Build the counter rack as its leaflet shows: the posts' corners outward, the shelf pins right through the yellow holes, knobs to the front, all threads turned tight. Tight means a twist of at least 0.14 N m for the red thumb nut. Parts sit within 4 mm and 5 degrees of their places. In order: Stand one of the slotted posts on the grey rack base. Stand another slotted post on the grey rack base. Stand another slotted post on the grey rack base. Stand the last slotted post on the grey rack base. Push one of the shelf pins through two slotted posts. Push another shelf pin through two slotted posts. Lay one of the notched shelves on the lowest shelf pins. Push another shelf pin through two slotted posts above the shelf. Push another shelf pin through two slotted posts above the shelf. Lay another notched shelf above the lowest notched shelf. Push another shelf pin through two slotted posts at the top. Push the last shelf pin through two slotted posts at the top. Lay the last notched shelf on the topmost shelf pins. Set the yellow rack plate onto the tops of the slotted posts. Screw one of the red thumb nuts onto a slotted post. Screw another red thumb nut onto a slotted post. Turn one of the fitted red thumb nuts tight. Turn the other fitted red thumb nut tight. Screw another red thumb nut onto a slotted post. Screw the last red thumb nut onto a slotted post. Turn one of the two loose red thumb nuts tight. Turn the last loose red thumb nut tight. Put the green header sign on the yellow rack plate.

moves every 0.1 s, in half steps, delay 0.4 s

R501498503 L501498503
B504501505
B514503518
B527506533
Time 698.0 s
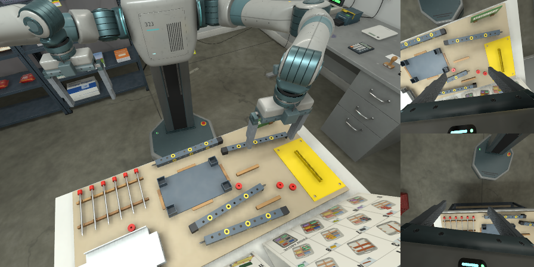C552 R402619380500600500597500522128e321566400 L549632341500600500597500523128e583575419

B536508543
B538509546
B534508542
B524506530
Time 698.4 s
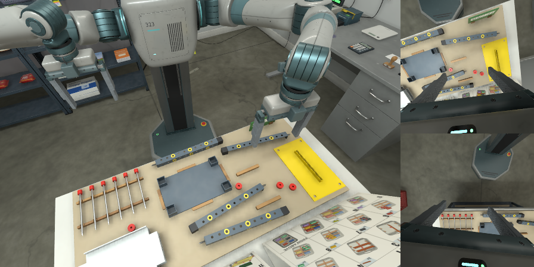C552 R407619376501600500597499526128e324566395 L555631343501600500596499526128e586575420

B511503514
hold
hold
hold
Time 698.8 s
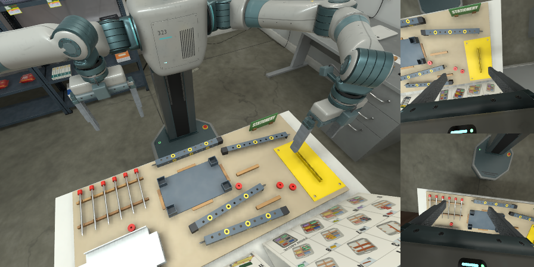C552 R434620355499600501592500538128e347566365 L585633341500600501592500539128e603575424

hold
hold
hold
hold
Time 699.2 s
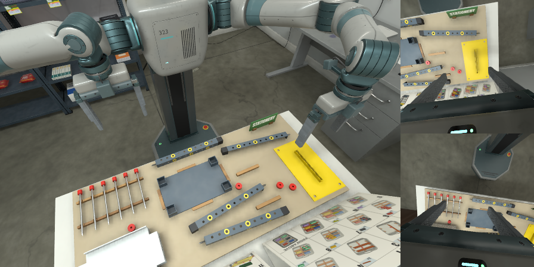C552 R434619356500600500592500540128e351566360 L586631344500600500592500540128e606574426

hold
hold
hold
hold
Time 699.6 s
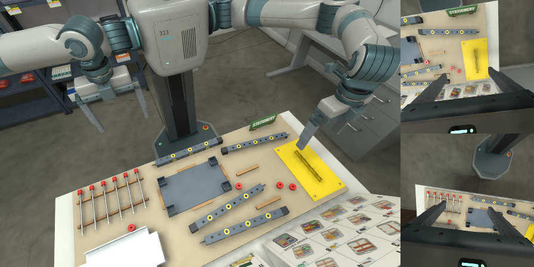C552 R435619354500600500592500540128e352566360 L587632343500600500592500540128e606575425

hold
hold
hold
hold
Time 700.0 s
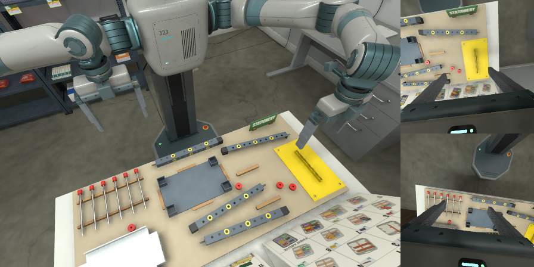C552 R435619355500600500592500539128e351566360 L586632343500600500592500540128e606575425

hold
R500496504
hold
hold
hold
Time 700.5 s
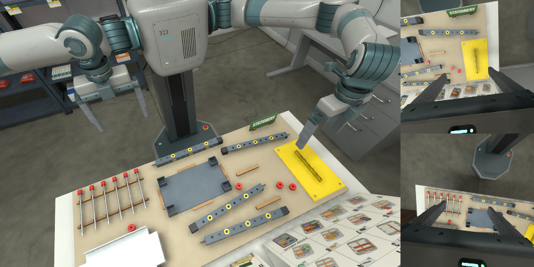C552 R435619355500600500592500540128e351566360 L586632343500600500592500540128e606575426

hold
R507502499502504501460 L495494511
R516508492506510502460 L492490520
R534520480513520505460 L484484539
R551530465519530506460 L475478555
R575542451527540507468 L466470577
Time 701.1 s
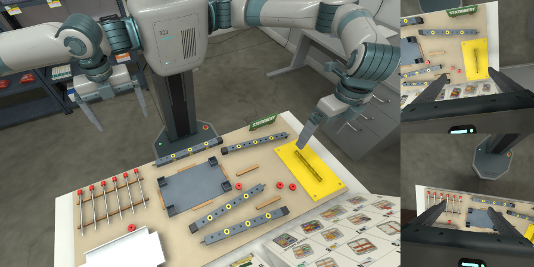C552 R435619355500600500592500540128e351566360 L586632343500600500592500540128e606575426

R590548440533550505500e598516441 L457462593e530480554
R603556435538556503500e606524443 L452460599e529476555
R609558431539560501500 L452460599
R613560428540560497500 L456464590
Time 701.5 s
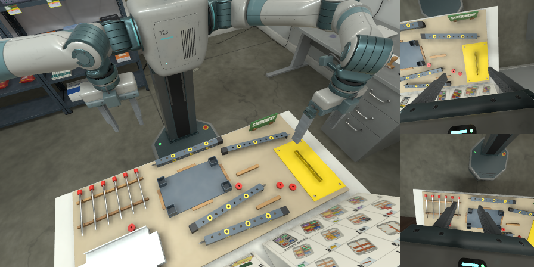C552 R440622351498600508596500529051e358566356 L583630349500600500592500540128e609574430

R616558425540562493500 L463468578
R617558423538562488500 L469474563
R619556422536562482500e585574468 L475480548
R620556420534562480500e576578478 L481484535
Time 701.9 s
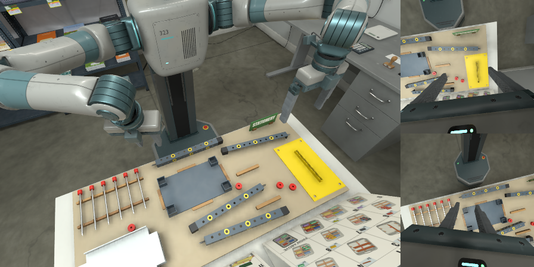C552 R460633338502594534600500492048e381572343 L574622367501600499592500540128e615569442

R622554416533562477500e579584481 L488490523
R622554415531562472500e573592487 L494494515
R621552412528562470500e565594495
R614550413524560469500e558594501
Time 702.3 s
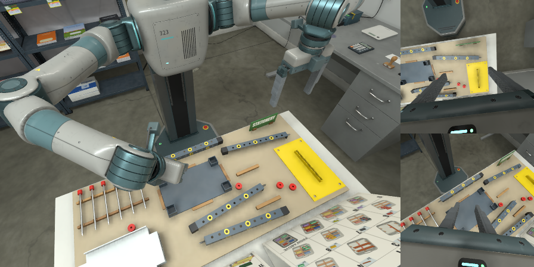C552 R479642326521584550592501460048e393582338 L570619377501600499592500540128e617567446

R608546417521556470500e560590506
R594540426517550470500e551580508
R581532436512544472500
R564524446507536477500
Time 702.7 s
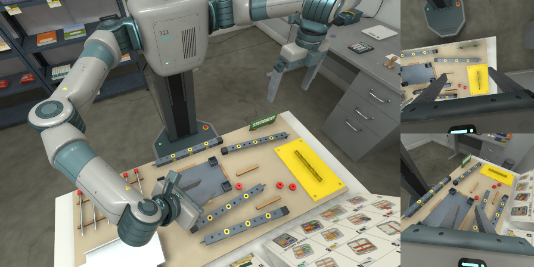C552 R504654309556565551567501426048e409601336 L568617379500600500592500540128e617567447

R550518458506528481500
R535510469504520486500
R523506481501514492500
R510500491500508496500
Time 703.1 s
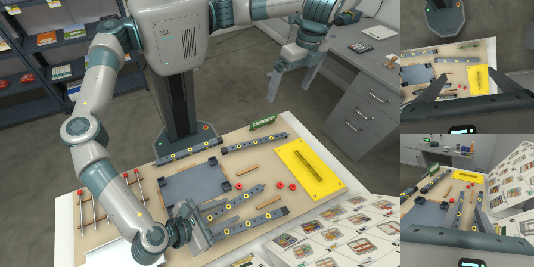C552 R519661297577550540545501411048e415611337 L568617379500600500592500540128e617567447

hold
hold
hold
hold
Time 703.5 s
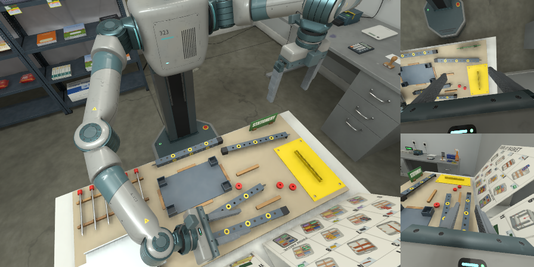C552 R527664290586542530533501406048e420618338 L568617379500600500592500540128e617567447

hold
L497498503
hold
hold
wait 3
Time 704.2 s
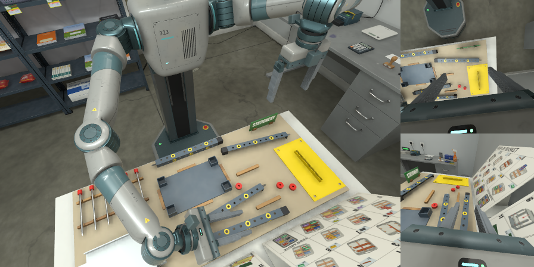C552 R527664290587541529532500405048e419618338 L568617380500600500592500540128e617567447

hold
R502506505
R508518508
R515540511
R519556512501502498500
R515562511
R510556508
R504540506
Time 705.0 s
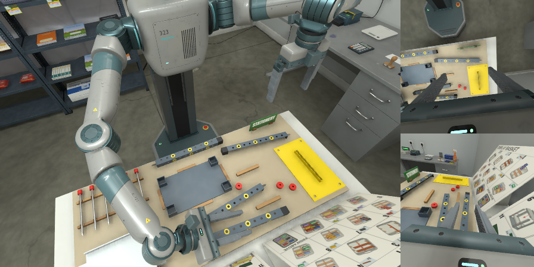C552 R528665290587541529531500405048e420619338 L568617380500600500592500540128e617567447

R500526504 L498496504
R498512504
hold
R497498503
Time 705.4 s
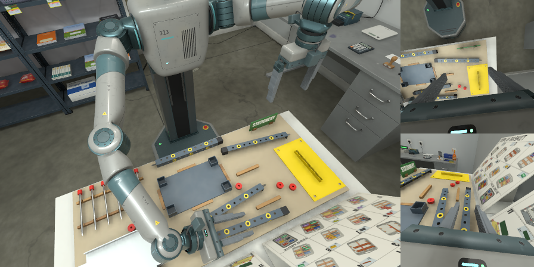C552 R531676291587540528531500405048e426626341 L568617380500600500592500540128e617567447

hold
hold
R497496503498500499460
R497496503498500499460
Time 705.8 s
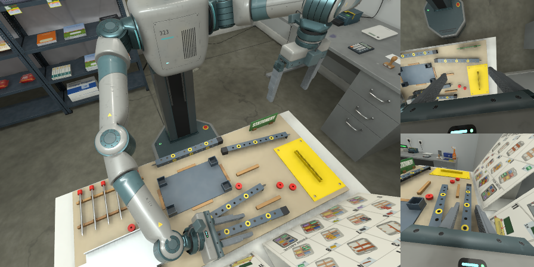C552 R531680291587540528531500405048e428628342 L568617380500600500592500540128e617566447

R498496504500500500460
R498498504500500500490
R498498504500500500490
R498498504500500500490
hold
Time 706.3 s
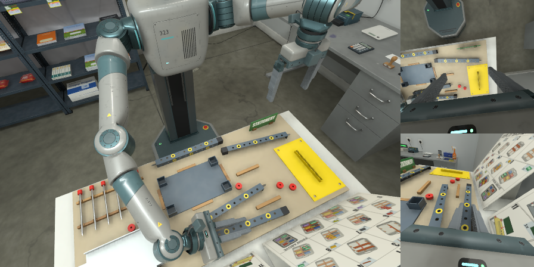C552 R531680291587540528531500405024e428628342 L568617380500600500592500540128e617566447

hold
hold
hold
hold
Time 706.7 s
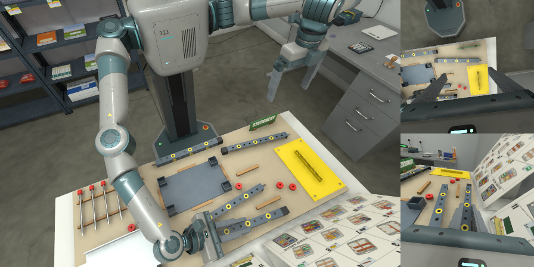C552 R531680291587540528531500405024e428628342 L568617380500600500592500540128e617566447

R498486504
R498472506
R496444505499500502500
R491422507498500506500 L497498503
R477398514492498520500
R462384523487496536500e437362474
R451382534482496553500
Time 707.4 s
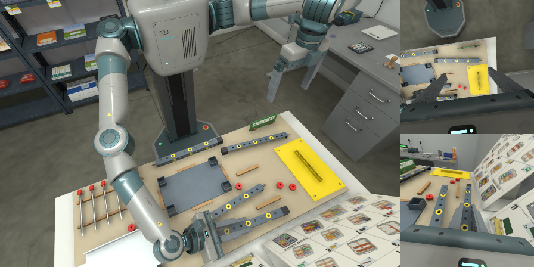C552 R531677291587540528531500405024e425625341 L568617380500600500592500540128e617567447

R449390544479494565500
R452402552476494572500
R460408555473494575500
R472416557472496577500
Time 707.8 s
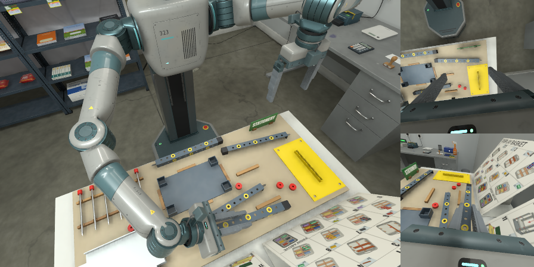C552 R528662293582551527531499405024e415612337 L568617380500600500592500540128e617566447

R481422561472496577500e617348551
R487432566473496575500e637370562
R494442567471496575500
R500454567471496570500
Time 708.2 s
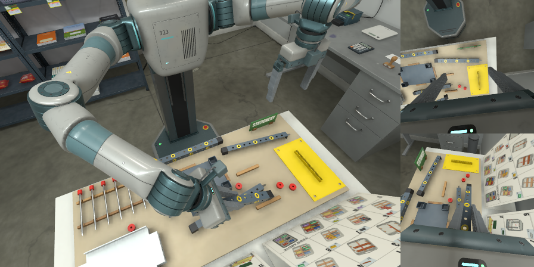C552 R519643303547586517535499406024e418569339 L568617380500600500592500540128e617566447

R503468566473496565500
R503482560479496556500
R504498552482498549500e608512547
R503518538486498533500e581530525
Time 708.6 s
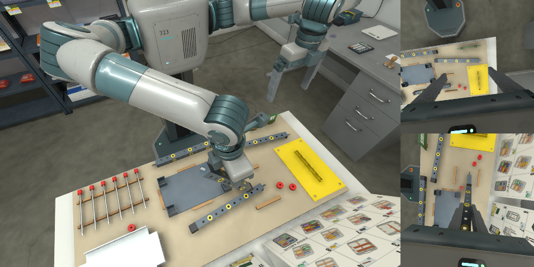C552 R517632312509600503537500407024e435552347 L568617380500600500592500540128e617566447

R500534526491498522500
R496534514
R497524507
R498512504
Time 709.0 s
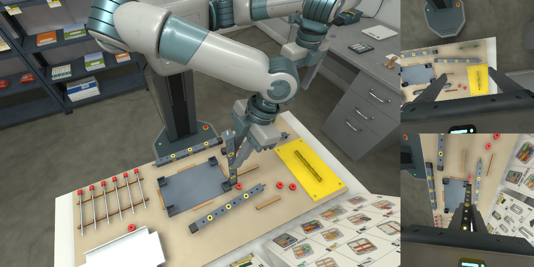C552 R518629324470594487539500408024e461547360 L568617380500600500592500540128e617567447

hold
hold
R497498501
hold
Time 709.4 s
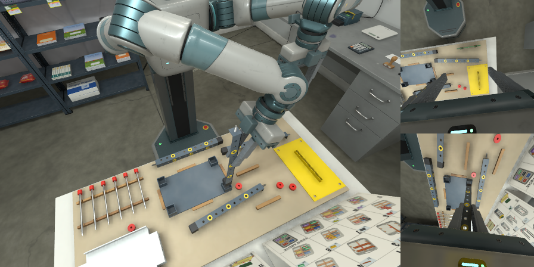C552 R518635326463592484540500408024e464549360 L568617380500600500592500540128e617567447

hold
hold
R496498500
hold
R496498500
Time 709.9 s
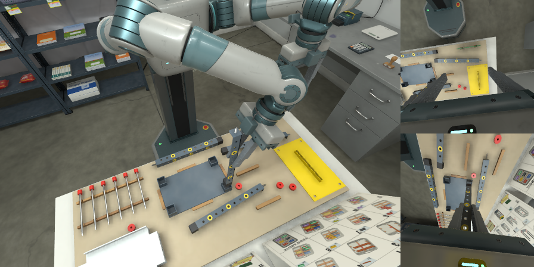C552 R519635326464592484540500408024e464550360 L568617380500600500592500540128e617567447

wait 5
R497500503
R497504503
R497510503
R497512503
R497512503
R497510501
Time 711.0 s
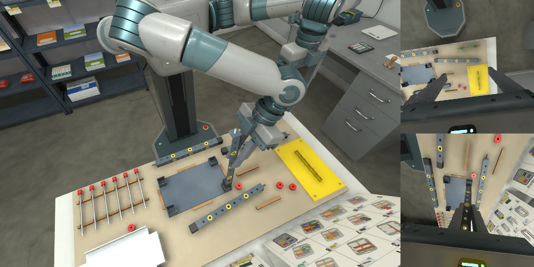C552 R518636326464592484540500408024e464550360 L568617380500600500592500540128e617567447

R497510501
R497512501
R497512503
R497512503
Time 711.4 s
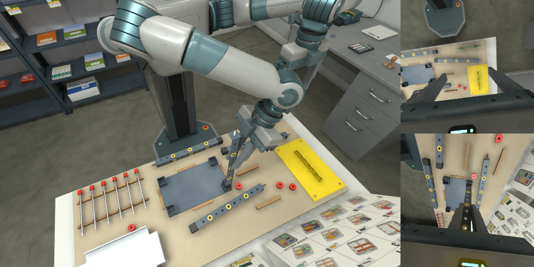C552 R518638326463592484540500408024e464551360 L568617380500600500592500540128e617567447

R496510500
R496510500
R497510501
R497512501
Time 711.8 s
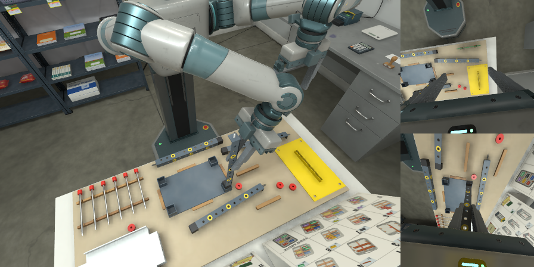C552 R518640326464592484540500408024e464552359 L568617380500600500592500540128e617567447

R497512501499500502500e507522494
R497512501e502526490
R495512502e501528487
R495508502e500524489
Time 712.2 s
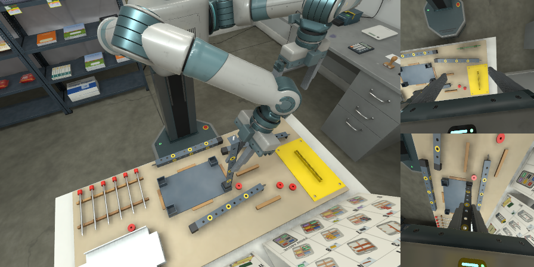C552 R518643326464592484540500408024e464553359 L568617380500600500592500540128e617567447

R497498501e504508500
R496498500e506504502
hold
hold
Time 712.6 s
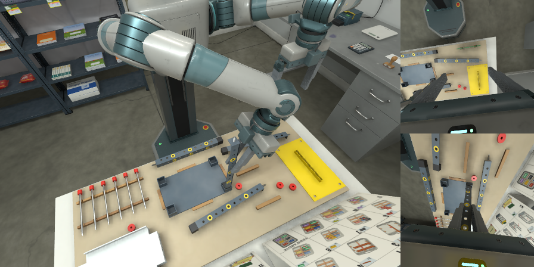C552 R519645326463592484540500408024e464556357 L568617380500600500592500540128e617566447

hold
hold
R496498500500500500520
hold
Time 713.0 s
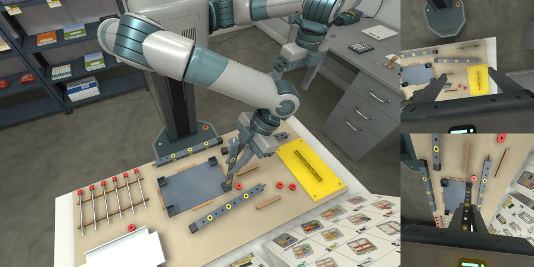C552 R519645326463592484540500408024e464556357 L568617380500600500592500540128e617567447

hold
hold
hold
hold
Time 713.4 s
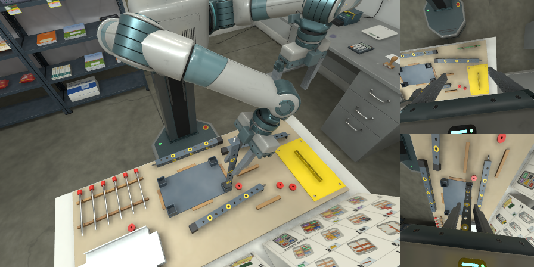C552 R518645326463592484540500408044e464556357 L568617380500600500592500540128e617566447

R498498504 L497498503
R506496507 L500498511
R517492511 L506498522
R537486520 L516498544
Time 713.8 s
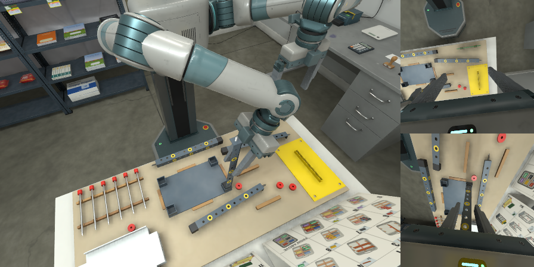C552 R518645326463592484540500408044e464556357 L568617380500600500592500540128e617566447

R558484533501502498504 L523498564
R569500559501504492500 L533498587
R572522587505506483500 L536498600
R564546607508508475500 L534498599
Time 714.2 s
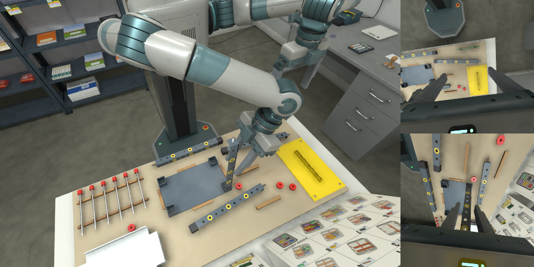C552 R520644327463592484540500408044e465556358 L569617382500600500592500540128e618567449

R553558617512510470500e498508495 L528498588
R545562616513512469500 L523498570
R541560610511512468500 L518498555
R537554598510510472500 L513498540
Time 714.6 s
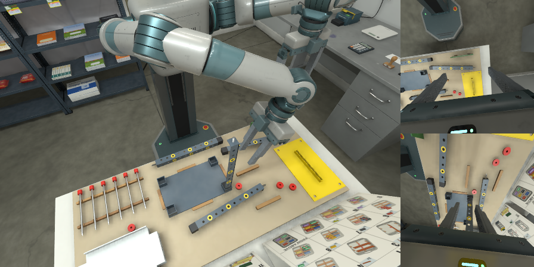C552 R533646339469594487537499407048e473558362 L576618397500600499592500540128e623569462

R532546585508508475500 L508498527
R526536567508506480500 L503498514
R521526554507506483500
R512518538505504489500
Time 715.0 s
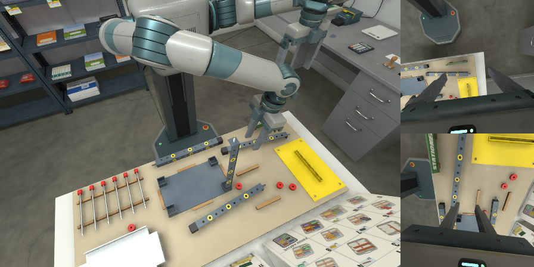C552 R543658361488599495530499405048e472559360 L580618411500600500592500540128e627573478

R507510525503502493500
R503504514
hold
hold
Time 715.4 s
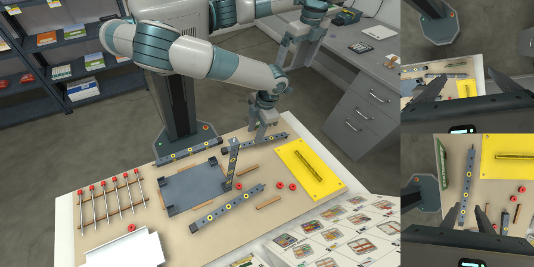C552 R547663371497600499527500404048e472561360 L581618412500600500592500540128e627573479

hold
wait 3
L496496500
hold
hold
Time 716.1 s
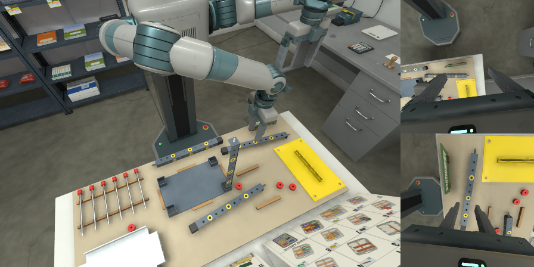C552 R548664373499600500526500403048e472561360 L581618412500600500592500540128e627573479

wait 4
R497506501
R496516500499500497500
R496536500
R496550500
R497560503e517534501
R497562501e517536501
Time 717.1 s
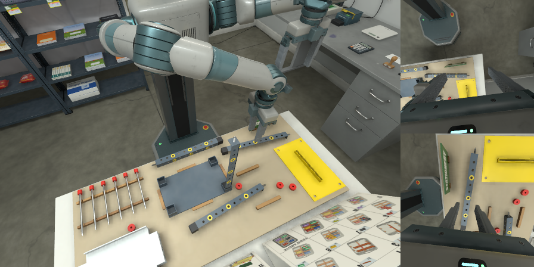C552 R548665373499600500526500403048e472562359 L581617412500600500592500540128e627573479

R497554501
R497546501 L497498503
R497530501
R497520501
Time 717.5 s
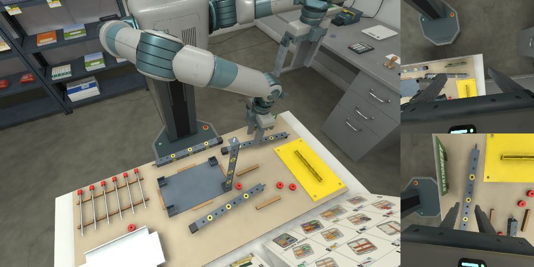C552 R548673373500600500526500403048e473566359 L581617412500600500592500540128e627573479

R497508501
hold
hold
hold
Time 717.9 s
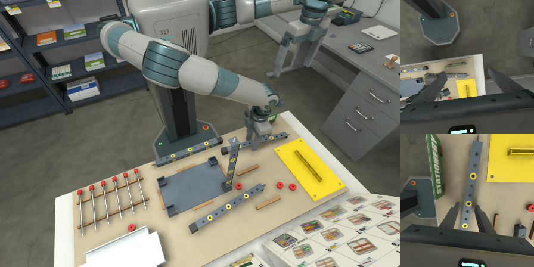C552 R548682373500600500526500403048e475571359 L581617412500600500592500540128e627573479

R497498501501502498460
R497498501501502498460
R497498501500500500473
hold
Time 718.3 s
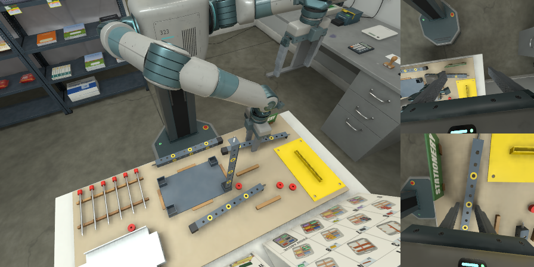C552 R548683373500600500526500403048e475572359 L581617412500600500592500540128e627573479

hold
R497498501
hold
hold
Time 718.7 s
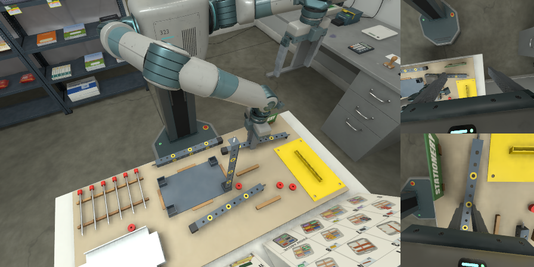C552 R548683373501600500526500403023e475572359 L581617412500600500592500540128e627573479

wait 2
R497488501
R497474501
R496448500499500497500
R488426497500500494500
R470406488506498481500
R447396476510498465500e364434447
R425404466515496454500e319442435
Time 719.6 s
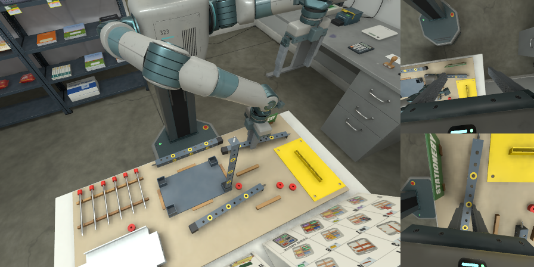C552 R548682373501600500526500403023e475571359 L581618412500600500592500540128e627573479

R411416463517494449500e289468434
R405430462518494447500
R401436461518494447500
R400440460518496447500
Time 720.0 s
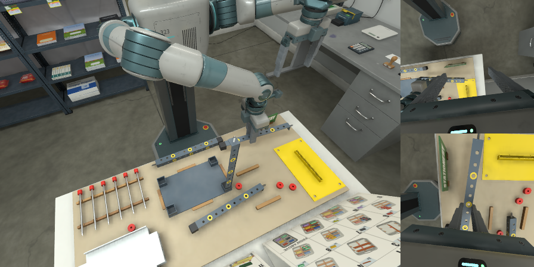C552 R544667371511599502527499404023e462560354 L581618412500600500592500540128e627573479

R396444459517496449500
R394448458517496449500
R389452454517494449500
R385454450520494448500
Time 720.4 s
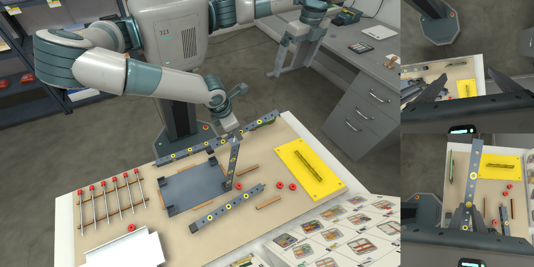C552 R528653364542590513530500404023e422558343 L581617412500600500592500540128e627573479

R377456446520494448500e320646568
R372460444521496446500e346634583
R370464443521496446500e376614585 L499498502
R372470442521494446500e408590574
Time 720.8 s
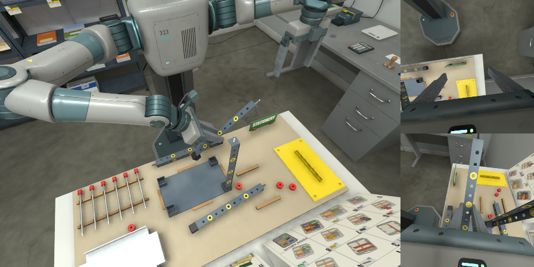C552 R509644356568570523532500405023e380577342 L581617412500600500592500540128e627573479

R381476444519494449500
R392480448519496454500
R407492457516496461500
R425504466513496469500
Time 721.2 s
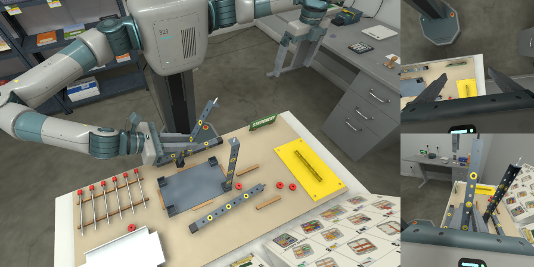C552 R486637345585541532535500406023e350601356 L581617412500600500592500540128e628573479

R447518476509496478500
R468530484506498485500
R485530494504498491500
R496524500
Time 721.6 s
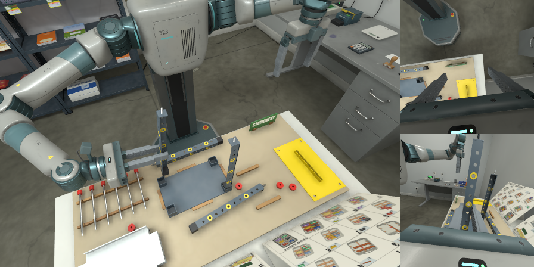C552 R466634335592512537537500407023e340612366 L581617412500600500592500540128e627573479

R501512503
hold
hold
hold
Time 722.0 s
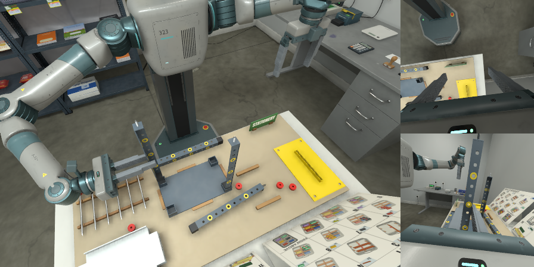C552 R458638331592500539539500408023e340617367 L581617412500600500592500540128e627573479

hold
hold
R503496503
R505496504
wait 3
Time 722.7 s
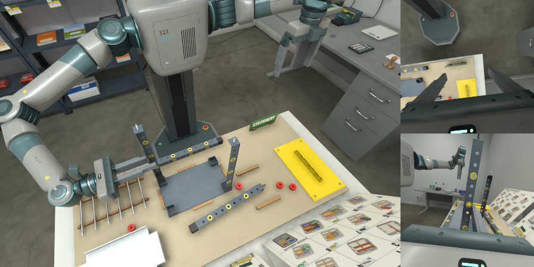C552 R458640331592499539539500408023e341618367 L581617412500600500592500540128e627573479

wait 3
R499500502
R498506504
R498510506
R498510506
R498510504
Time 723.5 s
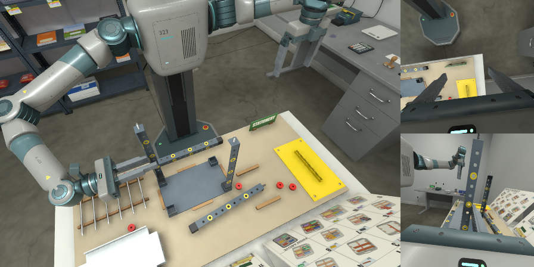C552 R459640332592499539539500408023e341618366 L581617412500600500592500540128e627573479

R498512504
R498512504
R498512504
R499510502e503500497
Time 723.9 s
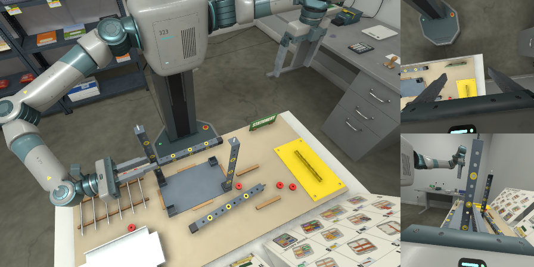C552 R458642332592499539539500408023e341619367 L581617412500600500592500540128e627573479

R499512502e507502494
R500514504e507502494
R500512504502500501500
R500510504
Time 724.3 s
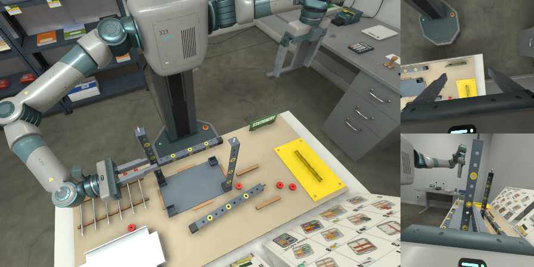C552 R458644332592499539539500408023e342620367 L581617412500600500592500540128e627573479

R498512504
R498512504
R499512502
R501512503
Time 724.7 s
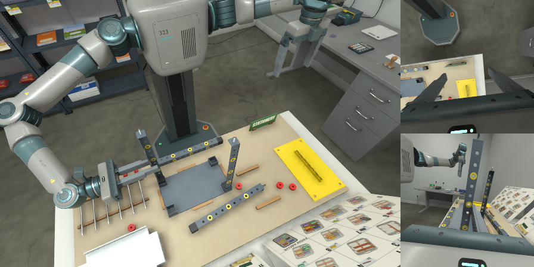C552 R458647332592499539539500408023e342620366 L581617412500600500592500540128e627573479

R500508504
R499498502500500500500
R501498503
hold
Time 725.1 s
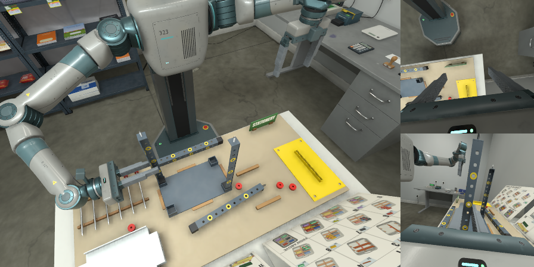C552 R458649332592499539539500408023e342621366 L581617412500600500592500540128e627573479

hold
hold
hold
R501498503500500500521
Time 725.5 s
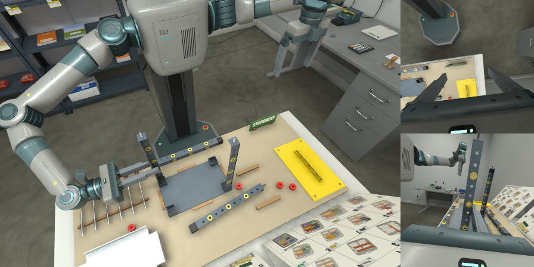C552 R458649332592499539539500408023e343621366 L581617412500600500592500540128e627573479

R500498504
hold
hold
hold
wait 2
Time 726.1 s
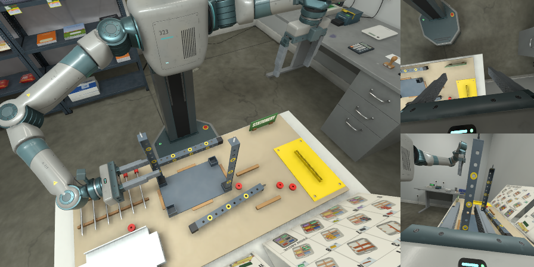C552 R458650332592499539539500408044e343621366 L581617412500600500592500540128e627573479

R490496498 L496502494502496501460
R479492493 L492508484504490502460
R457486484 L482516464509482504460
R440482483499500502504 L475526446512472507460
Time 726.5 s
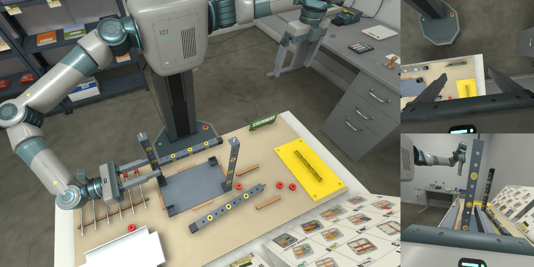C552 R458649332592499539539500408044e343621366 L581617412500600500592500540128e627573479

R432484517496500509500 L463536422517460511462
R439490563493500517500 L456544403520450515500
R465506605489500526500 L449548390523444518500
R498522623488500530500 L446550384521442522500
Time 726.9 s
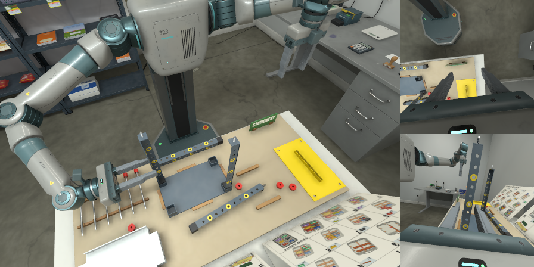C552 R455648331592499539539500408044e342620367 L579619409499600503589500545086e627573475

R540542606488500528500 L444552379518440525500e460526394
R570552577490500524500e506496492 L444554375515440526500
R583556550492500520500e526514470 L443554372513440527500
R579548533493500517500 L444552370510438528500
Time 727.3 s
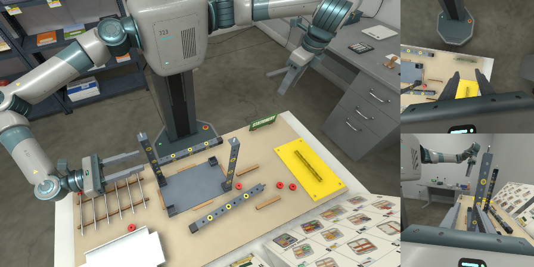C552 R444647339592509538538500408048e331613376 L572626392488598514573500568048e622574456

R564540524495500513500 L445550368507438529500
R551530519495500511500 L443548368503438529500
R535520515 L443548368500438530500
R524512510498500506500 L443550368498438532500
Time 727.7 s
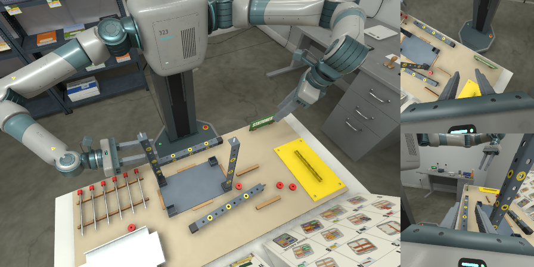C552 R454656354589526537538500408048e329610377 L562636370467593517543499590048e615579438

R512506507 L437550372496440531500e467566456
L428550377492444529500e468560463
L422548391490450524500
L421544408489458521500
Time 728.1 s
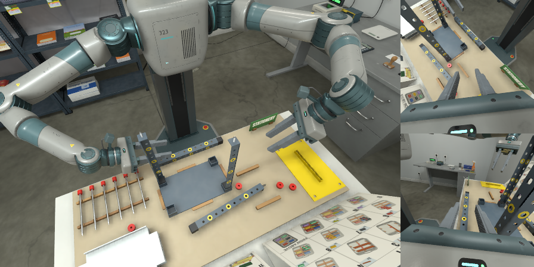C552 R464662357587533536538500408048e334613373 L552645345446584505507499600048e608589425

L423538429490466518500
L429534447492472514500
L440526462494478510500
L453520474493484506500
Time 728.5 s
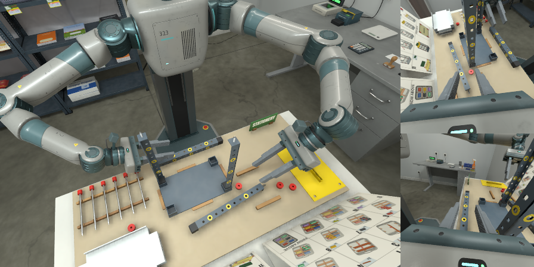C552 R465663358587534536538501408048e335614372 L539655323435574482473499596048e602600418

L466510483496490505500
L477506493497494503500
L490502498
L497500501
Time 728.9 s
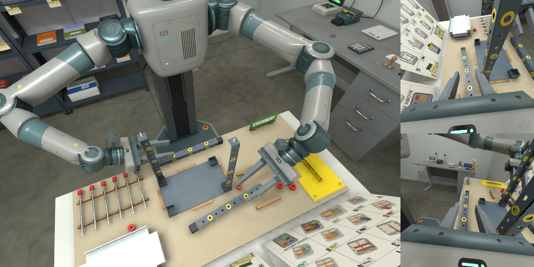C552 R465663358587534536538500408048e335614372 L526662311433567468456499590048e598608414

hold
hold
hold
hold
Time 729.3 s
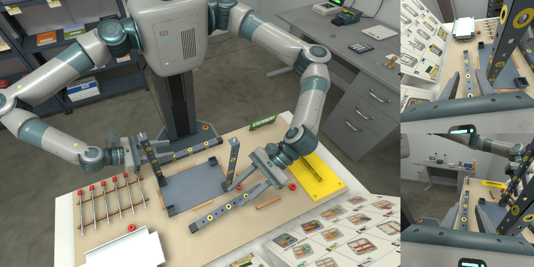C552 R465663358587534536538500408048e335614372 L521664309433565463452500587048e596610413

L505498504
hold
hold
hold
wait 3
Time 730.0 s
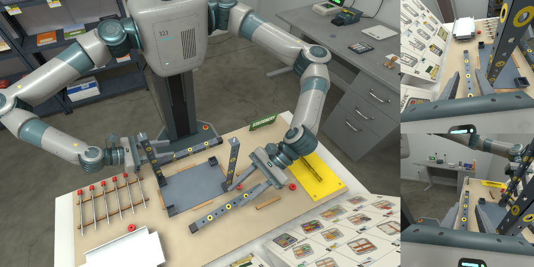C552 R465663358587534536538500408048e335614372 L522664309433565463451500587048e597610413

hold
R507508505
R512518507
R519538512e519518486
R524554514e524526484
R520562515e526532485
R513558510 L501498503
R507542505
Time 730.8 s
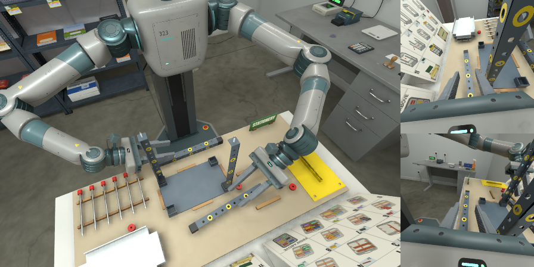C552 R466665358587534536538500408048e335615371 L522664309433565463451500587048e597610413

R503526503
R501512503
R501504503
R501500503498500499500
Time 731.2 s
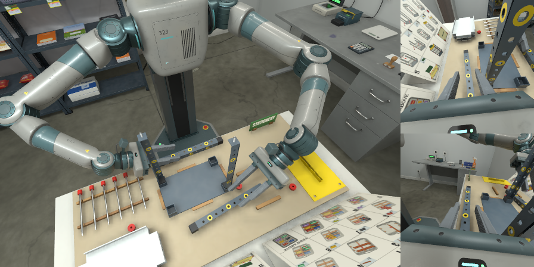C552 R469675360587534536538501408048e339620369 L522664309433565463451500587048e596609413

hold
hold
R499498502500500500460
R499498502500500500460
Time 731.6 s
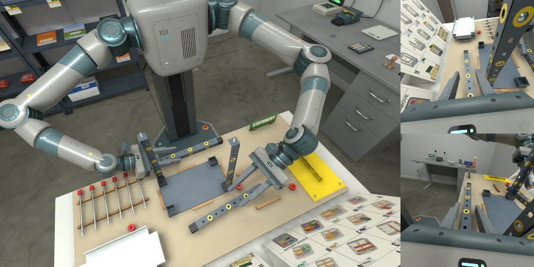C552 R470679360587534536538500408048e340622369 L522664309433565463452500587048e596609413

R501498503500500500460
R501498503500500500477
hold
hold
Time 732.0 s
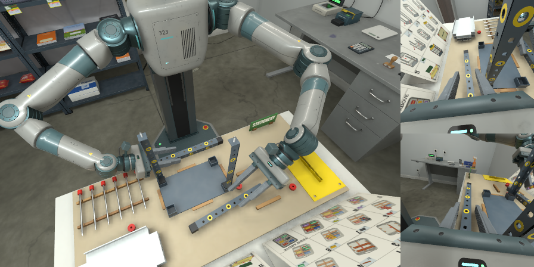C552 R470679360587534536538500408031e340622369 L522664309433565463451500587048e596609413

R501488503
R501474503
R501446503499502502500
R499424502498504504500
R497410501495512511500
R496406500494520519500
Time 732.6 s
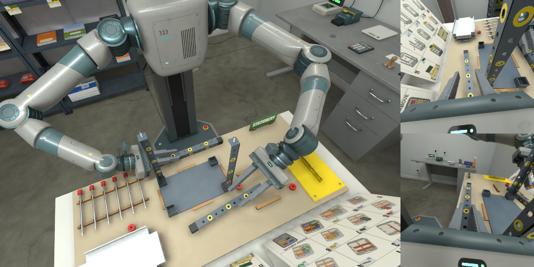C552 R470678360587534536538500408023e340621369 L522664309433565463451500587048e596609413

R496412498492526525500
R500426500494526526500
R506440500496526524500
R509448499499526523500e508444486
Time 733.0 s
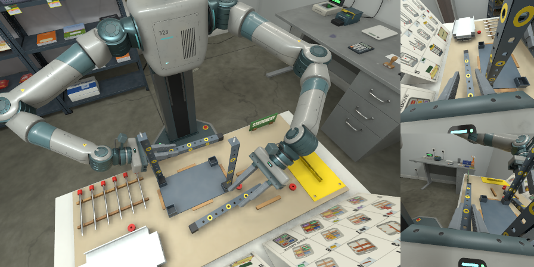C552 R469668360587538533535500406023e337615370 L522664309433565463452500587048e596609413

R512450498498528525500e517450479
R517448496499528528500
R524446495500530530500
R527444492500534530500
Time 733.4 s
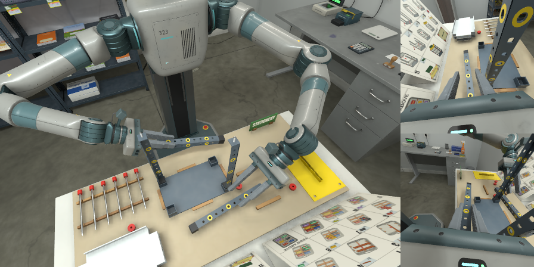C552 R469654359583553517519500402023e333602372 L522664309433564463452500587048e596609413

R535438484503540538500
R540428476507548546500e643396408
R543422464511552550500e666372415
R540424456515554552500
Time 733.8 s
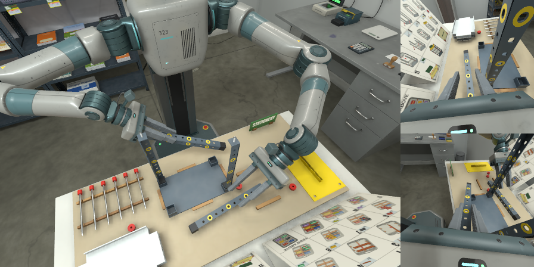C552 R472644358572569500499501400023e341591364 L522664309433565463452500587048e596609413

R530430443520556550500
R520436432525556549500
R504444417528556547500
R493452404532554544500
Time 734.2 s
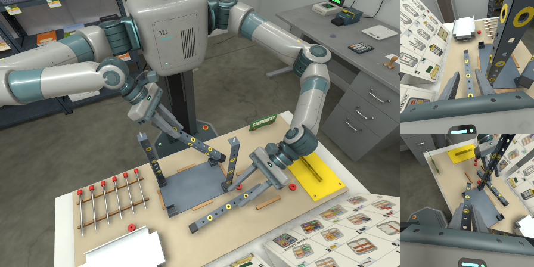C552 R478634354551585487474501403023e359576352 L522664309433565463451500587048e596609413

R479462396534552538500
R468470391534548532500
R461480391534544527500
R458488393531540524500e583510487
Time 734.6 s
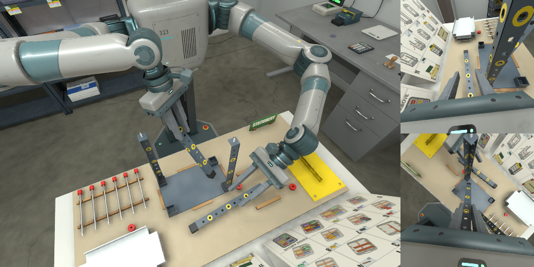C552 R482622341517598489442501418023e386558346 L522664309433564463452500587048e596609413

R458498404529536519500e584506490
R461504417524530514500e579512492
R466516436518522510500
R475530457510514506500
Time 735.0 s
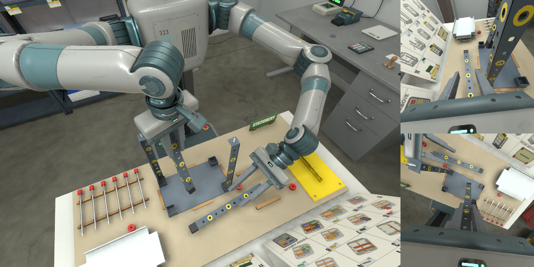C552 R477616322494599510420501440023e401556344 L522664309433564463451500587048e597609413

R484538476
R491532490502502501500
R496520498
R499508502500502500500
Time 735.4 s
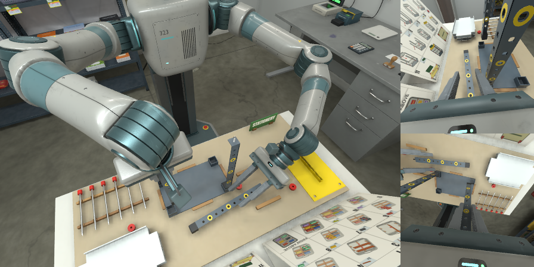C552 R471616306488595529410501457023e414558342 L522664309433564463451500587048e597609414

hold
hold
hold
hold
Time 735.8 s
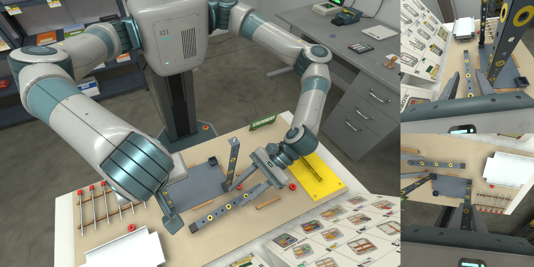C552 R469622302487594531408501460023e415562341 L522664309433564463451500587048e597609414

hold
R498498504499500502500
hold
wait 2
R499500502
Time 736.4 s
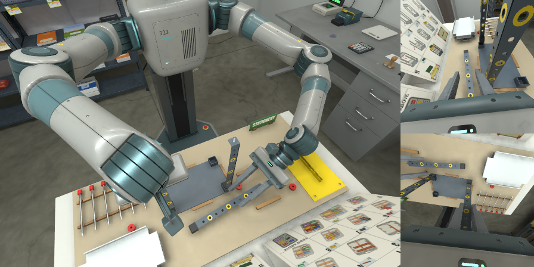C552 R469623302487594531408501461023e415562341 L522664309433564463451500587048e597609414

R498504504
R498508504
R498510504
R498512504
R498512504
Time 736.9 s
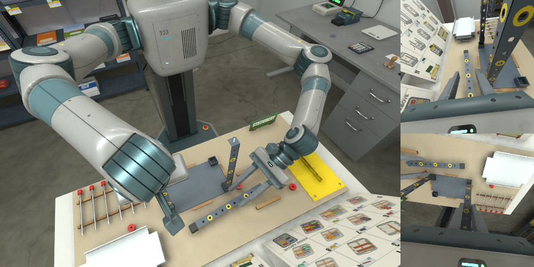C552 R469623302486594531408500461023e416562341 L522664309433564463451500587048e597609414

R498512504
R499512502
R499512502
R498510504
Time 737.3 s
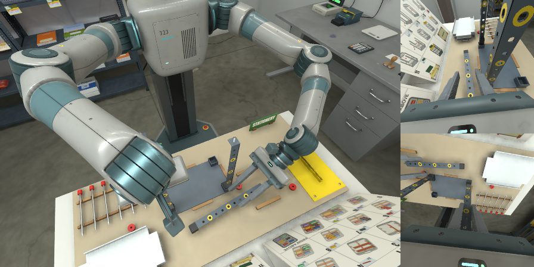C552 R468625302486594531408500461023e415564340 L522664309433564463451500587048e597609414

R498510504
R498510504499502502500
R498510504
R498512504
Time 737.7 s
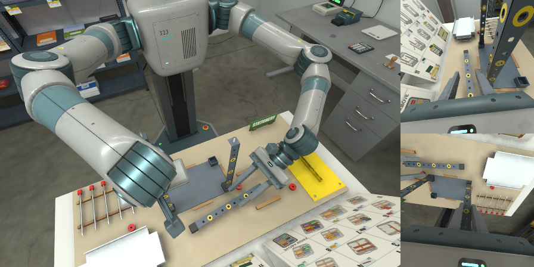C552 R468628302487594531408500461023e415565340 L522664309433564463451500587048e597609414

R498512504
R498512504
R498510504
hold
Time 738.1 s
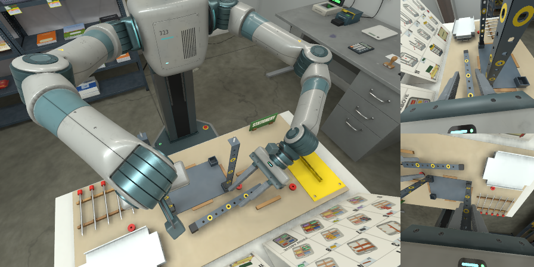C552 R468630302487594531408500461023e414566340 L522664309433564463451500587048e597609414

R499498502
hold
hold
R498498504
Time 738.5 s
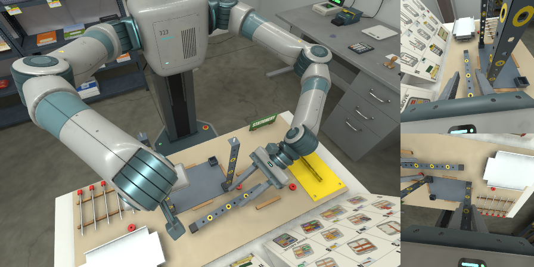C552 R468632302487594531408500461023e414567339 L522664309433564463451500587048e597609414

hold
hold
R498498504499500502521
R498498504500500500500
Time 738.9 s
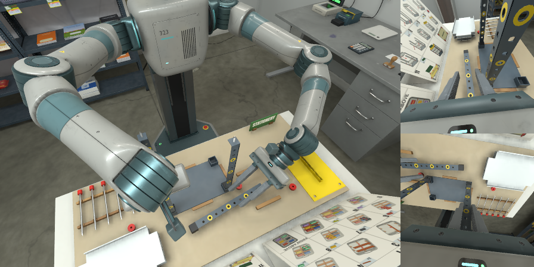C552 R469632302487594531408500461023e414567339 L522664309433564463451500587048e597609413

hold
hold
hold
hold
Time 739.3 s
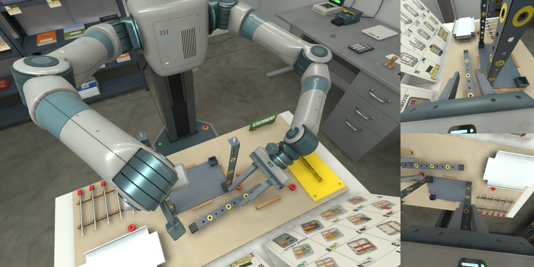C552 R469632302487594531408500461023e414567339 L522664309433564463451500587048e597609414

R503498493 L497498503
R508498482
R515498459
R518498442 L499498502
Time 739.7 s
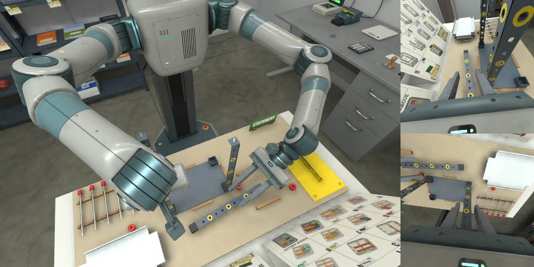C552 R468632302487594531408500461044e414567339 L522664309433564463451500587048e597609414

R492492440
R460490451
R441486465
R438488476
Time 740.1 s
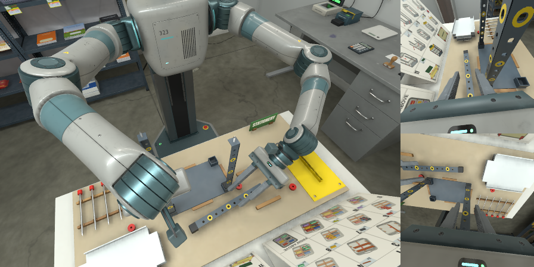C552 R470632297487594531408500461044e423569339 L521664309433565463451500587048e596609413

R454490485
R471494492
R486496498
hold
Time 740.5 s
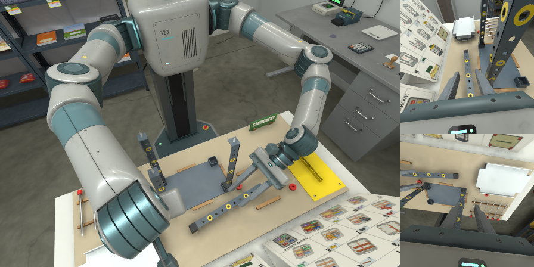C552 R466631288487594531408500461044e427571339 L522664309433564463451500587048e597609413

hold
hold
hold
hold
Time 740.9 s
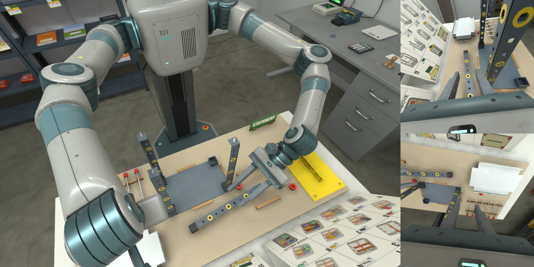C552 R459630286487594531408500461044e425571339 L521664309433564463451500587048e596609413

R500498506
R499498508
hold
hold
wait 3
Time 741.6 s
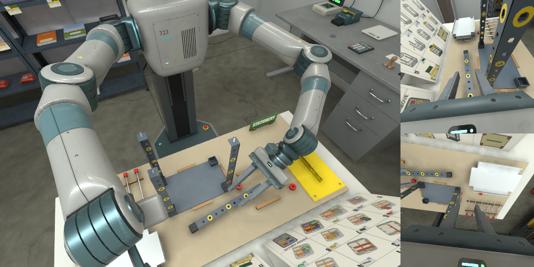C552 R459629286487594531408500461044e424571339 L521664309433564463451500587048e597609413

hold
L496508500
L492522499
L484544496
L481560494
L484566496
L490560498
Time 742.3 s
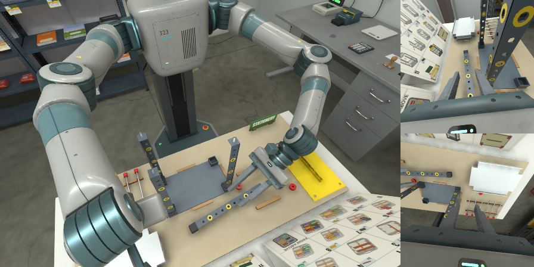C552 R459629286487594531408500461044e424571339 L521665309433564463452500587048e596610413

L497544501
L497528503
L499512502
hold
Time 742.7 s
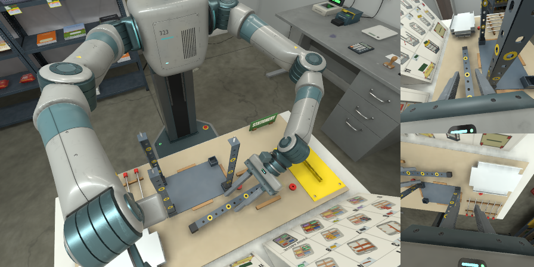C552 R459630286487594531408500461044e424571339 L518676307433565463452500588048e592618411

hold
hold
L500498504500500500460
L500498504500500500460
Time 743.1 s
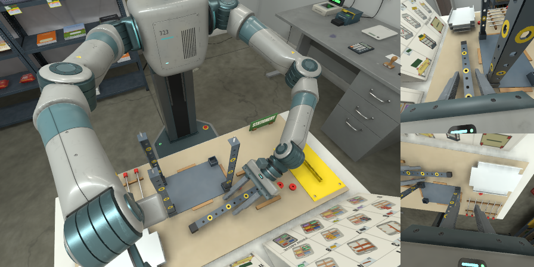C552 R459629286487594531408500461044e424571339 L518681307433564463452500588048e591620411

L501498503500500500460
L499498502
hold
hold
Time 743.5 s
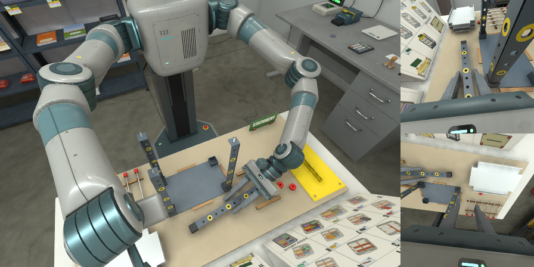C552 R459629286487594531408500461044e424571339 L518681307433564463452500587025e591620411

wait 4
L497488503
L498476504
L499452502e501472492
R498498506 L501428503501504498500e502452490
L504400502505512489500
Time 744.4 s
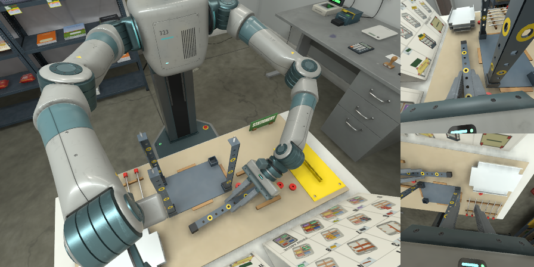C552 R459629286487594531408500461044e424571339 L518681307433564463452500587023e591620411

L505384504508522480500
L504376502514534467500
L502376501516544457500
L493376501515550450500
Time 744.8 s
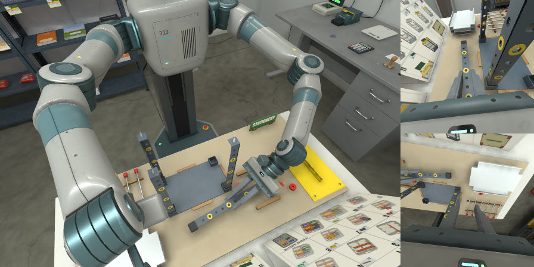C552 R459629286487594531408500461044e424571339 L518674307433565463452500588023e592615411

L483378504510552446500
L471384507505552446500e332388436
L464390513502552444500
L460400518497552445500
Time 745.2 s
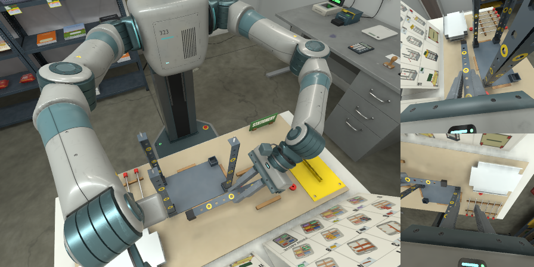C552 R459629286487594531408500461044e424571339 L519654307441578481469500595023e584597402

L459414526492552447500
L461432536489554450500
L464448545486554451500
L469464554481554453500e493428523
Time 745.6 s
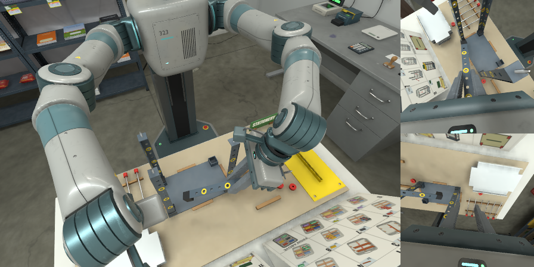C552 R459630286487594531408500461044e424571339 L514631307471596501506500600023e551572390

L472478562479552457500e514428534
L481494572477550462500e531434535
L486506579476548468500e539446536
L493516584476548470500e543452537
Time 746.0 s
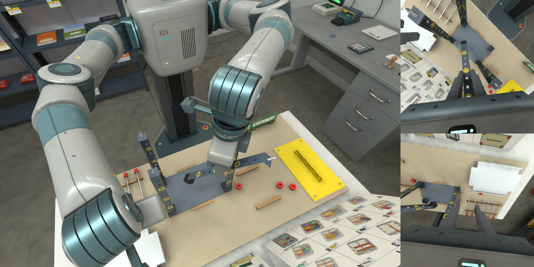C552 R459630286487594531408500461044e424571339 L507620312500600500535500594023e543561391

L500522589474548474500e545456538
L504528595473546476500
L507530596474544478500
L509532593477540482500
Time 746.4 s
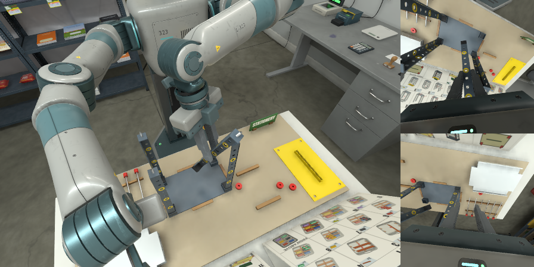C552 R459629286487594531408500461044e424571339 L503619324523595480563501578023e548548397

L511536578480532485500
L511538561484524491500
L509542541490516494500
L507540525494510498500
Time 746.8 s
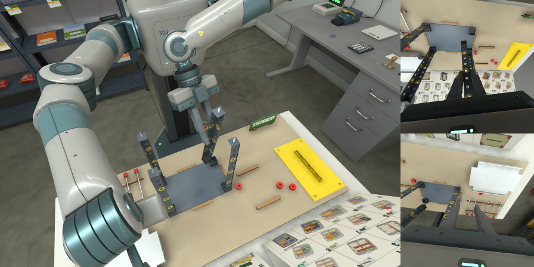C552 R459629286487594531408500461044e424571339 L503623339529585456583501556023e556539405

L503532514e498518488
L501522507
hold
L500502504
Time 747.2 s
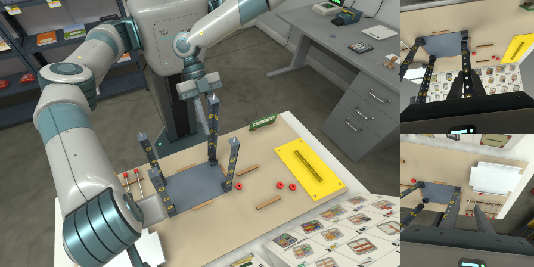C552 R459630286487594531408500461044e424571339 L505630351526577442591500540023e560539407

hold
hold
hold
hold
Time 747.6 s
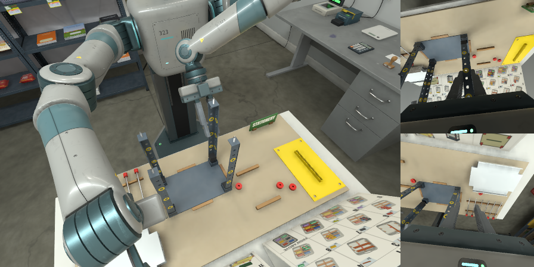C552 R459630286487594531408500461044e424571339 L505635352525577441592500539023e560541406

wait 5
L503498503
hold
hold
hold
hold
L503502503
L505506504498498499500
L505510504
L505510504
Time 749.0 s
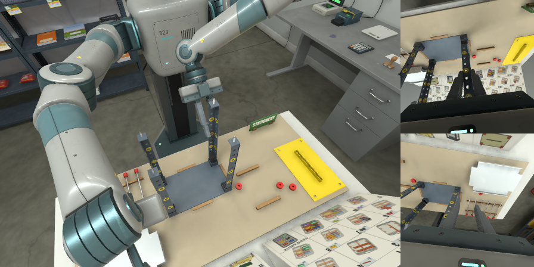C552 R459630286487594531408500461044e424571339 L505636352525577441592500539023e560541406

L503512503
L502512505
L500512504
L500510504
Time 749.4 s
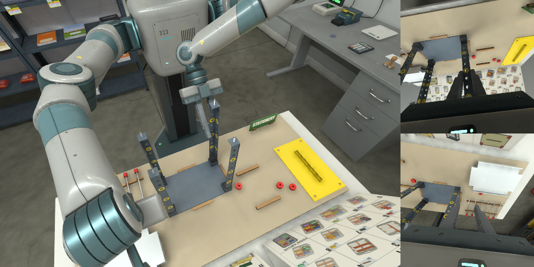C552 R459630286487594531408500461044e424571339 L506637352526576441592500540023e560542405

L501510503
L501512503
L501512503
L501512503
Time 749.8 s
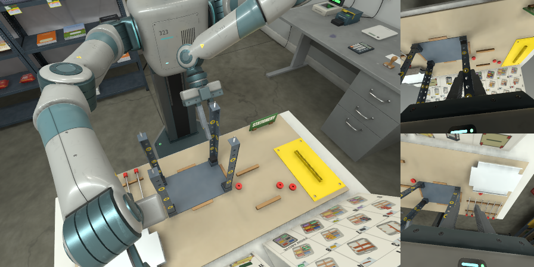C552 R459630286487594531408500461044e424571339 L506640352525576441592500540023e560543404

L501512503
L501512503
L503512503
L503510503
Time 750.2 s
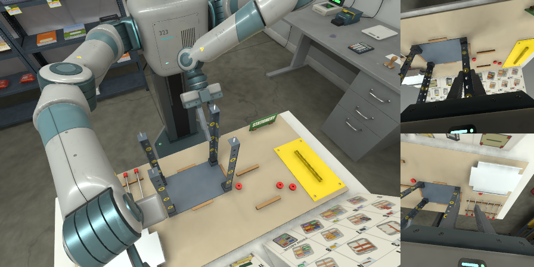C552 R459630286487594531408500461044e424571339 L506642352525576441592500540023e560546403

L501498503
hold
hold
hold
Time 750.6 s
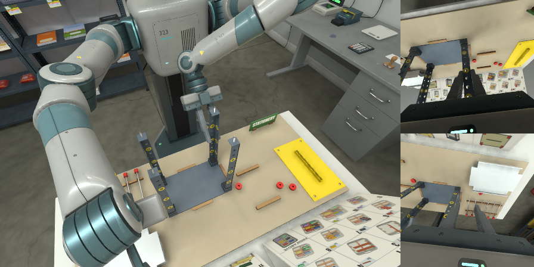C552 R459630286487594531408500461044e424571339 L506644352525576441592500540023e560547402

hold
hold
L501498503500500500521
L503498503
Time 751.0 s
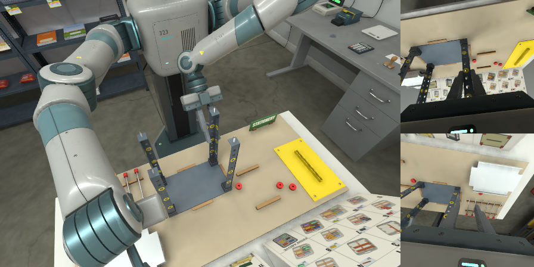C552 R459630286487594531408500461044e424571339 L506644352525576441592500540023e560547402

hold
hold
L501498503
hold
hold
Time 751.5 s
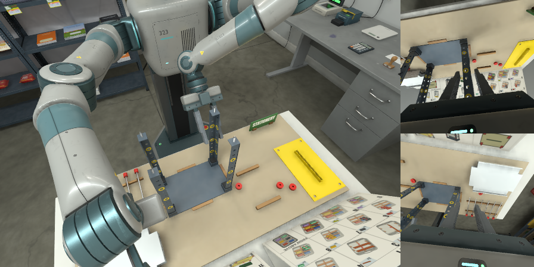C552 R459630286487594531408500461044e424571339 L506644352525576441592500540044e560547402

R493500506500494500486 L497496512
R484504508500488500500 L493492523
R468508510500474500500 L483486545
R452514512500462500500 L482478560500502500540
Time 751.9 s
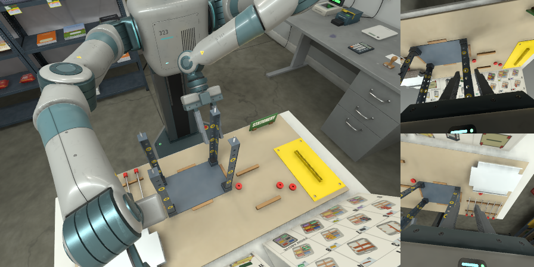C552 R459630286487594531408500461044e424571339 L506644352526576441592500540044e560547402

R431520515502446501500 L508460560498512499540
R418526515502434501500 L545442549498524499540e584456568
R413528516501428503500 L583432530498534499540e640458606
R413528516501426503500 L604428515498540499535e673474635
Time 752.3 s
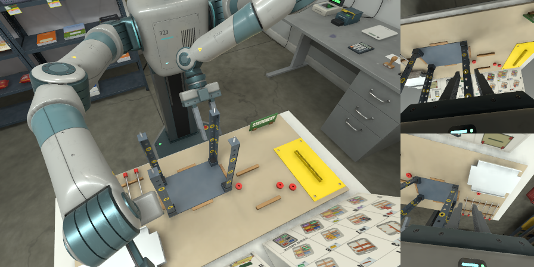C552 R455631286483594530412500452030e421571339 L504643357525576441592500539044e559546402

R411528515501426503500 L612428506498544499500e683494659
R410530514502426501500 L612428501496544500500e671508676
R412530513502426501500 L610428501496544500500
R416528515501426503500 L610428502496544500500
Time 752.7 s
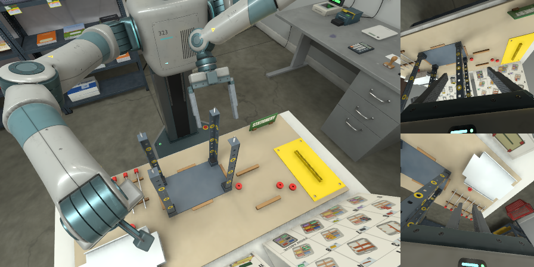C552 R440636288472594521439499421030e405569339 L513633364516576437597500525128e570539412

R432526517501432503500 L604434506496542500500e594528674
R448524520501440503500 L594444509496540500500e568530648
R462522519502446501500 L587454510496538500500
R470522520502448501500 L582462512496538498500e553568596
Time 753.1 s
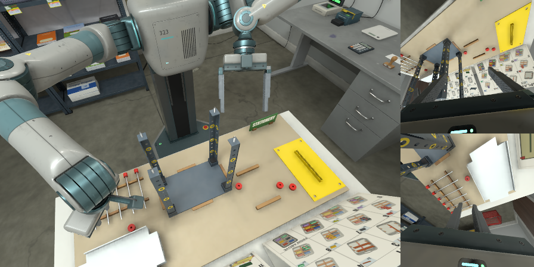C552 R424642290464593506482499402030e386569342 L533620365498574433600500497128e601539443

R478520521500450500500 L579468518496540500500e554594579
R486520524499452502500 L577474524497540501500e551610560
R491520531499446502500 L583476528497542501500e543614548
R498526540499438502500 L590478533498548499500e533602540
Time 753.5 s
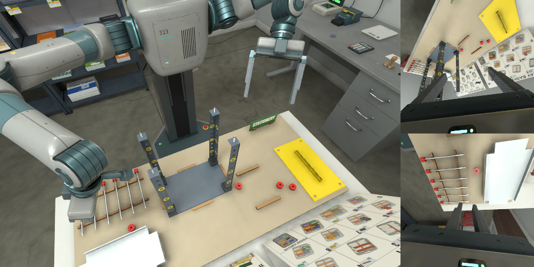C552 R414647294464593491524500403030e369571348 L552610366478573435595500469128e619548477

R508528549499430502500 L591478536497550501500e520572530
R522530557499426502500 L583478535497548503500
R536532565499422502500e462512523 L570480529495542502500
R549534570500422500500 L557484524496534500500
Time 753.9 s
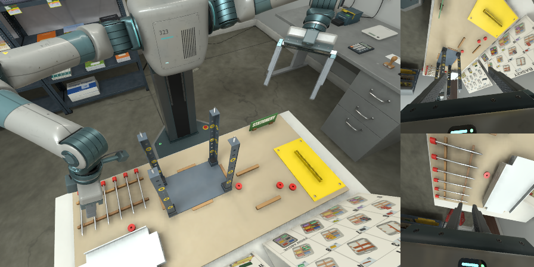C552 R412651299468592478556500417030e359574353 L567606371461572442584500445128e627568488

R556534573500422500500 L544488519498526499500
R559534577500422500500 L529492514500516500500
R557532576498424499500 L516496509500510500500
R556530573498428499500 L507498505
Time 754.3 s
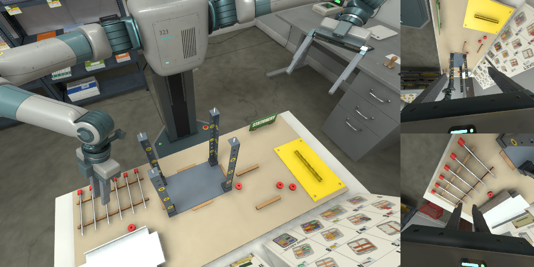C552 R417656308479592466585500447030e353576356 L580602376447570452567500426128e628574490

R551528569498434499500e489512506
R544524560500442500500
R537520550501450498500
R531516541501460498500
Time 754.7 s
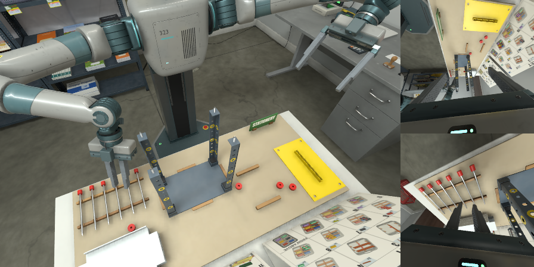C552 R427663321497591459600500493030e348579359 L585601378442569457559500419128e629576489

R521512533501470498500
R514506523500480500500
R507504514500488500500
hold
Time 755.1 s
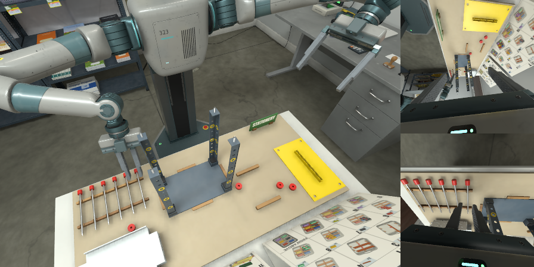C552 R435667332511591460596500528030e346581360 L586601378442569457559500419128e629576489

R500500504
hold
hold
R499498502
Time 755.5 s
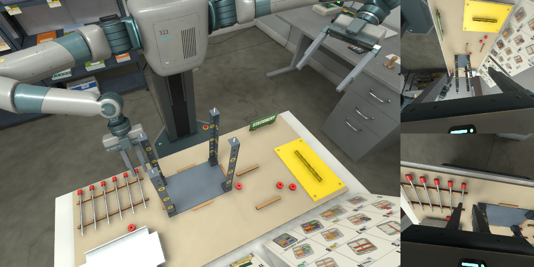C552 R438669335516591461592500540030e346583360 L586601378442569457559500419128e629576489

hold
hold
R499498497 L497498501
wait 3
L497498503
B497494500
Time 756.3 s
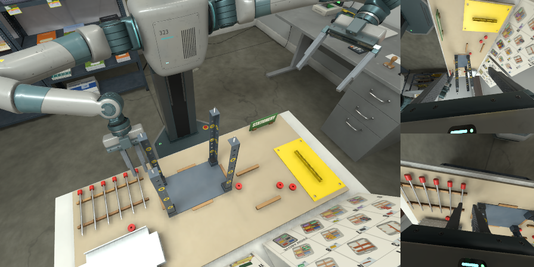C552 R438669335517591462592500540030e345583361 L586601378442569457559500419128e629576489

B491483500
B484470500
B478460499
B474452499
B472449499
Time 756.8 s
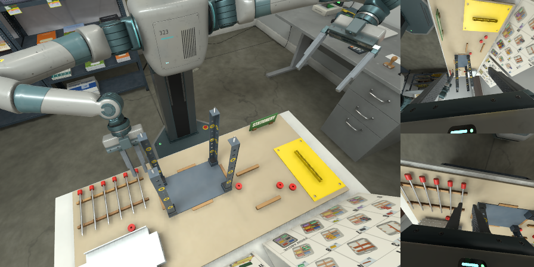C552 R438669335516591462592500540030e344583361 L585602378442569457559500419128e628576489

B472449499
B474453499
B478459499
L504500502 B483469499
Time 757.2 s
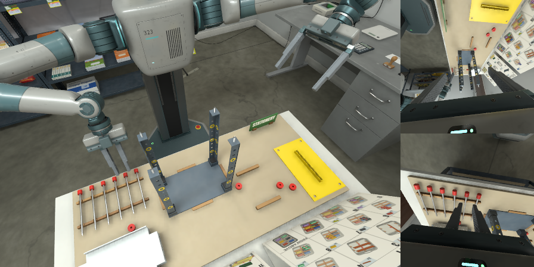C552 R414669337517591462592500540030e319583363 L562601380442569458559500419128e603576491

B490481499
hold
hold
hold
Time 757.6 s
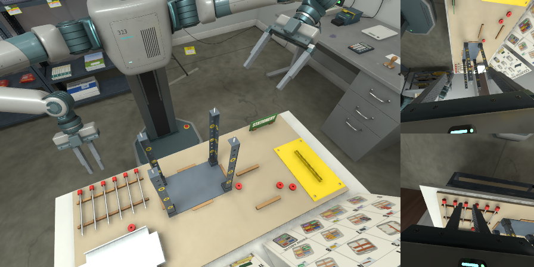C552 R394669339517591462592500540030e302583365 L541601381442570458559500419128e586576492

hold
hold
hold
hold
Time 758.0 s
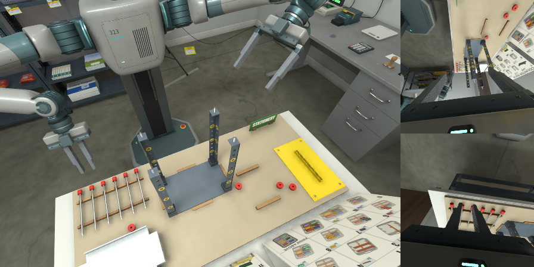C552 R389669339517591462592500540030e297583365 L536601381442570458559500419128e580576492

hold
hold
hold
hold
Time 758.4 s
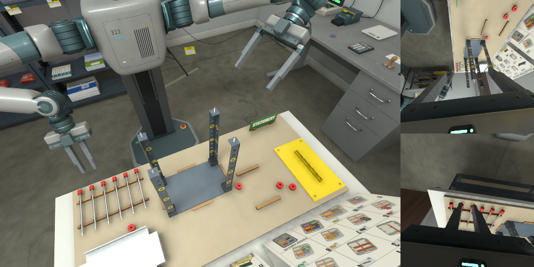C552 R389669340516591461592500539030e296583366 L536601382442569458559500419128e580576493

hold
hold
hold
R510498502
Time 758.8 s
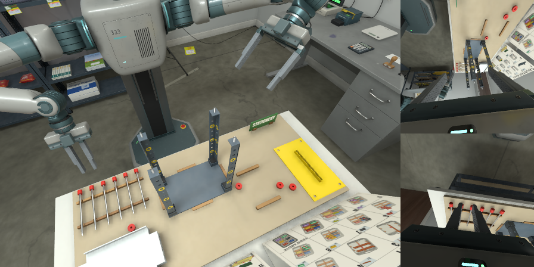C552 R389669339516591462592500540030e296583366 L537601381442569458559500419128e580576492

R524498506
R550498510
R577500513
R602500516e621482427
R616498518e635480426
R615498520e639484437
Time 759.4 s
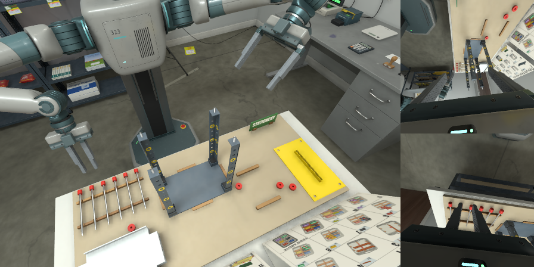C552 R390669340516591462592500540030e298583364 L536601381442569458559500419128e580576492

R604498520e625490450
R584498516499500497500e599496466
R566496513
R544498508
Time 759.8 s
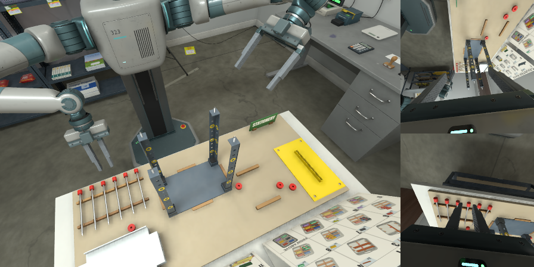C552 R407669342516591461592500539030e317580352 L536601381442569458559500419128e580576492

R528498505
hold
hold
hold
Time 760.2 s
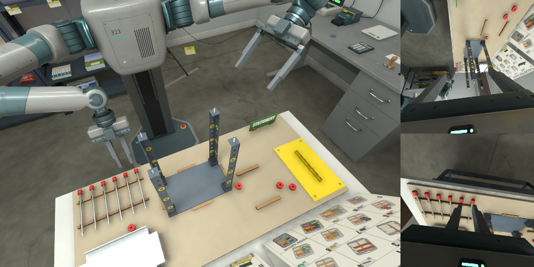C552 R424669345516591461592500539030e337578345 L537601382442569458559500419128e580576493

hold
hold
hold
R496500500
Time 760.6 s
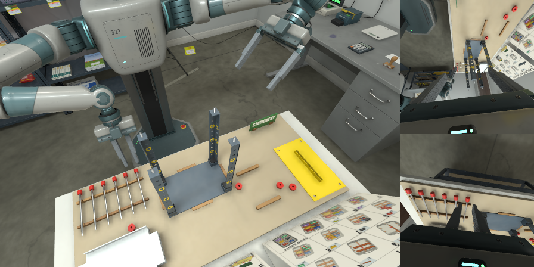C552 R428669345517591461592500539030e342578344 L537601382442569458559500419128e580576493

hold
hold
hold
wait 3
R500506500
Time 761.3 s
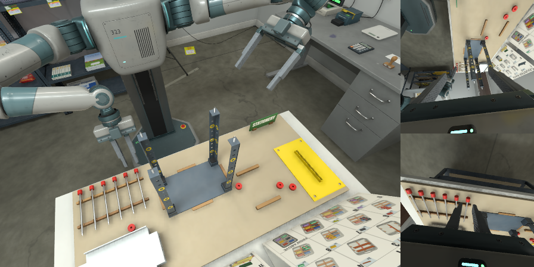C552 R427669345517591461592500539030e341578344 L537601382442569458559500419128e580576493

R501516498
R502534496
R502548496
R502552496
R501548498
R498534499
R497522501
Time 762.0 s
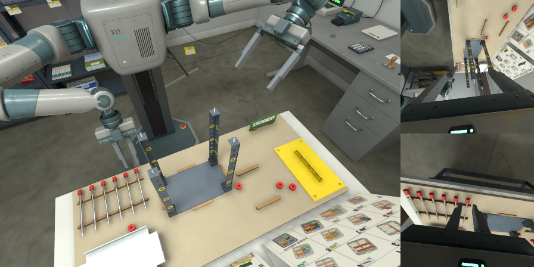C552 R428673345517591461592500539030e342582343 L537601382442569458559500419128e580576493

R497510501
hold
hold
hold
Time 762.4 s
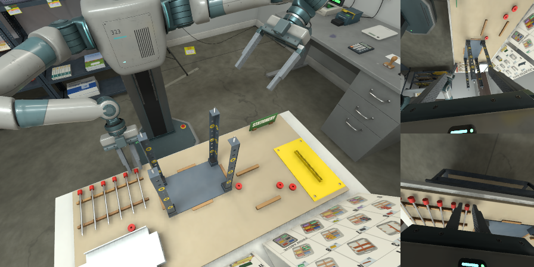C552 R428680344517591461592500539030e343587343 L537601381442569458559500419128e580576493

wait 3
R499498502500500500470
hold
hold
R497498501
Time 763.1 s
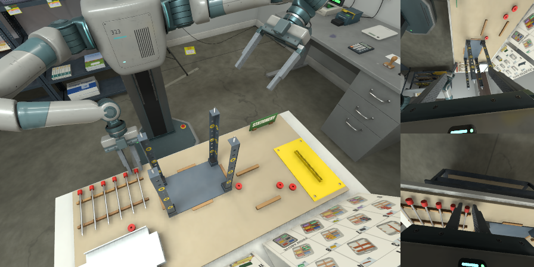C552 R428682344517591461592500539030e343588343 L537601382442569458559500419128e580576493

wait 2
R497488501e502486501
R498476504499500502500
R498458516497500507500
R497446533493500517500
R493448562486500533500e612456491
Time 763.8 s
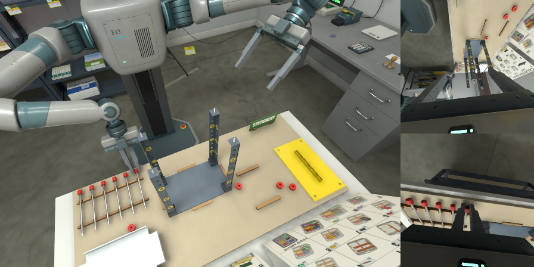C552 R428682344517591461592500539014e344588343 L537601382442569458559500419128e580576493

R492454586481500546500e677462496
R494462602477500555500
R496464607474500556500
R515470608480502548500e736470553
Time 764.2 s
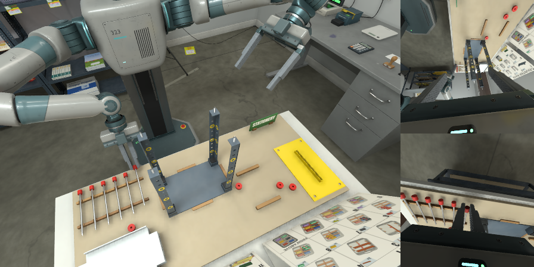C552 R428676346513591460592504540014e347583342 L536601381442569458559500419128e580576493

R551476601489502526500e706448573
R588484589499502502500e650452567
R617492577508500480500
R632498568514500467500
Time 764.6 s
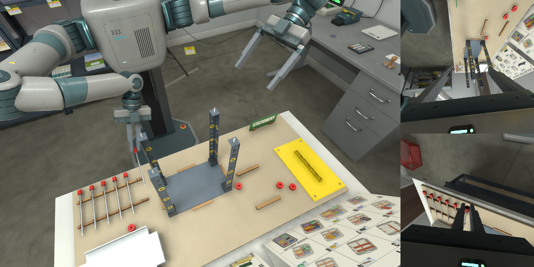C552 R428668365484583447584540536014e393575346 L537602381442569458559500419128e580576493

R639500561516500461500
R638500558516500461500
R633500556515498463500
R620498550515498465500
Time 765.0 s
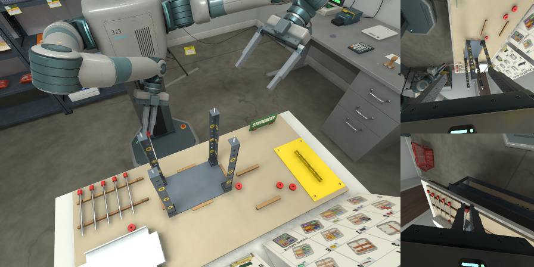C552 R444665381482583446584541535014e415570356 L537601382442569458559500419128e580576492

R605498544513498469500e522540505
R586498534511500474500e518540503
R568500520507500479500
R548500505504500484500
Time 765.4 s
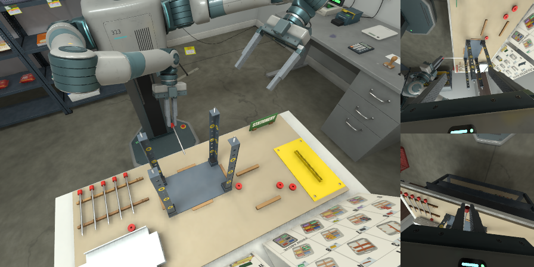C552 R466666390499589454590521538014e420573359 L537601381442569458559500419128e580576492

R528498495
R513498490
hold
R499498497
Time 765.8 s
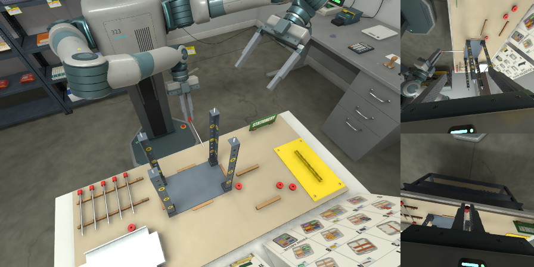C552 R483666397513591460592504539014e424579360 L537601382442569458559500419128e580575492

hold
hold
hold
hold
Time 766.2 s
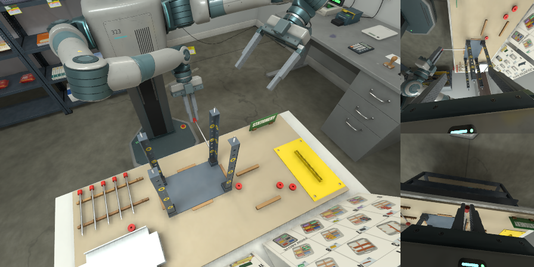C552 R487666395517591461592500539014e424580359 L537601382442569458559500419128e580575492

hold
R498498499
R499498497
R500498494
R502498490
R503498488
R503498488
R502498490
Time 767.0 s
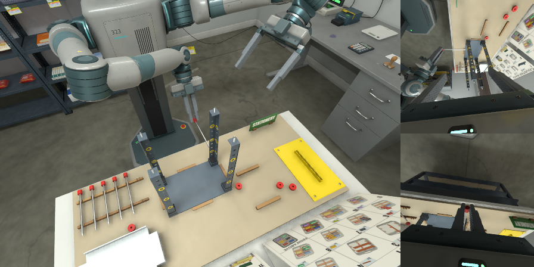C552 R487666395517591461592500539014e424580359 L537601382442569458559500419128e580575492

R502498490
R502498490
R503498488
R503498488
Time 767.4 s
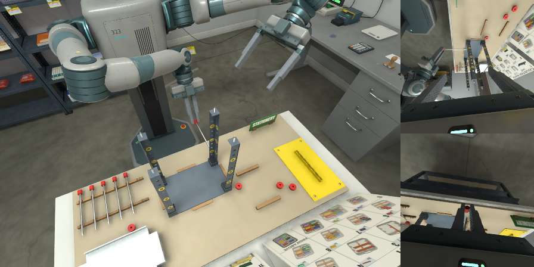C552 R488666392517591461592500539014e422580359 L537601381442569458559500419128e580575492

hold
hold
hold
R498498499
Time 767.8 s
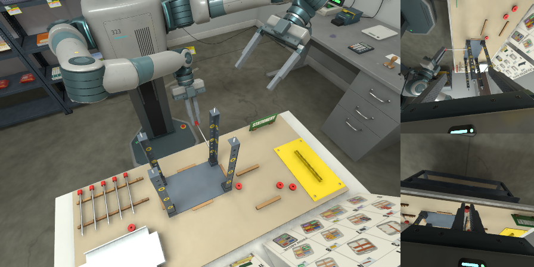C552 R489666390517591461592500539014e422580358 L537601382442569458559500419128e580575492

R501498492
R506498481
R514498462
R521498446
R528496434
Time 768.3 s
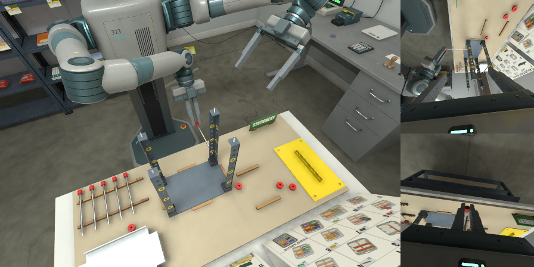C552 R489666390517591461592500539014e421580358 L537601382442569458559500419128e580575492

R529496430
R528496427
R527498429499500497500
R524498438
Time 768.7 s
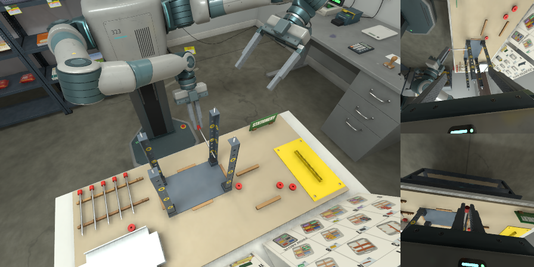C552 R492666384516591461592500539014e419580357 L537601382442569458559500419128e580575492

R519498449
R513496464
R507496477
R503496488
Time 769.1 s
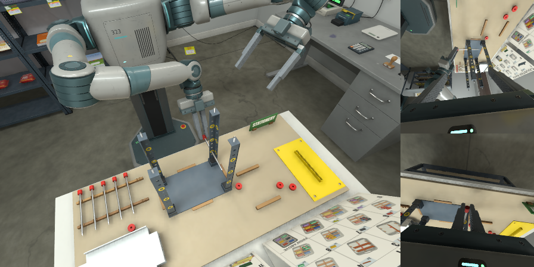C552 R498666369517591462592500539014e416581354 L537601382442569458559500419128e580575492

hold
hold
hold
R497498501
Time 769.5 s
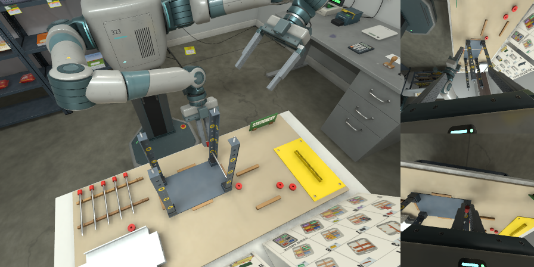C552 R501666363517591461592499539014e415582354 L537601381442569458559500419128e580575493

R499498497
R500498494
R502498490499500502500
R503498488
R503498488
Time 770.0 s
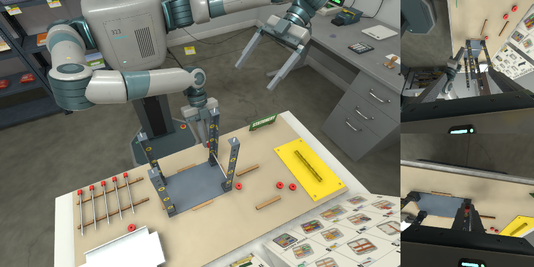C552 R501666362517590461592499539014e415582354 L537601382442569458559500419128e580575493

R503498488
R503498488
R503498488
R501498492
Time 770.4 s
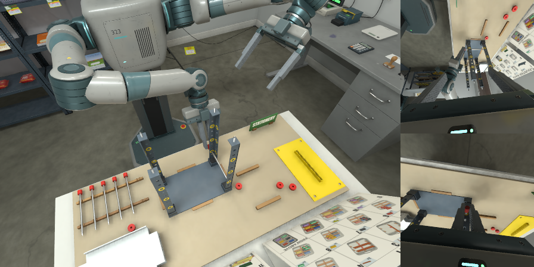C552 R502666360516591461592500539014e415582354 L537601382442569458559500419128e580575493

hold
hold
hold
R497498501498500499516
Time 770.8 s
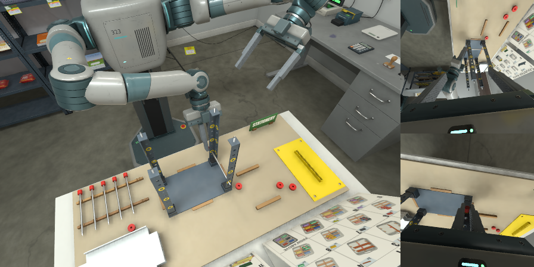C552 R503666358516591461592500539014e415582354 L537601382442569458559500419128e580575493

hold
hold
hold
hold
hold
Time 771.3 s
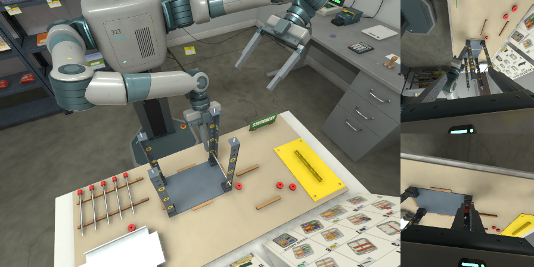C552 R503666357516590460592500539030e416582354 L537601382442569458559500419128e580575493

R494494510
R489492521
R480486542
R467484553
R437484552
R407488535503500499500
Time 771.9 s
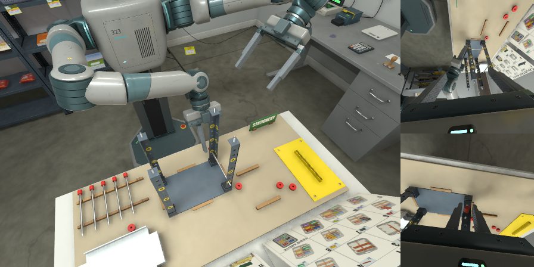C552 R503666358516590460592500539030e416582354 L537601381442569458559500419128e580575493

R381496500
R368504473
R363508455
R362510451
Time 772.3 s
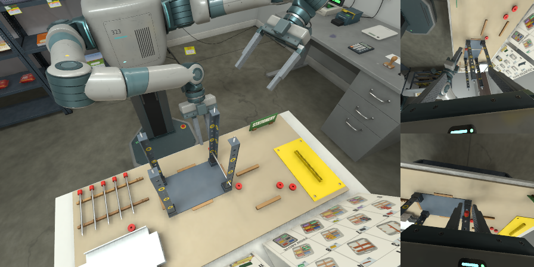C552 R498664366517590460592500539030e414579354 L537601382442569458559500419128e580575493

R362508451e360498472
R362510451e354496480
R362510451
R364510452501500503500
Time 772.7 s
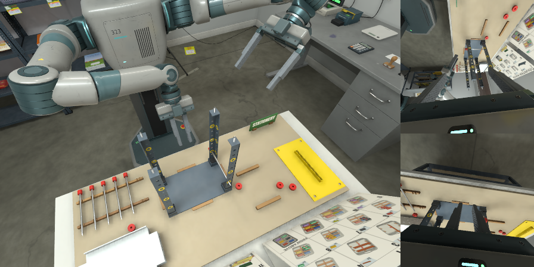C552 R476664363518590461592499539030e395578346 L536601381442569458559500419128e580575492

R373508456
R383508460
R398506464500500500500
R411506469e393506522
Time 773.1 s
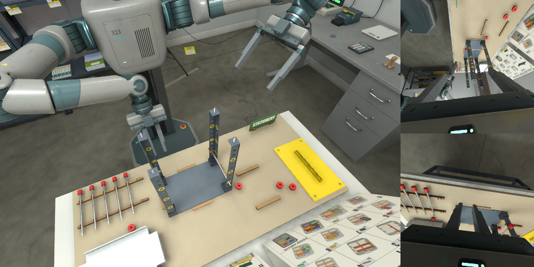C552 R451666354518590461592499539030e368578342 L537601382442569458559500419128e580576493

R428504474e417502522
R445504481
R462502488
R474500494
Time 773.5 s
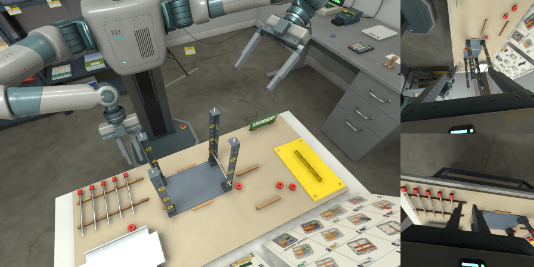C552 R428668345518591462592499540030e338580345 L537601382442569458559500419128e580576493

R486500496
hold
hold
R497498501
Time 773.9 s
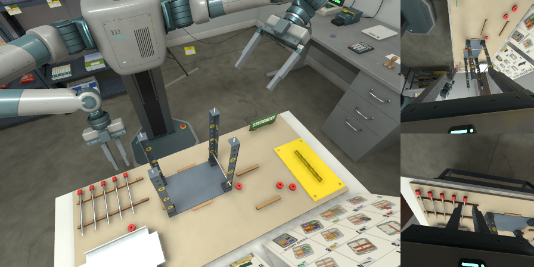C552 R419668342518591462592499540030e328581348 L537601382442569458559500419128e580576493

hold
hold
hold
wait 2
R500508500
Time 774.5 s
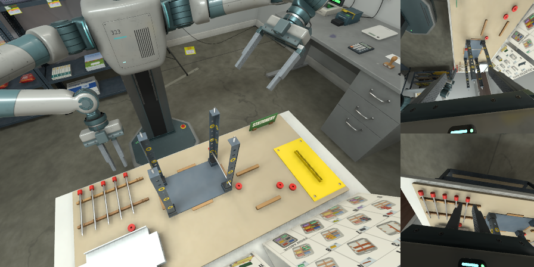C552 R418668341517591462592499540030e327581348 L537601381442569458559500419128e580576493

R500518500
R502536496
R502550496
R500552496
R499548497
R498534499
R500522500
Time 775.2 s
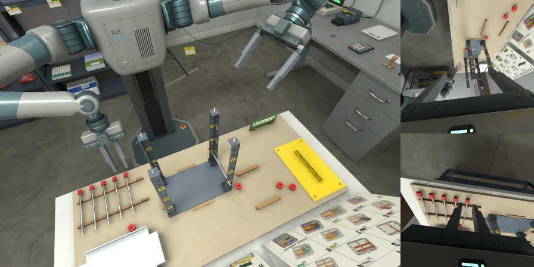C552 R418672341517591462592499540030e328583347 L537601382442569458559500419128e580576493

R499510502
hold
R497500501
hold
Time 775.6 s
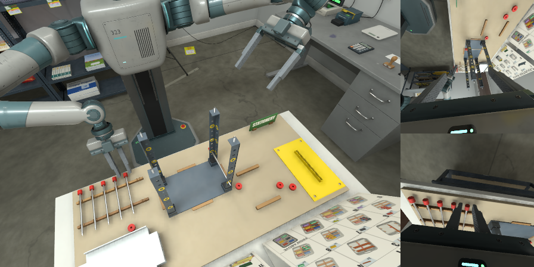C552 R418680340517591462592499540030e330589346 L537601381442569458559500419128e580576493

hold
R497498501500500500470
hold
hold
hold
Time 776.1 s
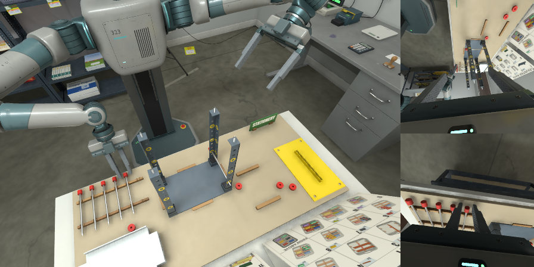C552 R418682340517591462592499540030e330590346 L537601382442569458559500419128e580576493

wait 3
R499498502
hold
hold
R499490502
R500478504499500502500e510478498
R503460514497500507500
R505448528494500515500
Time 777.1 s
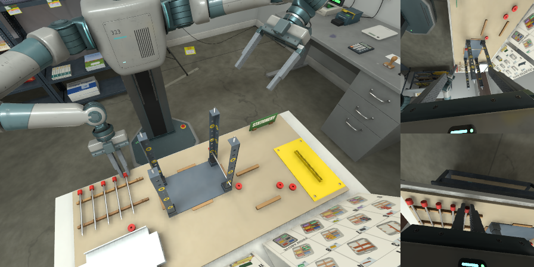C552 R418682340517591462592499540014e330590346 L537601381442569458559500419128e580576493

R514450560488500528500
R518456586483500541500
R525464601480500548500e728476478
R524468603478500552500
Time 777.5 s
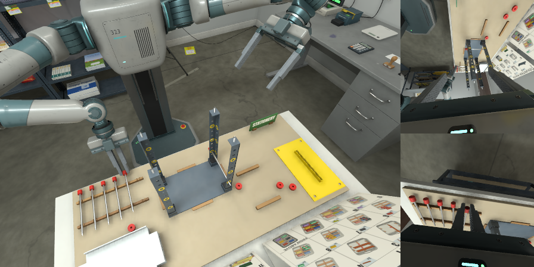C552 R419678341515591461592502540014e331587346 L536601381442569458559500419128e580576493

R527472602479502550500
R527472600480502548500
R537478587485500537500e701488558
R548486566490500524500e662462568
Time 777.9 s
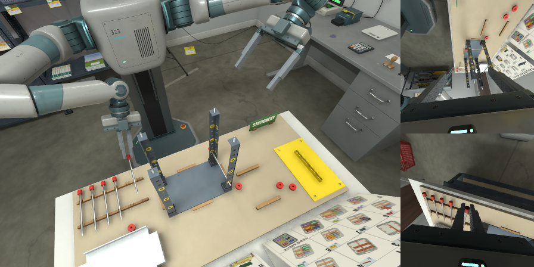C552 R422670356494587452588527538014e358580342 L537601381442569458559500419128e580576493

R551492539495500513500e616444564
R548496516e574442551
R535498499e537458531
R521500491e512476514
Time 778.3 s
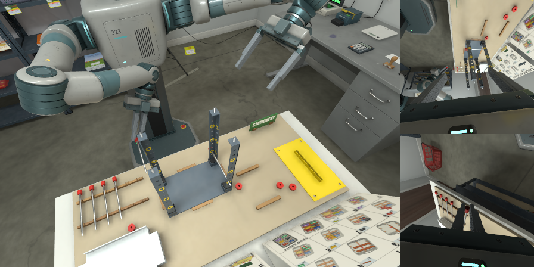C552 R430666374470576441576555533014e407577351 L537602382442569458559500419128e580576492

R508500490
hold
hold
hold
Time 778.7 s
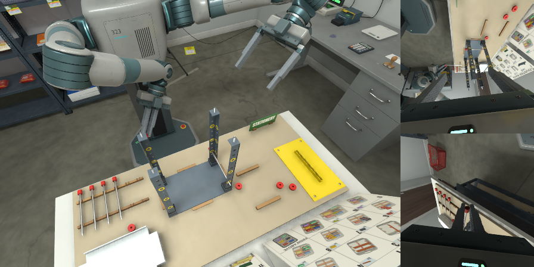C552 R437665375468574441575558532014e417569357 L537601382442569458559500419128e580575492

hold
hold
R497498501
hold
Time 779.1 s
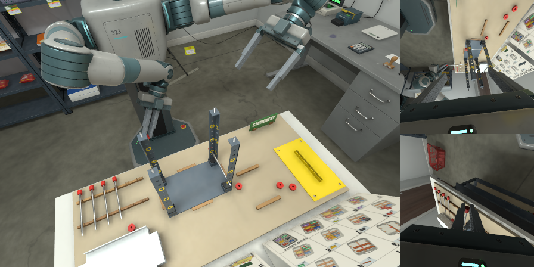C552 R438665374469575441575557532014e416568358 L537601382442569458559500419128e580576492

hold
R498498499
R498498495499500497500
R500498489
R501498487
R501498487
R503498488
R503498488
R503498488
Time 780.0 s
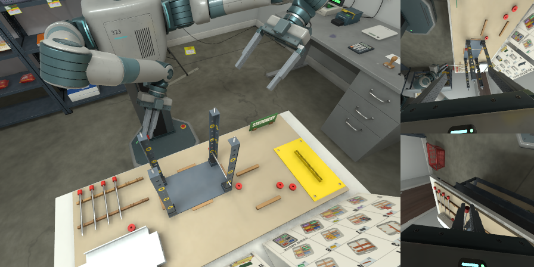C552 R438665373469575441576557532014e416568357 L537601382442569458559500419128e580576492

R503498488
R502498490
R500500494
hold
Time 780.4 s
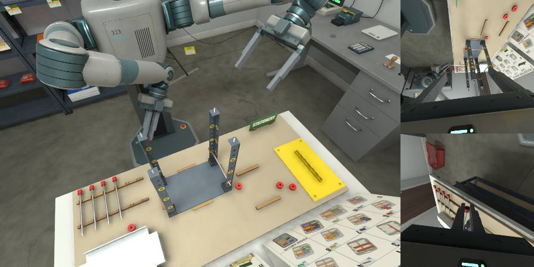C552 R439665371469575441576557532014e414568357 L537601382442569458559500419128e580576492

R498498499
hold
hold
R501498492
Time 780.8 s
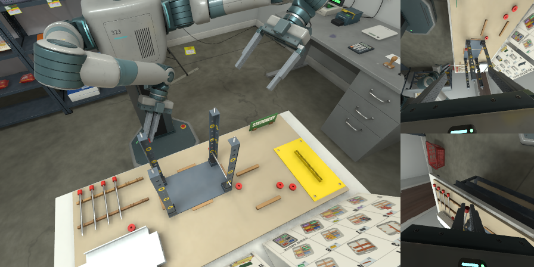C552 R440665369469575441576557532014e413568356 L537601382442569458559500419128e580576492

R506498481
R514500462
R522500448
R527498435
R529498430
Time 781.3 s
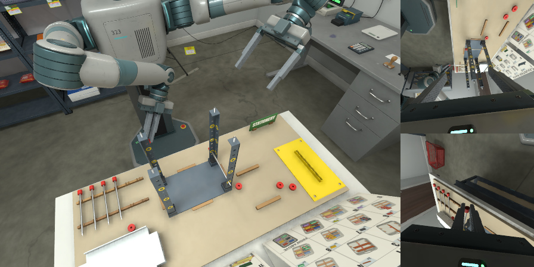C552 R440665368469575441576557532014e413567356 L537601382442569458559500419128e580576492

R527498429
R527498431
R524498438
R519498449
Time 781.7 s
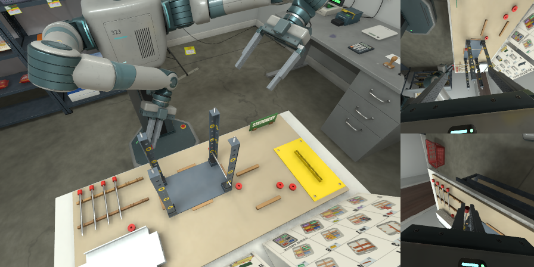C552 R444666360469575441576557532014e410567355 L537601381442569458559500419128e580576492

R512498466
R507498477
hold
hold
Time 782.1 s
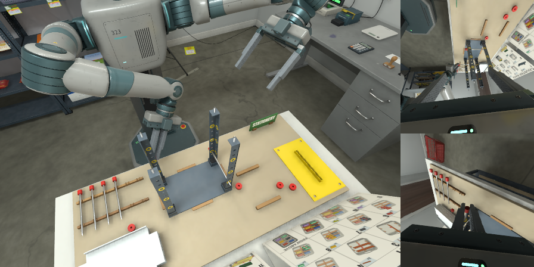C552 R450666346469575441576557532014e407568353 L537601381442569458559500419128e580576492

hold
hold
R500496500
R502496494
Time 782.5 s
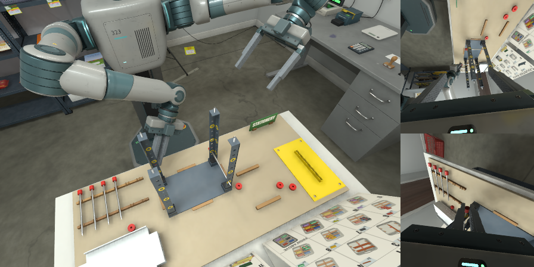C552 R451666342469575441576557532014e407569353 L537601382442569458559500419128e580576493

R502496490
R502498490
R503498488
R503498488
R503498488
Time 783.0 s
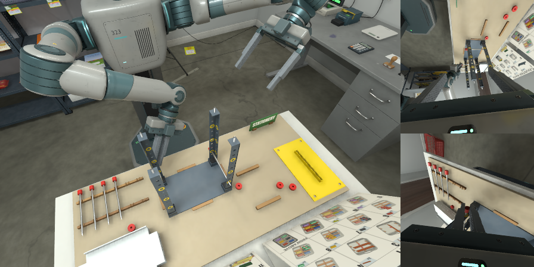C552 R452665341469575441576557532014e407569353 L537601382442569458559500419128e580576493

R502498490
R502498490
R501498492
hold
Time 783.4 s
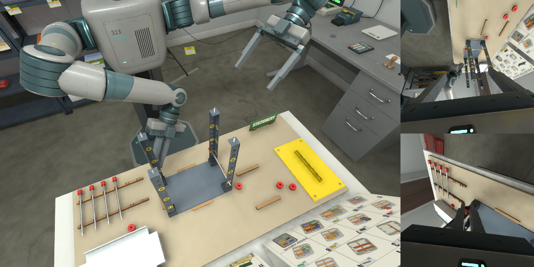C552 R453665339469575441576557532014e407569353 L537601382442569458559500419128e580576492

hold
hold
R497498501500500500516
hold
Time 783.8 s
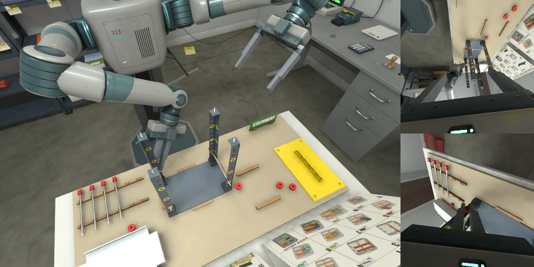C552 R453665337469575441576557532014e406569352 L537601382442569458559500419128e580576492

hold
hold
hold
hold
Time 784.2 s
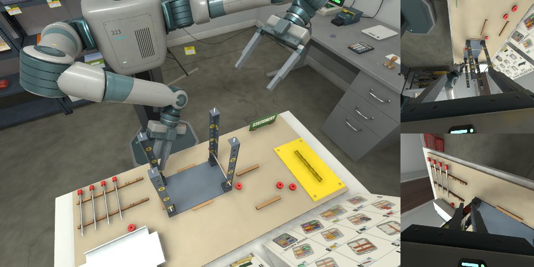C552 R454665337469575441576557532030e406569352 L537601382442569458559500419128e580576493

R493496512
R488492523
R479486545501502498500
R465480559503506499497
R434476548507522494500
R404476523514544488500e421482476
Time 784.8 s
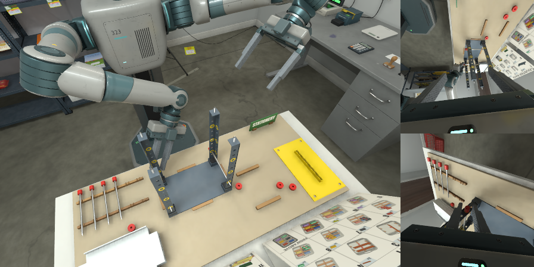C552 R453665337469575441576557532030e406569352 L537601382442569458559500419128e580576493

R384480486518560484500e380486465
R377482462519570480500
R379484447518572477500
R385482443517574475500
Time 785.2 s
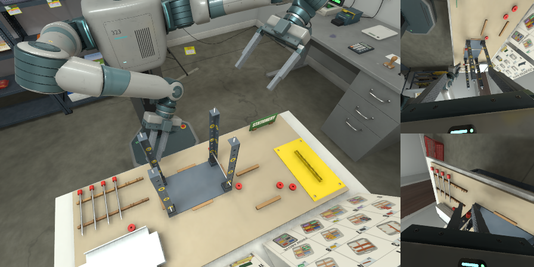C552 R448662346468576443578555530027e404566352 L537601382442569458559500419128e580576493

R399486436513572473500
R419490425512572472500
R450496407508572471500e412526498
R479502389506572470500e450532496
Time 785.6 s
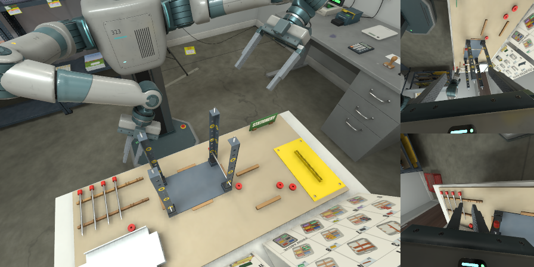C552 R424659339460587470591541497027e372565345 L536601381442569458559500419128e580576493

R512508373502568470500e490534494
R530512365497564471500
R539512367494560474500
R540512374491556475500
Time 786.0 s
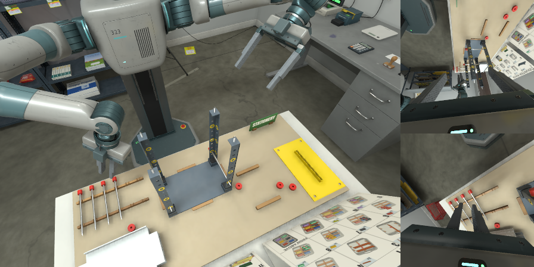C552 R412657327466594492588529463027e355568344 L536601382442569458559500419128e580576493

R534510387490550478500
R530510402491542481500
R524508421491534485500
R522504438492526488500
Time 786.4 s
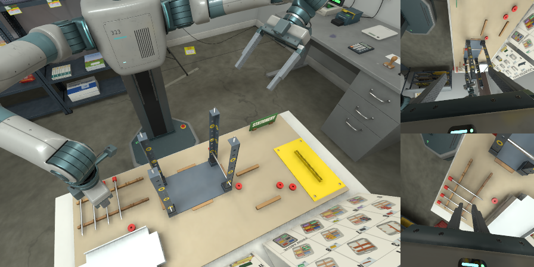C552 R417660300485599504566513426027e357576342 L537601381442569458559500419128e580576493

R514502456492518492500
R509500473493510495500
R503500488
hold
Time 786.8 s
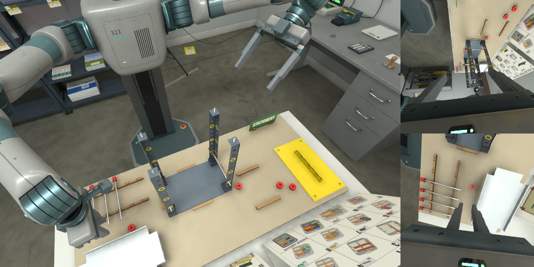C552 R421661285496600503547505412027e363581341 L537601381442569458559500419128e580576493

hold
R499500502
hold
hold
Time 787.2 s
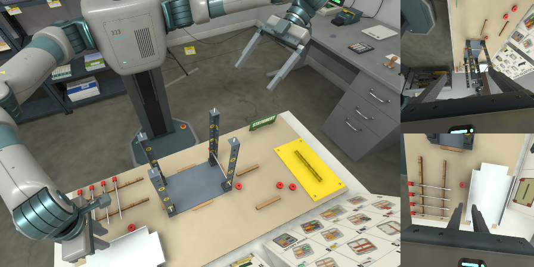C552 R424662278500600500539500408027e367583341 L537601382442569458559500419128e580576493

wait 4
R497508503
R497522503501500498500
R496538505
R494546504
R496540505
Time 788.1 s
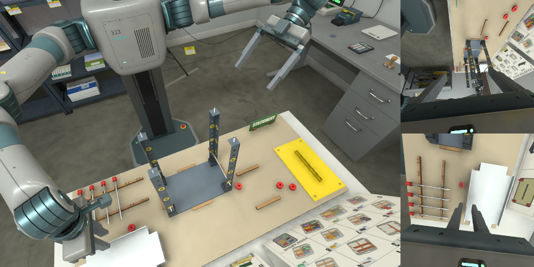C552 R424662278500600500539500408027e367583341 L537601382442569458559500419128e580576493

R497528503
R497512501
hold
hold
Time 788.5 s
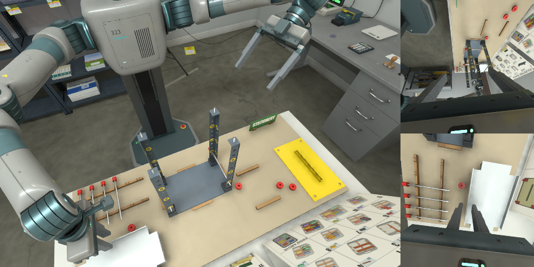C552 R424668278500600500539500408027e366586341 L537601382442569458559500419128e580576493

hold
R499500502500500500473
hold
hold
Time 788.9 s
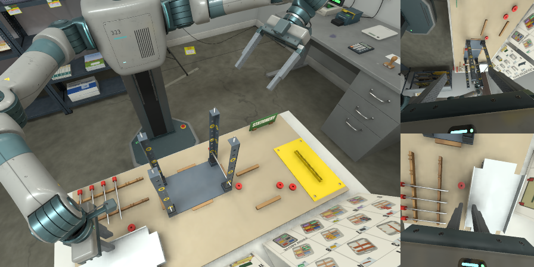C552 R424672278500600500539500408027e366589340 L537601382442569458559500419128e580576493

R497498503
hold
hold
hold
hold
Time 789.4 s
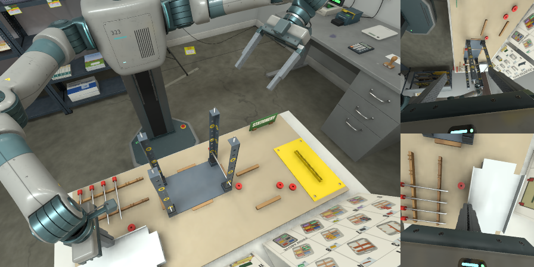C552 R424672278500600500539500408003e366589340 L537601381442569458559500419128e580576493

hold
R495498502
hold
hold
R497498503
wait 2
R497490503
R497478503
R501458503
R505436504
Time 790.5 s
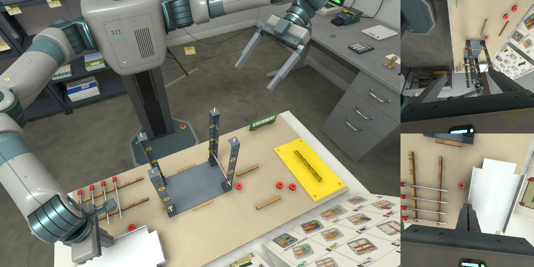C552 R423672278500600500539500408003e366589340 L537601381442569458559500419128e580576493

R516412509e512452507
R525396513497500497500
R538384518
R546380519
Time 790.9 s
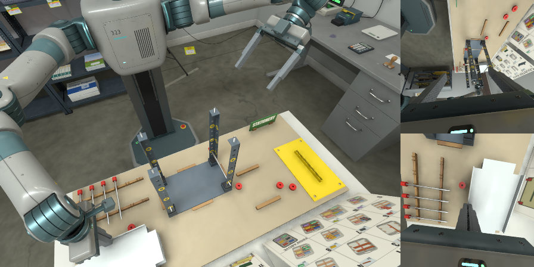C552 R424668279500600501539501408003e366587341 L537601381442569458559500419128e580576493

R552378522
R554380522
R553380524
R551380523
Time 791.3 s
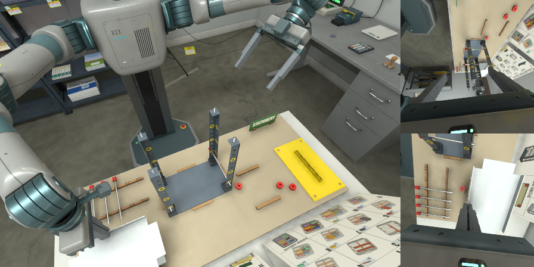C552 R429650281501600500539500408003e367577342 L537601382442569458559500419128e580576493

R549380523
R551378523
R552382531
R553386539496500498500
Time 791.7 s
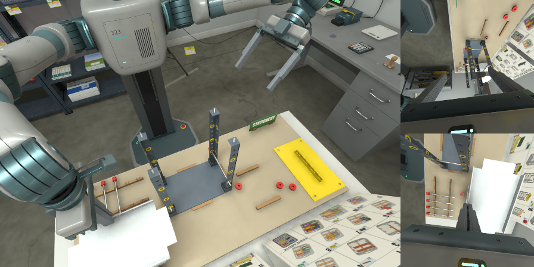C552 R440626285501600500539500408003e379565346 L537601381442569458559500419128e580576493

R556396554
R558408570
R556430589
R554450603e497454523
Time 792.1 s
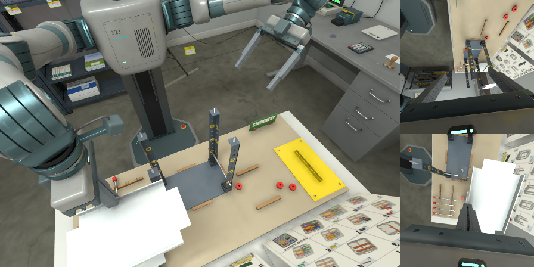C552 R449607289501600500539500408003e389558350 L537601381442569458559500419128e580576493

R550474614e480458516
R546490619499502497500
R541502619
R539506614499500497500
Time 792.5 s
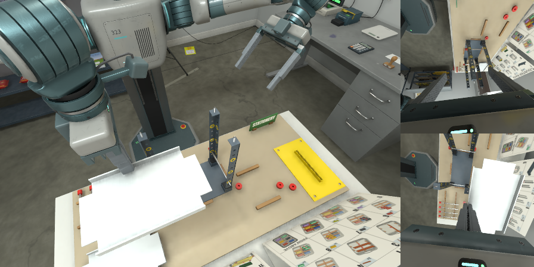C552 R460592302501600499539498408003e396549356 L537601382442569458559500419128e580576493

R533508603
R528508590
R521514574
R517522559
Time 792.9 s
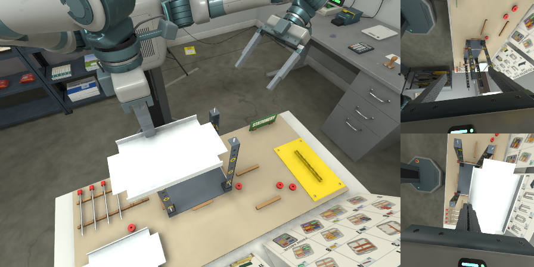C552 R468591323501600497538497408003e392542359 L537601382442569458559500419128e580576493

R510532539
R504538521
R501542509e501514492
R498538504
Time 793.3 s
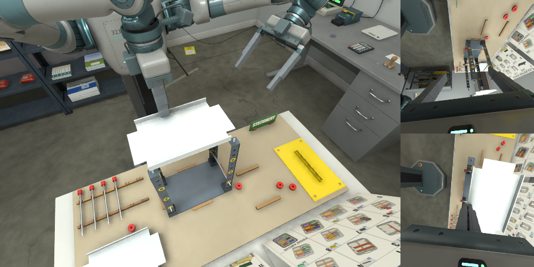C552 R474594339501600497539497408003e391539360 L537601382442569458559500419128e580576493

R497528503
R497518503
hold
hold
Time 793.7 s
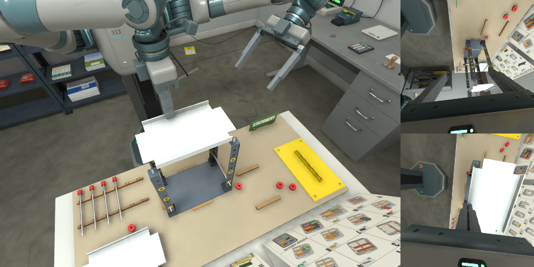C552 R475601342501600498539498408003e390540359 L537602381442569458559500419128e580576493

hold
hold
hold
hold
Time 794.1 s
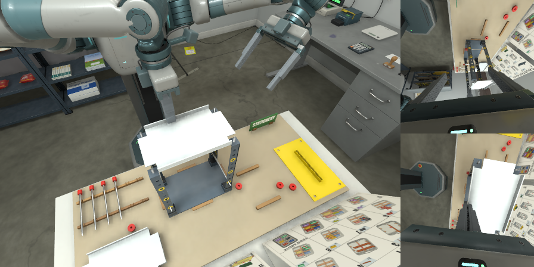C552 R475604342501600498539498408003e390542358 L537601382442569458559500419128e580576493

R497498501
R497502501
R497506501
R497508501
R497510501
R497510501
R497510501
R497508501
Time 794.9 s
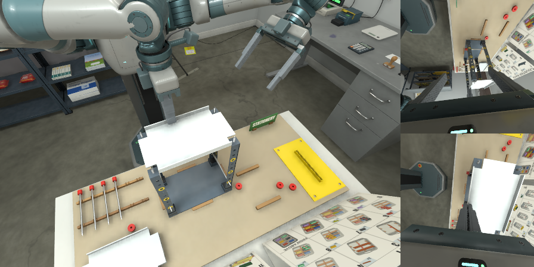C552 R475605342501600498539498408003e390542358 L537601382442569458559500419128e580576493

R497506501
hold
hold
R497496503
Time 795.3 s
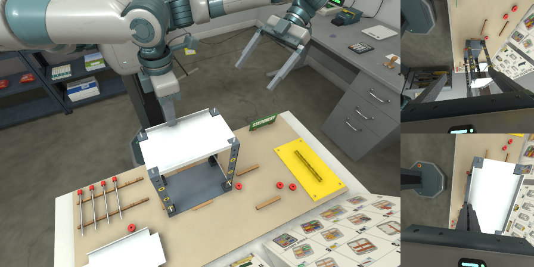C552 R475608342501600498539498408003e390543357 L537601381442569458559500419128e580576493

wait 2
R497502501
R497512501
R497532501
R497550501
R497574501
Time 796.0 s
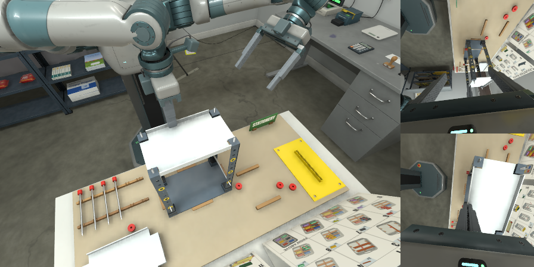C552 R475609342501600498539498408003e390544357 L537601382442569458559500419128e580576493

R497592503
R497606503e507552477
R497610503e507552479
R497608503501500498500e510554480
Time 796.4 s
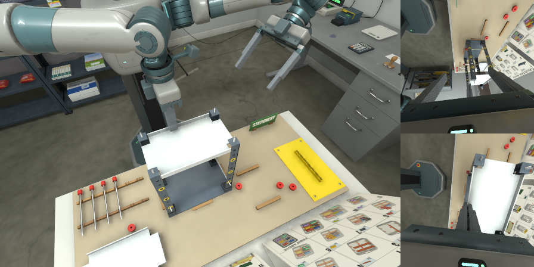C552 R476616342501600498539498408003e390548355 L537601382442569458559500419128e580576493

R497602503
R496592500
R497580501
R497564501
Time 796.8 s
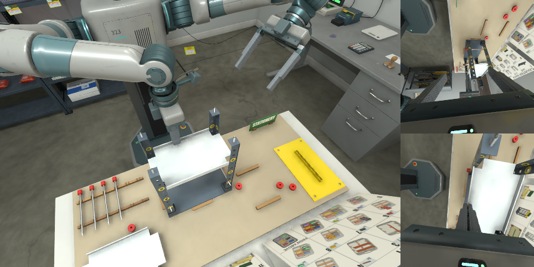C552 R476633342501600498539498408003e390555352 L537601381442569458559500419128e580576493

R497552503
R497538503
R497528501
R497520501
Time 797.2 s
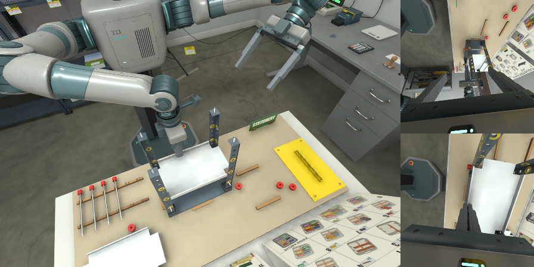C552 R475651342501600499539499408003e391564349 L537601381442569458559500419128e580576493

R497516501
R497508501
hold
hold
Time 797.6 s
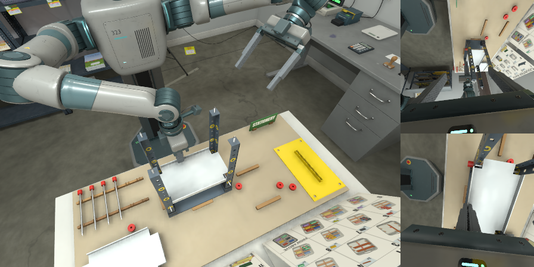C552 R475660342502600499539498408003e392569347 L537601382442569458559500419128e580576493

hold
hold
hold
R498496499
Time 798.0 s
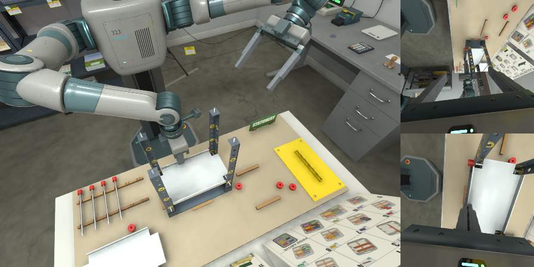C552 R475662343501600499539498408003e392570347 L537601381442569458559500419128e580576493

hold
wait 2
R497498501500500500521
hold
hold
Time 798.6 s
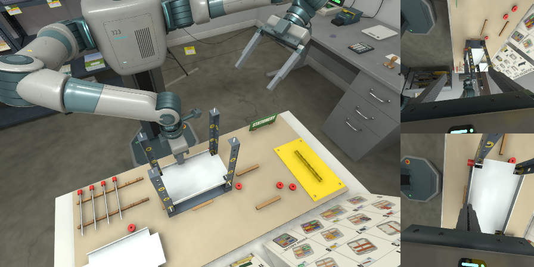C552 R475662342502600499539498408003e392570347 L537601381442569458559500419128e580576493

hold
hold
R497498501
hold
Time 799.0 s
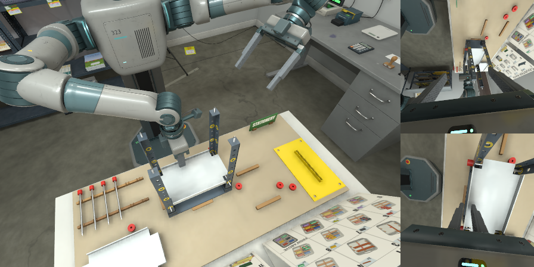C552 R476662342501600499539498408024e392571347 L537601382442569458559500419128e580576493

hold
R497488501
R497476503
R494454510
R488440523e490460509
R471444555500498500500
R451460581499492502506
R422486572497472507500
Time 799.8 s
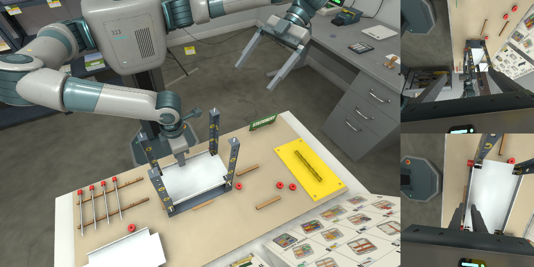C552 R476661342501600499539498408024e392570347 L537601381442569458559500419128e580576493

R401506541495452513500
R390522504491438516500e441498491
R390528482489430517500e439504490
R393530470487428516500e437506491
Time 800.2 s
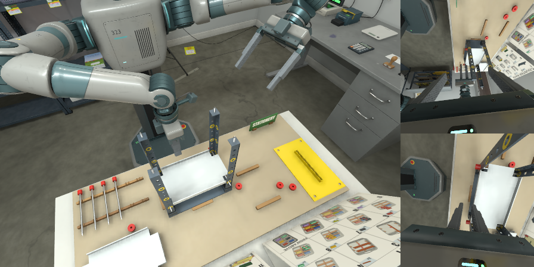C552 R471652350501600498540498409030e388562348 L537601382442569458559500419128e580576493

R397530468485428515500e432510491
R398528468484430513500e424508494
R398528468483430510500e416510498
R401528467482430508500e402510500
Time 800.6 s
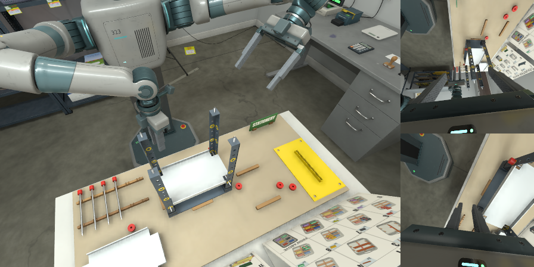C552 R453654354495600492569497428030e377560347 L537601381442569458559500419128e580576492

R404528466480430507500
R409526468481434503500
R418524474482438501500
R429520479485446500500e385540517
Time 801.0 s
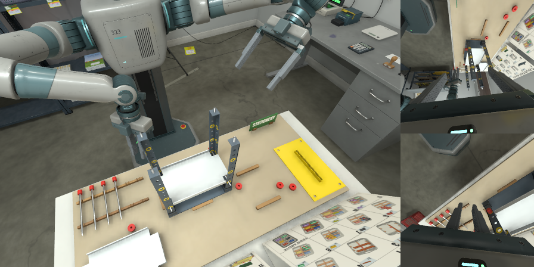C552 R435660347494598479594498466030e362561346 L537601382442569458559500419128e580576493

R440518483486454498500e390550519
R452514486489464500500e410546519
R462510488492472499500
R473508493494480500500
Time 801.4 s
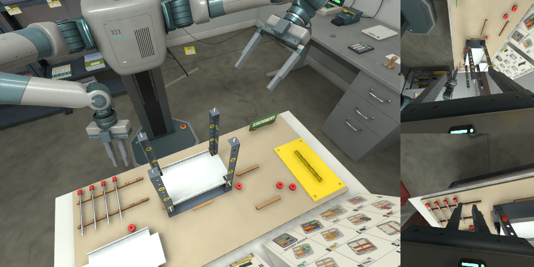C552 R419665341504594467600499508030e342564347 L537601382442569458559500419128e580576493

R482504497496486498500e462524512
R490500498
hold
hold
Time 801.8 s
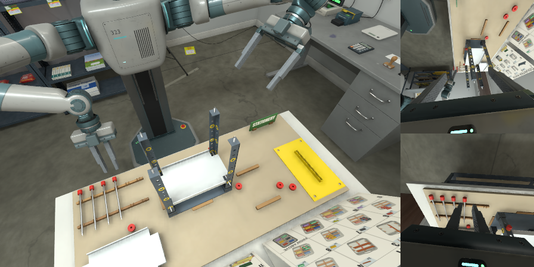C552 R410668338513592462595500533030e324572351 L536601381442569458559500419128e580576493

hold
hold
hold
R499500502
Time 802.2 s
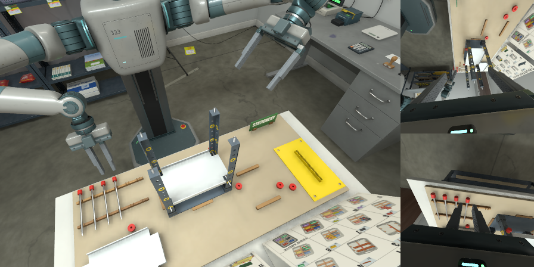C552 R407669337516591462592500539030e318575353 L537601381442569458559500419128e580576493

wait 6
R499508502
R501518498
R500536494498498499500
R501548492
R500552494
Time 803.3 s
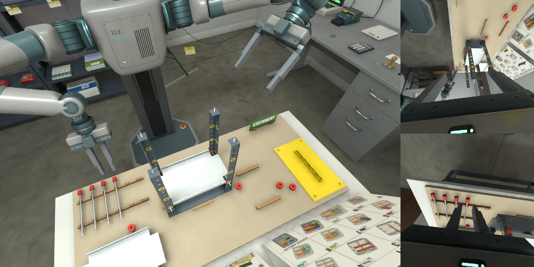C552 R408669337516591462592500538030e319575353 L537601381442569458559500419128e580576493

R502546496e508544490
R500532500e502540494
R499522502e499538497
hold
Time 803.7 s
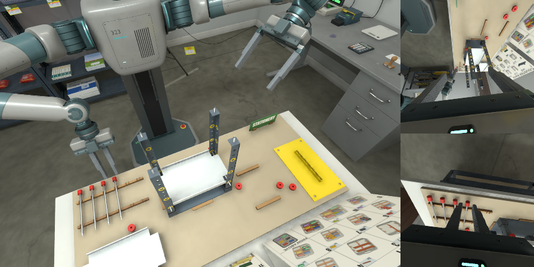C552 R408676336517591461592500539030e320579351 L537601381442569458559500419128e580576493

hold
hold
hold
hold
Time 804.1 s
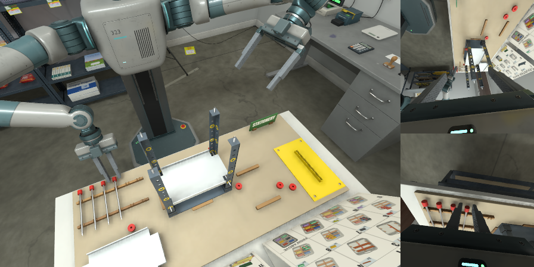C552 R408682336517591461592500539030e320586350 L537601381442569458559500419128e580576493

hold
hold
R499498502500500500470
hold
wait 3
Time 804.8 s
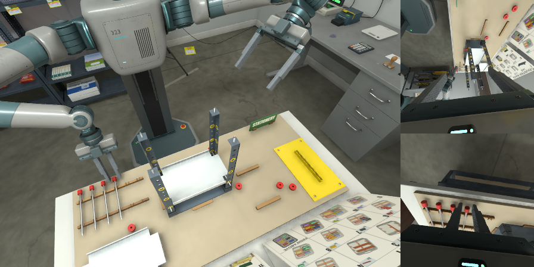C552 R408682336517591461592500539030e320587350 L537601381442569458559500419128e580576493

hold
R497490501
R498476504
R502456510499500502500
R508436523500498506500
R518420544502496516500
R528412568503496525500e596414477
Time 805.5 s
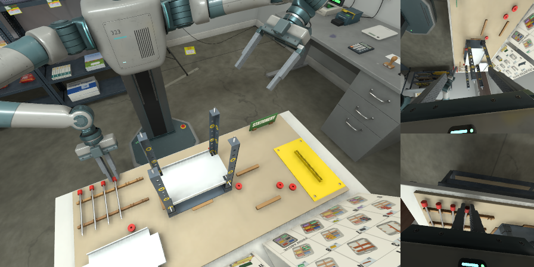C552 R408682336517591461592500539014e320587350 L537601381442569458559500419128e580576493

R538408585503496529500e633400478
R543406594501496533500
R545406599503498534500
R547406600502498536500
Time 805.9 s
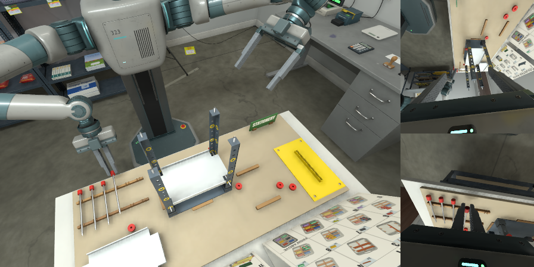C552 R410670341512592462591505541014e327576349 L536601381442569458559500419128e580576493

R553410600502498531500
R563420598502498527500e663412540
R586446590500500511500
R609474582500502494500
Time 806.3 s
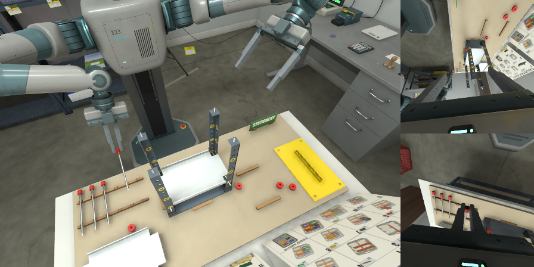C552 R417655355497593462588520542014e347562347 L537602381442569458559500419128e580576493

R626500572500502480500
R633512565501502472500e608512521
R637520562501500468500e605518524
R636520559499502467500e599522526
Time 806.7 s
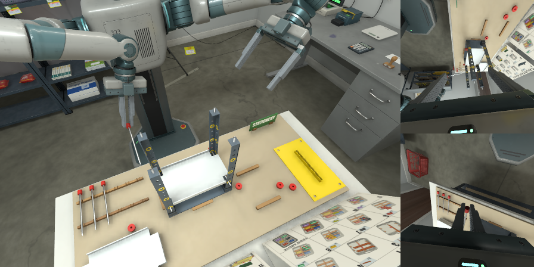C552 R429641372483591463584534543014e377546353 L537601382442569458559500419128e580576492

R629518559498502469500e594526529
R619516552499502471500e585526529
R604514546499502476500e573524526
R589512537500502478500e563522526
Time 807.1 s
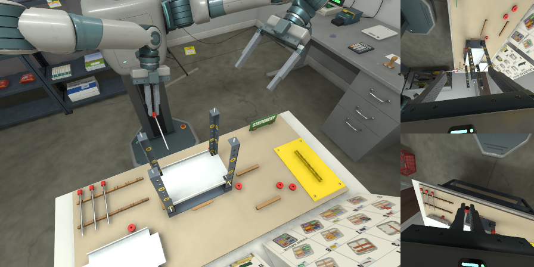C552 R453642384494593463588522542014e398546358 L537601381442569458559500419128e580575492

R572510524499502482500
R556506511499500487500
R536504498499500491500
R516500492
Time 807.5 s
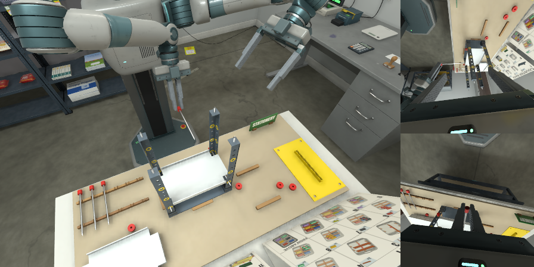C552 R475645394509592462591508540014e414550364 L537601382442569458559500419128e580576492

R506498492
hold
R498498499
hold
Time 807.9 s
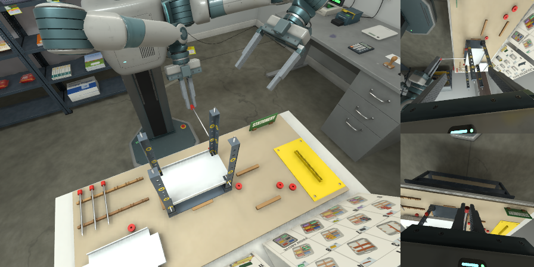C552 R486647396516591461592500539014e420553367 L537601382442569458559500419128e580576492

hold
hold
hold
hold
R498498499
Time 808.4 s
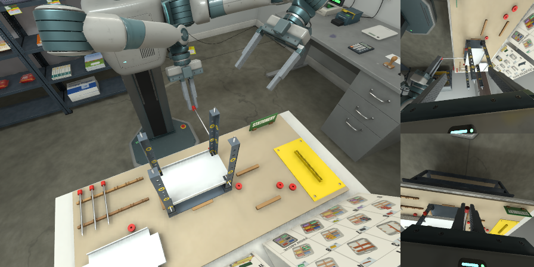C552 R487647395517591461592500539014e420553366 L537601382442569458559500419128e580576492

R500498496
R502498490
R503496488
R503496488
R503498488
R502498490
R502498490
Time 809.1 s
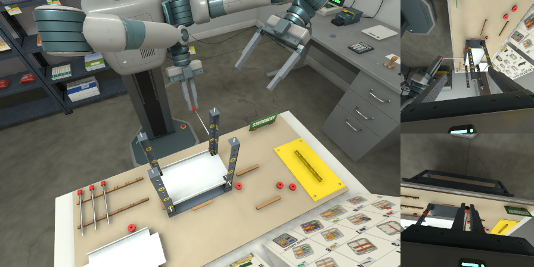C552 R488647394517591461592500539014e420553366 L537601382442569458559500419128e580576492

R503498488
R503498488
hold
hold
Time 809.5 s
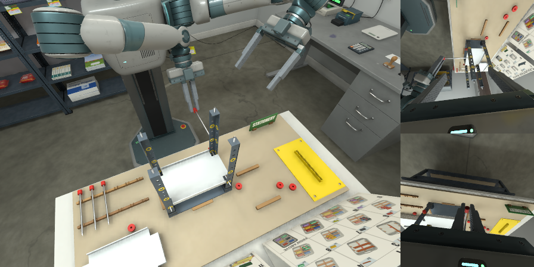C552 R489647392517591461592500539014e419554365 L537601382442569458559500419128e580576492

hold
hold
R501498492
R506498481
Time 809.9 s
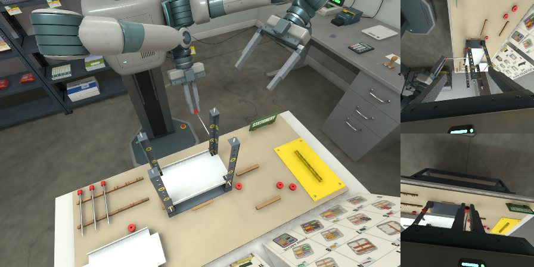C552 R489647390517591461592500539014e418554365 L537601381442569458559500419128e580576492

R514498462
R520498448
R525498435
R527498429
R526498427
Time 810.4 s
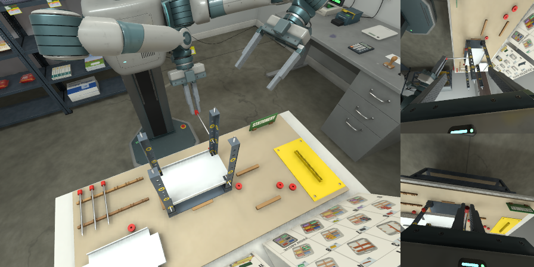C552 R490647388517591461592500539014e418555364 L537601382442569458559500419128e580576492

R526498428
R524498438
R519498449
R512498466
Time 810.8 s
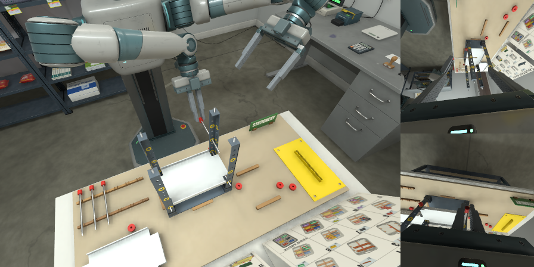C552 R495647378516591462592500539014e415557361 L537601381442569458559500419128e580576492

R507498477
R502498490499500497500
hold
hold
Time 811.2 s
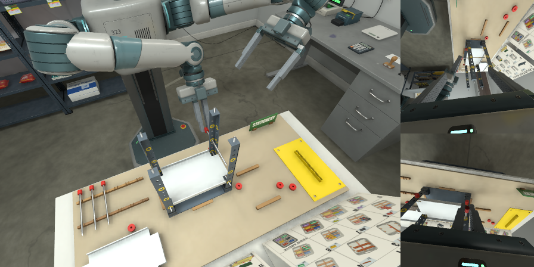C552 R499647366516591461592500539014e414560359 L537601381442569458559500419128e580576492

hold
R498496499
R500496494499500502500
R502496490
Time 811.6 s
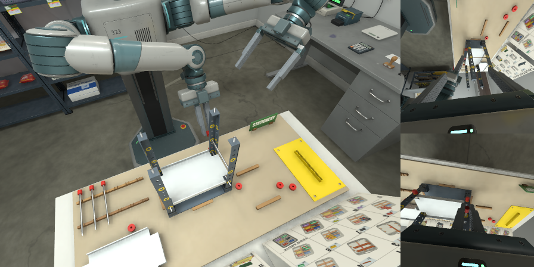C552 R501647363517590461592499539014e413561359 L537601382442569458559500419128e580576492

R504498491
R502498490
R503498488
R503498488
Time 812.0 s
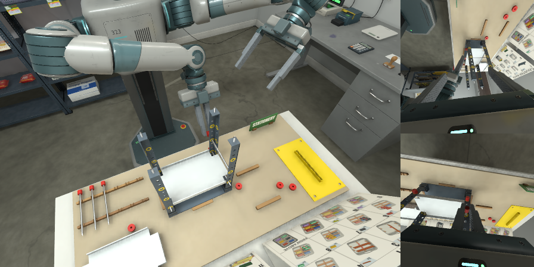C552 R501647362517591461592500539014e413561359 L537601382442569458559500419128e580576492

R503498488
R502496490
R501496492
hold
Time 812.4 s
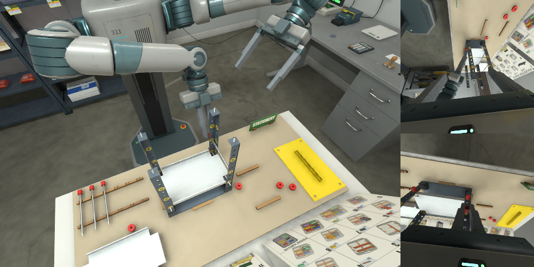C552 R502647360517591461592500539014e414561359 L537601382442569458559500419128e580576492

R498498499
hold
hold
R497498501500500500516
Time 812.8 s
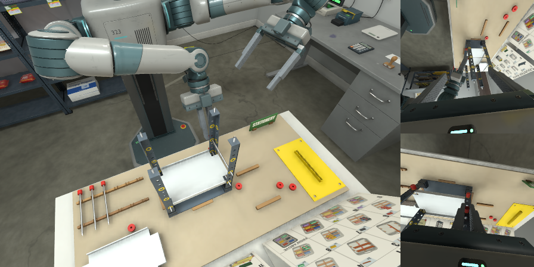C552 R503647358517591461592500539014e414562358 L537601382442569458559500419128e580576492

hold
hold
hold
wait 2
R493496512e504490506
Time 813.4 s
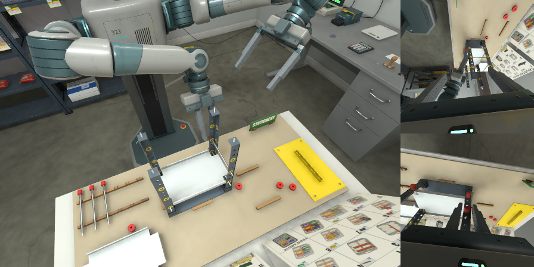C552 R503647358516591461592500539030e414562358 L537601382442569458559500419128e580576492

R488492523e501484507
R476486546e498482506
R461482562e492480503
R427490550e465480490
R394504521e431484473
R367520486
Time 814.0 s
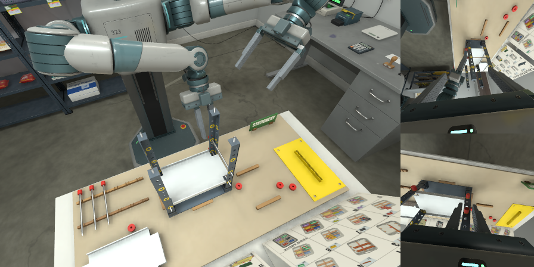C552 R502646360517590461592500539030e414560359 L537601381442569458559500419128e580576492

R358528462
R354534450
R356534446e365520459
R357536449e362520468
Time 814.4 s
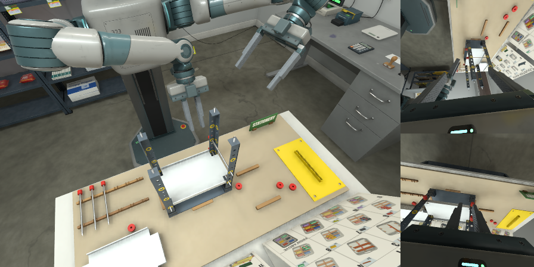C552 R489646367517590460592500539030e408556358 L537601382442569458559500419128e580576492

R359534449500502500500e356522477
R357534449
R357534447
R357536449
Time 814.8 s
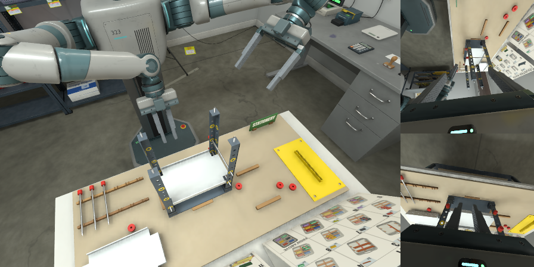C552 R460653357517590461592500539030e378559348 L537601381442569458559500419128e580576493

R359536449e343536517
R364532452e349532528
R372528453e361534537
R387526459e373542540
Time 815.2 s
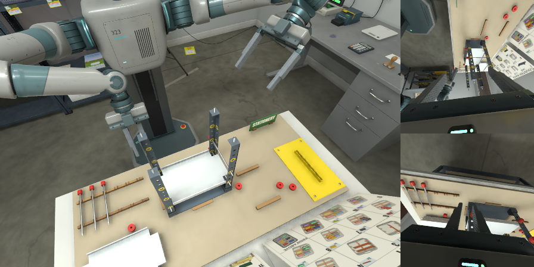C552 R435659347518590461592499539030e349565346 L537601381442569458559500419128e580576493

R402524465e388554540
R421520471e411548536
R436514477e435534531
R457508484
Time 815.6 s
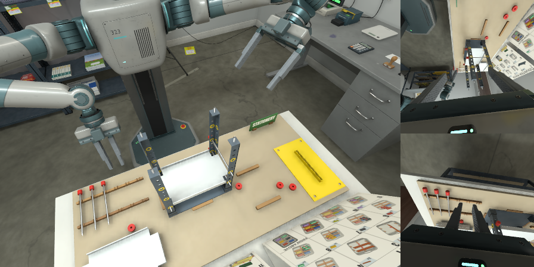C552 R414664339517590461592499539030e328570350 L537601382442569458559500419128e580576493

R472504490
hold
R494500500
hold
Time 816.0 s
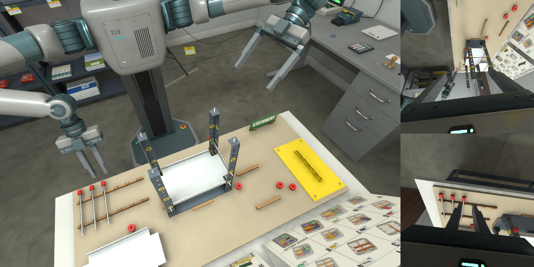C552 R399668333517590461592499539030e308578358 L536601381442569458559500419128e580576493

hold
hold
hold
hold
R500508500
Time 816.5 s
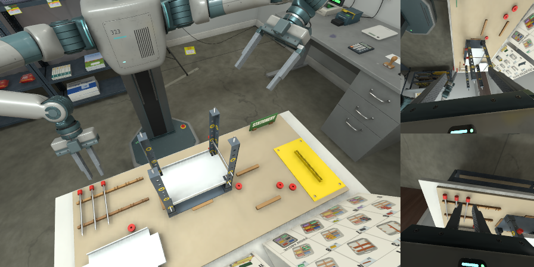C552 R398668333517590461592500539030e306579359 L536601381442569458559500419128e580576493

R501518498
R502536496502500501500
R502548494
R502552496
R501548498
R500534500e505532493
R499522502e499532497
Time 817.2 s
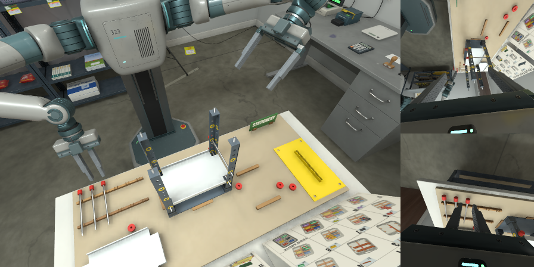C552 R398672332517591461592500539030e307581358 L536601382442569458559500419128e580576493

R499510502e498524499
hold
hold
R499498502
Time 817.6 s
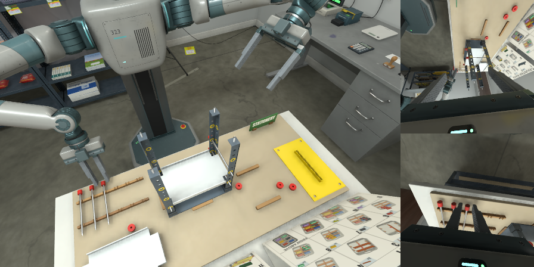C552 R399680331516591461592500539030e309586356 L536601381442569458559500419128e580576493

hold
R499498502500500500470
hold
hold
hold
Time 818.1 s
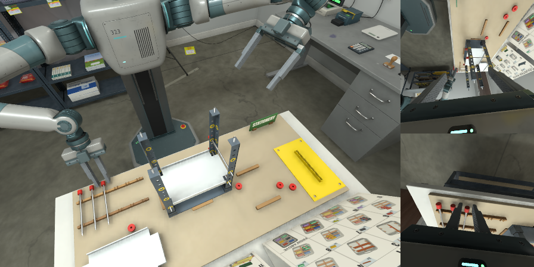C552 R399682332517591461592500539030e309589356 L536601381442569458559500419128e580576493

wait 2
R499488502
R498476504
R504456510499498502500
R510438522500498506500
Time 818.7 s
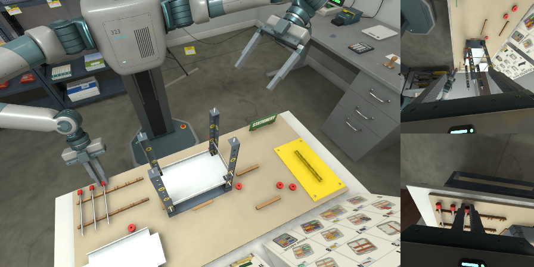C552 R399682332516591462592500539014e309589356 L536601381442569458559500419128e580576493

R526426546501498513500
R543418568502498520500e592426461
R555416586504496528500e630412453
R561416593502496531500e659402456
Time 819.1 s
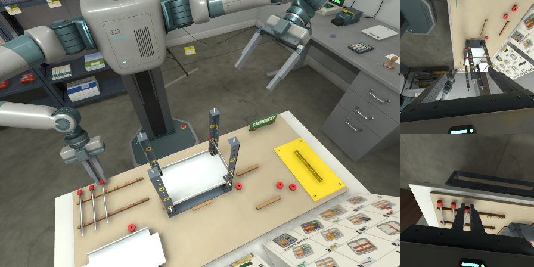C552 R399677332516591461592500539014e309586356 L536601381442569458559500419128e580576493

R563416598502496531500e674402469
R563416598502496531500e679400486
R565418599502498531500
R566422597500498530500
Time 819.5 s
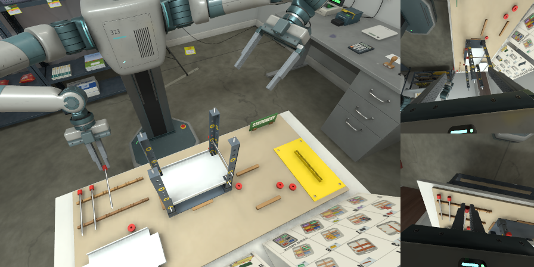C552 R405665342508592462591509541014e322576351 L536601381442569458559500419128e580576493

R569440589493500527500
R569464579485500526500e700446545
R564496559475500524500
R555518540467498521500
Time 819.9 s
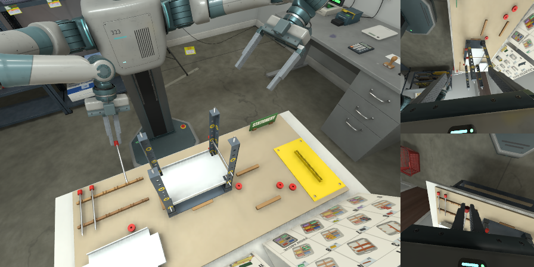C552 R417650359490592463586526543014e353558348 L537601381442569458559500419128e580576493

R544526519470496515500
R533522503475496509500
R519514491485498505500
R509506489
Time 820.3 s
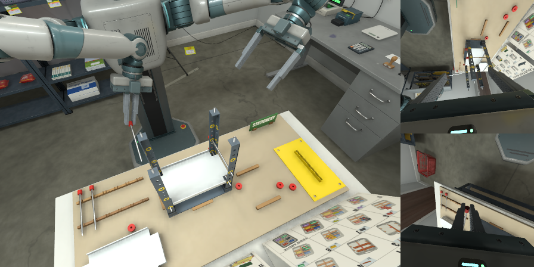C552 R430642373475586455580544540014e388547355 L537601382442569458559500419128e580576492

R504500491
hold
hold
hold
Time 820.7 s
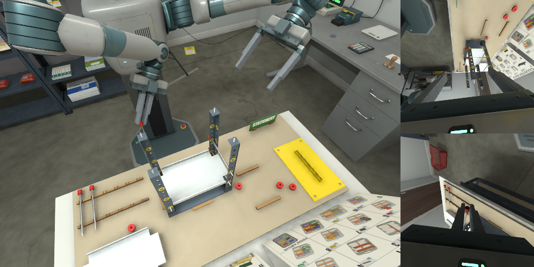C552 R437647375469575441576557532014e410549362 L537601382442569458559500419128e580576492

hold
hold
hold
hold
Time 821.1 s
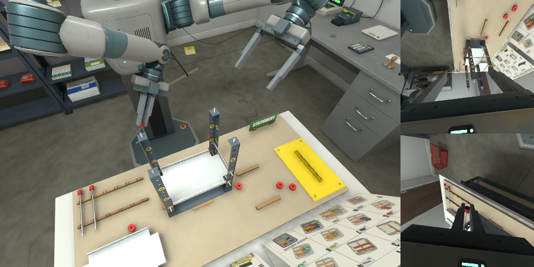C552 R438647374469575441576557533014e410549362 L537601381442569458559500419128e580576492

R498500499
R500500496499500502500
R501498492
R502498490
R503498488
R503498488
R503498488
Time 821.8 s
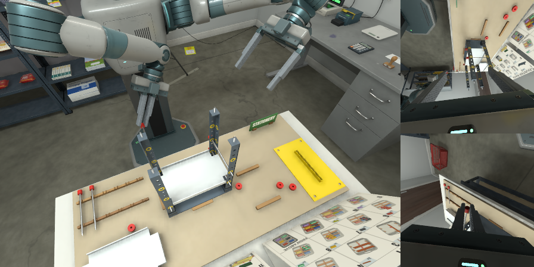C552 R438647373469575441575557532014e410550362 L537601382442569458559500419128e580576492

R503498488
R503498488
R502498490
R500498494
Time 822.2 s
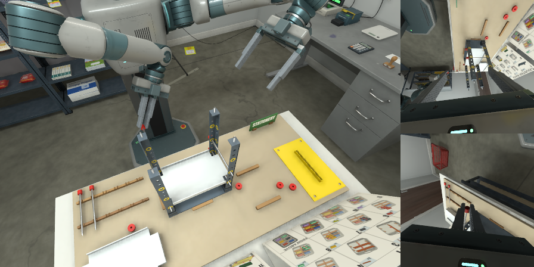C552 R439647371468574441575558532014e409550361 L537601382442569458559500419128e580576492

hold
hold
hold
R501498492
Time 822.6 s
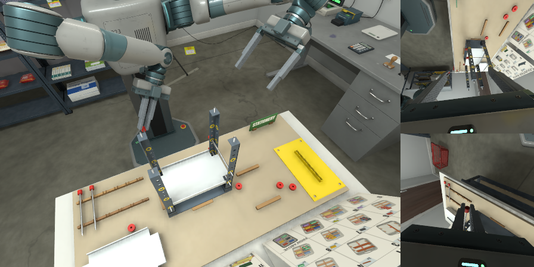C552 R440647369468574441575558532014e408550361 L537601382442569458559500419128e580576492

R506498481
R514498462
R520498448501500498500
R525498435e481506488
R527498429
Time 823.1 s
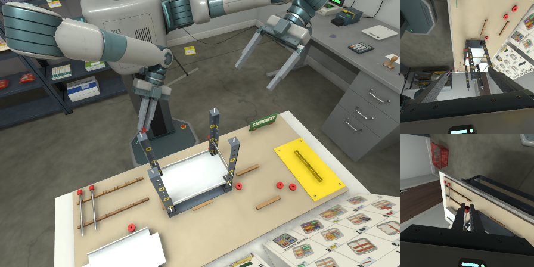C552 R440647368468574441575558532014e408550361 L537601382442569458559500419128e580576492

R528498427
R529498432
R524498438499500497500
R519498449
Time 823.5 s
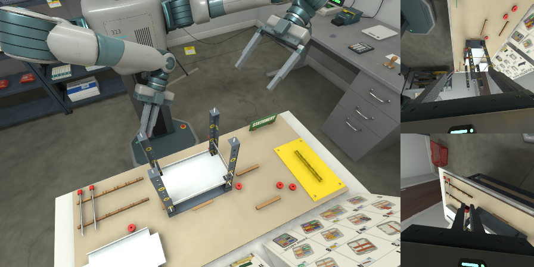C552 R444647360468575442575557533014e405551359 L537601381442569458559500419128e580576492

R513498464
R507498477
hold
hold
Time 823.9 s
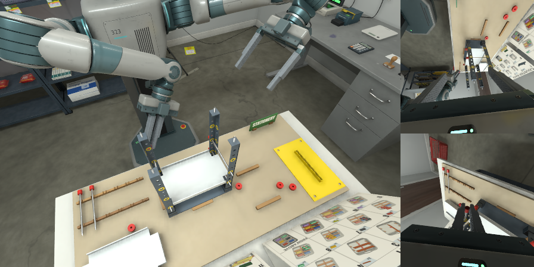C552 R450647346468575442576557532014e403554356 L537601381442569458559500419128e580576493

hold
hold
R498498499
R502496494
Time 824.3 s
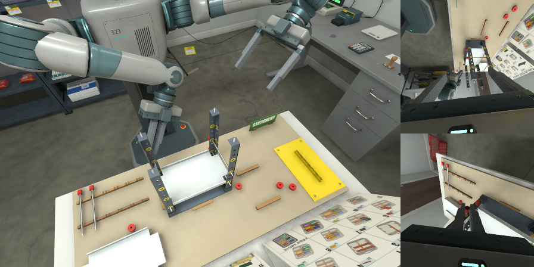C552 R451647341469575442576557532014e402554356 L537601382442569458559500419128e580576493

R504496491
R504496491499498502500
R502498490
R503498488
R503498488
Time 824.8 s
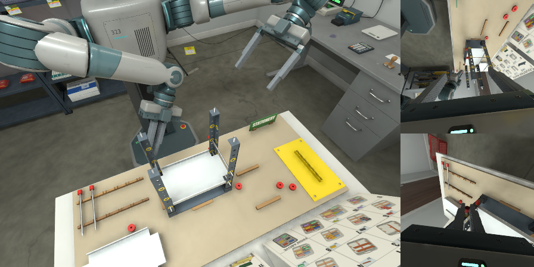C552 R452647341469575442576557532014e402554356 L537601382442569458559500419128e580576493

R503498488
R502498490
R500498494
R499498497
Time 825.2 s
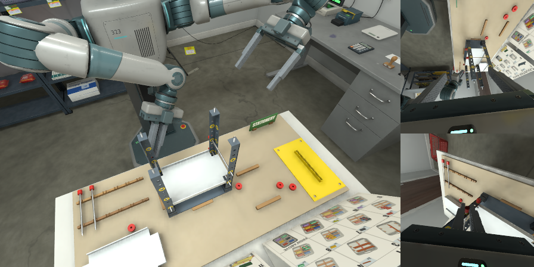C552 R453646339469575441575557533014e403555356 L537601382442569458559500419128e580576493

hold
hold
R497498501501500498516
hold
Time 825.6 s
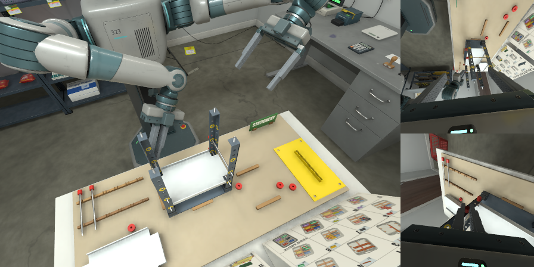C552 R454646337469575441575557533014e403555356 L537601381442569458559500419128e580576493

hold
hold
hold
hold
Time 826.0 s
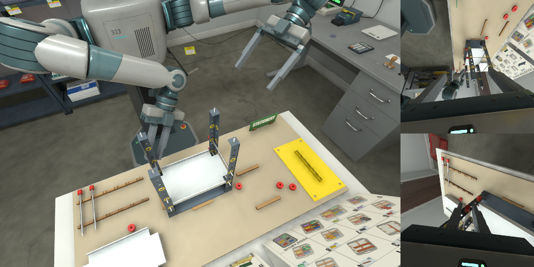C552 R454646337469575442575557533030e403555356 L537601382442569458559500419128e580576493

R494496510
R488492523
R476486546498502499500
R461482562501506498497
R431482547507524494500e461480495
R400488517514546488500e420492478
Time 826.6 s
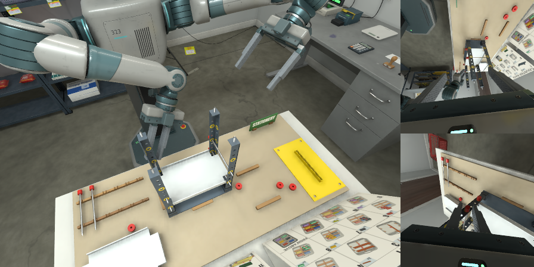C552 R454646337469575442575557533030e402555356 L537601382442569458559500419128e580576493

R380496482518564484500e384500467
R374500458520572478500
R377502446519574475500
R385504443517574475500
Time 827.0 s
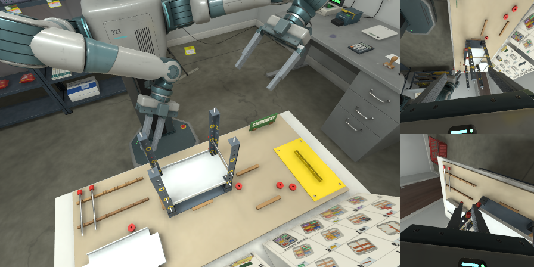C552 R448644346468576443578555530027e400552356 L537601382442569458559500419128e580576493

R400510434513574473500
R422518422510572472500
R454530403507572473500e429548488
R487542386505570472500e469554485
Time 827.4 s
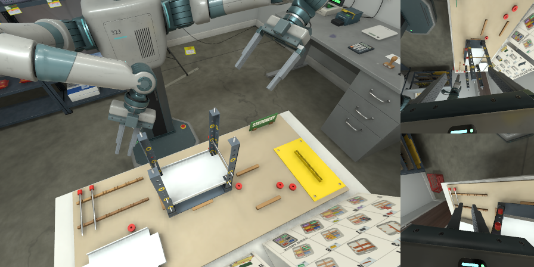C552 R426644340460586468591543500027e376552350 L536601381442569458559500419128e580576492

R517548372501568472500e506560481
R531552368496564472500e526566479
R539552371494558474500e543566479
R536550377491554475500
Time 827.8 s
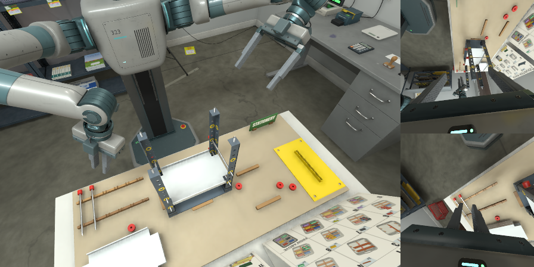C552 R412647326467594493588528461027e354560347 L536601382442569458559500419128e580576493

R535544391490548478500
R529536404488540482500
R526528422489532485500
R521522439490524487500
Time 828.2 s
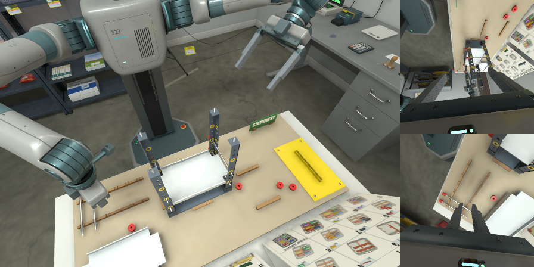C552 R416656302483598505568516428027e357571343 L537601381442569458559500419128e580576493

R515516459492518492500
R511510474493510495500
R505504487
hold
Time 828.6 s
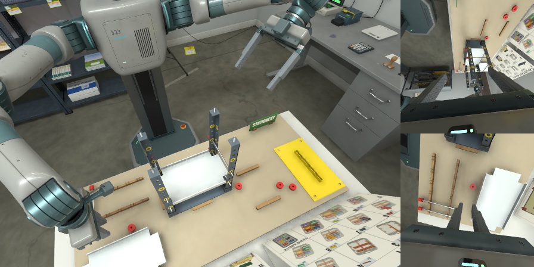C552 R421663284495600504547505412027e364580341 L537601381442569458559500419128e580576493

hold
R498498504500500500500
hold
hold
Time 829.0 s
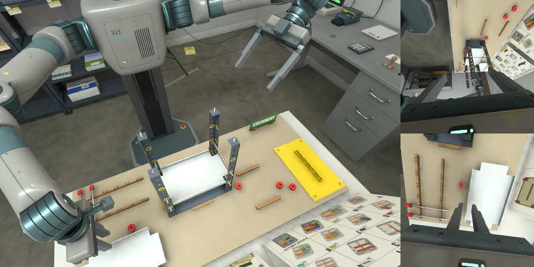C552 R424666278499600501539501408027e368584341 L537601382442569458559500419128e580576493

hold
R497498501
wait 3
R497510503
R497522503
R497540503499500497500
R497546503
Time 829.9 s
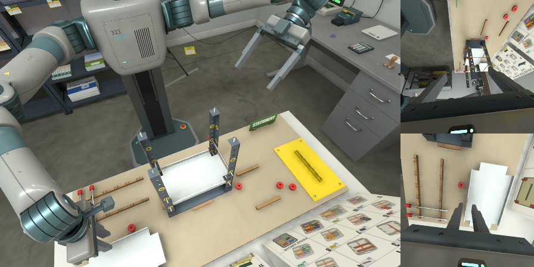C552 R424666278499600500539501408027e368584341 L537601382442569458559500419128e580576493

R497542503
R497528503
R497514501
hold
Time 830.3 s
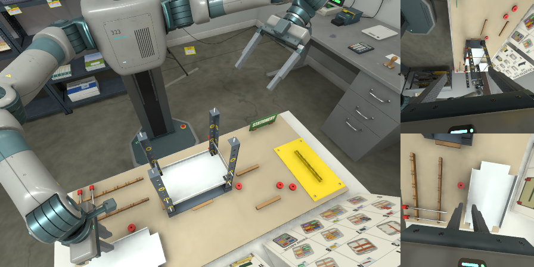C552 R424671278500600500539500408027e368586341 L537601382442569458559500419128e580576493

hold
hold
hold
hold
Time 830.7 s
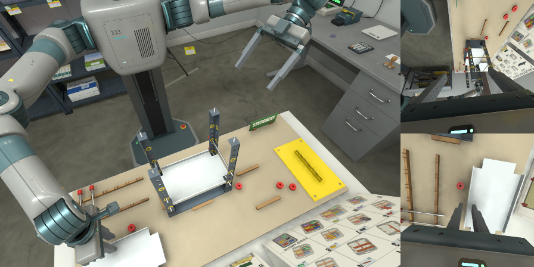C552 R424676278500600500539500408027e368589340 L537601381442569458559500419128e580576493

hold
R497498503500500500473
hold
hold
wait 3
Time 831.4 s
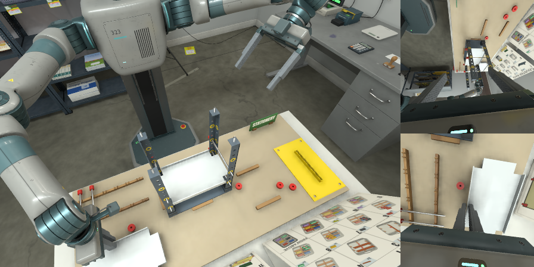C552 R424676278500600500539500408002e368589340 L537601382442569458559500419128e580576493

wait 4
R497490503
R497478503
R499456502
R505434504
R516410509
R527394513e523442507
R538384518e533440509
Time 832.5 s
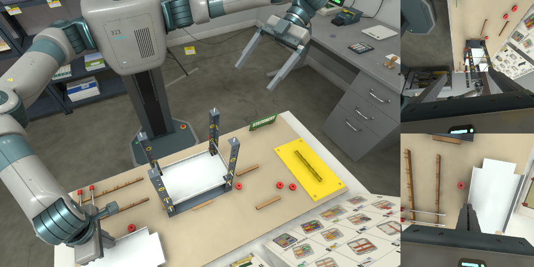C552 R424673278500600501539501408003e367588341 L537601381442569458559500419128e580576493

R545378521
R549378523
R552376522
R551378523496500498500
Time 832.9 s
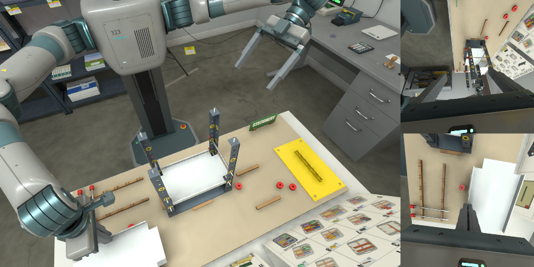C552 R427659279500600500539500408003e368581341 L536601381442569458559500419128e580576493

R551376523
R549378523
R549378523
R551380528
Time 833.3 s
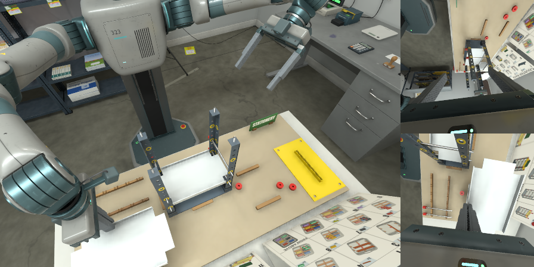C552 R438634284500600500539500408003e377567345 L537601381442569458559500419128e580576493

R554384538
R555392551
R554404568
R555424586
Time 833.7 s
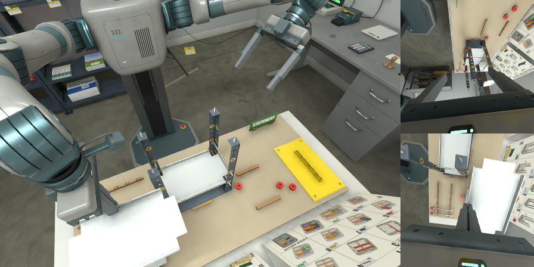C552 R446615287500600499539499408003e385560348 L537601382442569458559500419128e580576493

R554442603497500497500e494448524
R550466614e477450519
R545482621e476458516
R541496619e482468512
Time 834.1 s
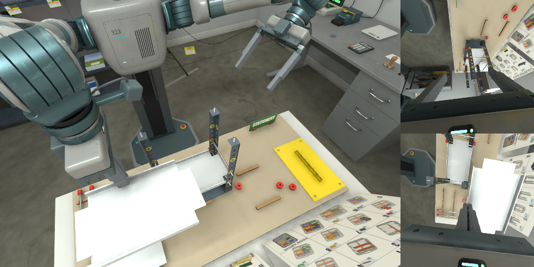C552 R457597296500600499539499408003e396552355 L537601382442569458559500419128e580576493

R540502617
R536504606
R530506593
R522510576
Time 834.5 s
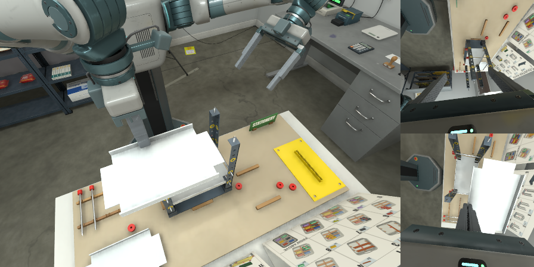C552 R466591317501600497539497408003e393542359 L537601382442569458559500419128e580576493

R516518561499500497500
R509530541
R505538524
R502542512
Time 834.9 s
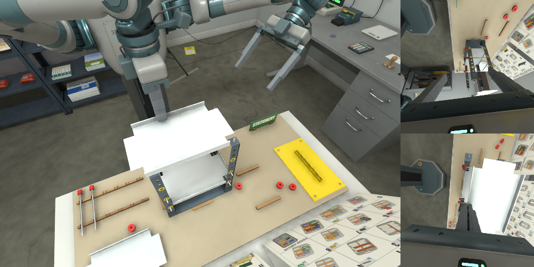C552 R473593337501600498539498408003e391537362 L537601382442569458559500419128e580576493

R498538504
R497528501
R497518501
hold
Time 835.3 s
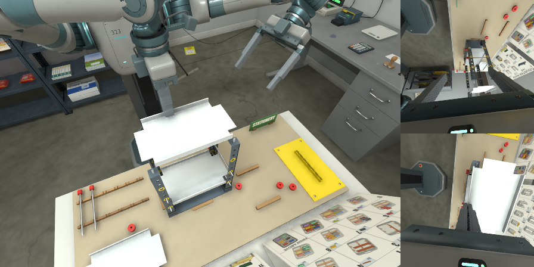C552 R475600342501600497539497408003e390538360 L537601382442569458559500419128e580576493

R497502501
hold
hold
hold
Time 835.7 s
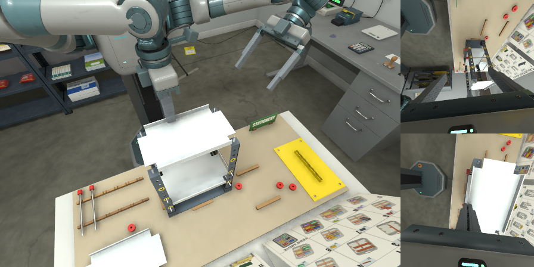C552 R475604342501600498539497408003e390540359 L537601381442569458559500419128e580576493

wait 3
R497498503
R497500503
R497504503501500498500e507504499
R497508503e507504499
R497510501
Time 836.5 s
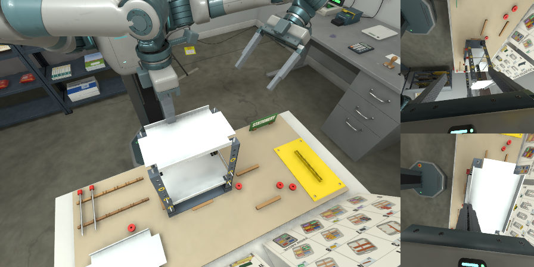C552 R475604342501600498539497408003e390540359 L537601382442569458559500419128e580576493

R497510503
R497510501
R497508501
R497504501
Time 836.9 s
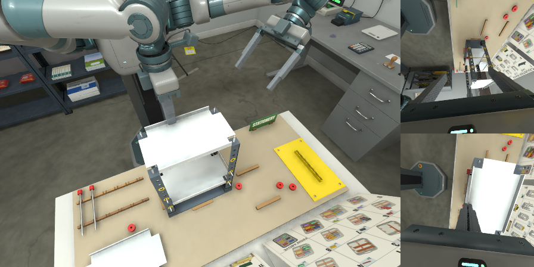C552 R475606342501600499539498408003e390541359 L537601381442569458559500419128e580576493

hold
hold
hold
R497506503
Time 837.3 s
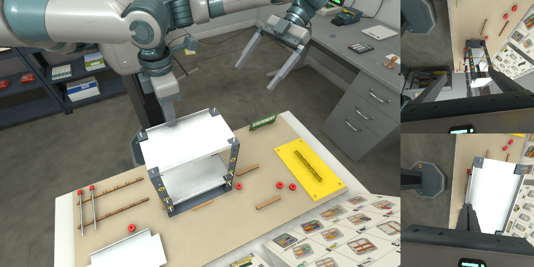C552 R475608342502600499539498408003e390542358 L537601381442569458559500419128e580576493

R497518501
R496540500
R496560500
R497582501
R497592501
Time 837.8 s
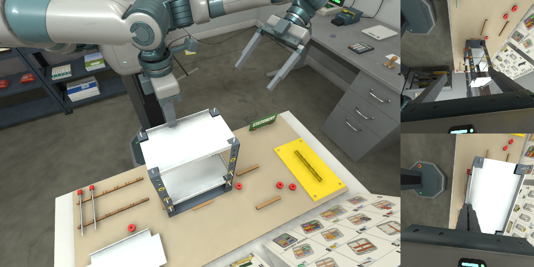C552 R475610342502600498539498408003e390542358 L537601382442569458559500419128e580576493

R497592503500500500500e512542481
R497582503e512538486
R497568503e512534488
R497554501e509530489
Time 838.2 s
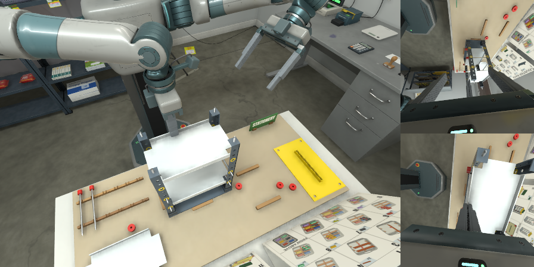C552 R475622342501600498539498408003e390546355 L537601381442569458559500419128e580576493

R497540501
R497528501
R497520501
R497514501
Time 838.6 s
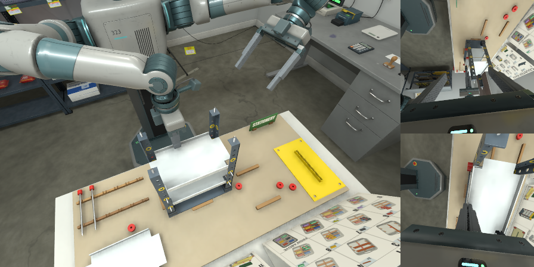C552 R475638342501600499539499408003e391555352 L537601382442569458559500419128e580576493

hold
hold
R497498501498500499500
hold
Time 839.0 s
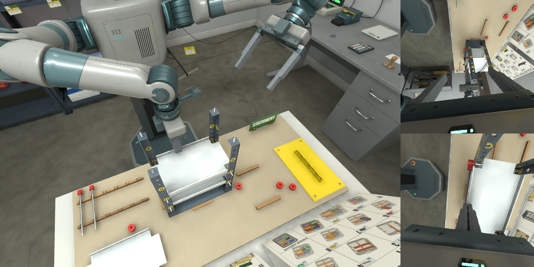C552 R475643342501600499539499408003e391557351 L537601381442569458559500419128e580576493

hold
hold
R497498501500500500521
hold
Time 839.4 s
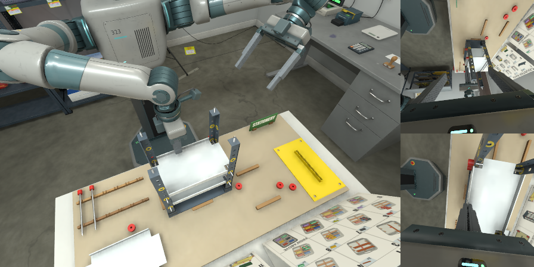C552 R475644342501600499539498408003e391557351 L537601382442569458559500419128e580576493

hold
hold
hold
hold
R497488503
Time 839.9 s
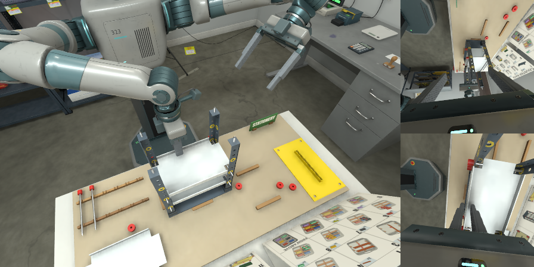C552 R475644342501600499539498408024e391557351 L537601382442569458559500419128e580576493

R494474504
R491452511
R485438526
R465444559500496500500
R439462583499490502506e454454511
R401486567497472507500
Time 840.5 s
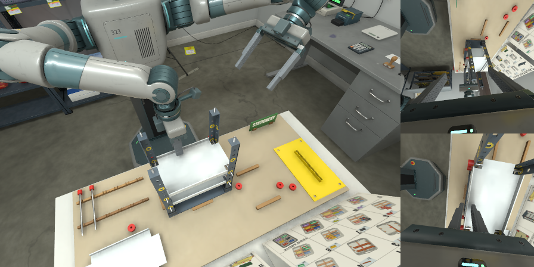C552 R475642342501600499539498408024e391557351 L537601381442569458559500419128e580576493

R372504527495452513500
R354518487491436516500
R350526465489430517500e392514488
R351532457487428516500e386518492
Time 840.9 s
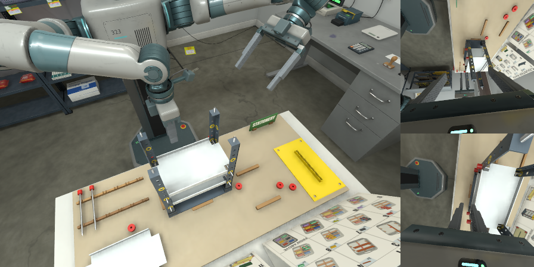C552 R470633351501600498541498409029e385549353 L537601382442569458559500419128e580576493

R356538455485428515500e383526494
R361546455483428515500e378536497
R365556454482428512500e371546502
R372566453481430509500e369556508
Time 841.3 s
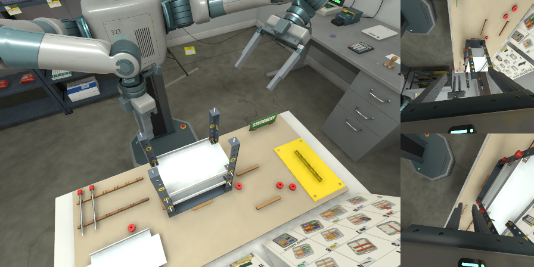C552 R446635352495599491570497428030e367548351 L537601381442569458559500419128e580576492

R379574454481430505500e362566518
R390576456481434503500
R401574461482440501500
R416566467485448500500
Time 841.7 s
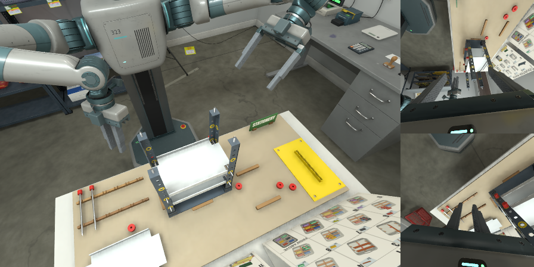C552 R419645342495597476596498472030e337556351 L537601382442569458559500419128e580576493

R429558473487456499500e391584543
R443546476489464500500e411572541
R453538483490472498500
R469524487492480499500
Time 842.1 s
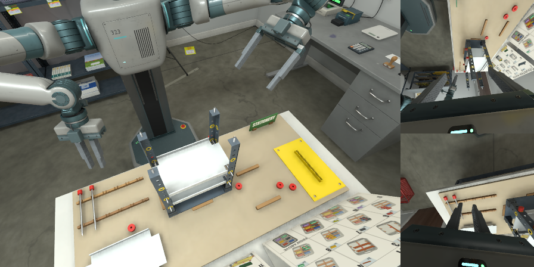C552 R401657335504594466600499509030e318566355 L536601381442569458559500419128e580576493

R479514493496486498500e467526521
R490506498e485518509
hold
hold
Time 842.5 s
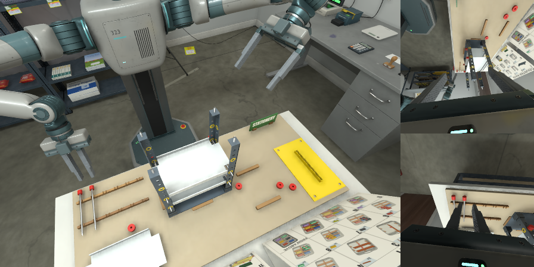C552 R390667330514592462594500533030e300579363 L536601381442569458559500419128e580576493

hold
hold
hold
hold
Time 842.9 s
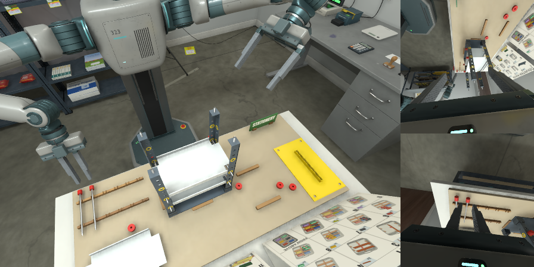C552 R388669329517591462592500539030e296583366 L536601381442569458559500419128e580576492

R502500501
hold
hold
hold
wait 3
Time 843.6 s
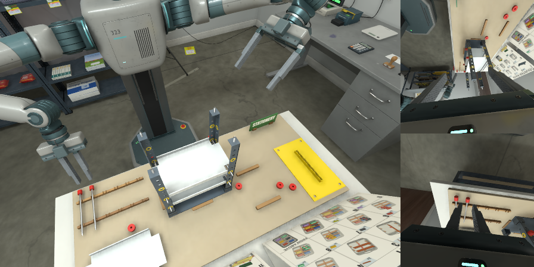C552 R388669329516591462592500539030e296583366 L536601381442569458559500419128e580576492

hold
R499506502
R500516500
R501534498498500499500
R500546494
R500552496498498499500
R502546496
R500534500
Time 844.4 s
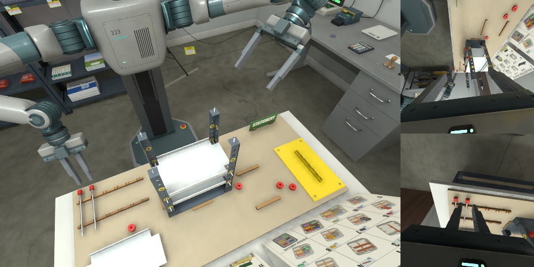C552 R388672328516591461592500538030e297584365 L536601381442569458559500419128e580576492

R499520502
R499508502
hold
R499500502
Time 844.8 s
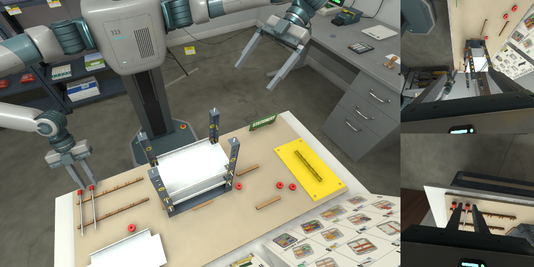C552 R388681327517591461592500539030e298588363 L536601381442569458559500419128e580576492

hold
hold
R499498502500500500470
hold
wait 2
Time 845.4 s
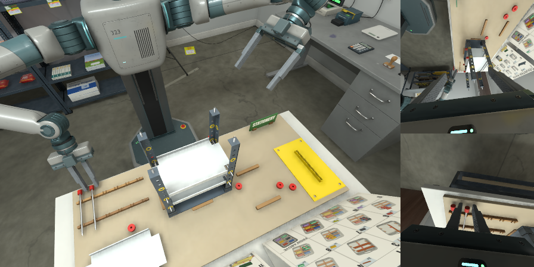C552 R389682327517590461592500539030e299589363 L536601381442569458559500419128e580576492

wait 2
R499488502
R500474504
R504450510500500504500e513468495
R513432521502498510500
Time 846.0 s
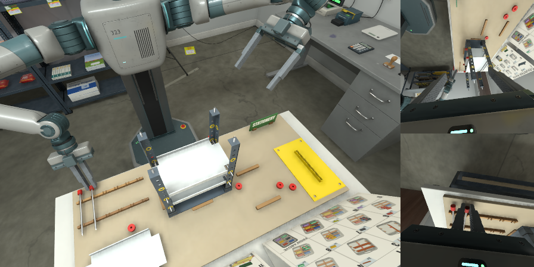C552 R389682327517591461592500539014e299589363 L536601381442569458559500419128e580576492

R530414543505494519500
R547406563505492528500
R561400577507490535500e635396442
R567400584507490540500
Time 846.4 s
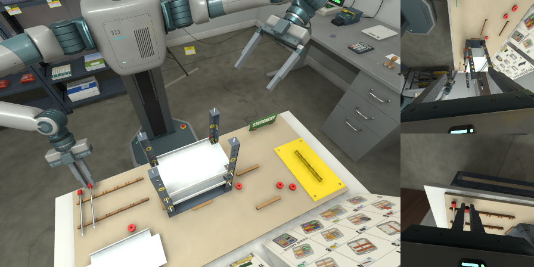C552 R389676328516591461592501539014e298587363 L536601381442569458559500419128e580576492

R570400588506492542500
R573402589505494541500
R576404588505494539500e693392494
R578408589503496538500e693402511
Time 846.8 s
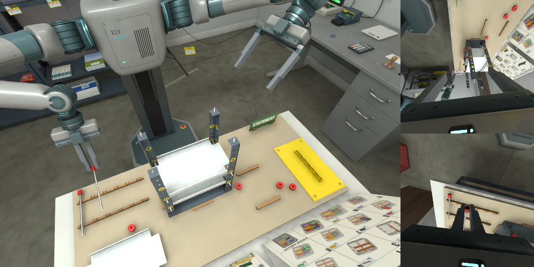C552 R398660339502593465588515544014e312573356 L536601381442569458559500419128e580576492

R582410589502496536500e689410529
R586416590501498533500e682426542
R598430587e657444544
R610448583500500500500e626462542
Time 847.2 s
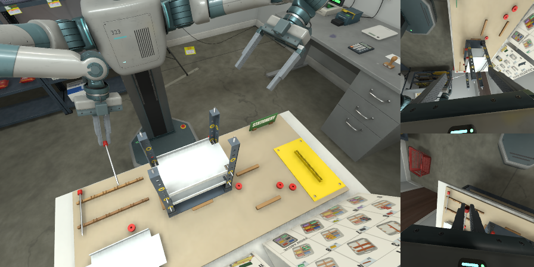C552 R413640356478592467579537549014e353548352 L537601381442569458559500419128e580576493

R625470579501502477500e594476535
R636488574500504459500e571486527
R642500570497506449500e565494525
R645504569496506446500e567498526
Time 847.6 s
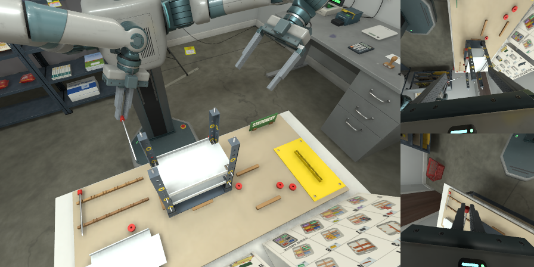C552 R428628370465588467572548550014e377538358 L537602382442569458559500419128e580576493

R640506565495508450500e571500527
R632508562495508455500e572502530
R615508552495508461500
R600506542495508465500
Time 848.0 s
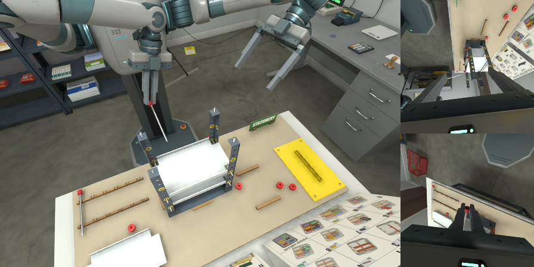C552 R453626383485593466583531547014e393534365 L536601381442569458559500419128e580576492

R580504527495506472500
R562502513496504479500
R539500499
R521500491499502493500
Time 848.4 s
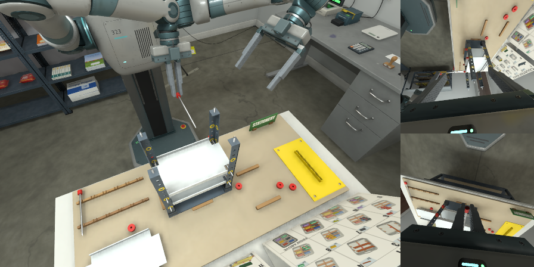C552 R478628395508592463591508541014e409533372 L537601382442569458559500419128e580576492

R508500490
hold
hold
hold
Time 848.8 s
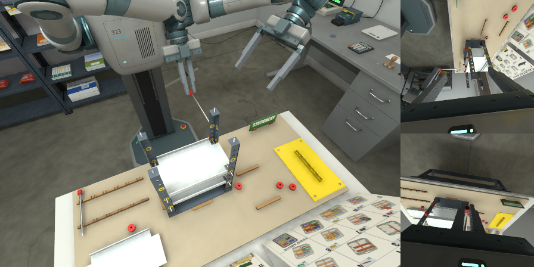C552 R486628396516591461592501539014e414534374 L537601382442569458559500419128e580576492

hold
hold
R496496500
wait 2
R496498500
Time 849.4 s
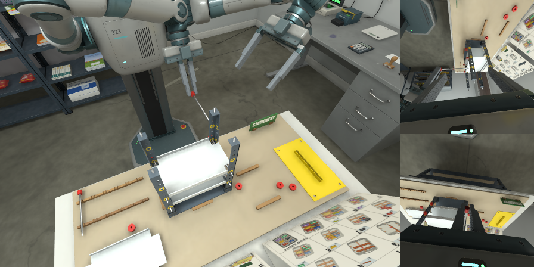C552 R487628395516590461592500539014e414535374 L537601382442569458559500419128e580576492

hold
hold
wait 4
R498498499
R500498496500498500500
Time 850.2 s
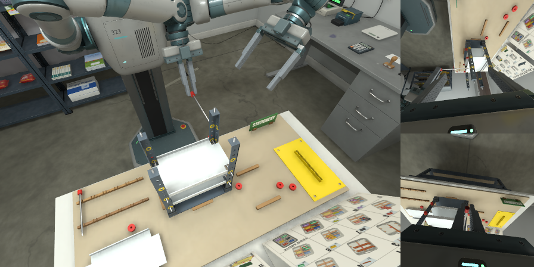C552 R487628395516590461592500539014e413535374 L537601382442569458559500419128e580576492

R501498492
R503498488
R503498488501500498500
R503498488
R502498490
R502500490
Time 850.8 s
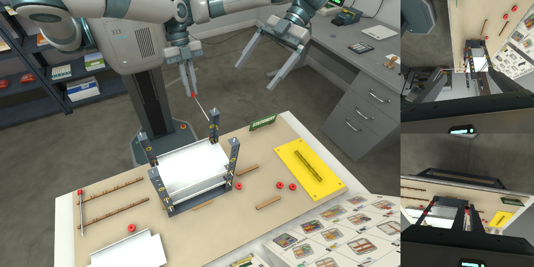C552 R488628393517591461592500539014e413535373 L537601382442569458559500419128e580576492

R503500488
R502498490
hold
hold
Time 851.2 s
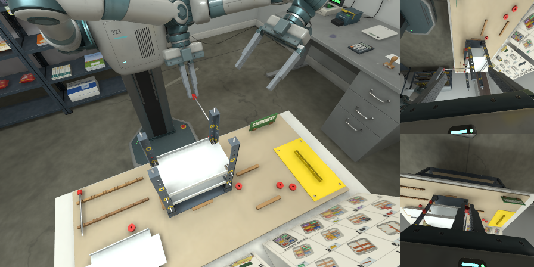C552 R489628391517591461592499539014e412536372 L537601381442569458559500419128e580576492

hold
R500498494
R505498483
R514498462e499508493
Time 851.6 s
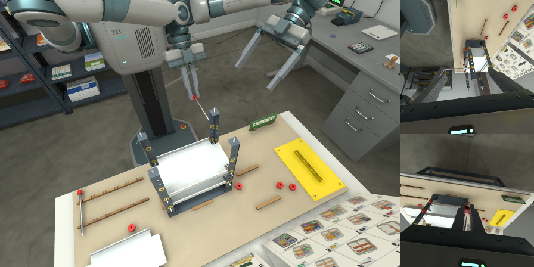C552 R489628390517591461592499539014e412537371 L537601381442569458559500419128e580576492

R521498446498500499500
R525498435
R527498429
R528498427
R527498431498502499500
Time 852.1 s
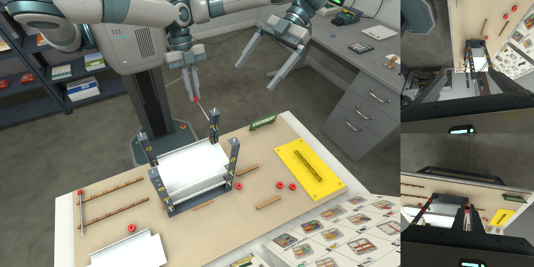C552 R491628387517591461592499539014e412538370 L537601382442569458559500419128e580576492

R523498440
R518498451
R512498466
R507498479
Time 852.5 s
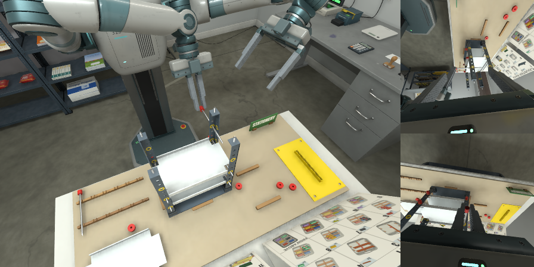C552 R497628372517591461592500539014e411542367 L537601381442569458559500419128e580576492

R502498490
hold
hold
R497498501
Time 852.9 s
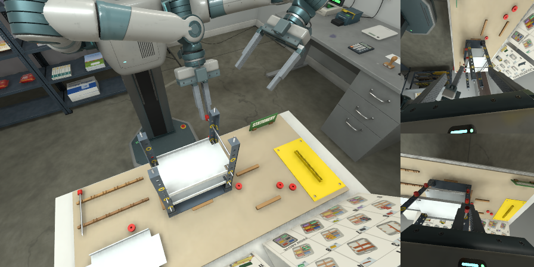C552 R500628364516590460592500538014e411545365 L537601382442569458559500419128e580576492

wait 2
R499498497
R499498493
R500498489
R501498487
R503498488
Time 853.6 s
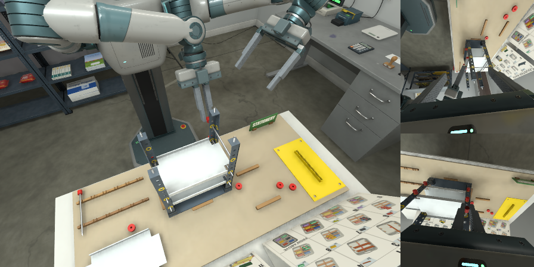C552 R501628363517590460592500539014e411545365 L537601382442569458559500419128e580576492

R503498488
R503498488
R503498488
R502498490
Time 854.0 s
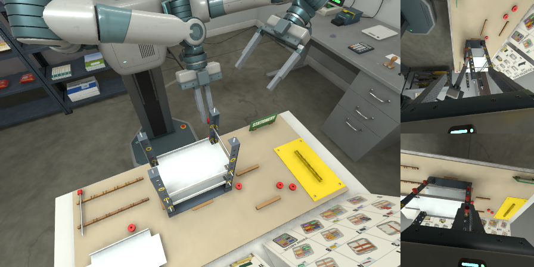C552 R501628361517590460592500539014e411546365 L537601382442569458559500419128e580576492

R500498494
hold
hold
R497498501500500500516
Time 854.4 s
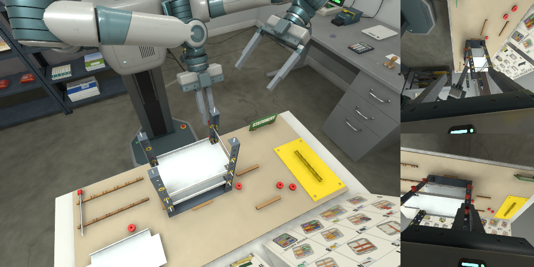C552 R503628359517590460592500538014e411547364 L537601382442569458559500419128e580576492

hold
hold
hold
R493496512
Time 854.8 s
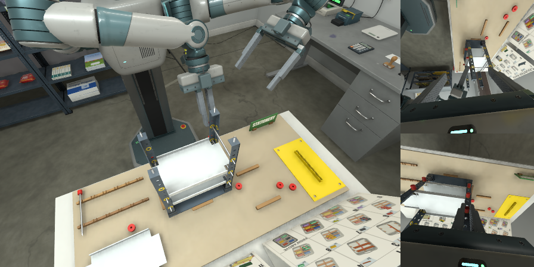C552 R503628358517590460592500539014e411547364 L537601382442569458559500419128e580576492

R487492525
R476486546e495478511
R462484560e486470512
R430494549501500498500e460472496
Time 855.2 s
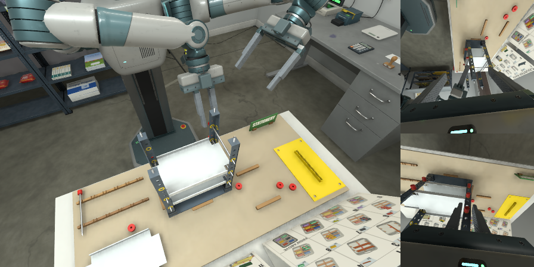C552 R503629358516590460592500538030e411547364 L537601382442569458559500419128e580576492

R397510524
R373530488
R363542464
R362548451e384522451
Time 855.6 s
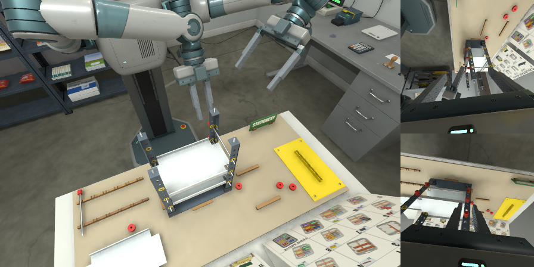C552 R498627366517590460592500539030e410543366 L537601382442569458559500419128e580576492

R363550449e379526458
R362548451e375530463
R362548451e369538467
R363548449e364542473
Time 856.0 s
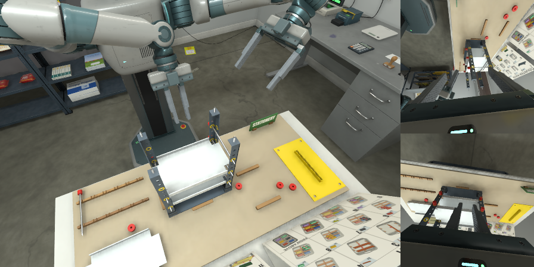C552 R477632364518590460592499539030e394541360 L536601381442569458559500419128e580575492

R361548448e362548483
R363548449e355548494
R363548449e353552504
R363548449e351554514
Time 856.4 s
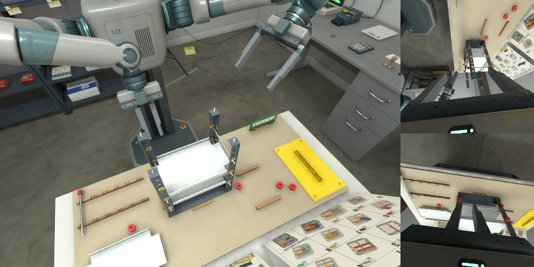C552 R452641354518590461592499539030e370546352 L537601382442569458559500419128e580576493

R363548449499500502500e351558524
R363548449e345580535
R364548452e346590546
R370546452e353596556
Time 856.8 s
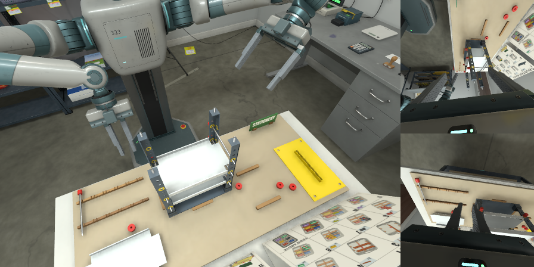C552 R428650344518590461592499539030e344555350 L537601381442569458559500419128e580576493

R378542455e374584562
R391538459499500502500
R408532466
R427524474
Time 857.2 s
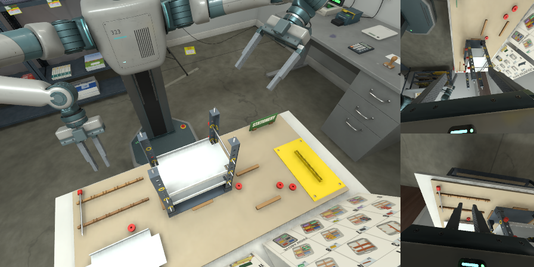C552 R404659335518590461592499539030e315568356 L537601381442569458559500419128e580576493

R441518480
R459512485e469528526
R473508491500500500500e480524518
R486504496
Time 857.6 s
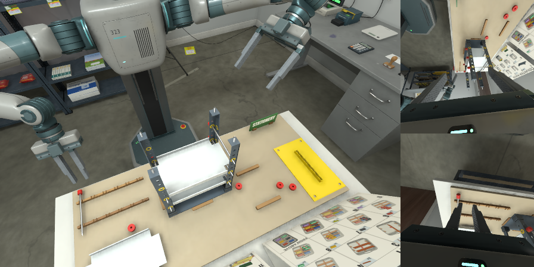C552 R385666327518590461592499540030e294581368 L536601381442569458559500419128e580576493

hold
hold
hold
hold
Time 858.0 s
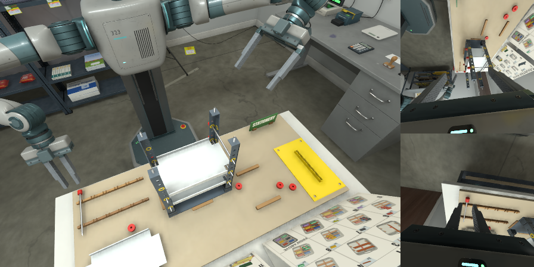C552 R378669325518590461592499540030e287587374 L536601381442569458559500419128e580576492

hold
R501498503
hold
hold
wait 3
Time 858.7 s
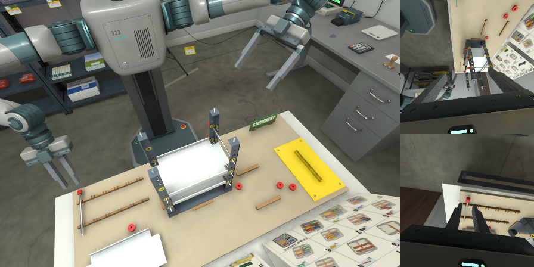C552 R378669325517590461592499539030e287587374 L536601381442569458559500419128e580576492

hold
R500508500
R503518499
R503536497
R505548493
R502552494
R502546496500500500500
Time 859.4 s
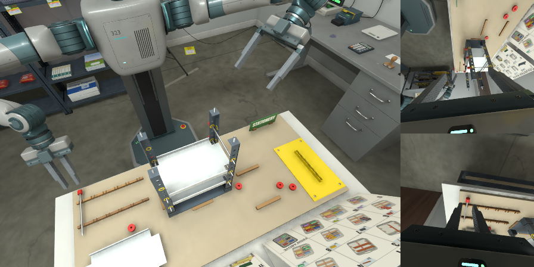C552 R378669324517590461592499539030e287587374 L536601381442569458559500419128e580576492

R500534500
R499522502
hold
hold
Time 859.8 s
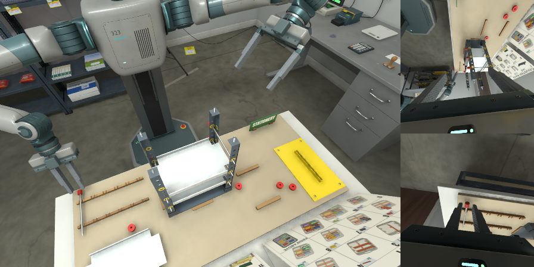C552 R379678323517591461592499539030e289589371 L536601381442569458559500419128e580576492

hold
hold
hold
hold
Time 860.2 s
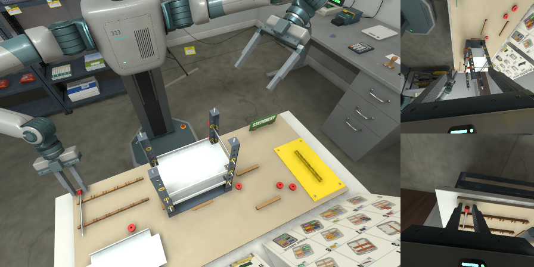C552 R379682323517591461592499539030e290591370 L536601381442569458559500419128e580576492

R499500502500500500470
hold
hold
R499498502
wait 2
R499488502
R500476504499500502500
R506454511500500504500
R515436521501498507500e516464487
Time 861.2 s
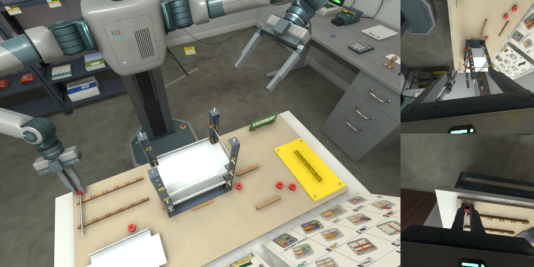C552 R379682323517591461592499539014e290591370 L536601381442569458559500419128e580576492

R534422538504496517500
R551414558505492524500
R565414573507492531500
R573412580508492534500
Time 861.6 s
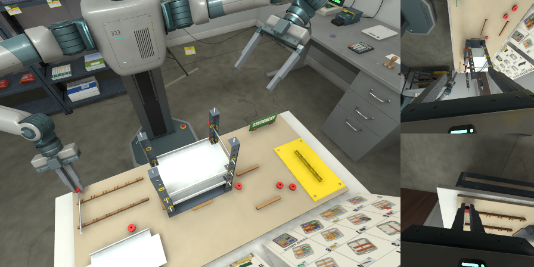C552 R380675325515591462592501540014e291589370 L536601381442569458559500419128e580576492

R577412584507492535500e659398430
R579412585505492535500e675394443
R581414586505494535500e684392460
R584416585503496534500e690398476
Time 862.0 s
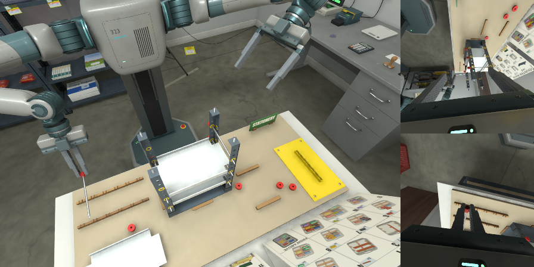C552 R389662334504593465589513543014e301580363 L536601381442569458559500419128e580575493

R584418585503496534500e693406494
R586420586501496533500e691416510
R588424585502498531500e686426526
R586430584498500525500e673436538
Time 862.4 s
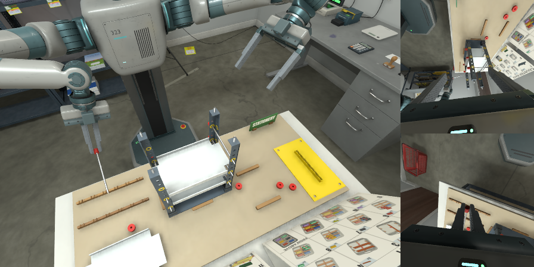C552 R403647349485593467583530548014e330561352 L537601381442569458559500419128e580576492

R580446577488502508500e637444545
R570466566479502489500e600452546
R555486549471502475500
R543500533471502471500
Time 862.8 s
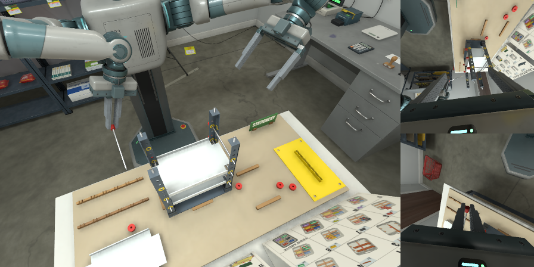C552 R421631366466588467573547549014e372541355 L537601382442569458559500419128e580576493

R535506515475502472500
R532506502481502479500
R523504492488502486500
R514500488
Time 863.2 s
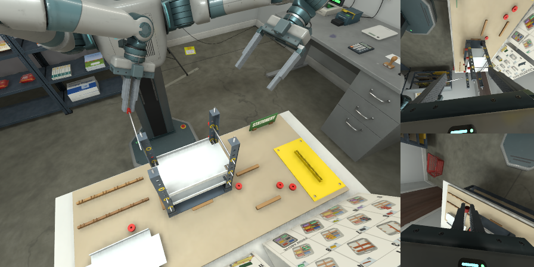C552 R432627375472585455577548542014e385535362 L537601382442569458559500419128e580576492

R504498491
R498498495
hold
hold
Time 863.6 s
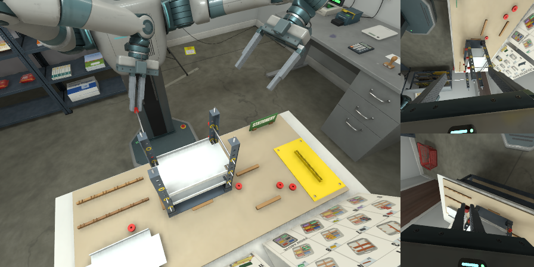C552 R437628375481582446583542536014e391532365 L537601382442569458559500419128e580576492

hold
hold
hold
R495498502
hold
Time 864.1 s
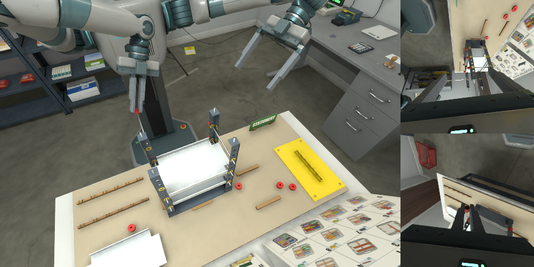C552 R438628374481582446583542536014e391533365 L537601382442569458559500419128e580576492

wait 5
R498500499
R499500497
R499500493499500497500
R500498489
R501498487
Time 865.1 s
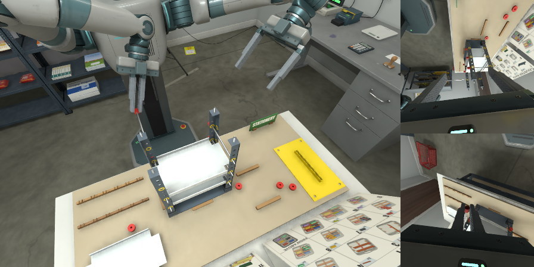C552 R438628374481582446583542536014e391533365 L537601382442569458559500419128e580576492

R503498488
R503498488
R502498490
R502498490
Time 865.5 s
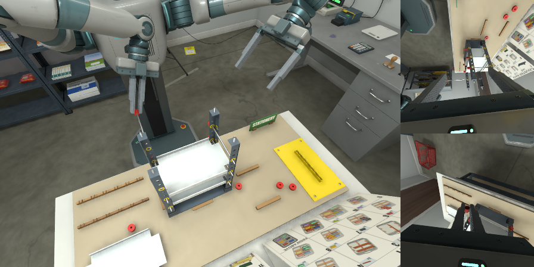C552 R438628372482582446584541536014e390533364 L537601382442569458559500419128e580576492

R502500490
R502500490
R501498492
hold
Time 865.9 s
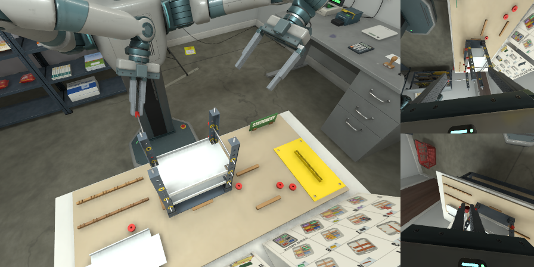C552 R439628370482582446584541536014e389534363 L537601382442569458559500419128e580576492

hold
hold
R501498492
R506498481
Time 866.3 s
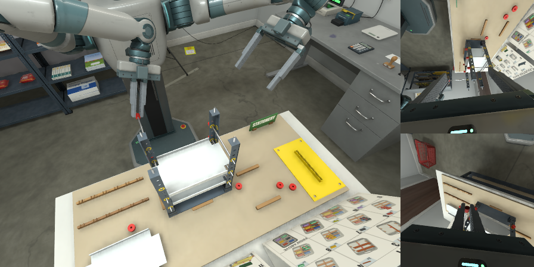C552 R440628369482582446584541536014e389535362 L537601381442569458559500419128e580576492

R514500462e495510491
R520500448e496512490
R525498435e495516487
R529498430e495522485
R528498427e497524486
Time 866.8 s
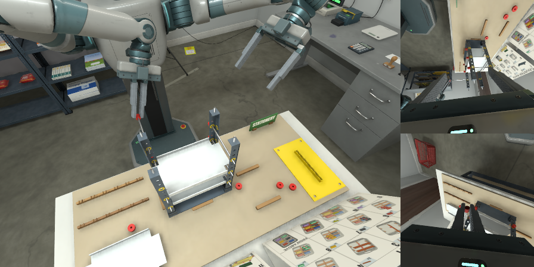C552 R441628366482582446584541535014e388536362 L537601382442569458559500419128e580576492

R527498431e501522487
R523498440
R519498449
R513498464
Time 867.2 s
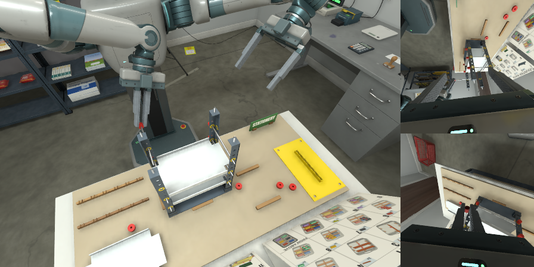C552 R445628356482582446584541535014e387538360 L537601382442569458559500419128e580576492

R507498477
hold
R499498497
hold
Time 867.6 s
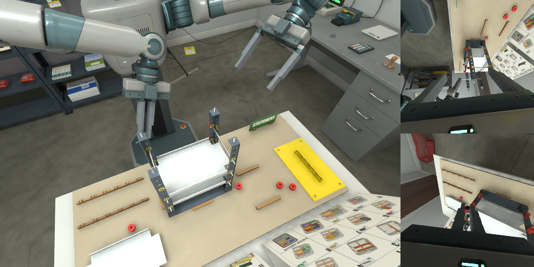C552 R450628345482582446584541535014e387541358 L537601381442569458559500419128e580576493

hold
R498498499
R500498496
R502498490
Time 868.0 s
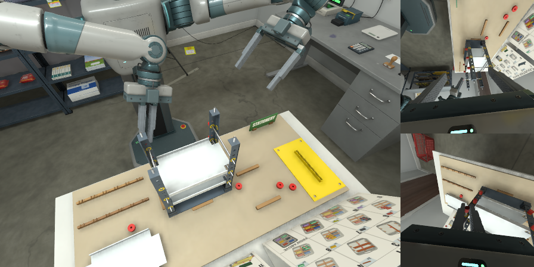C552 R452628341482582446584541536014e387542357 L537601382442569458559500419128e580576493

R503498488
R503498488
R503498488
R502498490499500502500
R502498490
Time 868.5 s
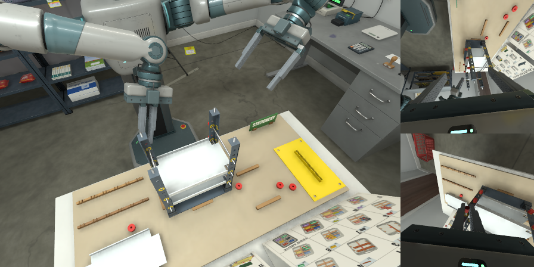C552 R452628340482582446584541536014e387542357 L537601382442569458559500419128e580576493

R502498490
R501498492
hold
hold
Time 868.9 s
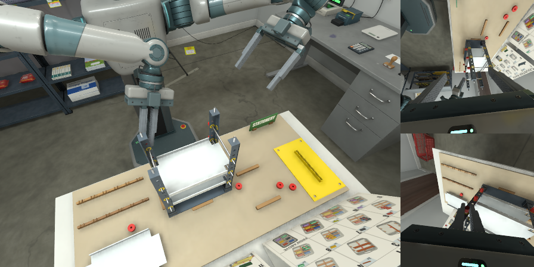C552 R453628338481582446583542535014e388543357 L537601382442569458559500419128e580576493

hold
R497498501501500498516
hold
hold
hold
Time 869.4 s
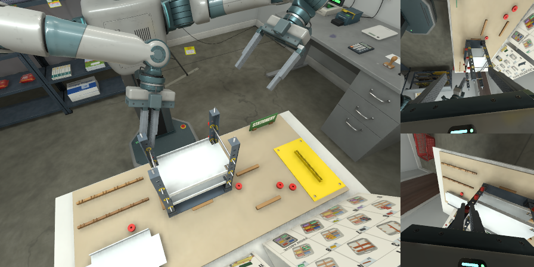C552 R454628336481582446583542535014e388543357 L537601382442569458559500419128e580576493

hold
hold
R492496510
R486492522
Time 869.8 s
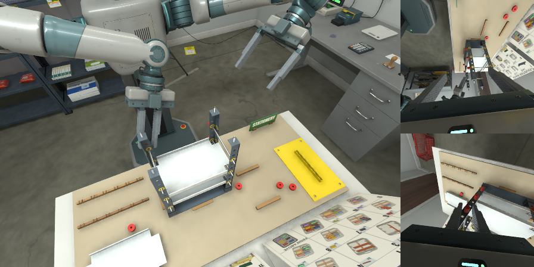C552 R454628336482582446584542536030e387543357 L537601382442569458559500419128e580576493

R477486545
R465486559501506498497
R437504547506522496500e474490500
R409530520514544493500e450512484
R390554482517560490500e425538466
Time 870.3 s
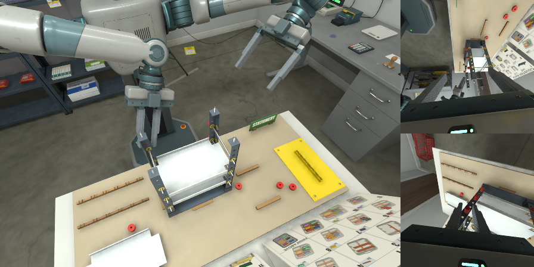C552 R453628338482582446584542536030e387543357 L537601381442569458559500419128e580576493

R384570456521568487500e409558458
R386576441520572484500e398566459
R391576439518574482500e393568466
R406572430516572478500
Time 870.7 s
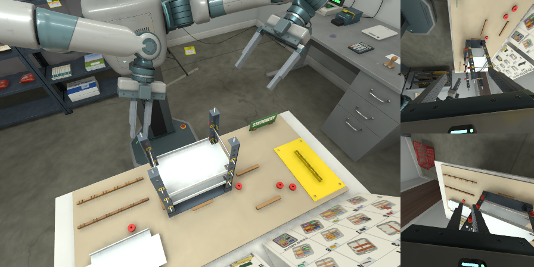C552 R444628346478584451588538526027e382541357 L537601382442569458559500419128e580576493

R426570419512572477500
R457566402510570476500
R485562385507568477500
R509556374504566476500e511566479
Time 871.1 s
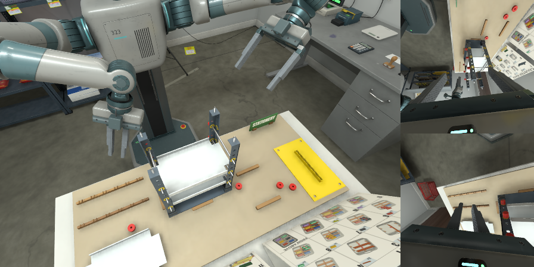C552 R421644335470592477595527484027e359555349 L537602381442569458559500419128e580576493

R524552369501562477500e534564480
R529546373498558478500e547562481
R530542381496552479500
R527536394494546482500
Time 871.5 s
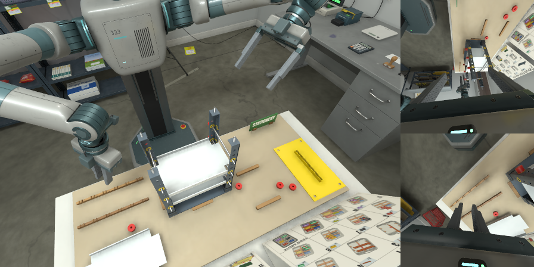C552 R414654319476597494585518450027e352565346 L536601382442569458559500419128e580576493

R524530410494540484500
R520524426493532486500
R518518442494524489500
R513512460494516493500
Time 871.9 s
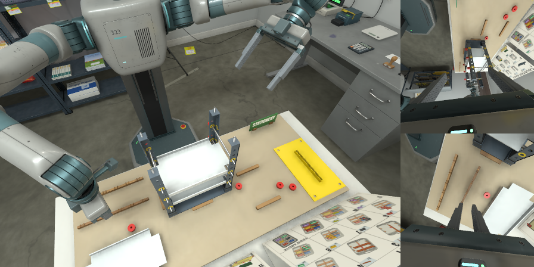C552 R419663296489599503562509422027e358576342 L537601381442569458559500419128e580576493

R508506475495510496500
hold
R502498496
hold
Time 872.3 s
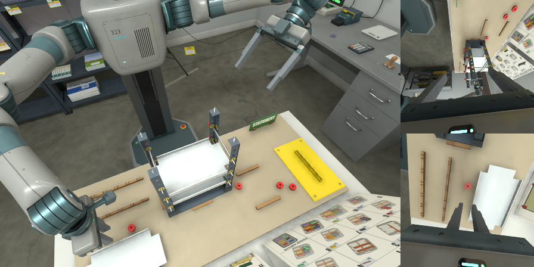C552 R422669281498600502543503410027e366584341 L537601381442569458559500419128e580576493

R499498502
hold
hold
hold
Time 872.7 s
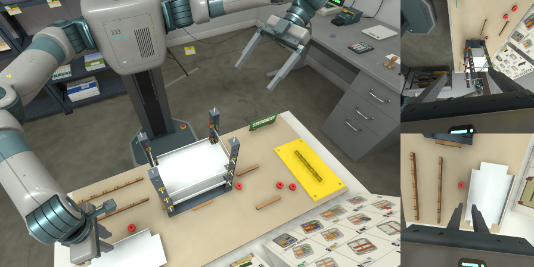C552 R424670278499600500539501408027e368586341 L537601382442569458559500419128e580576493

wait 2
R497510503
R497522503499500497500
R497540503
R497546503
R499540502
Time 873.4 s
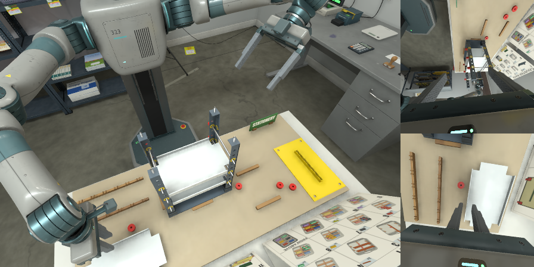C552 R424670278499600500539500408027e368586341 L537601382442569458559500419128e580576493

R498528504500498500500
R499514502
hold
hold
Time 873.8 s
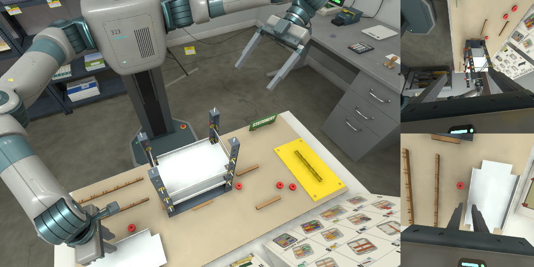C552 R424677278500600500539500408027e368589340 L537601382442569458559500419128e580576493

hold
R497498503500500500473
hold
hold
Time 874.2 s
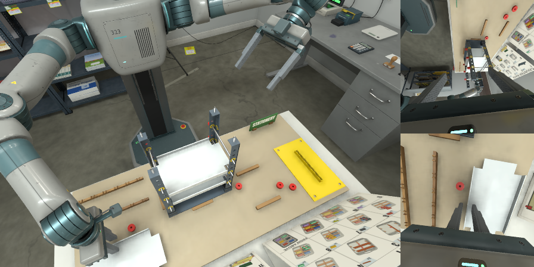C552 R424680278500600500540500408027e368592340 L537601382442569458559500419128e580576493

R497498501
hold
hold
R497490501
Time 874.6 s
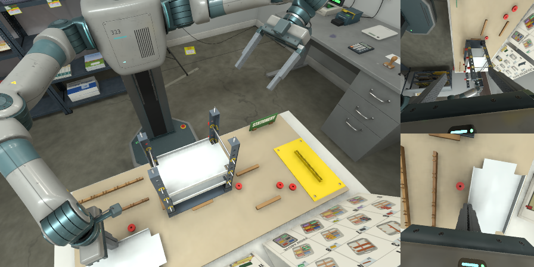C552 R424680278500600500540500408003e368592340 L537601381442569458559500419128e580576493

R497478501
R498456504
R500436506
R498410516
R498394525499500497500e478438506
R496382535e472426510
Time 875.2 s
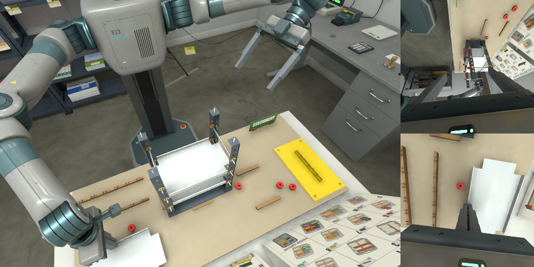C552 R424678278500600501540501408003e368591340 L537602381442569458559500419128e580576493

R497378542e470426514
R499374545e476426516
R499372545
R498372547499502497500
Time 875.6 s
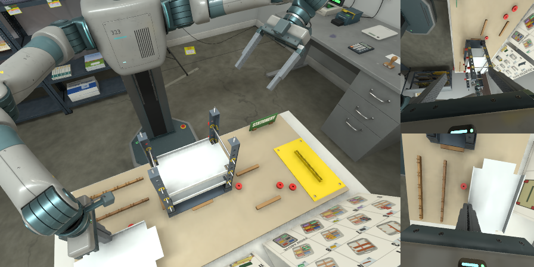C552 R424663281500600500540500408003e365583341 L537601381442569458559500419128e580576493

R498374547
R498374547
R498374547
R498372547
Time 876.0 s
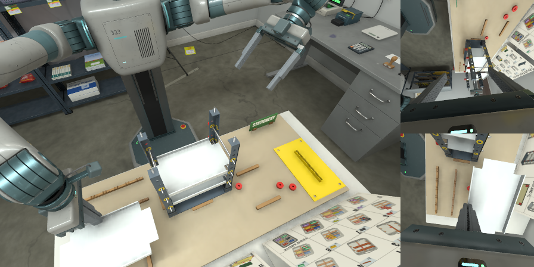C552 R424638290501600500540499408003e358565345 L537601381442569458559500419128e580576493

R501374548498500499500e504436528
R513380553e512436529
R529390560e523442527
R554416568e539454521
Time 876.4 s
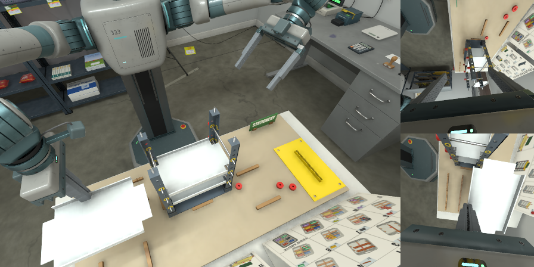C552 R424616298501600499539499408003e354554349 L537601381442569458559500419128e580576493

R577444576e553464518
R593470578e566472514
R602486577e572480510
R605494576e576484510
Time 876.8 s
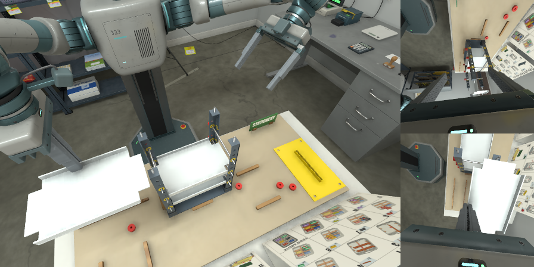C552 R427598306501600499539499408003e355545353 L536601382442569458559500419128e580576493

R605496576497500497500e580486512
R600498572e581490514
R594496570e580492516
R587496562e576494516
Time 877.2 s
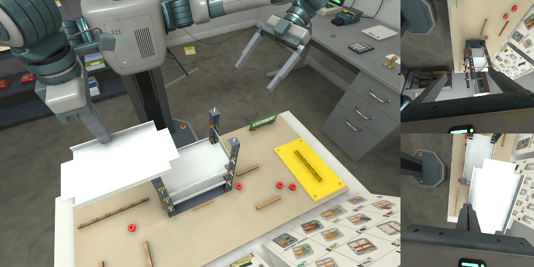C552 R447593322501600499539499408003e369538357 L537601381442569458559500419128e580576493

R575498555e569496516
R559506544e557500513
R545514536
R529526523
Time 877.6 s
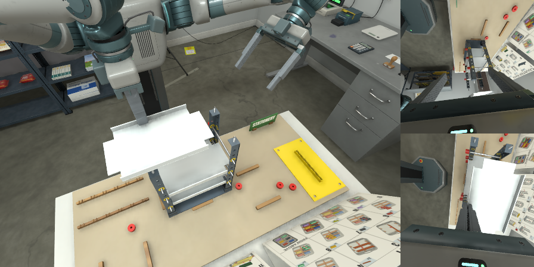C552 R463593333501600498539498408003e379536360 L537601382442569458559500419128e580576493

R515536515
R506540507
R500538504
R497528501
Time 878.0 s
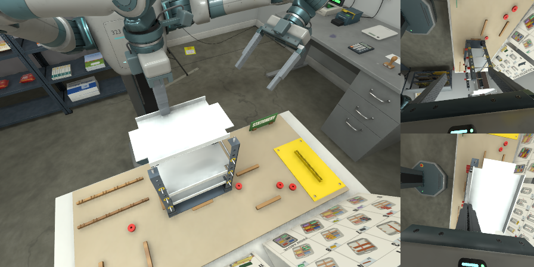C552 R474595341501600498539498408003e389535362 L537601382442569458559500419128e580576493

R497518501
R496506500
R495502502
hold
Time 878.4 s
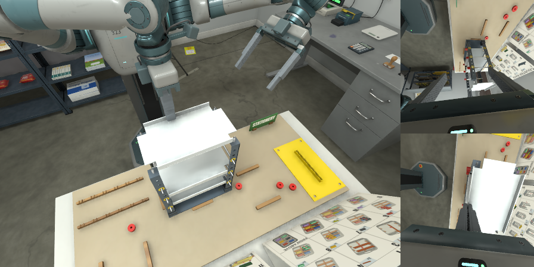C552 R476602342501600498539498408003e391538361 L537601381442569458559500419128e580576493

hold
R497496501
hold
hold
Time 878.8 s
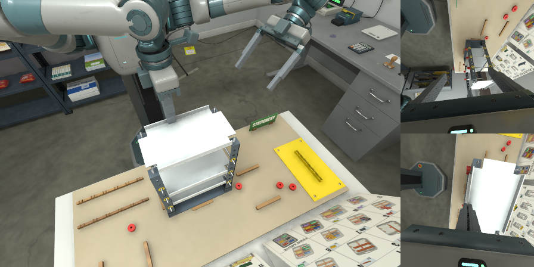C552 R475605342501600498539498408003e390539360 L537601382442569458559500419128e580576493

hold
R497496501496500498500
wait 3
R497498503
R497502503500500500500
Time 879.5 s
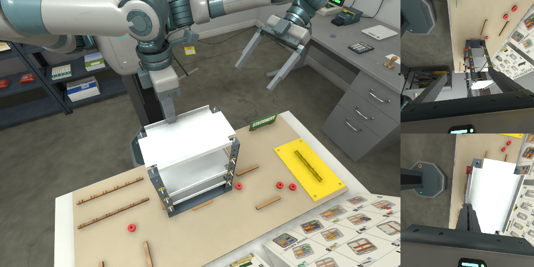C552 R476605342501600498539497408003e390539360 L537601381442569458559500419128e580576493

R497506503
R497508503
R497510503
R496510500
R496510500
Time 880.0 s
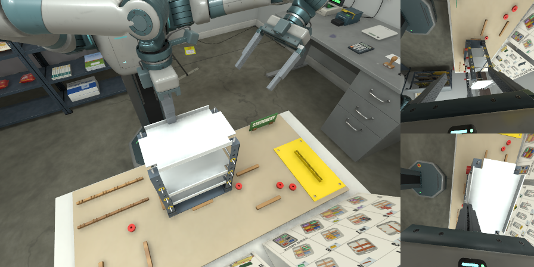C552 R476605342501600497539497408003e391539360 L537601382442569458559500419128e580576493

R497508501
R497504501
hold
hold
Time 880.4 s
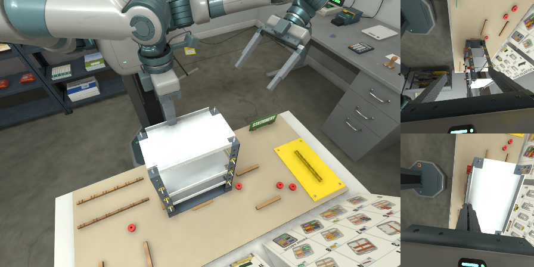C552 R475608342501600498539497408003e390540359 L537601381442569458559500419128e580576493

hold
hold
hold
hold
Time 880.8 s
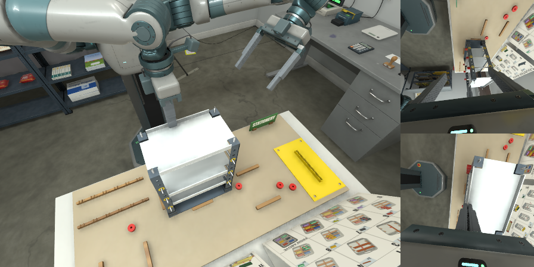C552 R475609342501600498539498408003e390541359 L537601381442569458559500419128e580576493

hold
R497504501
R497514501
R497534501501500498500
R497548501
R497552501e505524487
R497548503e506520490
R497536501e508516492
R497528503
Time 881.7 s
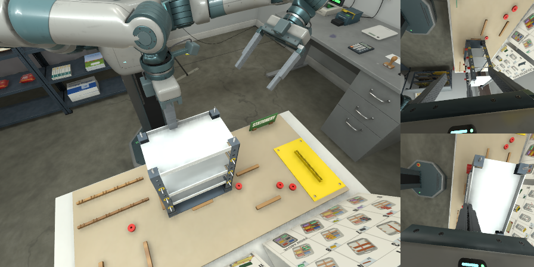C552 R475612342501600498539498408003e390542358 L537601382442569458559500419128e580576493

R497520501
R497514501
R497506501
hold
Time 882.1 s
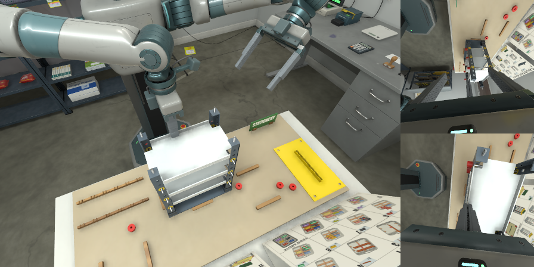C552 R476622342501600499539498408003e390546356 L537601381442569458559500419128e580576493

hold
hold
R496498500500500500521
hold
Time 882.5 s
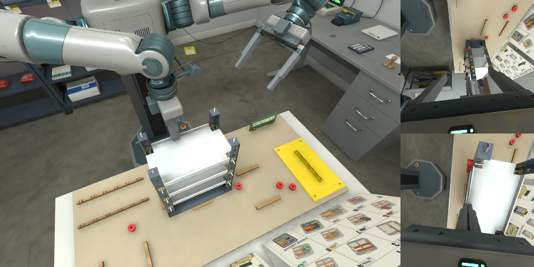C552 R476625342501600499539498408003e390547355 L537601381442569458559500419128e580576493

hold
hold
hold
hold
R497488503 L503506499501496498460
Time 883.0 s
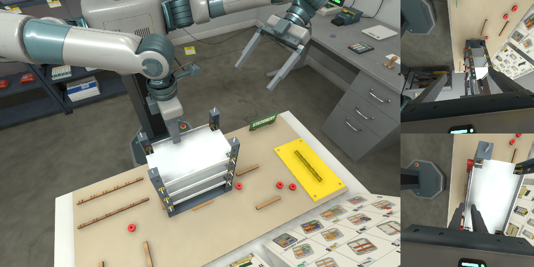C552 R475625342501600499539498408024e390548355 L537601382442569458559500419128e580576493

R497476503 L511516494504490495460
R494454510 L525536487508480490460
R487440525 L538554481512470486460
R470442557499500497500 L555578473518458482460
R446458582502502494540e439458511 L570596468523448477479e498490480
R414480570507504483540 L577608467529440477500e496486464
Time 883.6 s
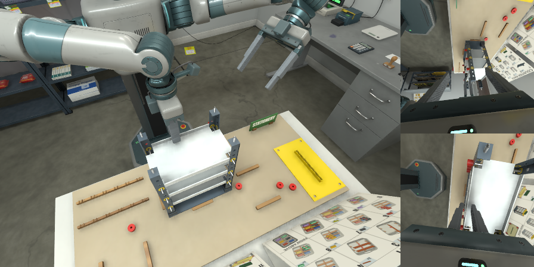C552 R475623342501600499539498408024e390547355 L538603381443570457561500420095e580576493

R388494535512508470536 L582612465531436478500e493482445
R371504498516510461500 L582616465534434482500e490488424
R365510476520512456500 L582618465537434483500e486488410
R369512467519512454500 L582618469538436488500e481494395
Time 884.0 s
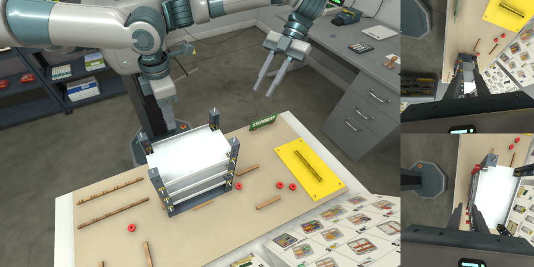C552 R471614350503600498539497408044e384540358 L547616376461580454577501437035e580576491

R369510465517512453500 L583614472538436492500e476500386
R371508466515512454500 L577608476536438496500e471512382
R369506465515512454500 L567598480534442497500e468522380
R369506465514512456500 L555586482530450500500e466530390
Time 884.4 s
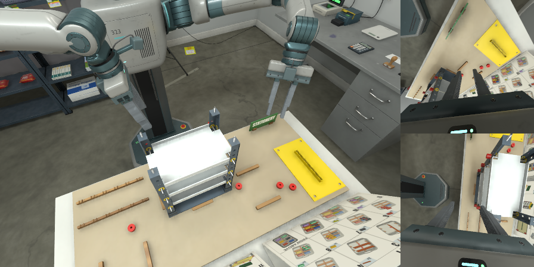C552 R450614353524597505533497406080e349544354 L562637370488592462596501472035e579573480

R370506463512512455500 L547574485525458502500e467538402
R378504464510512456500 L538558488518466503500e471538419
R386504467508510460500 L530546491514472502500e472532432
R401502472507510464500 L520532493510480502500
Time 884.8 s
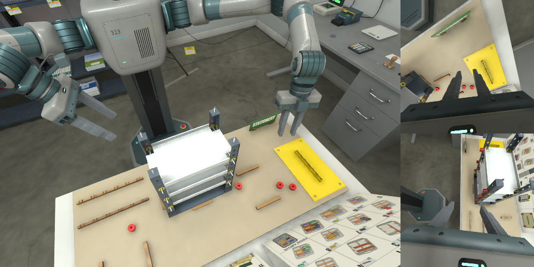C552 R427616346551585512525498403080e310564360 L576657365501599483599501510035e575574461

R415500475506508470500 L515520495506488500500
R432500480506506476500
R446500484503504482500 L504502502500498500500
R463498491502504486500 L501500503
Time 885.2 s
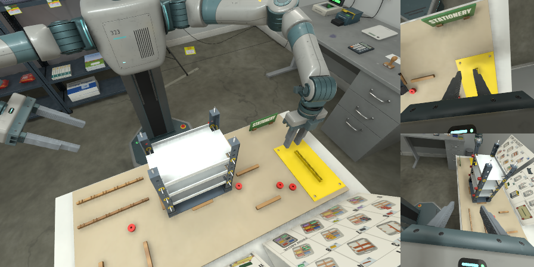C552 R405617339573567512517499402080e284583377 L584669362501600497594500533035e570580446

R476498494
hold
R496498500501500498500
hold
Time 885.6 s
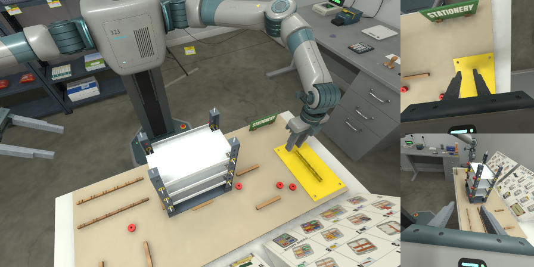C552 R391617334584553511513500401080e275591388 L585672361500600500593500538035e568582442

hold
hold
hold
hold
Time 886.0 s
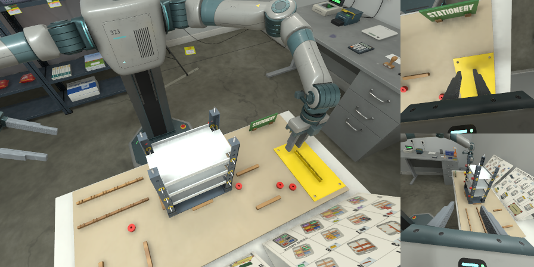C552 R388617333586550510512500401080e274592391 L586672361500600500592500538035e568582442

R503498503 L501498503
R505498504
L501498503
R503498503
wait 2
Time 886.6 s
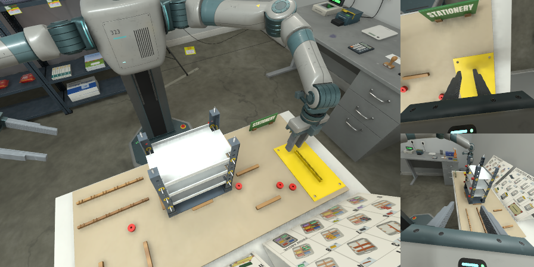C552 R388617333586549510512500401080e274592391 L586672361500600500592500538035e568582443

hold
R500498504 B505501500
B516504500
B529508501
B537511501
B538511501
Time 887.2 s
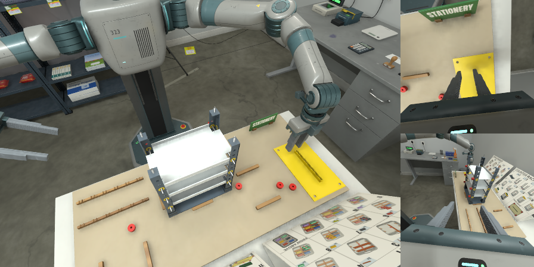C552 R388617333586549510512500401080e274592390 L586672361500600500592500538035e568582443

B532509501
B520505501
R490492513
hold
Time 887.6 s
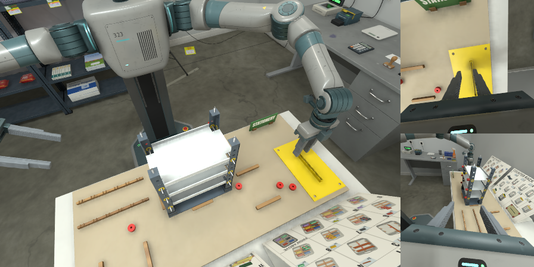C552 R397618322586549510512500401080e284592377 L595672351500600500592500538035e577583430

hold
hold
hold
hold
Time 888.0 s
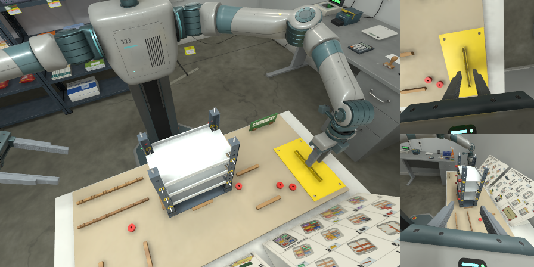C552 R402617317586549511512500401080e287592374 L600672346500600500592500538035e581582428

hold
hold
hold
hold
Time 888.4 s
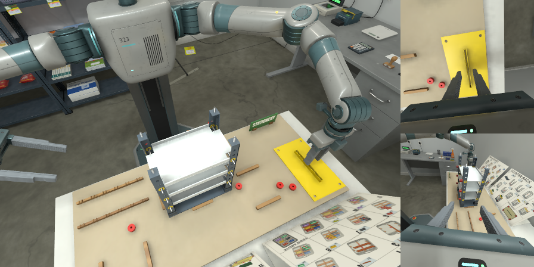C552 R402618317586549511512500401080e287592374 L599672346500600500592500538035e581583427

hold
hold
hold
hold
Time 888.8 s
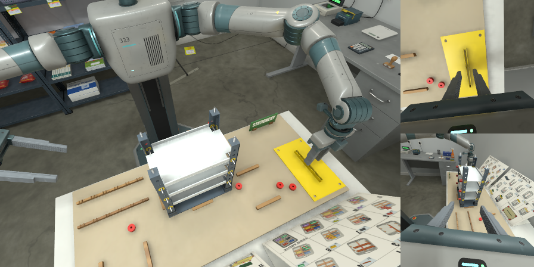C552 R402617317586549511512500401080e287592374 L599672346500600500592500538035e581582427

hold
hold
L501506503
L500514504
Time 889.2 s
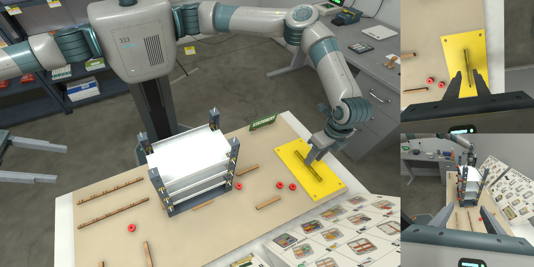C552 R402618317586549511512500401080e287592374 L599672346500600500592500538035e581583427

L500528504
L502538505
L502540505
L500536504
L498526504
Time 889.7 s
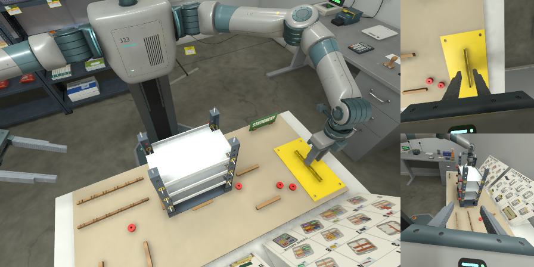C552 R402618317586549511512500401080e287592374 L599673346500600500592500538035e581583427

L499516502
L499508502
hold
hold
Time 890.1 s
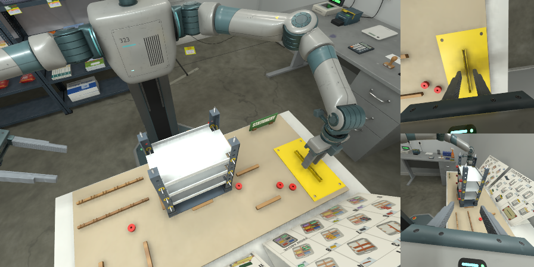C552 R402618317586549511512500401080e287592374 L599680346500600500592500538035e581587426

hold
hold
hold
hold
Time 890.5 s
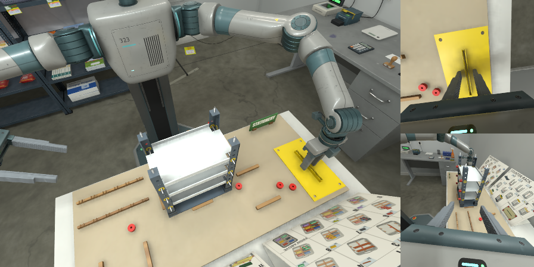C552 R402617317586549511512500401080e287592374 L599682346500600500592500538035e581589426

L501498503500498500464
hold
hold
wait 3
L499490502
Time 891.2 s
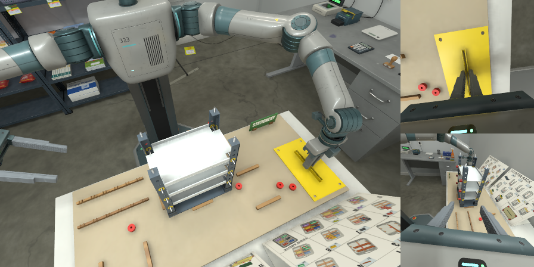C552 R402617317586549511512500401080e287592374 L599682346500600500592500539011e581589426

L499480502
L499458502e497480501
L495436502e498466506
L482410501500494500500e497454503
L467396497500488500500e493444506
L447388493500480500500e490438504
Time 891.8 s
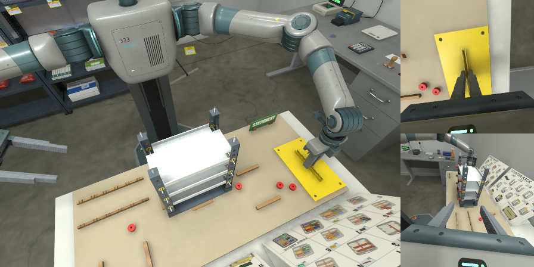C552 R402618317586549511512500401080e287592374 L599681346500600500592500539011e581588426

L432388491499474502500e486434498
L424388490499470502500e481434494
L423388492500470500500e478436491
L421386491500470500500e474438489
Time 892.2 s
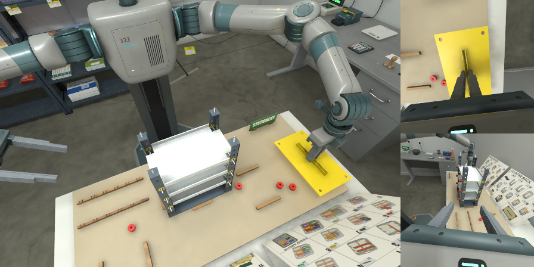C552 R402617317586549511512500401080e287592374 L596666346501600500590500544011e581580428

L423386492500470500500e471438486
L422388489499470502500e466438482
L422388489499470502500e463438480
L423388492500470500500e458438480
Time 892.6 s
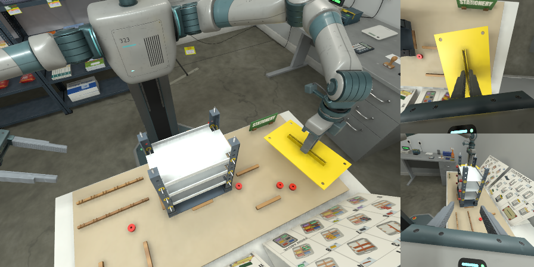C552 R402618317586549511512500401080e287592374 L583646344501600500580500559011e579568429

L423388492500470500500e455440479
L420390490500468500500e451440477
L417394491500466500500e447442476
L409402490500464500500e444442474
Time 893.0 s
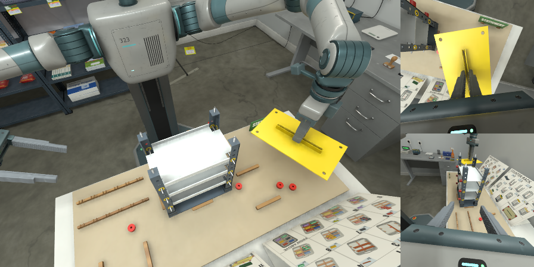C552 R402618317586549511512500401080e287592374 L568627341500600500567500574011e574556427

L403410488500462500500e438446472
L393422486499458502500e433448468
L385436484499456502500e430454466
L378452486500452500500e426458465
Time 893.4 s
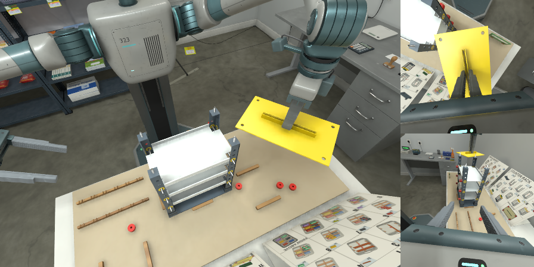C552 R402617317586549511512500401080e287592374 L554607339501600500550500586011e565544425

L374464484500450500500e422462463
L372478485500450500500e421466460
L372486483499450502500e420472462
L378494486499452502500e423480461
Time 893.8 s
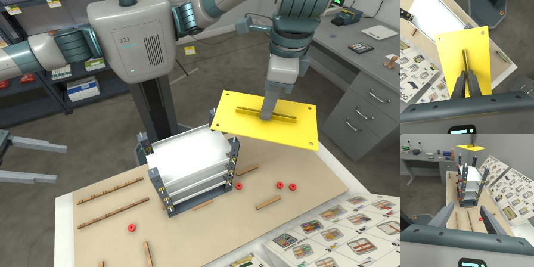C552 R402618317586549511512500401080e287592374 L534595336500600500525500597011e554534420

L387496485498454499500e435498458
L399498488498458499500
L411500489499464502500
L430508492499472502500
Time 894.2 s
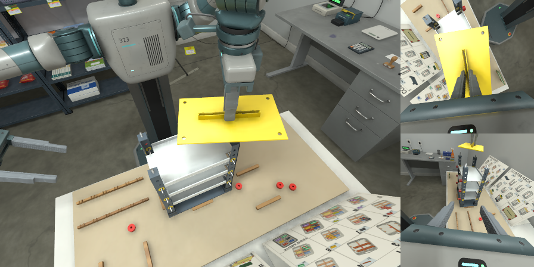C552 R402618317586549511512500401080e287592374 L510591332500600501493500600011e540527414

L447518497499480502500
L468528499500488500500
L484532502500494500500
L497528503
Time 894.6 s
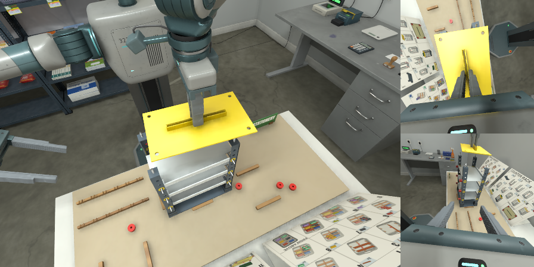C552 R402618317586549511512500401080e287592373 L491592329500600500466500594011e527526407

L500520504
hold
hold
hold
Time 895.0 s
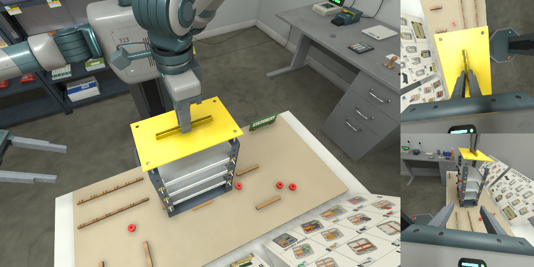C552 R402618317586549511512500401080e287592373 L486598328501600500461500592011e525527404

L501496503
hold
hold
hold
hold
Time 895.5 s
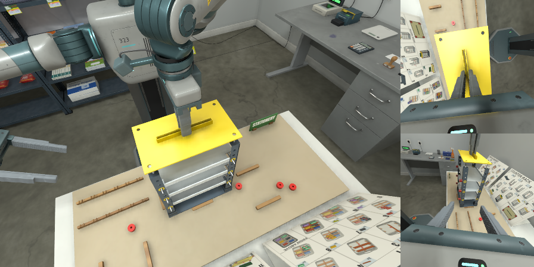C552 R402618317586549511512500401080e287592374 L486600328500600500461500592011e526528404

hold
hold
hold
L502494505
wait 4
L502500505499498502500
L502504505e499500497
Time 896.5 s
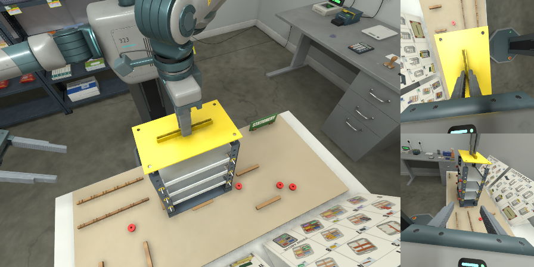C552 R402618317586549511512500401080e287592374 L486599328500600500461500592011e526528404

L503506503e499502497
L501508503e496504494
L500510504
L500510504
L502508505
L503508503
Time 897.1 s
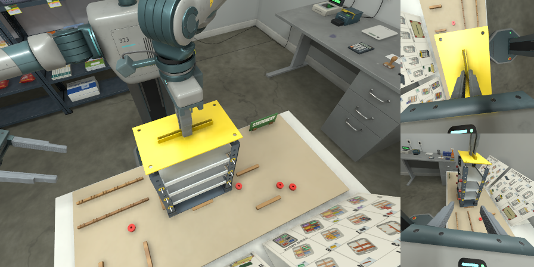C552 R402618317586549511512500401080e287592374 L487601328500600500460500592011e526528405

L501510503
L501510503
L500510504
L500506504
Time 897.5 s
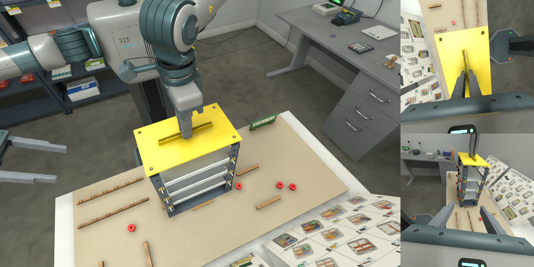C552 R402618317586549511512500401080e287592374 L487603329500600500460500592011e527528404

L500502504
hold
hold
L503500503499500502521
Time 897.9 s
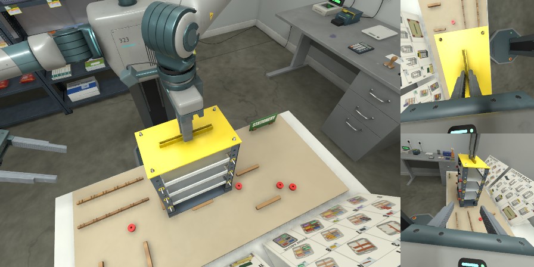C552 R402618317586549511512500401080e287592374 L487606329500600500460500592011e527529404

hold
hold
L501498503500500500500
hold
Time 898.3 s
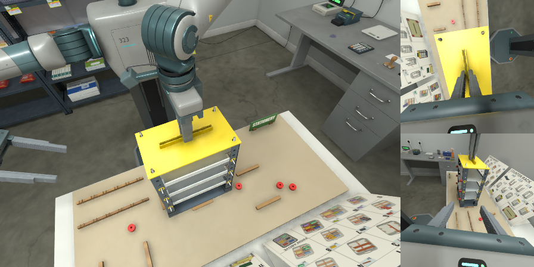C552 R402618317586549511512500401080e287592374 L487606329500600500460500592013e527529404

hold
L500498504
hold
hold
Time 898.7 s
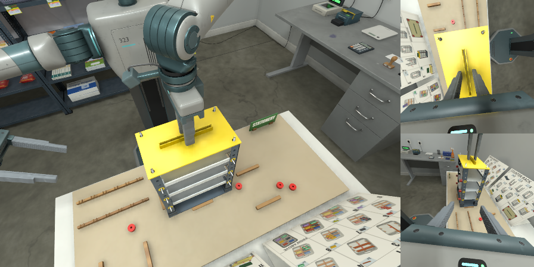C552 R402618317586549511512500401080e287592373 L487606329499600500460500592032e528529404

hold
R504502502498496504466 L501488503
R509510499500490506500 L503474503
R517522496496480514500 L506450502
R525536493496470520500 L518432503500500500514e489484511
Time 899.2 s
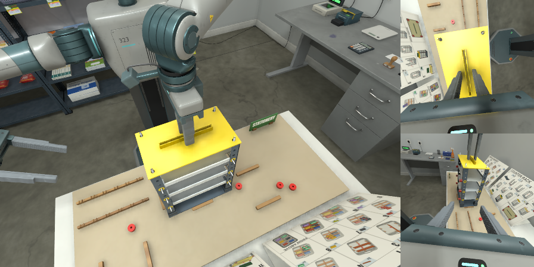C552 R402618317586549511512500401080e287592373 L487606329500600500460500592032e528529404

R534552486492458529500 L558436501500498500500e508488516
R538564481487450536500 L601454501500496500500
R544572477482442538500 L637478499500494500500
R546576474477440538500 L650494498500492500500
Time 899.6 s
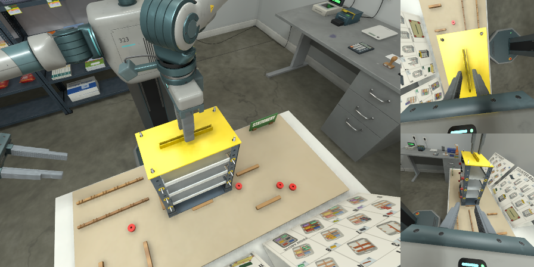C552 R403620316583554517520500402046e290591370 L487601329500600500460500592032e527528404

R545576471474438537500 L648518499500492500500e562532513
R542574468470438535500 L641540500e562542508
R541574465467438532500e634478428 L623570502499494497500e571562501
R541572463464438528500 L608596502
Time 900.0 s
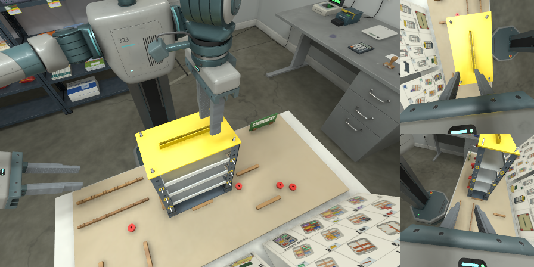C552 R410632312561571535550499414046e306586352 L505593328499600500458500591046e533527409

R545572460461440525500 L592618502499496497500
R546570458458440522500 L580628501500496500500
R546566458458442517500 L571632501e543572490
R543560459460446512500 L569632501500496500500e537572489
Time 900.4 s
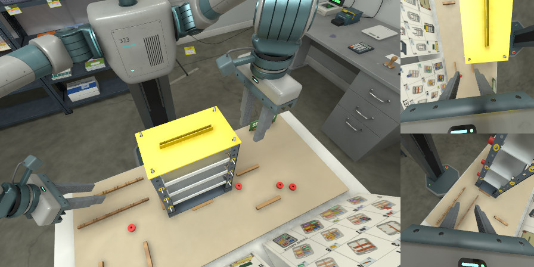C552 R418646306530587539580499440046e330582336 L529602327500600500454500589046e546534412

R538552466465452507500 L569632501e540586488
R534544471468458504500 L569632501498496499500e541598489
R530534476475466503500 L565628501
R523528481480474500500 L562618502
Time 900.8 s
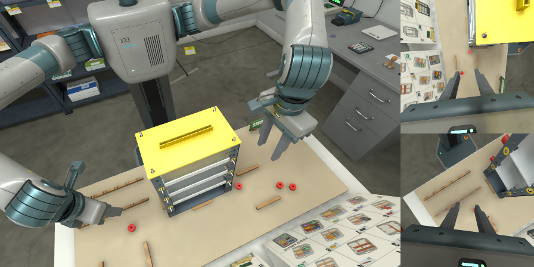C552 R426659298506597523596500474046e349581329 L544626327499600500452499588046e557548412

R516518487486482498500 L554602501499498497500
R509512493490488498500 L545588501
L536570502e502546486
L528556501498498499500
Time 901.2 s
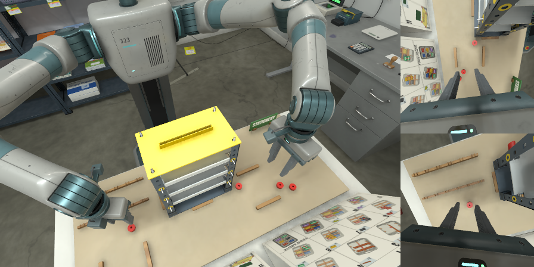C552 R432668293500600506600501499046e357583327 L557650327499600500451500587046e564563411

L519538501
L512524503
L507510503
L502502501500500500500
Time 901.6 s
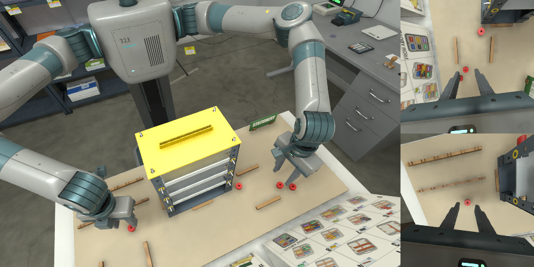C552 R434670291500600500600500506046e358584326 L566667327500600500450500586046e567575409

L499498502
hold
hold
hold
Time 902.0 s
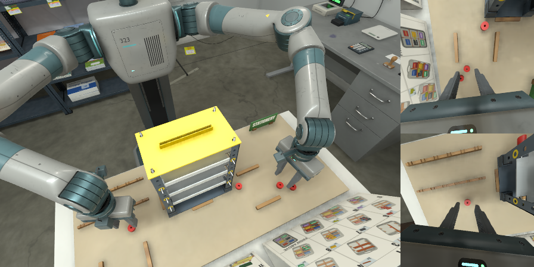C552 R434670291500600500600500506046e358584326 L567670327500600500449500586046e568577409

hold
R497498501 L497498501
hold
hold
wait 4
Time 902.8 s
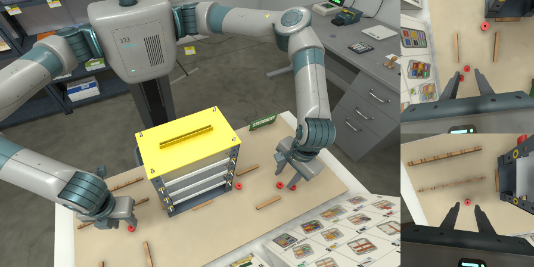C552 R434670291500600500600500506046e358584326 L567670326500600500449500586046e567577409

hold
L499506502
L499516502
L499536502
L499548502
L499552502
L499546502
L499534502
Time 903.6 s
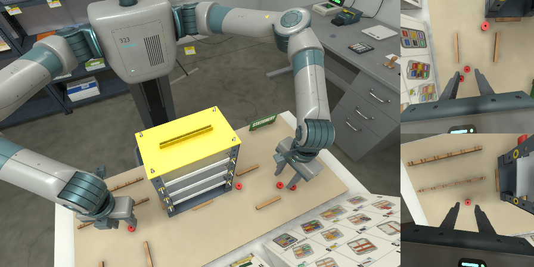C552 R434670291500600500600500506046e358584326 L567671326500600500449500586046e567578408

L499522502
hold
hold
hold
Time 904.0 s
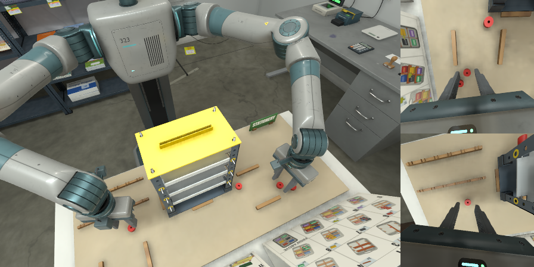C552 R434670291500600500600500506046e358584326 L567681326500600500449500586046e567585407

hold
L501498503
hold
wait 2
L498498504500500500460
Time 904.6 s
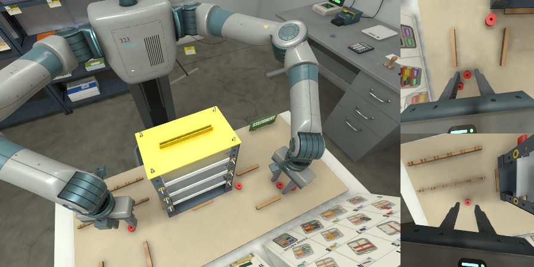C552 R434670291500600500600500506046e358584326 L567683326500600500449500586046e567586407

L498498504500500500460
L499498502500500500462
L499498502
hold
hold
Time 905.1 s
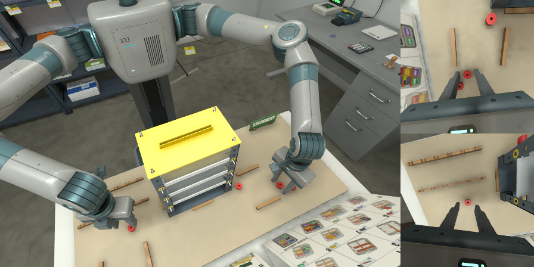C552 R434670291500600500600500506046e358584326 L567684326500600500449500586024e567586407

R499506502
R501518503
R501536503
R504550502500502500500
R502554501
R499550502e515526495
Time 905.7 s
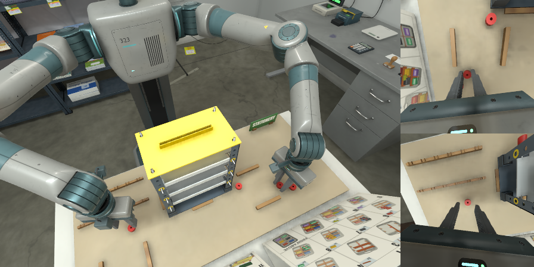C552 R434670291500600500600500506046e358584326 L567684326500600500449500586024e567586407

R499534502
R498522504
hold
R499502502
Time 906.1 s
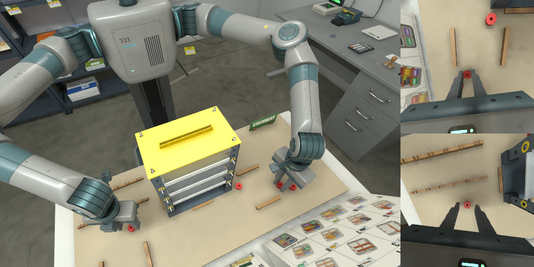C552 R435680291500600500600500505046e360589325 L567684326500600500449500586024e567586407

hold
hold
R499498502500500500460
R499498502500500500460
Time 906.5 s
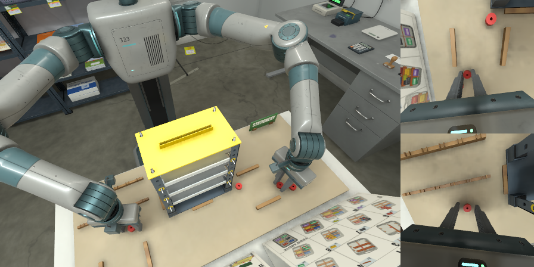C552 R434684291500600500600500505046e360590325 L567684326500600500449500586024e567585407

R499498502500500500460
R499498502500500500490
R499498502500500500490
R499498502500500500490
hold
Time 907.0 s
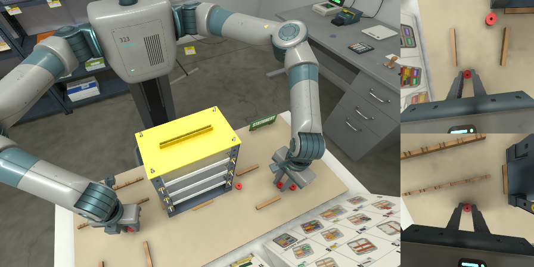C552 R435684291500600500600500505024e360590325 L567684326500600500449500586024e567585407

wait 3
R499488502 L499488502
R499476502 L499476502
R501452503500498500500 L497452503e494478498
R501430507500496500500 L494432504e494464500
R504404512500486500500 L486404503500498500500e492448503
R508384518500476500500 L475386503e490440504
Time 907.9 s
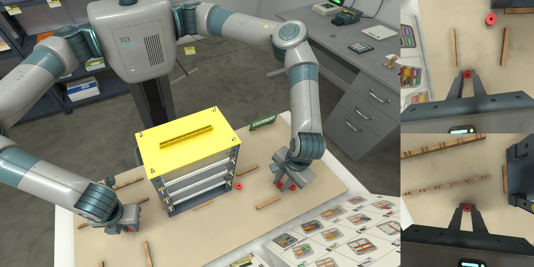C552 R434684291500600500600500505024e360590325 L567683326500600500449500586024e567585407

R514372530500460500500 L458374502500496500500e484432502
R518366540499446502500 L445372503e478432500
R523364544499438502500 L436370502500496500500e473432497
R522364546502436501500 L434370503502496501500e468434498
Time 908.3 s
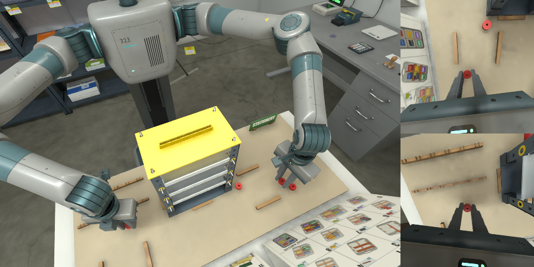C552 R435673291500600500600500508024e359585326 L566673326500600500449500586024e567578408

R524364547502436501500 L434370503502494501500e465436496
R524364547502436501500 L432372502e460438492
R524366547500436500500 L429374503500496500500e456438490
R525366549500438500500 L425376503500494500500e452440491
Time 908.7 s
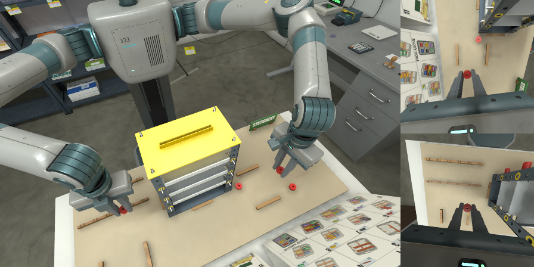C552 R438649297500600499593500538024e358573328 L558650326500600499447501585024e565564410

R529374560500446500500 L420380504500494500500e447442487
R534382569500454500500 L417386502500494500500e443446485
R540398575499464502500 L419394503500494500500e442452482
R541412578502474501500 L423406502e442458482
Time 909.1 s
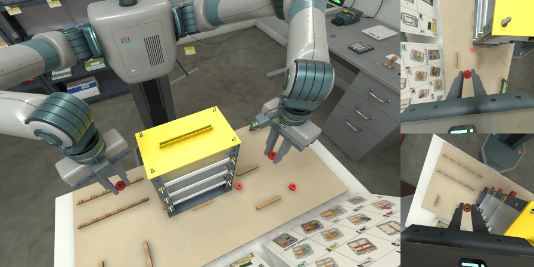C552 R443622306500600500567500575024e361559331 L544624326500600500444500583024e557548411

R539430573502484501500 L432418502502496501500
R534444564502488501500 L443430502500496500500
R528464553500492500500 L454452502500496500500
R521482543500494500500e521484507 L462472502
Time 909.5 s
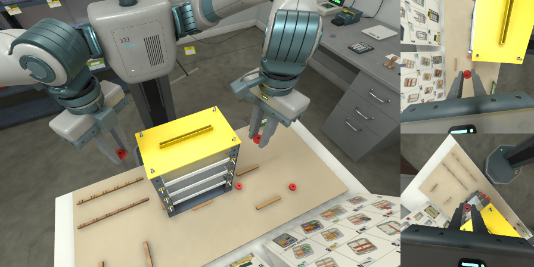C552 R448603316501600499545500589024e366551334 L531606326501600500442501581024e549540410

R513500527e512494503 L477492503
R505508513 L488504504
hold
L499504502
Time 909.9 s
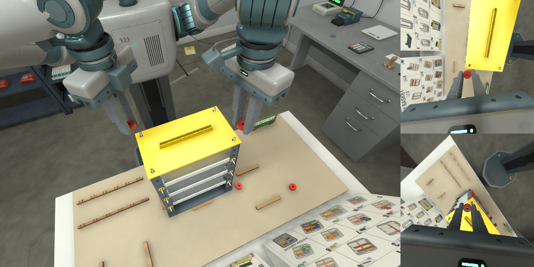C552 R455592328500600500537500593024e372544337 L520593326501600500439501580024e541534408

R499500502
hold
L500498504500498500500
hold
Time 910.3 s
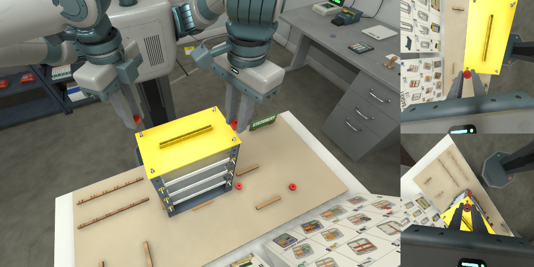C552 R456593331500600500536500593024e373543337 L517593326501600500439500579024e540534408

hold
hold
hold
hold
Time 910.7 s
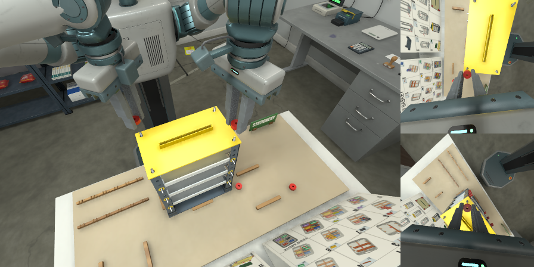C552 R456593331500600500536500593024e373544337 L517593326500600500439500579024e540534408

R498500504 L499500502
R498504504 L499504502
R498510504 L498510504
R499512502 L498512504
R499512502 L498512504
R501512503 L499512502
R498512504 L501512503499502502500
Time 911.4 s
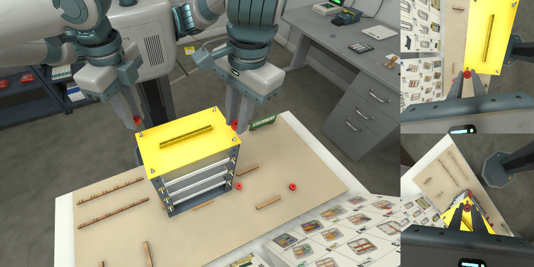C552 R456594331500600500536500593024e373544337 L517594326501600500438500579024e540534408

R498512504 L500512504
R498512504 L500512504
R499512502 L498512504
R499512502 L499512502
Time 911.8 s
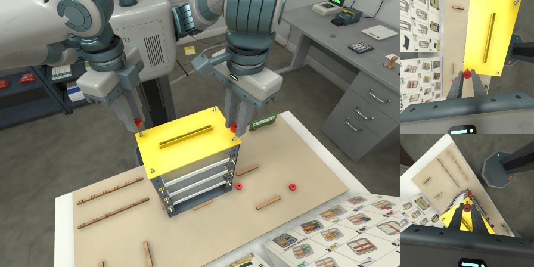C552 R456596331500600500536500593024e373545336 L517596326500600500439500579024e541535408

R499512502 L499512502
R498512504 L499512502
R498512504 L498512504
R498512504 L498512504
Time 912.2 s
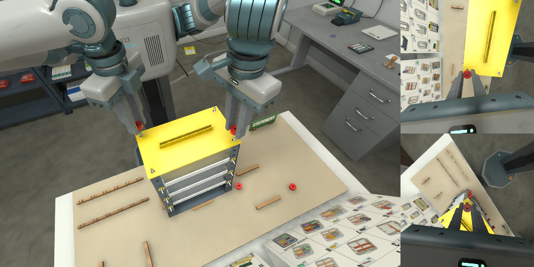C552 R456599331500600500536500593024e373546336 L517599326500600500439500579024e542536408

R499512502 L498510504
R499512502 L500510504e497504492
R499512502 L501512503
R498510504 L499512502
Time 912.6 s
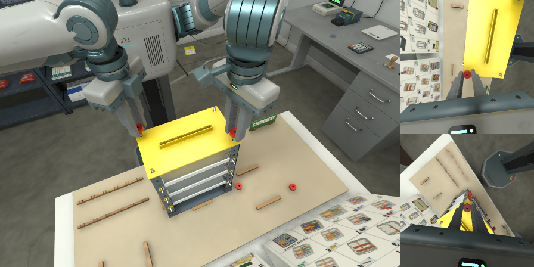C552 R456602331500600500536500593024e372548335 L517602326500600500439500579024e543537407

R500510504 L498512504
R501512503 L498514504
L499508502
R499504502
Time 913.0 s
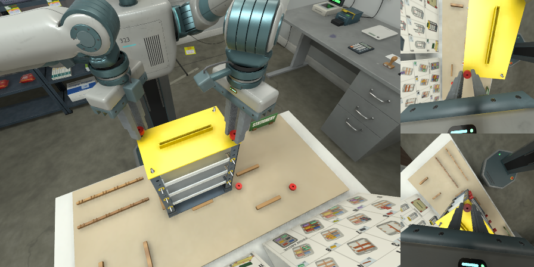C552 R456604331500600500536500593024e372549334 L517604326500600500439500579024e544537408

L498500504
hold
hold
R499502502500548500500e501486507 L499502502500548500500
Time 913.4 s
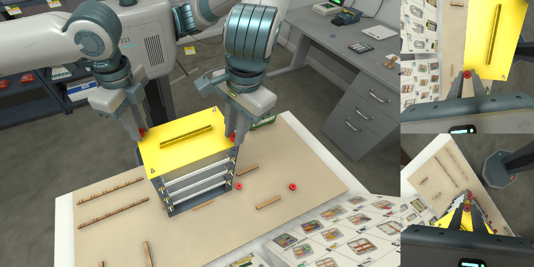C552 R456606331500600500536500593024e372550334 L517606326500600500439500579024e544538407

R499502502500598500500 L499502502500598500500
R499502502500634500500e499462519 L498502504500632500500e517536485
R499502502500642500500 L500502504500640500500
R499502502500644500500e502460520 L500502504502642501500e514534486
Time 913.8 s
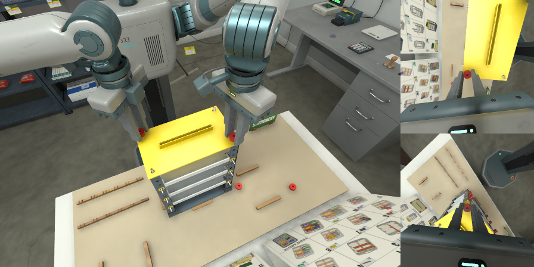C552 R456606331500600500537500593024e372550334 L517606326500600500440500580024e544538407

R499502502500644500500 L499502502502644501500
R499502502500644500500e507458525 L499502502502644501500e509534484
R499502502500644500500 L499502502500642500500
R499504502500644500500e511456531 L501502503500642500500e507532488
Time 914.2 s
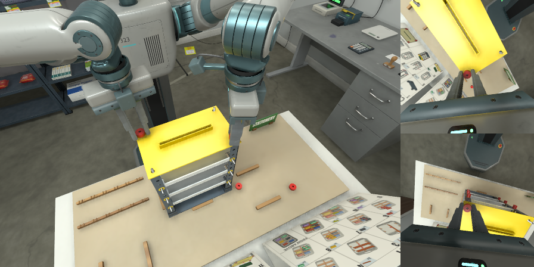C552 R456606331500600500592500539024e371544337 L517606326500600499515501599024e547542406

R499504502500644500500 L501502503500642500500
R499502502500642500500 L501502503502640501500e504530486
R499502502500638500500 L499502502502638501500
R499502502500636500500e520454534 L499502502500636500500
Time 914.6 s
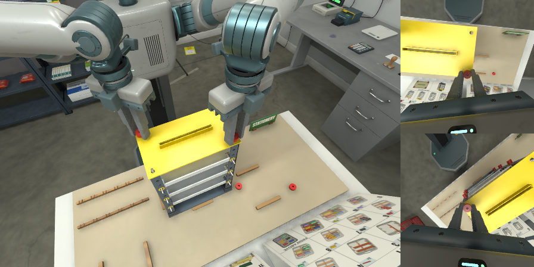C552 R456606331500600500587500452024e372536342 L517606326500600500586500551024e550548405

R497504501500636500500 L499502502500636500500
R498504504500638500500e528454542 L498502504500636500500e501524487
R498504504500638500500 L499502502502636501500
R499504502500636500500 L499502502502636501500e498522488
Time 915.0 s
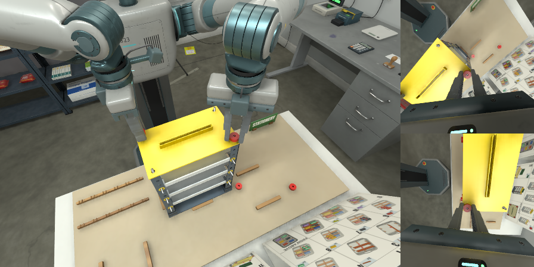C552 R456606331500600500508500400024e374526349 L517606326500600500591500458024e551553403

R497504501502636501500 L499502502502636501500
R497504501502636501500e544456551 L499502502502636501500e500520489
R498504504500636500500 L499502502500636500500
R499504502499638502500 L499502502500636500500
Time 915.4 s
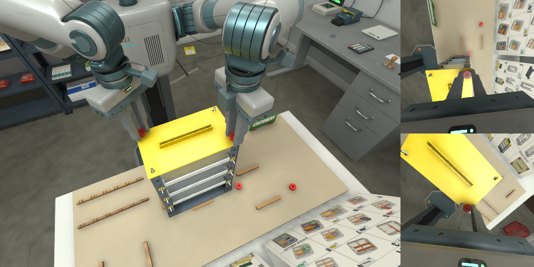C552 R456606331500600500438500422024e376519356 L517606326500600500539500408024e552556402

R499502502499638502500e546474545 L498502504500636500500e498520490
R499502502500636500500e531488524 L499502502502636501500
R497502501500636500500e517498507 L497502501502636501500
R497502501500636500500e510502498 L497502501500636500500
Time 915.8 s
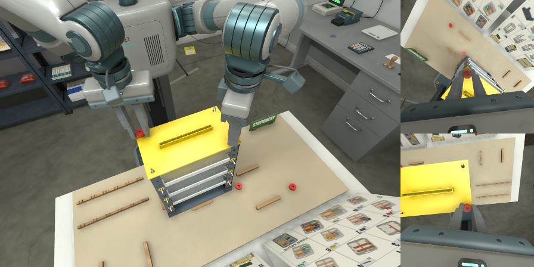C552 R456606331500600500400500506024e385509368 L517606326500600500448500415024e553560400

R497502501500636500500e505504493 L497502503500636500500
R498502504500622500510e505504493 L498502504500622500510
R498502504500580500500 L498502504500580500509
L499502502500538500500
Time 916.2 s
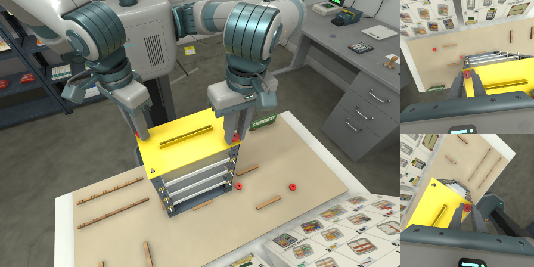C552 R456606331500600500431500572024e388506372 L517606326500600500404500472024e553562400

R499498502500510500500
R498498504500488500500e489518474 L497496503500488500500e494492498
R498500504502442501500e451554421 L497496503500444500500
R497500503502400501500e430584388 L497498501500400500500e493482501
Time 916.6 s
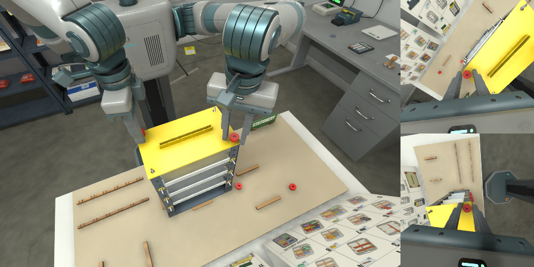C552 R456607331500600500490500599034e388506372 L517606326500600500407500536033e553564399

R497498497500374500500 L498498499500374500500
R497498497501366498500 L497498501500366500500e495484502
R499496502501364498500 L500496504500364500500
R500496506500364500500 L501496507500364500500e493484501
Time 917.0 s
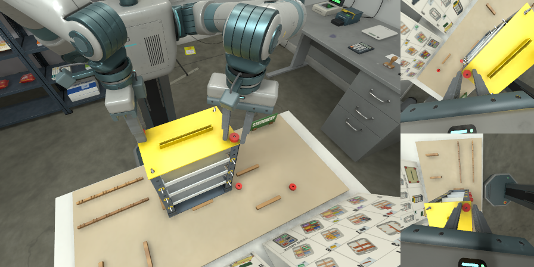C552 R456607332500600501462499593034e381513362 L517606326500600500400500510033e553562400

R500496504498364499500 L500496504500364500500
R499498502500364500500 L499498502500364500500e493484501
R500500500500366500500 L497498501500364500500
R500500500500366500500e498548464 L499498502500362500500e492482503
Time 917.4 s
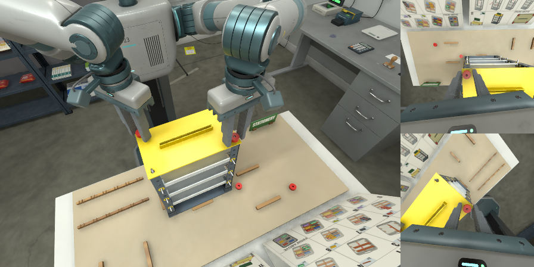C552 R456606331500600501410500543034e375522353 L517606326500600500420500440033e553560400

R499500502500364500500 L498498504500362500500
R500498504500364500500 L500498504500364500500e490480502
R498498504500364500500 L498496504500364500500
R498498504500364500500e501542472 L499498502500364500500
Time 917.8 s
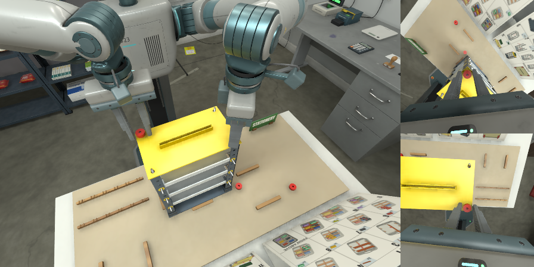C552 R456606331499600500413499451034e372533344 L517606326500600500503500400033e552556402

R499500502500368500500e503530482 L499498502500368500500
R501500503502372501500 L499498502500374500500
R499500502500376500500e505530483 L500498504500376500500e488482502
R499498502500374500500 L500496504500374500500
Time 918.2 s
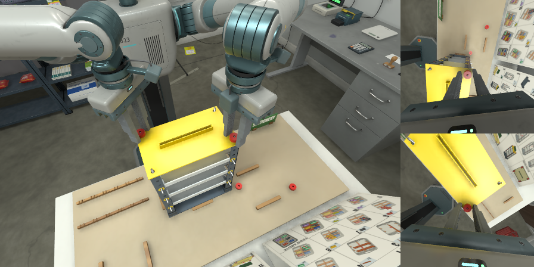C552 R456606331500600499470499405034e372539340 L517606326500600500571500429033e551553403

R498498504500370500500 L498498504500368500500e486476503
R498498504500364500500 L498500504500362500500
R499498502500360500500e510538482 L499498502500360500500e481474503
R499500502500358500500 L501498503500358500500
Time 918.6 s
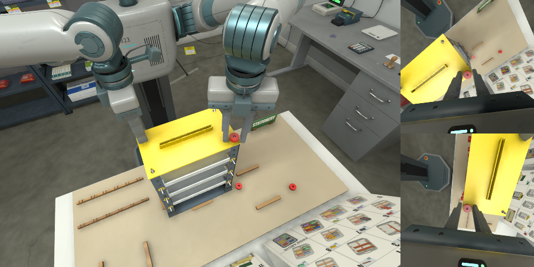C552 R456606331500600500548500412034e371544337 L517606326500600500600500502033e550549404

R501498503499358502500 L499496502500358500500e479472504
R500498504499358502500 L498498504500360500500
R500498504500360500500e512534486 L499498502498362499500e477472503
R499500502500362500500 L501498503498362499500
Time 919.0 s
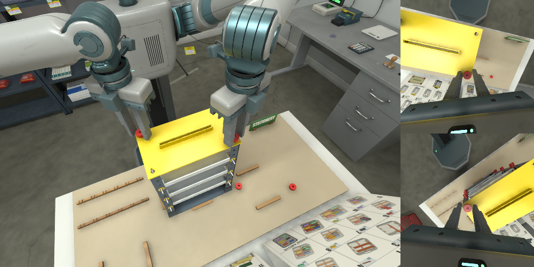C552 R456606331501600500598499478034e372551334 L517606326500600500564500577033e548544406

R499498502500368500466 L499498502498366499467e475474503
R499500502500404500500 L498498504500402500500
R499498502500448500500 L498498504500448500500
hold
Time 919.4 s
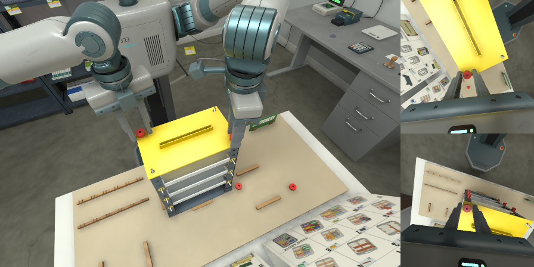C552 R456606331501600500579499562034e373557331 L517606326500600500482500598033e544539407

hold
hold
R500498504498548499500e494460515 L499498502500548500500
R498498504498596499500 L499498502500594500500
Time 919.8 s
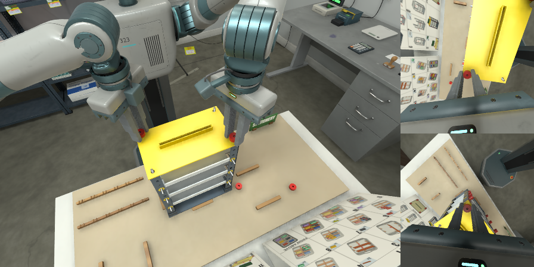C552 R456606331501600501535499594024e374562329 L517606326500600500433500574023e541534408

R499498502500628500500e492450520 L500498504499626502500e521534487
R499498502500634500500 L501498503499632502500
R499498502500638500500 L499498502500636500500
R499498502500640500500e500464515 L499498502500638500500e515536485
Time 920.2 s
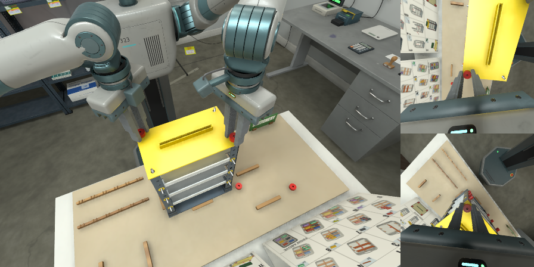C552 R456606331500600500549500587024e374560330 L517606326501600500446500584023e542535408

R499498502500642500500 L498498504500640500500
R498498504500642500500 L498498504500640500500e511532485
R498498504500636500500 L498498504500636500500
R499498502500628500500 L499498502502628501500e504530484
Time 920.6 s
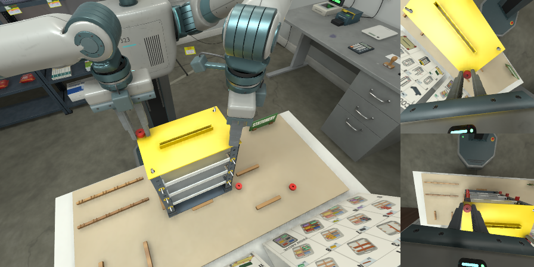C552 R456606331501600500598499521024e372552333 L517606326500600500526500597023e546540407

R499498502500626500500 L499498502502624501500
R498498504500632500500 L498498504502630501500e505528487
R498498504500638500500 L498498504500636500500
R498498504500642500500 L498498504500640500500e504528486
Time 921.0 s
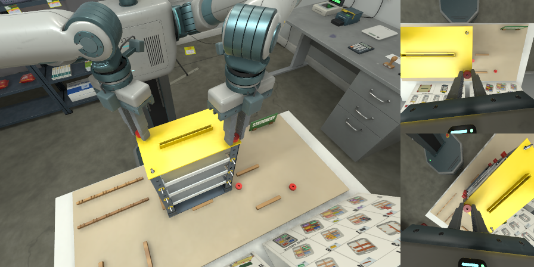C552 R456606331500600500579499438024e371545337 L517606326500600500590500543023e549546405

R498498504500642500500 L498498504502640501500
R498498504500640500500 L498498504502638501500e499524487
R499498502500638500500 L498498504502636501500
R499498502500636500500e515458530 L498498504500634500500
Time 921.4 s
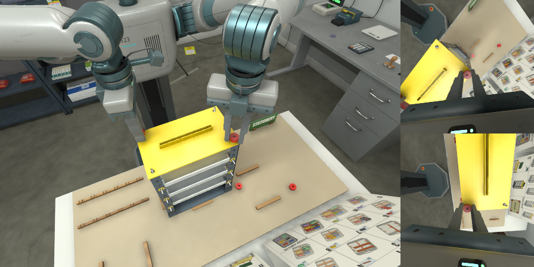C552 R456606331500600500508500400024e371538340 L517606326500600500593500464023e551550404

R498498504500636500500 L498498504500634500500
R498498504500636500500 L498498504500634500500e498520488
R498498504500636500500e523456538 L498498504502634501500
R499498502500636500500 L498498504502634501500
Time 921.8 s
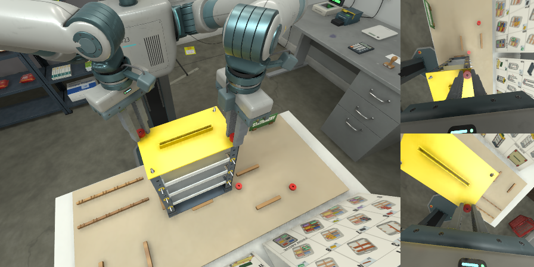C552 R456606331499600500428499430024e372531345 L517606326500600500533500406023e552554403

R499500502500636500500 L498498504500636500500
R499500502500636500500e533456546 L498498504500636500500e496518490
R498500504500636500500 L498498504500634500500
R499500502500636500500 L498498504500634500500
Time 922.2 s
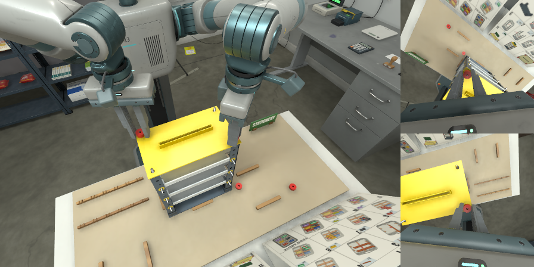C552 R456606331500600500402500519024e376520354 L517606326500600500443500418023e553559401

R499498502500632500510 L499498502500632500510e496516490
R499498502500598500509 L499498502500598500500
R499498502500552500500
L498498504500516500500
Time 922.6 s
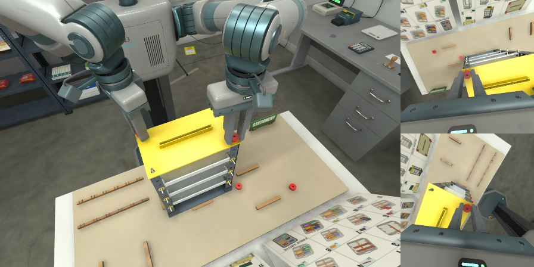C552 R456606331500600501450500587024e381512364 L517606326500600500401500489023e553562400

L497498501
hold
hold
hold
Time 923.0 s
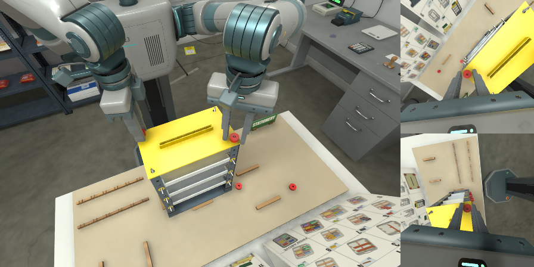C552 R456606331501600501491499600024e385508369 L517606326500600500405500531033e553563400

R498498504500496500500 L498498504500496500500
R498500504499462502500e474536452 L498498504500462500500e493486501
R498500504500416500500e453562420 L499498502500416500500
R496500498500382500500 L499498502500382500500
R496498498501368498500 L497498501500368500500e495484502
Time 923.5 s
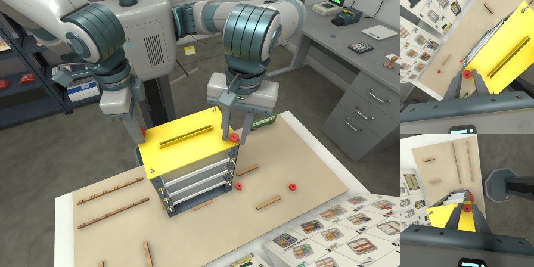C552 R456606331501600501491499600033e385508369 L517606326500600500405500531033e553563400

R497498501500364500500 L498498504500364500500
R500496504500364500500 L500496504500364500500e491482501
R500498504498364499500 L500498504500364500500
R499498502500364500500 L499496502500364500500e489482500
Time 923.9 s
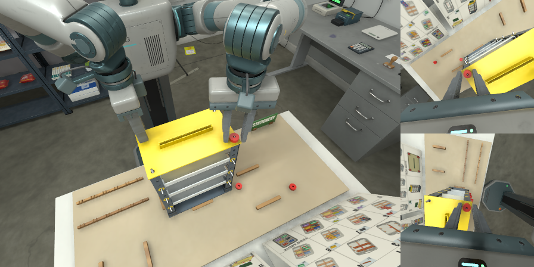C552 R456607331500600501451499587033e379516359 L517606326500600500401500490033e553560401

R497500501500364500500 L499498502500364500500
R499498502500366500500e494548463 L497498501500364500500e490480502
R499498502500366500500 L498498504500364500500
R498498504500364500500 L498498504500364500500
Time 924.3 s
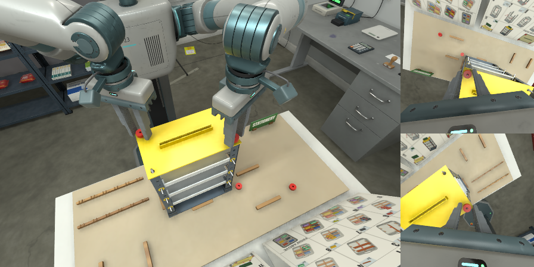C552 R456606331500600500402500521033e374525350 L517606326500600500442500419033e552557402

R498500504500364500500e500546470 L500498504500364500500e488480502
R499500502500364500500 L499498502500364500500
R501498503500366500500e504540476 L499498502500364500500e486476503
R499498502502370501500e505530483 L499496502500370500500
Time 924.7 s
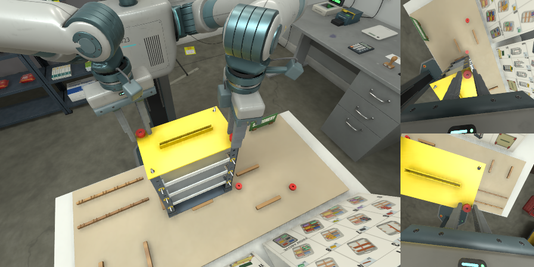C552 R456606331499600500420500440033e372533344 L517606326500600500523500403033e551553403

R499498502500376500500 L499498502500376500500
R499498502500374500500 L501498503500374500500e485480500
R500498504500366500500 L498498504500366500500
R499500502500360500500e508538480 L498498504500360500500e483474504
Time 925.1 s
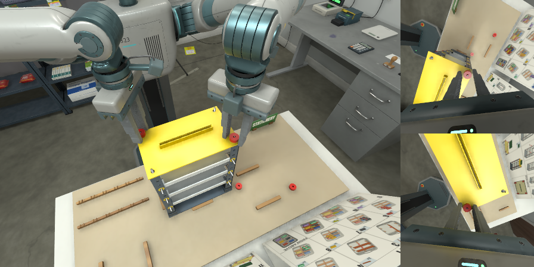C552 R456606331500600499492499400033e371541339 L517606326500600500589500454033e550549404

R499500502500358500500 L498498504500358500500
R499498502500358500500 L498498504500358500500e479472504
R498498504499358502500 L499496502500358500500
R500498504499358502500e513538484 L501498503498358499500e474472504
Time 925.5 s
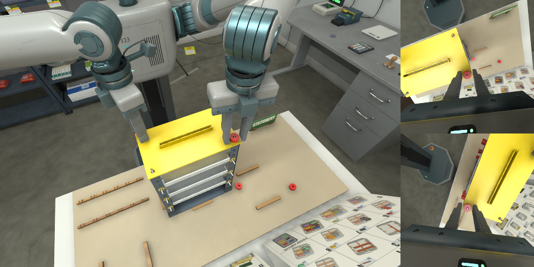C552 R456606331500600499567499426033e371547336 L517606326500600500595500532033e548544406

R500500504500360500500 L501498503498360499500
R501500503500364500500e512534488 L501498503498362499500e471472503
R499498502500364500500 L499496502500364500500
R499498502500390500467 L499496502500390500467
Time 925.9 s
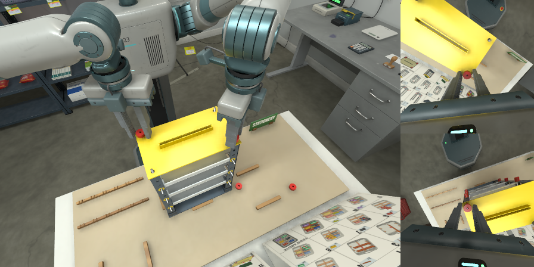C552 R456606331501600500600499505033e372553332 L517606326500600500535500594033e544539407

R499498502500434500500 L498498504500436500500
hold
hold
hold
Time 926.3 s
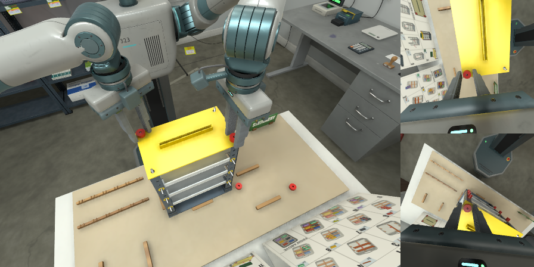C552 R456606331501600500561499580033e373559330 L517606326500600500450500587033e540533408

hold
R498500504498548499500e492460514 L499498502500548500500e506512492
R499500502498596499500 L499500502500594500500
R499500502500630500500e492448520 L501500503500628500500e524534488
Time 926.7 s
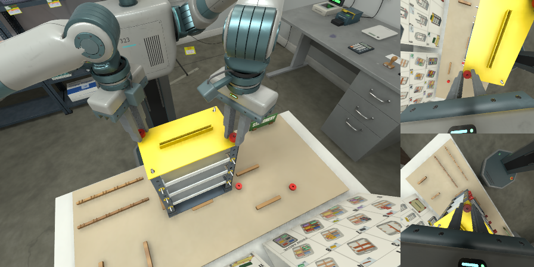C552 R456606331500600501535499594024e374562329 L517606326500600500428500570024e538531409

R499500502500638500500 L501498503499638502500
R499500502499642502500 L499500502499642502500e524538488
R499500502499642502500 L499500502499644502500
R499500502500644500500e501462518 L499500502500644500500
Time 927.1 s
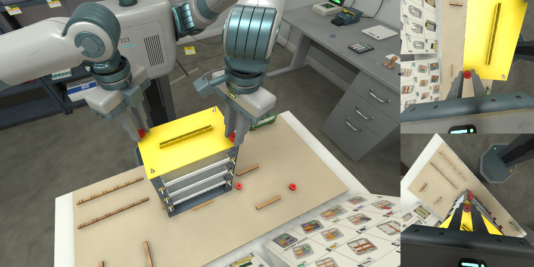C552 R456606331501600500558499582024e373557331 L517606326500600500448500585024e540533408

R499500502500642500500 L499500502500642500500
R497500501500636500500 L499500502500634500500e514532488
R499500502500628500500 L499500502499626502500
R498500504500626500500 L498500504499626502500
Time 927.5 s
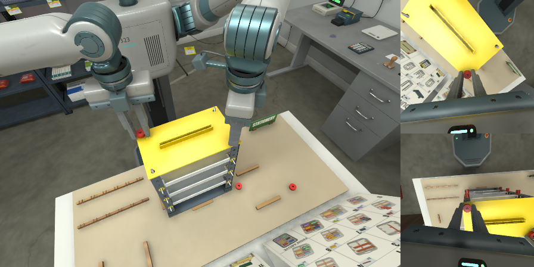C552 R456606331500600500600500508024e372550334 L517606326500600500533500595024e545539407

R498500504500628500500 L497498503500630500500e508530486
R498500504500632500500 L497498501500634500500
R497500503500634500500 L497498501502634501500e504530486
R498500504500636500500 L498498504501636503500
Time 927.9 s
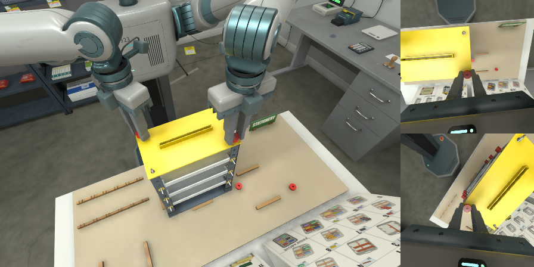C552 R456606331500600500571499429024e371543338 L517606326500600500593500538024e548544406

R498500504502636501500 L498500504501636503500e505526489
R499500502500636500500 L498500504499636502500
R499500502500636500500e515458530 L498500504500636500500
R498500504500636500500 L497498503500636500500
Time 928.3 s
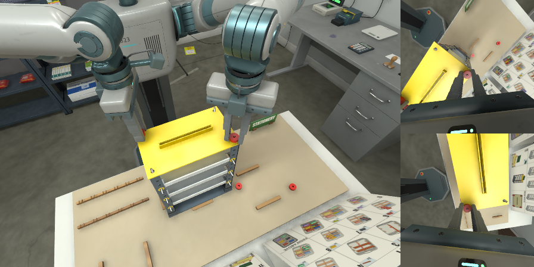C552 R456606331500600499497499400024e372536342 L517606326501600500591500458024e550549404

R498500504500636500500 L497498503502636501500e498522488
R498500504500636500500 L499500502502636501500
R499500502500636500500e528456542 L498500504502636501500
R499500502500636500500 L498500504500636500500
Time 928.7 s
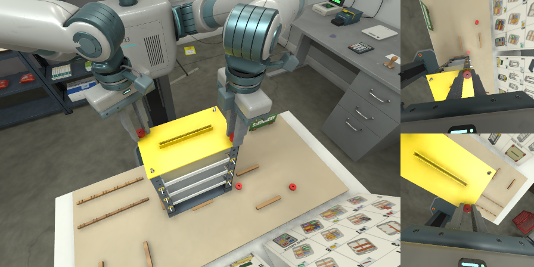C552 R456606331500600500423500437024e373529347 L517606326500600500528500404024e552553403

R499500502500636500500 L498500504500636500500e498520488
R501500503500636500500 L499500502500636500500
R499500502500636500500 L499500502500636500500e496516488
R499500502500634500510 L499500502500636500510
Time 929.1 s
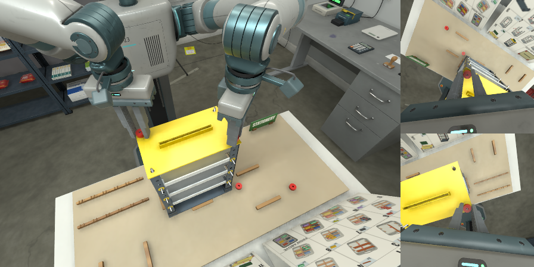C552 R456606331500600500401500517024e376520354 L517606326500600500446500416024e552557402

R499500502500602500509 L498498504500604500500
hold
R498496504500488500500e489520474 L499498502500486500500e493486501
R498496504500430500500e452562419 L497498501500424500500
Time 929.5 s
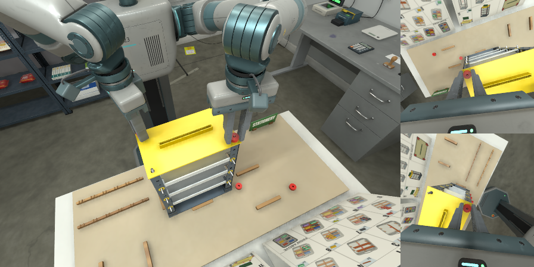C552 R456606331500600501448500585024e381512364 L517606326500600500401500486024e553560400

R496498500500394500500e441584397 L497498501500382500500
R495498496500378500500 L496498500500368500500
R496498498500376500500 L497498501500364500500e491484501
R500498504500374500500 L500496504500364500500
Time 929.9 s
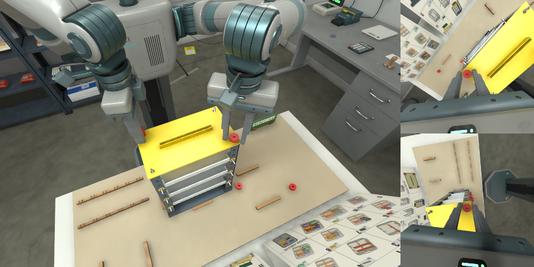C552 R457607332500600501486499599033e385509368 L517606326500600500404500526034e553562400

R500498504500376500500 L502494505500364500500e490480502
R500498504500374500500 L500498504500364500500
R499498502501374498500 L499498502500364500500e489480500
R499500502501374498500 L497500501500364500500
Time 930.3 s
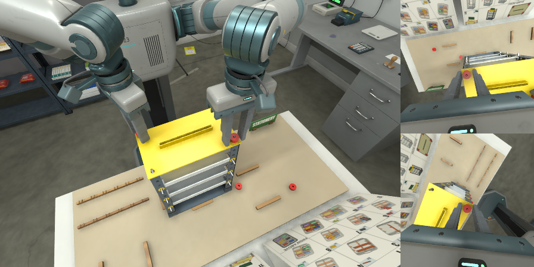C552 R456607331500600501419499558033e375524351 L517606326500600500418500443034e552556402

R499500502500376500500e496542468 L499498502500364500500e488478502
R499498502500376500500 L498496504500364500500
R499498502500376500500 L498496504500364500500e486478503
R499498502500374500500 L498498504500364500500
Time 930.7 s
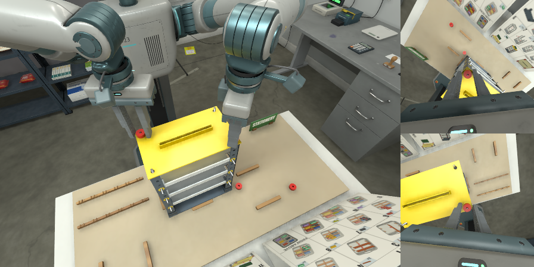C552 R456606331499600500400499493033e373530346 L517606326500600500479500402034e551554403

R499500502500374500500e503538477 L499498502500364500500e486478503
R499498502500376500500e504524484 L501498503500366500500
R500498504500378500500 L501498503500368500500
R498498504500376500500e505530483 L500498504500366500500e482478501
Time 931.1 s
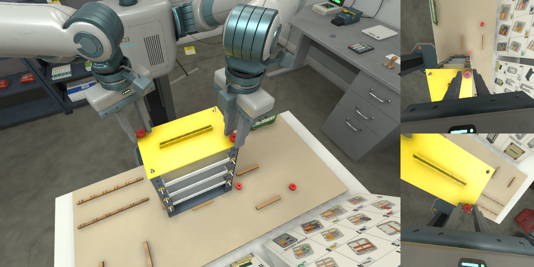C552 R456606331499600500434500425033e372537341 L517606326500600500560500420034e550549404

R501498503500374500500 L498498504500362500500
R499500502500370500500 L499498502500358500500e477472503
R499500502500368500500 L499498502500356500500
R498500504500368500500e508538482 L499498502500356500500e475470503
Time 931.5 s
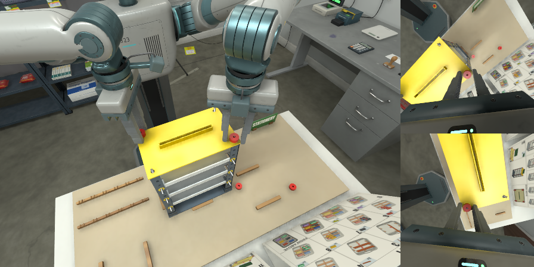C552 R456606331500600500516500401033e371544337 L517606326500600500600500502034e547543406

R498498504500368500500 L498498504500358500500
R500498504500368500500 L498498504498358499500e471470503
R499498502499368502500 L498498504498358499500
R501500503499368502500e512532488 L501496503500356500500e464470502
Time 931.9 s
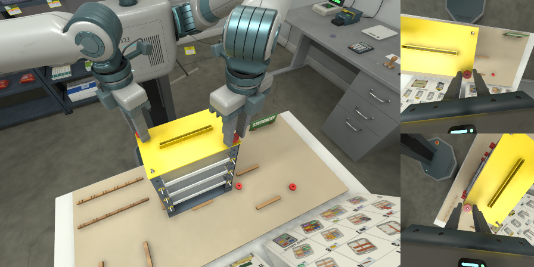C552 R456606331500600500577499436033e372549334 L517606326500600500570500571034e545539407

R501498503500372500467 L501498503500360500466
R499498502500406500500 L501496503500398500500
R499498502500450500500 L499498502498446499500
hold
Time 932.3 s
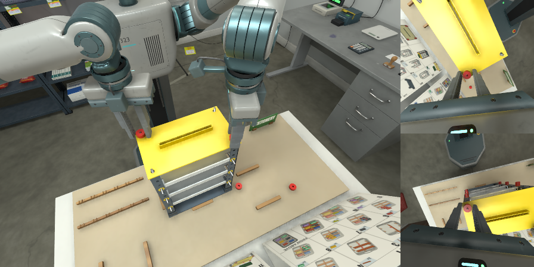C552 R456606331501600500599499513033e372556331 L517606326500600500488500599034e540533409

hold
hold
hold
R498498504500542500500 L498498504500542500500e531538487
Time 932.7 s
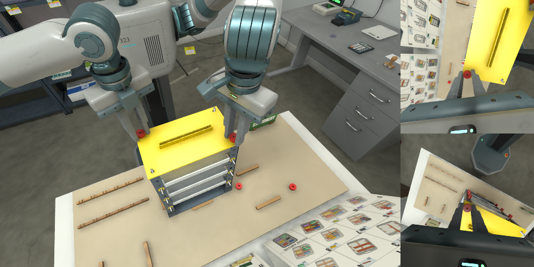C552 R456606331501600500573499568024e374560330 L517606326500600500429500570024e535529409

R498500504500582500500 L498498504500586500500
R501500503500616500500e495472511 L501498503500620500500
R501500503500630500500 L501498503499634502500
R498500504500636500500 L501498503499640502500
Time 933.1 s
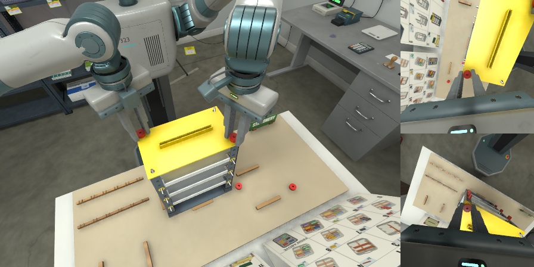C552 R456606331501600500577500564024e374559330 L517606326500600500433500574024e537530409

R499500502500638500500e498468514 L499498502499642502500
R499500502500638500500 L499498502500642500500
R499500502500638500500 L498498504500642500500e514536486
R498500504500632500500 L498498504499634502500
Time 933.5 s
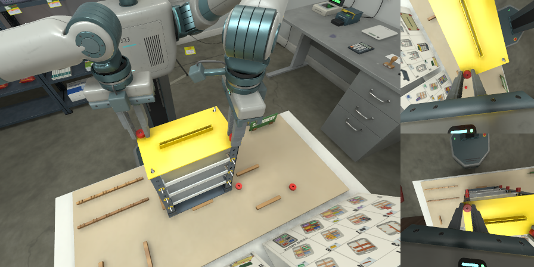C552 R456606331500600500600500493024e372554332 L517606326500600500506500600024e544538407

R498500504500624500500 L498498504499626502500e506520490
R498500504500620500500 L499498502499626502500
R497500503500624500500e503464519 L497498501500630500500e505520489
R497500501500630500500 L497498501500634500500
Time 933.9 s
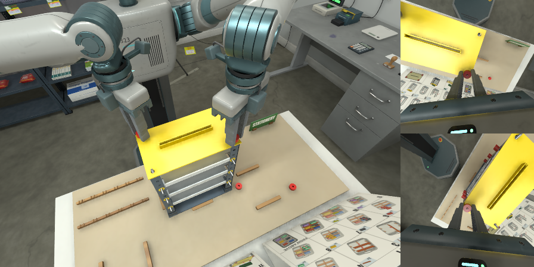C552 R456606331500600500568500426024e372549335 L517606326500600500574500567024e547543406

R499500502500632500500 L498498504499634502500e505526487
R499500502500632500500 L498498504499636502500
R498500504500632500500e511460526 L498498504499636502500e505528489
R498500504500632500500 L498498504502636501500
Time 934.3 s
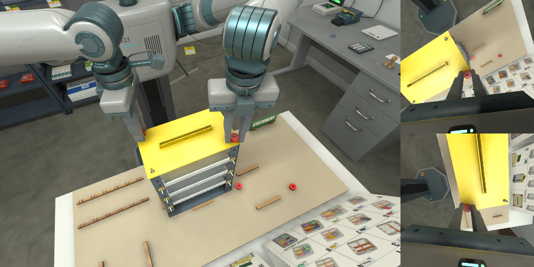C552 R456606331500600500497500400024e371543338 L517606326500600500600500493024e549547405

R498500504500632500500 L498498504502636501500e502526486
R499500502500632500500 L498498504502636501500
R499500502500632500500 L498498504502636501500e499522487
R499500502500628500500 L498498504502634501500
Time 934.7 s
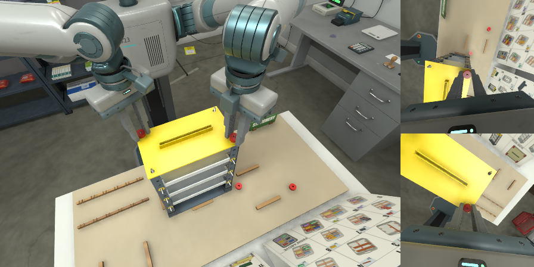C552 R456606331500600500418500443024e372533344 L517606326500600500552500415024e551552403

R498500504500618500500e520460534 L498498504502622501500
R498500504500604500500 L498498504502606501500
R499500502500584500500e516480518 L498498504500586500500e497512492
R499500502500562500500e507502499 L498498504500564500500
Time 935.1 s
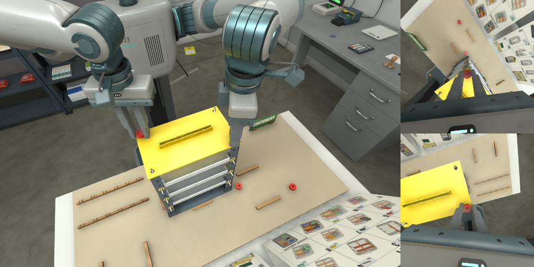C552 R456606331500600500401500512024e373527348 L517606326500600500480500402024e552555402

R499500502500538500500 L498498504500538500500
hold
hold
R498498504500498500500 L498498504500498500500
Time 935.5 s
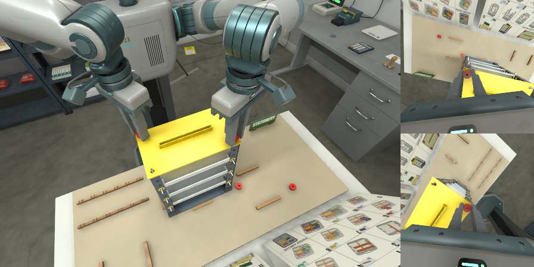C552 R456607331500600501428500570024e375521354 L517606326500600500423500436024e552558401

R499498502500498500500 L498498504500498500500
hold
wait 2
R498498504500528500500 L498498504500528500500
R498498504500556500500 L498498504500556500500
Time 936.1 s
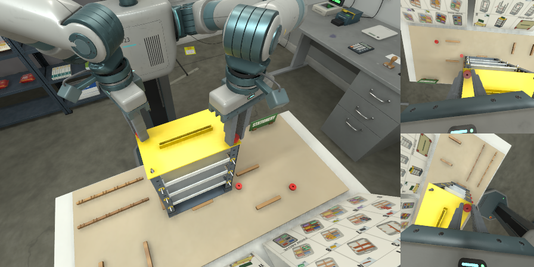C552 R456607331500600501433500574024e375521354 L517606326500600500419500441024e552559401

R498498504500570500500 L498498504500570500500
R498498504500562500500 L499498502500562500500
R498498504500540500500 L499498502500540500500
Le496500498
hold
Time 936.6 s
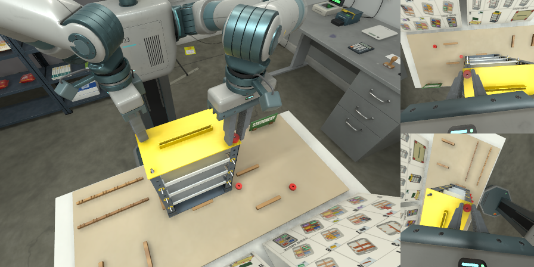C552 R456607331501600501454500589025e376519356 L517606326500600500407500464023e553560401

hold
hold
R498498504500500500513 L498498504500502500513
hold
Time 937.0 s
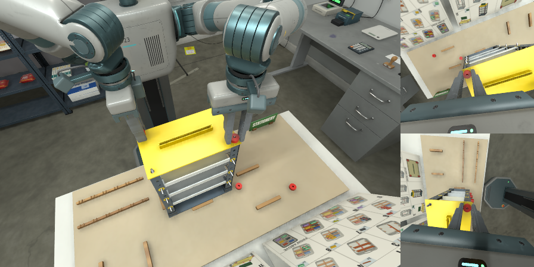C552 R456607331501600500469500595023e377517358 L517606326500600500402500480023e553561400

hold
hold
hold
hold
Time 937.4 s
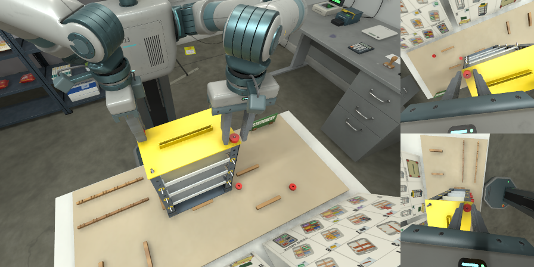C552 R456607331501600500470500595023e377517358 L517606326500600500402500480036e552560401

hold
hold
R500490500 L499488502
R499478502 L500474500
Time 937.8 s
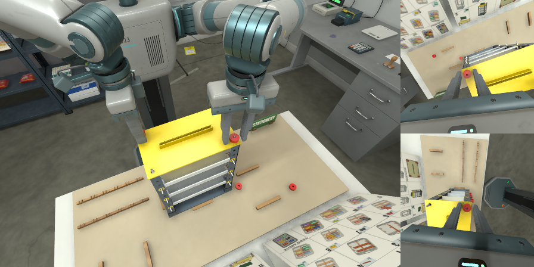C552 R456606331501600500470500595036e377517358 L517606326500600500402500481036e552560401

R497454503 L503448499500496500500e479470498
R491438505 L508432492500494500510e466450499
R470442514 L524436473502484501500e450456485
R448456526 L542454451504476502500e433478463
R432472532e434496512 L554476438506468500500e418500446
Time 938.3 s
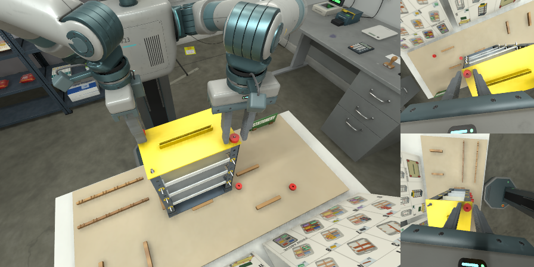C552 R456604331501600501470500595036e377516359 L517604326500600500402500480036e551558400

R425482534e423508502 L553504442508458501500e418516442
R424490536e422512504 L548528453510450502500
R424494537e424508510 L538556472509442504500
R425494538e424518505 L520586498510434506500
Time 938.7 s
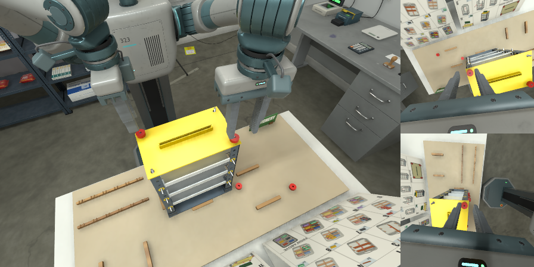C552 R452596333501600500470500595036e372514362 L521594321499600502404499472046e544552398

R433494537e426526495 L508612523510428508500
R444496531e439526496 L501628535511424511500
R457496525e459516500 L497630538510424513500
R471498518 L493632536506422516500
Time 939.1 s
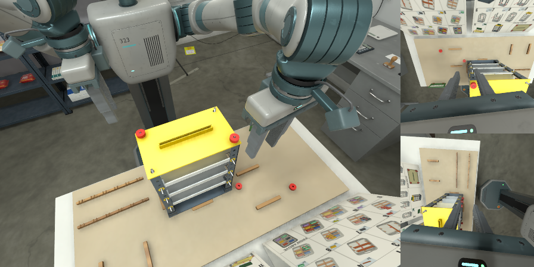C552 R438594339501600500470500595036e357514364 L530598311495600507416500446046e532556389

R482498512 L492630534506422518500
L491630533504424517500e585576557
L491626531501426518500e576570556
L493620527499428517500
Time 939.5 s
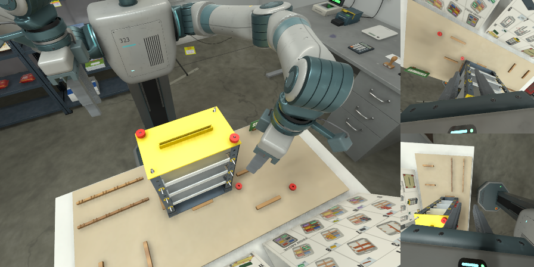C552 R427593344501600500470500595036e344518365 L531619316485598509449500414046e547567394

L495608526498434516500
L495594522498444514500
L497578518497452512500
L496562514498462510500e525532532
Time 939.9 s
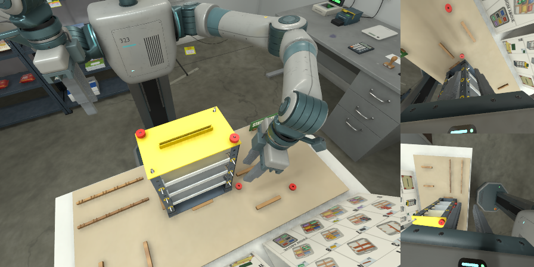C552 R425593345501600500470500595036e342518366 L529643321473596501495500400046e564580404

R497498501 L498548510498472506500e518520525
L499530508498480504500e511514515
L498518506499488502500
hold
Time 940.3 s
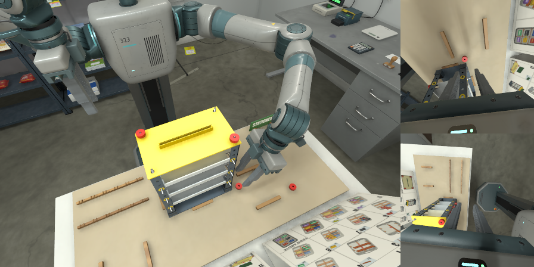C552 R425593346501600500470500595036e342518366 L529661325467594489532500405046e574591414

hold
hold
hold
hold
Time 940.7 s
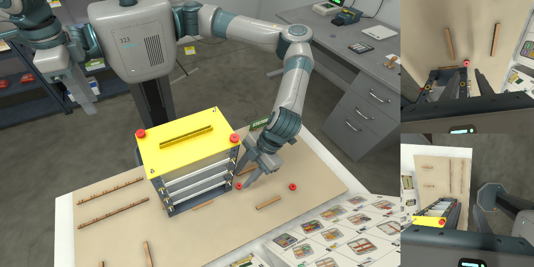C552 R425593345501600500470500595036e342518366 L528668326466592483545500411046e577594418

hold
L499506502
L499518502
L502536501497500501500
L502550501
L501554503
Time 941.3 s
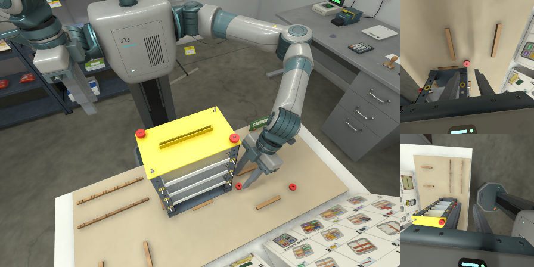C552 R425593345501600500470500595036e342518366 L528669326466592483546500411046e577594418

L499548502
L499534502
L499520502
L499510502
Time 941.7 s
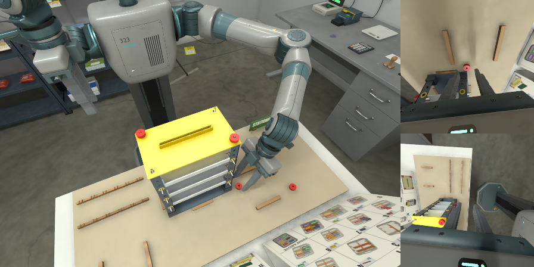C552 R425593345501600500470500595036e342518366 L529676326465592482546500411046e577598419

hold
hold
hold
L499498502500500500460
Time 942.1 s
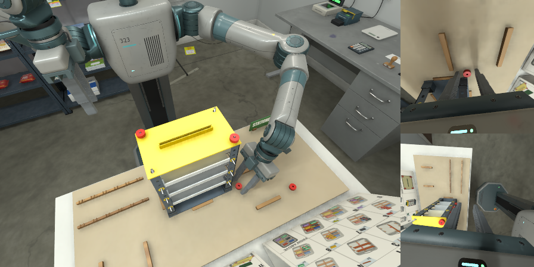C552 R425593345501600500470500595036e342518366 L529682326465592482546500411046e576602418

L499496502500500500460
L499496502500500500468
hold
hold
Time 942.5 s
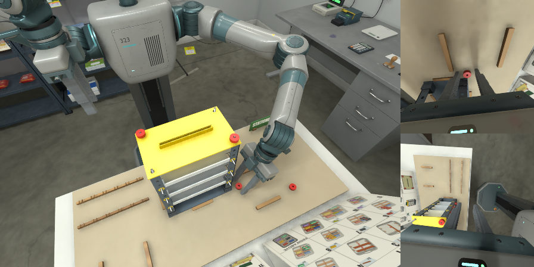C552 R425593345501600500470500595036e342518366 L529683326465592482546500411045e576602418

hold
L497488501
L497474501e498482495
L499450502
L500426500
L503396493
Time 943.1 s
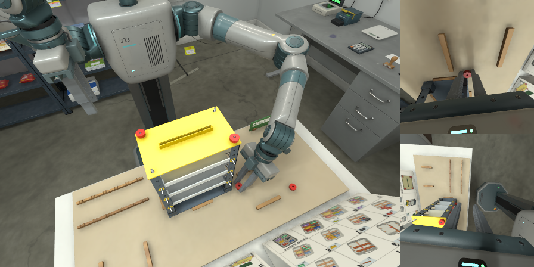C552 R425593345501600500470500595036e342518366 L529682326465592482546500411024e576602418

L507376483500502500500e490442487
L511364474e482434480
L511358468e475432472
L514356462e468436467
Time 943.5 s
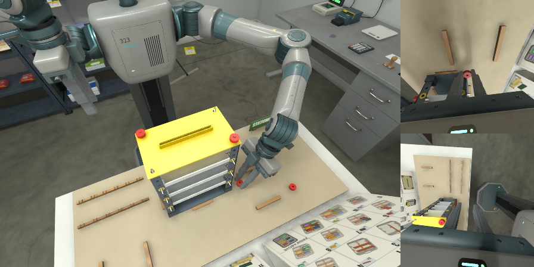C552 R425593345501600500470500595036e342519366 L529670325465592482546500411024e577596419

L514354462e462436462
L507354462500502500500e453436457
L497356462e444434453
L474360463501504498500e433434448
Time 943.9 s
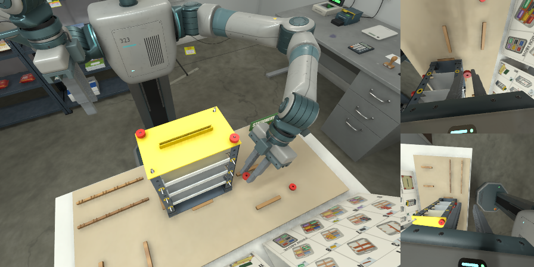C552 R425593345501600500470500595036e342518366 L531649320465592482545500411024e575586417

L451366467e427434448
L424380470499504497500e422438448
L400396475498506499500e421444452
L380418482500508500500e419454455
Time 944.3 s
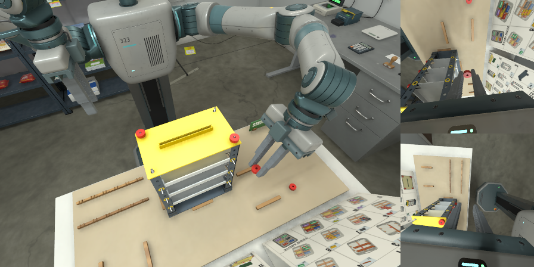C552 R425593345501600500470500595036e342518366 L531620312465592483544500410024e565571408

L368436488500508500500
L360452493500508500500
L356462496499508502500
L362468499499506502500e428478465
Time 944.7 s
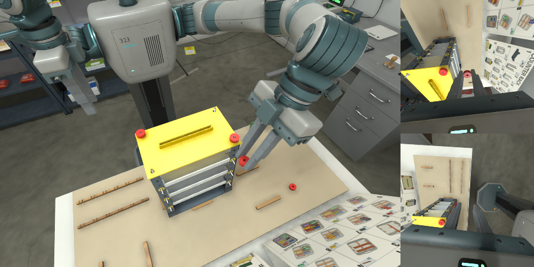C552 R425593345501600500470500595036e342518366 L515600307465592484541500409024e551560400

L371474498499506502500e427478467
L388476499500506500500
L404480501
L426490501499504502500
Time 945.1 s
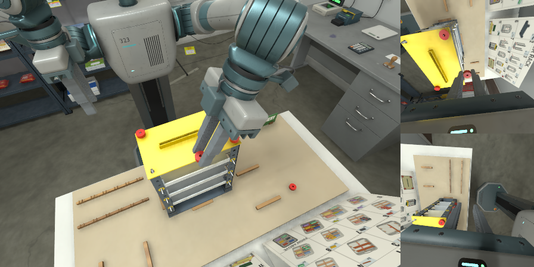C552 R425593345501600500470500595036e342518366 L493593305464592486537500407024e542556394

L445502501
L469512502499502502500
L488514504
L498510504
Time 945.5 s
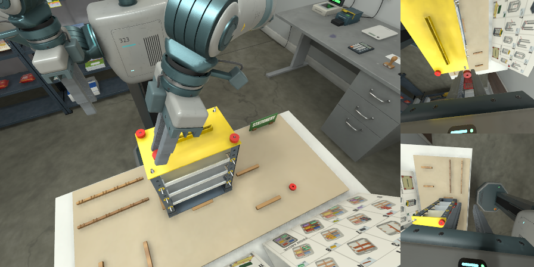C552 R425593345501600500470500595036e342518366 L473590304464592487534500406024e529552389

hold
hold
hold
hold
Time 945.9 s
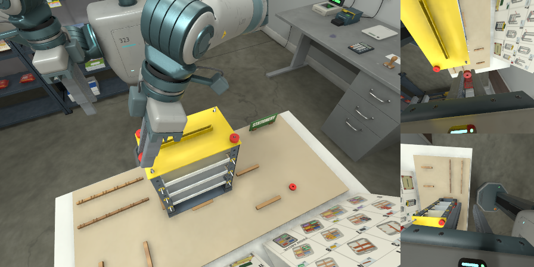C552 R425593345501600500470500595036e342518365 L467592304463592487533500406024e526553388

L502498505
L504498506
hold
hold
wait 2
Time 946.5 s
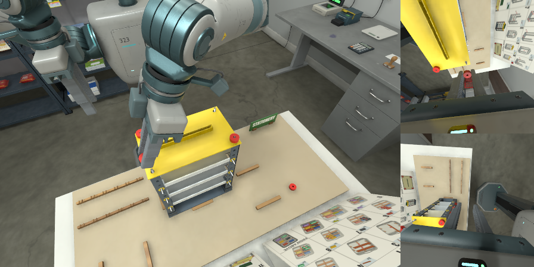C552 R425593345501600500470500595036e342518366 L467592304463592487533500406024e526553387

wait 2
L501500503
L503506503
L502510505
L502512505
L500512504
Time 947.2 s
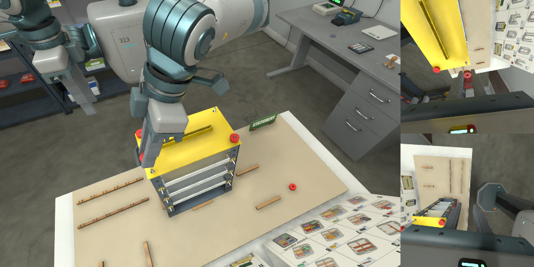C552 R425593345501600500470500595036e342518366 L467592304463592487533500406024e527553388

L500512504
L500512504e499504497
L502512505
L502510505
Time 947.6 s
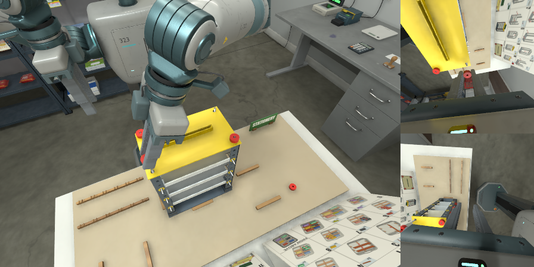C552 R425593345501600500470500595036e342518365 L467594304463592487533500406024e528554388

L502512505
L501512503
L501512503
L500512504
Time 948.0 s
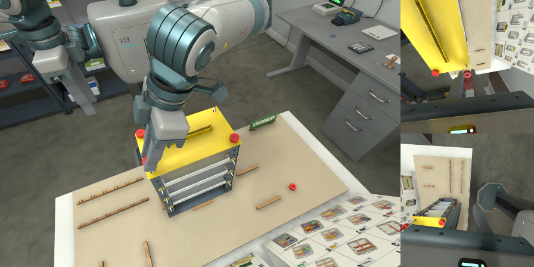C552 R425593345501600500470500595036e342518366 L467597305463592487533500406024e529555388

L502512505
L502512505
L503510503
L501510503
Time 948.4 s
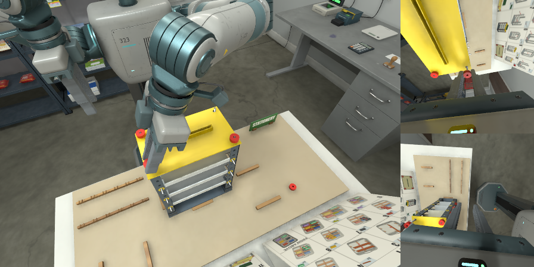C552 R425593345501600500470500595036e342518366 L467599305463592487533500406024e529556388

L501512503
L500512504
L500514504
L500512504
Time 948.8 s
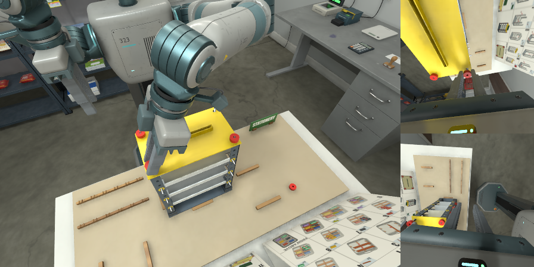C552 R425593345501600500470500595036e342518366 L467602305463592487533500406024e531557388

L502508505
hold
hold
L500502504501500498500
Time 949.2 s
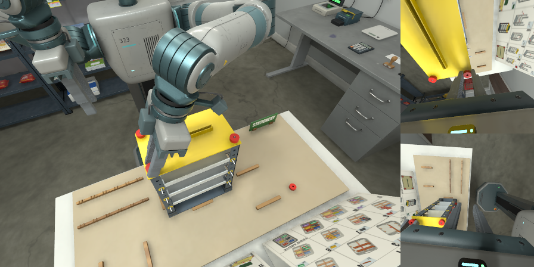C552 R425593345501600500470500595036e342518366 L467604305463592487533500406024e531559387

hold
L501498503500500500500
hold
hold
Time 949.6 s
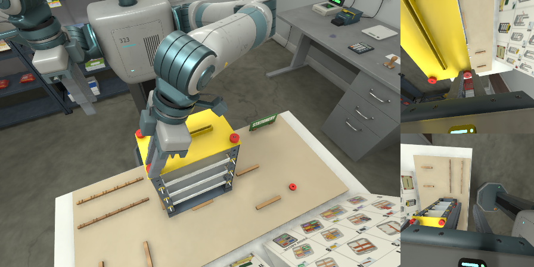C552 R425593345501600500470500595036e342518366 L467605305463592487533500406024e532559388

hold
hold
L500498504500500500516
hold
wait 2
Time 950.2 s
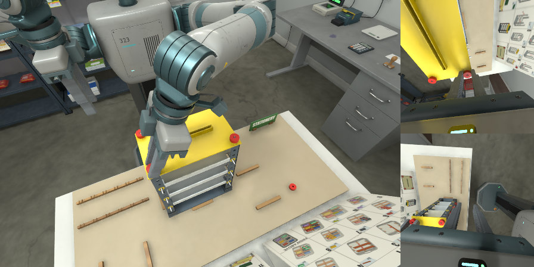C552 R425593345501600500470500595036e342518366 L467605305463592487533500406024e532559387

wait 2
R503498503500496500508 L503488503
R504498500500488500500 L503476503500500500506
R508498497500476500500 L507452503501498498500
R511498494500464500500 L520438500502490496500
R515498489500450500500 L561458495503470493500
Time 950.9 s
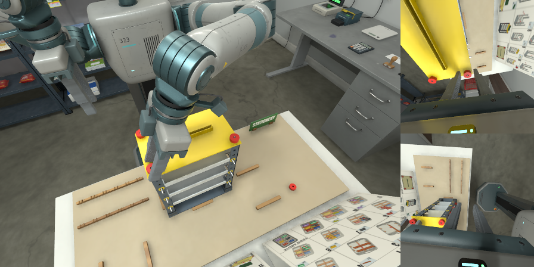C552 R425593345501600500470500595036e342518366 L467605305463592487533500406040e532559387

R519498486498438499500 L605492488504450491500e532478527
R524498484497430501500 L641524485507436488500e546488530
R527498483497426501500 L654538484510430487500e541496526
R524498484500424500500 L652546490512430488500e536506517
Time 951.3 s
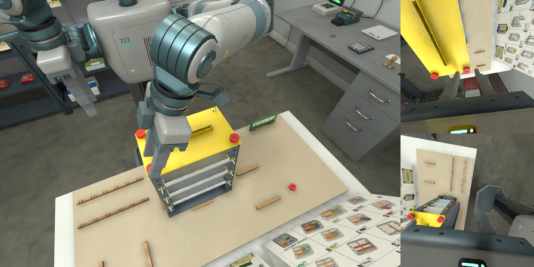C552 R426593344501600501457500590044e343520363 L469598304464593487535500406046e530556388

R520498482500424500500 L650554493512430488500e533512514
R518498482500424500500 L642562503513434490500e534520512
R520498482500424500500 L641570511512436492500e537526511
R522498483500424500500 L634580521511440494500e541532511
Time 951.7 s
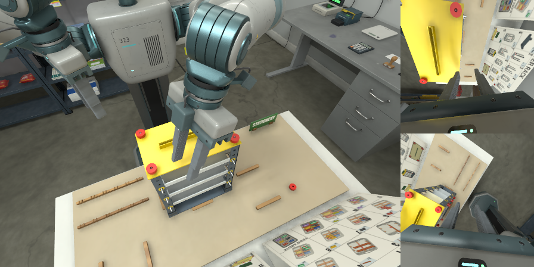C552 R430593341500600500424500565044e346524358 L490600302477595480565500424046e537553393

R524498484500424500500 L627588529511444494500e543538511
R523498481498424499500 L617594536512448496500e544544514
R523498481498424499500 L610600544512452496500e546546519
R521498481498424499500 L604602546510456498500e546546519
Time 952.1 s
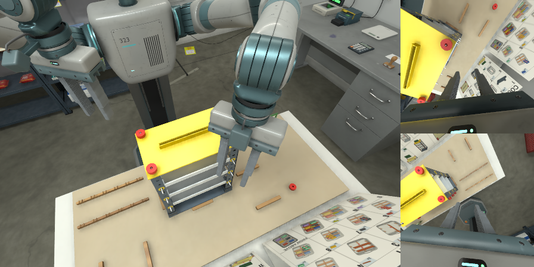C552 R434593337500600501401500517044e350530351 L520613301492598482593501463046e546557397

R520498482500424500500 L601604549509458499500e546550519
R520498482500424500500 L601604549511458500500e541558517
R522498483500424500500 L599604548510456502500e536560513
R520498482500424500500 L594600546510458502500e528560510
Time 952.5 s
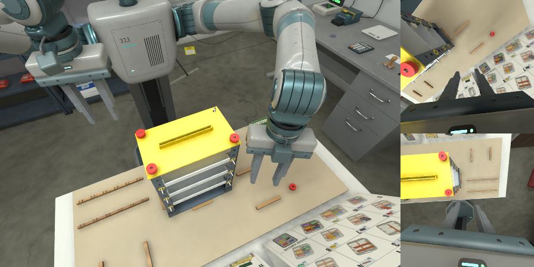C552 R437592334500600500403500475044e354533347 L539628307498599487600500491046e553562400

R521500481500424500500 L588594543508462501500e523554507
R518498482500424500500 L575580538506466500500e517550505
R520498482499424497500 L567568532506470500500
R520498482499424497500 L551554528506476500500
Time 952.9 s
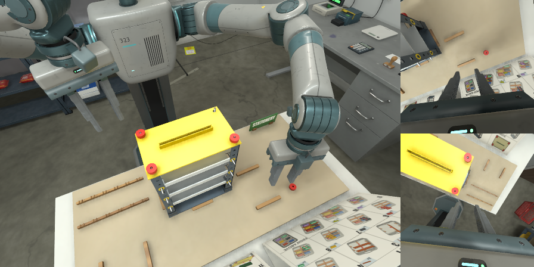C552 R442592329500600501430500429044e360538342 L559650316501600494598500521046e563573406

R520498482500424500500 L543542522504482502500
R519500480500424500500e535520484 L528530516502488501500
R520498482500424500500 L517518511500492500500
R520498482498424499500 L508508508
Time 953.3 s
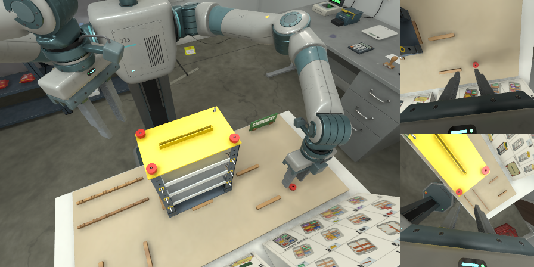C552 R445592326500600501465500406044e363542339 L572663322501600498592500539046e566579407

R518498482498422499500e529500497
R518498482500424500500e529498499 L499498502
R518498482500424500500e532502496
R520498482500424500500e534512492
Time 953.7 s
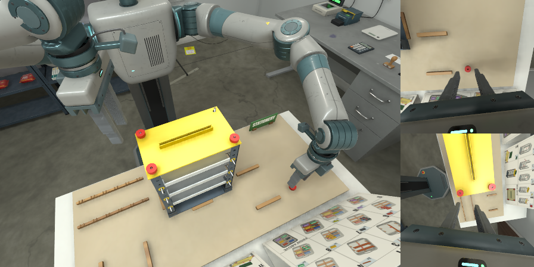C552 R450592322500600501518501402044e369546336 L578670325500600500588500548046e568584408

R519498480500424500500e531502498
R521498481498424499500e530500500
R518496482498424499500e529506497
R518498482500422500500e533512494
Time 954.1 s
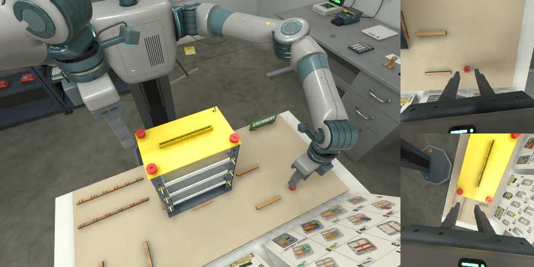C552 R453592319500600501557501418044e373546336 L579670325500600500588500548046e568584408

R518498482500422500500e534500501
R521498481500424500500e534500501
R520498482500424500500e535506499
R520498482500424500500e536512496
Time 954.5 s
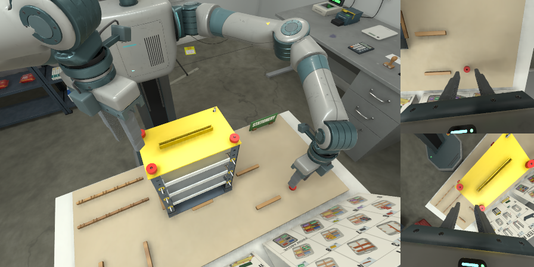C552 R457592315500600500589500453044e377546336 L579670325500600500588500548046e568584408

R518500482500424500500e533500503
R517498481498428499500e533498505
R516496483498434499500e532504502
R514498486498442499500e529512497
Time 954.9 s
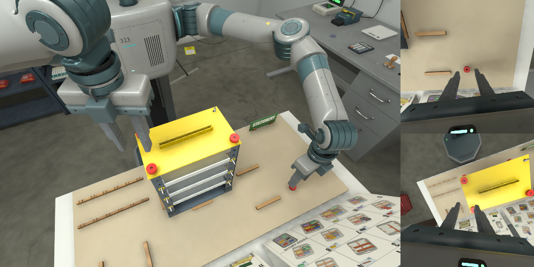C552 R461592311499600501600501500044e383546336 L579670325500600500588500548046e568584408

R511498489500450500500
R508498490500460500500
R507498494500468500500
R504498495498478499500
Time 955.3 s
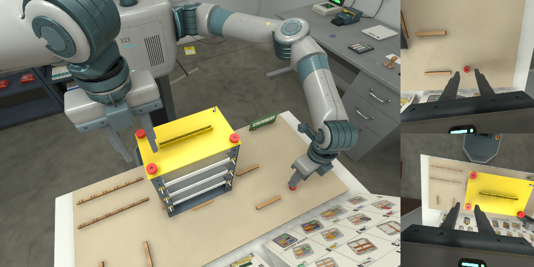C552 R465592308499600500590500544044e388546336 L579671325500600500588500548046e568584408

R501498498498486499500
R500498500500492500500
hold
hold
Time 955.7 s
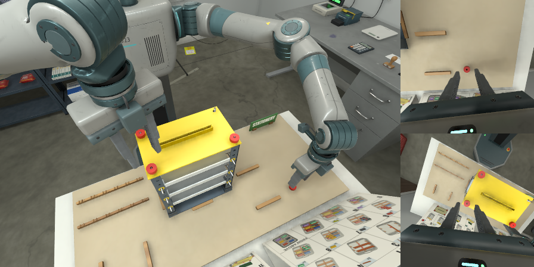C552 R467592305499600501573500569044e392548336 L579670325500600500588500548046e568584408

hold
hold
hold
R495498502
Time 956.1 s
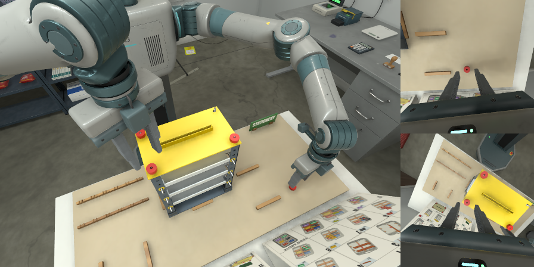C552 R468592305499600500569500572044e392548336 L579670325500600500588500548046e568584408

L493496501
R495498502
L494496500
hold
R497500503
hold
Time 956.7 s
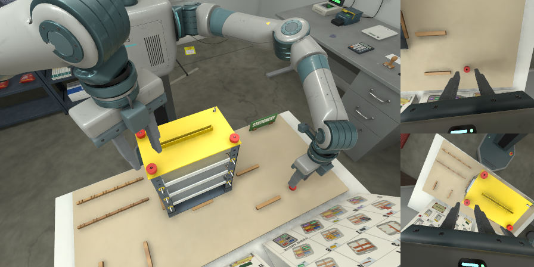C552 R468592305499600500569500572044e392548336 L578670325500600500588500548046e568584408

hold
hold
hold
hold
L498506504
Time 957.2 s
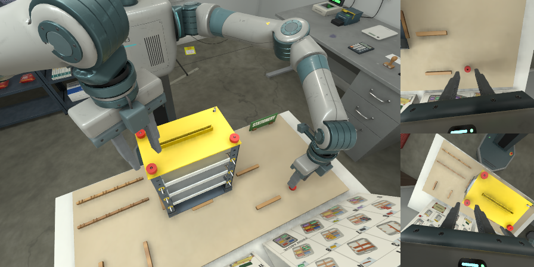C552 R467592305499600500569500572044e392548336 L578670324500600500588500548046e568584408

L499516502
L499536502
L499548502
L499552502
L499546502
L499532502
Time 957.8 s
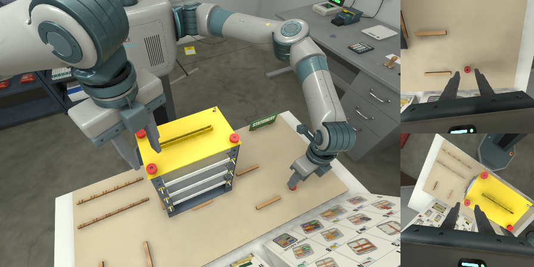C552 R467592305499600500569500572044e392548336 L578672324500600500588500548046e568585408

L498520504
L497508503
hold
hold
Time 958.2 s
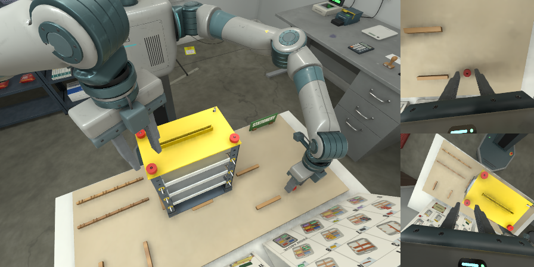C552 R467592305499600500569500572044e392548336 L579682324500600500588500548046e567591407

hold
L499498502501500498460
L499498502501500498460
L497498501500500500460
L498498504500500500476
hold
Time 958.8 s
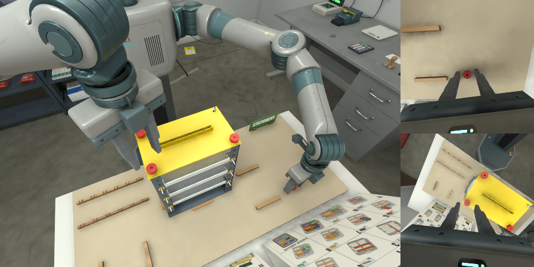C552 R467592305499600500569500572044e392548336 L578684324500600500588500548046e567593406

L498496504
hold
hold
L497486501e489494489
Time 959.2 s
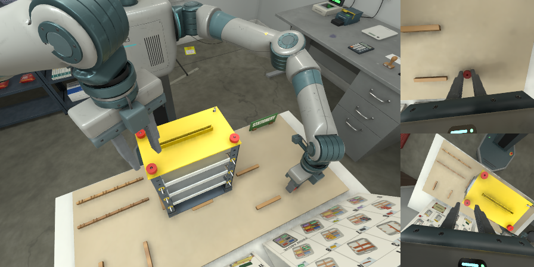C552 R467592305499600500569500572044e392548336 L578684324500600500588500548024e567593406

L497474501
L495450502500498500500
L491428505500496500500
L475402513500486500500
L453388519500476500500e506430518
L429384529500464500500e505418524
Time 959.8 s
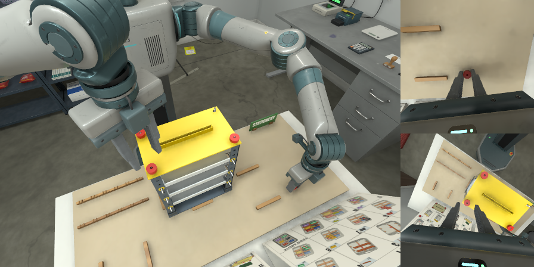C552 R467592305499600500569500572044e392548336 L578681324500600500588499548024e567589406

L414388535502454501500e499416523
L403390540502448501500e494418524
R497498501 L401392541501446503500e491422522
L401392541501446503500e485424520
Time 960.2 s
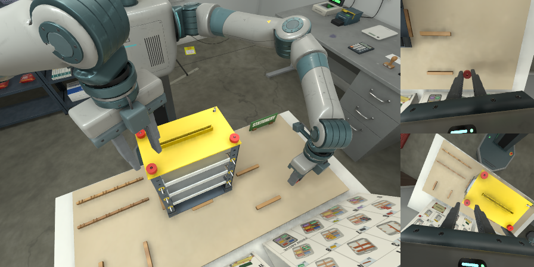C552 R468592305499600500569500572044e392548336 L575667326501600500584500555024e569581410

L401392541501446503500e480424518
L399392540502446501500e471424512
L399392540502446501500e467424512
L399392540502446501500e460424512
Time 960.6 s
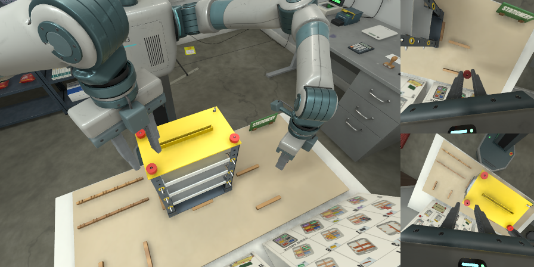C552 R467592305499600500569500572044e392548336 L559647332501600500564500577024e569564416

L399392540501446503500e457424510
L399392540501446503500e452424510
L399392538501446503500e448424511
L406398539500450500500
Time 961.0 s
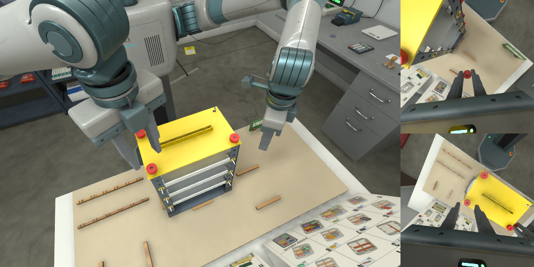C552 R467592305499600500569500572044e392548336 L541628339501600500534500594024e565550420

L412406535500454500500
L424418531500460500500
L435432527502466501500
L453458519502474501500
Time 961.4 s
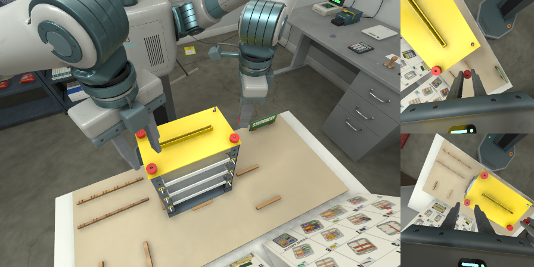C552 R467592305499600500569500572044e392548336 L524609345500600500501500600024e557535424

L469482513502482501500
L486502507
L494510504
L498510504
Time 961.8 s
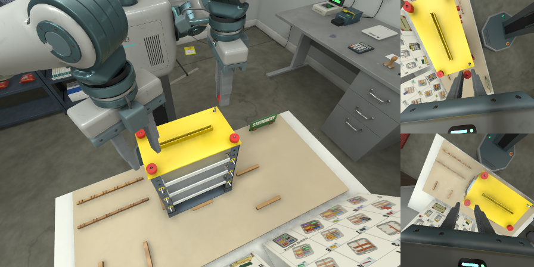C552 R467592305499600500569500572044e392548336 L510594351501600500475500597024e549523427

hold
hold
hold
hold
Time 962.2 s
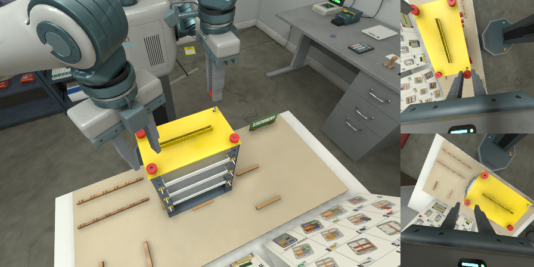C552 R467592305499600500569500572044e392548336 L506592352500600501467499594024e546522427

hold
hold
hold
L501498503
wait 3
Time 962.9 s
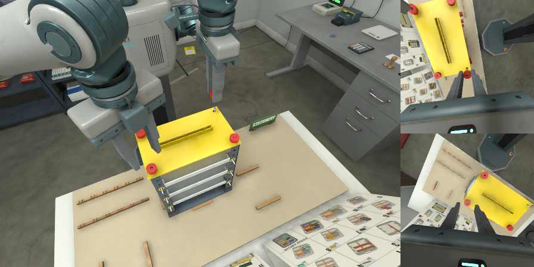C552 R467592305499600500569500572044e392548336 L506593352500600501467499594024e547522427

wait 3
L497502501
L497506501498500499500e497500497
L497510503e499502497
L498510504e500504496
L498512504e503508493
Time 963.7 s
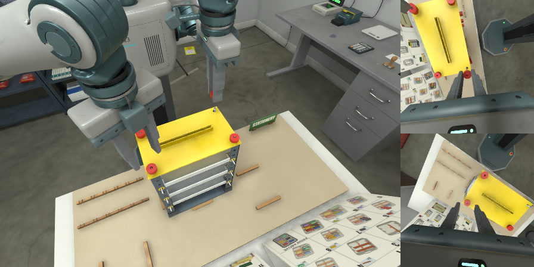C552 R467592305499600500569500572044e392548336 L506593352500600501467499594024e547522427

L499512502e503508493
L499514502499500502500e503508493
L499512502e503508493
L497512503
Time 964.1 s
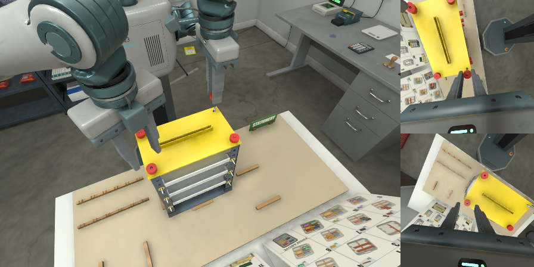C552 R467592305499600500569500572044e392548336 L506595352501600500467500594024e547522427

L497510503
L497512501
L499512502
L499512502
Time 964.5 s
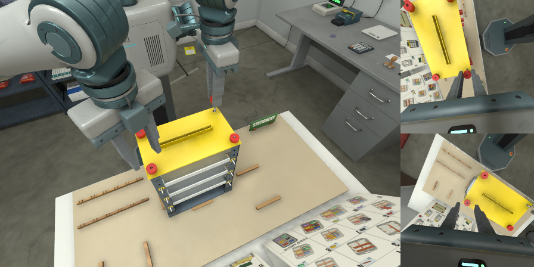C552 R467592305499600500569500572044e392548336 L506598352500600500467500594024e547523427

L499512502
L499512502
L498512504
L498512504
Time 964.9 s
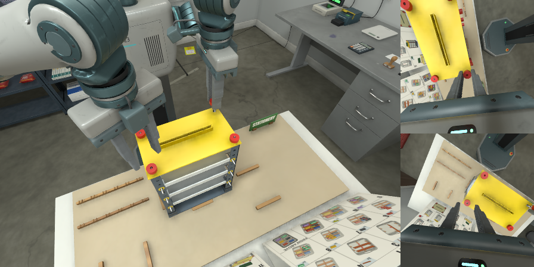C552 R467592305499600500569500572044e392548336 L505600352500600500467500594024e548523426

L499512502
L497514501
L497514503
L499498502
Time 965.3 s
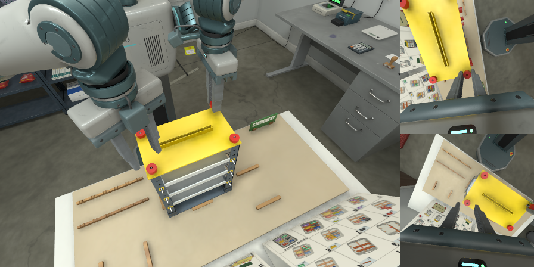C552 R467592305499600500569500572044e392548336 L506603352500600500467500594024e548524426

L499498502
hold
hold
hold
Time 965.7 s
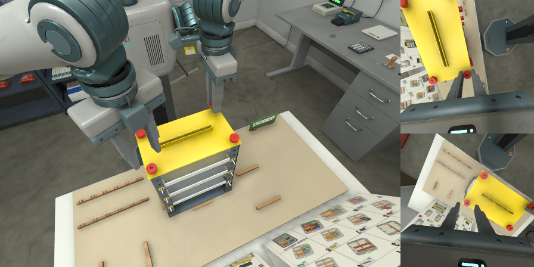C552 R467592305499600500569500572044e392548336 L505604352500600499467501594024e549524425

hold
hold
L499502502
L499508502
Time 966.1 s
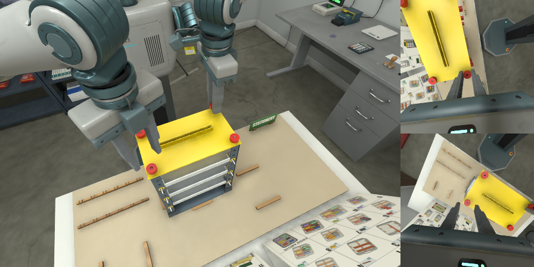C552 R467592305499600500569500572044e392548336 L506604352500600500467500594024e549525425

L498512504
L497514503
L497508503
L497504503
hold
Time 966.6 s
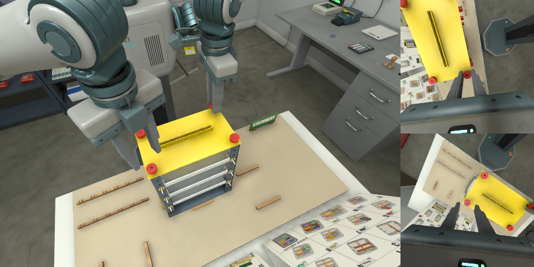C552 R467592305499600500569500572044e392548336 L506604352500600500467500594024e549525425

hold
R497506501
R499518502
R499536502499500497500
R499548502
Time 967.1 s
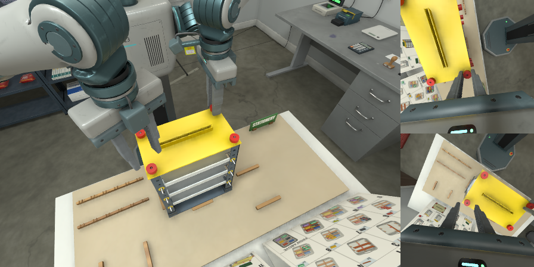C552 R467592305499600500569500572044e392548336 L506606352500600500467500594024e549525425

R497552501
R497546501
R499534502
R498522504
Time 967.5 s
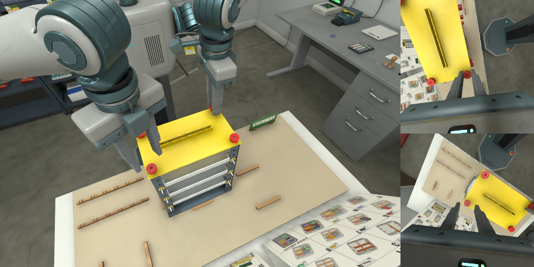C552 R468595305499600500569500572044e391550335 L506606352500600500467500594024e549525425

hold
hold
R499498502
R499498502
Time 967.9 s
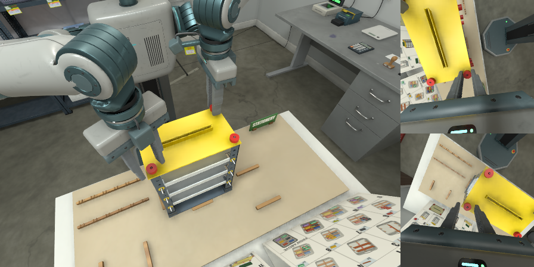C552 R467604305500600500569500572044e389554333 L506606352500600500467500594024e549525425

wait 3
R499498502
hold
hold
R499498502500500500460
R498498504500500500460
R498498504500500500473
hold
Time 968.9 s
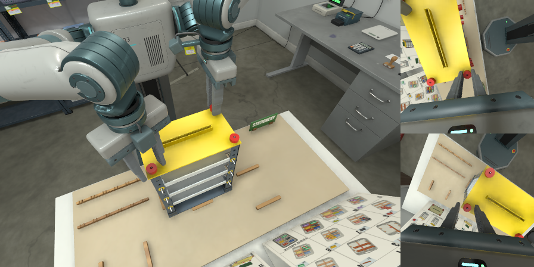C552 R468605305500600500569500572044e388555332 L506606352500600500467500594024e549525425

hold
hold
hold
hold
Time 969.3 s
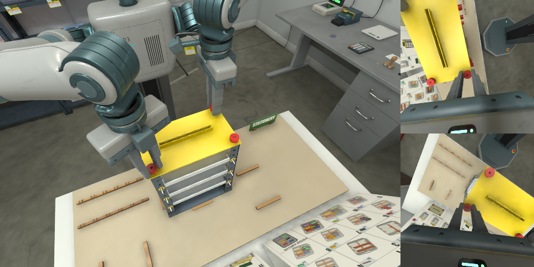C552 R468605305500600500569500572024e388555332 L506606352500600500467500594024e549525425

R499498502500548500500e504472512 L499502502500544500500
R499500502500594500500 L499502502500588500500
R499500502500628500500e506464518 L499502502500620500500e530546480
R499500502500634500500 L499502502499626502500
R499500502500636500500 L499502502499628502500
R498500504500636500500e508478512 L498502504499628502500e526548480
R498500504500638500500 L498502504499630502500
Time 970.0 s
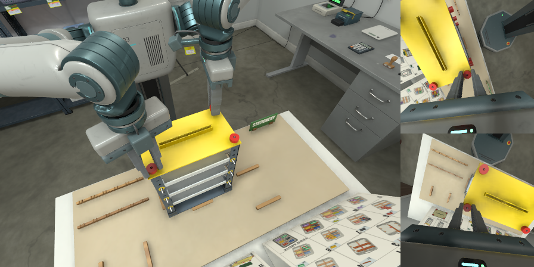C552 R468605305500600500590500543024e388550334 L505606352500600500499500600024e552530423

R497500503500640500500 L498502504499632502500
R498500504500636500500 L499502502499628502500e519546480
R499500502500628500500 L499502502499622502500
R498500504500626500500 L499502502499618502500
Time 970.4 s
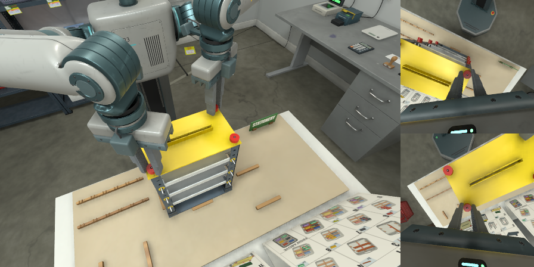C552 R468605305500600500592500461024e389545337 L506606352500600500571500571024e557537420

R498500504500630500500 L499502502499624502500e512540481
R498500504500638500500 L499502502499630502500
R498500504500642500500 L499502502499634502500
R498500504500642500500e520476519 L499502502499634502500e508540482
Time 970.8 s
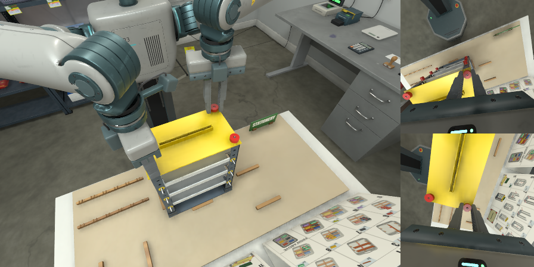C552 R468605305500600500532500405024e389541340 L506606352500600500600500500024e560545417

R499500502500642500500 L499502502500634500500
R499500502500644500500 L499502502500634500500
R499500502500644500500e524472525 L499502502500634500500e505538483
R499500502500644500500 L499502502500634500500
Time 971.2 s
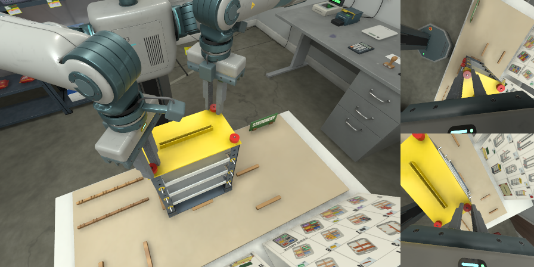C552 R468605305500600499459499409024e390537342 L506606352500600500577500436024e561549415

R498500504500642500500 L499502502500634500500e502534484
R499500502500642500500 L499502502500636500500
R499500502500642500500e534472532 L499502502500636500500e502534484
R499500502500642500500 L499502502500634500500
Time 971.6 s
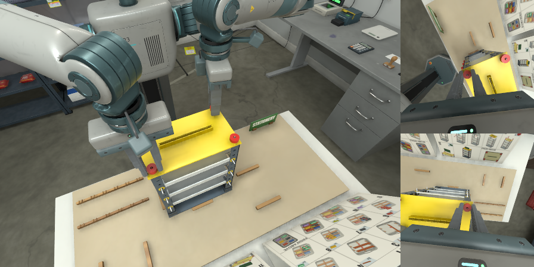C552 R468605305500600500403500475024e393531346 L506606352500600501504500400024e562556413

R499500502500640500500 L499502502500632500500
R499500502500638500500e531486524 L497502501500630500500e499532487
R497500501500636500500e519496512 L497502501502628501500
R497500501500626500510e510504502 L497502501500618500510
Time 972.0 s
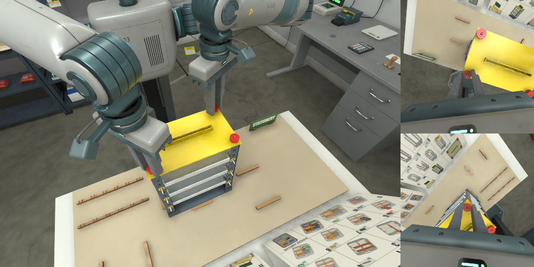C552 R468605305500600500420500560024e397525352 L506606352501600500428501430024e563561410

R497500501500584500509 L497502501500580500500
R498500504500540500500
R498496504
R498496504500490500500 L498498504500492500500e499492502
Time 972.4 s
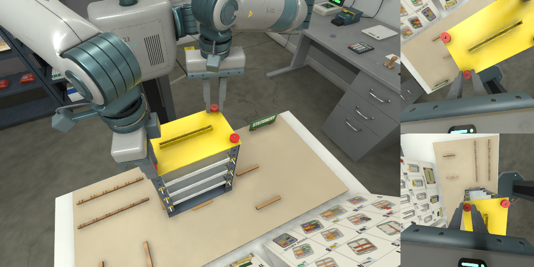C552 R468605305500600500494500600024e402521358 L506606352501600500400501504024e563566408

R497496503500448500500 L498498504500452500500e501478509
R497498503500402500500e468540452 L499498502500412500500
R497498501500372500500 L497496501500382500500
R496500498501362498500 L497498501500372500500e498474510
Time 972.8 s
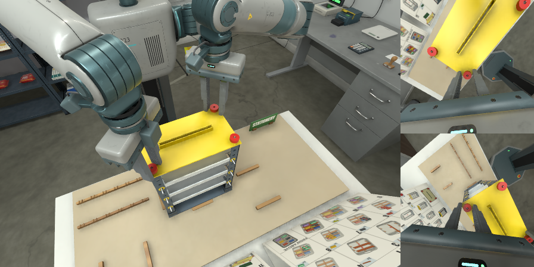C552 R468606305500600500531500595033e402521358 L506607352501600500407501538034e563568407

R498498499500360500500 L497496501500368500500
R498498504500358500500 L499496502500368500500
R498496504500356500500 L498496504500368500500e497472512
R498498504500356500500 L498498504500368500500
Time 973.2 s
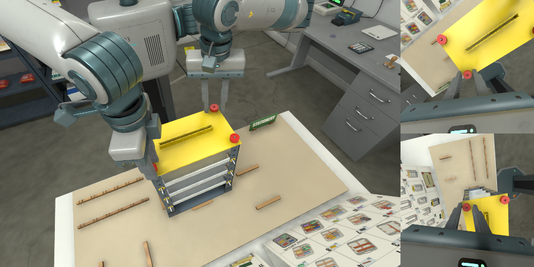C552 R468606305500600500482500598033e398525353 L506607352501600500400501494034e563564409

R497498501500358500500 L499498502498368499500e495468513
R497498501500358500500 L499498502500368500500
R497500501500358500500 L499496502500368500500e493468512
R498498504500358500500 L497498503500370500500
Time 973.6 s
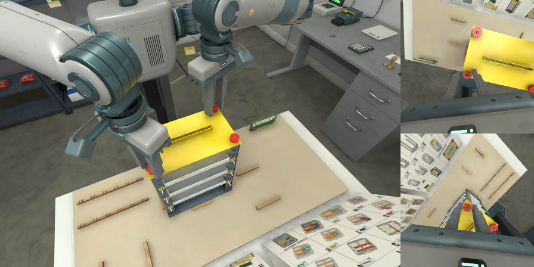C552 R468605305500600500412500548033e393532346 L506606352500600501437501423034e563559411

R498500504500366500500e500532480 L498498504500376500500
R498498504500374500500e503520488 L498498504500384500500
R499498502500374500500 L499498502500384500500e489470511
R499498502500366500500 L499498502500378500500
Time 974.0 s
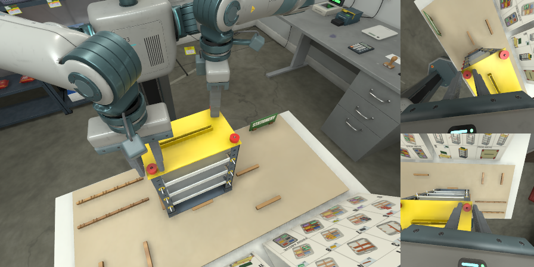C552 R468605305499600500412499452033e390540340 L506606352500600501524501403034e562551415

R499500502500360500500e502532484 L497498501500372500500e485464511
R497498501500358500500 L497498501500368500500
R499498502502360501500 L497496501500370500500
R497498503500362500500 L499498502500372500500e480462511
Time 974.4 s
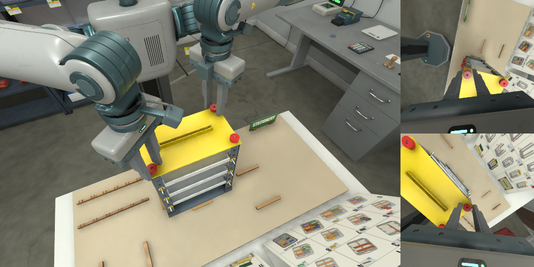C552 R468605305500600499475499403033e389543338 L506606352499600500584501446034e560545417

R498500504500364500500 L499498502500374500500
R498500504500364500500e505524489 L499498502500374500500
R499500502500364500500 L498498504500374500500
R499498502500364500500 L498498504500374500500e471460512
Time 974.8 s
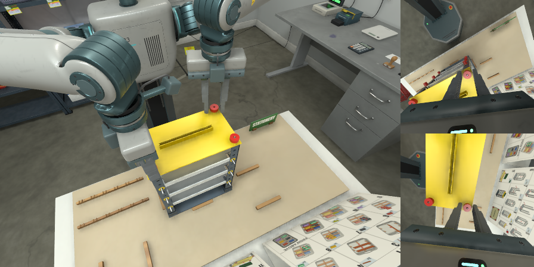C552 R468605305500600500559500419033e388548335 L505606352499600500597501524034e557538420

R499498502499364502500 L499498502500374500500
R499498502499364502500 L499496502500374500500
R498498504500378500467 L499496502500388500466e466464509
R498500504500420500500 L499498502498428499500
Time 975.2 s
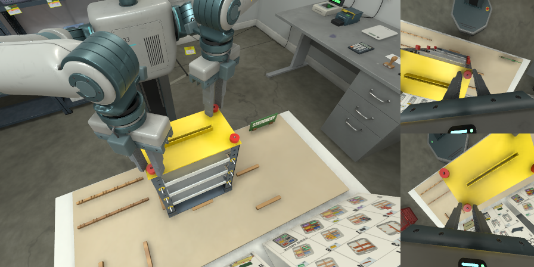C552 R468605305501600500598499481033e388551334 L505606352500600500559500581034e554533422

L499498502498468499500
R499498502
R499498502500498500500
hold
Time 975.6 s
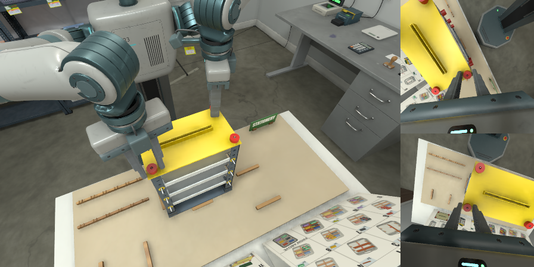C552 R468605305500600500580500560024e389556332 L506606352500600500486500599024e549525425

hold
R499498502500548500500e504468512 L499498502500546500500
R499498502500596500500 L499498502500594500500
R499498502500628500500 L499498502500626500500
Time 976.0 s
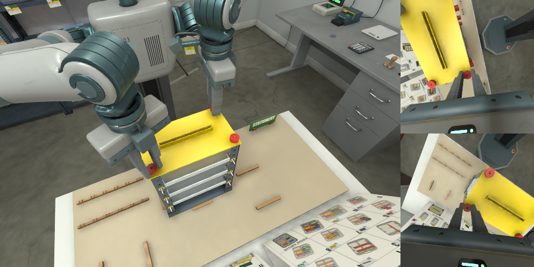C552 R468605305500600500569500572023e389557332 L506606352500600500472500596023e547523426

R499498502500634500500e505474513 L499498502500632500500e534550480
R499498502500636500500 L499498502500634500500
R498498504500636500500 L498498504497634501500e527546483
R498498504500638500500 L498498504499636502500
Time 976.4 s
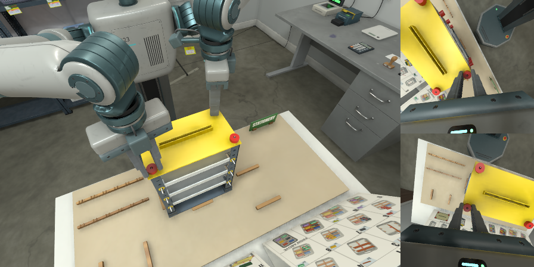C552 R468605305500600500590500543023e388552333 L505606352500600500507500600023e549526425

R498498504500640500500e511476515 L499498502499638502500e522546479
R498498504500636500500 L499498502499634502500
R498498504500628500500 L497498503499626502500
R498498504500626500500 L497498503499624502500e515542480
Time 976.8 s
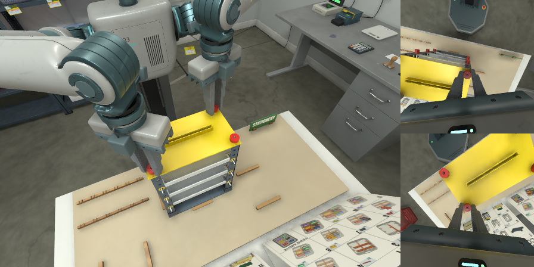C552 R468605305500600500592500461023e388548336 L506606352500600500579500561023e555534422

R498498504500632500500 L497498503499630502500
R498498504502638501500 L497498503499636502500e510540480
R498498504500642500500 L497498503499640502500
R498498504500642500500 L497498503502640501500e507540479
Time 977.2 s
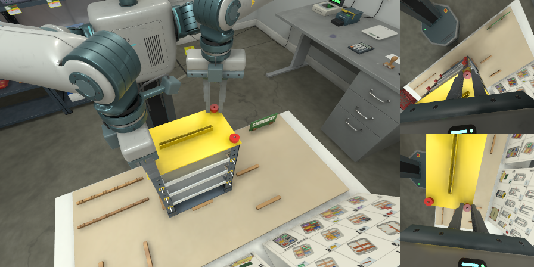C552 R468605305500600499523499403023e389542339 L506606352500600500596500474023e560544418

R498498504500642500500 L498498504502640501500
R498498504500642500500 L497498503500640500500e504538480
R498498504500642500500 L498498504500642500500
R498498504500644500500 L498498504502642501500e501534481
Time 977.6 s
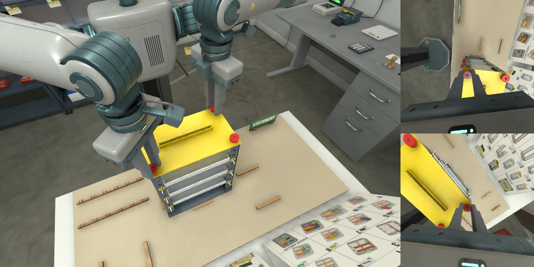C552 R468605305499600500449499414023e390538341 L506606352500600500552500415023e561549416

R498498504500644500500 L498498504502642501500
R498498504500644500500e530472528 L498498504500642500500e501532483
R498498504500642500500 L498498504500642500500
R498498504500642500500 L498498504500640500500
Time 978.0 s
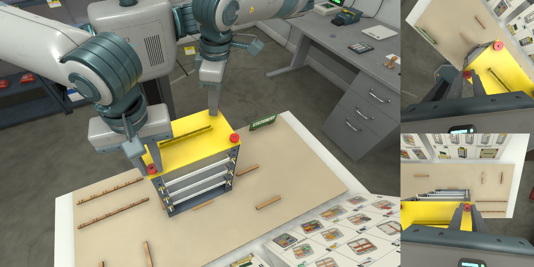C552 R468605305500600500401500485023e392533345 L506606352501600500467500405023e563556413

R499500502500642500500 L498498504500640500500e498532484
R499498502500642500500 L498498504500640500500
R499498502500640500500 L498498504500638500500
R498498504500624500510e523494512 L498498504500622500510e497526486
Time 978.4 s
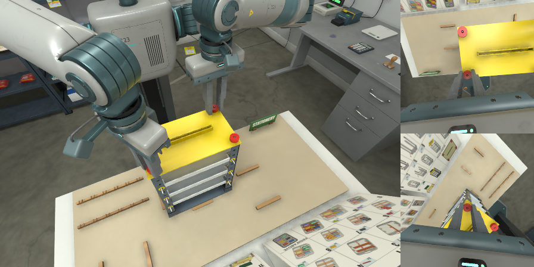C552 R468606305500600500435500576023e397525352 L506606352501600500403501476023e563563409

R498498504500580500500 L499498502500580500500
R498498504500536500500
hold
hold
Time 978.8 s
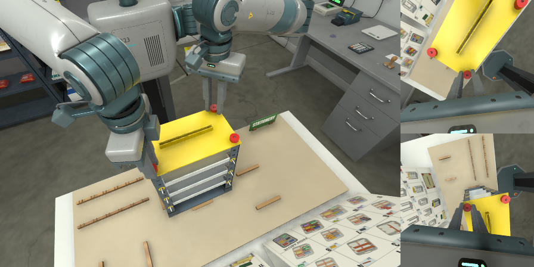C552 R468606305501600500507500600023e401521357 L506606352500600500413501549023e563567408

hold
R497498501500486500500 L497498503500486500500e499492502
R497498501500444500500 L497498503500444500500e499476508
R497498503500400500500e470540453 L497498503500400500500
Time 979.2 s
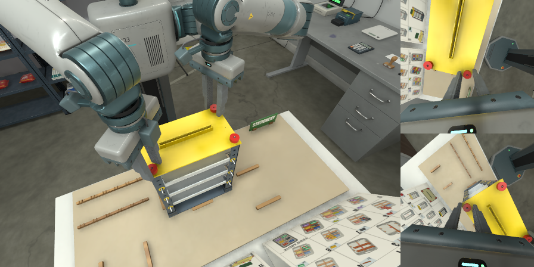C552 R468606305501600500531500595033e402520358 L506606352500600500428501569033e563569407

R495498502500374500500 L499498502500374500500
R496500500500366500500 L497498501500366500500e498472510
R498500499500364500500 L497498501500364500500
R499498502500364500500 L499496502500362500500e495468511
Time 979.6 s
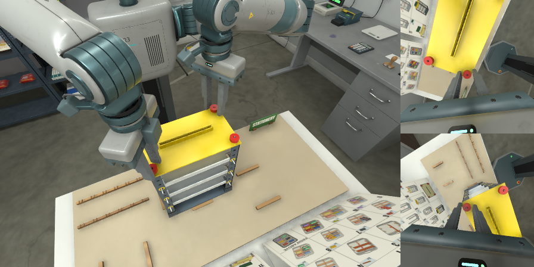C552 R468605305500600500512500599033e401521357 L506606352500600500416500554033e563567408

R498496504500362500500 L500496504500362500500
R498498504500360500500 L498496504500360500500
R499498502500358500500 L498498504500358500500e494468510
R499500502500358500500 L497498501500356500500
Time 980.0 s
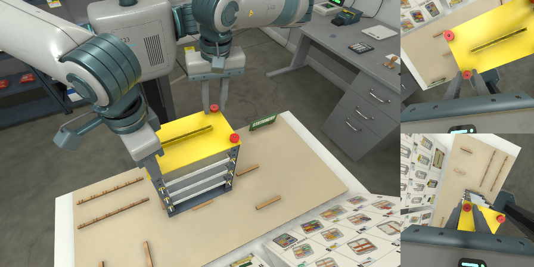C552 R468606305500600500426500568033e394530348 L505606352500600500407500463033e563560411

R497500501500358500500 L499498502501356498500e490462513
R497498503500358500500 L499498502500358500500
R498498504500364500500 L499498502500366500500
R499498502500372500500e501522487 L498498504500372500500e489468511
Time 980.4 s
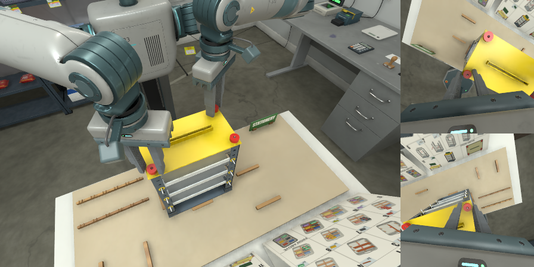C552 R468605305499600500400499497033e392535344 L506606352500600501459501409033e563556413

R499498502500374500500 L497498501500374500500
R499498502500368500500e503522488 L497498503500368500500e484462513
R498498504500362500500 L499496502500362500500
R497498501500358500500 L499496502500358500500e481460514
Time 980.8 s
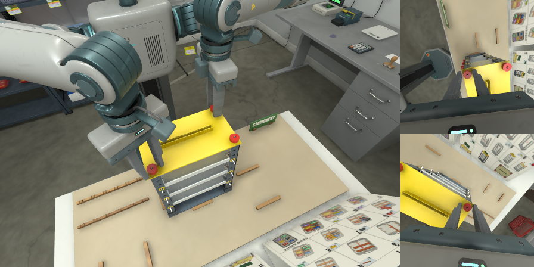C552 R468605305499600500446499416033e389542339 L506606352500600501552501415033e561548416

R497500501500358500500 L499498502500358500500
R497500501500362500500e506530485 L497498501500362500500e476458512
R498500504502364501500 L497498501500364500500
R498498504500364500500 L499496502500364500500e470456514
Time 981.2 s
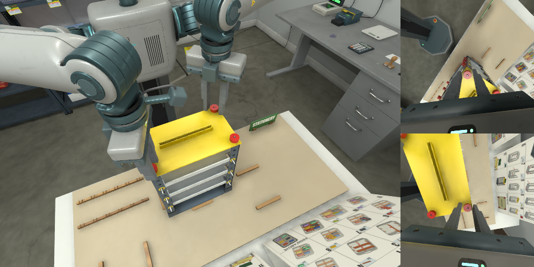C552 R468605305500600499517499401033e389544337 L506606352499600500596501472033e559542419

R499498502500364500500 L498498504500364500500
R499498502500364500500 L499498502500364500500e465456511
R499498502499364502500 L499498502500364500500
R498498504500364500500e509520493 L499498502500364500500e458454513
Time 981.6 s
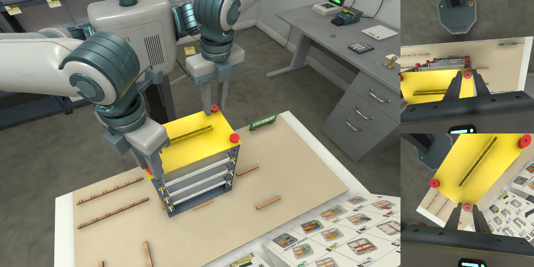C552 R468605305500600500586500449033e388549335 L505606352499600500583501555033e555534422

R498498504500374500467 L498498504500374500466
R498498504500416500500 L498496504498416499500
R499498502500460500500 L499496502498460499500
hold
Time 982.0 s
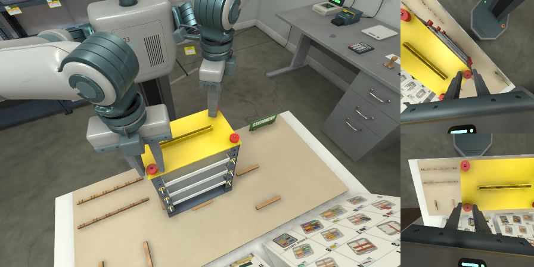C552 R468605305500600500595500532033e388554333 L505606352500600500513500599033e549526425

hold
hold
hold
hold
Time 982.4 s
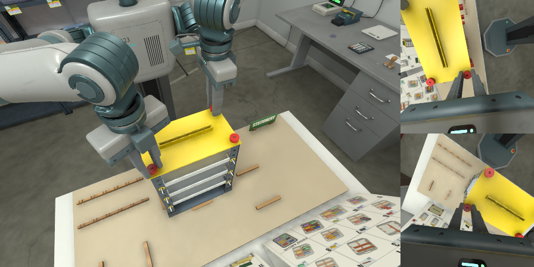C552 R468605305500600501569499572024e389556332 L506606352500600499465500594023e544520427

hold
L498494504
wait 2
R498498504498546499500e502472512 L498496504500546500500
R498498504498594499500 L498496504500594500500
R499498502500628500500 L498496504500626500500e541548480
R499498502500636500500 L499496502500634500500
R499498502500636500500e510474513 L499496502500634500500e534548480
R498498504499636502500 L498496504500634500500
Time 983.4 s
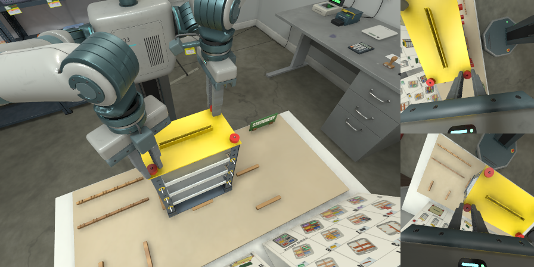C552 R468605305501600500579499561024e388552333 L505606352500600500480500598023e547523426

R498498504500638500500 L498496504499636502500e530548480
R497498503500640500500 L499496502499638502500
R497500503500636500500 L497496501499634502500
R497498503500628500500 L497496503499626502500e519542480
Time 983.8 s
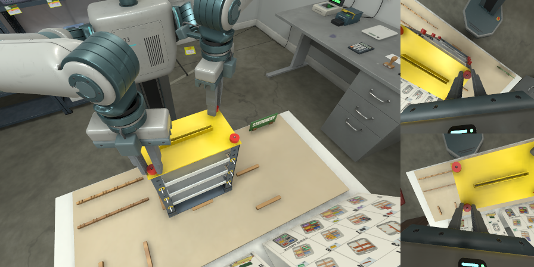C552 R468605305500600500598500481024e388547336 L506607352500600500559500581023e553531423

R497498503500626500500 L497496503499624502500
R497498503500630500500 L497496503499630502500
R497498503502638501500 L497496503499636502500e513544479
R498498504502642501500 L497496503499640502500
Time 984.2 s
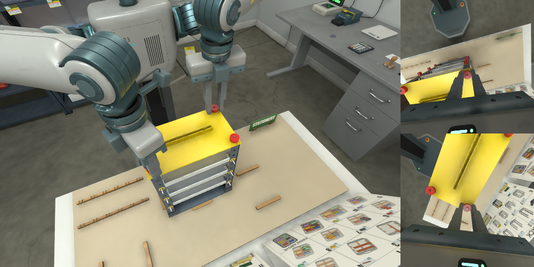C552 R468605305500600499558499419024e388544338 L506607352500600500598500519023e557538420

R498500506500644500500 L497496503499640502500e510538482
R498500506500642500500 L497496503500640500500
R498500506500642500500 L497496503500640500500
R498500504500642500500e523472523 L497496503500642500500e506540481
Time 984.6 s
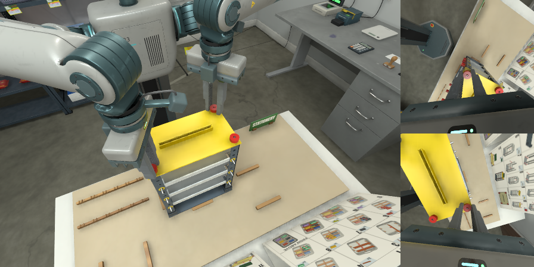C552 R468605305500600500481499402024e390540340 L506607352500600501582500442023e560545417

R498500504500644500500 L497496503502642501500
R498500504500644500500 L497496503502642501500e501534481
R498500504500642500500 L497496503500642500500
R498500504500642500500e533474531 L497496503500642500500
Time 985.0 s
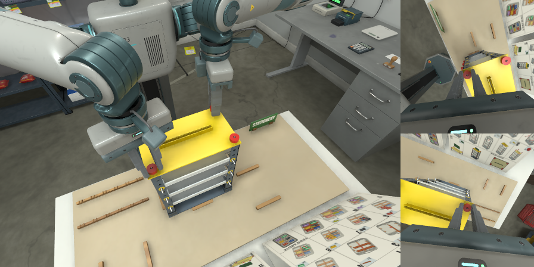C552 R468606305499600500411499454024e392534344 L506607352501600500508500400023e562551414

R498500504500642500500 L498496504500640500500e501534483
R498500504500644500500 L498496504502640501500
R498500504500642500500 L498496504500640500500e500532485
R499500502500640500500e534488523 L498496504500640500500
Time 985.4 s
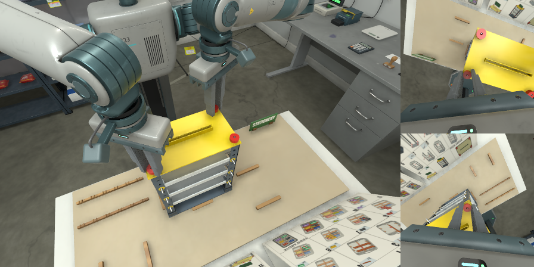C552 R468606305500600501409500541024e395528349 L506607352501600500427501431023e563558412

R499498502500624500510e522498509 L498496504500622500510
R499498502500580500509 L498494504500580500500
R499498502500536500500
hold
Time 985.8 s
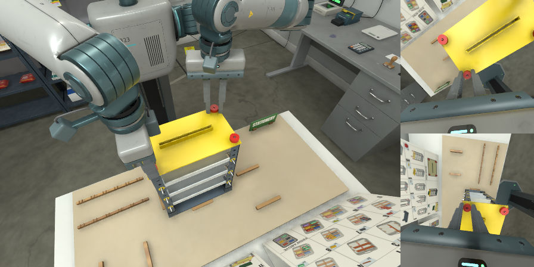C552 R468606305501600500485500599024e401521357 L506607352501600500403501523023e563565409

R497498503500488500500e495518481 L497500501500486500500e497490501
R498500504500446500500e469542450 L497500501500442500500e497474507
R497498503500408500500e448566426 L497498501500400500500
R496498500500384500500e449582420 L497498501500374500500
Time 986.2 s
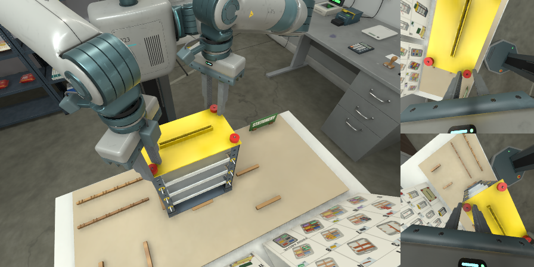C552 R468606305501600500531500595033e402520358 L506606352500600499423501564033e563567408

R494498498500376500500 L497498501500366500500
R498498499500374500500 L499498502500364500500e495468511
R499496502500374500500 L500496504500364500500
R500496504500374500500 L500496504500362500500
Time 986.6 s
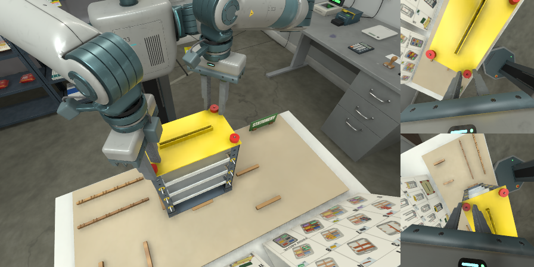C552 R468606305500600500504500600033e397526352 L506606352500600499408501538033e563563409

R498498504500372500500 L498498504500358500500e494472510
R498500504500370500500 L497498501500358500500
R497500501500368500500 L497498501500358500500e492464514
R497498501500372500500e501528483 L498498504500362500500
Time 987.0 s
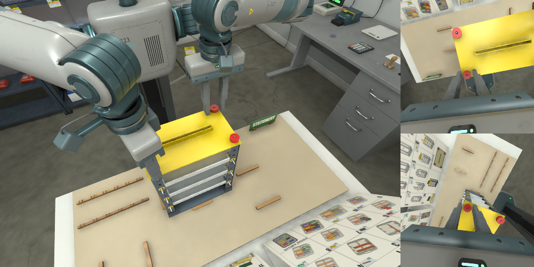C552 R468605305500600500425500566033e391537342 L506606352501600500415501447033e563556412

R499498502500376500500 L498498504500364500500
R498498504500376500500e503522488 L498498504500364500500e488468512
R498498504500372500500 L499498502500362500500
R499498502500370500500 L499496502500360500500e484462513
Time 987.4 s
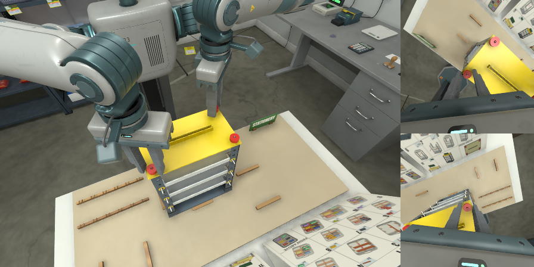C552 R468606305499600500400499501033e390541339 L506606352500600501477501403033e562551414

R499500502500370500500 L497498501500358500500
R497498501500368500500 L497498501500358500500e479458513
R497498503500368500500 L499498502500358500500
R497498503500368500500 L499496502500356500500e472456514
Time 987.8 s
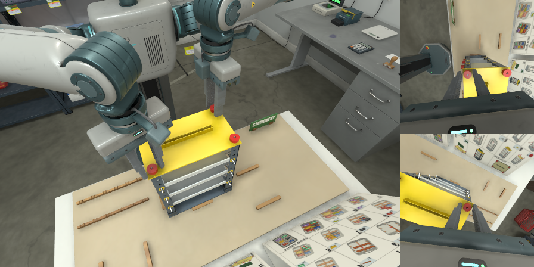C552 R468605305499600500429499430033e389544337 L506606352500600501559501419033e560545417

R499500502500368500500e508524490 L498498504500356500500
R501498503502368501500 L499498502500356500500
R499498502500368500500 L499498502500358500500e465454511
R501498503500368500500 L499498502500358500500
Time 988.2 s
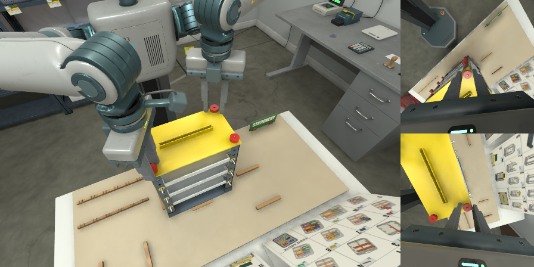C552 R468605305500600499504499400033e388549335 L506606352499600500600501495033e557537421

R498498504500368500500 L499496502500358500500e456450512
R498498504500368500500 L497498503500358500500
R497500503500370500467 L499496502500358500466e445452512
R497498501500402500500 L499498502498392499500
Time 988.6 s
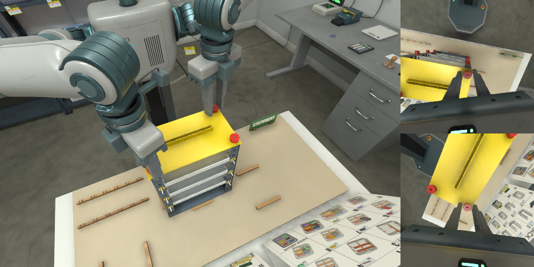C552 R468605305500600500576500435033e388553333 L506606352500600500566500575033e551528424

R499498502500446500500 L501496503498440499500
hold
hold
hold
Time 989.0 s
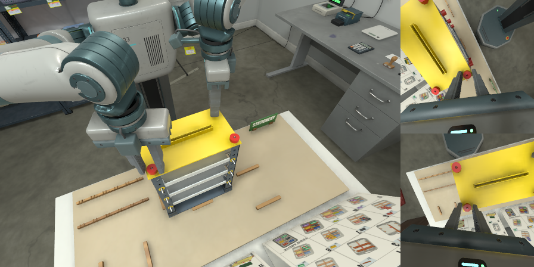C552 R468605305501600500599499512028e388557331 L505606352500600500483500599024e543519427

R499498502500532500500 L498498504500538500500e541542480
R499498502500566500500 L498498504500576500500e568572472
R499500502499600502500 L501498503500612500500
R499500502499616502500e503482508 L501498503500630500500
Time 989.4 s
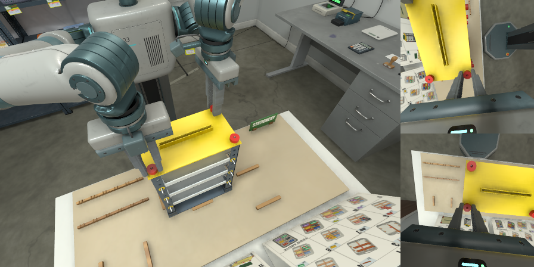C552 R468605305500600500594499535024e389558331 L505606352500600500458500591024e540516428

R498500504500626500500 L499498502500638500500
R497500503500628500500 L497498501498642499500
R497500501500628500500 L497498501499642502500e531552478
R499498502500628500500 L497498501499642502500
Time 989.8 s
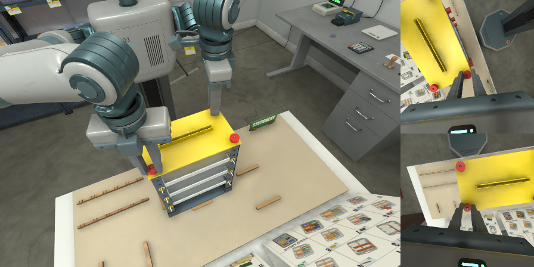C552 R468605305500600500600500502024e389557332 L505606352500600500495500600024e548525425

R498500504500628500500 L497498501499642502500
R498500504500628500500e508478512 L497498501499642502500e519548480
R498500504500620500500 L497498501499636502500e511532485
R497500503500614500500 L496498500499628502500
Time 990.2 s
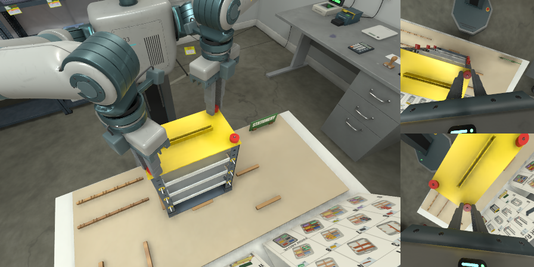C552 R468605305500600500572500430024e388553333 L506606352500600500574500568024e556535421

R497500503500614500500 L496498500499626502500e507530483
R498500504502620501500 L496498500499632502500
R498500504502624501500 L495498502499638502500
R498500504500626500500 L495498502499642502500e509542478
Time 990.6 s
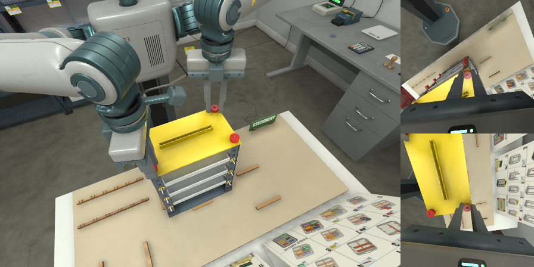C552 R468606305500600500501500400024e388549335 L506606352500600500599500486024e559542419

R498500504500628500500 L495498502502644501500
R498500504500628500500 L495498502502644501500e504536480
R498500504500628500500e513476516 L495498502502644501500
R498500504500628500500 L497498503502644501500
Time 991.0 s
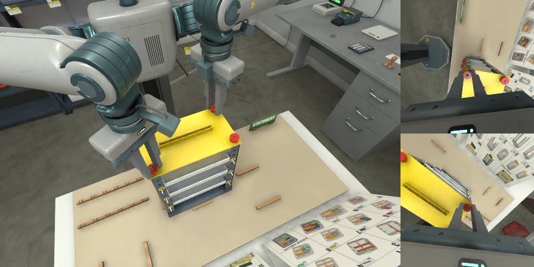C552 R468606305500600500433500426024e389545337 L506606352500600500557500418024e561548416

R498500504500628500500 L497498503502642501500
R498500504500626500500 L496498505502640501500e501536483
R498500504500618500500 L496498505500630500500e499512493
R498500504500606500500 L496498505500618500500e497494501
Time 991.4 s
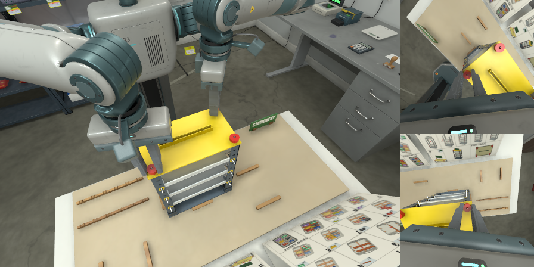C552 R468606305500600500400500506023e390539341 L506606352501600500461501408024e563556412

R498498504500582500500 L498498506500592500500e497486503
R497498501500554500500 L498498506502560501500
R497498501500532500500 L498498504501534498500
R498498504500492500500 L499498502500490500500
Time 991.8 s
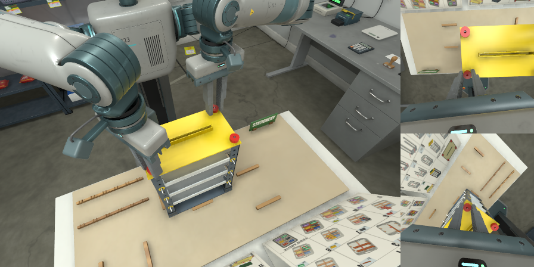C552 R468606305500600501426500567024e391536343 L506606352500600500409500460024e563560411

R498498504
hold
R498498504
hold
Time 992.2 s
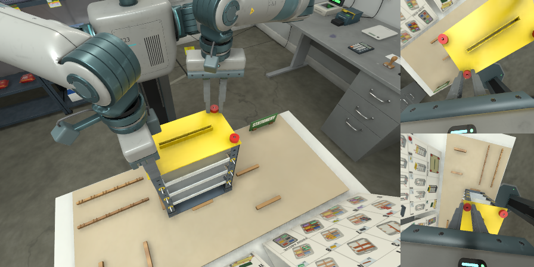C552 R468606305501600501457500590024e392533345 L506606352500600500400500502023e563558412

L497498501498502499500
L497498501498508499500
L497498501500520500500
L497498501500536500500
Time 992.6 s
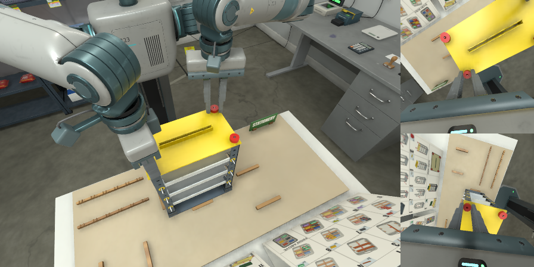C552 R468606305500600500452500588023e392533345 L506606352500600500400500494023e563558412

L497498501500542500500
L497498501500530500500
L497498501500516500500
hold
hold
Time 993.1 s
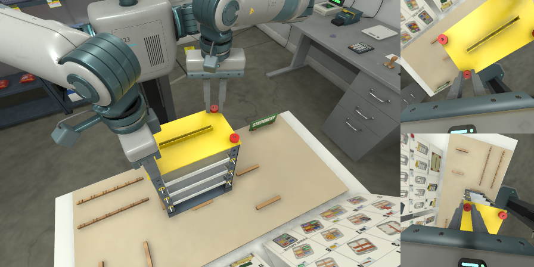C552 R468606305500600500452500587023e392533345 L506606352500600500400500505023e563559411

R498498504500498500513 L497498501498502499513
hold
hold
hold
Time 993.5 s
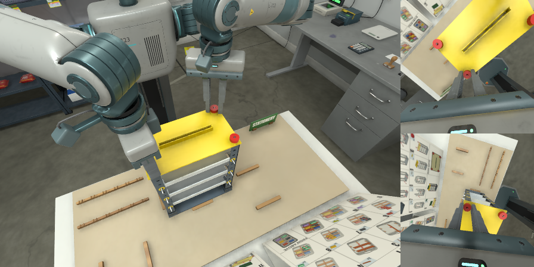C552 R468606305500600500451500587023e392533345 L506606352500600500402500517023e563560411

hold
hold
hold
hold
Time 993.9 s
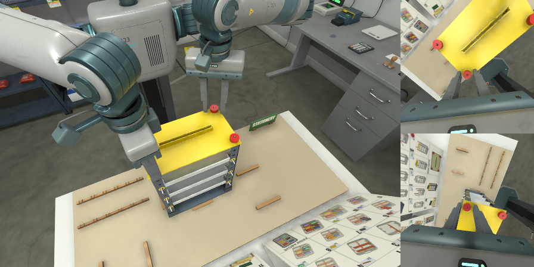C552 R468606305500600500451500587036e392533345 L505606352501600499402501518036e563560411

L498500504
hold
hold
L499500502
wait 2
R499488502 L499488502
R499474502 L498474504e495486502
R499448502500498500500 L500448506502498501500e488456512
R497430503497492503540 L505430513502492501492e486438522
R496436500492472508540 L523424544502472501500e506438548
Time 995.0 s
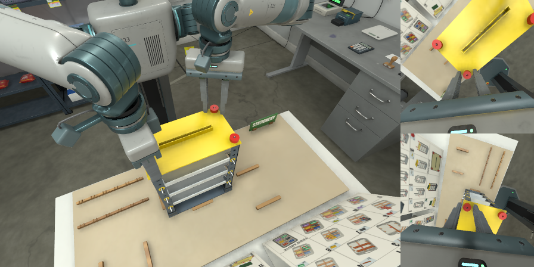C552 R468606305500600500451500587036e392533345 L506607352501600499402501518036e563560411

R494460500488452514523 L543438574500452500500e528438583
R494482498483436519500 L562474591500436500500e551460601
R497490497481430520500 L571512588500428500500e560490601
R498494495477428519500 L574556577502424501500e564522585
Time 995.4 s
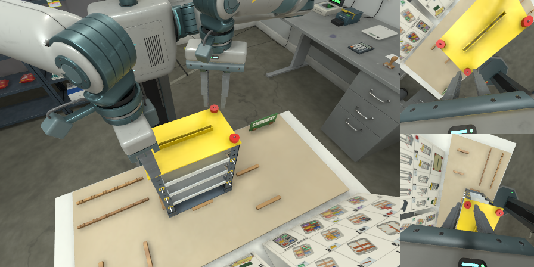C552 R468596305500600499448500585072e393530347 L506598353500600500401500515028e562550415

R498498490474428515500 L572588561502424501500e563542576
R498498490474428511500 L570604551500424500500e559552570
R495498491473428508500 L569608548500424500500e554556568
R484500496472428504500 L571606549500422500500
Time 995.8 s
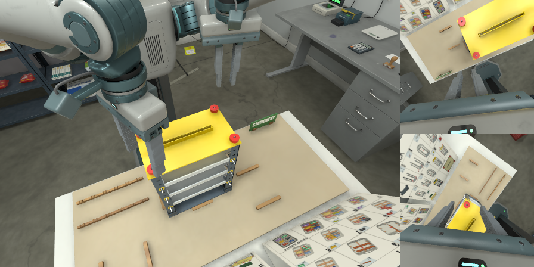C552 R467593304492599489422501563080e395529349 L516593367500600500402500481028e569545430

R470508500473428502500 L570606551500422500500e549574564
R446518504473428497500 L570608551501422498500e545574564
R427526509474428495500 L571608549501424498500e538570566
R410532514475428492500 L571608549501424498500e532564570
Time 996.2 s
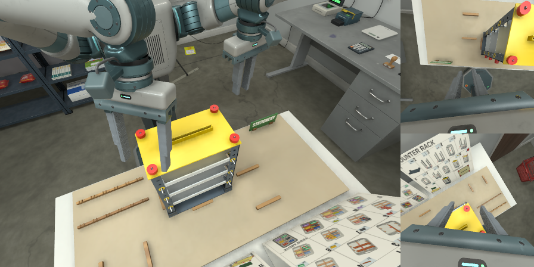C552 R467593302493595470403500522080e390526350 L529611377499600500422499438028e580553444

R402536517476428490500 L569604548500424500500e527564570
R400536521478428486500 L567600547500428500500e522558568
R401538524478428484500 L563594541500432500500
R405538525482430482500e306634534 L554580536501444498500
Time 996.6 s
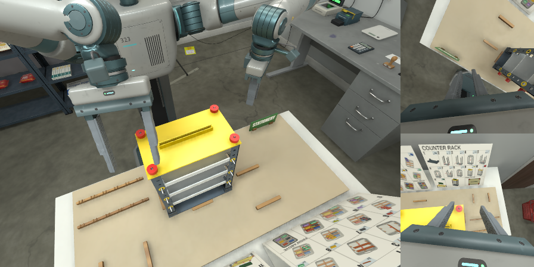C552 R458597302514587453404500471080e360528349 L544634387500600500466500406028e590569461

R409536527484434480500e326638548 L543566531501452498500
R414532525486438481500e353638556 L533550525501464498500
R420530525489442480500e379642556 L526540520501472498500
R425528525491446481500e403636555 L522530516498478499500
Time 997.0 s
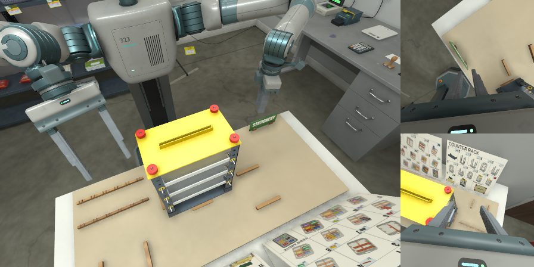C552 R442602305539579453423500436080e332542350 L555650394499600500505500400028e593577470

R425526523492448482500e423620554 L517522511498484499500
R425524525495448481500e442604550 L511516509500488500500
R426522526495448481500e458578543 L507508505
R431522525497450481500 L503504503500496500500
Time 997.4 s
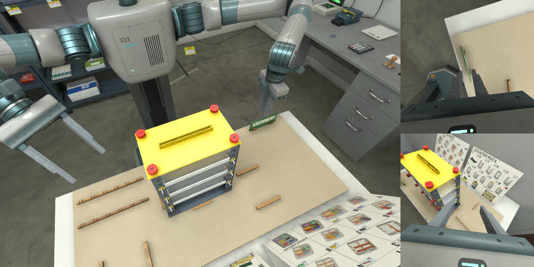C552 R426609310565569467454500411080e302567360 L562661399500600500531500405028e594583477

R441518523498456484500
R450514520499464487500
R463510517500474489500
R476506512499482493500
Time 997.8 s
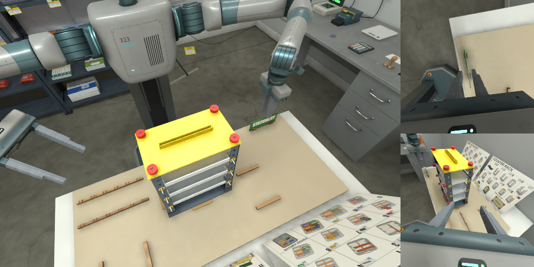C552 R413614314580559488485501401080e290587370 L565664400500600500539500408028e594584479

R486502507500490496500
hold
hold
hold
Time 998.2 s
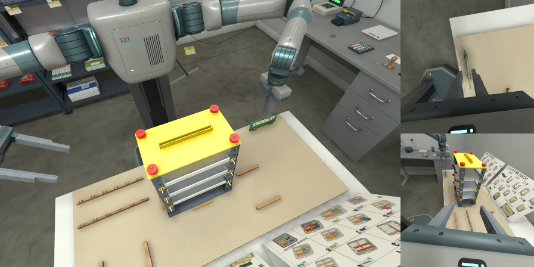C552 R403617317586551507508500400080e287592374 L565665400500600500539500408028e594584479

hold
hold
R501498503
R503500503
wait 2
R499498502
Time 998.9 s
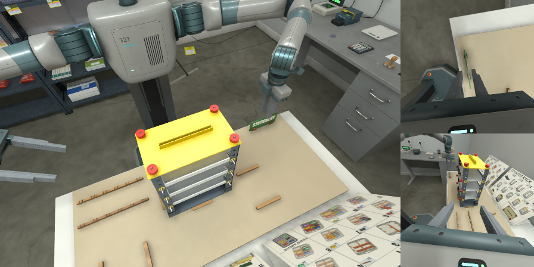C552 R401617317586550511512500401080e287592374 L565664400500600500539500408028e594584479

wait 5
L500506500
L500514500501500498500
L502530501
L502540501
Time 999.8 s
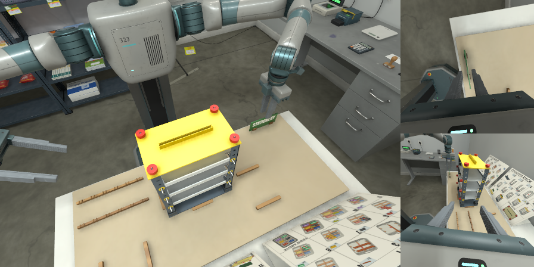C552 R402618317586550511512500401080e287592373 L565664400500600500539500408028e594584479

L501544503
L499538502
L499530502
L499518502
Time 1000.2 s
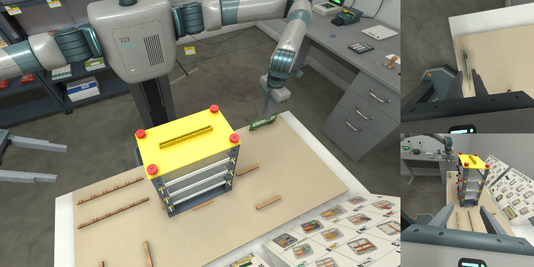C552 R402618317586550511512500401080e287592373 L565668400500600500539500408028e594585478

hold
L501502503
hold
hold
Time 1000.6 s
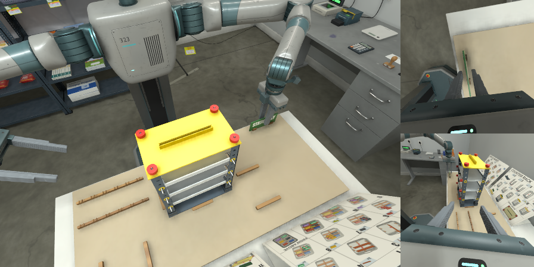C552 R402618317586550511512500401080e287592374 L565675400500600500539500408028e595588477

hold
L499498502500500500472
hold
hold
hold
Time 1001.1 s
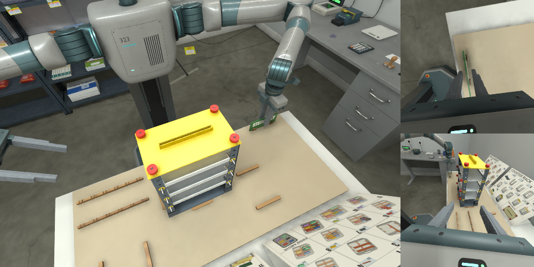C552 R402618318586550511512500401080e287592374 L565676400500600500539500408028e595588477

hold
hold
L499488502
L499474502
L496448500
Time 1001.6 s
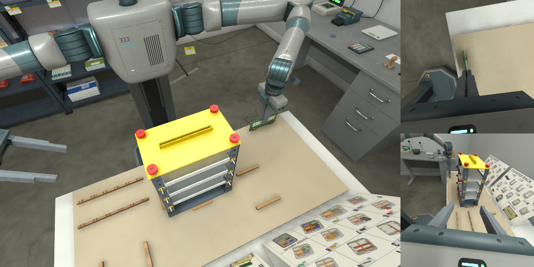C552 R402618317586550511512500401080e287592374 L565676400500600500539500408003e595588477

L489426495
L469404481e495456472
L447392465
L425386451
L412388446
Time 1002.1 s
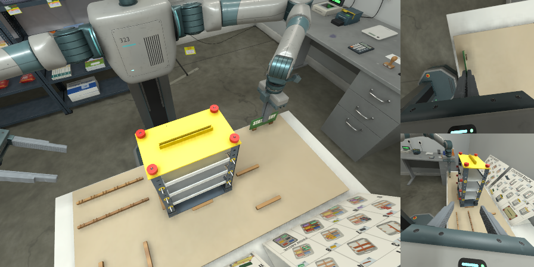C552 R402618317586550511512500401080e287592374 L565672400500600500539500408003e595587478

L409390442e472426406
L409390442e464422405
L409390442e458422409
L408390444e451424410
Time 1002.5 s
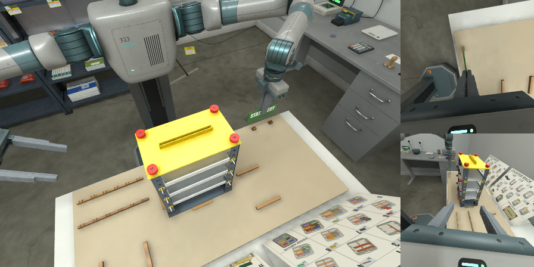C552 R402618318586550511512500401080e287592373 L555651393501600500539500408003e592575466

L409390442e444424411
L409390442e438426415
L409392442e431428417
L409392442e425430421
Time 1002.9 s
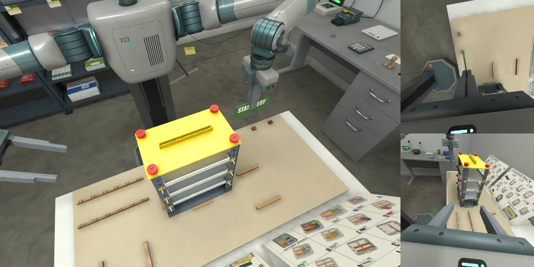C552 R402618317586550511512500401080e287592374 L540633383501600500539500408003e587565454

L411392443e419432425
L410392441e413434429
L410398434e405442426
L411408424e399450421
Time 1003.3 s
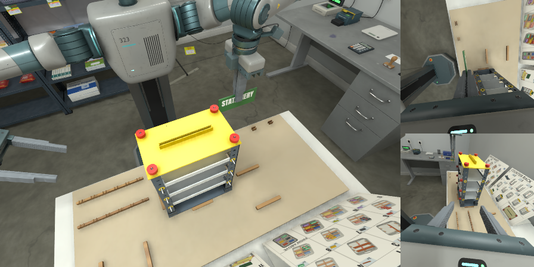C552 R401618317586550511512500401080e287592374 L524614372501600500539500408003e577551438

L417432409e396466413
L426454397e394484410
L437476396e399500414
L450492403e409510423
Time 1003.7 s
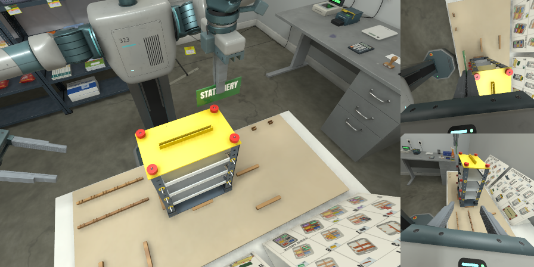C552 R401618317586550511512500401080e287592374 L507594360501600501539500408003e561538425

L462506419e427516437
L473516439
L484530461
L493538480
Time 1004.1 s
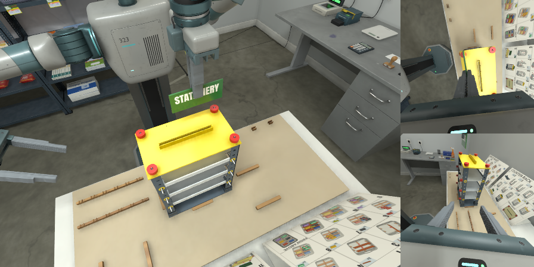C552 R401618317586550511512500401080e287592374 L492584340500600501539501408003e538534406

L499536493
L500526500
L501514503
hold
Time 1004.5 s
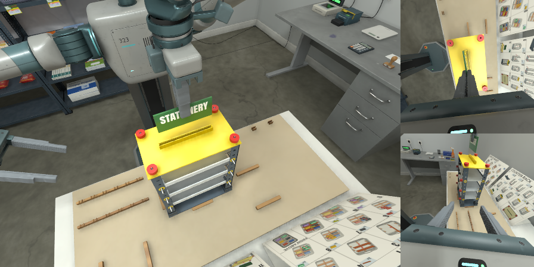C552 R401618317586550511512500401080e287592374 L487588329501600501539500408003e532538399

hold
hold
hold
hold
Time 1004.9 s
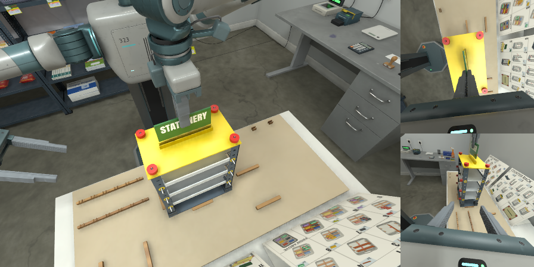C552 R402618317586550511512500401080e287592374 L486592328501600500539500408003e533539399

L503498503
L504498506
hold
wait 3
L501498503
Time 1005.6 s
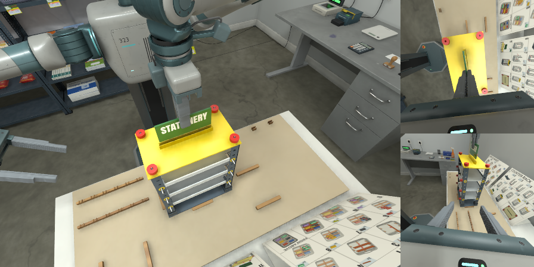C552 R401618317586550511512500401080e287592374 L487593328501600500539500408003e533539399

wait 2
L501500503
L501502503
L499506502
L499510502
L499512502
L501512503499502502500
L502512505
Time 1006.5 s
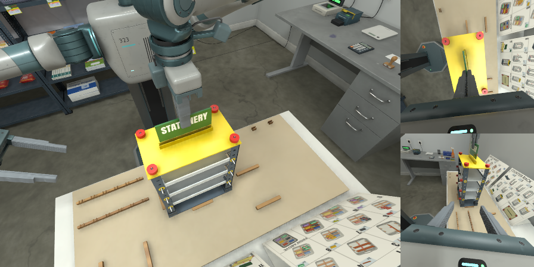C552 R401618317586550511512500401080e287592374 L487593328500600500539500408003e533539399

L502512505e501504498
L501512503
L501512503
L501512503
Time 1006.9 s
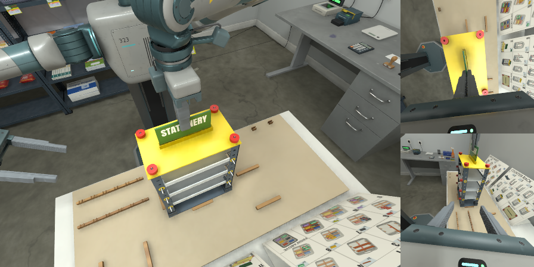C552 R401618317586550511512500401080e287592374 L486595328500600500539500408003e534541398

hold
hold
L501498503
hold
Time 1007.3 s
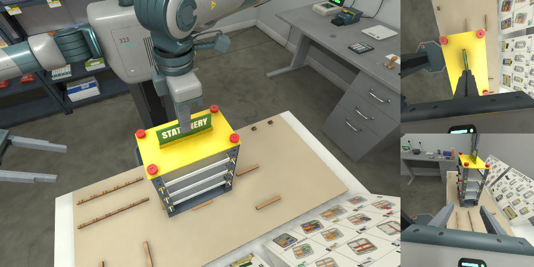C552 R401618317586550511512500401080e287592374 L486597328500600500539500408003e534541398

hold
hold
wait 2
L501498503498500499521
hold
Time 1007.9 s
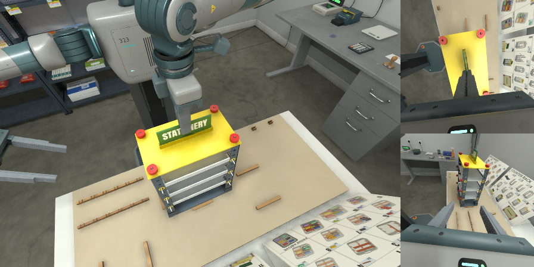C552 R401618317586550511512500401080e287592374 L486598328500600500539500408003e534542398

hold
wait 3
L500498504500500500476
hold
hold
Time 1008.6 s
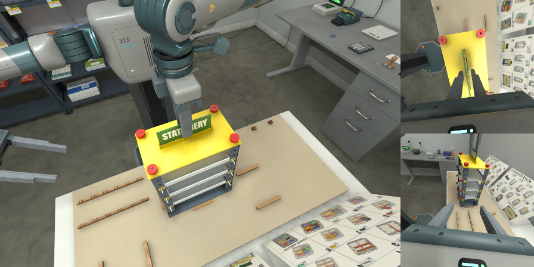C552 R401618317586550511512500401080e287592374 L486598328500600500539500408024e535541398

hold
hold
hold
L503498503500500500521
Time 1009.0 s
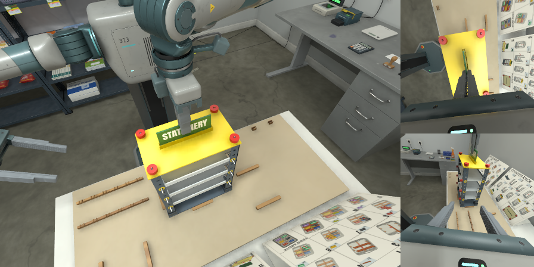C552 R401618317586550511512500401080e287592374 L486598328500600500539500408003e534541398

hold
hold
hold
hold
hold
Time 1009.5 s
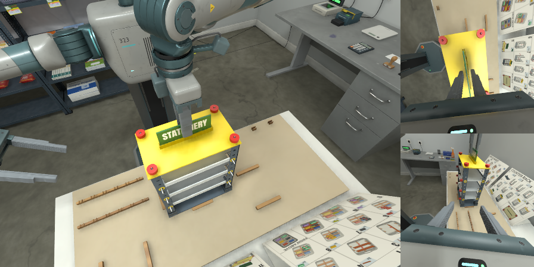C552 R401618317586550511512500401080e287592374 L486598328500600500539500408024e534541398

hold
hold
hold
L500498504500500500476
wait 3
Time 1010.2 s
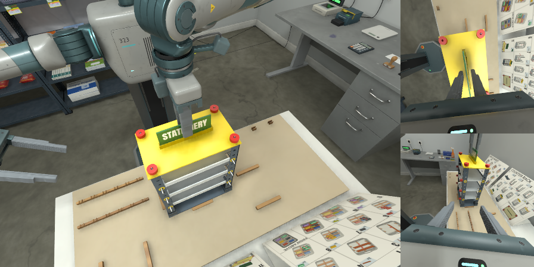C552 R401618317586550511512500401080e287592374 L487598328500600500539500408024e535541398

hold
hold
L501498503499500502521
hold
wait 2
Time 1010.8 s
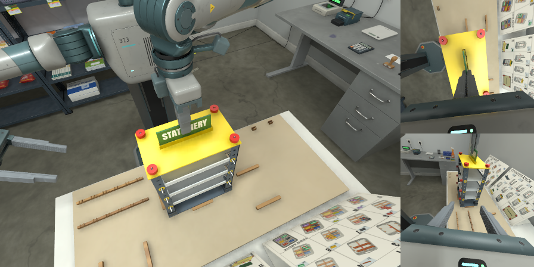C552 R401618317586550511512500401080e287592374 L486598328500600500539500408003e534541398

hold
hold
hold
hold
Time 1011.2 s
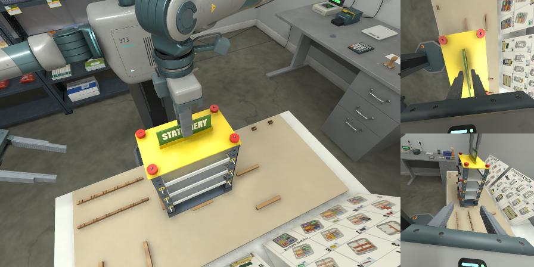C552 R401618317586550511512500401080e287592374 L486598328500600500539500408024e535542398

hold
L501490503
L501478503
L500454504499500497500
L503436508
L519420523
L538420544e513464536
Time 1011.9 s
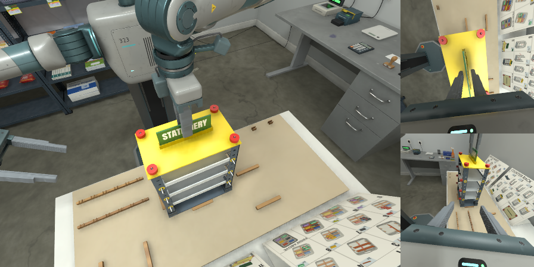C552 R401618317586550511512500401080e287592374 L486598328500600500539500408024e535541398

L560436564e543468553
L572458578e561478560
L570476577e567490558
L560484569e557496550
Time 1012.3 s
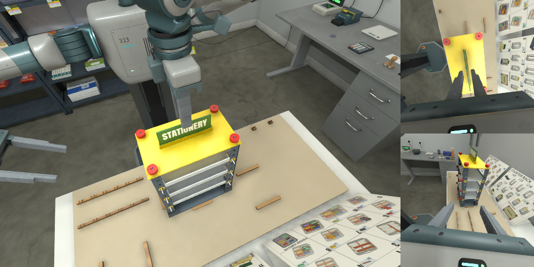C552 R401618317586549511512500401080e287592374 L487588329501600500539499408024e533538400

L549488555e544498540
L538490544
L528492531
L519494523
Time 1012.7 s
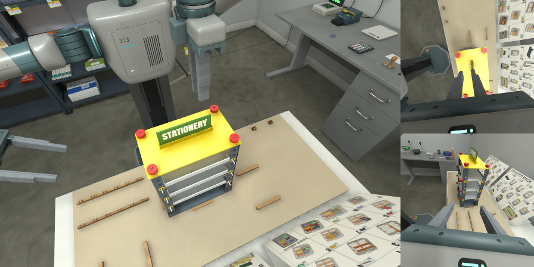C552 R402618318586550511512500401080e287592374 L498579341501600499539499408024e543533411

hold
hold
hold
L501498503
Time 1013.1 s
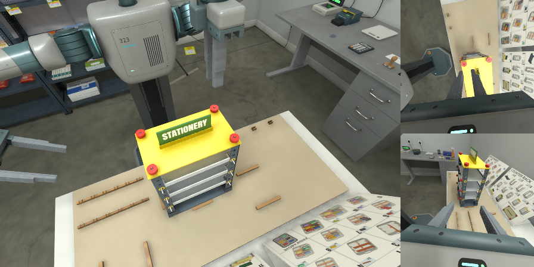C552 R401618317586549511512500401080e287592374 L506578349501600499539499408024e551532419

hold
hold
hold
hold
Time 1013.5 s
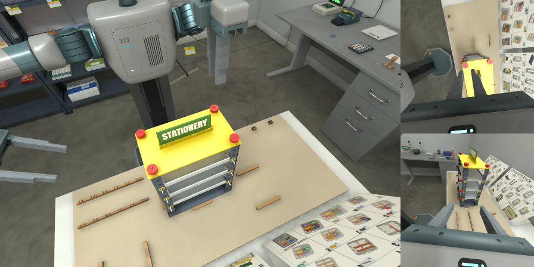C552 R401618317586550511512500401080e287592374 L507577350501600499539499408024e552532420

hold
hold
hold
hold
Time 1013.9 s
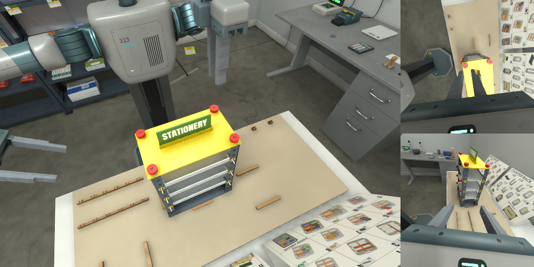C552 R401618317586550511512500401080e287592374 L507577350501600500539499408024e552532420

hold
hold
hold
hold
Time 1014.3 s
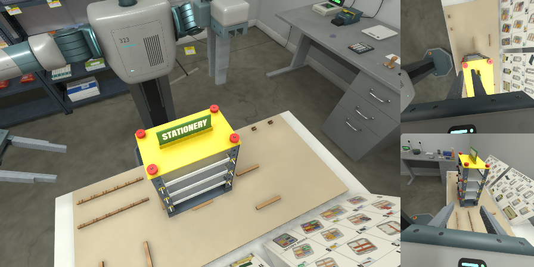C552 R401618317586550511512500401080e287592374 L507577350501600500539499408024e551532420

done
